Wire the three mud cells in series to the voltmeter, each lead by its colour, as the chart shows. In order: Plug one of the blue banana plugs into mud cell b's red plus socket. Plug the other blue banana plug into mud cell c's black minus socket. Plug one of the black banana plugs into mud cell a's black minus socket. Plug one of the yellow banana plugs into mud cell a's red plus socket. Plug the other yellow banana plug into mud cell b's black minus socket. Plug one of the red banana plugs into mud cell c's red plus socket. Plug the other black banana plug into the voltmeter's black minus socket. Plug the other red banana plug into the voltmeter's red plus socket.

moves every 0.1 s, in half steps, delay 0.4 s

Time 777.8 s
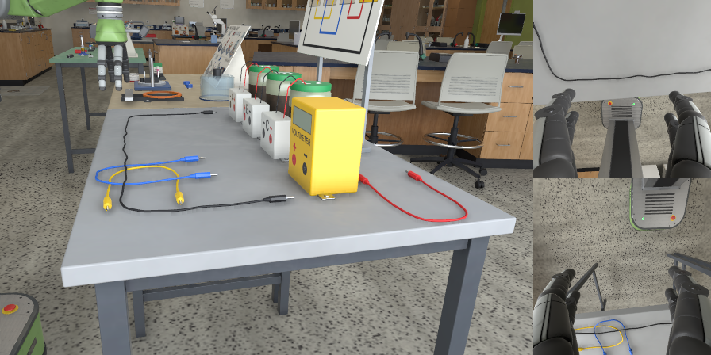C519 R368537447500600500485500599126t518426647i518574647m482574647r482426647e298500465 L406537533500600500515500401126t518574647i518426647m482426647r482574647e333490551

R497498501 L497498501
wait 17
R499500502 Lt500499500i500501500m500501500r500499500
R506500506t500506500i500494500m500494500r500506500 L488498500t500494500i500506500m500506500r500494500
R516498512t500512500i500489500m500489500r500511500 L478498499t500488500i500512500m500512500r500488500
R534498522t500511500i500489500m500489500r500511500 L457500494t500489500i500512500m500512500r500488500
R549498531t500509499i500490499m500490499r500510499 L439500493t500491500i500511500m500511500r500489500
R557498537t500506500i500489500m500489500r500511500 L432500491t500494500i500511500m500511500r500489500
R555498536t500505500i500489500m500489500r500511500 L433500492t500495500i500511500m500511500r500489500
R541498528t500505500i500488500m500488500r500512500 L448500493t500495500i500511500m500511500r500489500
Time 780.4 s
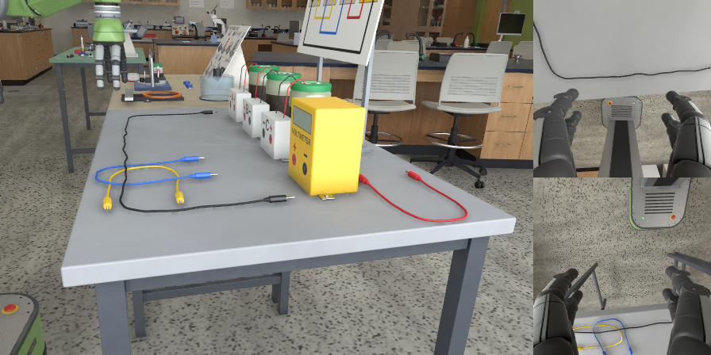C519 R371537449500600500485500599114t518435647i518565647m482565647r482435647e301500465 L404537533500600500515500401114t518565647i518435647m482435647r482565647e329492551

R527496518t500507500i500489498m500489498r500511498 L467500497t500493500i500511497m500511497r500489497
R511498509t500508500i500489493m500489493r500511493 L485498498t500492499i500511492m500511492r500489492
Rt500508500i500488487m500488487r500512487 Lt500491500i500512487m500512487r500488487
Rt500509497i500488486m500488486r500512486 Lt500491497i500512487m500512487r500488487
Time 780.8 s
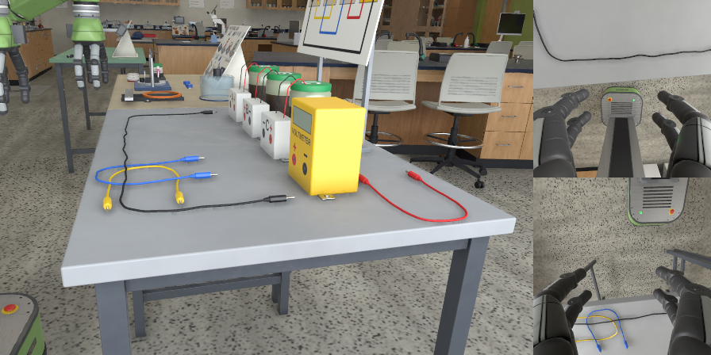C519 R383537456499600500485500599093t518444647i518552647m482552647r482448647e312500464 L390537531500600500515500401092t518556647i518449647m482449647r482551647e318495552

Rt500509494i500489491m500489491r500511491 Lt500491493i500511491m500511491r500489491
Rt500509490i500496496m500496496r500504496 Lt500491490i500504496m500504496r500496496
Rt500511487i500497499m500497499r500503499 Lt500489487i500503499m500503499r500497499
R497498501t500511490i500497499m500497499r500503499 L496500502t500489491i500502500m500502500r500498500
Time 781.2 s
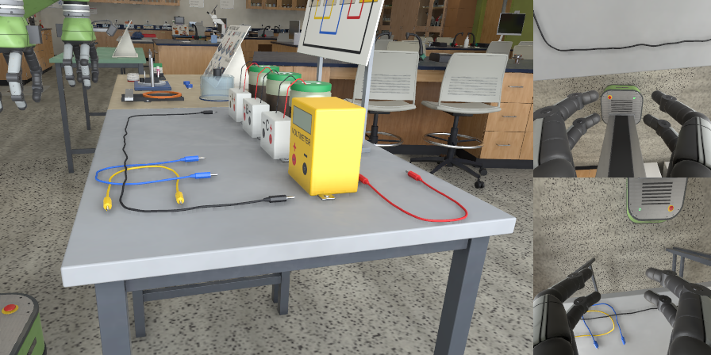C519 R385537457500600500485500599070t518452647i518538640m482538640r482462640e313500464 L388537530500600500515500401069t518548646i518462639m482462639r482538639e317495552

R495498501t500509495 Lt500493496i500501500m500501500r500499500
Rt500503502i500492497m500492497r500508497 L496498502t500499504i500509497m500509497r500491497
R497498501t500493503i500499500m500499500r500501500 Lt500506503i500501500m500501500r500499500
Rt500498499i500501501m500501501r500499501 Lt500500498
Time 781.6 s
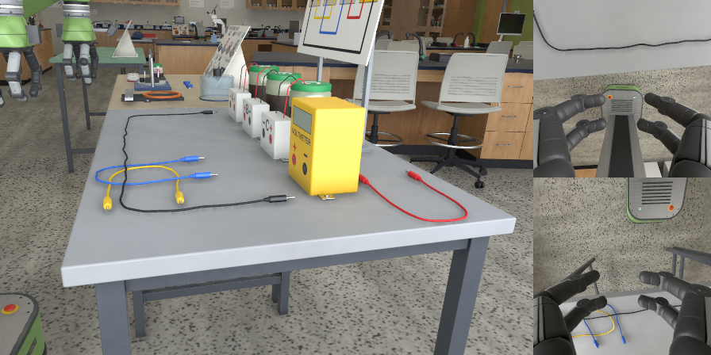C519 R385537457500600500485500599046t518467634i518529631m482529631r482471631e313501464 L388537530500600500515500401045t518532634i518472631m482472631r482528631e317495552

Rt500503496i500502500m500502500r500498500 L497500501
Rt500513493i500490495m500490495r500510495 B502499500
Rt500502499i500501500m500501500r500499500 Lt500498499 B508497502
Rt500499501i500503502m500503502r500497502 Lt500498499 B517494504
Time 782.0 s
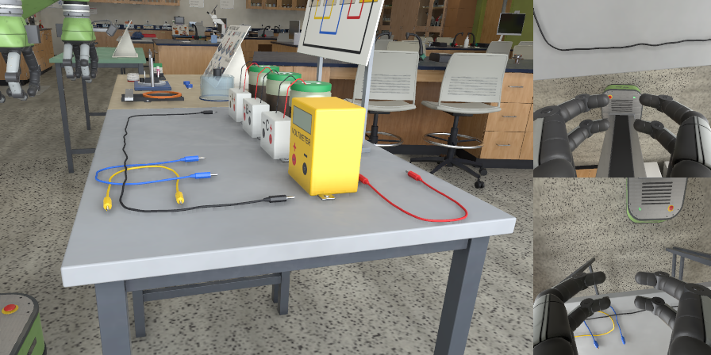C519 R385537457500600500485500599040t518469634i518524630m482524630r482476630e313501464 L388537531500600500515500401039t518532635i518476630m482476630r482524630e317495553

B527492507
Lt500499500 B535489509
B543486511
B549484512
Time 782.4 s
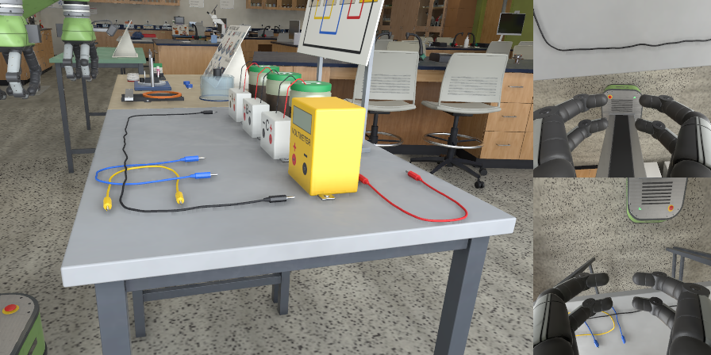C519 R386536457500600500485500599027t518477628i518520628m482520628r482480628e314501464 L388537531500600500515500401038t518528631i518474631m482474631r482526631e318495552

B553483513
B556483513
B557482514
B557482514
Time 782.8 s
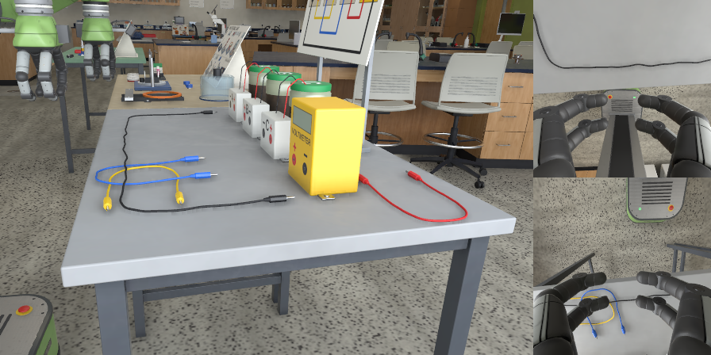C519 R404537458500600500482500598037t518473631i518526631m482526631r482474631e336501462 L405537531500600500518500402037t518527631i518474631m482474631r482526631e336495551

B554483513
B551484512
B546485511
B540487510
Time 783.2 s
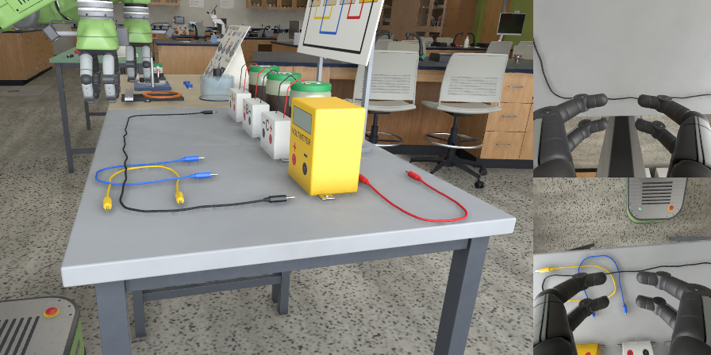C519 R431537459500600500478500597037t518473631i518526631m482526631r482474631e362501461 L429537533500600500522500403037t518527631i518474631m482474631r482526631e359495550

R495496501 B531490508
B523493506
B514495503
hold
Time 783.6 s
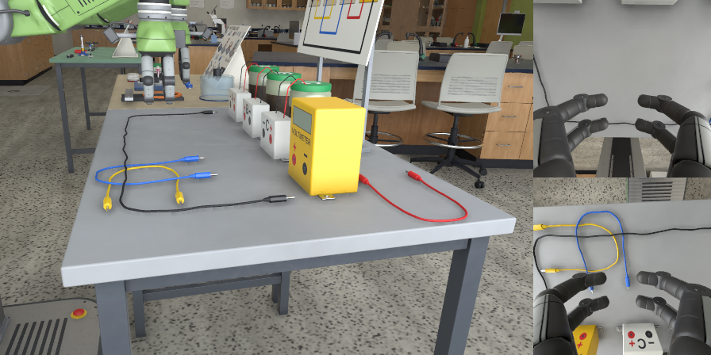C519 R452537461500600500475500597037t518473631i518526631m482526631r482474631e379501461 L447537535500600500525500403037t518527631i518474631m482474631r482526631e374495550

hold
hold
hold
hold
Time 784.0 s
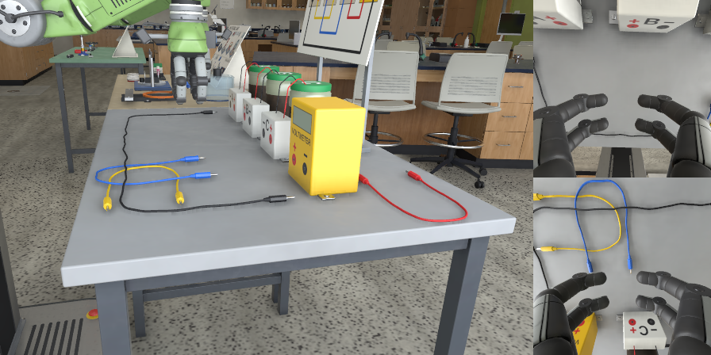C519 R464537463500600500473500596037t518473631i518526631m482526631r482474631e391500461 L458537536499600500527500404037t518527631i518474631m482474631r482526631e384495550

hold
hold
hold
hold
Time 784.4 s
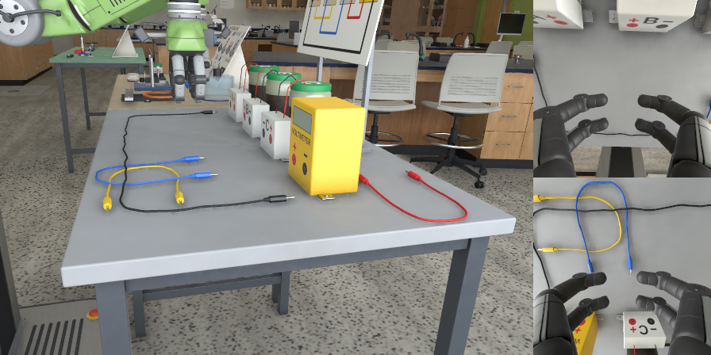C519 R463536463500600500473500596037t518473631i518526631m482526631r482474631e391500461 L457537536500600500527500404037t518527631i518474631m482474631r482526631e385495550

R496500491 L494500490500492500500
R501504478500498500500 L497502477500482500500
R506512457500496500500e504494493 L499506458499462497500
R510518439500492500500e503488490 L501508443499444497500
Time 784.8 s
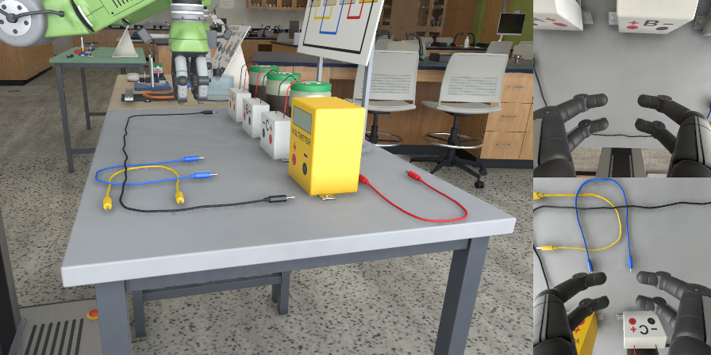C519 R464537463500600500473500596037t518473631i518526631m482526631r482474631e391500461 L458537536500600500527500404037t518527631i518474631m482474631r482526631e384495550

R511522421500490500500 L498510435500430500500
R512522410499488497500 L497508434500420500500
R513524406499486497500 L496508438498416499500
R513524406498486499500 L496508442498416499500
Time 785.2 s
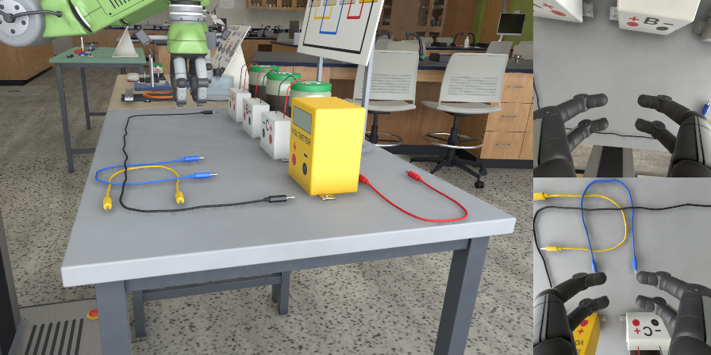C519 R465539457500600500471500596037t518473631i518526631m482526631r482474631e392499460 L457538530500600500545500411037t518527631i518474631m482474631r482526631e385497547

R510522414498490499500 L497508445498416499500
R510518427498492499500 L498508448498414499500
R506512450 L497508450497414501500
R502506469 L497508450497416501500
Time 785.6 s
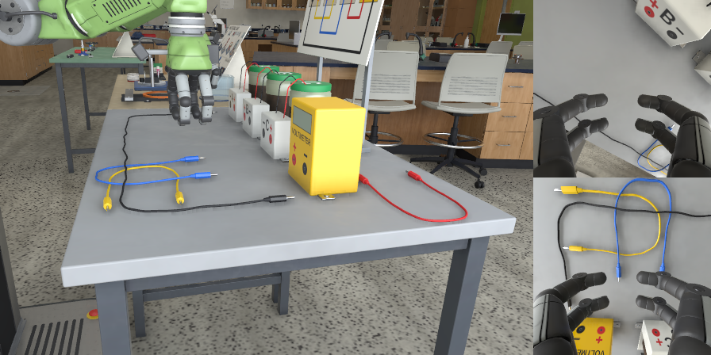C519 R468544438500600501462499593037t518473631i518526631m482526631r482474631e396500455 L457540517500600500586500450037t518527631i518474631m482474631r482526631e388500541

L496506451500416500500
R498498496 L497506452500416500500
L496506451498414499500
R499498502 L497508450498414499500
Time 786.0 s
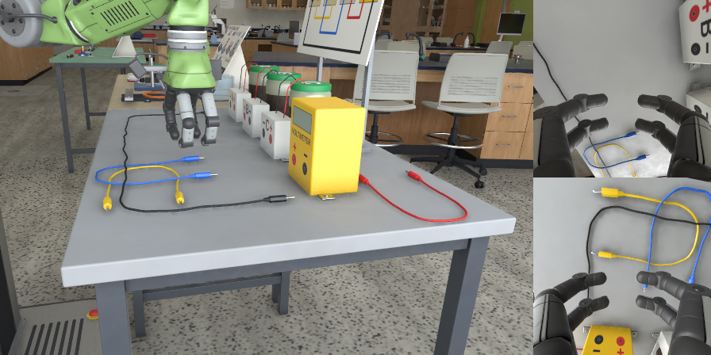C519 R470548424500600501458499591037t518473631i518526631m482526631r482474631e400500452 L457542505500600500600500509037t518527631i518474631m482474631r482526631e391502536

L497508450498414499500
L498508448498416499500
L499508446500416500500
L496510442500416500500
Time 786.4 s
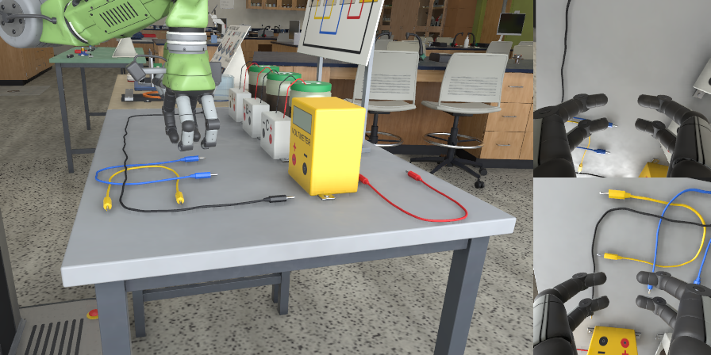C519 R470548423500600501458499591037t518473631i518526631m482526631r482474631e400500452 L457544494500600500576500565037t518527631i518474631m482474631r482526631e393502531

L495518440498414499500
L496526438498416499500
L496534442498426499500
L497542450498442499500
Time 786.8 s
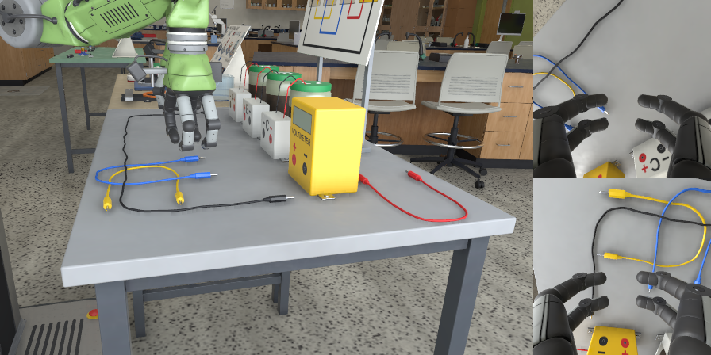C519 R470548423500600500458500591037t518473631i518526631m482526631r482474631e400500452 L457546483500600501525499597037t518527631i518474631m482474631r482526631e396499525

L497538466497466498500
L498526480
L497512494
hold
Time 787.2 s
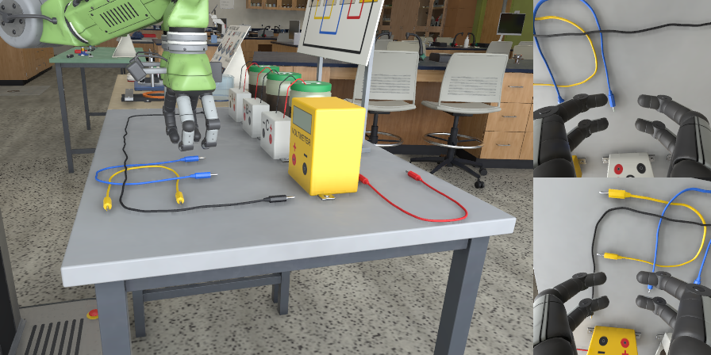C519 R470548423500600500458500591037t518473631i518526631m482526631r482474631e400500452 L457553470499600501470499595037t518527631i518474631m482474631r482526631e398495518

hold
hold
R497498501
hold
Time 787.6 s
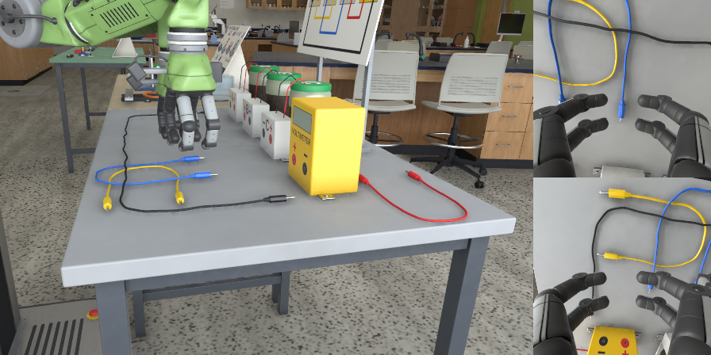C519 R470548423500600500458500591037t518473631i518526631m482526631r482474631e400500452 L457558466500600500460500592037t518527631i518474631m482474631r482526631e398494516

L499508502
L502522504501504498500
L504536505501506498500
L502544504500506500500
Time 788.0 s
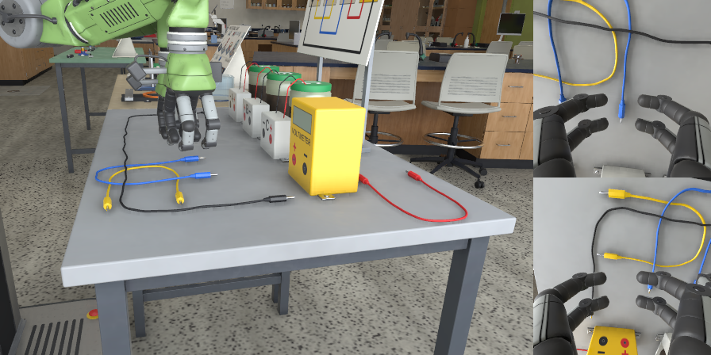C519 R470548423500600500458500591037t518473631i518526631m482526631r482474631e400500452 L457558466500600500461500592037t518527631i518474631m482474631r482526631e398494516

L498540503
L499526502
L499514502
L497508501
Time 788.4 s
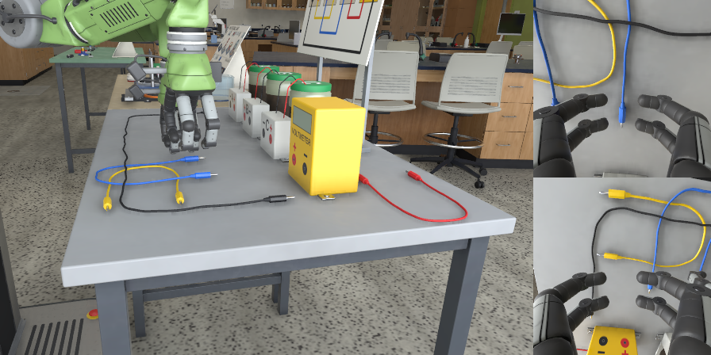C519 R470548423500600500458500591037t518473631i518526631m482526631r482474631e400500452 L458564466500600500463500593037t518527631i518474631m482474631r482526631e399494516

L496506502
hold
hold
L496500502t500497500i500503500m500503500r500497500
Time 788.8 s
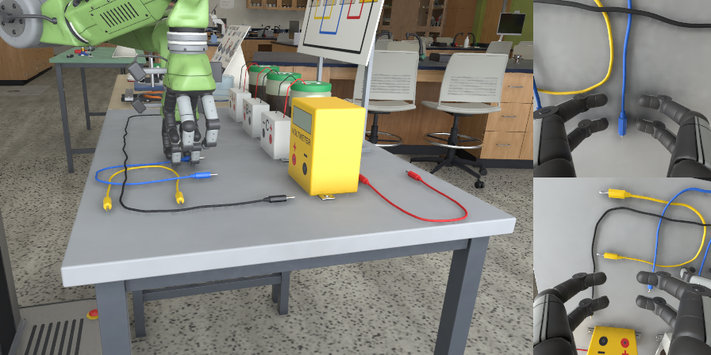C519 R470548423500600500458500591037t518473631i518526631m482526631r482474631e400500452 L458569466500600500464500593037t518527631i518474631m482474631r482526631e400492515

Lt500495500i500505500m500505500r500495500
hold
L495502501t500497500i500505500m500505500r500495500
Lt500498500i500505500m500505500r500495500
Lt500498500
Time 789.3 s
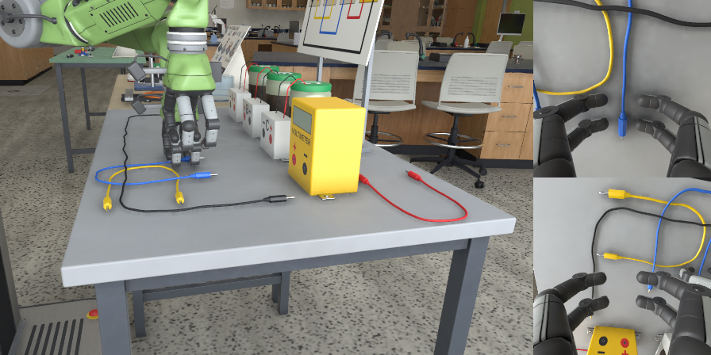C519 R470548423500600500458500591037t518473631i518526631m482526631r482474631e400500452 L458569466500600500464500593034t518525631i518475630m482475630r482525630e400492515

Lt500497501i500504501m500504501r500496501
Lt500497501i500504501m500504501r500496501
Lt500496500i500505500m500505500r500496500
Lt500496500i500505500m500505500r500495500
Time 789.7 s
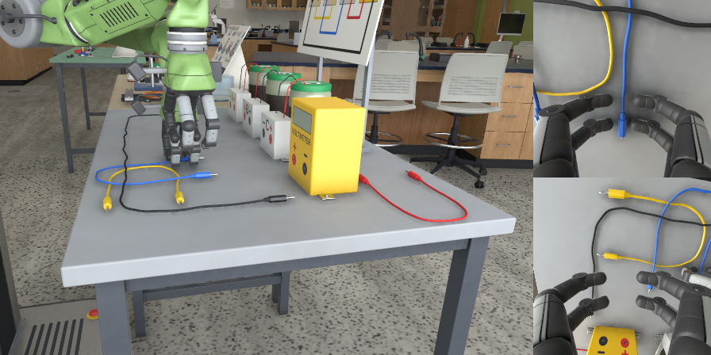C519 R470548423500600500458500591037t518473631i518526631m482526631r482474631e400500452 L458570466500600500464500593023t518520630i518482630m482482630r482518630e400492515

Lt500496500i500505500m500505500r500495500
Lt500496500i500505500m500505500r500495500
Lt500496500i500505500m500499500r500501500
L496502502500502500500t500496500i500505500m500499500
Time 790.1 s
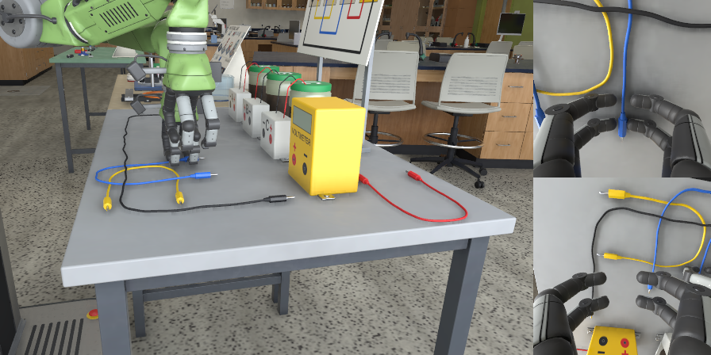C519 R470548423500600500458500591037t518473631i518526631m482526631r482474631e400500452 L458569466500600500464500593013t518516630i518487630m482487630r482514630e400492515

Lt500496500i500505500
Lt500496500i500505500
Lt500496500i500505500
Lt500496500i500505500
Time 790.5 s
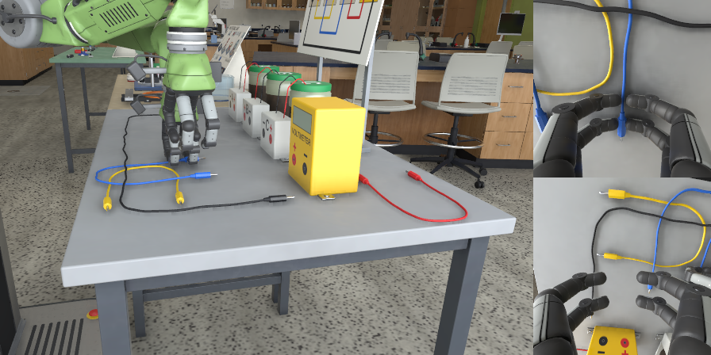C519 R470548423500600500458500591037t518473631i518526631m482526631r482474631e400500452 L458569466500600500464500593004t518512630i518492630m482488631r482513631e400492515

Lt500497498i500505497m500505498r500495498
Lt500489492i500517488m500517490r500483490
Lt500483486i500526478m500526481r500474482
Lt500480484i500528475m500527478r500473479
L498498503m500527479
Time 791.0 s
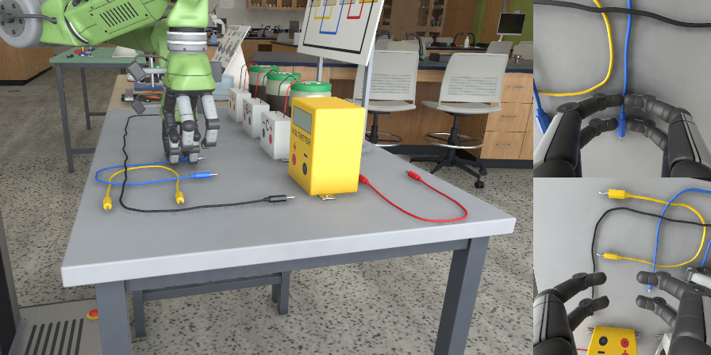C519 R470548423500600500458500591037t518473631i518526631m482526631r482474631e400500452 L458569466500600500465500594000t518509631i518495632m482487631r482514631e400492515

L496494502
L496482502i500528475
L497470501r500473480
L497462501
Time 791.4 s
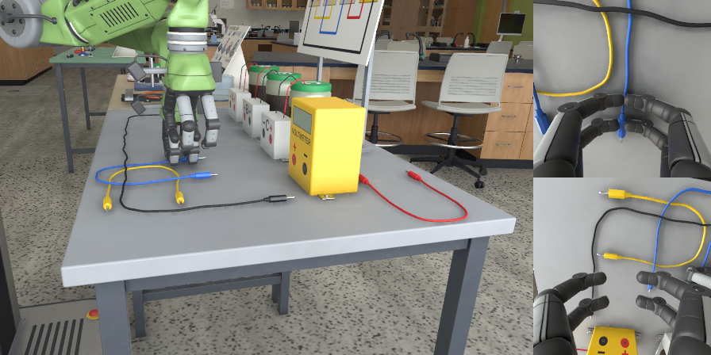C519 R470548423500600500458500591037t518473631i518526631m482526631r482474631e400500452 L458569466500600500465500594000t518508630i518496630m482490629r482511629e400492515

L497458501
L496462502
L498472503
L499484502
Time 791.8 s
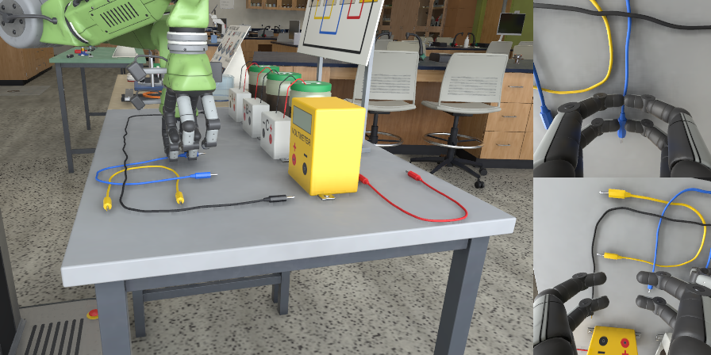C519 R470548423500600500458500591037t518473631i518526631m482526631r482474631e400500452 L458566466500600500465500594000t518508631i518496630m482490629r482511629e399494516

hold
hold
hold
L497492510
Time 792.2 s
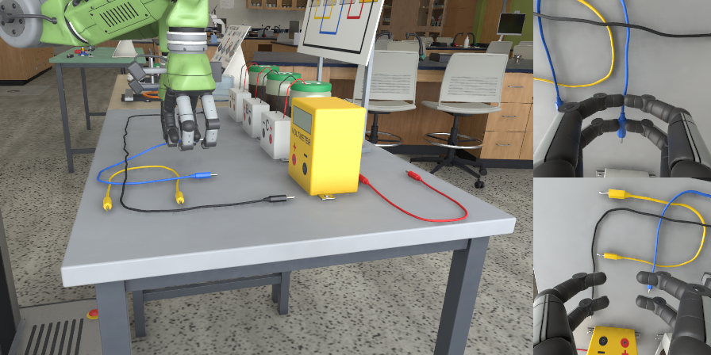C519 R470548423500600500458500591037t518473631i518526631m482526631r482474631e400500452 L458559467500600500465500594000t518508631i518496630m482490629r482511629e398494517

L496484523
L497474545
L500466564500502500500
L501466586
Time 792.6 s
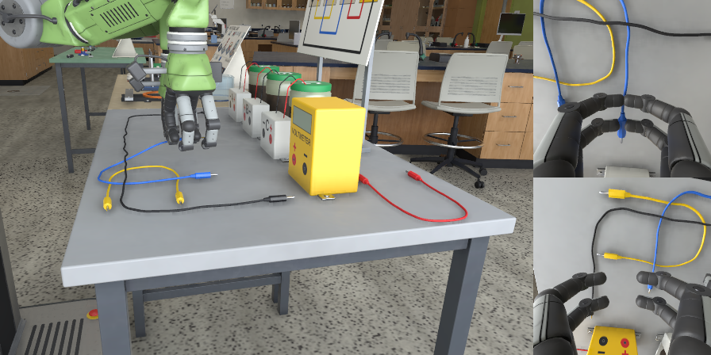C519 R470548423500600500458500591037t518473631i518526631m482526631r482474631e400500452 L458558467500600500465500594000t518508631i518496630m482490629r482511629e398494517

L501472599502504501500
L501482607502504501500
L502490609502504501500
L502498609502504501500
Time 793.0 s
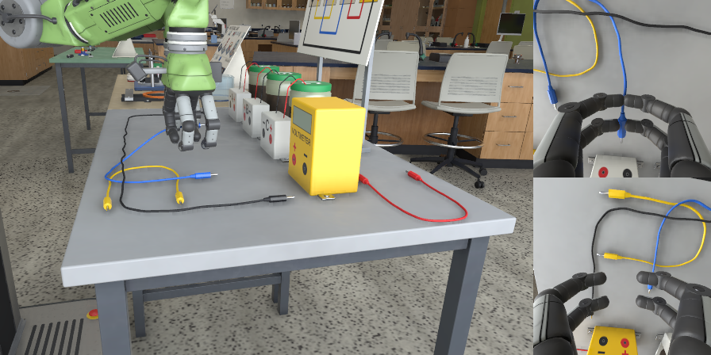C519 R470548423500600501458499591037t518473631i518526631m482526631r482474631e400500452 L458552479501600499466501594000t518508631i518496630m482490629r482511629e395500524

L504502609502506501500
L508506611
L512512608502504501500
L518520605502504501500
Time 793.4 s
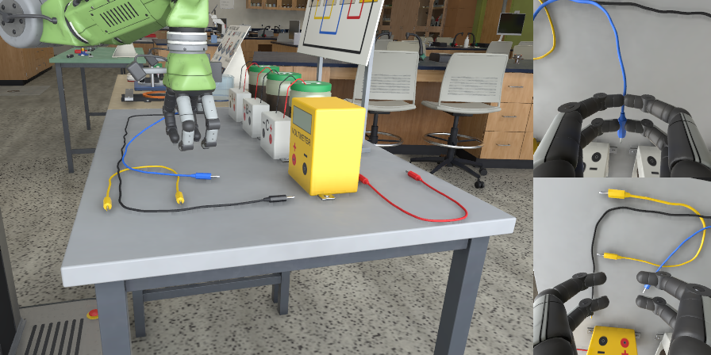C519 R470548423500600501458499591037t518473631i518526631m482526631r482474631e400500452 L459550501501600499468501595000t518508631i518496630m482490629r482511629e391506536

L528528597
L537536576503502499500
L542538552
L537530528
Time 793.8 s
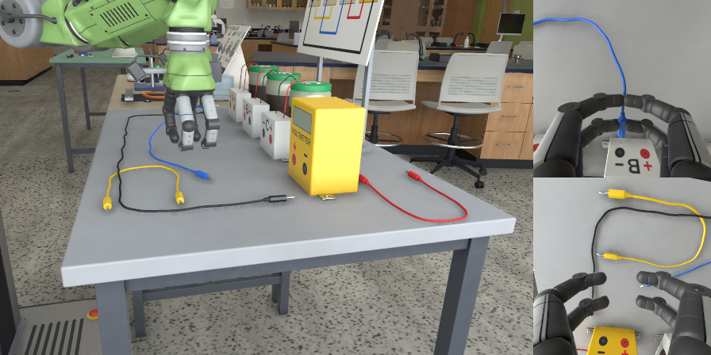C519 R470548423500600501458500591037t518473631i518526631m482526631r482474631e400500452 L462552524500600499472501596000t518508631i518496630m482490629r482511629e390508545

L524518511
L509508505
L501500503
hold
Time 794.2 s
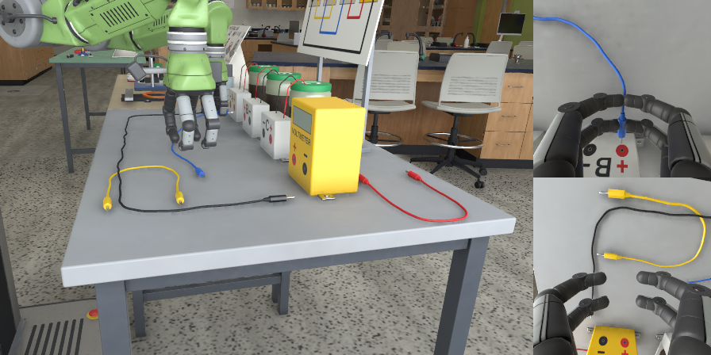C519 R470548423500600500458500591037t518473631i518526631m482526631r482474631e400500452 L470560536499600500473500596000t518508631i518496630m482490629r482511629e395507548

hold
hold
L508500502
L515502506500502500500
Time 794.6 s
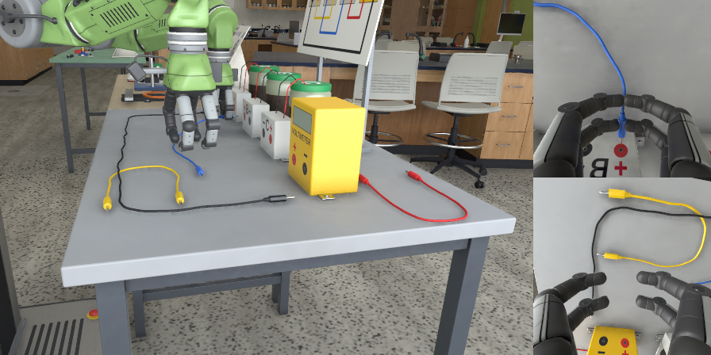C519 R470548423500600500458500591037t518473631i518526631m482526631r482474631e400500452 L472561536500600500473500596000t518508631i518496630m482490629r482511629e396506548

L517500507
L513498505
L511498504
L510498506
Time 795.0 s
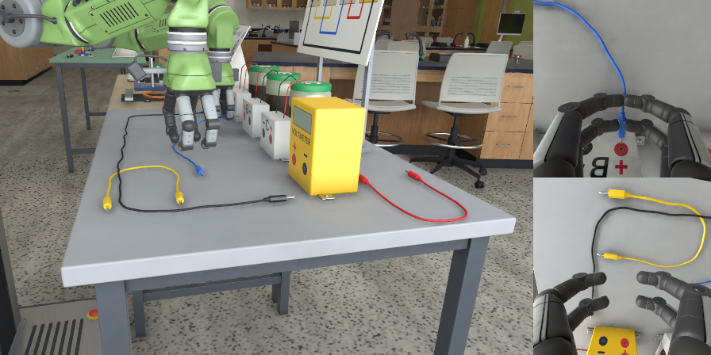C519 R470548423500600500458500591037t518473631i518526631m482526631r482474631e400500452 L473561536500600500473500596000t518508631i518496630m482490629r482511629e397505548

L509498505
L509498505
hold
hold
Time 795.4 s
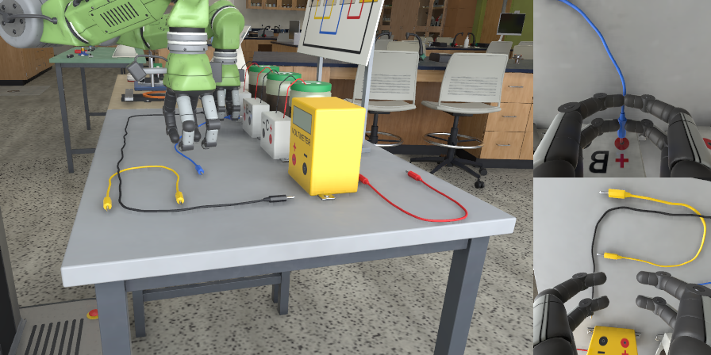C519 R470548423500600500458500591037t518473631i518526631m482526631r482474631e400500452 L476561537500600500474500596000t518508631i518496630m482490629r482511629e400504548

hold
hold
L509498505
L517498507
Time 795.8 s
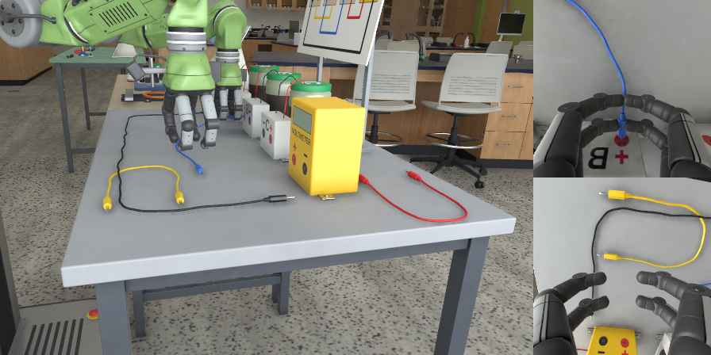C519 R470548423500600500458500591037t518473631i518526631m482526631r482474631e400500452 L477561538500600500474500596000t518508631i518496630m482490629r482511629e401503549

L525496509i500528475
L533496510
L532496512
L523498508
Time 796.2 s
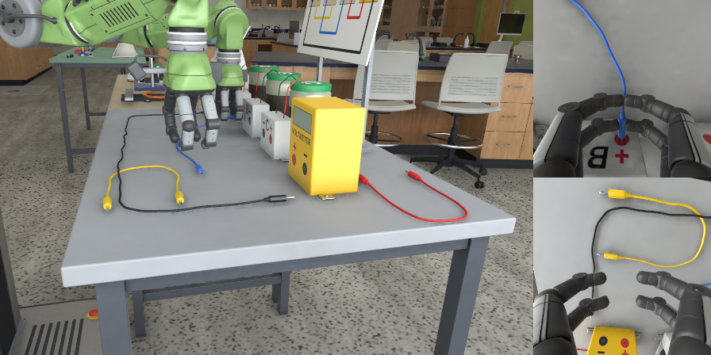C519 R470548423500600500458500591037t518473631i518526631m482526631r482474631e400500452 L478562538499600500473500596000t518508631i518496630m482490629r482511629e402503549

L512498507m500526481r500473481
L504496505
L499498502
L495498501
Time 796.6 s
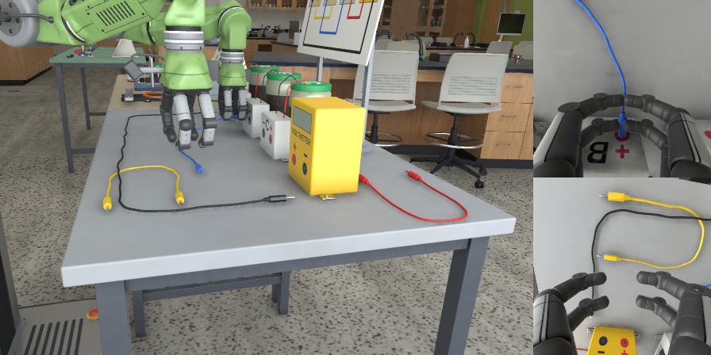C519 R469547423500600501458500591037t518473631i518526631m482526631r482474631e400500452 L480561538500600500473500596000t518508631i518496630m482491628r482511628e405500549

hold
hold
L497498501
hold
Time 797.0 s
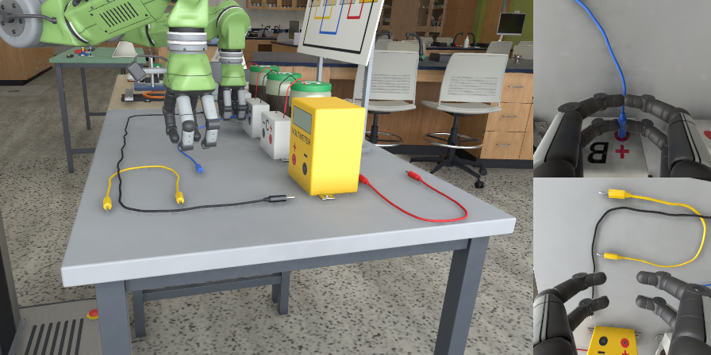C519 R470548423500600500458500591037t518473631i518526631m482526631r482474631e400500452 L479561538500600500473500596000t518508631i518496630m482491629r482511629e403502549

Lr500473480
L501498503
L505498503m500527480
L517498507
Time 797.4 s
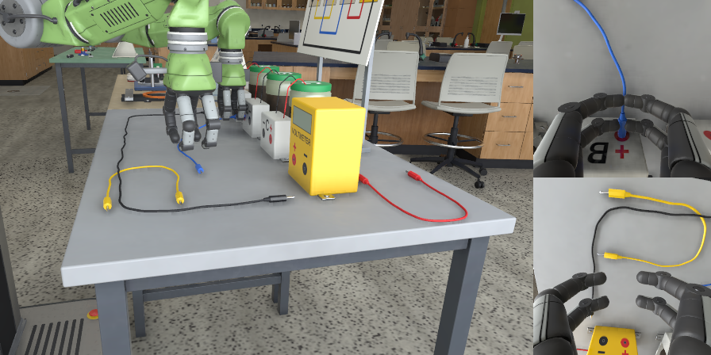C519 R470548423500600500458500591037t518473631i518526631m482526631r482474631e400500452 L479561538500600500473500596000t518508631i518496630m482491629r482511629e403502549

L529498510
L531498511
Lm500526480
L517498507
L502498504
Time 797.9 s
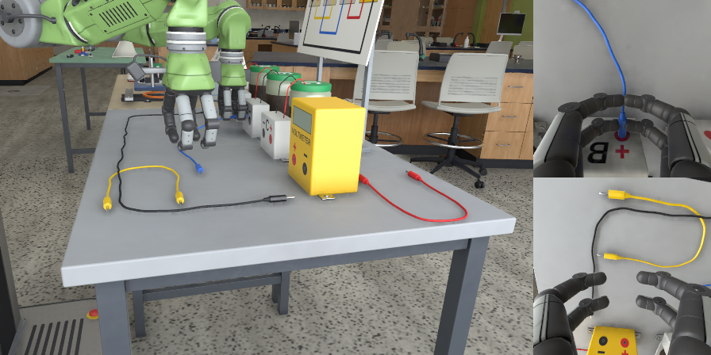C519 R469548423500600500458500591037t518473631i518526631m482526631r482474631e400500452 L480561538499600500473500596000t518508631i518496630m482491629r482511629e405500549

L496498502
L495498501
hold
hold
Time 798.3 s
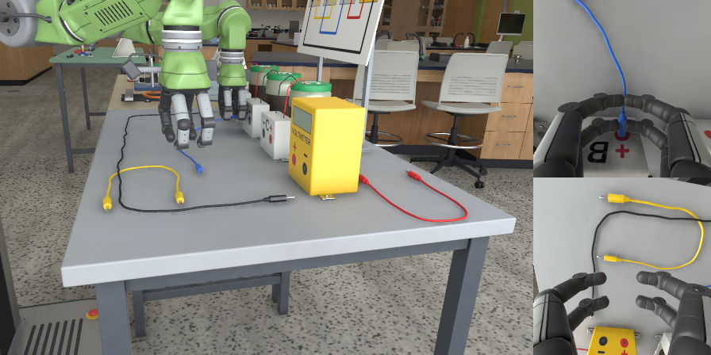C519 R469548423500600501458500591037t518473631i518526631m482526631r482474631e400500452 L480561538500600500473500596000t518508631i518496630m482491629r482511629e403501549

Li500528476r500473481
L499498502t500487489i500520484m500519487r500480487
Lt500500496i500501495m500504497r500495497
Lt500509500i500487500m500492501r500506501
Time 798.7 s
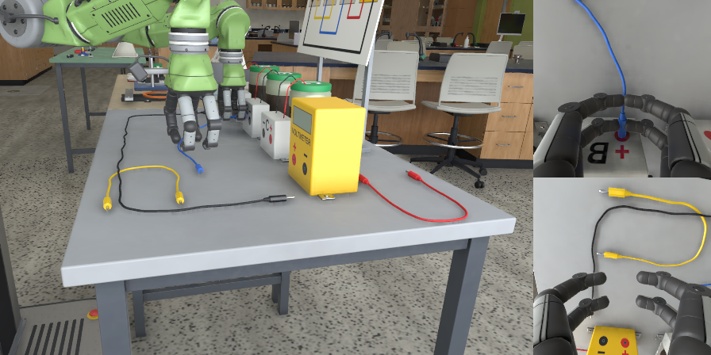C519 R470548423500600500458500591037t518473631i518526631m482526631r482474631e400500452 L479561538500600500473500596000t518508631i518496630m482491629r482511629e403502549

Lt500510500i500484500m500491501r500508501
Lt500510502i500485502m500491502r500508502
Lt500504501i500494501m500495501r500505501
Lm500499500r500501500
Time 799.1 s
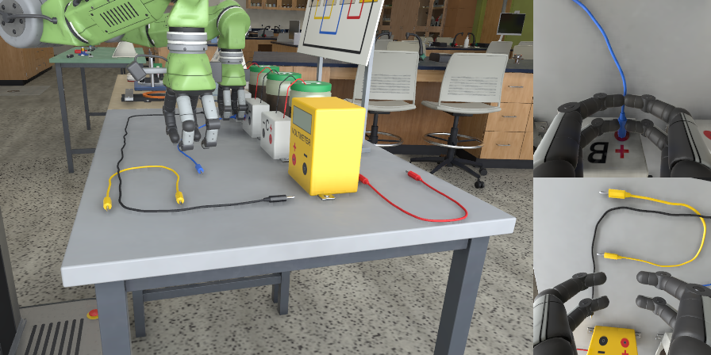C519 R470548423500600500458500591037t518473631i518526631m482526631r482474631e400500452 L479561538500600500473500596000t518509629i518495629m482489629r482512629e403502549

R496498502 Lt500501500i500499500m500499500r500501500
R496498511498506499500 L496488500t500506500i500494500m500494500r500506500
R496500523498518499500 L494474503t500507500i500493500m500493500r500507500
R494502538500536500500 L487456515
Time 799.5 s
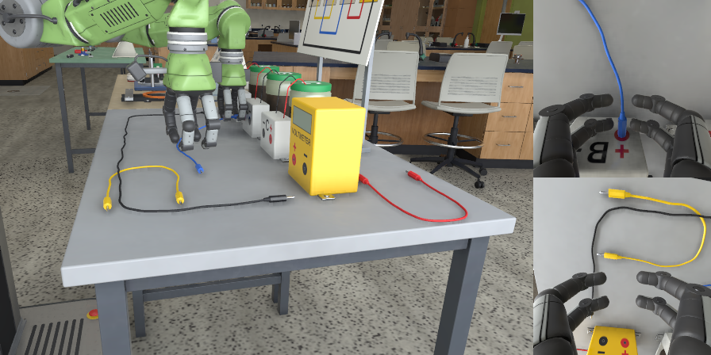C519 R470548423500600500458500591037t518473631i518526631m482526631r482474631e400500452 L479561538500600500474500596023t518519631i518480630m482481631r482520631e403502549

R495502548500552500500 L476446534
R493502556500566500500 L464456562
R493500556500574500500 L455474587
R493502556503580499500 L449488600
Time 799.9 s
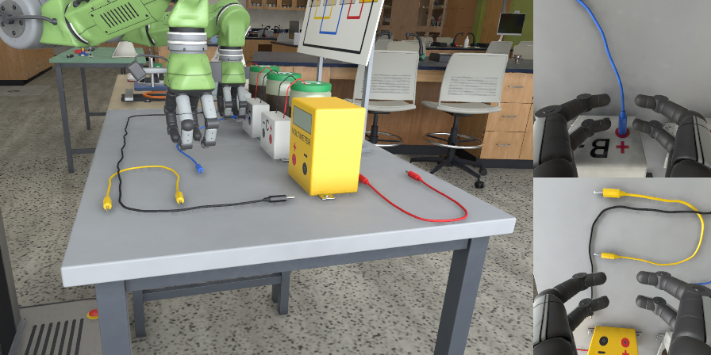C519 R470548426500600500466500594037t518473631i518526631m482526631r482474631e398502453 L479558538500600500474500596034t518525631i518475630m482475631r482525631e402502549

R495504553501580498500 L450496603
R494508550500580500500 L450500603
R495510548502580501500 L450500603
R496514551503580499500 L450500603
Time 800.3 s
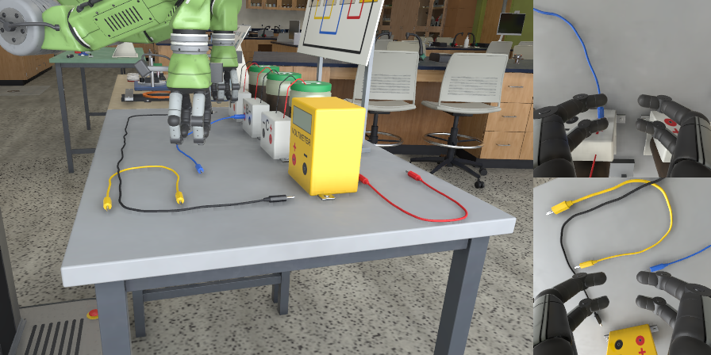C519 R469549436500600499507501600037t518473631i518526631m482526631r482474631e396504456 L473550550501600500474500596037t518527631i518474630m482474631r482526631e397505553

R496520551501580498500 L452500599
R495530548500572500500 L456500592
R495536541502560501500 L461500579
R495532529503538499500 L473500556
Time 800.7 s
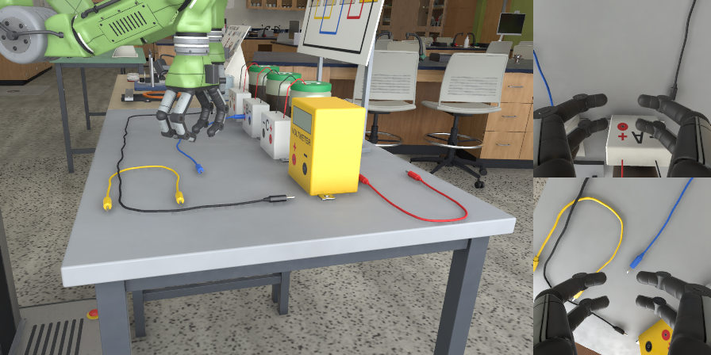C519 R468551448500600500567500575037t518473631i518526631m482526631r482474631e394509459 L462550573501600500474500596037t518527631i518474630m482474631r482526631e387508562

R496524519501518498500 L481500533
R498512508 L489498515
L495498504
R498500499
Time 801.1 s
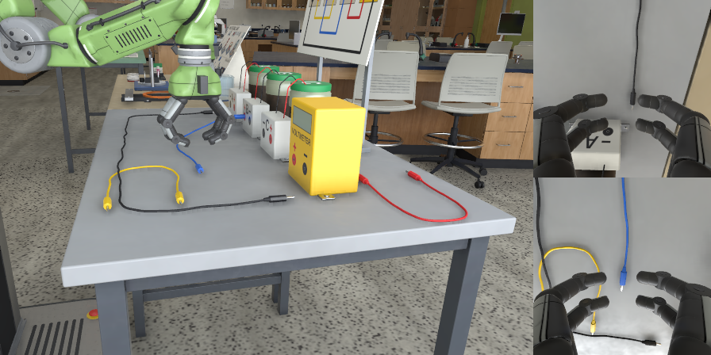C519 R468557457500600500594500535037t518473631i518526631m482526631r482474631e393513460 L453550591500600500474500596037t518527631i518474630m482474631r482526631e383509567

hold
hold
hold
R498512499500502500500t500507500i500495500m500495500r500505500
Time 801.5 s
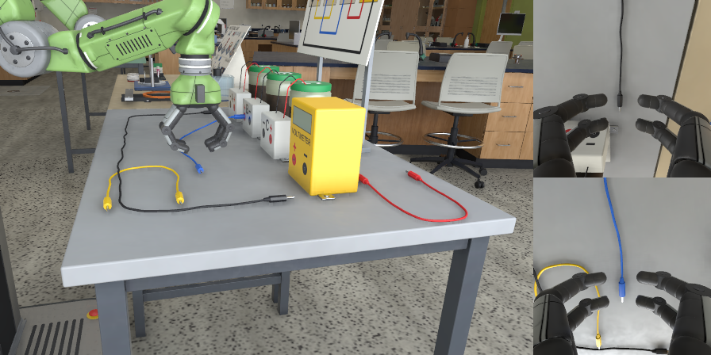C519 R468560459500600500595500531037t518473631i518526631m482526631r482474631e392514460 L452550595500600500474500596037t518527631i518474630m482474631r482526631e383509568

R497526498500504500500
R498534499i500495500m500495500r500505500
R498536499500502500500i500495500m500495500r500505500
R498532499t500501500i500495500m500495500r500505500
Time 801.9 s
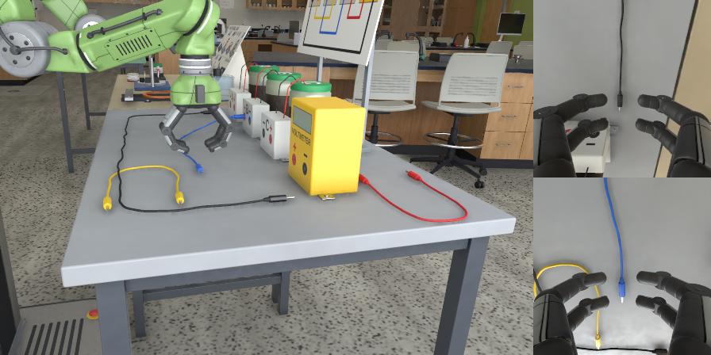C519 R468561459500600500595500531035t518475631i518525631m482525631r482475631e392514460 L452550594500600500474500596037t518527631i518474630m482474631r482526631e383509568

R498522499t500502500i500495500m500495500r500505500
R498510499t500503500i500495500m500495500r500505500
Rt500503500i500495500m500495500r500505500
Rt500503500i500495500m500495500r500505500
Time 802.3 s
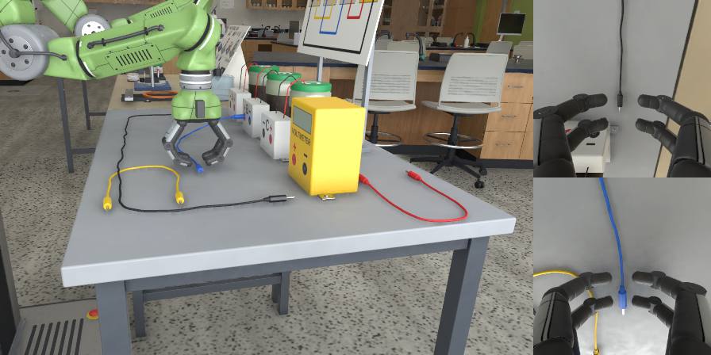C519 R468568459499600500596501529022t518481631i518519631m482519631r482481631e391515460 L452550594500600500474500596037t518527631i518474630m482474631r482526631e383509568

Rt500504500i500495500m500495500r500505500
Rt500504500i500495500m500500501r500500501
Rt500504500i500495500m500501500r500499500
Rt500504500i500495500
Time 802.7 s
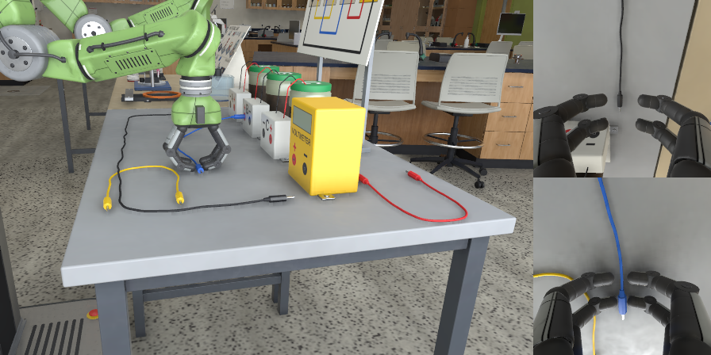C519 R468569459500600500596500529014t518484630i518514630m482514630r482486630e391515460 L452550594500600500474500596037t518527631i518474630m482474631r482526631e383509568

Rt500504500i500495500
Rt500504500i500496500
Rt500504500i500495500
Rt500504500
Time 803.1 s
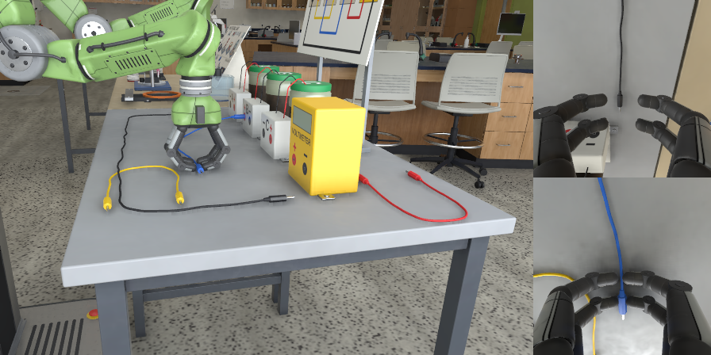C519 R468569459500600500596500529002t518489630i518507630m482513630r482487630e391515460 L452550595500600500474500596037t518527631i518474630m482474631r482526631e383509568

Rt500500499i500499500m500499500r500501500
Rt500507495i500488492m500488494r500512494
Rt500515489i500478482m500478485r500523485
Rt500519485i500472475m500473478r500528478
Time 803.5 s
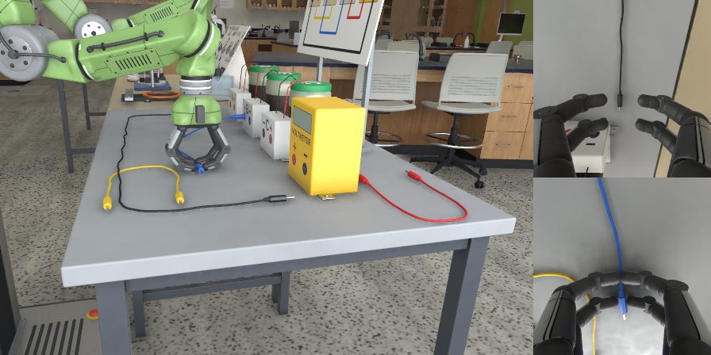C519 R468569459500600500596500529000t518491631i518505631m482513630r482486630e391515460 L452550594500600500474500596037t518527631i518474630m482474631r482526631e383509568

Rt500519485m500474480r500526480
R498500499i500472476
R498496499
R498484499t500519485
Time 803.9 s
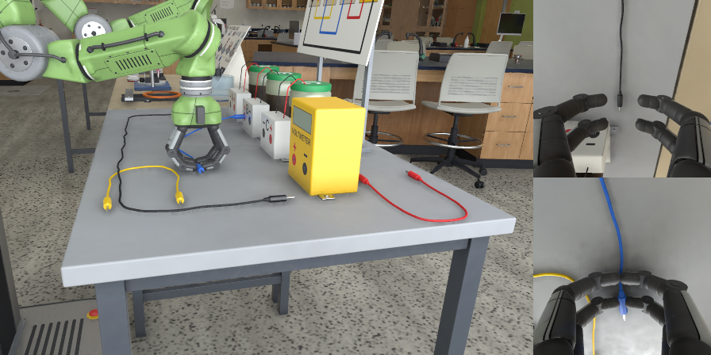C519 R468569459500600500596500529000t518492630i518505630m482511629r482490629e391515460 L452550594500600500474500596037t518527631i518474630m482474631r482526631e383509568

R497470501m500474481r500526481
R497460501
R497460501
R498464499
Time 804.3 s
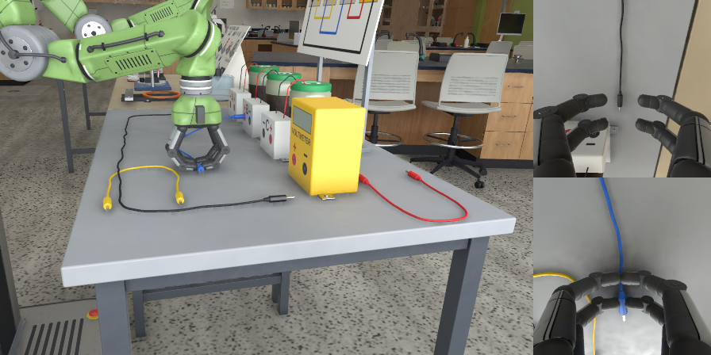C519 R468568458500600500596500529000t518492630i518504630m482510629r482490629e391515460 L452550594500600500474500596037t518527631i518474630m482474631r482526631e383509568

R498472499
R498484499
hold
hold
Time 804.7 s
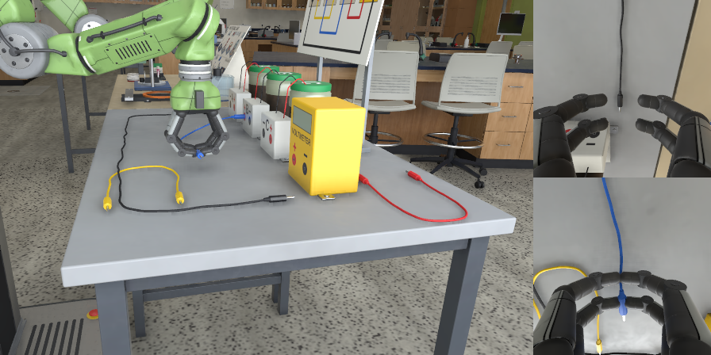C519 R468561459500600500596500529000t518492630i518504630m482510629r482490629e392514460 L452550594500600500474500596037t518527631i518474630m482474631r482526631e383509568

hold
R501498510500494500500
R504496521500484500500
R508492534500466500500
R512490544500450500500
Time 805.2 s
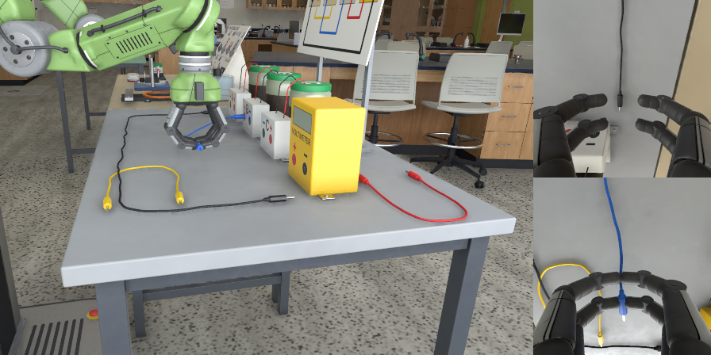C519 R468559458500600500596500529000t518492630i518504630m482510629r482490629e392513460 L452550594500600500474500596037t518527631i518474630m482474631r482526631e383509568

R512490551501436498500e516486509
R512492551503426499500e515484511 Le502504501
R511490550502424501500
R512492548500424500500
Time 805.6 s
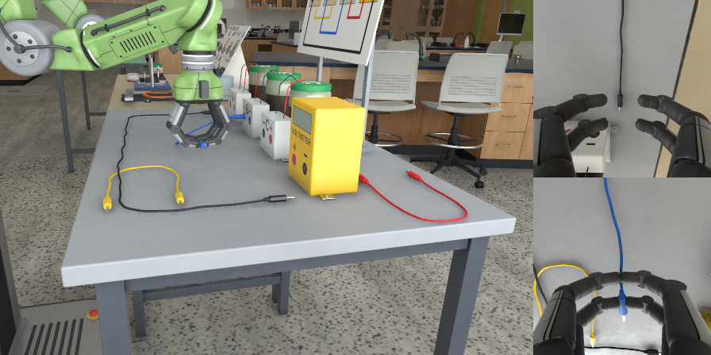C519 R469558464500600500589500545000t519492630i518504630m482510629r482490629e395512461 L452550594500600500474500596037t518527631i518474630m482474631r482526631e383509568

R514492547501424498500
R517496547501424498500
R521500547500424500500
R529504546500426500500
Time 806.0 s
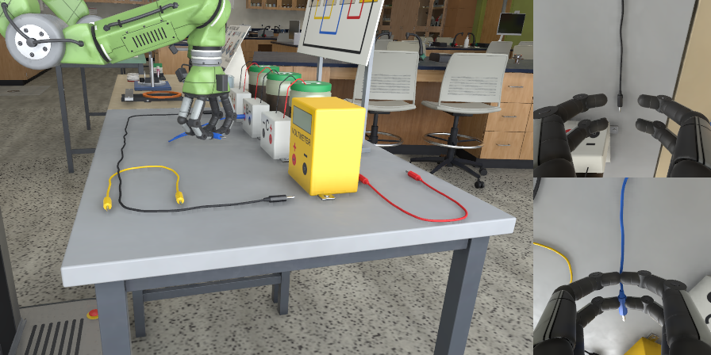C519 R472556474499600500554500584000t519492630i518505630m482510629r482490629e398509464 L452550594500600500473500596037t518527631i518474630m482474631r482526631e383509568

R539514541503438499500
R543524534503454499500
R535524520501476498500
R523516508
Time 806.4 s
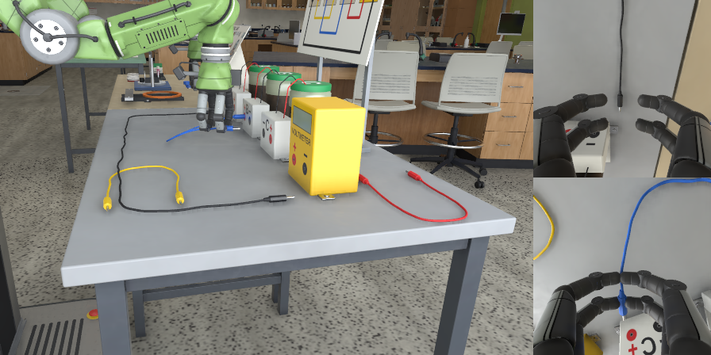C519 R477556484500600499502501600000t519492630i518505630m482510629r482490629e404507467 L452550594500600500473500596037t518527631i518474630m482474631r482526631e383509568

R509508501501500498500
hold
hold
hold
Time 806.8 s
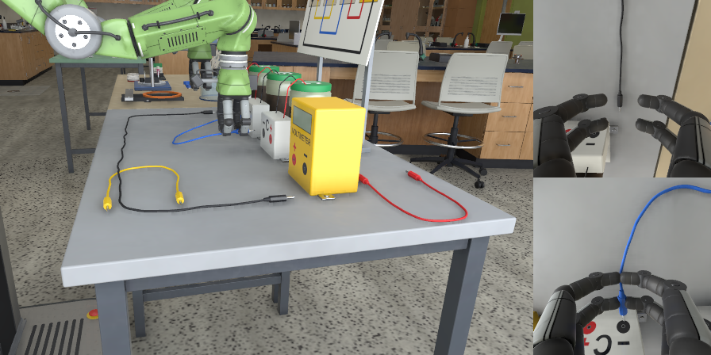C519 R484560491499600500474500597000t519492630i518505630m482510629r482490629e410506470 L452550595500600500474500596037t518527631i518474630m482474631r482526631e383509568

hold
hold
hold
hold
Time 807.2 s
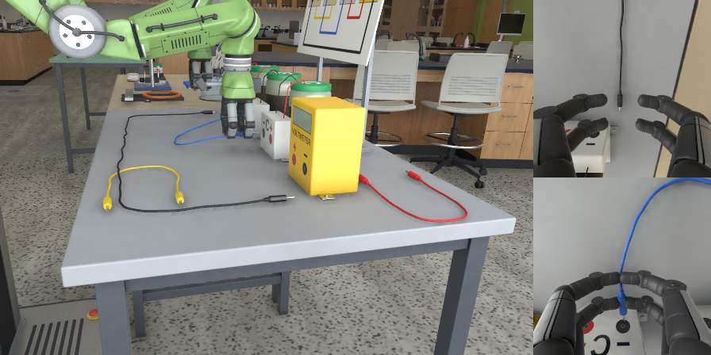C519 R485561491500600500474500596000t519492630i518505630m482510629r482490629e411506470 L452550594500600500474500596037t518527631i518474630m482474631r482526631e383509568

R498498499
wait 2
R503500499500502500500
R508500502500506500500
R510498503
R510498503
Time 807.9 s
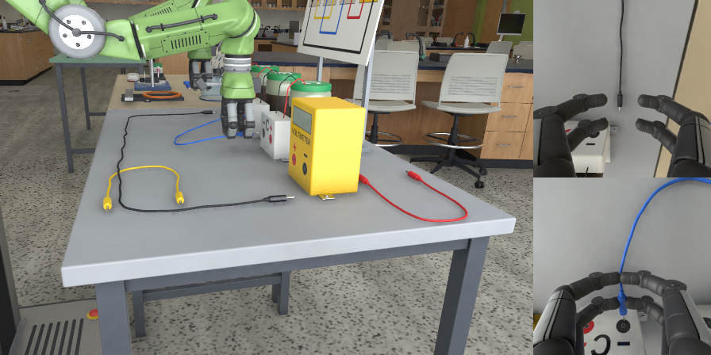C519 R486561491500600500474500597000t519492630i518505630m482510629r482490629e411506470 L452550594500600500474500596037t518527631i518474630m482474631r482526631e383509568

R511498502
R512498503
R512498503
R510498503
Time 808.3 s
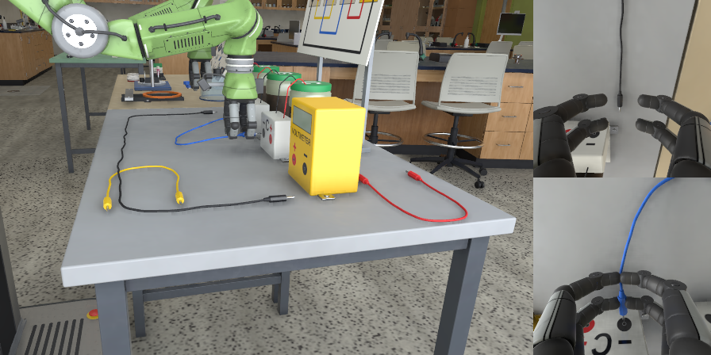C519 R487561491500600500477500597000t519492630i518505630m482510629r482490629e413505470 L452550594500600500474500596037t518527631i518474630m482474631r482526631e383509568

hold
hold
R504500500
hold
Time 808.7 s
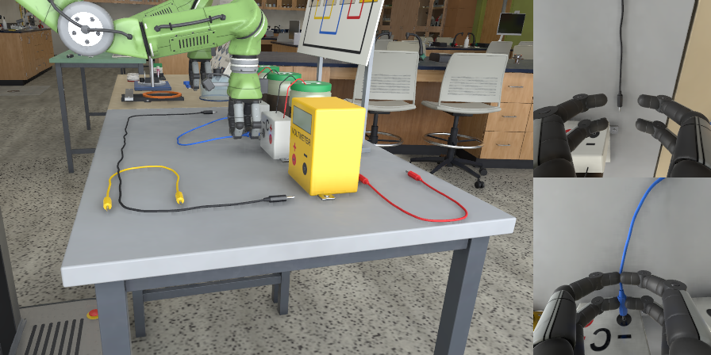C519 R489562492500600500477500597000t519492630i518505630m482510629r482490629e415504471 L452550594500600500474500596037t518527631i518474630m482474631r482526631e383509568

hold
R511498502
R519498504
R527496506
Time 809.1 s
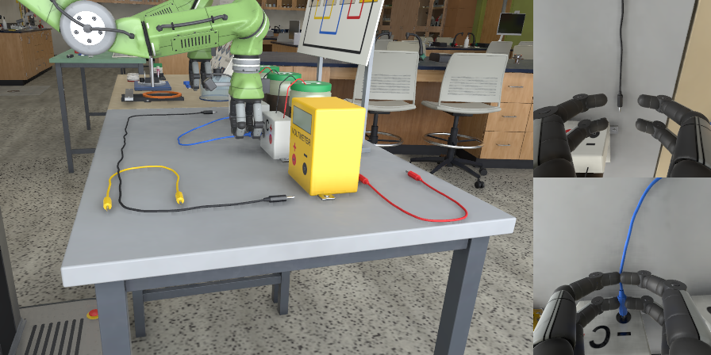C519 R490562492500600500477500597000t519492630i518505630m482510629r482490629e416504471 L452550594500600500474500596037t518527631i518474630m482474631r482526631e383509568

R531496506
R531496506
hold
R513498501
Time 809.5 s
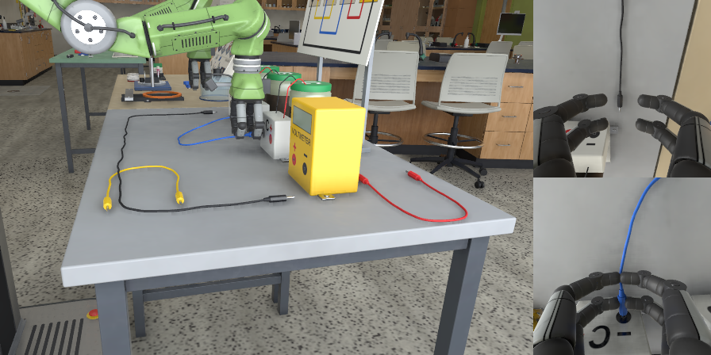C519 R491562492499600500477499597000t519492630i518505630m482510628r482490629e418503472 L451550594500600500474500596037t518527631i518474630m482474631r482526631e383509568

R507498500
R503500499
R498500499
R498498499
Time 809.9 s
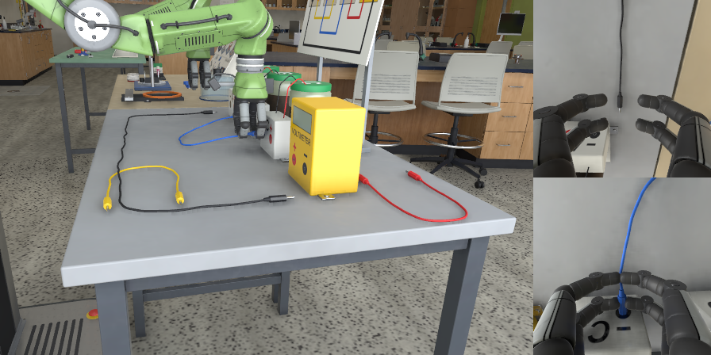C519 R492561493500600501477499597000t519492630i518505630m482510628r482490628e419503472 L451550594500600500474500596037t518527631i518474630m482474631r482526631e383509568

hold
hold
R503500499
R509500501
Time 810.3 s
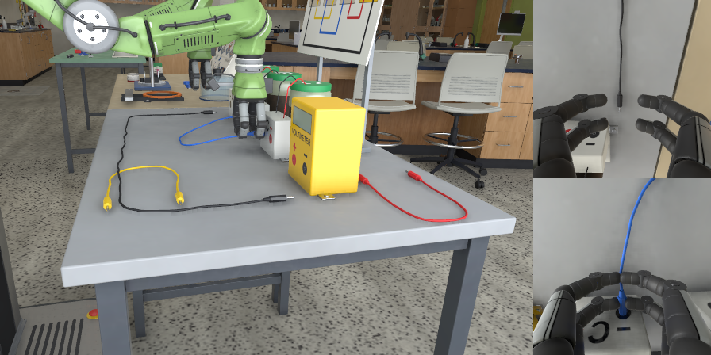C519 R492561493500600500477500597000t519492630i518505630m482510628r482490628e417503472 L452550595500600500473500596037t518527631i518474630m482474631r482526631e383509568

R519500504
R527498506
R529498505
hold
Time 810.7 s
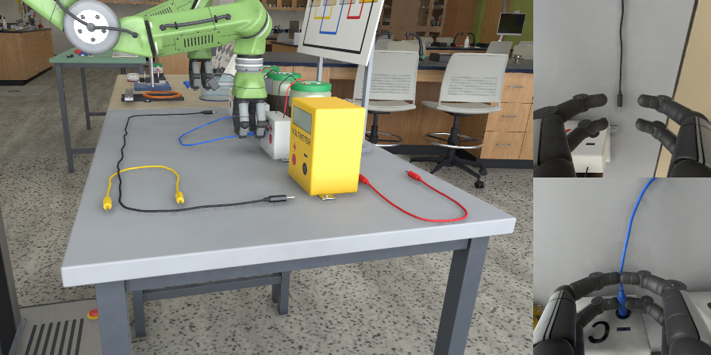C519 R492561493500600500477500597000t519492630i518505630m482510628r482490628e418503472 L452550595500600500473500596037t518527631i518474630m482474631r482526631e383509568

R517498503
R507498500
R501498498
R497498498
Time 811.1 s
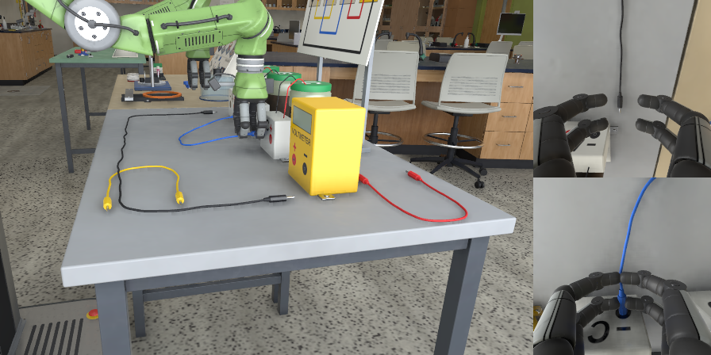C519 R492561493500600501477499597000t519492630i518504630m482510628r482490628e420502472 L450549594501600500474500596037t518527631i518474630m482474631r482526631e383509568

hold
hold
hold
Rt500517487i500475479m500476484r500524484
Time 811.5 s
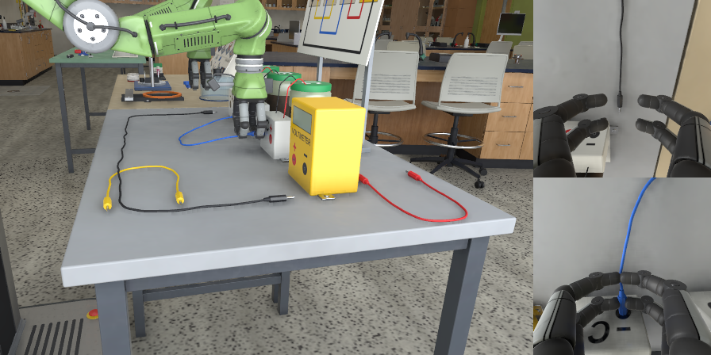C519 R492561493500600500477500597000t519492630i518505630m482510628r482490628e417503472 L452550595500600500473500596037t518527631i518474630m482474631r482526631e383509568

R503500499t500507494i500489490m500488493r500512493
Rt500494499i500507498m500503500r500498500
Rt500490500i500514500m500508502r500492502
Rt500488501i500516501m500509502r500491502
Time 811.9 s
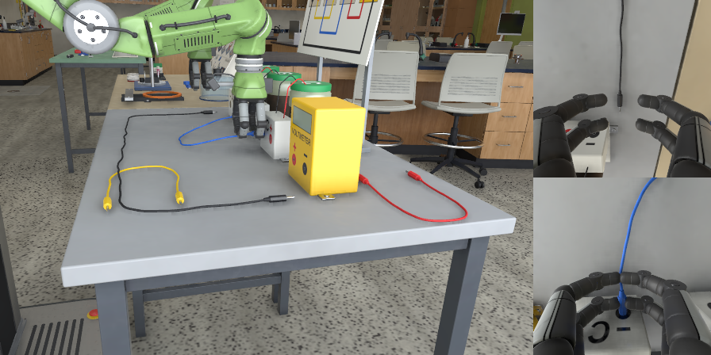C519 R492561493500600500477500597000t519492630i518505630m482510628r482490629e418503472 L452550595500600500473500596037t518527631i518474630m482474631r482526631e383509568

Rt500493501i500511502m500508502r500492502
Rt500498501i500503501m500503501r500497501
hold
Rt500501500m500499500r500501500
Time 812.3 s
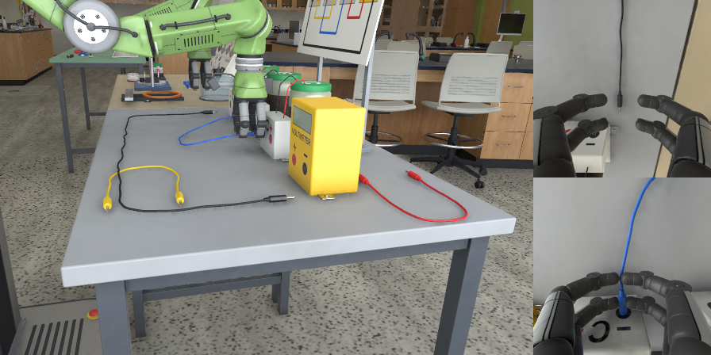C519 R492561492500600500477500597012t519485630i518513629m482515630r482485630e418503472 L452550595500600500474500596037t518527631i518474630m482474631r482526631e383509568

hold
R496498500
hold
R498498499
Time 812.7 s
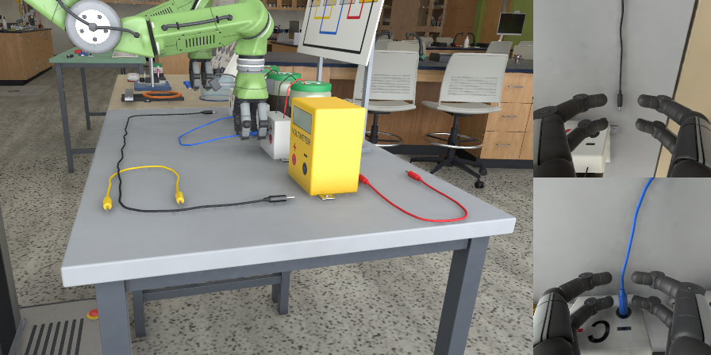C519 R492562492500600500477500597023t519481631i518519631m482520631r482480631e418503472 L452550595500600500474500596037t518527631i518474630m482474631r482526631e383509568

hold
hold
hold
R496490500t500494500i500506500m500505500r500494500 L492498502
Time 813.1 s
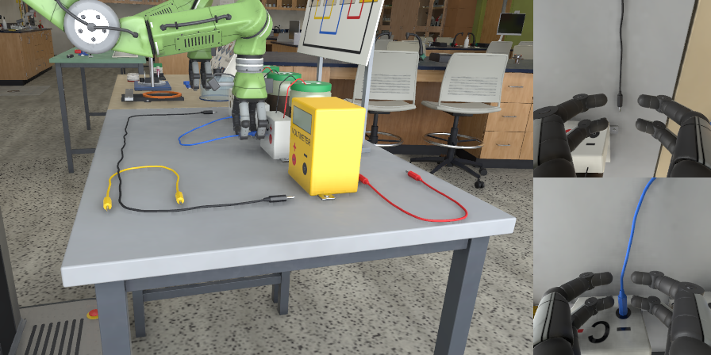C519 R492561493500600500476500597022t519481630i518519631m482519631r482481631e418503472 L452550594500600500474500596037t518527631i518474630m482474631r482526631e383509568

R494478499t500492500i500508500m500507500r500493500 L484500507
R486462496 L470500515
R474450492 L459498523
R449454485 L453496526
R430466481 L453498526
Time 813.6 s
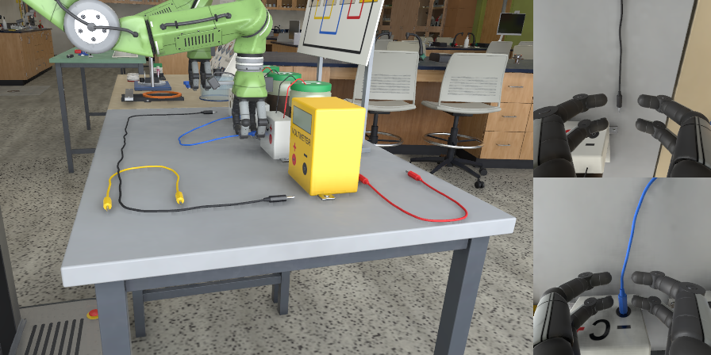C519 R492559492500600500477500597031t519476631i518523631m482523631r482477631e417503471 L451550595500600500474500596037t518527631i518474630m482474631r482526631e382510568

R424482479 L464498519
R432494482 L478500510
R452500486 L491500504
R471502490 L496500502
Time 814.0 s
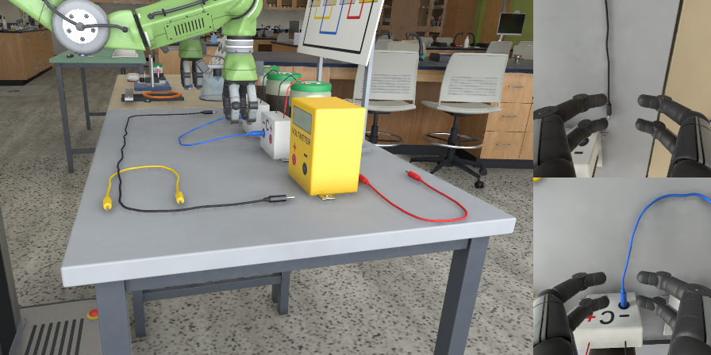C519 R483551490501600501477500597038t519473630i518527631m482526631r482474631e409504469 L442550600500600500474500596037t518527631i518474630m482474631r482526631e376511568

R487500495
hold
hold
hold
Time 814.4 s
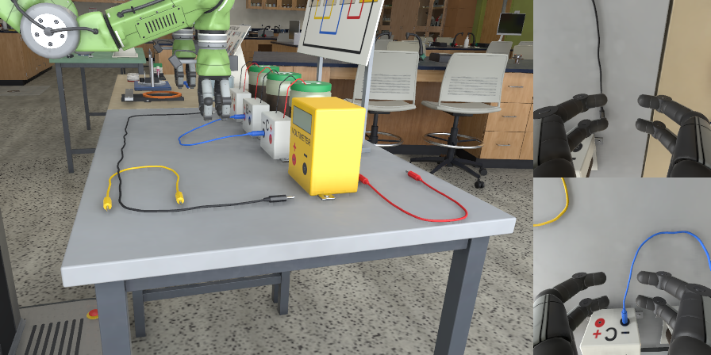C519 R473550487501600501476500597038t519473630i518527631m482526631r482474631e401506467 L439550602500600500474500596037t518527631i518474630m482474631r482526631e374511568

hold
hold
R498500499 L499498497
hold
hold
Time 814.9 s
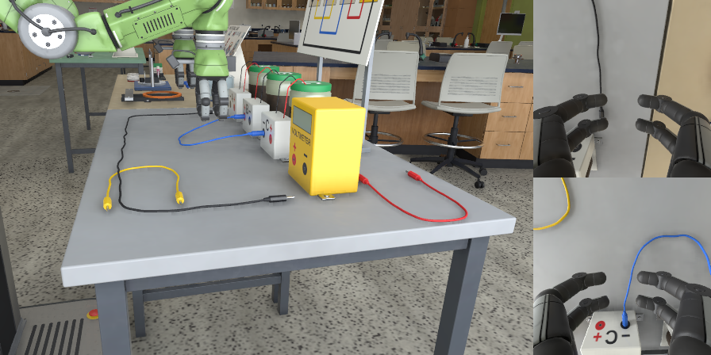C519 R472550487500600500477500597038t519473630i518527631m482526631r482474631e400506467 L439550602500600500474500596037t518527631i518474630m482474631r482526631e374511568

hold
B500497500
B500490500
B500479500
B501468500
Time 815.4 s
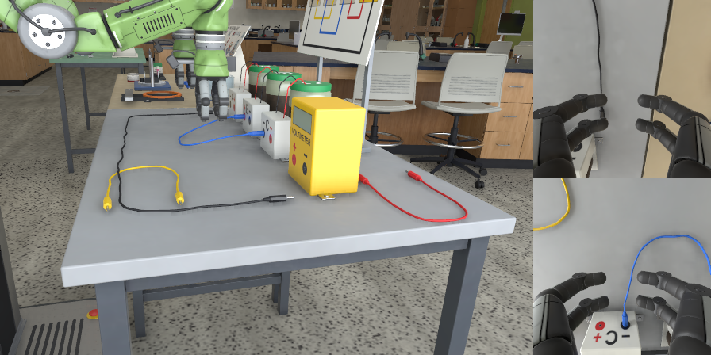C519 R472550487500600500477500597038t519473630i518527631m482526631r482474631e400506467 L439550602500600500474500596037t518527631i518474630m482474631r482526631e374511568

B501457500
B501449500
B500442500
B500439500
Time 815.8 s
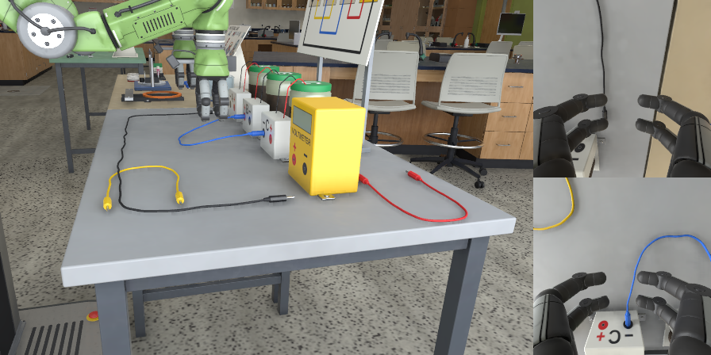C519 R473550483500600500476500597038t519473630i518527631m482526631r482474631e402506459 L440550598500600500473500596037t518527631i518474630m482474631r482526631e376511560

B500437500
B501437500
B501439500
B501444500
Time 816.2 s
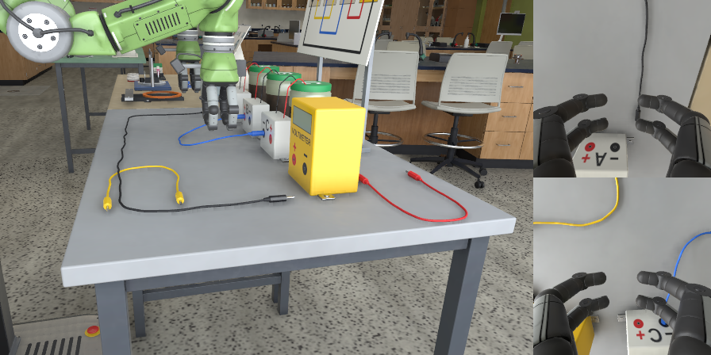C519 R480550460500600500477500597038t519473630i518527631m482526631r482474631e408506437 L447550575500600500474500596037t518527631i518474630m482474631r482526631e383511538

B500451500
B500460500
B500470500
B501480500
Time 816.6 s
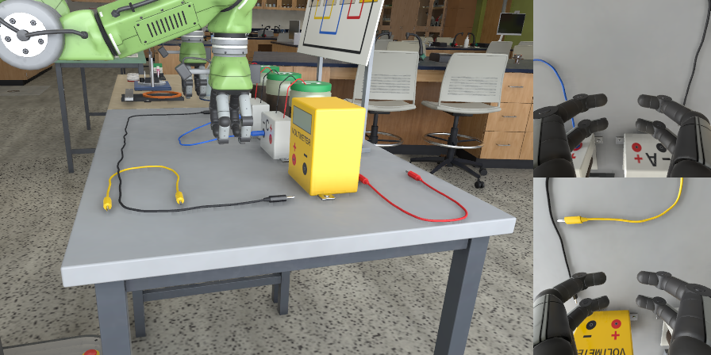C519 R487550435500600500476500597038t519473630i518527631m482526631r482474631e415506412 L454550550500600500473500596037t518527631i518474630m482474631r482526631e390511514

hold
hold
hold
hold
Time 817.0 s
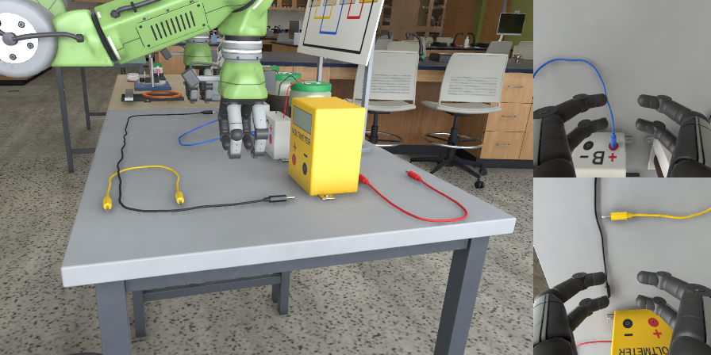C519 R491550419500600501477499597038t519473630i518527631m482526631r482474631e419506399 L459549534500600501474499596037t518527631i518474630m482474631r482526631e394511500

hold
hold
hold
hold
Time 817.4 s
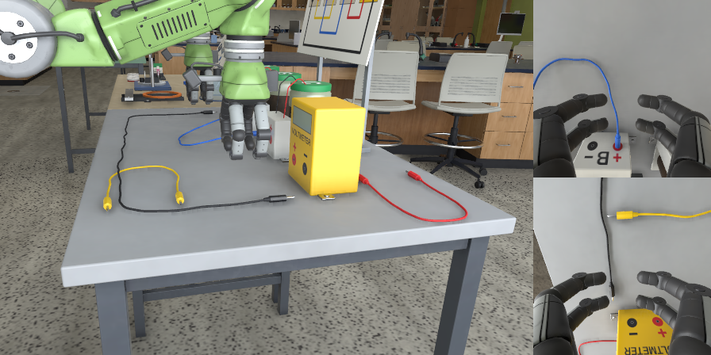C519 R492550420500600500476500597038t519473630i518527631m482526631r482474631e419506399 L459550535500600500473500596037t518527631i518474630m482474631r482526631e394511500

hold
hold
L496498511
L494498522
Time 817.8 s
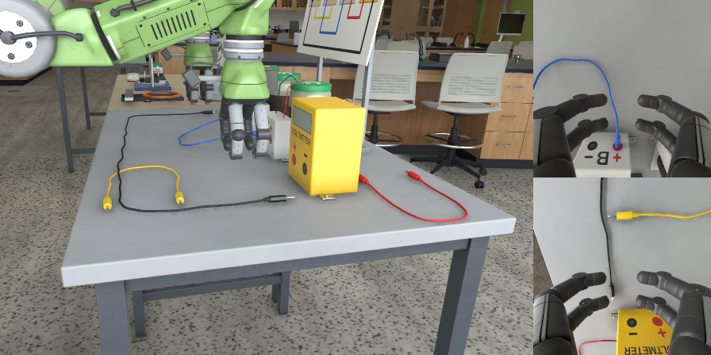C519 R491550419500600500477500597038t519473630i518527631m482526631r482474631e419506399 L459550534500600500474500596037t518527631i518474630m482474631r482526631e394511500

L493498544
L491500564
L491500585
L488500597
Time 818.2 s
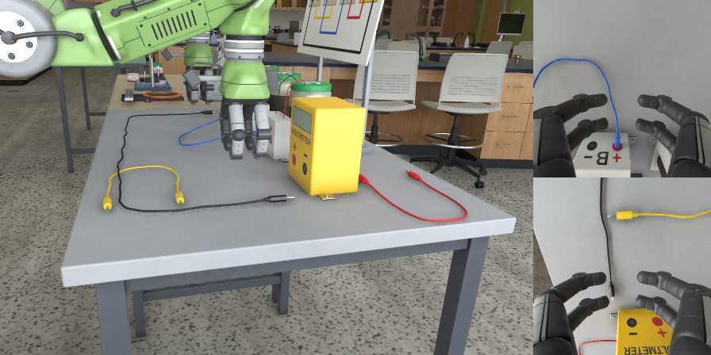C519 R491550419500600500476500597038t519473630i518527631m482526631r482474631e419506399 L459550536500600500473500596037t518527631i518474630m482474631r482526631e394511501

L485498602
L486498600
L486498600
L487500599
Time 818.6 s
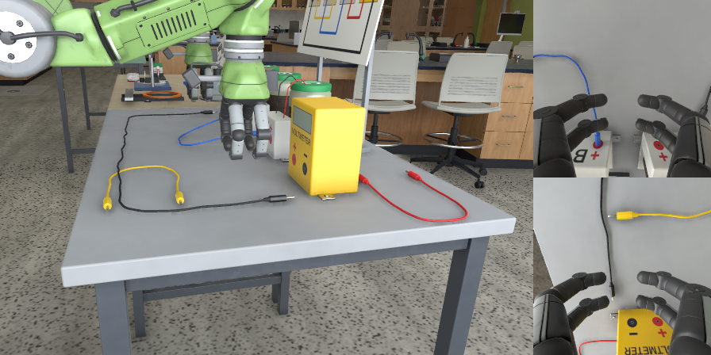C519 R491550419500600500476500597038t519473630i518527631m482526631r482474631e419506399 L457550548500600500474500596037t518527631i518474630m482474631r482526631e397510506

L485506598
L487516594
L489530579
L491540560503502499500
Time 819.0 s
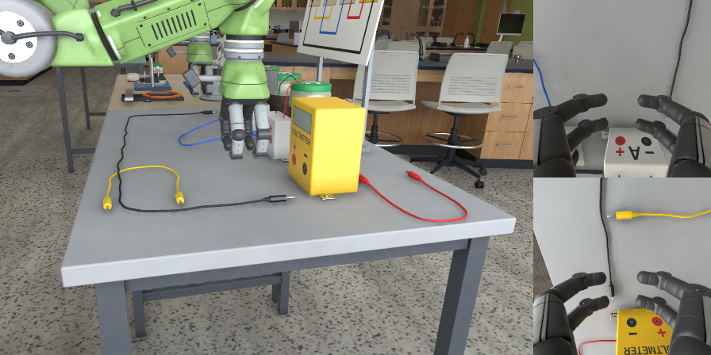C519 R491550419500600500476500597038t519473630i518527631m482526631r482474631e419506399 L455550572500600499473501596037t518527631i518474630m482474631r482526631e402504521

L492536537
L496524519
L500510504
hold
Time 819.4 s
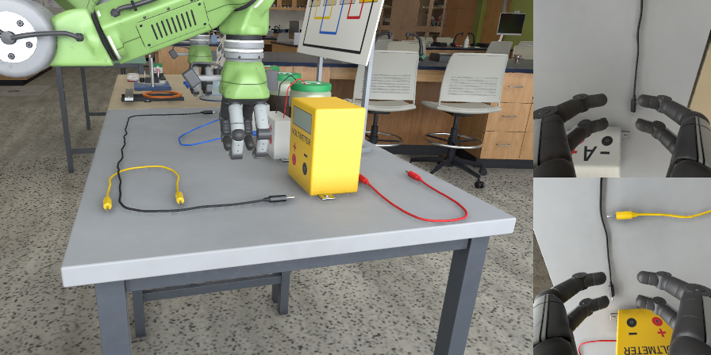C519 R491550420500600500476500597038t519473630i518527631m482526631r482474631e419506399 L452556591499600499474501596037t518527631i518474630m482474631r482526631e405498531

hold
hold
hold
hold
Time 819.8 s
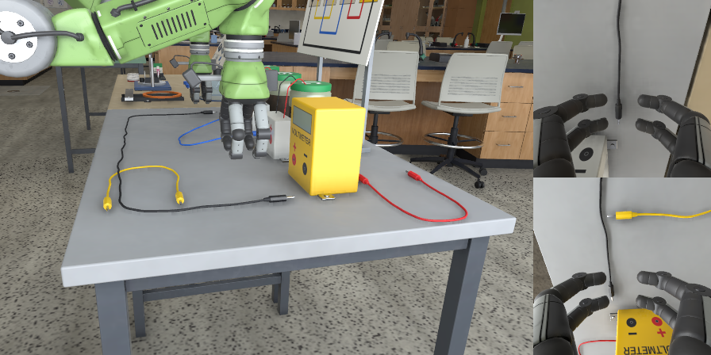C519 R491550420500600500476500597038t519473630i518527631m482526631r482474631e419506399 L452560595500600500474500597037t518527631i518474630m482474631r482526631e405497533

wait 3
L499510495500498500500t500493500i500505500m500505500r500495500
L498524492
L499534490i500505500m500505500r500495500
L500536493i500505500m500505500r500495500
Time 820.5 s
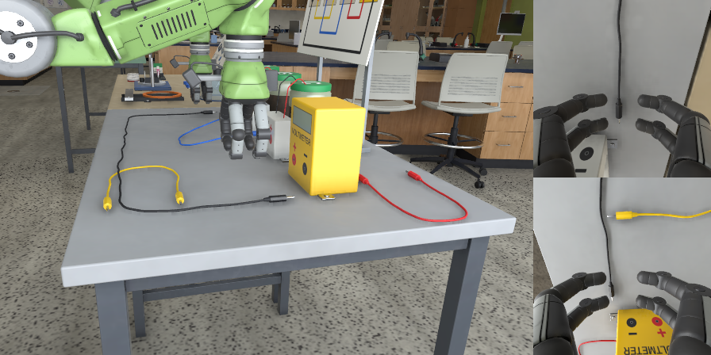C519 R491550420500600500476500597038t519473630i518527631m482526631r482474631e419506399 L452560595500600500474500597037t518527631i518474630m482474631r482526631e405497533

L498530496i500505500m500505500r500495500
L498520496t500499500i500505500m500505500r500495500
L498510496t500497500i500505500m500505500r500495500
Lt500496500i500505500m500505500r500495500
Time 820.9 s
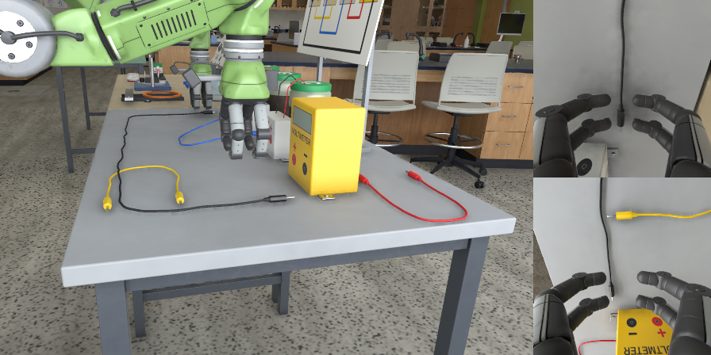C519 R491550419500600500476500597038t519473630i518527631m482526631r482474631e419506399 L452567594500600500474500596025t518520631i518479630m482479631r482521631e405498532

Li500505500m500505500r500495500
Lt500497500i500505500m500505500r500495500
Lt500496500i500505500m500505500r500495500
Lt500496500i500505500m500499500r500501500
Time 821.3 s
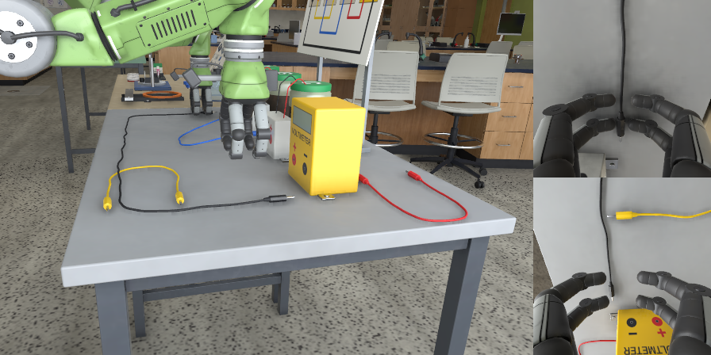C519 R491550419500600500476500597038t519473630i518527631m482526631r482474631e419506399 L452569594500600500474500596016t518517631i518485630m482485630r482515630e405498532

Lt500496500i500505500r500501500
Lt500496500i500505500
Lt500496500i500505500
Lt500496500i500505500
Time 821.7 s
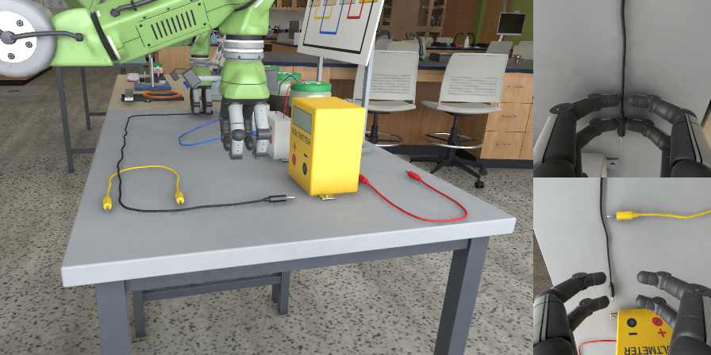C519 R491550419500600500476500597038t519473630i518527631m482526631r482474631e419506399 L452569594500600500474500596006t518512631i518491630m482488631r482512631e405498532

Lt500496500i500505500
Lt500497498i500505497m500505498r500494498
L498504496t500489492i500517488m500517490r500483490
Lt500482486i500526478m500526482r500474481
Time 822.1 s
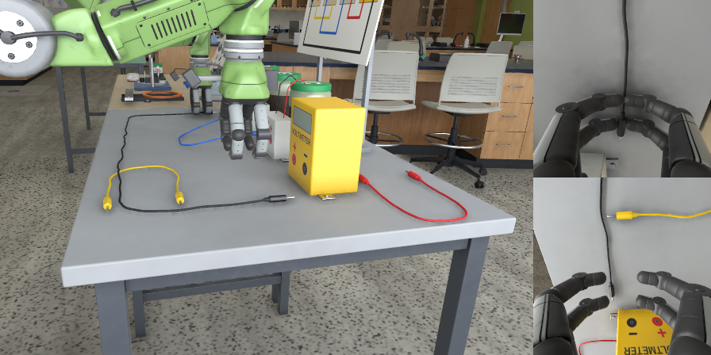C519 R491550419500600500476500597038t519473630i518527631m482526631r482474631e419506399 L452569594500600500474500596000t518509631i518494631m482487630r482513631e405498532

Lt500480484i500528475m500527479r500473478
hold
L498500496m500526480r500474480
L498496496
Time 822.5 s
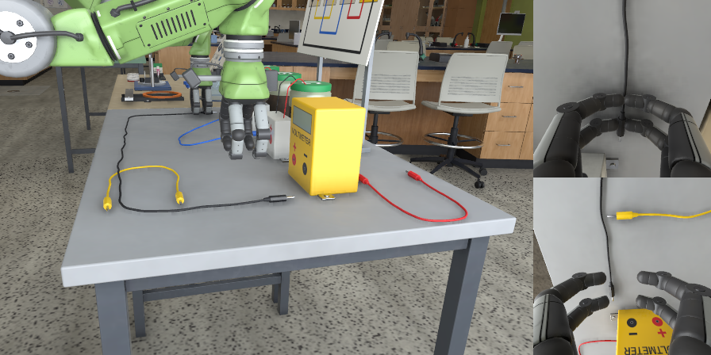C519 R491550419500600500476500597038t519473630i518527631m482526631r482474631e419506399 L452569594500600500474500596000t518509630i518495630m482489629r482510629e405498533

L498484496
L499470497i500528476r500473480
L499460497
L499456497
L498462496t500480484m500527480
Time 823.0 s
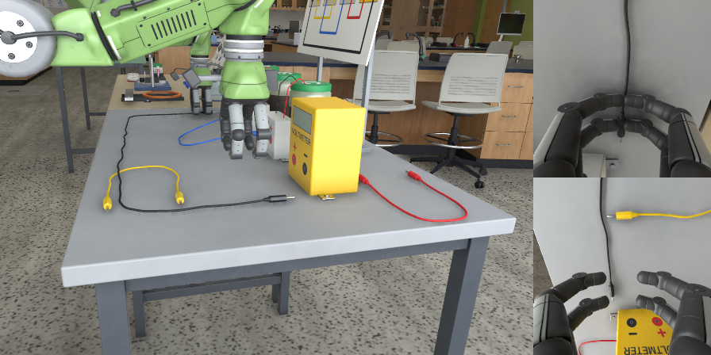C519 R491550419500600500477500597038t519473630i518527631m482526631r482474631e419506399 L452569594500600500474500596000t518508631i518496630m482490629r482510629e405498532

L499470497
L498484499
Li500528475
L498498499
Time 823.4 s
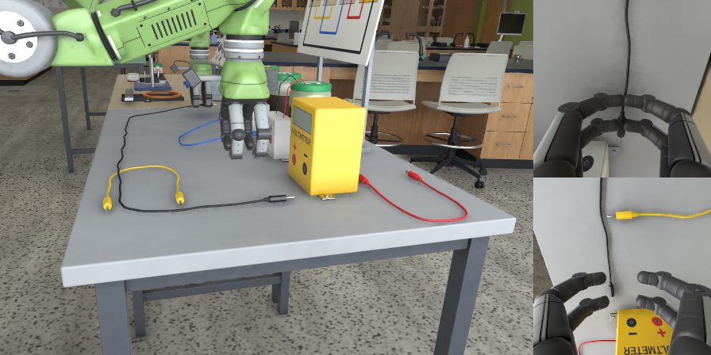C519 R491550420500600500477500597038t519473630i518527631m482526631r482474631e419506399 L452563593500600500474500596000t518508631i518496630m482490629r482510629e405498532

hold
hold
L502494489
L504492481
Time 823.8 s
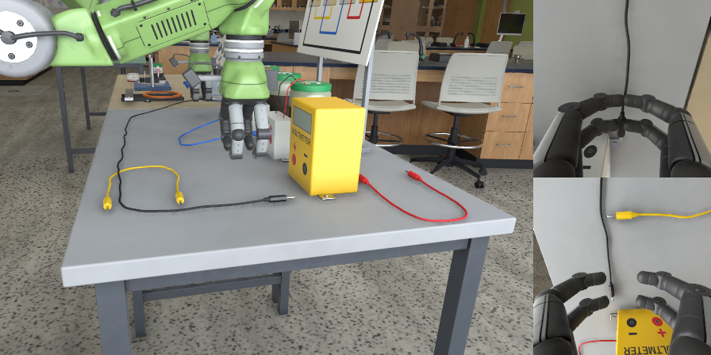C519 R491550419500600500476500597038t519473630i518527631m482526631r482474631e419506399 L452559593500600500474500596000t519508631i518496630m482490629r482510629e405498532

L509492464
L516494452
L527502453
L533514463
L527518476
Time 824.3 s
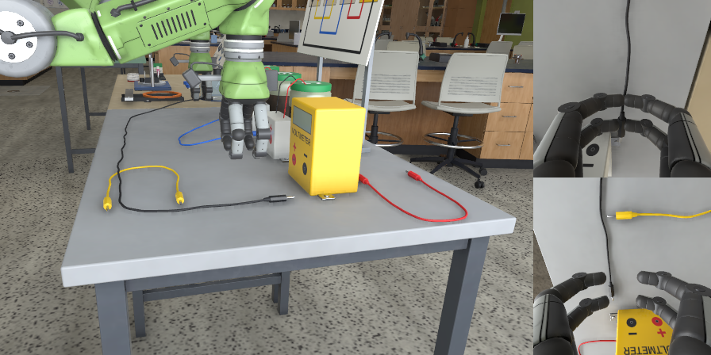C519 R491550420500600500476500597038t519473630i518527631m482526631r482474631e419506399 L453558591500600500474500596000t519508631i518496630m482490629r482510629e405499530

L518512489
L508504498
L501500498
hold
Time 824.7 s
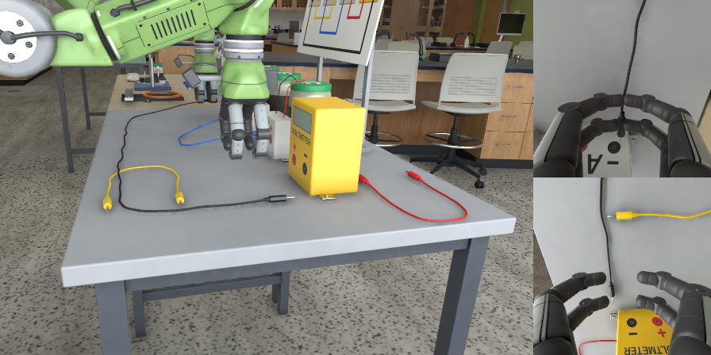C519 R491550419500600500477500597038t519473630i518527631m482526631r482474631e419506399 L458559584500600500474500596000t519508631i518496630m482490629r482510629e406501526

hold
L501496498500498500500
L505496499500496500500
L509498501
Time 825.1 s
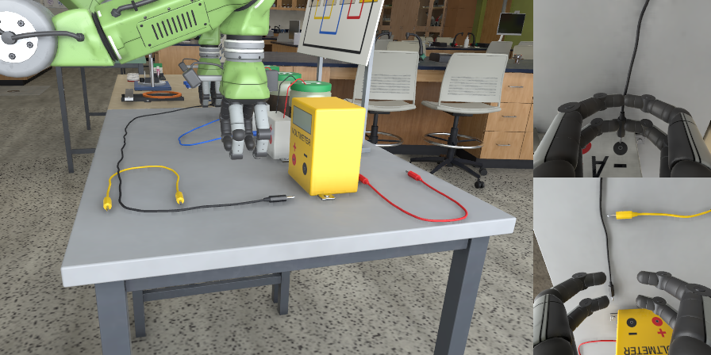C519 R492550420500600500476500597038t519473630i518527631m482526631r482474631e419506399 L460561583500600500474500596000t519508631i518496630m482490629r482510629e407500526

L511498502
L512496503
L512496500
L511498502
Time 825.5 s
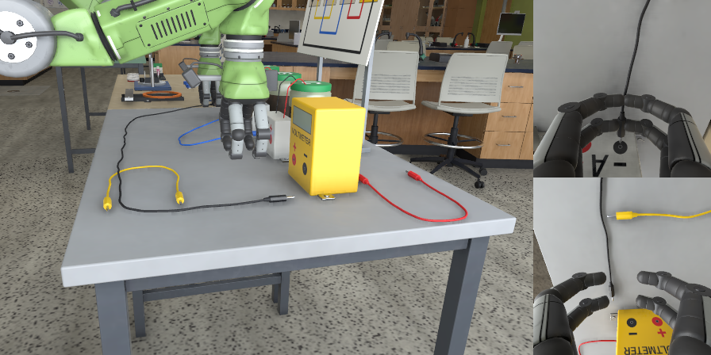C519 R491550419500600500476500597038t519473630i518527631m482526631r482474631e419506399 L461561582500600500472500596000t519508631i518496630m482490629r482510629e408500527

L509498501
L507496500
hold
hold
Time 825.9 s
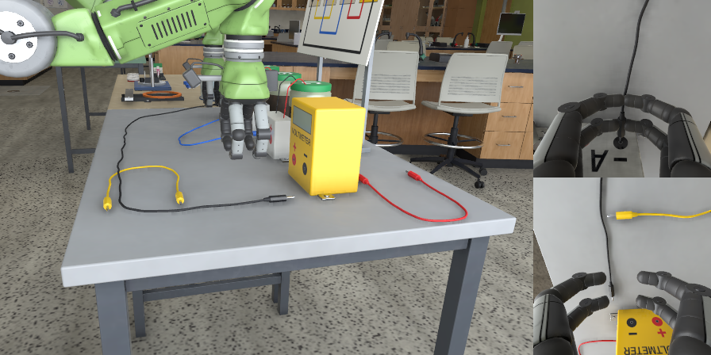C519 R491550419500600500476500597038t519473630i518527631m482526631r482474631e419506399 L464561583500600500472500596000t519508631i518496630m482490629r482510629e410498528

L512496503
L520496505
L527496506
L533494507
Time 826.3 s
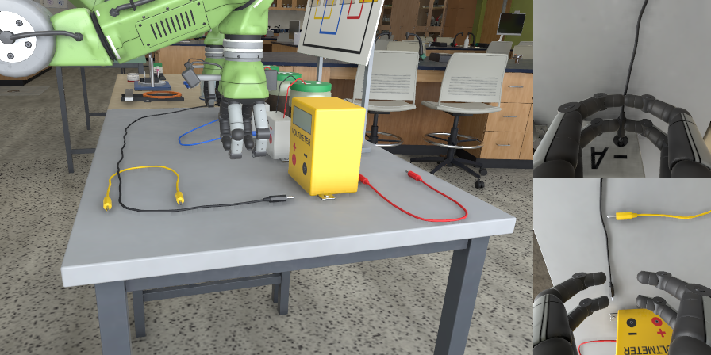C519 R491550419500600500476500597038t519473630i518527631m482526631r482474631e419506399 L464561583500600500472500596000t519508631i518496630m482490629r482510629e411497528

L533494507
L522496506
L512496503
L500496500
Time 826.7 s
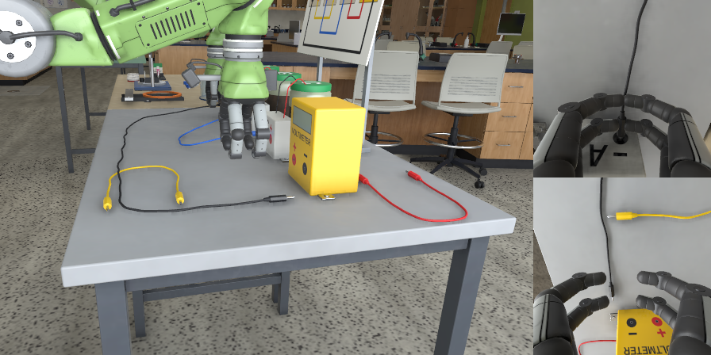C519 R491550419500600500476500597038t519473630i518527631m482526631r482474631e419506399 L467561584500600500472500596000t519508631i518496630m482490629r482510629e414494530

L497496498
L495496497
L495496497
hold
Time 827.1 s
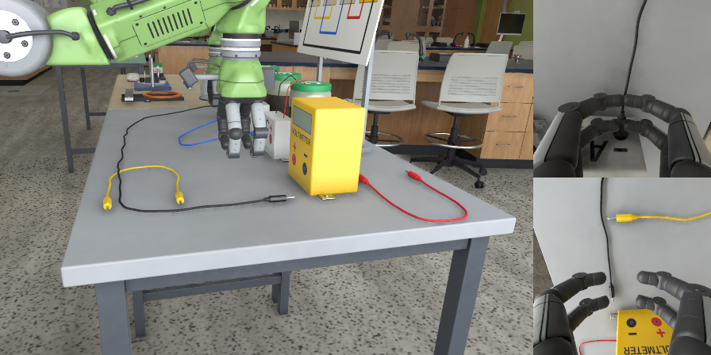C519 R491549419500600500476500597038t519473630i518527631m482526631r482474631e419506399 L467561584500600500471500596000t519508631i518496630m482490629r482510629e414494530

hold
L498498496
Li500528476
Lt500487489i500520484m500520487r500480487
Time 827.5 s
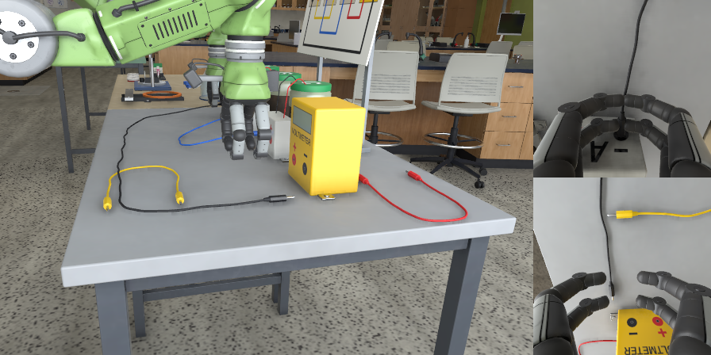C519 R492550419500600500477500597038t519473630i518527631m482526631r482474631e419506399 L467561584500600500472500596000t519508631i518496630m482490629r482510629e412496529

L499498497t500500496i500502495m500505496r500495496
Lt500509500i500488500m500493501r500507501
Lt500510500i500485500m500491501r500509501
Lt500510502i500485502m500491502r500509502
Lt500504501i500493501m500495501r500505501
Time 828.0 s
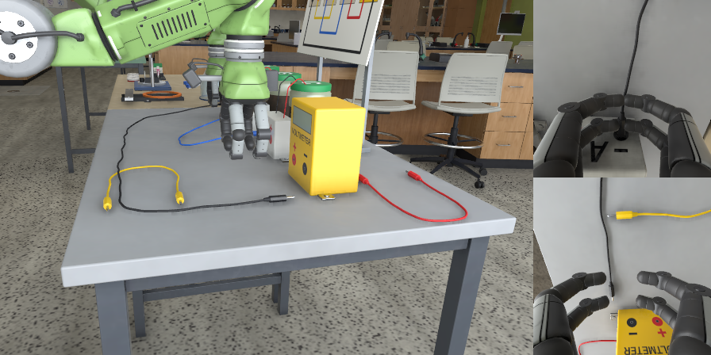C519 R492550419500600500477500597038t519473630i518527631m482526631r482474631e419506399 L467561584500600500472500596000t519509631i518496631m482490629r482510629e412496529

Li500498500m500499500r500501500
Lt500499500i500501500m500501500
R498498496500498500500 L497494498t500501500i500499500m500499500r500501500
R500498488500492500500 L497486498t500507500i500493500m500493500r500507500
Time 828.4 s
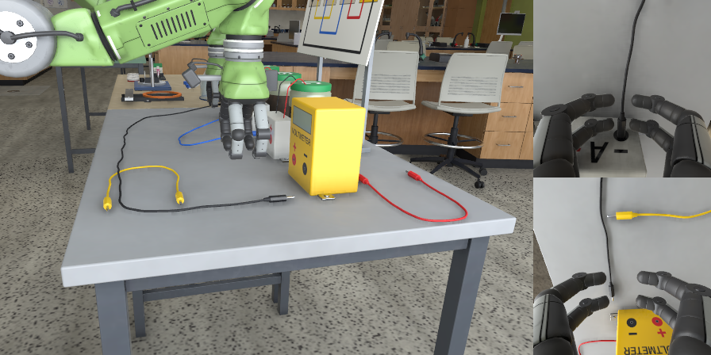C519 R491550419500600500476500597038t519473630i518527631m482526631r482474631e419506399 L467561584500600500472500596023t519520631i518481631m482480631r482519631e412496529

R499500478500480500500 L496474495
R499500465500460500500 L493456480
R501500454500442500500 L490448457
R503498451500428500500 L493456427500502500500
R501500450500418500500 L497472401499504502500
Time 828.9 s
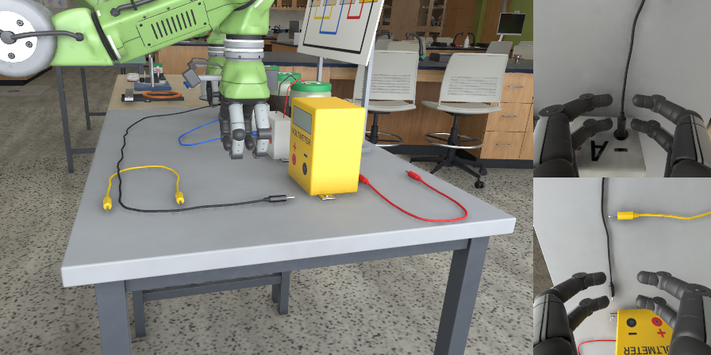C519 R492550418500600500472500596038t519473630i518527631m482526631r482474631e419506399 L467560584500600500472500596030t519523631i518477631m482477631r482523631e412496529

R501500450500412500500 L498488388499512502500
R503500451500412500500 L499496386499520502500
R503498451499412497500 L499500386497524501500
R501500450499414497500 L498500388497528501500
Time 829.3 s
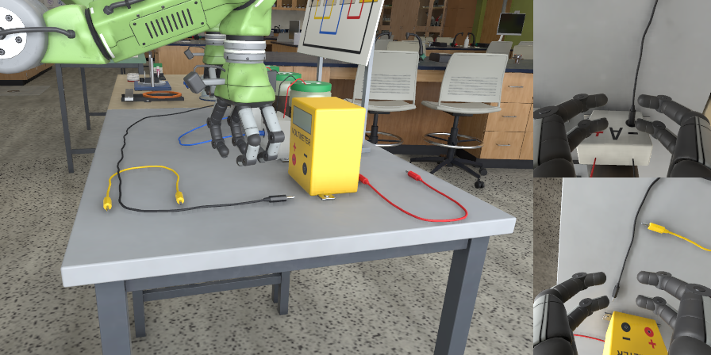C519 R492550410500600500434500575038t519473630i518527631m482526631r482474631e418504396 L466551573501600501473500596037t519526631i518474631m482474630r482526631e408502520

R500500452500420500500 L496502387497532501500
R500498452500432500500 L496500387499536502500
R502498457498456499500 L499500386499538502500
R502500469498478499500 L499500389497540501500
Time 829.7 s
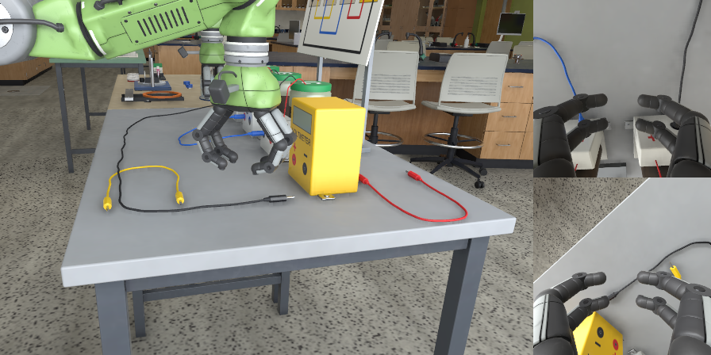C519 R493550399500600500402500521038t519473630i518527631m482526631r482474631e417501394 L466550550500600501486499599037t519526631i518474631m482474630r482526631e402507507

R500500484 L498500388497540501500
R499498495500498500500 L498500388497542501500
L497500390498542499500
L497500390498544499500
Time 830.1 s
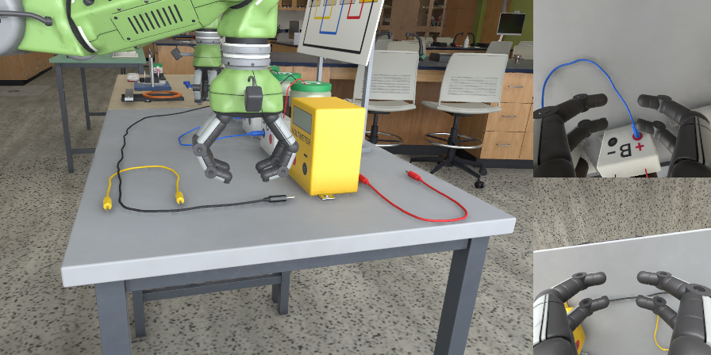C519 R493550391500600500402500481038t519473630i518527631m482526631r482474631e417499393 L465550530500600501509499600037t519526631i518474631m482474630r482526631e398509500

L497500390497544501500
L498500388499544502500
L498500391498542499500
L498500391498542499500
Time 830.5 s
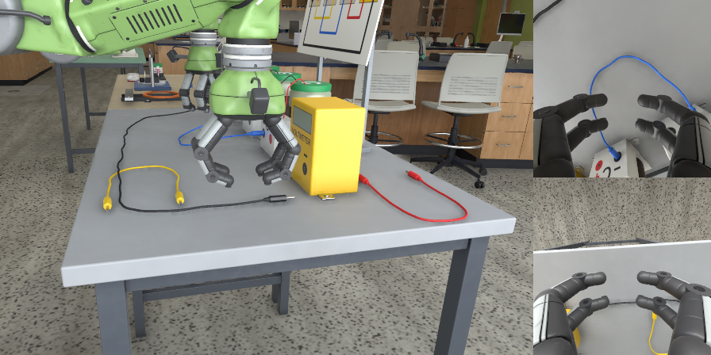C519 R494550389500600500403500477038t519473630i518527631m482526631r482474631e418499392 L465550504500600501541499591037t519526631i518474631m482474630r482526631e392511491

L498498391497540501500
L498498388497540501500
L497498390498538499500
L498498391498536499500
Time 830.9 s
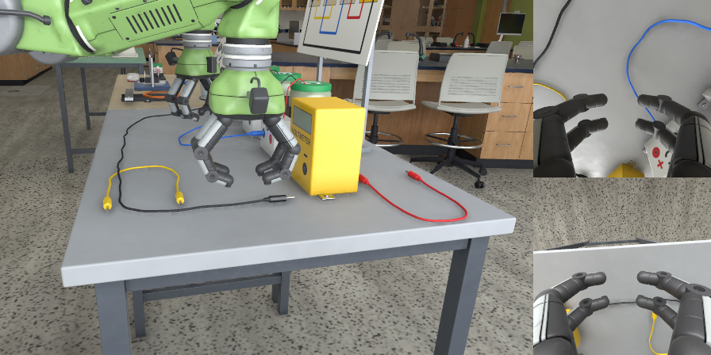C519 R494550389500600500403500478038t519473630i518527631m482526631r482474631e418499392 L465550483500600501565499576037t519526631i518474631m482474630r482526631e392510487

L498498391497534501500
L497500390497530501500
L497506392498526499500
L497516397498524499500
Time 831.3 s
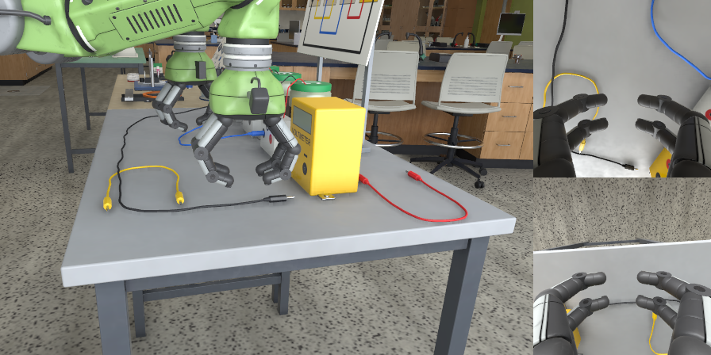C519 R494550389500600500403500478038t519473630i518527631m482526631r482474631e418499392 L465550457500600501585499552037t519526631i518474631m482474630r482526631e396509479

L498530411498516499500
L498542432498508499500
L497538457
L499526478497500498500
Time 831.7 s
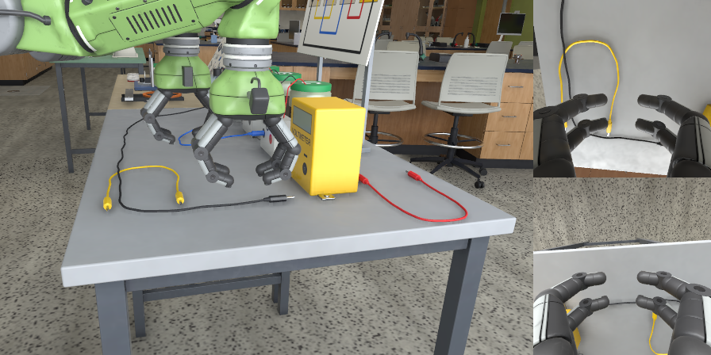C519 R494550388500600500403500478038t519473630i518527631m482526631r482474631e418499392 L465551434499600501595500533037t519526631i518474631m482474630r482526631e401507470

L499512495
L497504501
hold
hold
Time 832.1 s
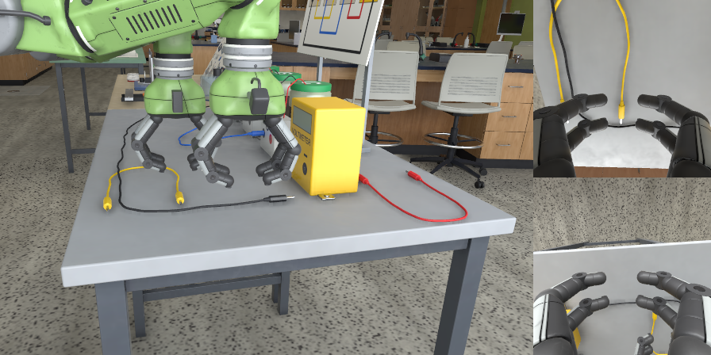C519 R494550388500600500403500478038t519473630i518527631m482526631r482474631e417499392 L465559421499600501596500527037t519526631i518474631m482474630r482526631e403507465

hold
hold
L498500503
R498498503
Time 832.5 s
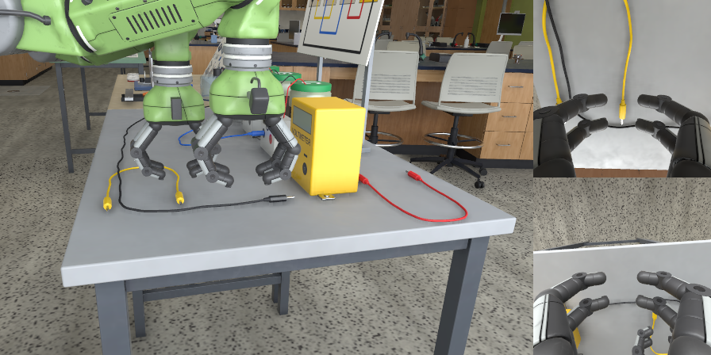C519 R494550389500600500403500478038t519473630i518527631m482526631r482474631e417499392 L465560421500600500596500527037t519526631i518474631m482474630r482526631e403507466

L498498503
L498498503
hold
hold
L498512499500502500500t500493500i500505500m500505500r500495500
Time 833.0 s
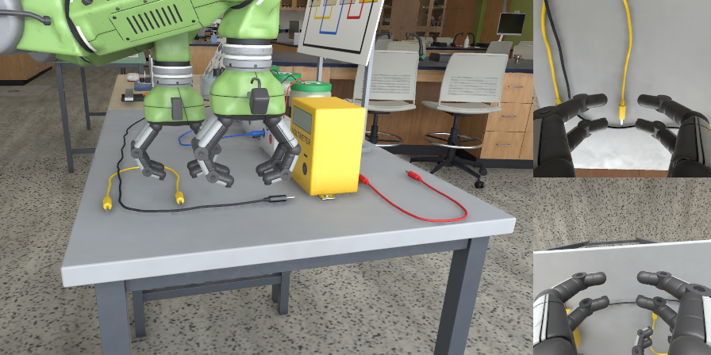C519 R494550389500600500403500478038t519473630i518527631m482526631r482474631e418499392 L465560421500600500596500527037t519526631i518474631m482474630r482526631e402507466

L498526499
L498534499500502500500i500505500m500505500r500495500
L500536500500502500500i500505500m500505500r500495500
L499532502i500505500m500505500r500495500
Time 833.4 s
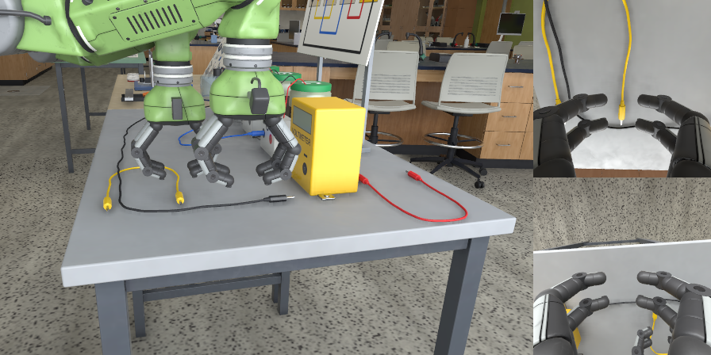C519 R494550389500600500403500478038t519473630i518527631m482526631r482474631e418499392 L465561421500600500596500527035t519525631i518475631m482474630r482526631e403508466

L497524501t500499500i500505500m500505500r500495500
L497512501t500497500i500505500m500505500r500495500
Lt500497500i500505500m500505500r500495500
Lt500497500i500505500m500505500r500495500
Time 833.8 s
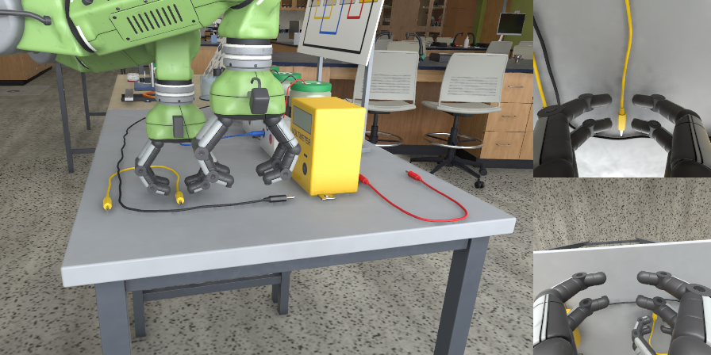C519 R494550389500600500403500478038t519473630i518527631m482526631r482474631e418499392 L465568421499600501597500525022t519519631i518481631m482481630r482519631e403508466

L496502502t500497500i500505500m500505500r500495500
Lt500496500i500505500m500505500r500496500
Lt500496500i500505500m500499500r500501500
Lt500496500i500505500
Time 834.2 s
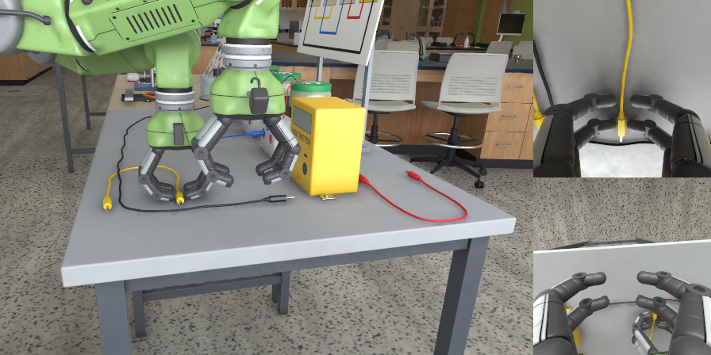C519 R494550389500600500403500478038t519473630i518527631m482526631r482474631e418499392 L465569421500600500597500525013t519516630i518487630m482487630r482513630e403508466

Lt500496500i500505500
Lt500496500i500505500
Lt500496500i500505500
Lt500496500i500505500
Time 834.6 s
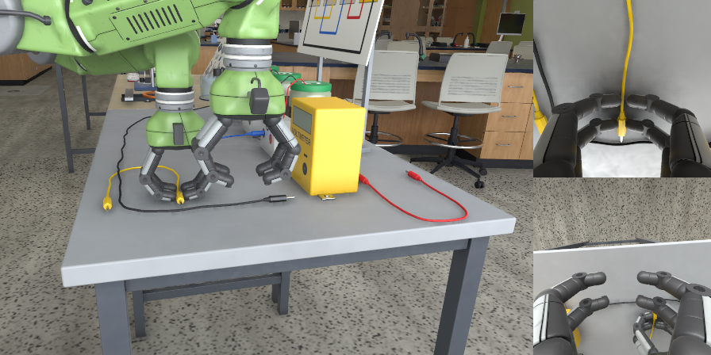C519 R494550389500600500403500478038t519473630i518527631m482526631r482474631e418499392 L465570421500600500597500525003t519511630i518493630m482487630r482513630e403508466

Lt500497498i500506497m500506498r500494498
Lt500489492i500517487m500517490r500483490
Lt500482486i500526477m500526481r500474481
Lt500480484i500528475m500527479r500473479
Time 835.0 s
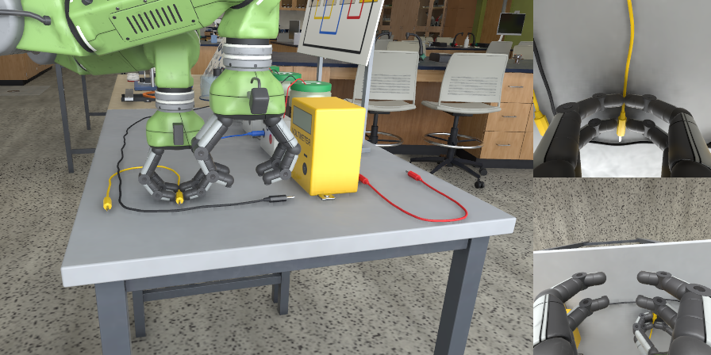C519 R494550389500600500403500478038t519473630i518527631m482526631r482474631e418499392 L465569421500600500597500525000t519509631i518495631m482486630r482513630e403508466

Lt500481485m500526480r500474480
L496500502t500481485
L496494502
L496484502
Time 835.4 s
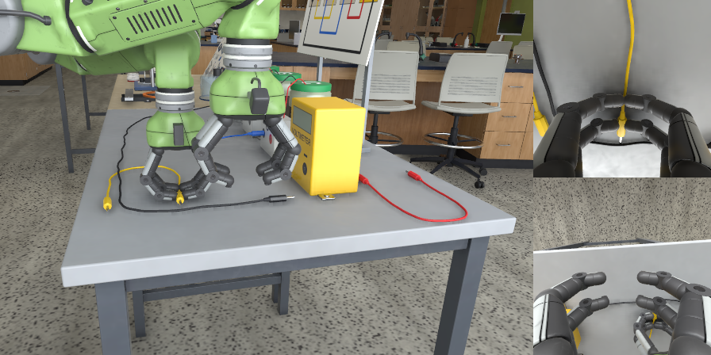C519 R494550389500600500403500478038t519473630i518527631m482526631r482474631e418499392 L465570421500600500597500525000t519509630i518495630m482490629r482510629e403508466

L499470502
L497462501
L497458501
L497464501
L499472502
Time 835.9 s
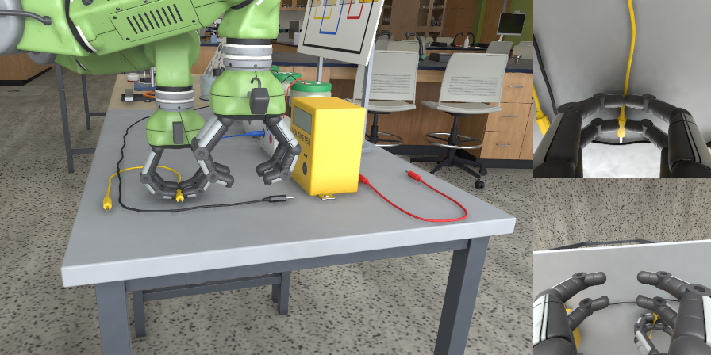C519 R494550389500600500403500478038t519473630i518527631m482526631r482474631e418499392 L465568421500600500597500525000t519509630i518496630m482490629r482510629e402508466

L499484502
hold
hold
hold
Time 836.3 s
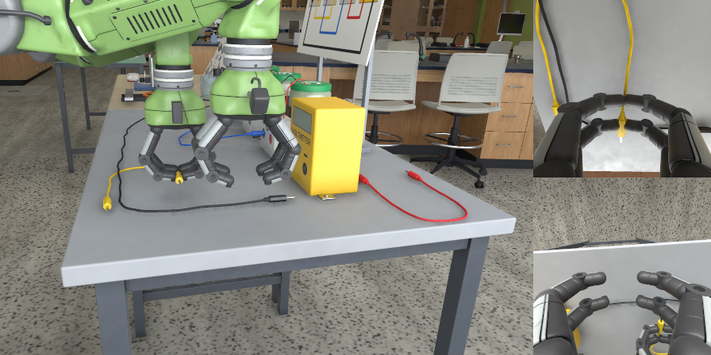C519 R494550389500600500403500478038t519473630i518527631m482526631r482474631e418499392 L465560421500600500597500525000t519509630i518496630m482490629r482510629e403507466

L503494511500494500500
L510488522500486500500
L523480541500466500500
L533474558500446500500
L532472574500428500500
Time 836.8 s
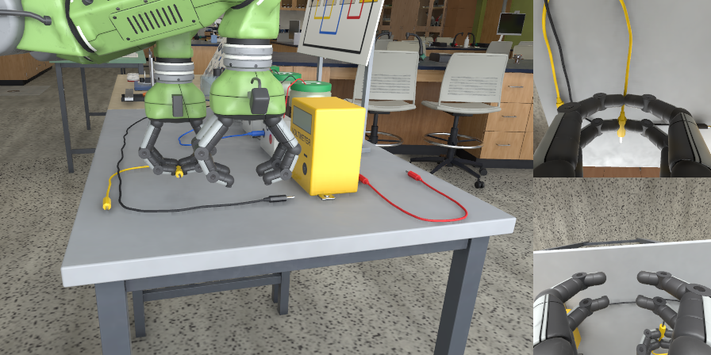C519 R494550389500600500403500478038t519473630i518527631m482526631r482474631e418499392 L465559421500600500597500526000t519509630i518496630m482490629r482510629e403507466

L523474580500416500500
L510478582500410500500
L499482582503410499500
R497498501 L483490582502410501500
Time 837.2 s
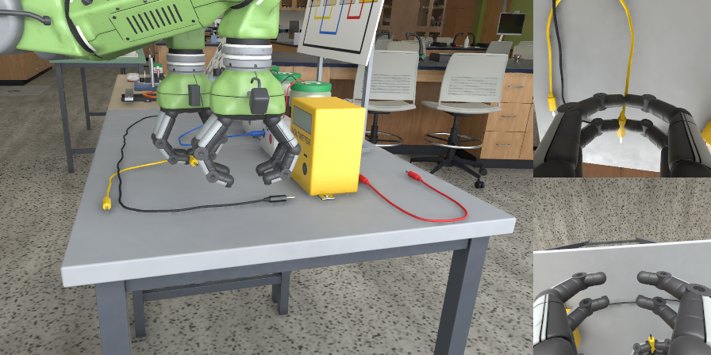C519 R494550389500600500403500478038t519473630i518527631m482526631r482474631e418499392 L471554430500600500585500553000t519509630i518496630m482490629r482510629e406506469

L473494584502410501500
L463498592502414501500
L458500598502422501500
L452502604502450501500t500481485
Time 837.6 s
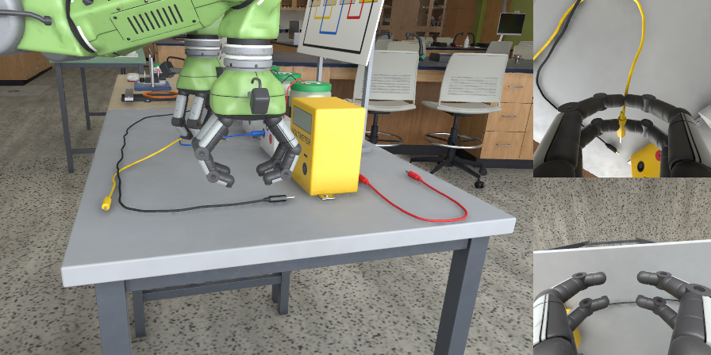C519 R494550389500600500403500478038t519473630i518527631m482526631r482474631e418499392 L473550447500600500536500593000t519508630i518496630m482490629r482510629e403509476

Re502502501 L453500607502478501500e443502532
L452500608i500527476
L453500607
L454502608r500473480
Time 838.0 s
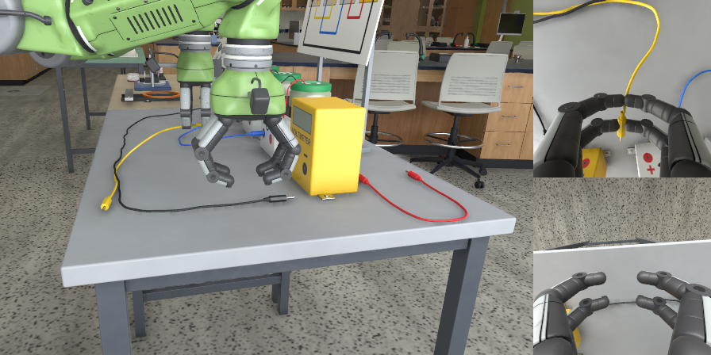C519 R494550389500600500403500478038t519473630i518527631m482526631r482474631e418499392 L465550466500600500478500598000t519508630i518496630m482490629r482510629e392512484

L456500609
L456500609
L458500610
L460500611
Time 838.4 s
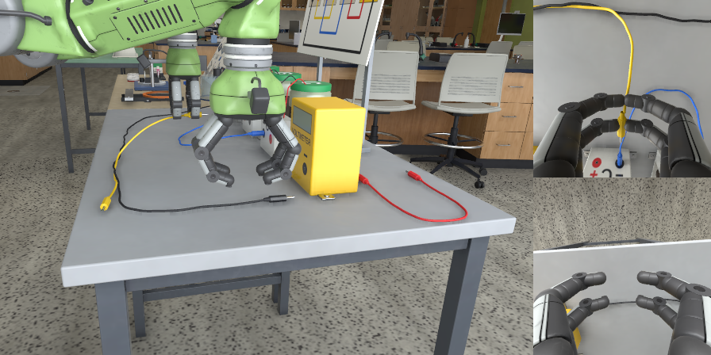C519 R494550389500600500403500478038t519473630i518527631m482526631r482474631e418500392 L456550489500600499473501596000t519508630i518496630m482490629r482510629e382512489

L460502611
L460500611
L462502610
L479504613
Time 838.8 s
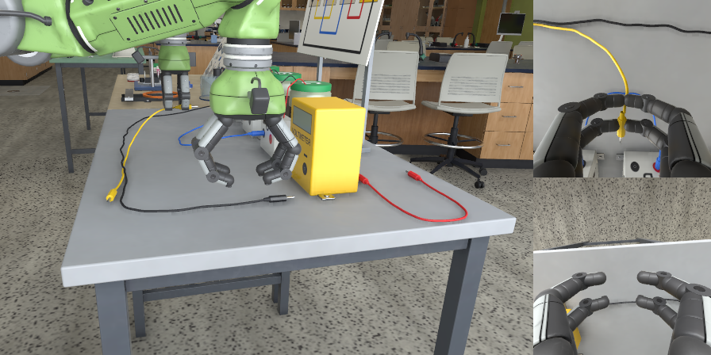C519 R494550389500600500403500478038t519473630i518527631m482526631r482474631e418500392 L448550509500600499473501596000t519508630i518496630m482490629r482510629e378512490

L500506613
L528510608
L552514599
L569518588
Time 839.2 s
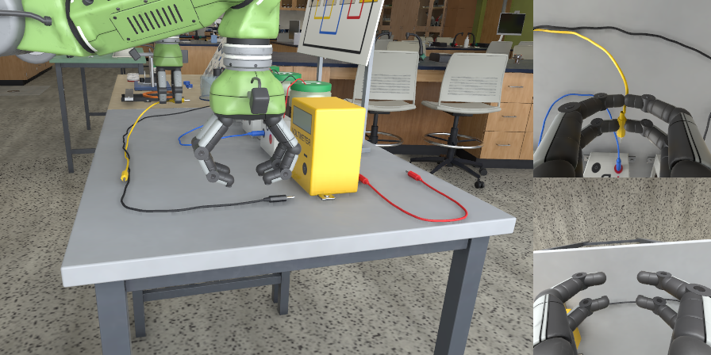C519 R494550389500600500403500478038t519473630i518527631m482526631r482474631e418500392 L439550534500600499473501596000t519508630i518496630m482490629r482510629e380510495

L577522579
L574528563
L566530545
L548526525
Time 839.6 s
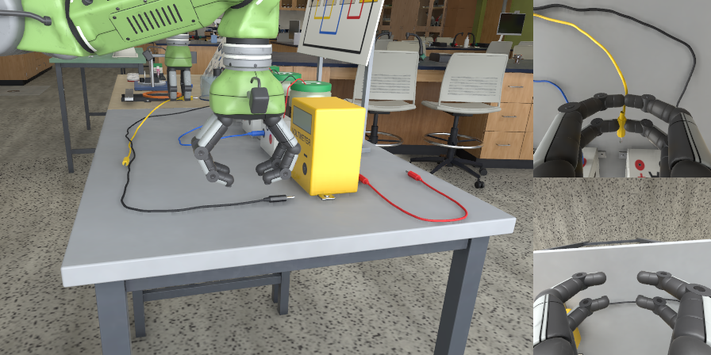C519 R494550389500600500403500478038t519473630i518527631m482526631r482474631e418500392 L447553556499600499473501596000t519508630i518496630m482490629r482510629e393508508

L531518511
L515508502
hold
hold
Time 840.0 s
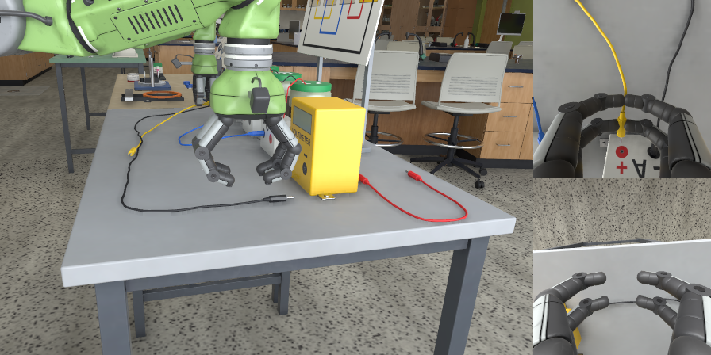C519 R494550389500600500403500478038t519473630i518527631m482526631r482474631e418500392 L461559568498600499473500596000t519508630i518496630m482490629r482510629e405503518

hold
hold
hold
L499500497
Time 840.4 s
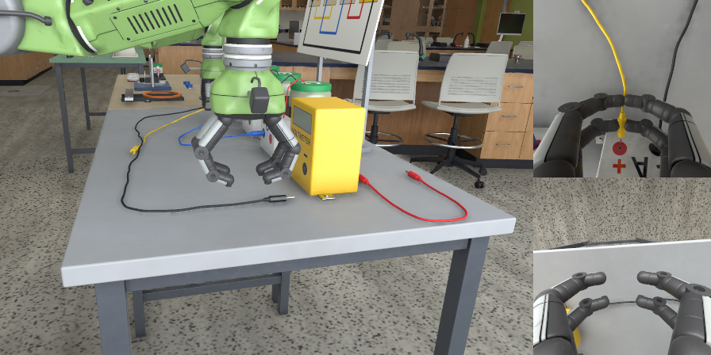C519 R494550389500600500403500478038t519473630i518527631m482526631r482474631e418500392 L464561569499600500474500596000t519508630i518496630m482490629r482510629e406502519

hold
L499498497
hold
hold
L501498498500498500500
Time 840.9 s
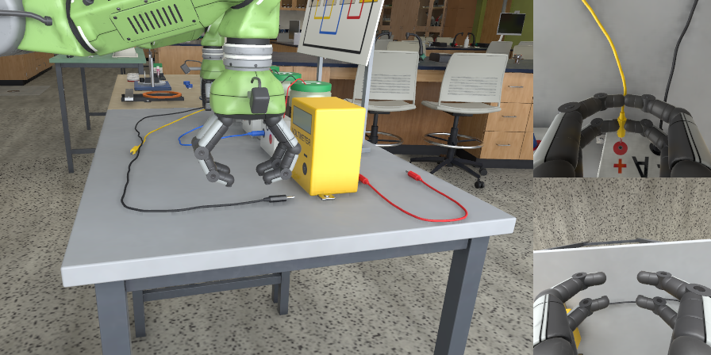C519 R494550389500600500403500478038t519473630i518527631m482526631r482474631e418500392 L464561569500600500474500597000t519508630i518496630m482490629r482510629e406502518

L504498500500496500500
L509498501
L511498502
L512498503
L511498504m500526480
L510498503
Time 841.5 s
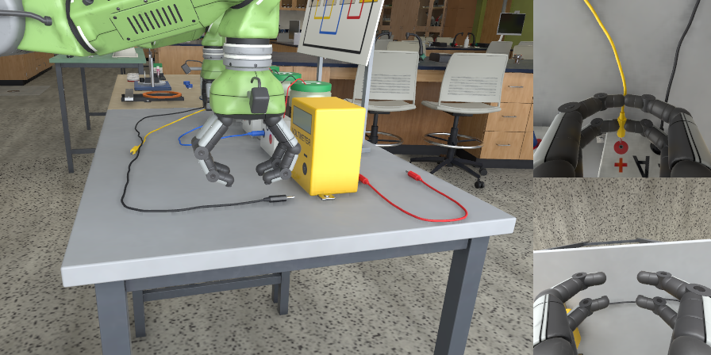C519 R494550389500600500403500478038t519473630i518527631m482526631r482474631e418500392 L465561569499600500472500596000t519508630i518496630m482490629r482510629e407502519

L509498501
hold
L506498501
hold
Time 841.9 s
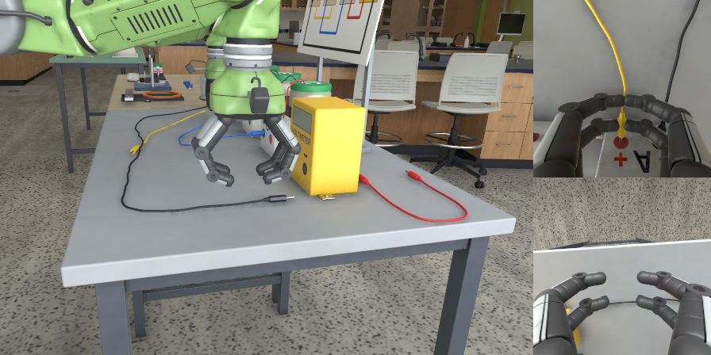C519 R494550389500600500403500478038t519473630i518527631m482526631r482474631e418500392 L468561570499600500472500596000t519508630i518496630m482490629r482510629e409500520

hold
hold
L508498502
L517498503
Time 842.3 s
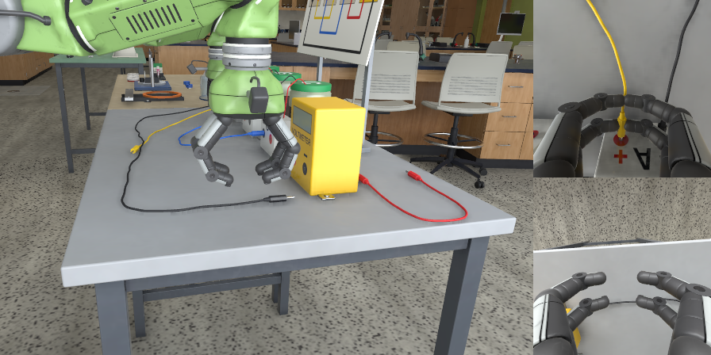C519 R494550389500600500403500478038t519473630i518527631m482526631r482474631e418500392 L469561570500600500472500596000t519508630i518496630m482490629r482510629e410500521

L523496504
L528496507t500480484
L526498508
hold
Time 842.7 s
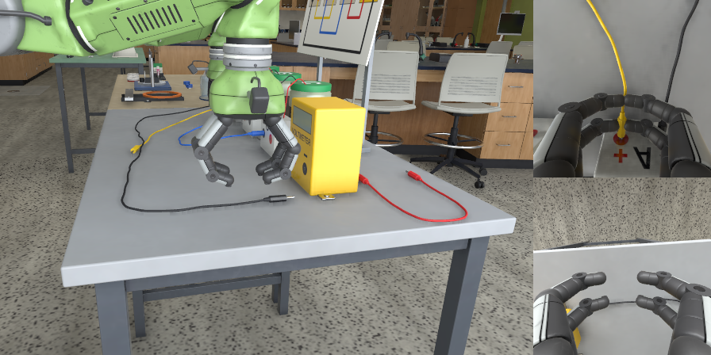C519 R494550389500600500403500478038t519473630i518527631m482526631r482474631e418499392 L469562570499600500472500596000t519508630i518496630m482490629r482510629e411499521

L510498503m500526481r500474481
L503498502i500528476
L498498499
L497498498
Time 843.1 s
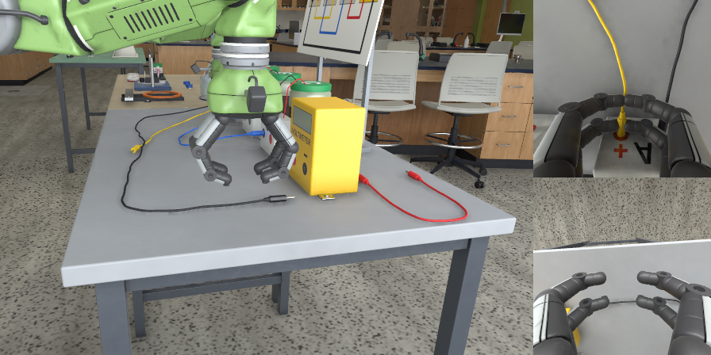C519 R493550389500600500403500477038t519473630i518527631m482526631r482474631e418499392 L471561571500600500472500596000t519508631i518496630m482490628r482510628e413498522

L497498498
hold
hold
Lt500483486i500525479m500524483r500476483
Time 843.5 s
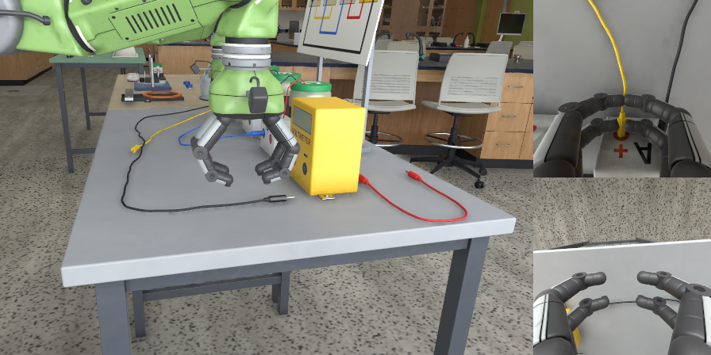C519 R494550389500600500403500478038t519473630i518527631m482526631r482474631e418500392 L471561571500600500472500596000t519508631i518496630m482490628r482510629e411499521

L501498498t500493493i500511490m500513492r500487492
Lt500506499i500492499m500498500r500502500
Lt500510500i500485500m500492502r500508502
Lt500511501i500484501m500491502r500509502
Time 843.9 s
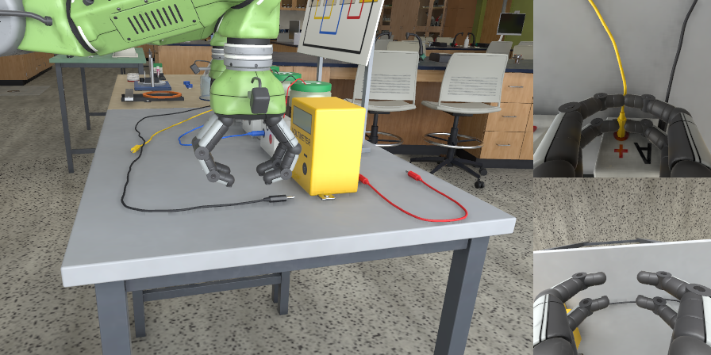C519 R494550389500600500403500478038t519473630i518527631m482526631r482474631e418500392 L471561571500600500472500596000t519508631i518496630m482490629r482510629e411499521

Lt500506501i500489502m500492502r500508502
Li500496501m500497501r500503501
hold
Li500501500m500501500r500499500
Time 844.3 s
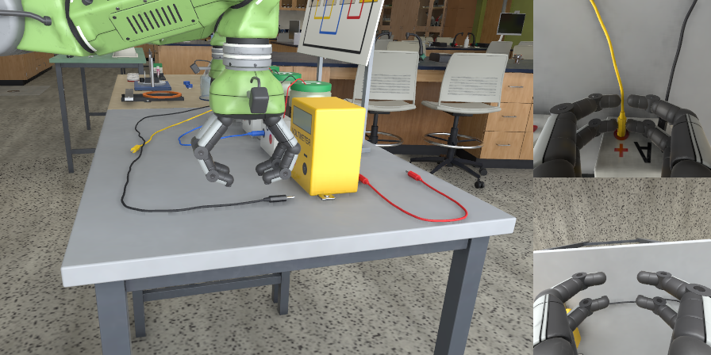C519 R494550389500600500403500478038t519473630i518527631m482526631r482474631e418500392 L471561570500600500472500596017t519517630i518485630m482484630r482516630e411499521

hold
L497498498
hold
hold
hold
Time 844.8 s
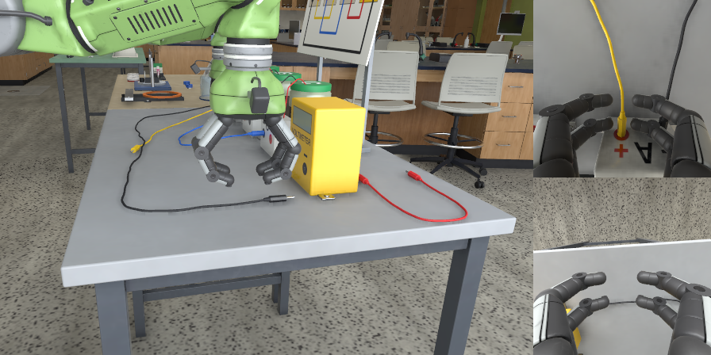C519 R494550389500600500403500478038t519473630i518527631m482526631r482474631e418500392 L471561571500600500472500596023t519519631i518481631m482481631r482519631e411499521

R504500500 L497486498t500505500i500494500m500494500r500506500
R513500505 L493474496t500507500i500492500m500492500r500507500
R529498510 L487456483
R542498515 L478448466500502500500
R555498517 L469456438500510500500i500499500
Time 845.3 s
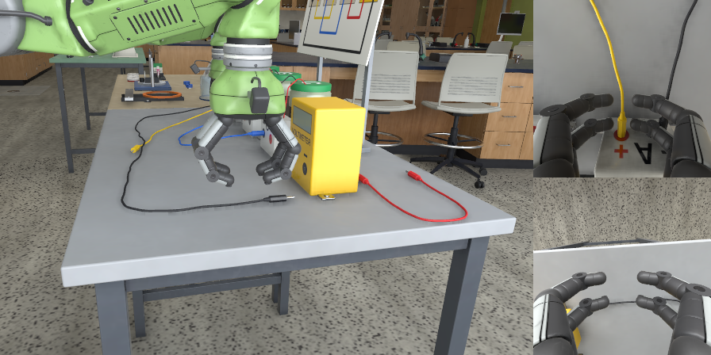C519 R494550389500600500403500478038t519473630i518527631m482526631r482474631e418500392 L471561570499600500472500596022t519519631i518481631m482481631r482519631e411499521

R562498520 L459474414499520502500
R565498523 L453490401499534502500
R563498522 L453500401499546502500
R563498522 L453504401497556501500
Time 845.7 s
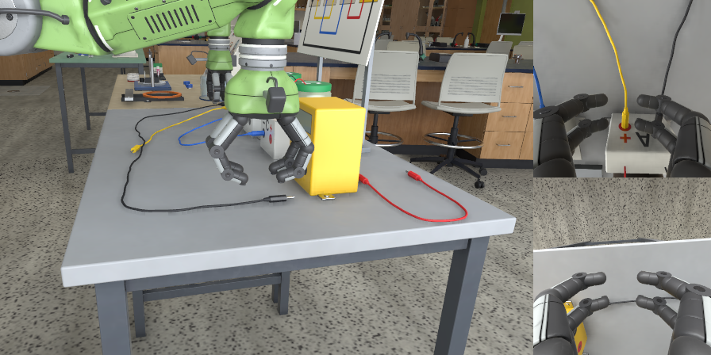C519 R500550391499600500403500478038t519473630i518527631m482526631r482474631e423499393 L468553567500600501473500596036t519526631i518474631m482474631r482526631e409500519

R564496525 L453504401497562501500
R564496525 L454504400499568502500
R565498523 L454504400499570502500
R557498521 L451504400499572502500
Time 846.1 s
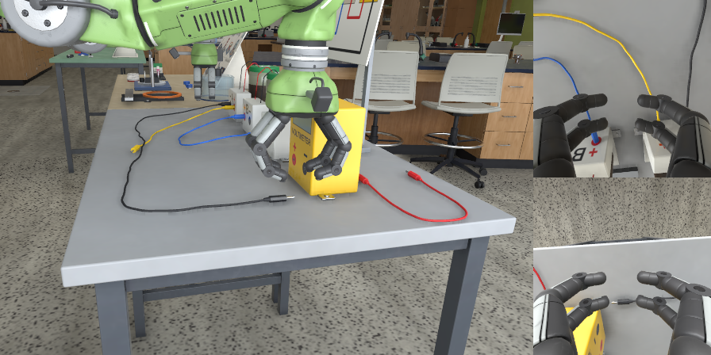C519 R515550396499600500403499478038t519473630i518527631m482526631r482474631e440494394 L459550546501600501500499600037t519526631i518474631m482473631r482526631e394507503

R549496519 L451504400499574502500
R534498513 L453504401499576502500
R521498507 L454502400499576502500
R507498504 L451504400497572501500
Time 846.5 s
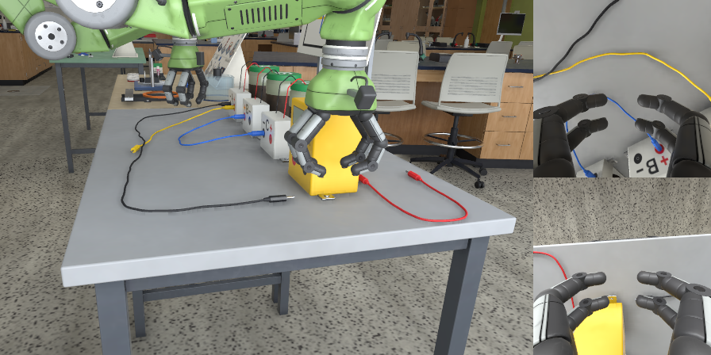C519 R529550402499600500403499478038t519473630i518527631m482526631r482474631e453488397 L449551526501600501546499589037t519526631i518474631m482473631r482526631e380509492

L451504400497568501500
L453506401497564501500
L453508401499560502500
L454518404499552502500
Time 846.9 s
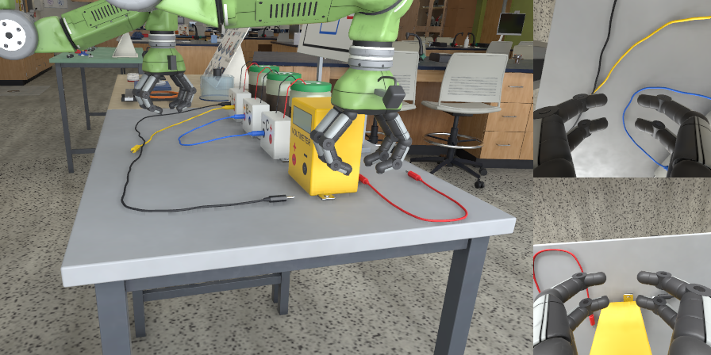C519 R536550404499600500403499478038t519473630i518527631m482526631r482474631e459485398 L440551505501600501585499553037t519526631i518474631m482473631r482526631e365508487

L454532411497542501500
L461546427497528501500
L468554447
L479546467497504501500
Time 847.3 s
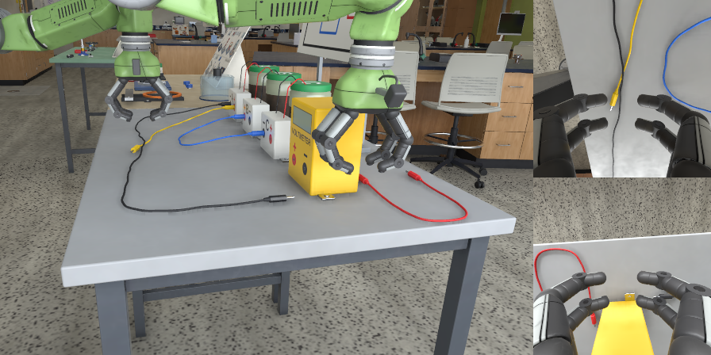C519 R535550404500600500403500478038t519473630i518527631m482526631r482474631e459485398 L431553485500600502599499511037t519526631i518474631m482473631r482526631e355507490

L488534481
L493528492
L498528496
L503520502
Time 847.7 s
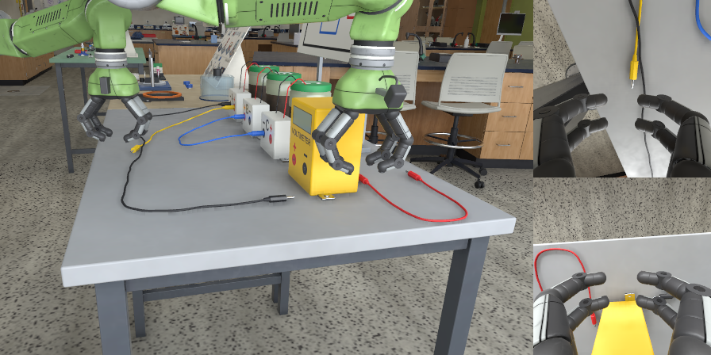C519 R536550404500600500403500478038t519473630i518527631m482526631r482474631e459485398 L424561472500600502600500494037t519526631i518474631m482473631r482526631e352509495

L510512506
L523504513
L530500520
L529500530
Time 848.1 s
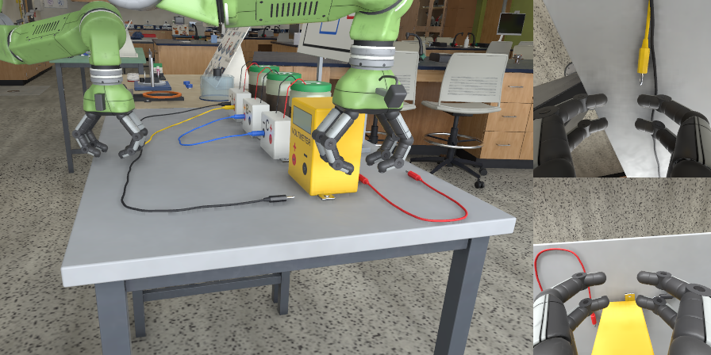C519 R536550404500600500403500478038t519473630i518527631m482526631r482474631e459485398 L423567469500600501600500494037t519526631i518474631m482473631r482526631e351510496

L523500541
L512500551
L505498556
L502498557
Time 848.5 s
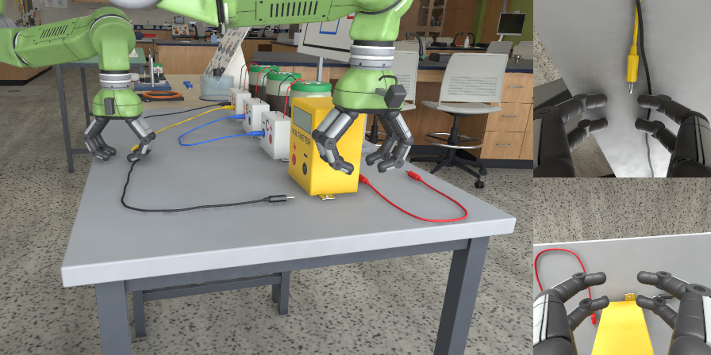C519 R536550404500600500403500478038t519473630i518527631m482526631r482474631e459485398 L427569472500600500600500494037t519526631i518474631m482473631r482526631e354511494

L502500557
L503500555
L502498549
L500496532
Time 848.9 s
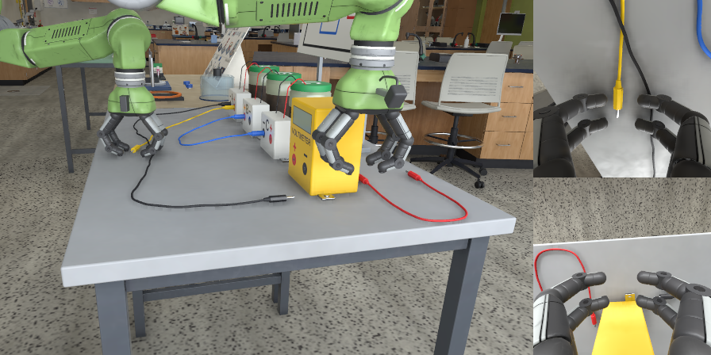C519 R536550404500600500403500478038t519473630i518527631m482526631r482474631e459485398 L431569483500600500600500494037t519526631i518474631m482473631r482526631e354511489

L496494514
L491488492
L486484480
L488486481
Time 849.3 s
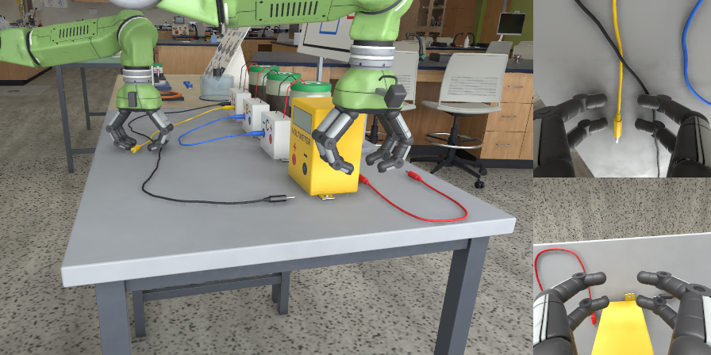C519 R536550404500600500403500478038t519473630i518527631m482526631r482474631e459485398 L432569494500600500600500494037t519526631i518474631m482473631r482526631e355511487

hold
hold
hold
hold
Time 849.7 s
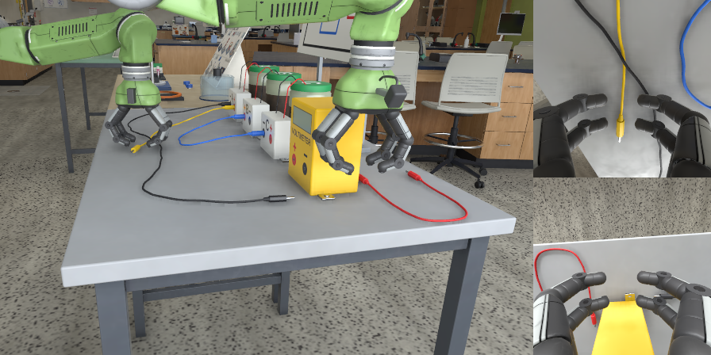C519 R536550404500600500403500478038t519473630i518527631m482526631r482474631e458485398 L430567492500600500600500494037t519526631i518474631m482473631r482526631e353510487

L499500502
L499502502
hold
hold
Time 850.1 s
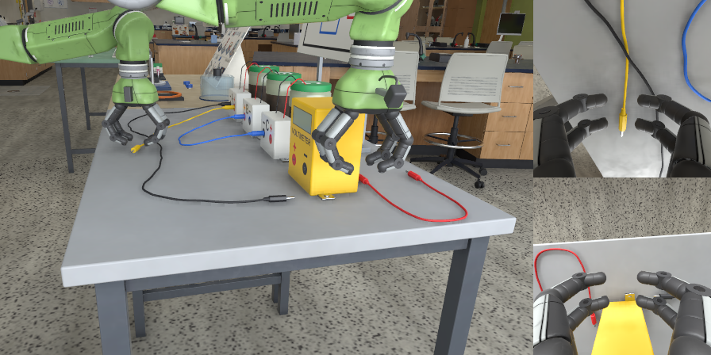C519 R536550404500600500403500478038t519473630i518527631m482526631r482474631e459485398 L430566492500600500600500494037t519526631i518474631m482473631r482526631e353510487

hold
L499502497500502500500t500494500i500505500m500505500r500495500
L500506496500504500500
L499508495500504500500i500505500m500505500r500495500
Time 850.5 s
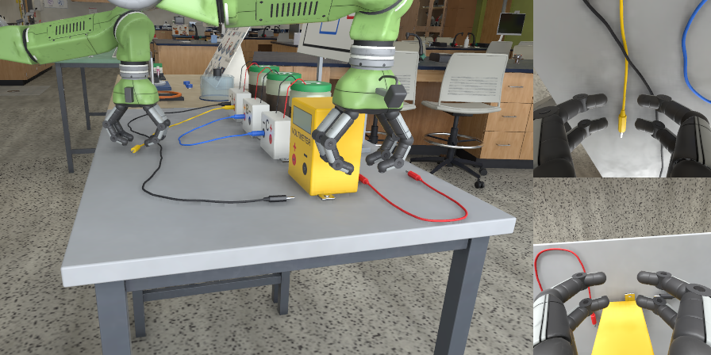C519 R536550404500600500403500478038t519473630i518527631m482526631r482474631e459485398 L430567492500600500600500494037t519526631i518474631m482473631r482526631e353510487

L498510496498504499500i500505500m500505500r500494500
L498510499t500499500i500505500m500505500r500495500
L497510501t500498500i500505500m500505500r500494500
L498508499t500497500i500505500m500505500r500494500
Lt500497500i500505500m500505500r500495500
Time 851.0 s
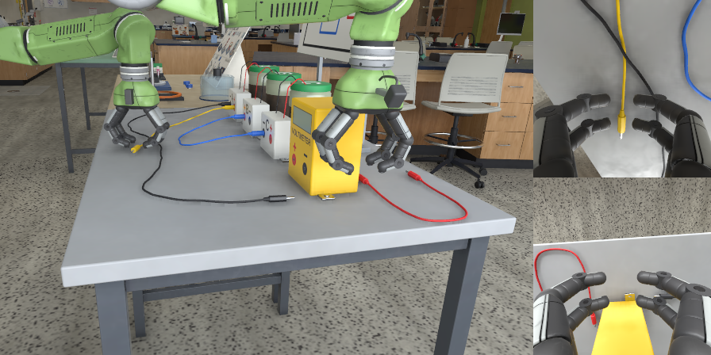C519 R536550404500600500403500478038t519473630i518527631m482526631r482474631e459485398 L430568491500600500600500492027t519521631i518478631m482478631r482521631e354510488

Lt500496500i500505500m500505500r500495500
Lt500496500i500505500m500505500r500495500
Lt500496500i500505500m500500501r500500501
Lt500496500i500505500m500499500r500501500
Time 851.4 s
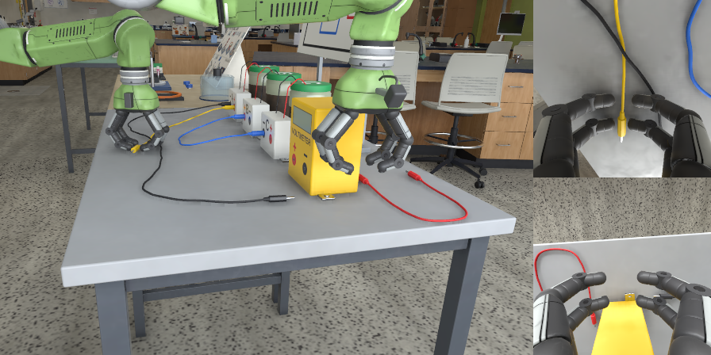C519 R535550404500600500403500478038t519473630i518527631m482526631r482474631e459485398 L431569491500600500600500491017t519518630i518485630m482484630r482514631e354510487

Lt500496500i500505500
Lt500496500i500504500
Lt500496500i500504500
Lt500496500i500504500
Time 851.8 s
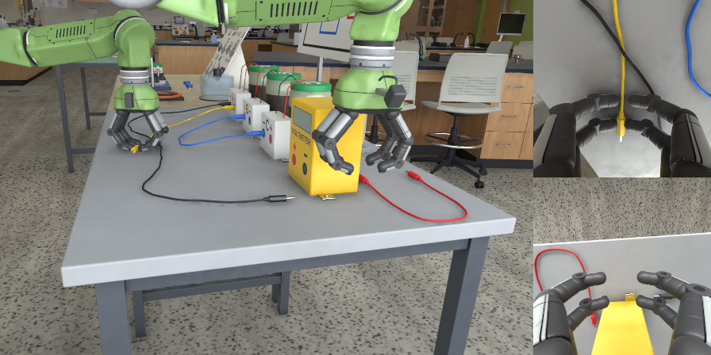C519 R536550404500600500403500478038t519473630i518527631m482526631r482474631e459485398 L431569491500600499600500491008t519514630i518490630m482487631r482511631e354510487

Lt500496500i500505500
Lt500501500i500501500
Lt500493495i500512493m500512494r500488494
Lt500486489i500521483m500522485r500478485
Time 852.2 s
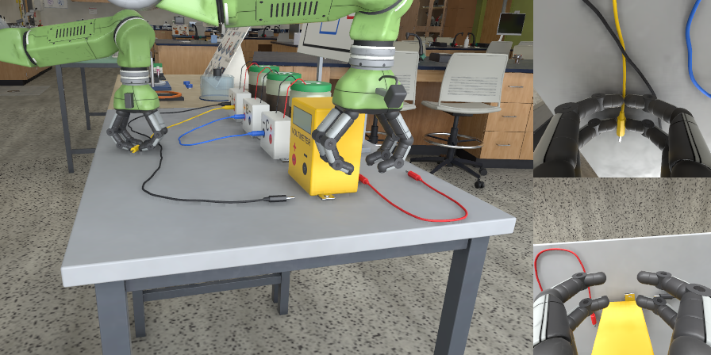C519 R536550404500600500403500478038t519473630i518527631m482526631r482474631e459485398 L431569491500600500600500491000t519509630i518494630m482486630r482512630e354510488

Lt500480485i500528476m500528479r500472478
hold
L496500502i500527477m500526481r500474480
L495496501
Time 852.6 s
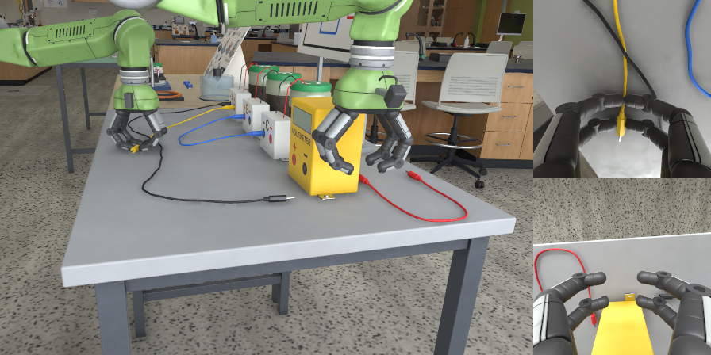C519 R536550404500600500403500478038t519473630i518527631m482526631r482474631e459485398 L431569491500600500600500491000t519509630i518495630m482488630r482510630e353510488

L496484500
L498470499
L497462501
L499460502
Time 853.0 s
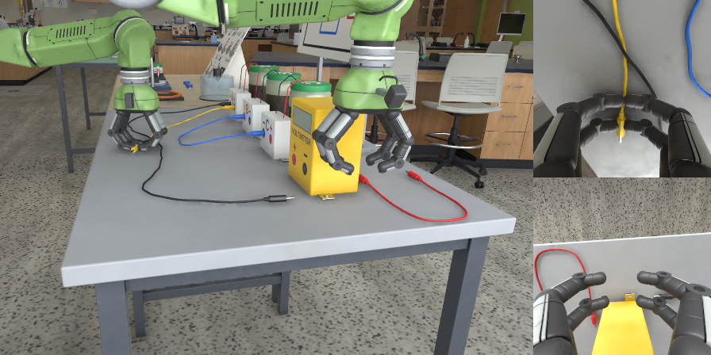C519 R536550404500600500403500478038t519473630i518527631m482526631r482474631e459485398 L431570491500600500600500491000t519508630i518495630m482489629r482509629e353510487

L500464500
L498474499
L498486499
hold
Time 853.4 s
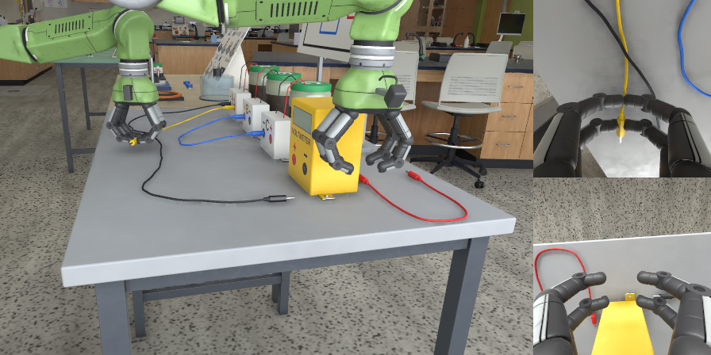C519 R536550404500600500403500478038t519473630i518527631m482526631r482474631e459485398 L430563491500600500600500491000t519508630i518495630m482489629r482509629e354509487

L497498501
hold
hold
L502490501
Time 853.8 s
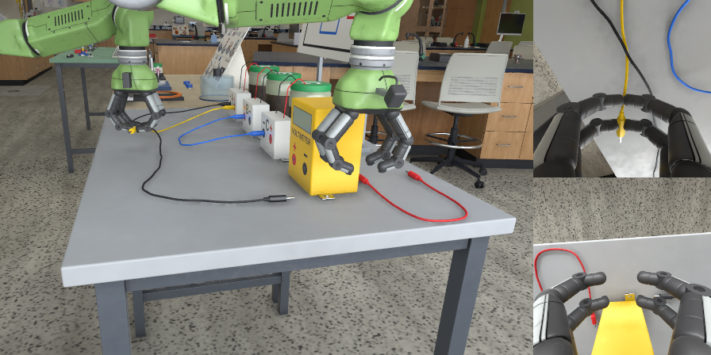C519 R536550404500600500403500478038t519473630i518527631m482526631r482474631e459485398 L431559491500600500600500491000t519508630i518495630m482489629r482509629e354508488

L509476501502498501500
L519456504502482501500
L530442508500462500500
L542444519500438500500
L549458531500422500500
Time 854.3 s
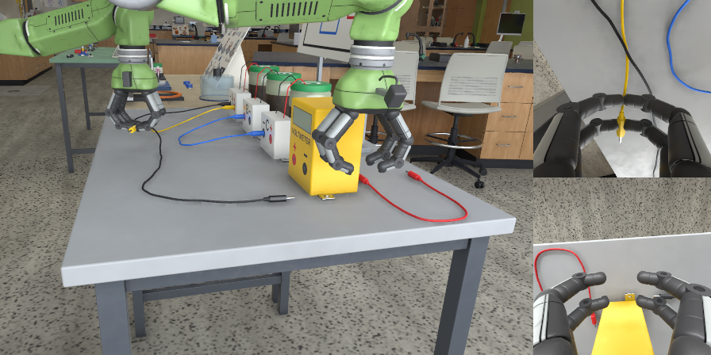C519 R536550404500600500403500478038t519473630i518527631m482526631r482474631e459485398 L431558491500600500600500491000t519508630i518495630m482489629r482509629e354508487

L551474536500414500500
L548488537500412500500
L543498538500412500500i500528477
L543500538501412498500
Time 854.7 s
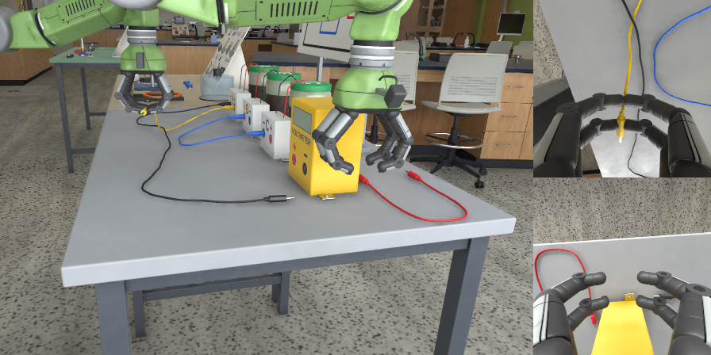C519 R536550404500600500403500478038t519473630i518527631m482526631r482474631e459485398 L437548493500600500599500516000t519508630i518495630m482489629r482509629e363507488

L543504538501414498500
L543508541500414500500m500527481
L544514544500412500500t500480485
L548522546503414499500r500473480
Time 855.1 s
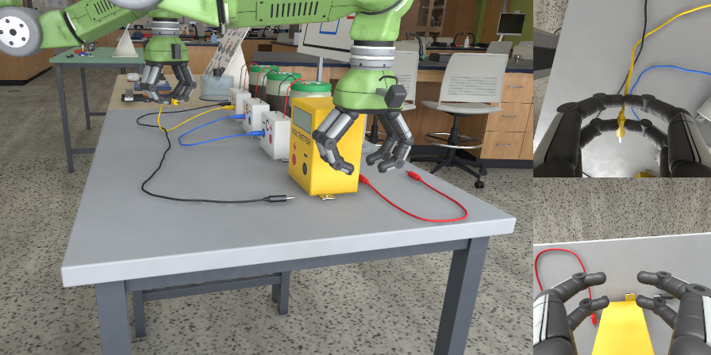C519 R536550404500600500403500478038t519473630i518527631m482526631r482474631e458485398 L448545502500600500564501577000t519508630i518496630m482489629r482509629e378508490

L555534552503430499500t500480484i500527476m500527480
L562546556501448498500i500528476r500473479
L563550550499472497500
L557546537
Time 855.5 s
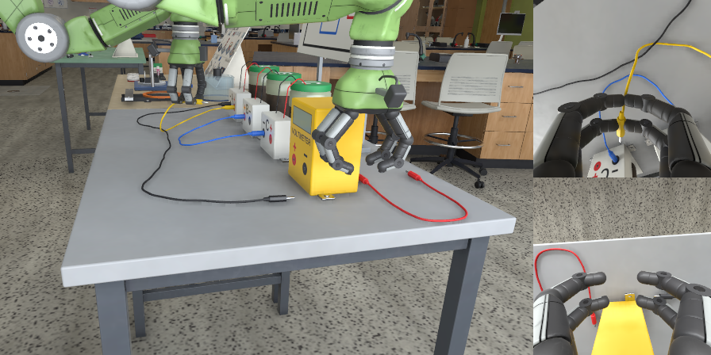C519 R536550404500600500403500478038t519473630i518527631m482526631r482474631e458485398 L458547510499600500506500600000t519508631i518496630m482489629r482510629e389511493

L541532521
L525520509502500497500
L511510502
hold
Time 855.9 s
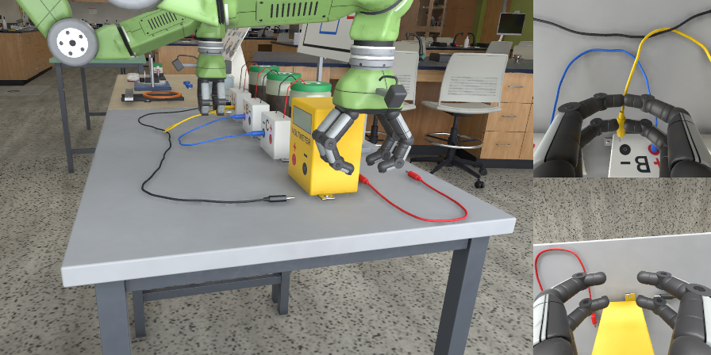C519 R536550404500600500403500478038t519473630i518527631m482526631r482474631e458485398 L471557521499600499474500596000t519507631i518496630m482489629r482510629e401511498

hold
hold
L501498503
L507498504
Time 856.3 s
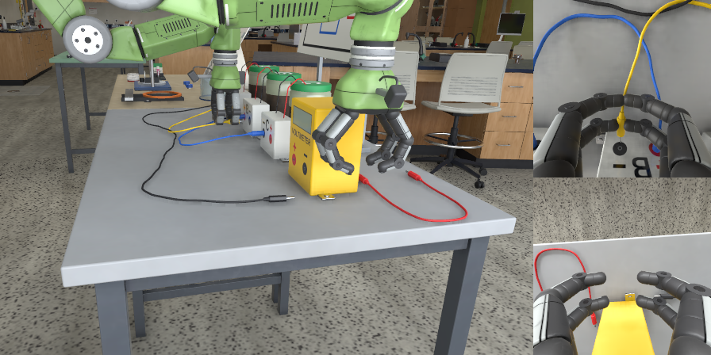C519 R536550404500600500403500478038t519473630i518527631m482526631r482474631e458485398 L477561523500600500473500596000t519507631i518496630m482489629r482510629e404510499

L510498503
L510500503
L510498503
L511498504
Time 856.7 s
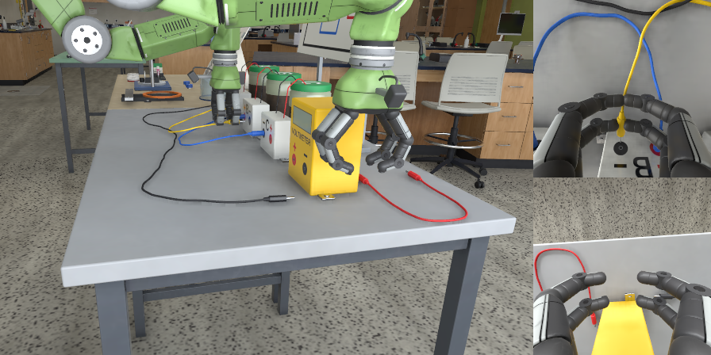C519 R536550404500600500403500478038t519473630i518527631m482526631r482474631e458485398 L477561523500600500474500596000t519507631i518496630m482489629r482510629e405510499

L510498503
L510498503
hold
hold
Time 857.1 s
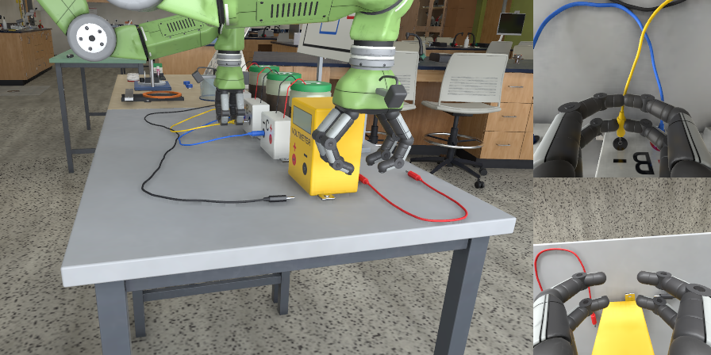C519 R536550404500600500403500478038t519473630i518527631m482526631r482474631e458485398 L480561524500600500474500596000t519507631i518496630m482489629r482510629e407509500

hold
L502498501
hold
L506498501
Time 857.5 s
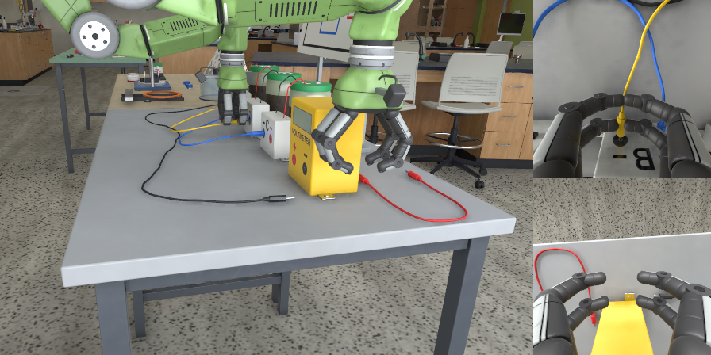C519 R535550404500600500403500478038t519473630i518527631m482526631r482474631e458485398 L481561525500600500474500596000t519507631i518496630m482489629r482510629e408508500

L514498504
L524496507
L529496510
L529498510
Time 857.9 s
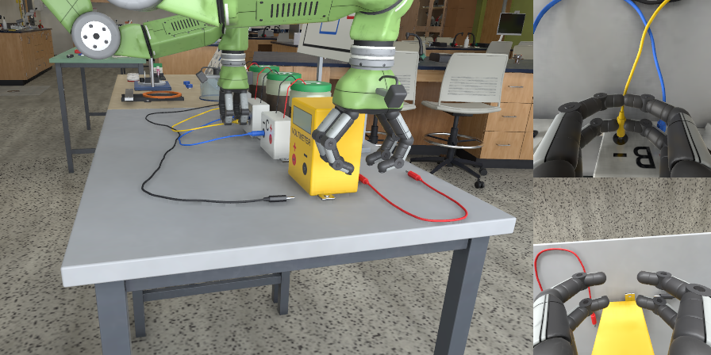C519 R536550404500600500403500478038t519473630i518527631m482526631r482474631e458485398 L481561525500600500474500596000t519507631i518496630m482489629r482510629e409508501

hold
L513498505
L505498503
L499498502
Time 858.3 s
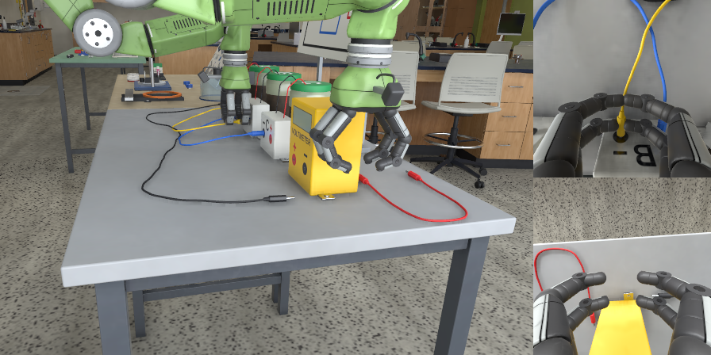C519 R535549404500600500403500478038t519473630i518527631m482526631r482474631e459485398 L483561525500600500473500596000t519507631i518496630m482489629r482510629e411507501

L496498500
L496498500
L496498500
hold
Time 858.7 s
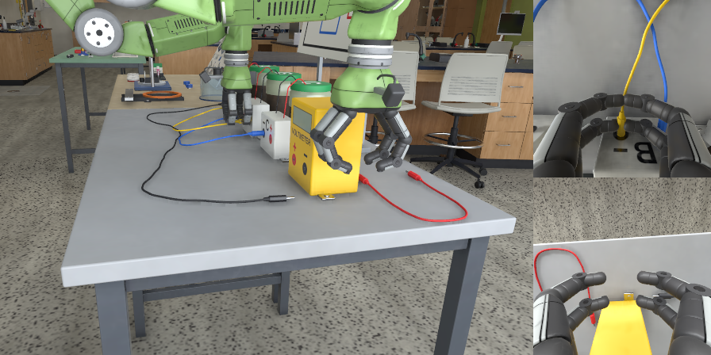C519 R535550404500600500403500478038t519473630i518527631m482526631r482474631e459485398 L483561525501600500473500596000t519507631i518496630m482489629r482510629e410507501

hold
hold
hold
hold
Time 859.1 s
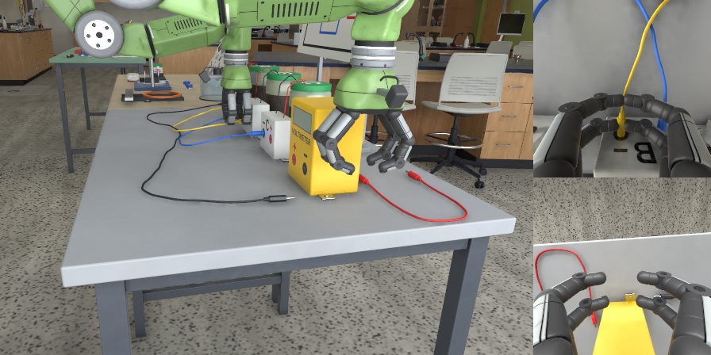C519 R536550404500600500403500478038t519473630i518527631m482526631r482474631e458485398 L483561525501600500474500596000t519507631i518496630m482489629r482510629e410508501

L494500499
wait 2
Lt500481484i500526477m500526481r500474480
L496500500t500490491i500514488m500516490r500484490
Lt500504497i500496497m500501498r500500498
Lt500511500i500486500m500493501r500509501
Lt500512500i500484501m500492501r500510501
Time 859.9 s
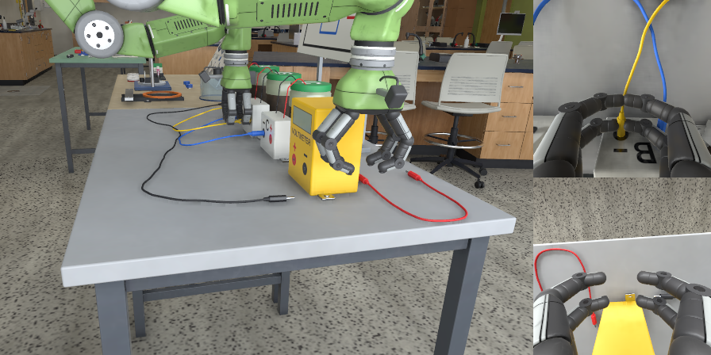C519 R536550404500600500403500478038t519473630i518527631m482526631r482474631e458485398 L483561525500600500474500596000t519507631i518496630m482489629r482510629e410507501

Lm500492502r500509502
Lt500502500i500495501m500496501r500504501
Lm500500501r500500501
Li500501500m500501500r500499500
hold
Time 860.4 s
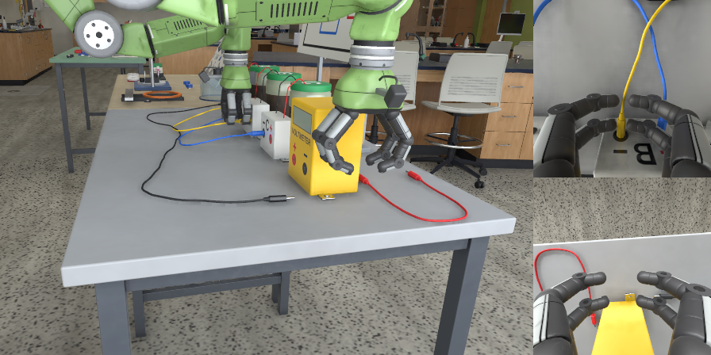C519 R536550404500600500403500478038t519473630i518527631m482526631r482474631e458485398 L483561525500600500474500596019t519518630i518483630m482483630r482518630e409508501

L500496500
hold
hold
hold
L498488499t500506500i500494500m500494500r500506500
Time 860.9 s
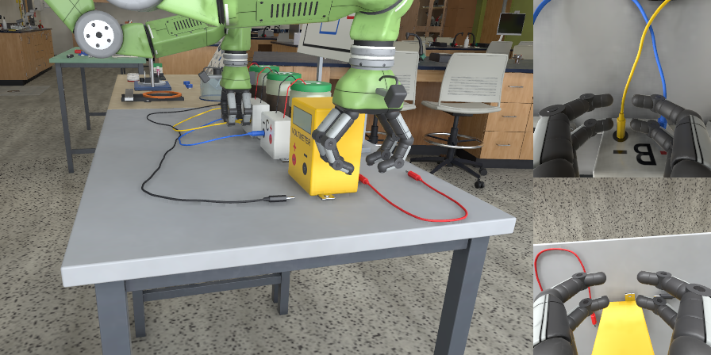C519 R536550404500600500403500478038t519473630i518527631m482526631r482474631e458485398 L483561525500600500474500596022t519519630i518481630m482481631r482519631e410507501

L496474500t500508500i500493500m500493500r500507500
L485452503
L472440509
L445444524
L421460538i500499500m500499500
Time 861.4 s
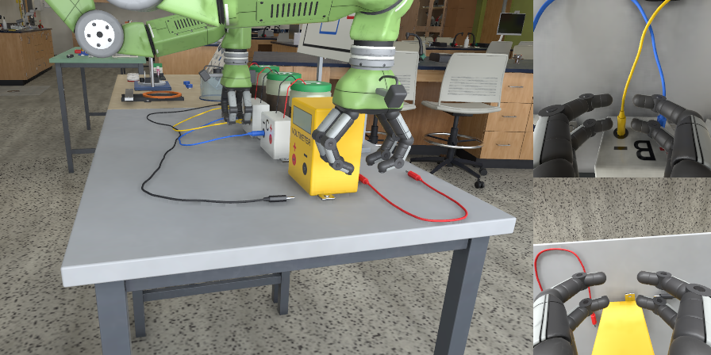C519 R536550404500600500403500478038t519473630i518527631m482526631r482474631e458485398 L483559525500600500474500596031t519524630i518477631m482477631r482523631e410507501

L407480546
L404492551
L401498552
L402500550
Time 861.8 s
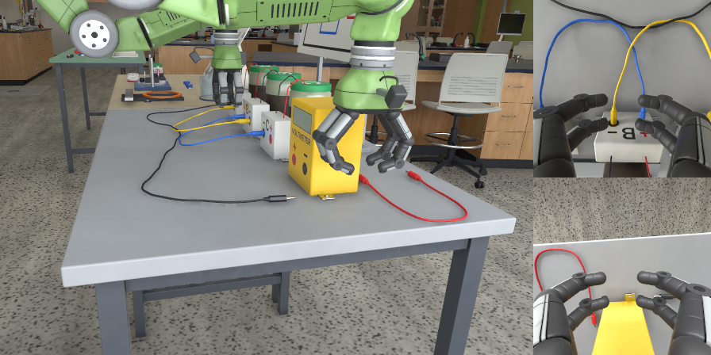C519 R536550404500600500403500478038t519473630i518527631m482526631r482474631e458485398 L473548529501600500474500596037t519527630i518474631m482474631r482526631e403508501

L402502550
L404502551
L402500550
L402500550
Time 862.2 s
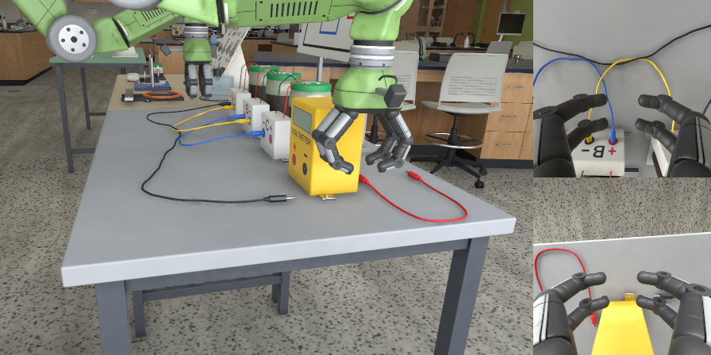C519 R536550404500600500403500478038t519473630i518527631m482526631r482474631e458485398 L453547540501600500474500596037t519527630i518474631m482474631r482526631e391511501

L401500552
L401500552
L402500550
L403500548
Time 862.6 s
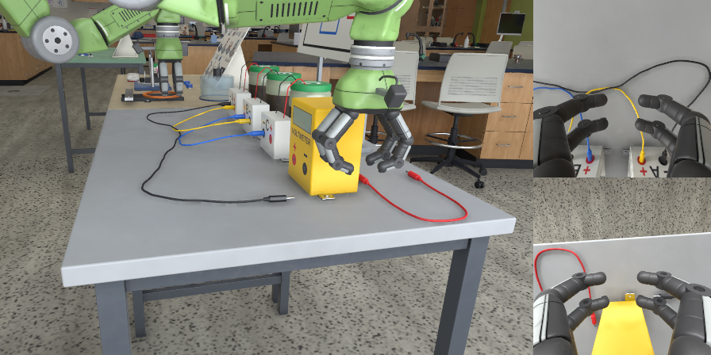C519 R536550404500600500403500478038t519473630i518527631m482526631r482474631e458485398 L433547550501600500474501596037t519527630i518474631m482474631r482526631e382511499

L412500544
L424500540
L443500527
L463500516
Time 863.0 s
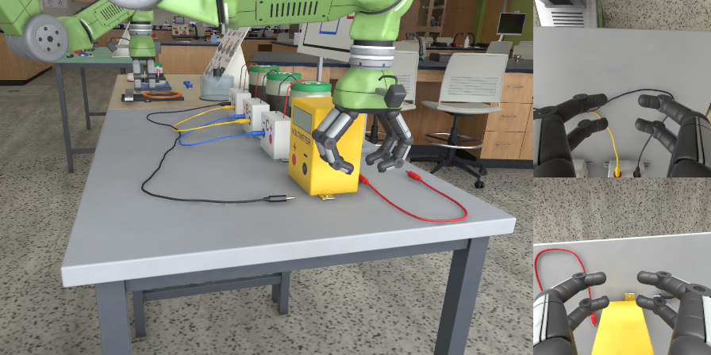C519 R536550404500600500403500478038t519473630i518527631m482526631r482474631e458485398 L416547559501600500474501596037t519527630i518474631m482474631r482526631e378510498

L483500506
hold
hold
hold
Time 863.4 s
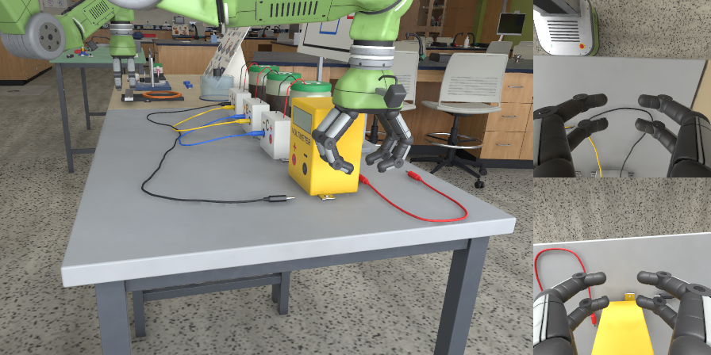C519 R536550404500600500403500478038t519473630i518527631m482526631r482474631e459485398 L402547567501600500474500596037t519527630i518474631m482474631r482526631e375509499

B503500500
B510500500
B521501500
B531501501
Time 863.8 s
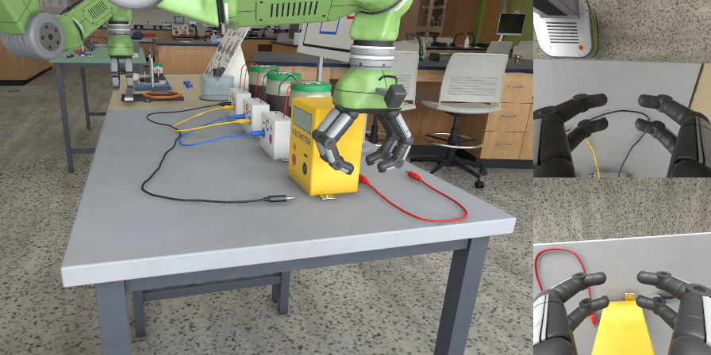C519 R536550404500600500403500478038t519473630i518527631m482526631r482474631e458485398 L401547567500600500474500596037t519527630i518474631m482474631r482526631e375509499

B540501501
B547502501
B551502501
B552502502
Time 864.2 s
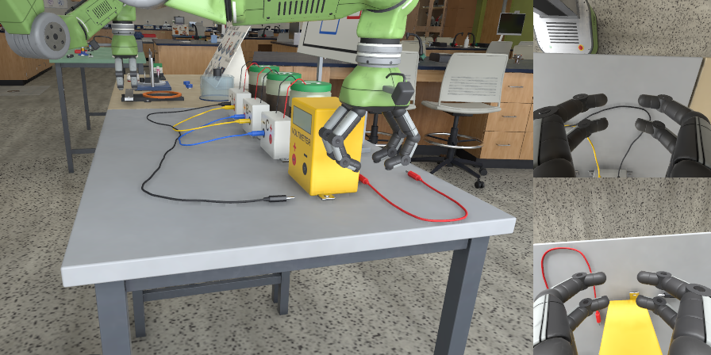C519 R542549406500600500403501478038t519473630i518527631m482526631r482474631e466485400 L407547569501600500474500596037t519527630i518474631m482474631r482526631e383510501

B549501502
B544502501
B537501501
B528501501
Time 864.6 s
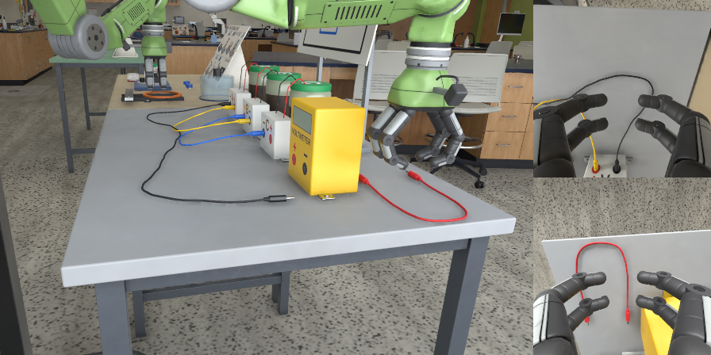C519 R563550414500600500403500477038t519473630i518527631m482526631r482474631e486485407 L428548576500600500473500596037t519527630i518474631m482474631r482526631e402510507

B517500501
hold
hold
hold
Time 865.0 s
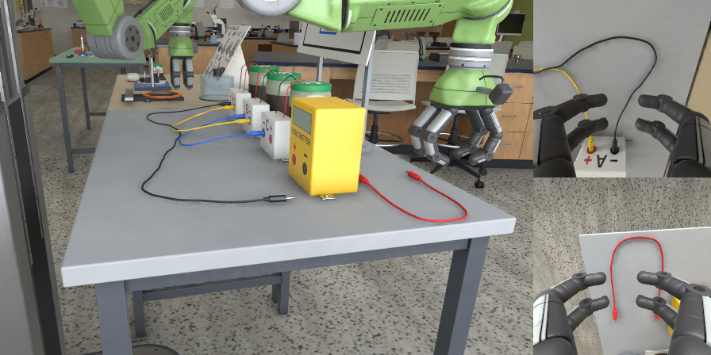C519 R577550419500600500403500477038t519473630i518527631m482526631r482474631e498485411 L441547581500600500473500596037t519527630i518474631m482474631r482526631e414509511

hold
hold
hold
hold
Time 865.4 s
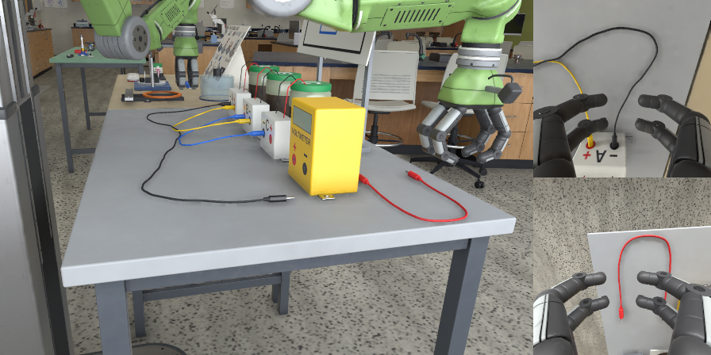C519 R579550419500600500403500477038t519473630i518527631m482526631r482474631e502485412 L443547581500600500473500596037t519527630i518474631m482474631r482526631e418509512

hold
hold
hold
R496500507
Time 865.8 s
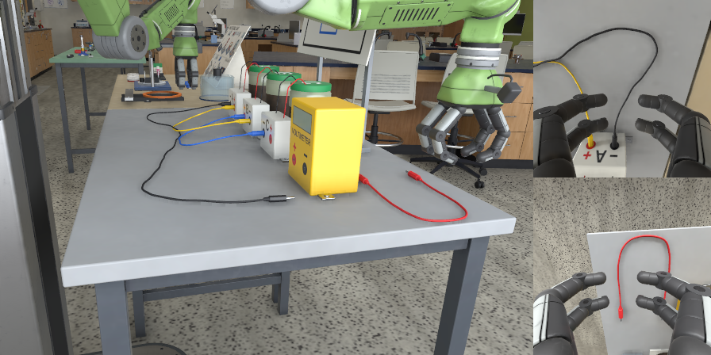C519 R580550420500600500403500477038t519473630i518527631m482526631r482474631e503485413 L444547581500600500473500596037t519527630i518474631m482474631r482526631e418510513

R496506519
R492514537
R490520554500498500500
R486526568
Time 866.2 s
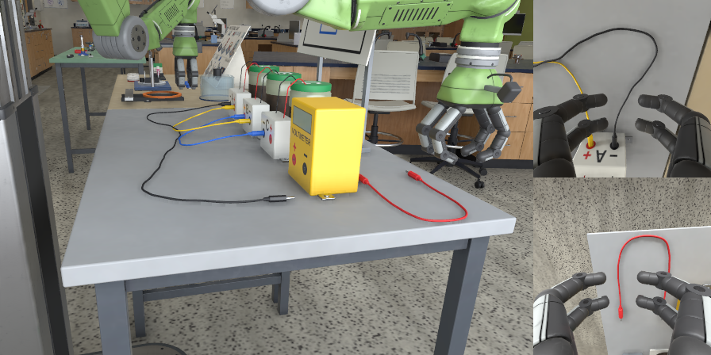C519 R579550420500600500403500477038t519473630i518527631m482526631r482474631e502485413 L443547581500600500473500596037t519527630i518474631m482474631r482526631e418509513

R482528575500498500500
R484526572
R487520562501498498500
R491516543
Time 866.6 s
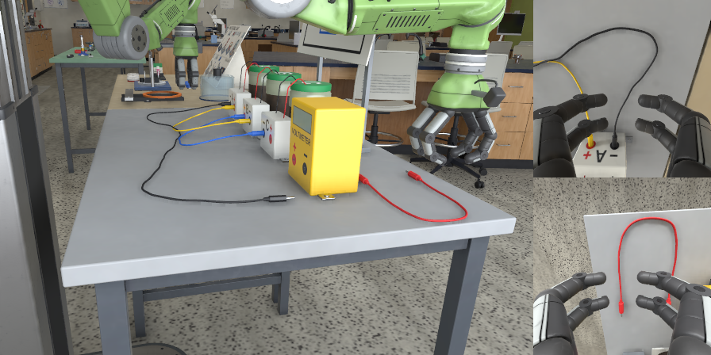C519 R578554431499600500403499476038t519473630i518527631m482526631r482474631e502486417 L444547581500600500473500596037t519527630i518474631m482474631r482526631e418510513

R494510527
hold
R496500502
hold
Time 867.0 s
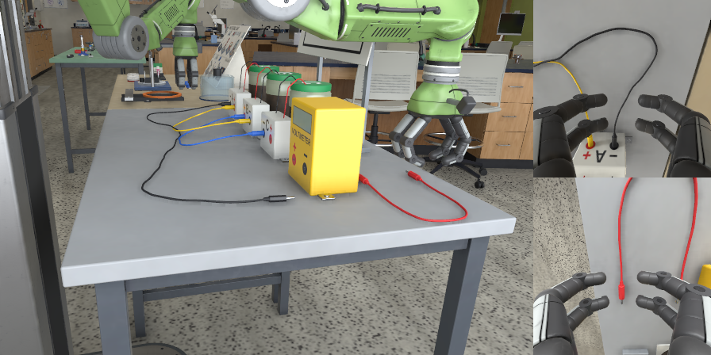C519 R575559444500600500403500475038t519473630i518527631m482526631r482474631e501487423 L443547581500600500473500596037t519527630i518474631m482474631r482526631e418510513

hold
hold
hold
R498498496
hold
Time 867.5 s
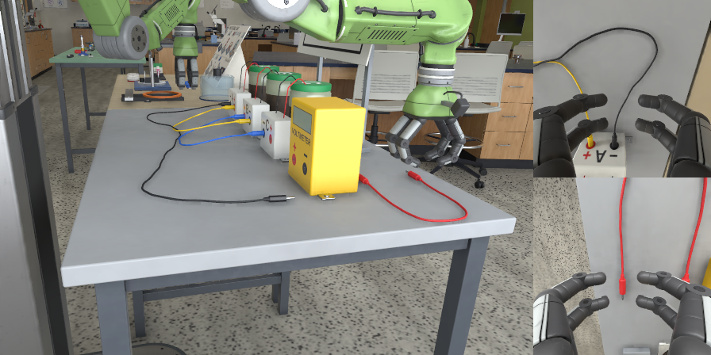C519 R575560445500600500403500475038t519473630i518527631m482526631r482474631e501487424 L443547581500600500473500596037t519527630i518474631m482474631r482526631e418510513

hold
R499498497
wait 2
R498512496t500506500i500495500m500495500r500505500
R499526495500502500500
R497536494t500505500i500495500m500495500r500505500
R500536493i500495500m500495500r500505500
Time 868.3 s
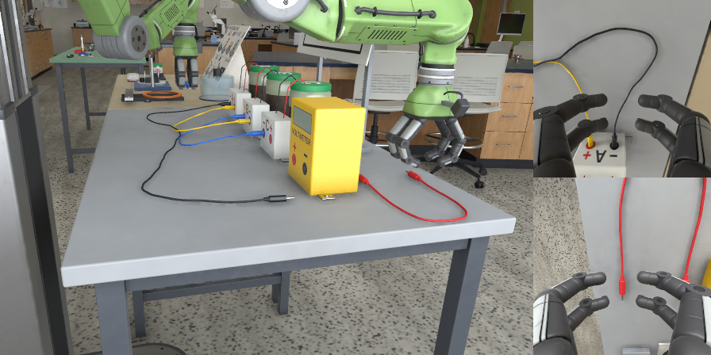C519 R575560445500600500403500475038t519473630i518527631m482526631r482474631e501487424 L443547581500600500473500596037t519527630i518474631m482474631r482526631e418510513

R499530495t500501500i500495500m500495500r500505500
R499522497t500502500i500495500m500495500r500505500
R498510499t500503500i500495500m500495500r500505500
Rt500504500i500495500m500495500r500505500
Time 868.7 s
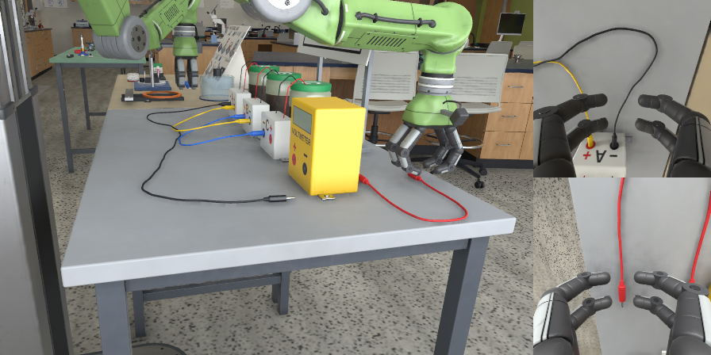C519 R575565444500600500403500475028t519479630i518522631m482522631r482479631e502487424 L443547581500600500473500596037t519527630i518474631m482474631r482526631e418510513

Rt500504500i500495500m500495500r500505500
Rt500504500i500495500m500495500r500505500
Rt500504500i500495500m500499500r500501500
Rt500504500i500495500r500499500
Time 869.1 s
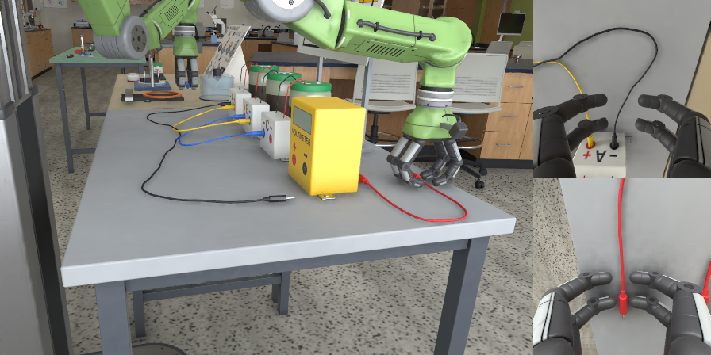C519 R575569444500600500403500476018t519482630i518516631m482515631r482485631e503487424 L443547581500600500473500596037t519527630i518474631m482474631r482526631e418509513

Rt500504500i500495500r500499500
Rt500504500i500495500
Rt500504500i500495500
Rt500504500i500495500
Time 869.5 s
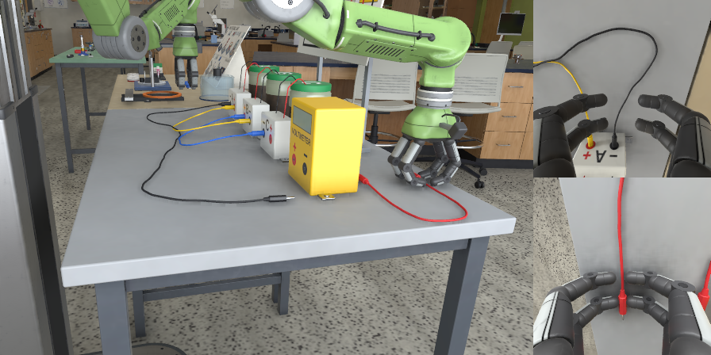C519 R575569444500600500403500476007t519487630i518510630m482513631r482488631e503487424 L443547581500600500473500596037t519527630i518474631m482474631r482526631e418510513

Rt500504500i500495500
Rt500500499i500499500
Rt500507495i500488492m500488494r500512494
Rt500515489i500478483m500478485r500523485
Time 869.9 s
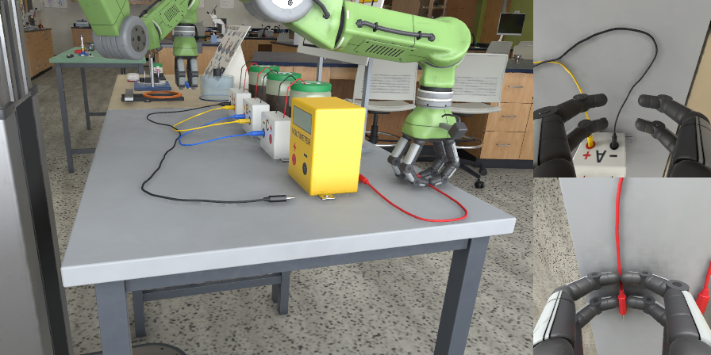C519 R575569444500600500403500476000t519491631i518506631m482513631r482487631e503487424 L443547581500600500473500596037t519527630i518474631m482474631r482526631e418510513

Rt500520485i500472475m500472478r500529478
hold
R497500498
R497496498
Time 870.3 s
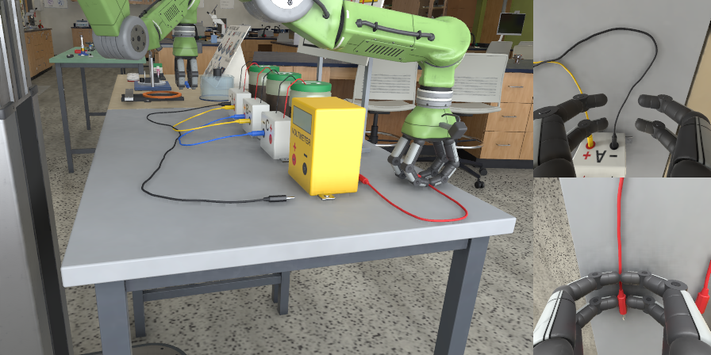C519 R575569444500600500403500476000t519491630i518504630m482511630r482488630e503487424 L443547581500600500473500596037t519527630i518474631m482474631r482526631e418510513

R497484498
R497470498m500473480
R497460498t500519485i500472476
R497458498
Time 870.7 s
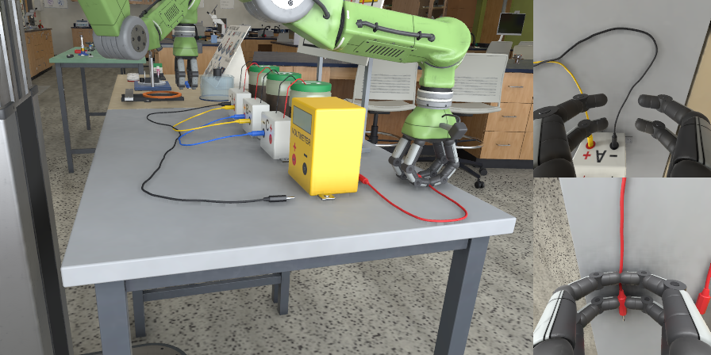C519 R575569444500600500403500476000t519492630i518504630m482510629r482489630e503487424 L443547581500600500473500596037t519527630i518474631m482474631r482526631e418510513

R498462499
R498472499
R498484499i500472475
hold
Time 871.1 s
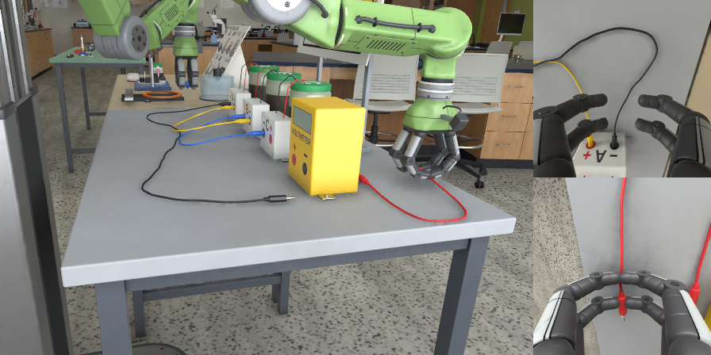C519 R575564444500600500403500476000t519493630i518504630m482510629r482489630e501488424 L443547581500600500473500596037t519527630i518474631m482474631r482526631e418509513

hold
hold
R500492488i500472476
R501480478
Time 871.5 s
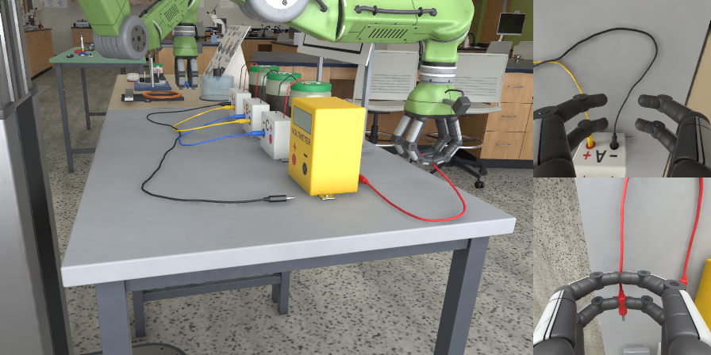C519 R575559444500600500403500476000t519492630i518504630m482510629r482489630e501487423 L443547581500600500473500596037t519527630i518474631m482474631r482526631e418509513

R505464459
R503450439
R496438422
R482436411
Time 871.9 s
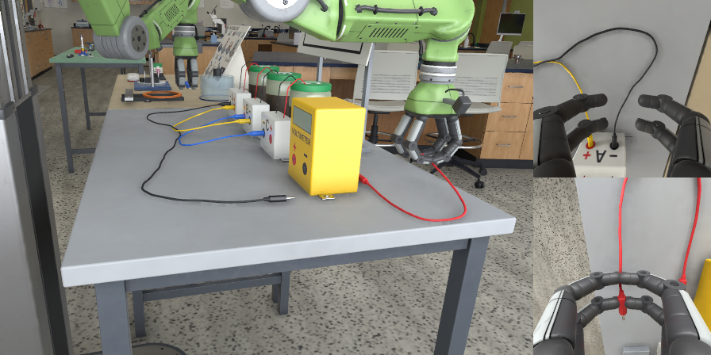C519 R575558443500600500403500475000t519493630i518504630m482510629r482489629e501487423 L443547581500600500473500596037t519527630i518474631m482474631r482526631e418510513

R460442410
R439452414
R418468425
R407480433
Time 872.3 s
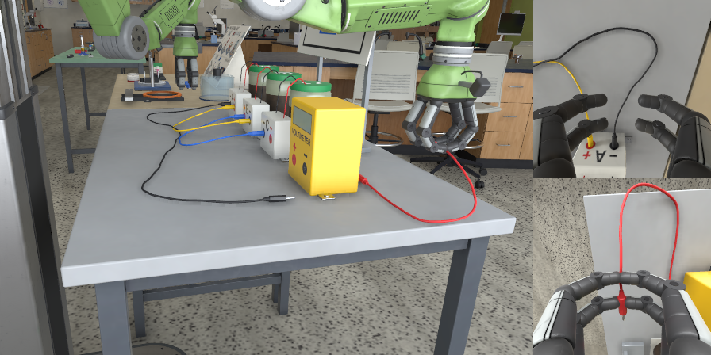C519 R576547430501600500403501476000t519493631i518504630m482510629r482489629e498487416 L443547581500600500473500596037t519527630i518474631m482474631r482526631e418509513

R399490439
R398494444
R404496450
R418496458
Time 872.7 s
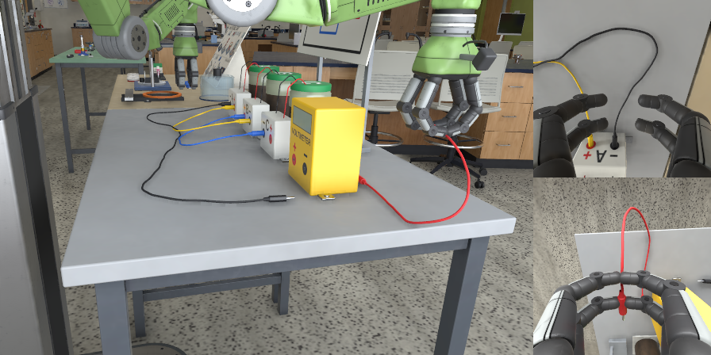C519 R562538413501600501403502476000t519493631i518504630m482510629r482489629e483491409 L443547581500600500473500596037t519527630i518474631m482474631r482526631e418509513

R441498471
R463500481
R483500490
hold
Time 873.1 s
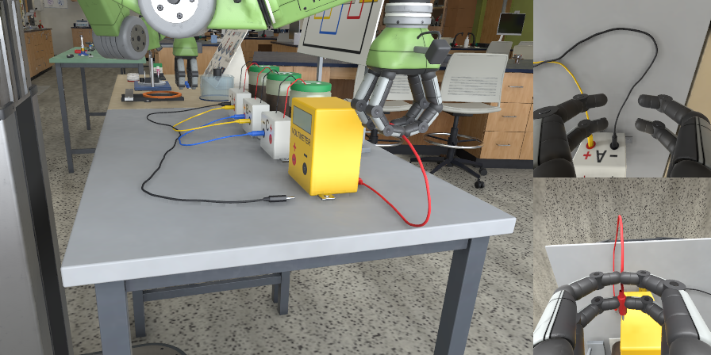C519 R542536402502600501403502476000t519493631i518504630m482510629r482489629e465493406 L443547581500600500473500596037t519527630i518474631m482474631r482526631e418509513

R498500499
hold
hold
B494500500
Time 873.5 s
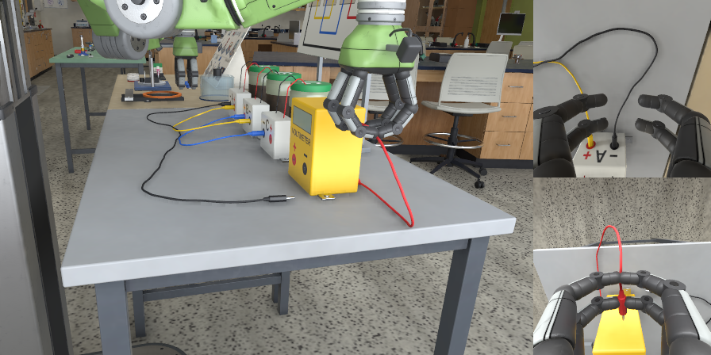C519 R536536398501600500403501476000t519493631i518504630m482510629r482489629e461493405 L443547581500600500473500596037t519527630i518474631m482474631r482526631e418510513

B482500500
B466500499
B453500499
B446500499
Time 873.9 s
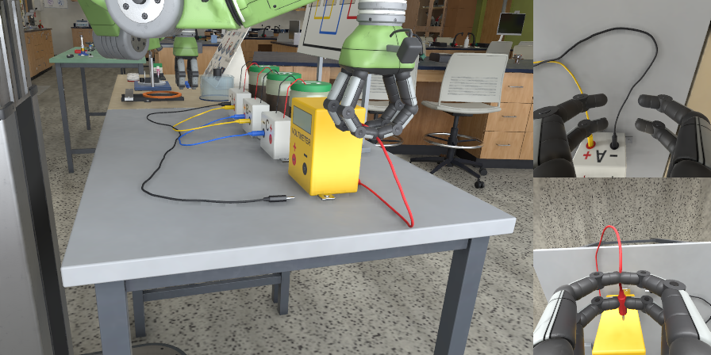C519 R536536398500600500403500476000t519493631i518504630m482510629r482489629e461493405 L443547581500600500473500596037t519527630i518474631m482474631r482526631e418509513

B446500499
B453500499
B465500500
B483500500
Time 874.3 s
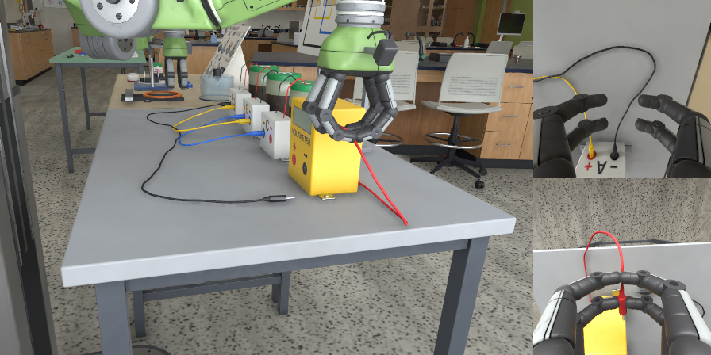C519 R522536394500600500403500476000t519493631i518504630m482510629r482489629e443493400 L430548577500600500473500596037t519527630i518474631m482474631r482526631e401509507

hold
hold
hold
hold
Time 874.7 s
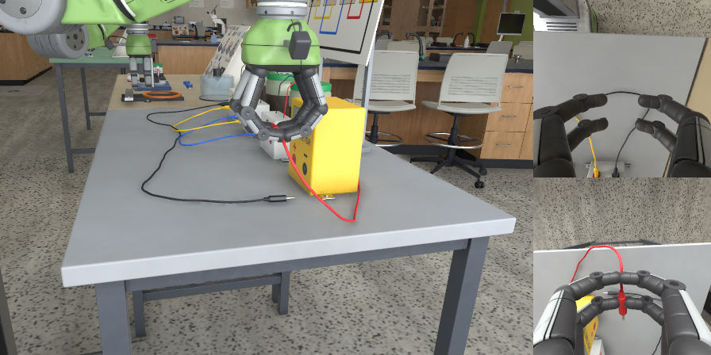C519 R502535388501600500403501476000t519493631i518504630m482510629r482489629e430493396 L410547571501600500473500596037t519527630i518474631m482474631r482526631e387510504

hold
hold
hold
hold
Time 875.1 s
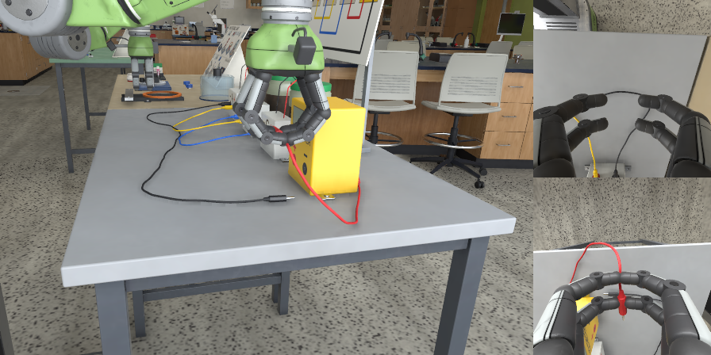C519 R505537389499600500403499476000t519493631i518504630m482510629r482489629e430493396 L414548572500600500473500596037t519527630i518474631m482474631r482526631e387510504

hold
hold
hold
hold
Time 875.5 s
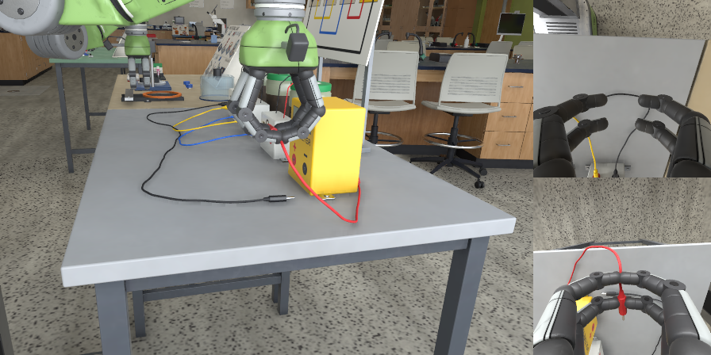C519 R503536389500600500403500476000t519493631i518504630m482510629r482489629e430493396 L412547572500600500473500596037t519527630i518474631m482474631r482526631e387510504

hold
hold
hold
hold
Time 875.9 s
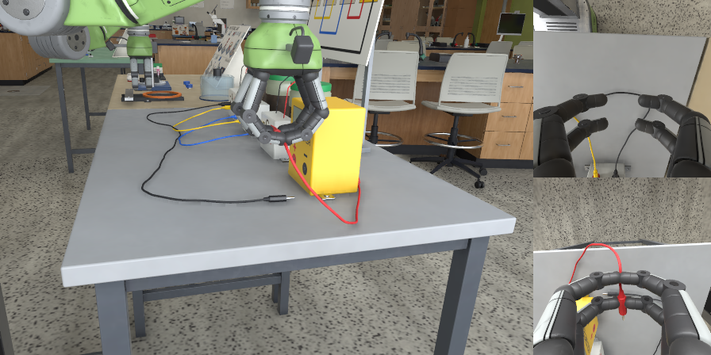C519 R504536389500600500403500476000t519493631i518504630m482510629r482489629e430493396 L413547572500600500473500596037t519527630i518474631m482474631r482526631e387510504

R493500508
R485500519
R472500537
R462502554
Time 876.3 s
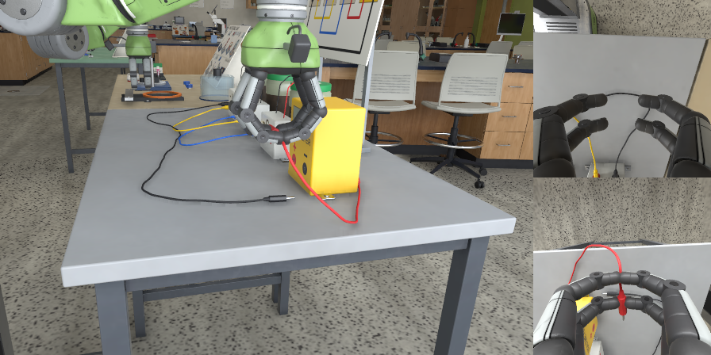C519 R504536389500600500403500476000t519493631i518504630m482510629r482489629e430493396 L412547572500600500473500596037t519527630i518474631m482474631r482526631e387510504

R453504570
R450504580
R448506583
R449506584
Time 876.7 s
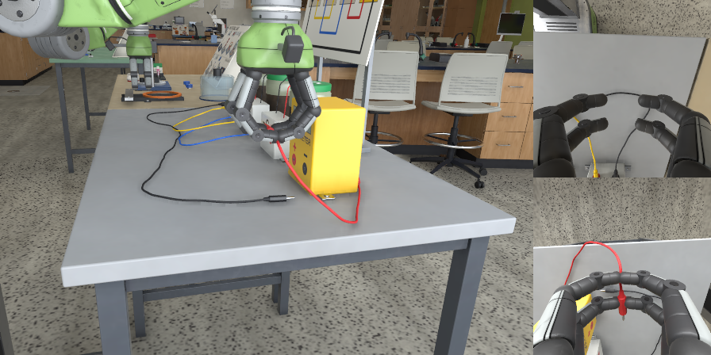C519 R500536394500600500403500476000t519493631i518504630m482510629r482489629e425494398 L412547572500600500473500596037t519527630i518474631m482474631r482526631e387510504

R449506584
R448506586
R448506586
R453506586
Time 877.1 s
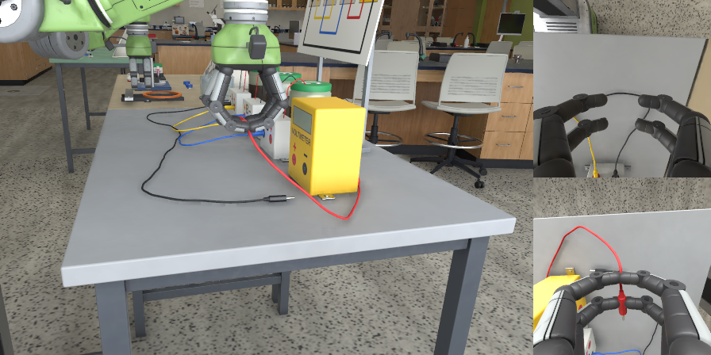C519 R490537411500600499403500476000t519493631i518504630m482510629r482489629e416497399 L412547572500600500473500596037t519527630i518474631m482474631r482526631e387510504

R453506586e498502503
R453508586e503500506
R453508586
R454508589
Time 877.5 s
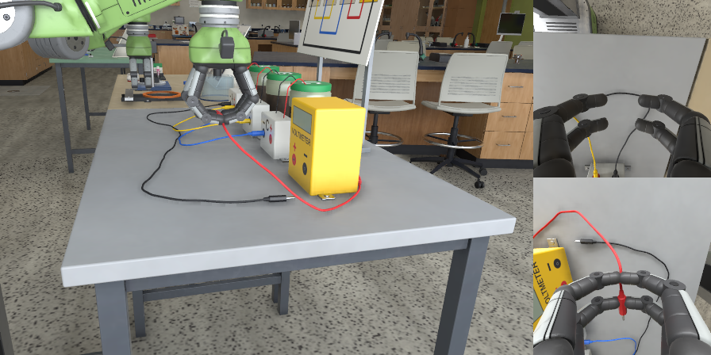C519 R481539427500600499403500476000t519493631i518504630m482510629r482489629e413498399 L412547572500600500473500596037t519527630i518474631m482474631r482526631e387510504

R454504589
R455506587
R455508587
R456508588502502501500
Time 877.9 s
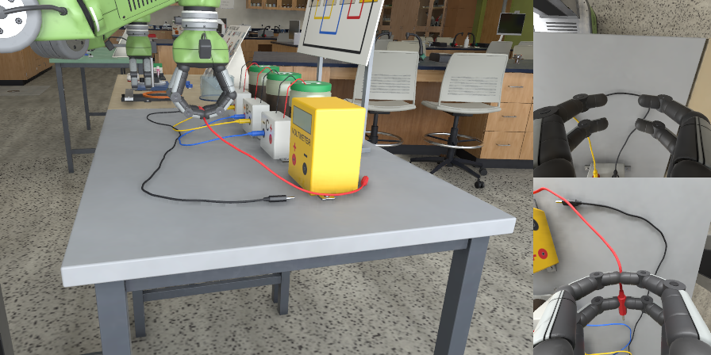C519 R470541448500600499403500476000t519493631i518504630m482510629r482489629e414500401 L412547572500600500473500596037t519527630i518474631m482474631r482526631e387509504

R458506589502508501500
R458506589502518501500
R458506589502526501500
R460508590503530499500
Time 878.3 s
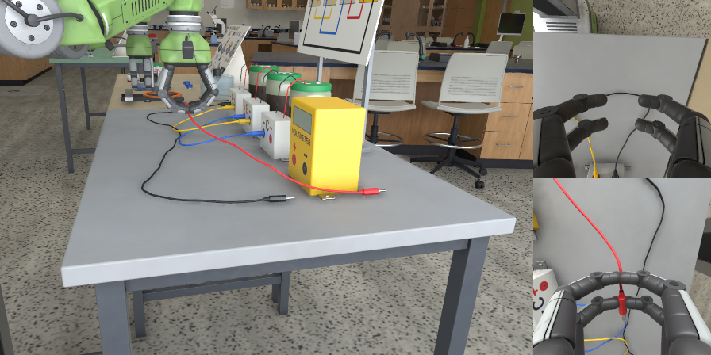C519 R461542466500600499403500476000t519493631i518504630m482510629r482489629e417501408 L412547572500600500473500596037t519527630i518474631m482474631r482526631e387509504

R460508590504534500500
R460508590503536502500
R461506588502536501500
R461506588503536499500
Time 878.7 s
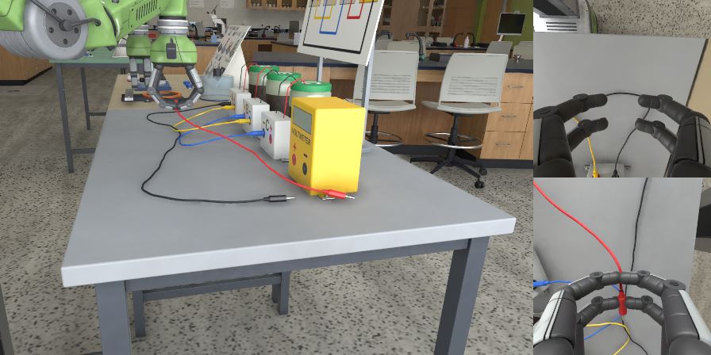C519 R453544483500600499401500487000t519493631i518504630m482510629r482489629e420502417 L412547572500600500473500596037t519527630i518474631m482474631r482526631e387509504

R462506591503536499500
R461508588503534499500
R466506580503528499500r500528479
R470504568504520500500
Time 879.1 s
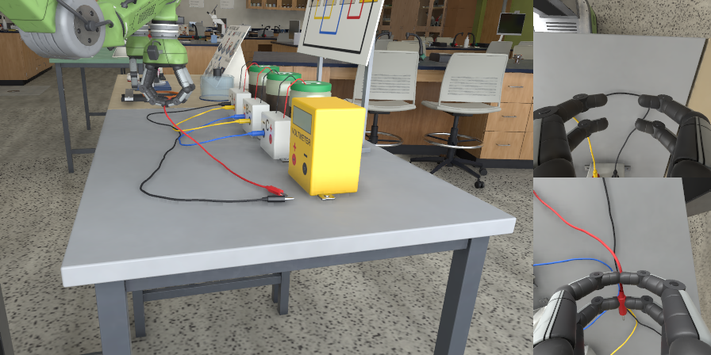C519 R444546504500600499401500515000t519493631i518504630m482510629r482489629e421501435 L412547572500600500473500596037t519527630i518474631m482474631r482526631e387509503

R479500548503512502500
R488500530503508502500
R495498513503504499500
R499498502
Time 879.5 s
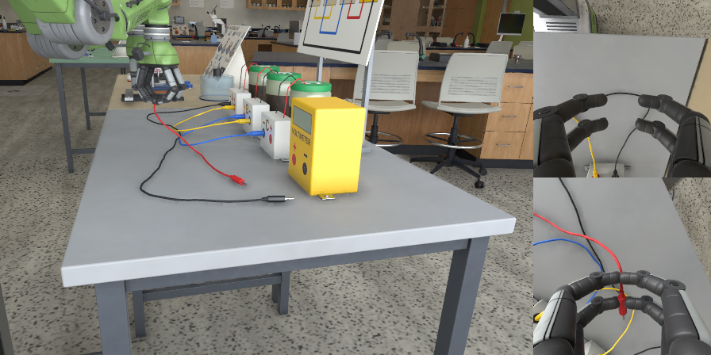C519 R437548520500600498406501534000t519493631i518503630m482510629r482489629e420498446 L412547572500600500473500596037t519527630i518474631m482474631r482526631e387509503

hold
R499498497502500501500
hold
R502498497
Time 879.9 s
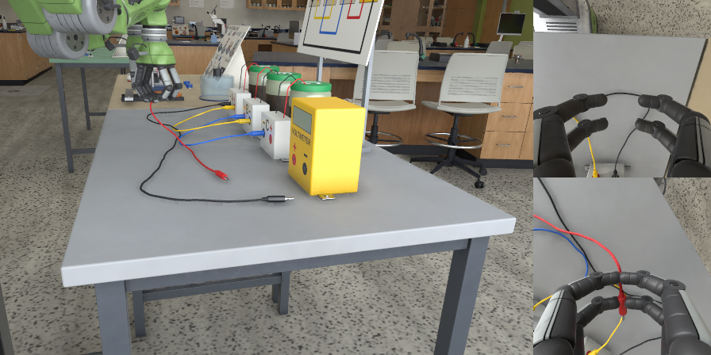C519 R433549528500600499409500541000t519493631i518503630m482510629r482489629e420494453 L412547572500600500473500596037t519527630i518474631m482474631r482526631e387509503

R511498493500504500500
R523496488500512500500
R547494479500530500500
R569490468500550500500
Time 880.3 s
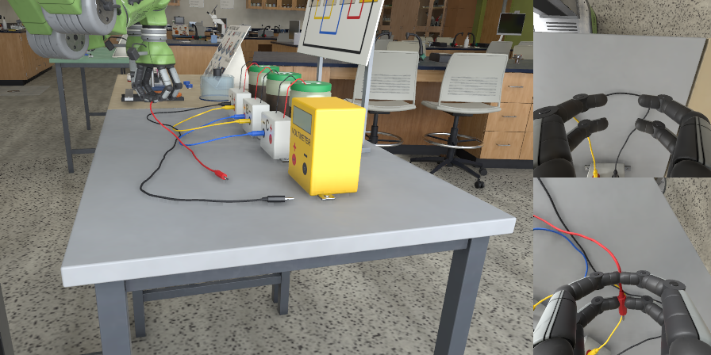C519 R433549528500600500409500541000t519493631i518503630m482510629r482489629e420495452 L412547572500600500473500596037t519527630i518474631m482474631r482526631e387509503

R581490455500568500500
R585492440500582500500
R577496422498584499500
R568498410498576499500
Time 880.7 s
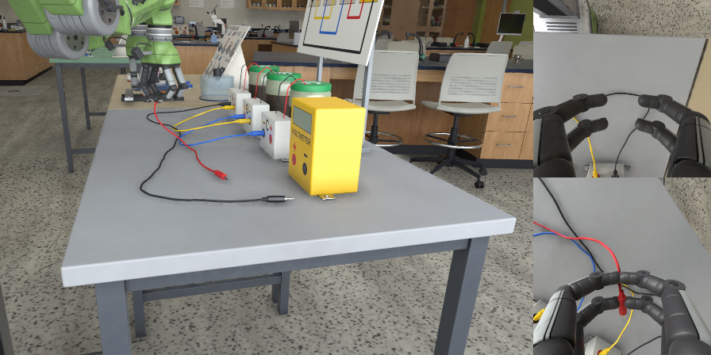C519 R439548526500600500413500550000t519493631i518503630m482510629r482489629e422495451 L412547572500600500473500596037t519527630i518474631m482474631r482526631e387509503

R560502403498550499500
R556506398498522499500
R556510398498506499500
R557518401
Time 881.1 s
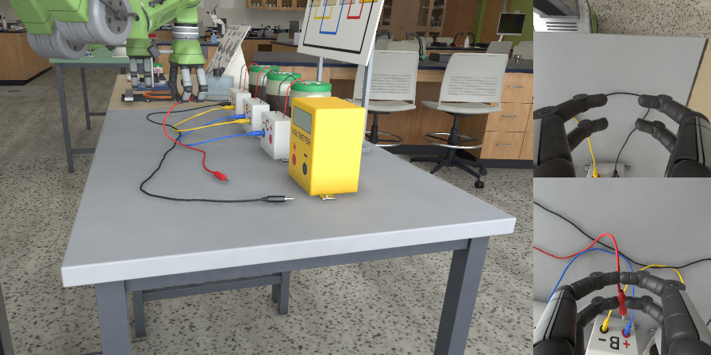C519 R456547515499600501452499588000t519493631i518503630m482510629r482489629e428499443 L412547572500600500473500596037t519527630i518474631m482474631r482526631e387509503

R562530409
R564540417
R564546445
R561546470
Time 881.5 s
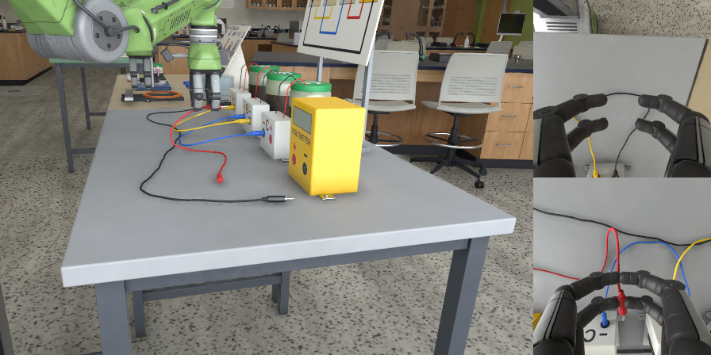C519 R470548492500600501474499597000t519493631i518503630m482510629r482489629e430506427 L412547572500600500473500596037t519527630i518474631m482474631r482526631e387509503

R547536490
R530522501
R512508503t500520484
hold
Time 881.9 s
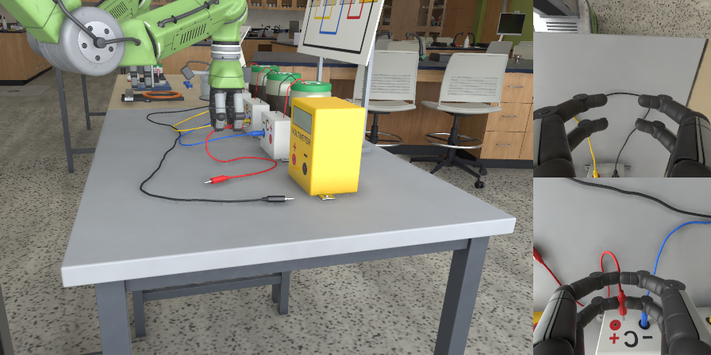C519 R482556478499600500474499597000t519493631i518503630m482510629r482489629e431508422 L412547572500600500473500596037t519527630i518474631m482474631r482526631e387509504

R498498499
hold
hold
R503498499500502500500
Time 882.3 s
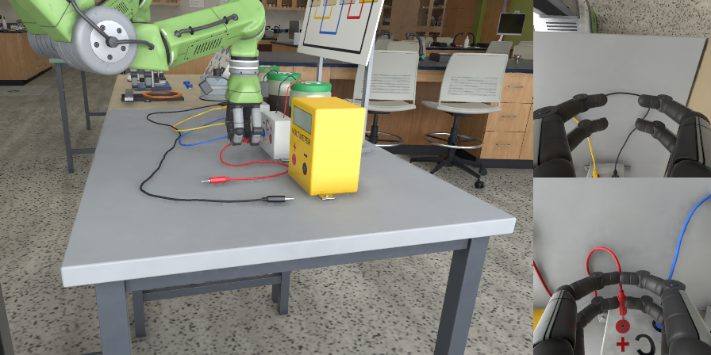C519 R489561477499600500474500597000t519493631i518503630m482510629r482489629e435507423 L412547572500600500473500596037t519527630i518474631m482474631r482526631e387509503

R505498499500504500500
R507498500
R509498501501502498500
R511498502
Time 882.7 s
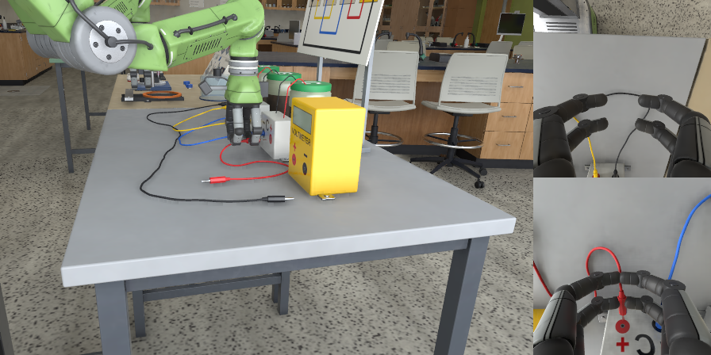C519 R489561477500600500474500596000t519493631i518504630m482510629r482489629e435507423 L412547572500600500473500596037t519527630i518474631m482474631r482526631e387509503

R512498503
R512498503
R512498500
R509498501
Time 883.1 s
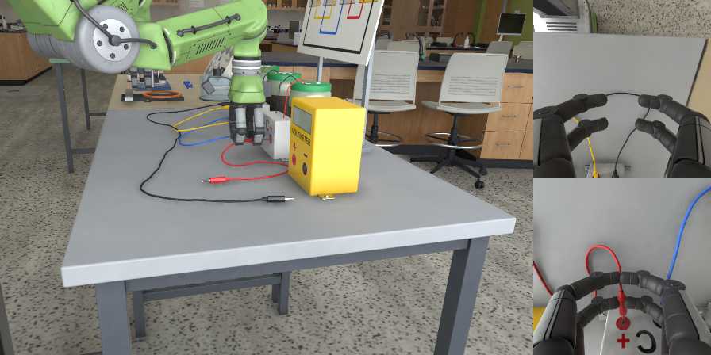C519 R491561478500600500476500597000t519493631i518504630m482510629r482489629e437507424 L412547572500600500473500596037t519527630i518474631m482474631r482526631e387509503

hold
hold
hold
R509498501
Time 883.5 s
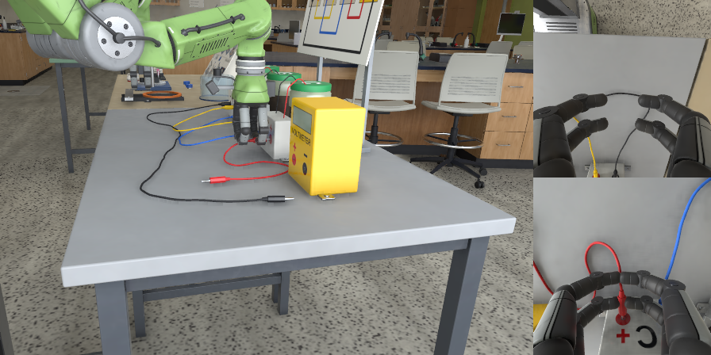C519 R493561478500600500476500597000t519493631i518504630m482510629r482489629e438506425 L412547572500600500473500596037t519527630i518474631m482474631r482526631e387509504

R520498502
R526498503
R531498506
R529498505
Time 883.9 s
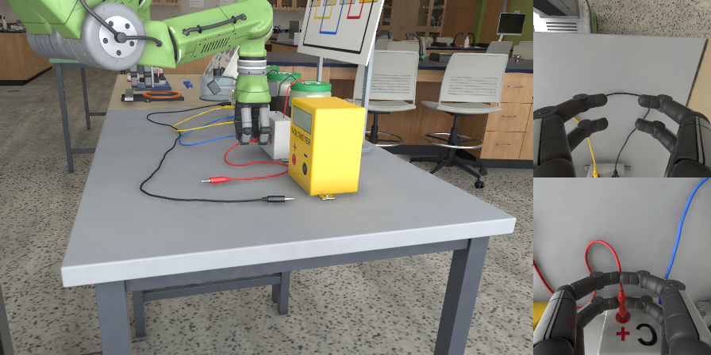C519 R494561479500600500476500597000t519493631i518504630m482510629r482489629e439506425 L412547572500600500473500596037t519527630i518474631m482474631r482526631e387509504

hold
R515500502
R507498500
R501498498
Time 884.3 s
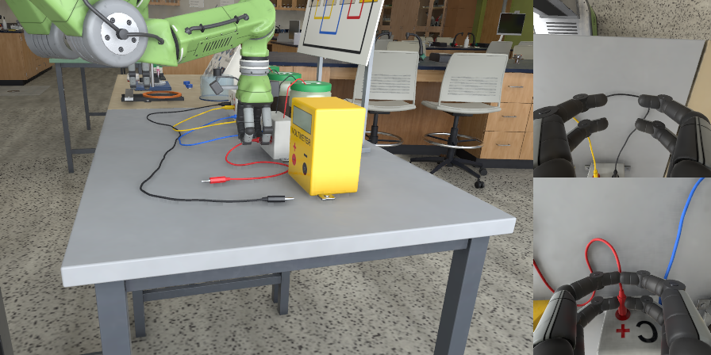C519 R496561479500600500476500597000t519493631i518504630m482509629r482489629e441505427 L411547572501600500473500596037t519527630i518474631m482474631r482526631e387509504

R499500497
R499500497
hold
hold
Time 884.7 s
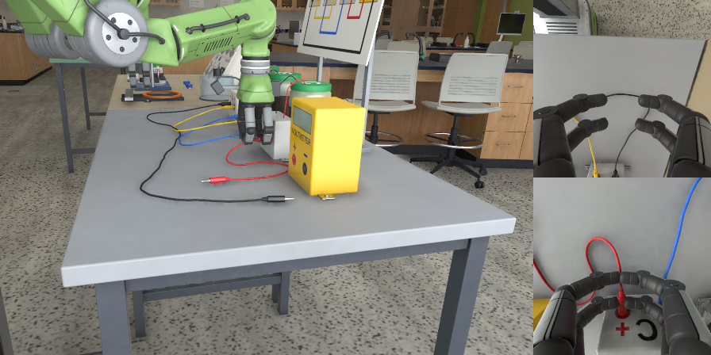C519 R495561479501600500476500597000t519493631i518504630m482510629r482489629e440505426 L412547572500600500473500596037t519527630i518474631m482474631r482526631e387509504

Rt499517486i500475478m500475482r500525482
R503500499t499507493i500489490m500487492r500514491
Rt500493500i500508498m500503500r500498499
Rt500489500i500515500m500509502r500493501
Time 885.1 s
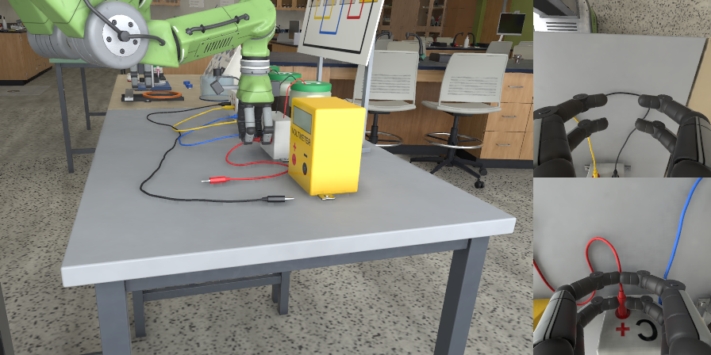C519 R495561479501600500476500597000t519493631i518504630m482510629r482489629e439505426 L412547572500600500473500596037t519527630i518474631m482474631r482526631e387509504

Rt500488501i500516501m500510502r500492501
Rt500493501i500511502m500509502r500492502
Rt500498500i500504501m500503501r500497501
Rt500501500
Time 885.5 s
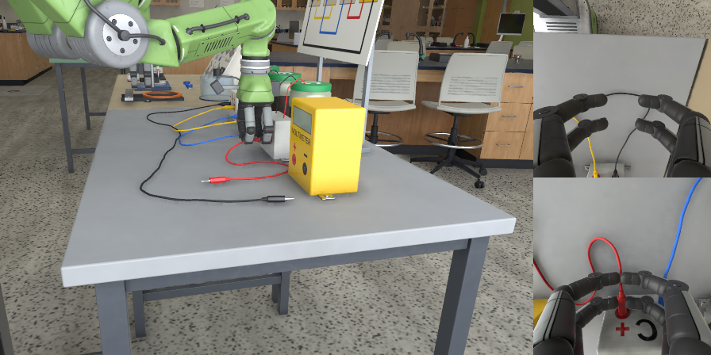C519 R496561479501600500476500597006t519487630i518509629m482513629r482486629e440505426 L412547572500600500473500596037t519527630i518474631m482474631r482526631e387509504

Ri500499500m500499500r500501500
hold
R498498496
hold
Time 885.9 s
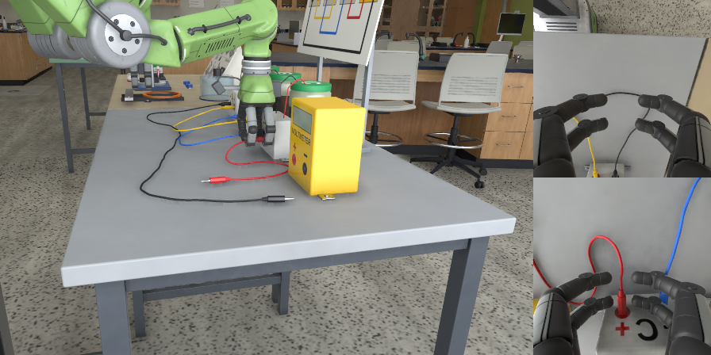C519 R496561479500600500476500597023t518481631i518520631m482520631r482480631e440505426 L412547572500600500473500596037t519527630i518474631m482474631r482526631e387509503

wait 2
R498488496t500494500i500506500m500505500r500495500
R496476495t500492500i500507500m500507500r500493500
R496458484
R495450465
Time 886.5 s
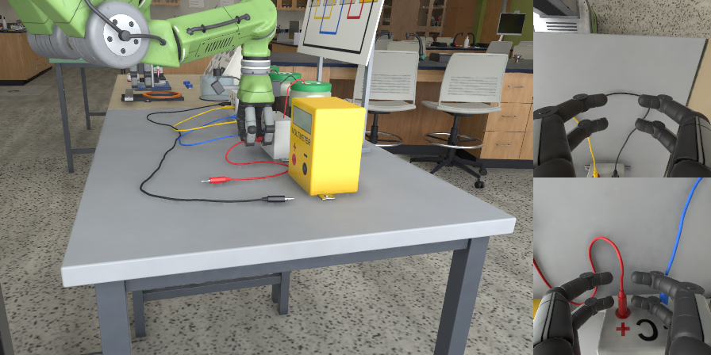C519 R496561479500600500476500597022t518481631i518519631m482519631r482481631e440505426 L412547572500600500473500596037t519527630i518474631m482474631r482526631e387509503

R500456436499502502500
R504472412499504502500i500501500
R508486398499506502500
R509496397499508502500
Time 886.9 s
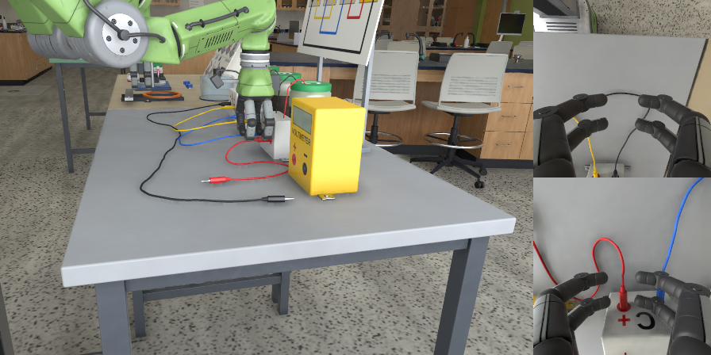C519 R495557478501600500476500597035t518474631i518525631m482525631r482475631e439505425 L412547572500600500473500596037t519527630i518474631m482474631r482526631e387509503

R510500395499508502500
R509502397497508501500
R509502397498508499500
R509502397498508499500
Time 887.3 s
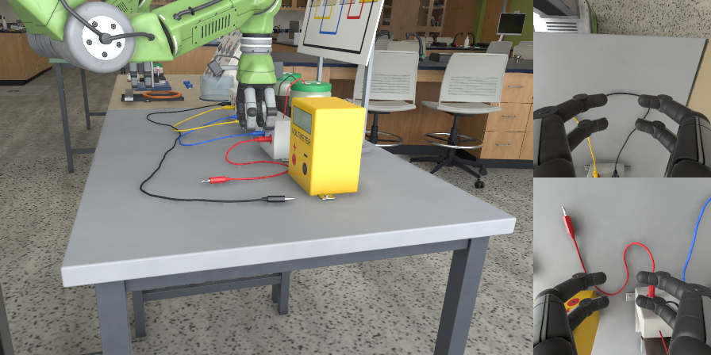C519 R496550462500600501478499598037t518473631i518526631m482526631r482474631e436506417 L412547572500600500473500596037t519527630i518474631m482474631r482526631e387509503

R509510397499506502500
R508520401497506501500
R507534416498506499500
R505542436498504499500
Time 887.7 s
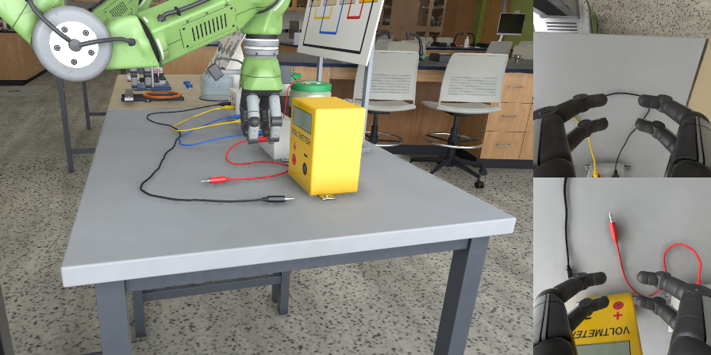C519 R499550438500600501485499599037t518473631i518526631m482526631r482474631e430509406 L412547572500600500473500596037t519527630i518474631m482474631r482526631e387509504

R502538460
R500526477
R499514490
R498504496
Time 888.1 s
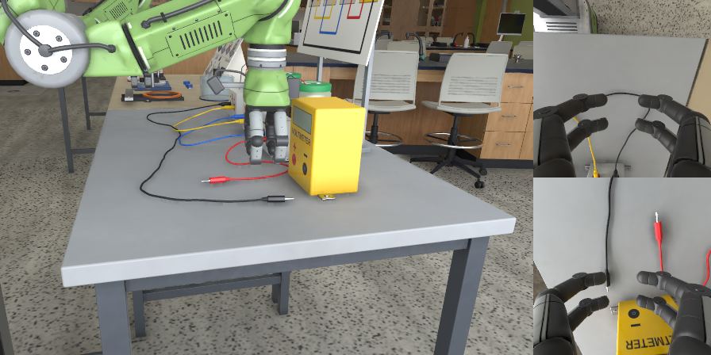C519 R500555420500600501489499599037t518473631i518526631m482526631r482474631e427511402 L412547572500600500473500596037t519527630i518474631m482474631r482526631e387509504

hold
hold
R497512498500502500500t500504500i500497500m500496500r500503500 L506498490500504500500
R495526497500504500500t500506500i500495500m500494500r500505500 L518500480500512500500
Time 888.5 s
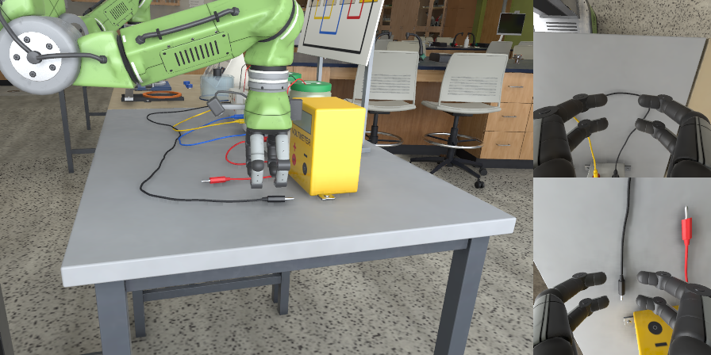C519 R501560416500600500489500599037t518473631i518526631m482526631r482474631e426512401 L412547572500600500473500596037t519527630i518474631m482474631r482526631e387509504

R495534497500506500500i500495500r500505500e496506500 L534500464500526500500e498490480
R497536498i500495500m500494500r500505500 L549500450500540500500
R498532499t500502500i500495500m500494500r500505500 L564498437500556500500
R497524498t500502500i500495500m500494500r500505500 L572500431500570500500
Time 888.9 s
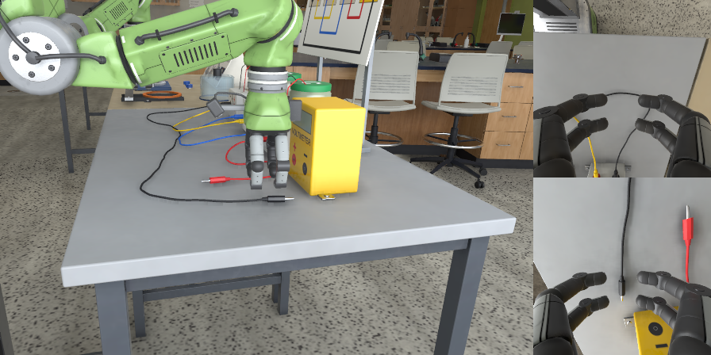C519 R501561416500600500490500599036t518474631i518526631m482526631r482474631e426512401 L413547571500600500474500597037t519527630i518474631m482474631r482526631e387509503

R498510499t500503500i500495500m500494500r500505500 L571500428500580500500
Rt500503500i500495500m500495500r500505500 L569500431498582499500
Rt500504500i500495500m500495500r500505500e498504499 L566500434498584499500e500486493
Rt500504500i500495500m500495500r500505500 L564498437498584499500
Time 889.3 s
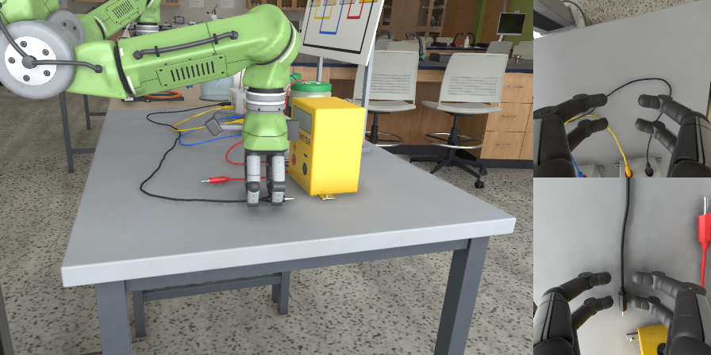C519 R500569415500600500492500600023t518480631i518519631m482517631r482481631e425513401 L425547560499600500508500600037t519527630i518474631m482474631r482526631e386508497

Rt500504500i500495500m500501500r500500501 L561498438498584499500
Rt500504500i500495500m500501500r500499500 L558500439499584497500
Rt500504500i500495500 L553500436499584497500
Rt500504500i500496500 L548498433498584499500
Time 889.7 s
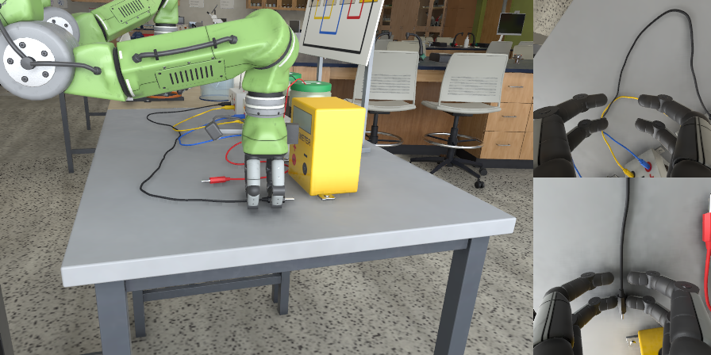C519 R500569415500600500492500600014t518483630i518514630m482512630r482486630e425513401 L438548548499600501557500582037t519527630i518474631m482474631r482526631e386506496

Rt500504501i500496501 L542498427498584499500
Rt500504501i500496501 L535500423498584499500
Ri500495500 L526500418498584499500
Rt500499500i500499500 L520498412498582499500
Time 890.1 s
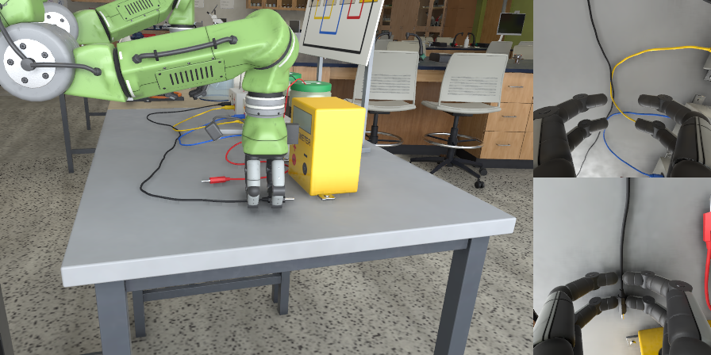C519 R500569415500600500492500600002t518489630i518507630m482512630r482486630e425514401 L451548533499600501596501528037t519527630i518474631m482474631r482526631e387504495

Rt500507495i500488493m500488494r500512494 L517498406498582499500
Rt500514489i500478483m500478485r500522485 L517498402498582499500
Rt500520485i500472476m500472478r500528479 L518498397498578499500
Rm500474479 L518500397497568501500
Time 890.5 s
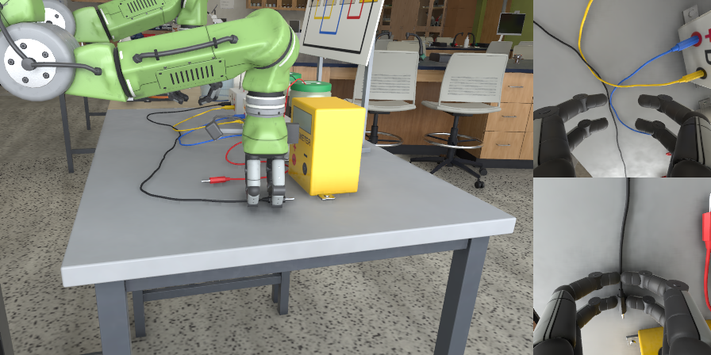C519 R500569415500600500492500600000t518491631i518506631m482513631r482486631e425513401 L458548517499600501595501468037t519527630i518474631m482474631r482526631e387502494

R496500500m500474480r500526481 L515500405497550501500
R496496500 L515498418497532498500
R496486500 L509498440497516498500
R498472499 L505498464
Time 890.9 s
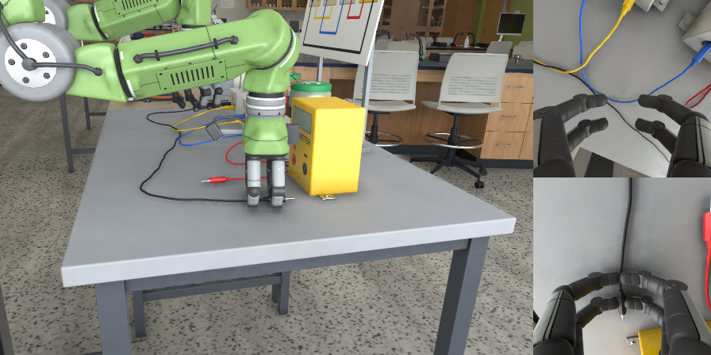C519 R500569415500600500492500600000t519492630i518505630m482509629r482489628e425513401 L462548496499600501562501421037t519527630i518474631m482474631r482526631e388501493

R498460499i500472476 L500498484
R497458501
R497464501
R499472502
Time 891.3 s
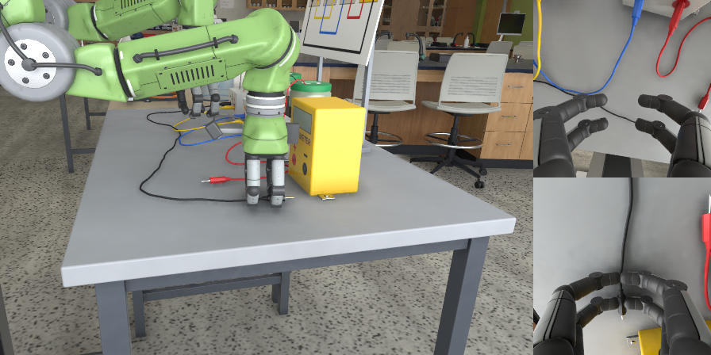C519 R500568415500600500492500600000t519492630i518505630m482509629r482489628e425513401 L465548481500600501543501410037t519527630i518474631m482474631r482526631e391501492

R500484500
hold
hold
hold
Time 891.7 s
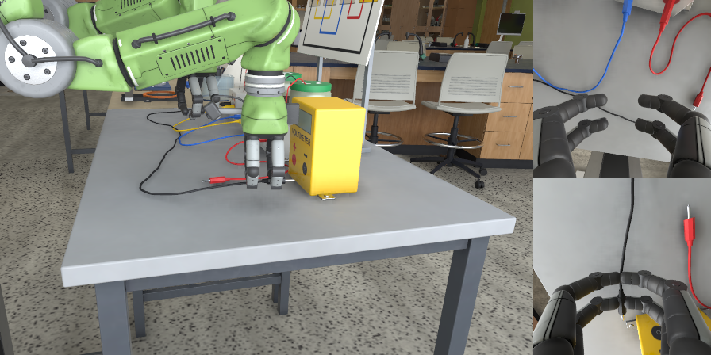C519 R500560415500600500492500600000t519492630i518505630m482509629r482489628e425512401 L465548480500600500544500410037t519527630i518474631m482474631r482526631e391501492

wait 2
R499498502 L497500501
hold
L497500501
R497500501
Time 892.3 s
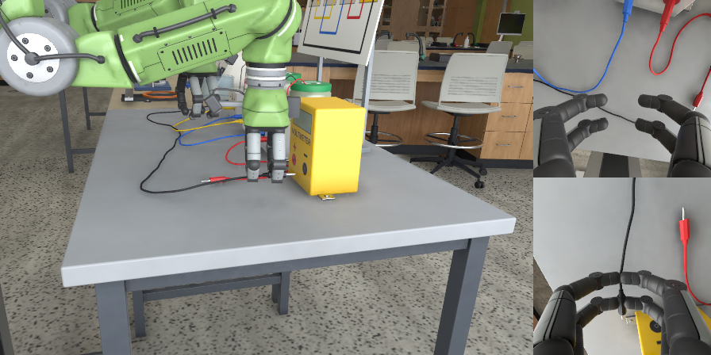C519 R500559415500600500492500600000t519492630i518505630m482509629r482489628e426512401 L465548480500600500544500410037t519527630i518474631m482474631r482526631e391501492

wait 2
R496496507500498500500
R494494515500496500500
R495492529500488500500
R498494540500480500500
R507504541500476500500
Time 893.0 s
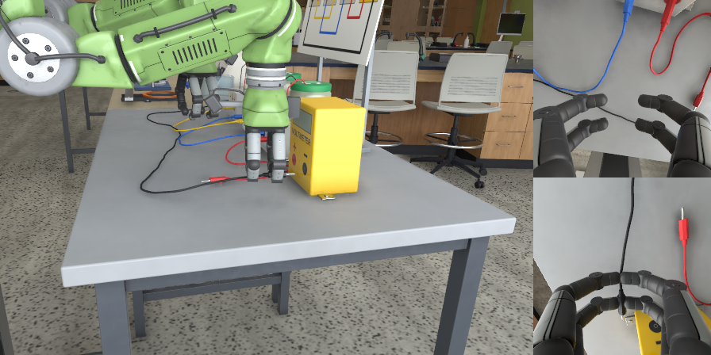C519 R500559416500600500492500600000t519492630i518505630m482509629r482489628e426512401 L465548480500600500544500410037t519527630i518474631m482474631r482526631e391501492

R515516534500478500500
R517518523
R511512513
R504504505
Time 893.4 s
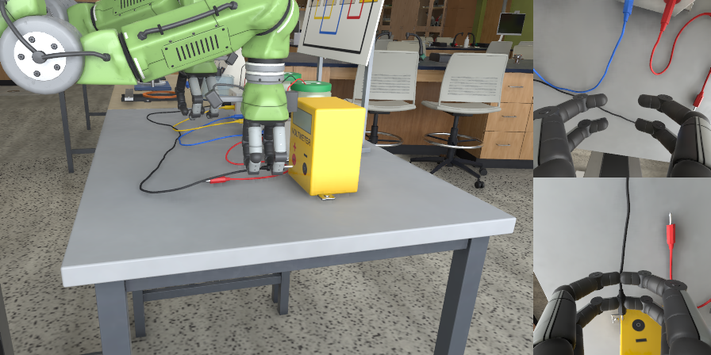C519 R500558423500600500480500598000t519492630i518505630m482509629r482489628e427511403 L465548480500600500544500410037t519527630i518474631m482474631r482526631e391501492

R499500502501498498500
hold
hold
hold
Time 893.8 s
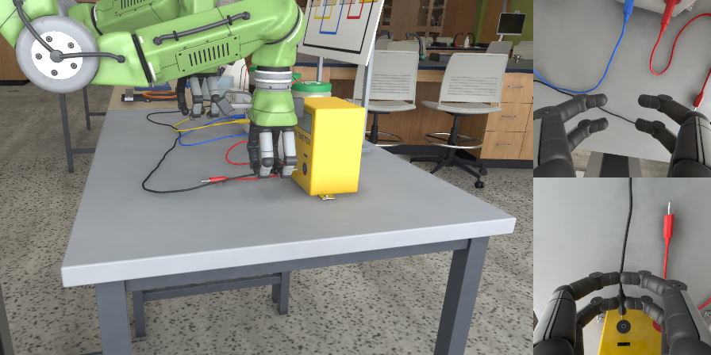C519 R503561426499600500475500597000t519492630i518505630m482509629r482489628e430511404 L465548480500600500544500410037t519527630i518474631m482474631r482526631e391501492

R503500502500504500500
R508500502500508500500
R510498503
R510498503
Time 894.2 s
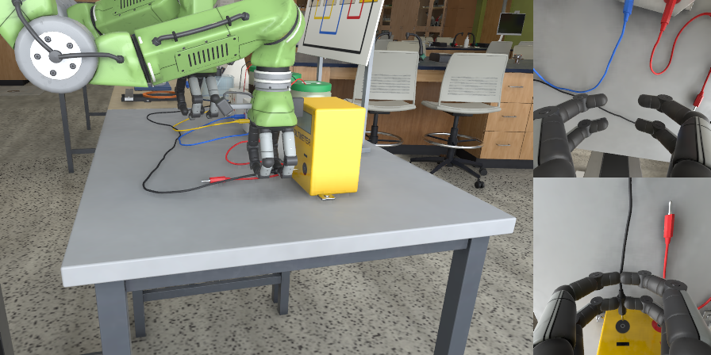C519 R503561427500600500474500596000t519492630i518505630m482509629r482489628e430511404 L465548480500600500544500410037t519527630i518474631m482474631r482526631e391501492

R510498503
R511498504
R511498504
R511498502
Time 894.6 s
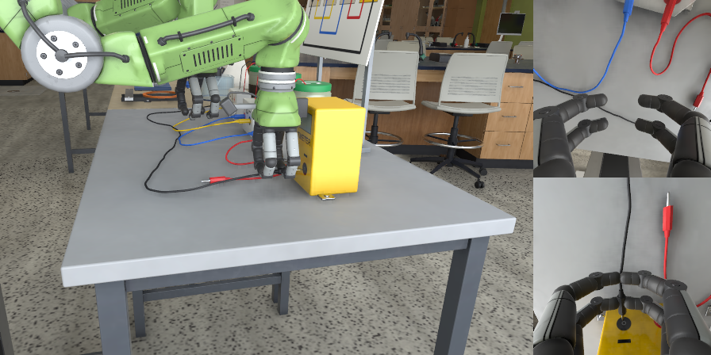C519 R505561427500600500477500597000t519492630i518505630m482509629r482489628e432511405 L465548480500600500544500410037t519527630i518474631m482474631r482526631e391501492

Rr500527481
hold
hold
hold
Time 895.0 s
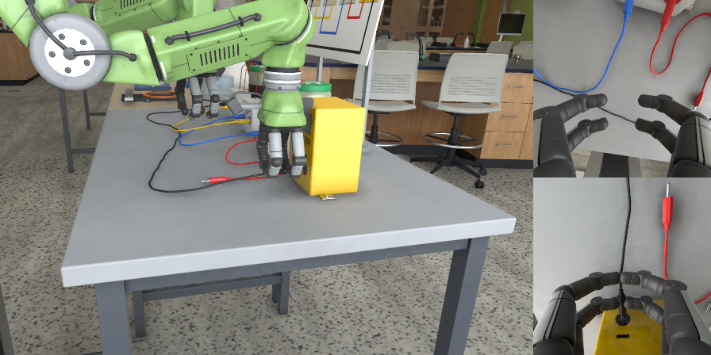C519 R507562428500600500477500597000t519492630i518505630m482509629r482489628e434510406 L465548480500600500544500410037t519527630i518474631m482474631r482526631e391501492

R508498502
R516498505500502500500
R524498507
R528498507
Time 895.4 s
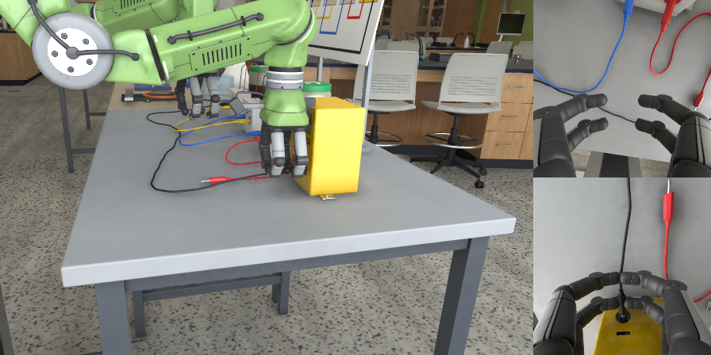C519 R508561428500600500477500597000t519492630i518505630m482509629r482489629e435510406 L465548480500600500544500410037t519527630i518474631m482474631r482526631e391501492

R529498505
R523500504
R512498500
R505498499
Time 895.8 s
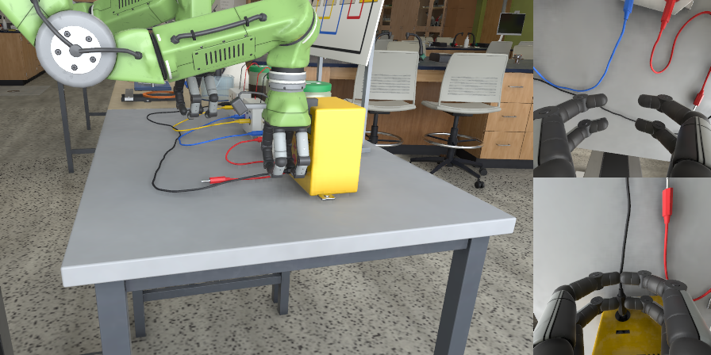C519 R509562429500600500478500598000t519492630i518505630m482509629r482489629e437510406 L464548480500600500544500410037t519527630i518474631m482474631r482526631e391501492

R501500498t500520484
R497500498
hold
hold
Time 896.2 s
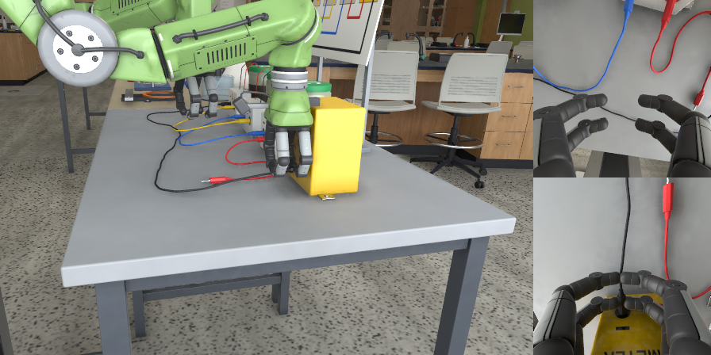C519 R510561429500600500478500597000t519492630i518505630m482509629r482489628e437510406 L465548480500600500544500410037t519527630i518474631m482474631r482526631e391501492

hold
Rt500519485m500474481r500526482
R500500500t500513490i500480484m500481488r500519488
Rt500500496i500498495m500496497r500505497
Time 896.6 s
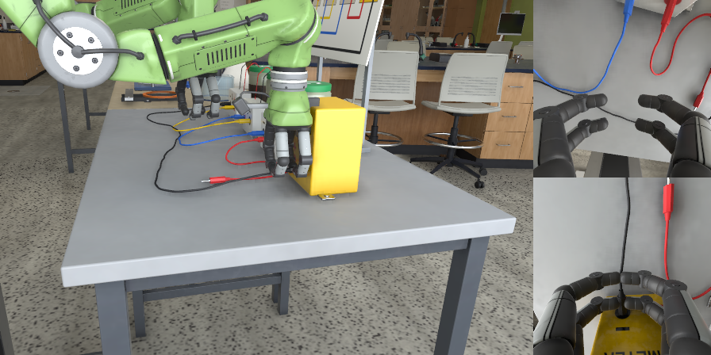C519 R509561429500600500478500597000t519492630i518505630m482509629r482489628e436510406 L465548480500600500544500410037t519527630i518474631m482474631r482526631e391501492

Rt500491500i500512500m500508502r500494502
Rt500489500i500514500m500509501r500492502
R500500500t500490502i500515502m500509502r500492502
Rt500496501i500507501m500505501r500495501
Ri500502500m500501500r500499500
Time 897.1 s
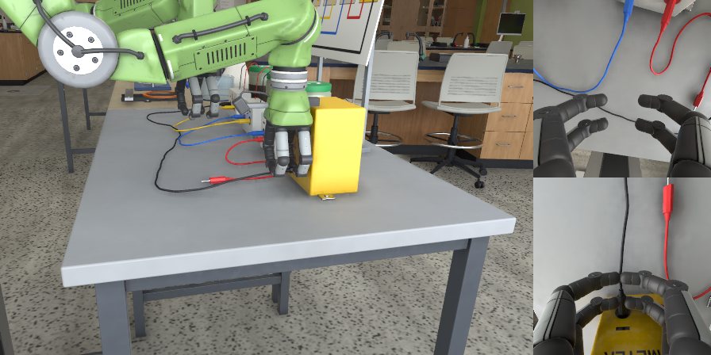C519 R509561429500600500478500597001t519490629i518507629m482512629r482488629e436510406 L465548480500600500544500410037t519527630i518474631m482474631r482526631e391501492

R496496500t500499500i500501500m500501500r500499500 L498500499
R496488500t500494500i500506500m500506500r500494500 L501500491
R495476497t500493500i500507500m500507500r500493500 L506500481500502500500
R491458483t500495500i500505500 L517502462500504500500
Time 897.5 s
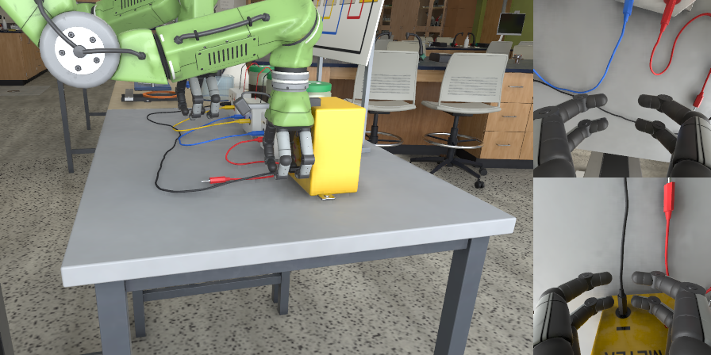C519 R510561429500600500478500597024t519480631i518520630m482520631r482481631e437510406 L465548480500600500544500410037t519527630i518474631m482474631r482526631e391501492

R486446464 L527502444500506500500
R478456434 L534504429500508500500
R474472409 L539504421500510500500
R470488395 L539506416498510499500
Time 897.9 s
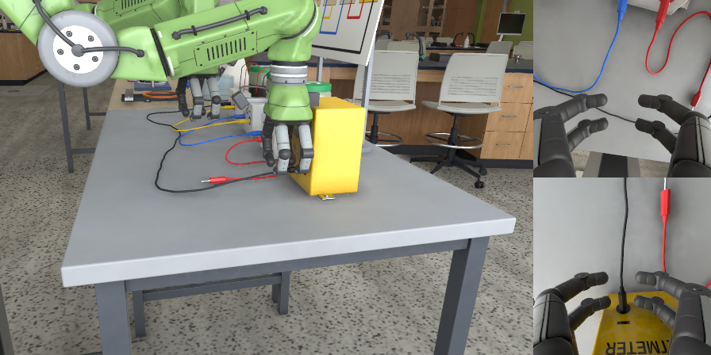C519 R509557427500600500478500597036t519474631i518526630m482525631r482475631e436509406 L467548476500600500543500410037t519527630i518474631m482474631r482526631e393501491

R471496394 L539506416499510497500
R471500394 L540514419499510497500
R472500396 L537524424498510499500
R474500404 L531536437498508499500
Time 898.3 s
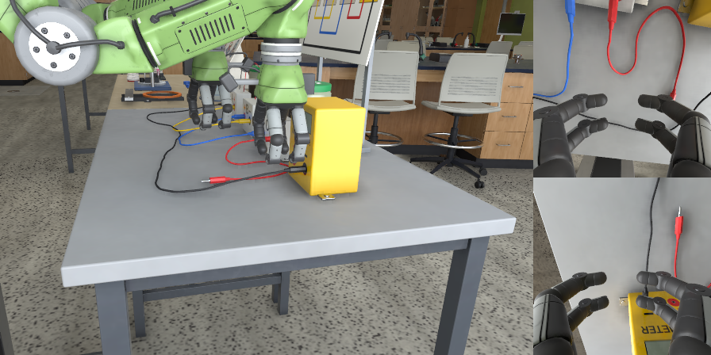C519 R504550411501600501478499597037t519474631i518526630m482526631r482474631e430509401 L475550460499600501537501407037t519527630i518474631m482474631r482526631e404500485

R476500417 L522542453497506498500
R483500442 L514536471
R488500465 L506524485
R493498484 L500510496
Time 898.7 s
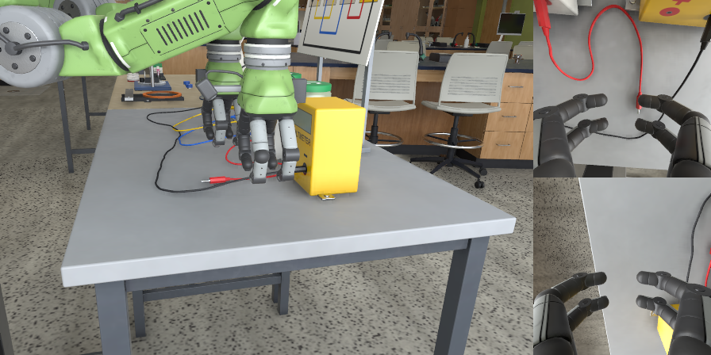C519 R499550389500600501478499597037t519474631i518526630m482526631r482474631e425509397 L483555444499600501530502405037t519527630i518474631m482474631r482526631e415499477

hold
hold
hold
hold
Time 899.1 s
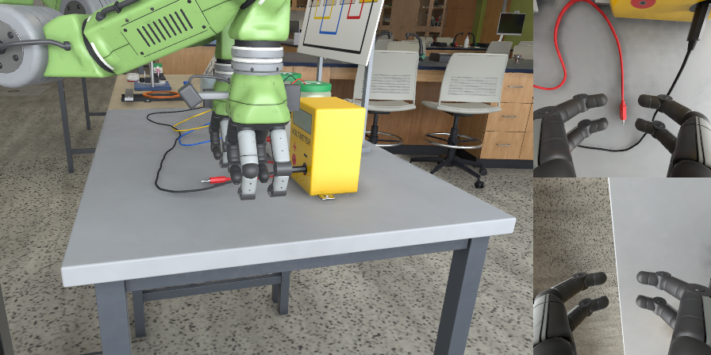C519 R497550380500600501478499597037t519474631i518526630m482526631r482474631e424508395 L486560439499600500529500404037t519527630i518474631m482474631r482526631e417500475

hold
L497512501501498498500t500494500i500505500m500505500r500495500
L495524501501494498500
L496534500500494500500i500505500m500505500r500495500
L496536500500496500500i500505500m500505500r500495500
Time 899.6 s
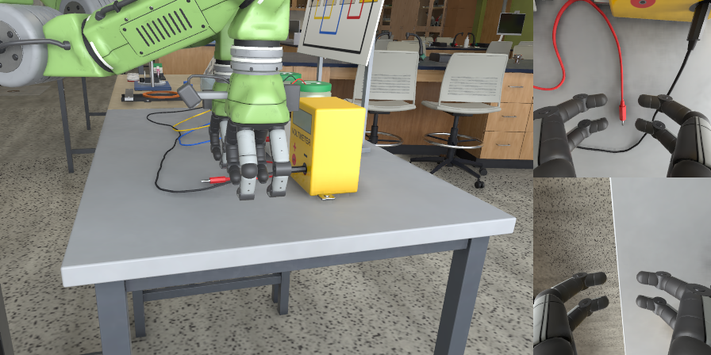C519 R497550380500600500478500597037t519474631i518526630m482526631r482474631e424508395 L485560439499600500529500404037t519527630i518474631m482474631r482526631e417500475

L497530501t500499500i500505500m500505500r500495500
L497522501t500498500i500505500m500505500r500495500
Lt500497500i500505500m500505500r500495500
L496504502t500496500i500505500m500505500r500495500
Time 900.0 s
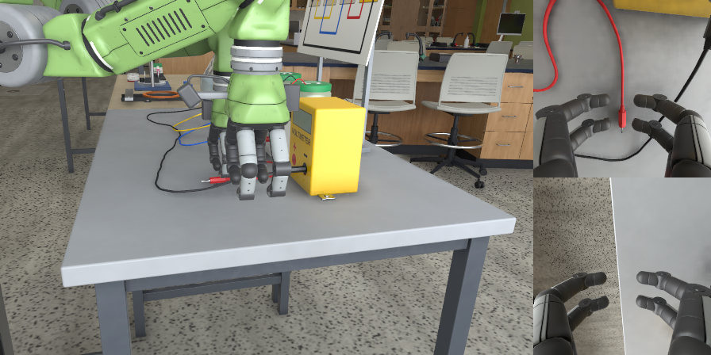C519 R497550380500600500478500597037t519474631i518526630m482526631r482474631e424508395 L485567439500600501532501405026t519521630i518479631m482479631r482520631e417501475

Lt500496500i500505500m500505500r500495500
Lt500496500i500505500m500505500r500495500
Lt500496501i500504501m500502501r500500501
Lt500496500i500504500m500499500
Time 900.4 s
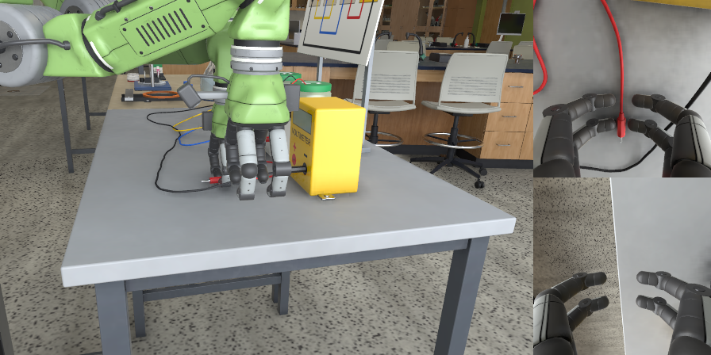C519 R497550380500600500478500597037t519474631i518526630m482526631r482474631e424508395 L485570439500600500533500405017t519518630i518485630m482485630r482514630e417502475

Lt500496500i500505500r500501500
Lt500496500i500505500
Lt500496500i500504500
Lt500496501i500504501
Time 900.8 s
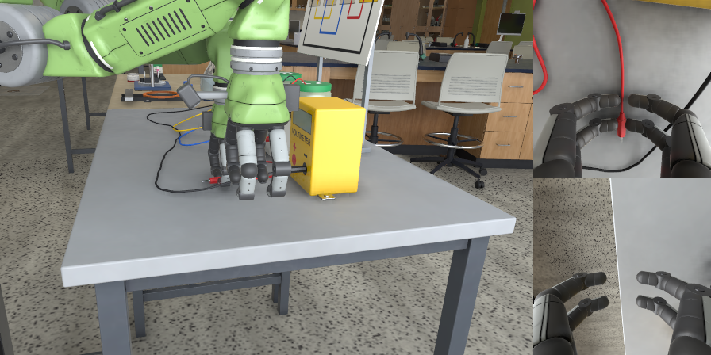C519 R497550380500600500478500597037t519474631i518526630m482526631r482474631e424508395 L485569439500600500533500405006t519513630i518491630m482487630r482512630e417502475

Li500505500
Lt500496500
Lt500493495i500511492m500511494r500489494
Lt500486489i500521483m500521486r500479486
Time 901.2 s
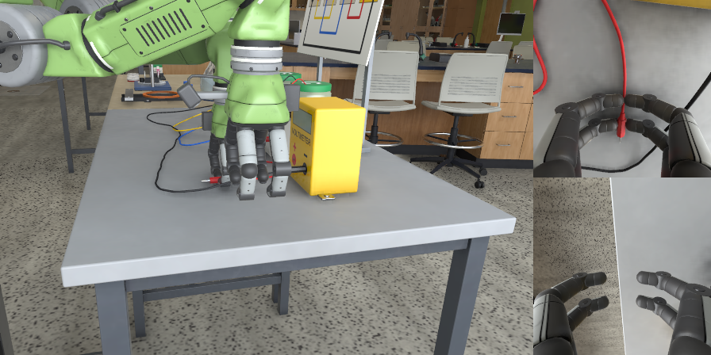C519 R497550380500600500478500597037t519474631i518526630m482526631r482474631e424508395 L485570439500600500533500405000t519509630i518494630m482487630r482513630e417502475

Lt500481484i500528474m500528479r500472479
Li500528476m500526481r500474480
L496500502r500474481
L496496502i500527477
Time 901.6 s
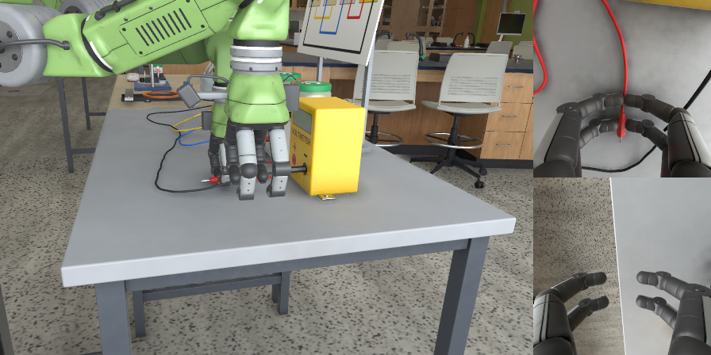C519 R497550380500600500478500597037t519474631i518526630m482526631r482474631e424508395 L485570439500600500533500405000t519508630i518495630m482489629r482511629e417502475

L496484502
L498470503
L499462502
L497458501
L497464501
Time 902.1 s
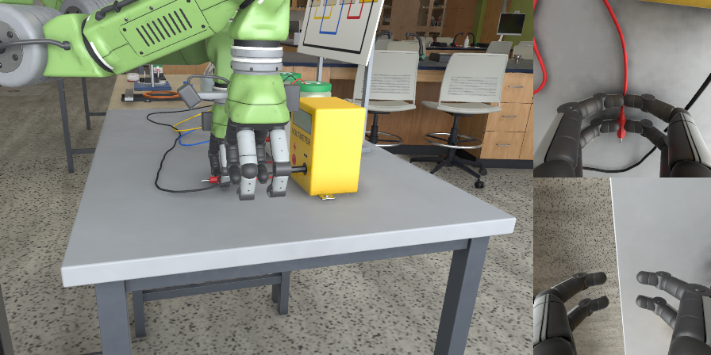C519 R497550380500600500478500597037t519474631i518526630m482526631r482474631e424508395 L485569439500600501533501405000t519507630i518495630m482489628r482510628e417502475

L497472501
L497484501
L497494501
hold
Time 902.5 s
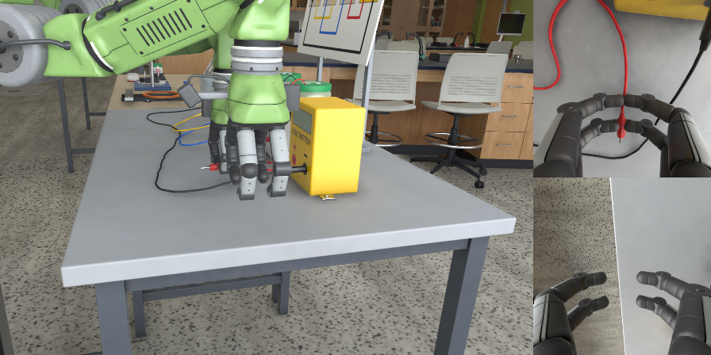C519 R497550380500600500478500597037t519474631i518526630m482526631r482474631e424508395 L485562439500600500533500405000t519507630i518495630m482489628r482510628e417500475

hold
L488494500
L475486499500496500500
L456478500500480500500
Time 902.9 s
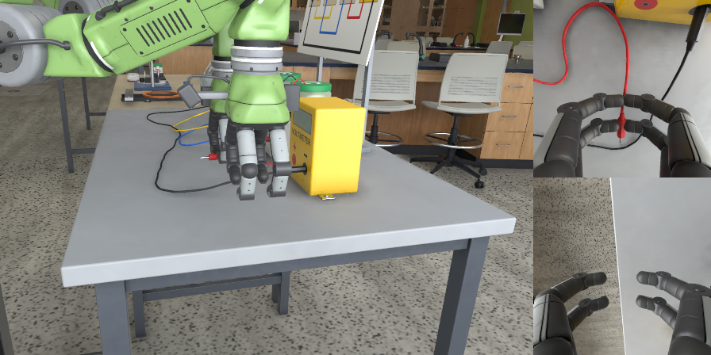C519 R497550380500600500478500597037t519474631i518526630m482526631r482474631e424508395 L485559439500600500533500405000t519507630i518495630m482489628r482510628e417500475

L443472499500460500500
L437472496500438500500
L442472497500420500500
L447474495499410502500
L453476494499408502500
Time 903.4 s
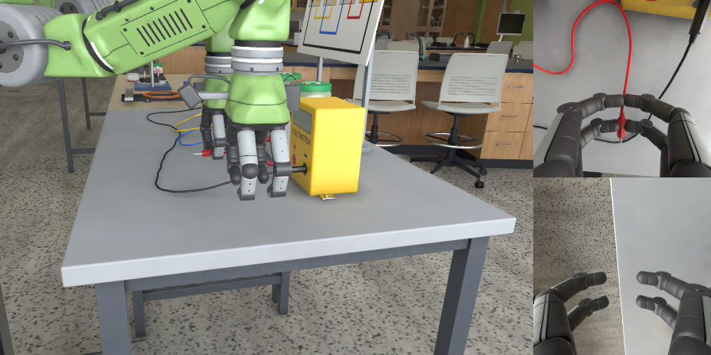C519 R497550380500600500478500597037t519474631i518526630m482526631r482474631e424508395 L481557439500600500538500407000t519507630i518495630m482489628r482510628e413501476

L459480488501408503500
L466480483501408503500
L481486473499410502500
L500492468500410500500
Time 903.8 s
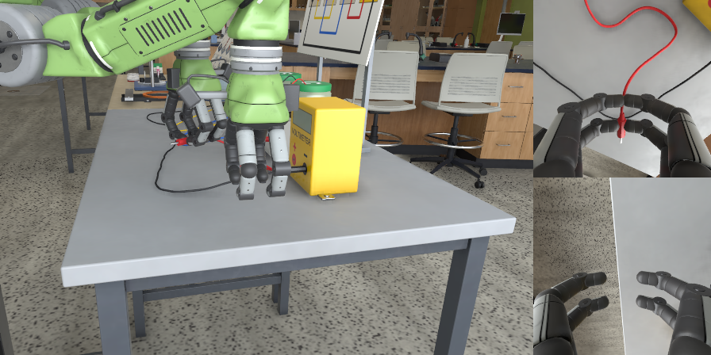C519 R496550380500600500478500597037t519474631i518526630m482526631r482474631e424508395 L468550438501600500584499446000t519507630i518496629m482489628r482510628e403503480

L519500474502410501500
L532504484499410502500
L538508494499410502500
L539510504500410500500
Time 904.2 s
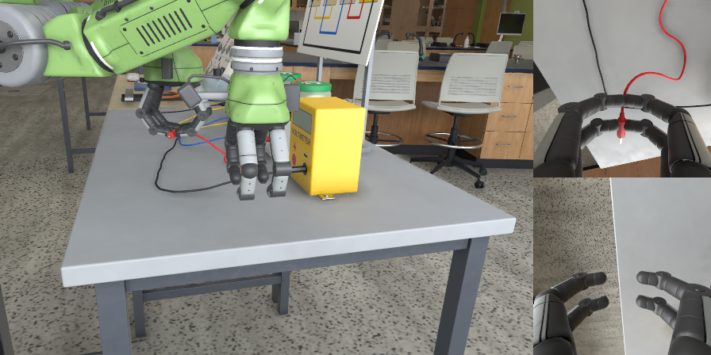C519 R497550380500600500478500597037t519474631i518526630m482526631r482474631e424508395 L462547434500600500600500501000t519507630i518497629m482489628r482510628e402504479

R496498502 L540512511501408498500
L540512514499408497500
L544512516499410497500i500526478
Re497488501 L547516518500412500500e517502498
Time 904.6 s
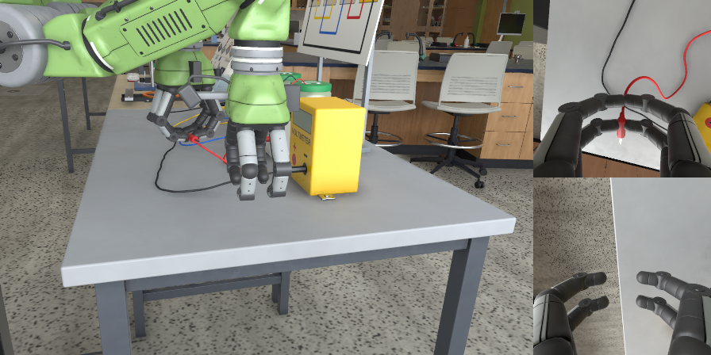C519 R497550380500600500478500597037t519474631i518526630m482526631r482474631e424508395 L470548430499600500573501568000t519507630i518497629m482489628r482510628e410505474

L558520524500416500500t499481485m500526481e538496499
L567526527500426500500
L572532527499456497500
L567534524499484497500i500526477
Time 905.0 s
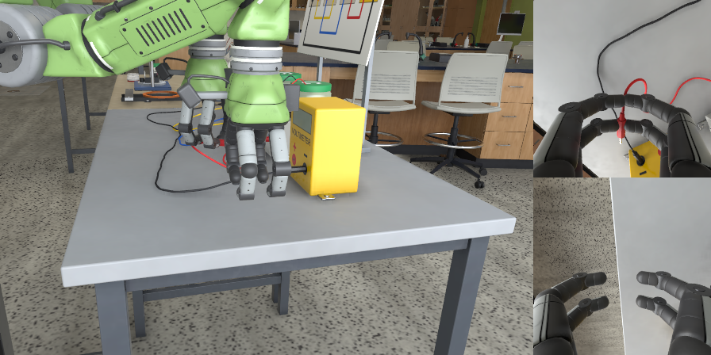C519 R497550380500600500478500597037t519474631i518526630m482526631r482474631e424507395 L479551433500600500516500599000t519508630i518497629m482489628r482510628e416505473

L549530519t501480484r500473480
L528520511m500526481
L511508504
Li500527477m500527481
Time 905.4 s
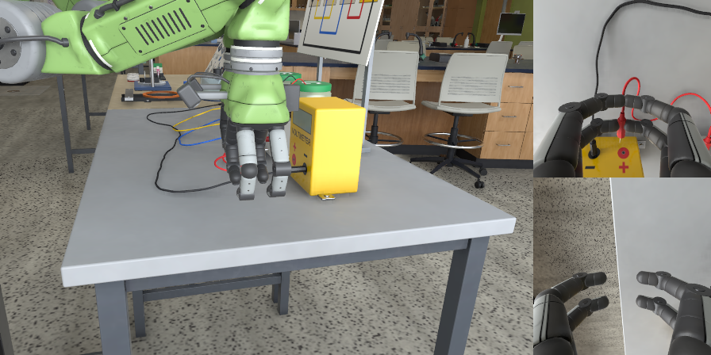C519 R497550380500600500478500597037t519474631i518526630m482526631r482474631e423507395 L493558438499600500474499597000t518508631i518497629m482490628r482510629e426502472

hold
hold
Lm500527480
L499500502r500472479
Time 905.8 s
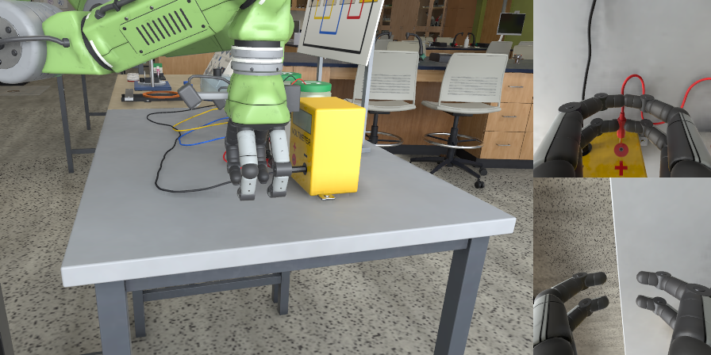C519 R497550380500600500478500597037t519474631i518526630m482526631r482474631e423507395 L499561440499600500474500596000t519507631i518497630m482490629r482510629e429500472

L501498503501496498500
L504498505
L509498505498498499500
L511498504
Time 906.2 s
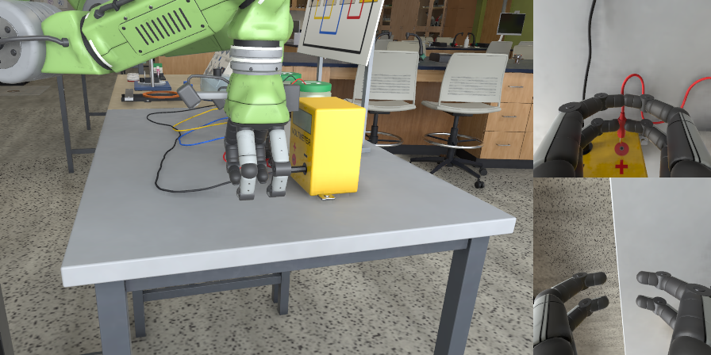C519 R497550380500600500478500597037t519474631i518526630m482526631r482474631e423507395 L499562440500600500474500597000t519507631i518497630m482490629r482510629e429500472

L511498504
L510498506
L509498505
L507498504i500528476
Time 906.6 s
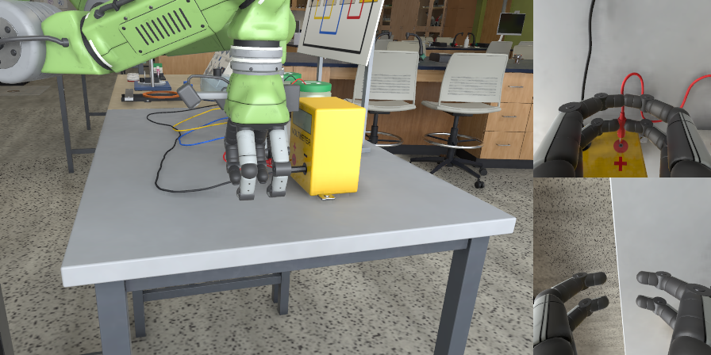C519 R497550380500600500478500597037t519474631i518526630m482526631r482474631e423507395 L501561440500600500472500596000t519507631i518497630m482490629r482510629e431500472

L505498503
hold
hold
L513498505
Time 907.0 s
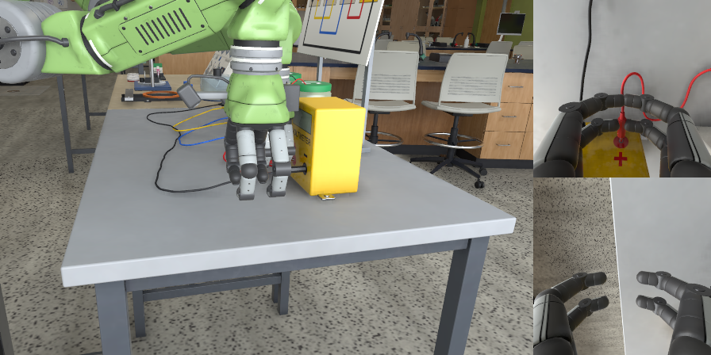C519 R496550380500600500478500597037t519474631i518526630m482526631r482474631e423507395 L503562441500600500472500596000t519507631i518497630m482490629r482510629e432498472

L521496507
L527496509
L535496511501500498500
L535496511
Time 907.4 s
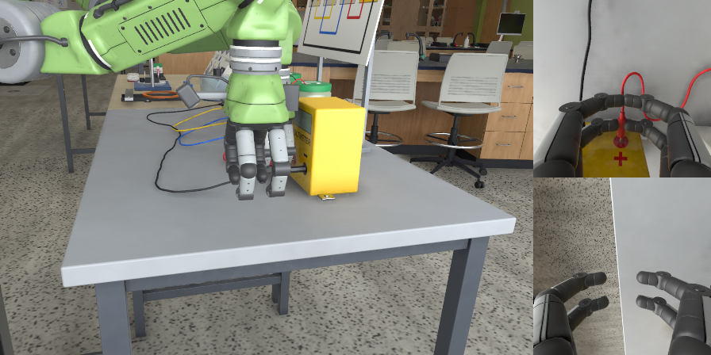C519 R496550380500600500478500597037t519474631i518526630m482526631r482474631e423507395 L503562441500600500472500596000t519507631i518497630m482490629r482510629e432498472

hold
L515500506
L502500504
L496500502
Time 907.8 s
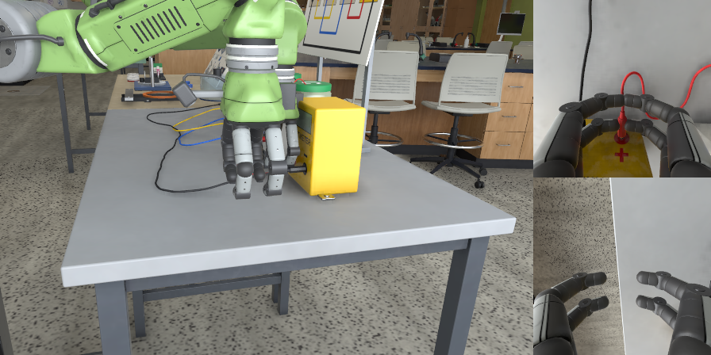C519 R495550380500600500478500597037t519474631i518526630m482526631r482474631e423507395 L506561442500600500472500596000t519507631i518497630m482490629r482511629e436495471

L495500501
L495500501
hold
hold
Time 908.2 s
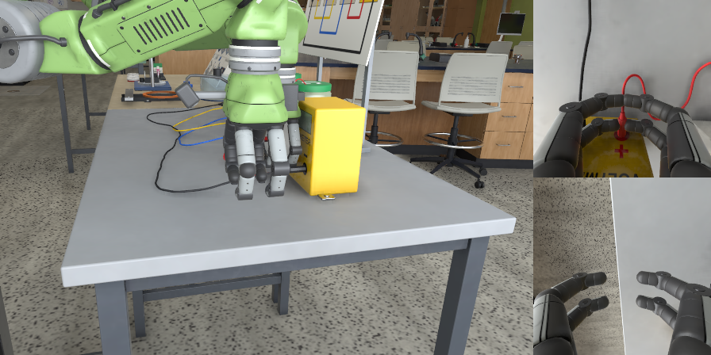C519 R497550380500600500478500597037t519474631i518526630m482526631r482474631e424507395 L506561442501600500472500596000t519506630i518497630m482490629r482511629e434497472

Lt500483487i500524479m500524483r500475482
L499500502t500494494i500510491m500512492r500486492
Lt500508500i500492498m500497499r500502499
Lt500513502i500485501m500491501r500508501
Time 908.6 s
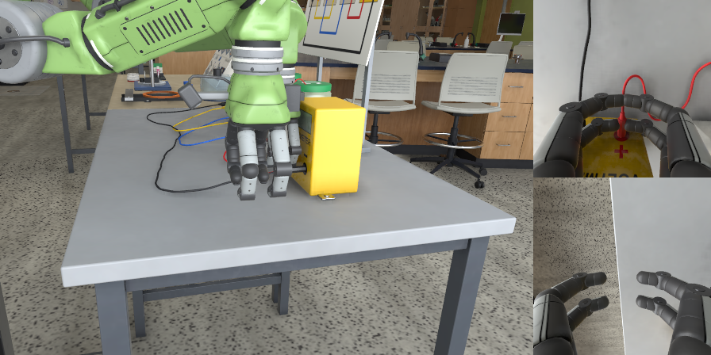C519 R497550380500600500478500597037t519474631i518526630m482526631r482474631e423507395 L506561442500600500472500596000t519506630i518497630m482490629r482511629e434497472

L499500502i500485502m500491501r500509501
Lt499506500m500492502r500508502
Lm500497501r500503501
Lt500500499m500500501
Lm500501500r500499500
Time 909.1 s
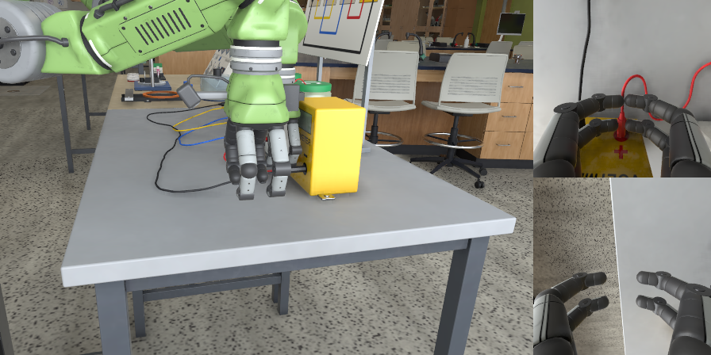C519 R496550380500600500478500597037t519474631i518526630m482526631r482474631e423507395 L506562442500600500472500596012t519516631i518488629m482485629r482515629e434497472

hold
hold
L496498502
hold
hold
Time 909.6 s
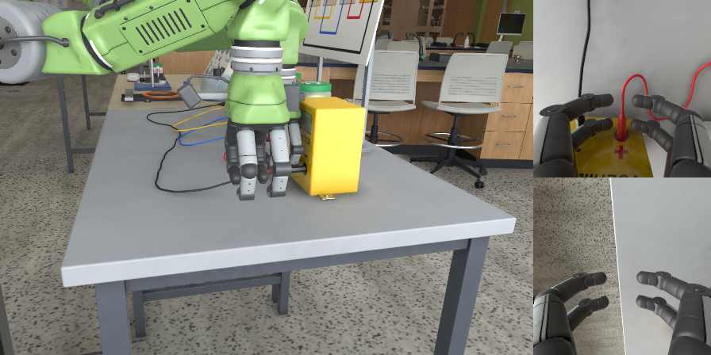C519 R497550380500600500478500597037t519474631i518526630m482526631r482474631e423507395 L506562442500600500472500596022t519519631i518481630m482481631r482519631e434497472

hold
L497488501t500506500i500494500m500495500r500506500
L496476500t500512501i500489500m500489500r500511500
L491458499t500515504i500485504m500485504r500515504
L483444497
L464436491
L443438486
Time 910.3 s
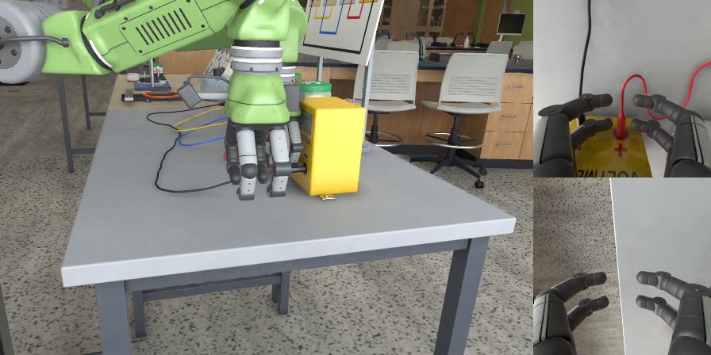C519 R497550380500600500478500597037t519474631i518526630m482526631r482474631e423507395 L505559442500600500472500596032t519525631i518476631m482477631r482524631e434497472

L429448482
L424458479
L428468481
L436476484
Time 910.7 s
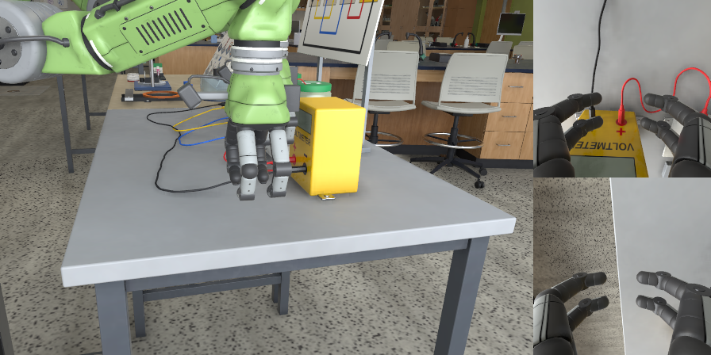C519 R497550380500600500478500597037t519474631i518526630m482526631r482474631e423507395 L499547440501600500472501596054t519535635i518466634m482466635r482534635e429499472

L454484487
L470490492
L486494496
L493498500
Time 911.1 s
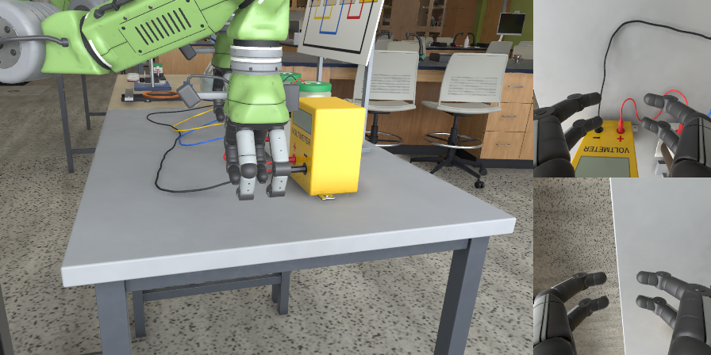C519 R496550380500600500478500597037t519474631i518526630m482526631r482474631e423507395 L485540436501600500472501596054t519535635i518465634m482465635r482535635e420502472

hold
hold
hold
hold
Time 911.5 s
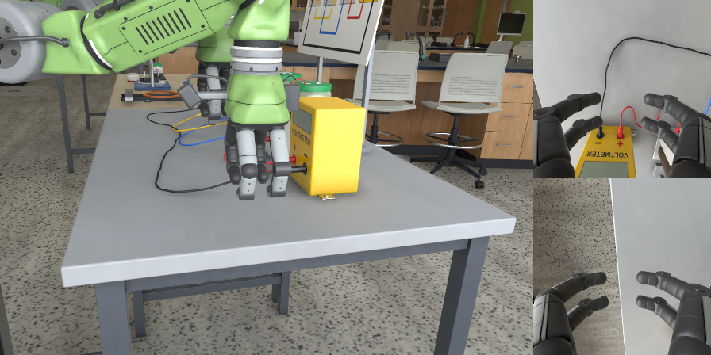C519 R497550380500600500478500597037t519474631i518526630m482526631r482474631e423507395 L481539435500600500472500596054t519535635i518465634m482465635r482535635e418502472

hold
hold
hold
hold
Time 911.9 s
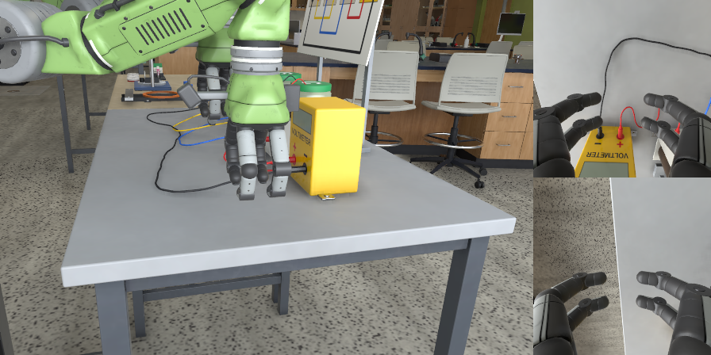C519 R497550380500600500478500597037t519474631i518526630m482526631r482474631e423507395 L481539435500600500472500596054t519535635i518465634m482465635r482535635e418502472

hold
hold
hold
hold
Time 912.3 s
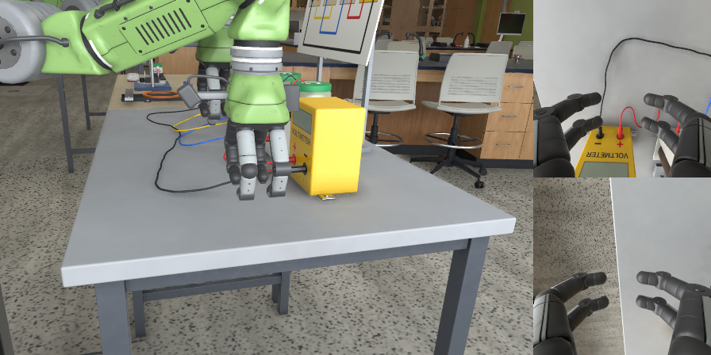C519 R497550380500600500478500597037t519474631i518526630m482526631r482474631e423507395 L481539435500600500472500596054t519535635i518465634m482465635r482535635e418502472

done
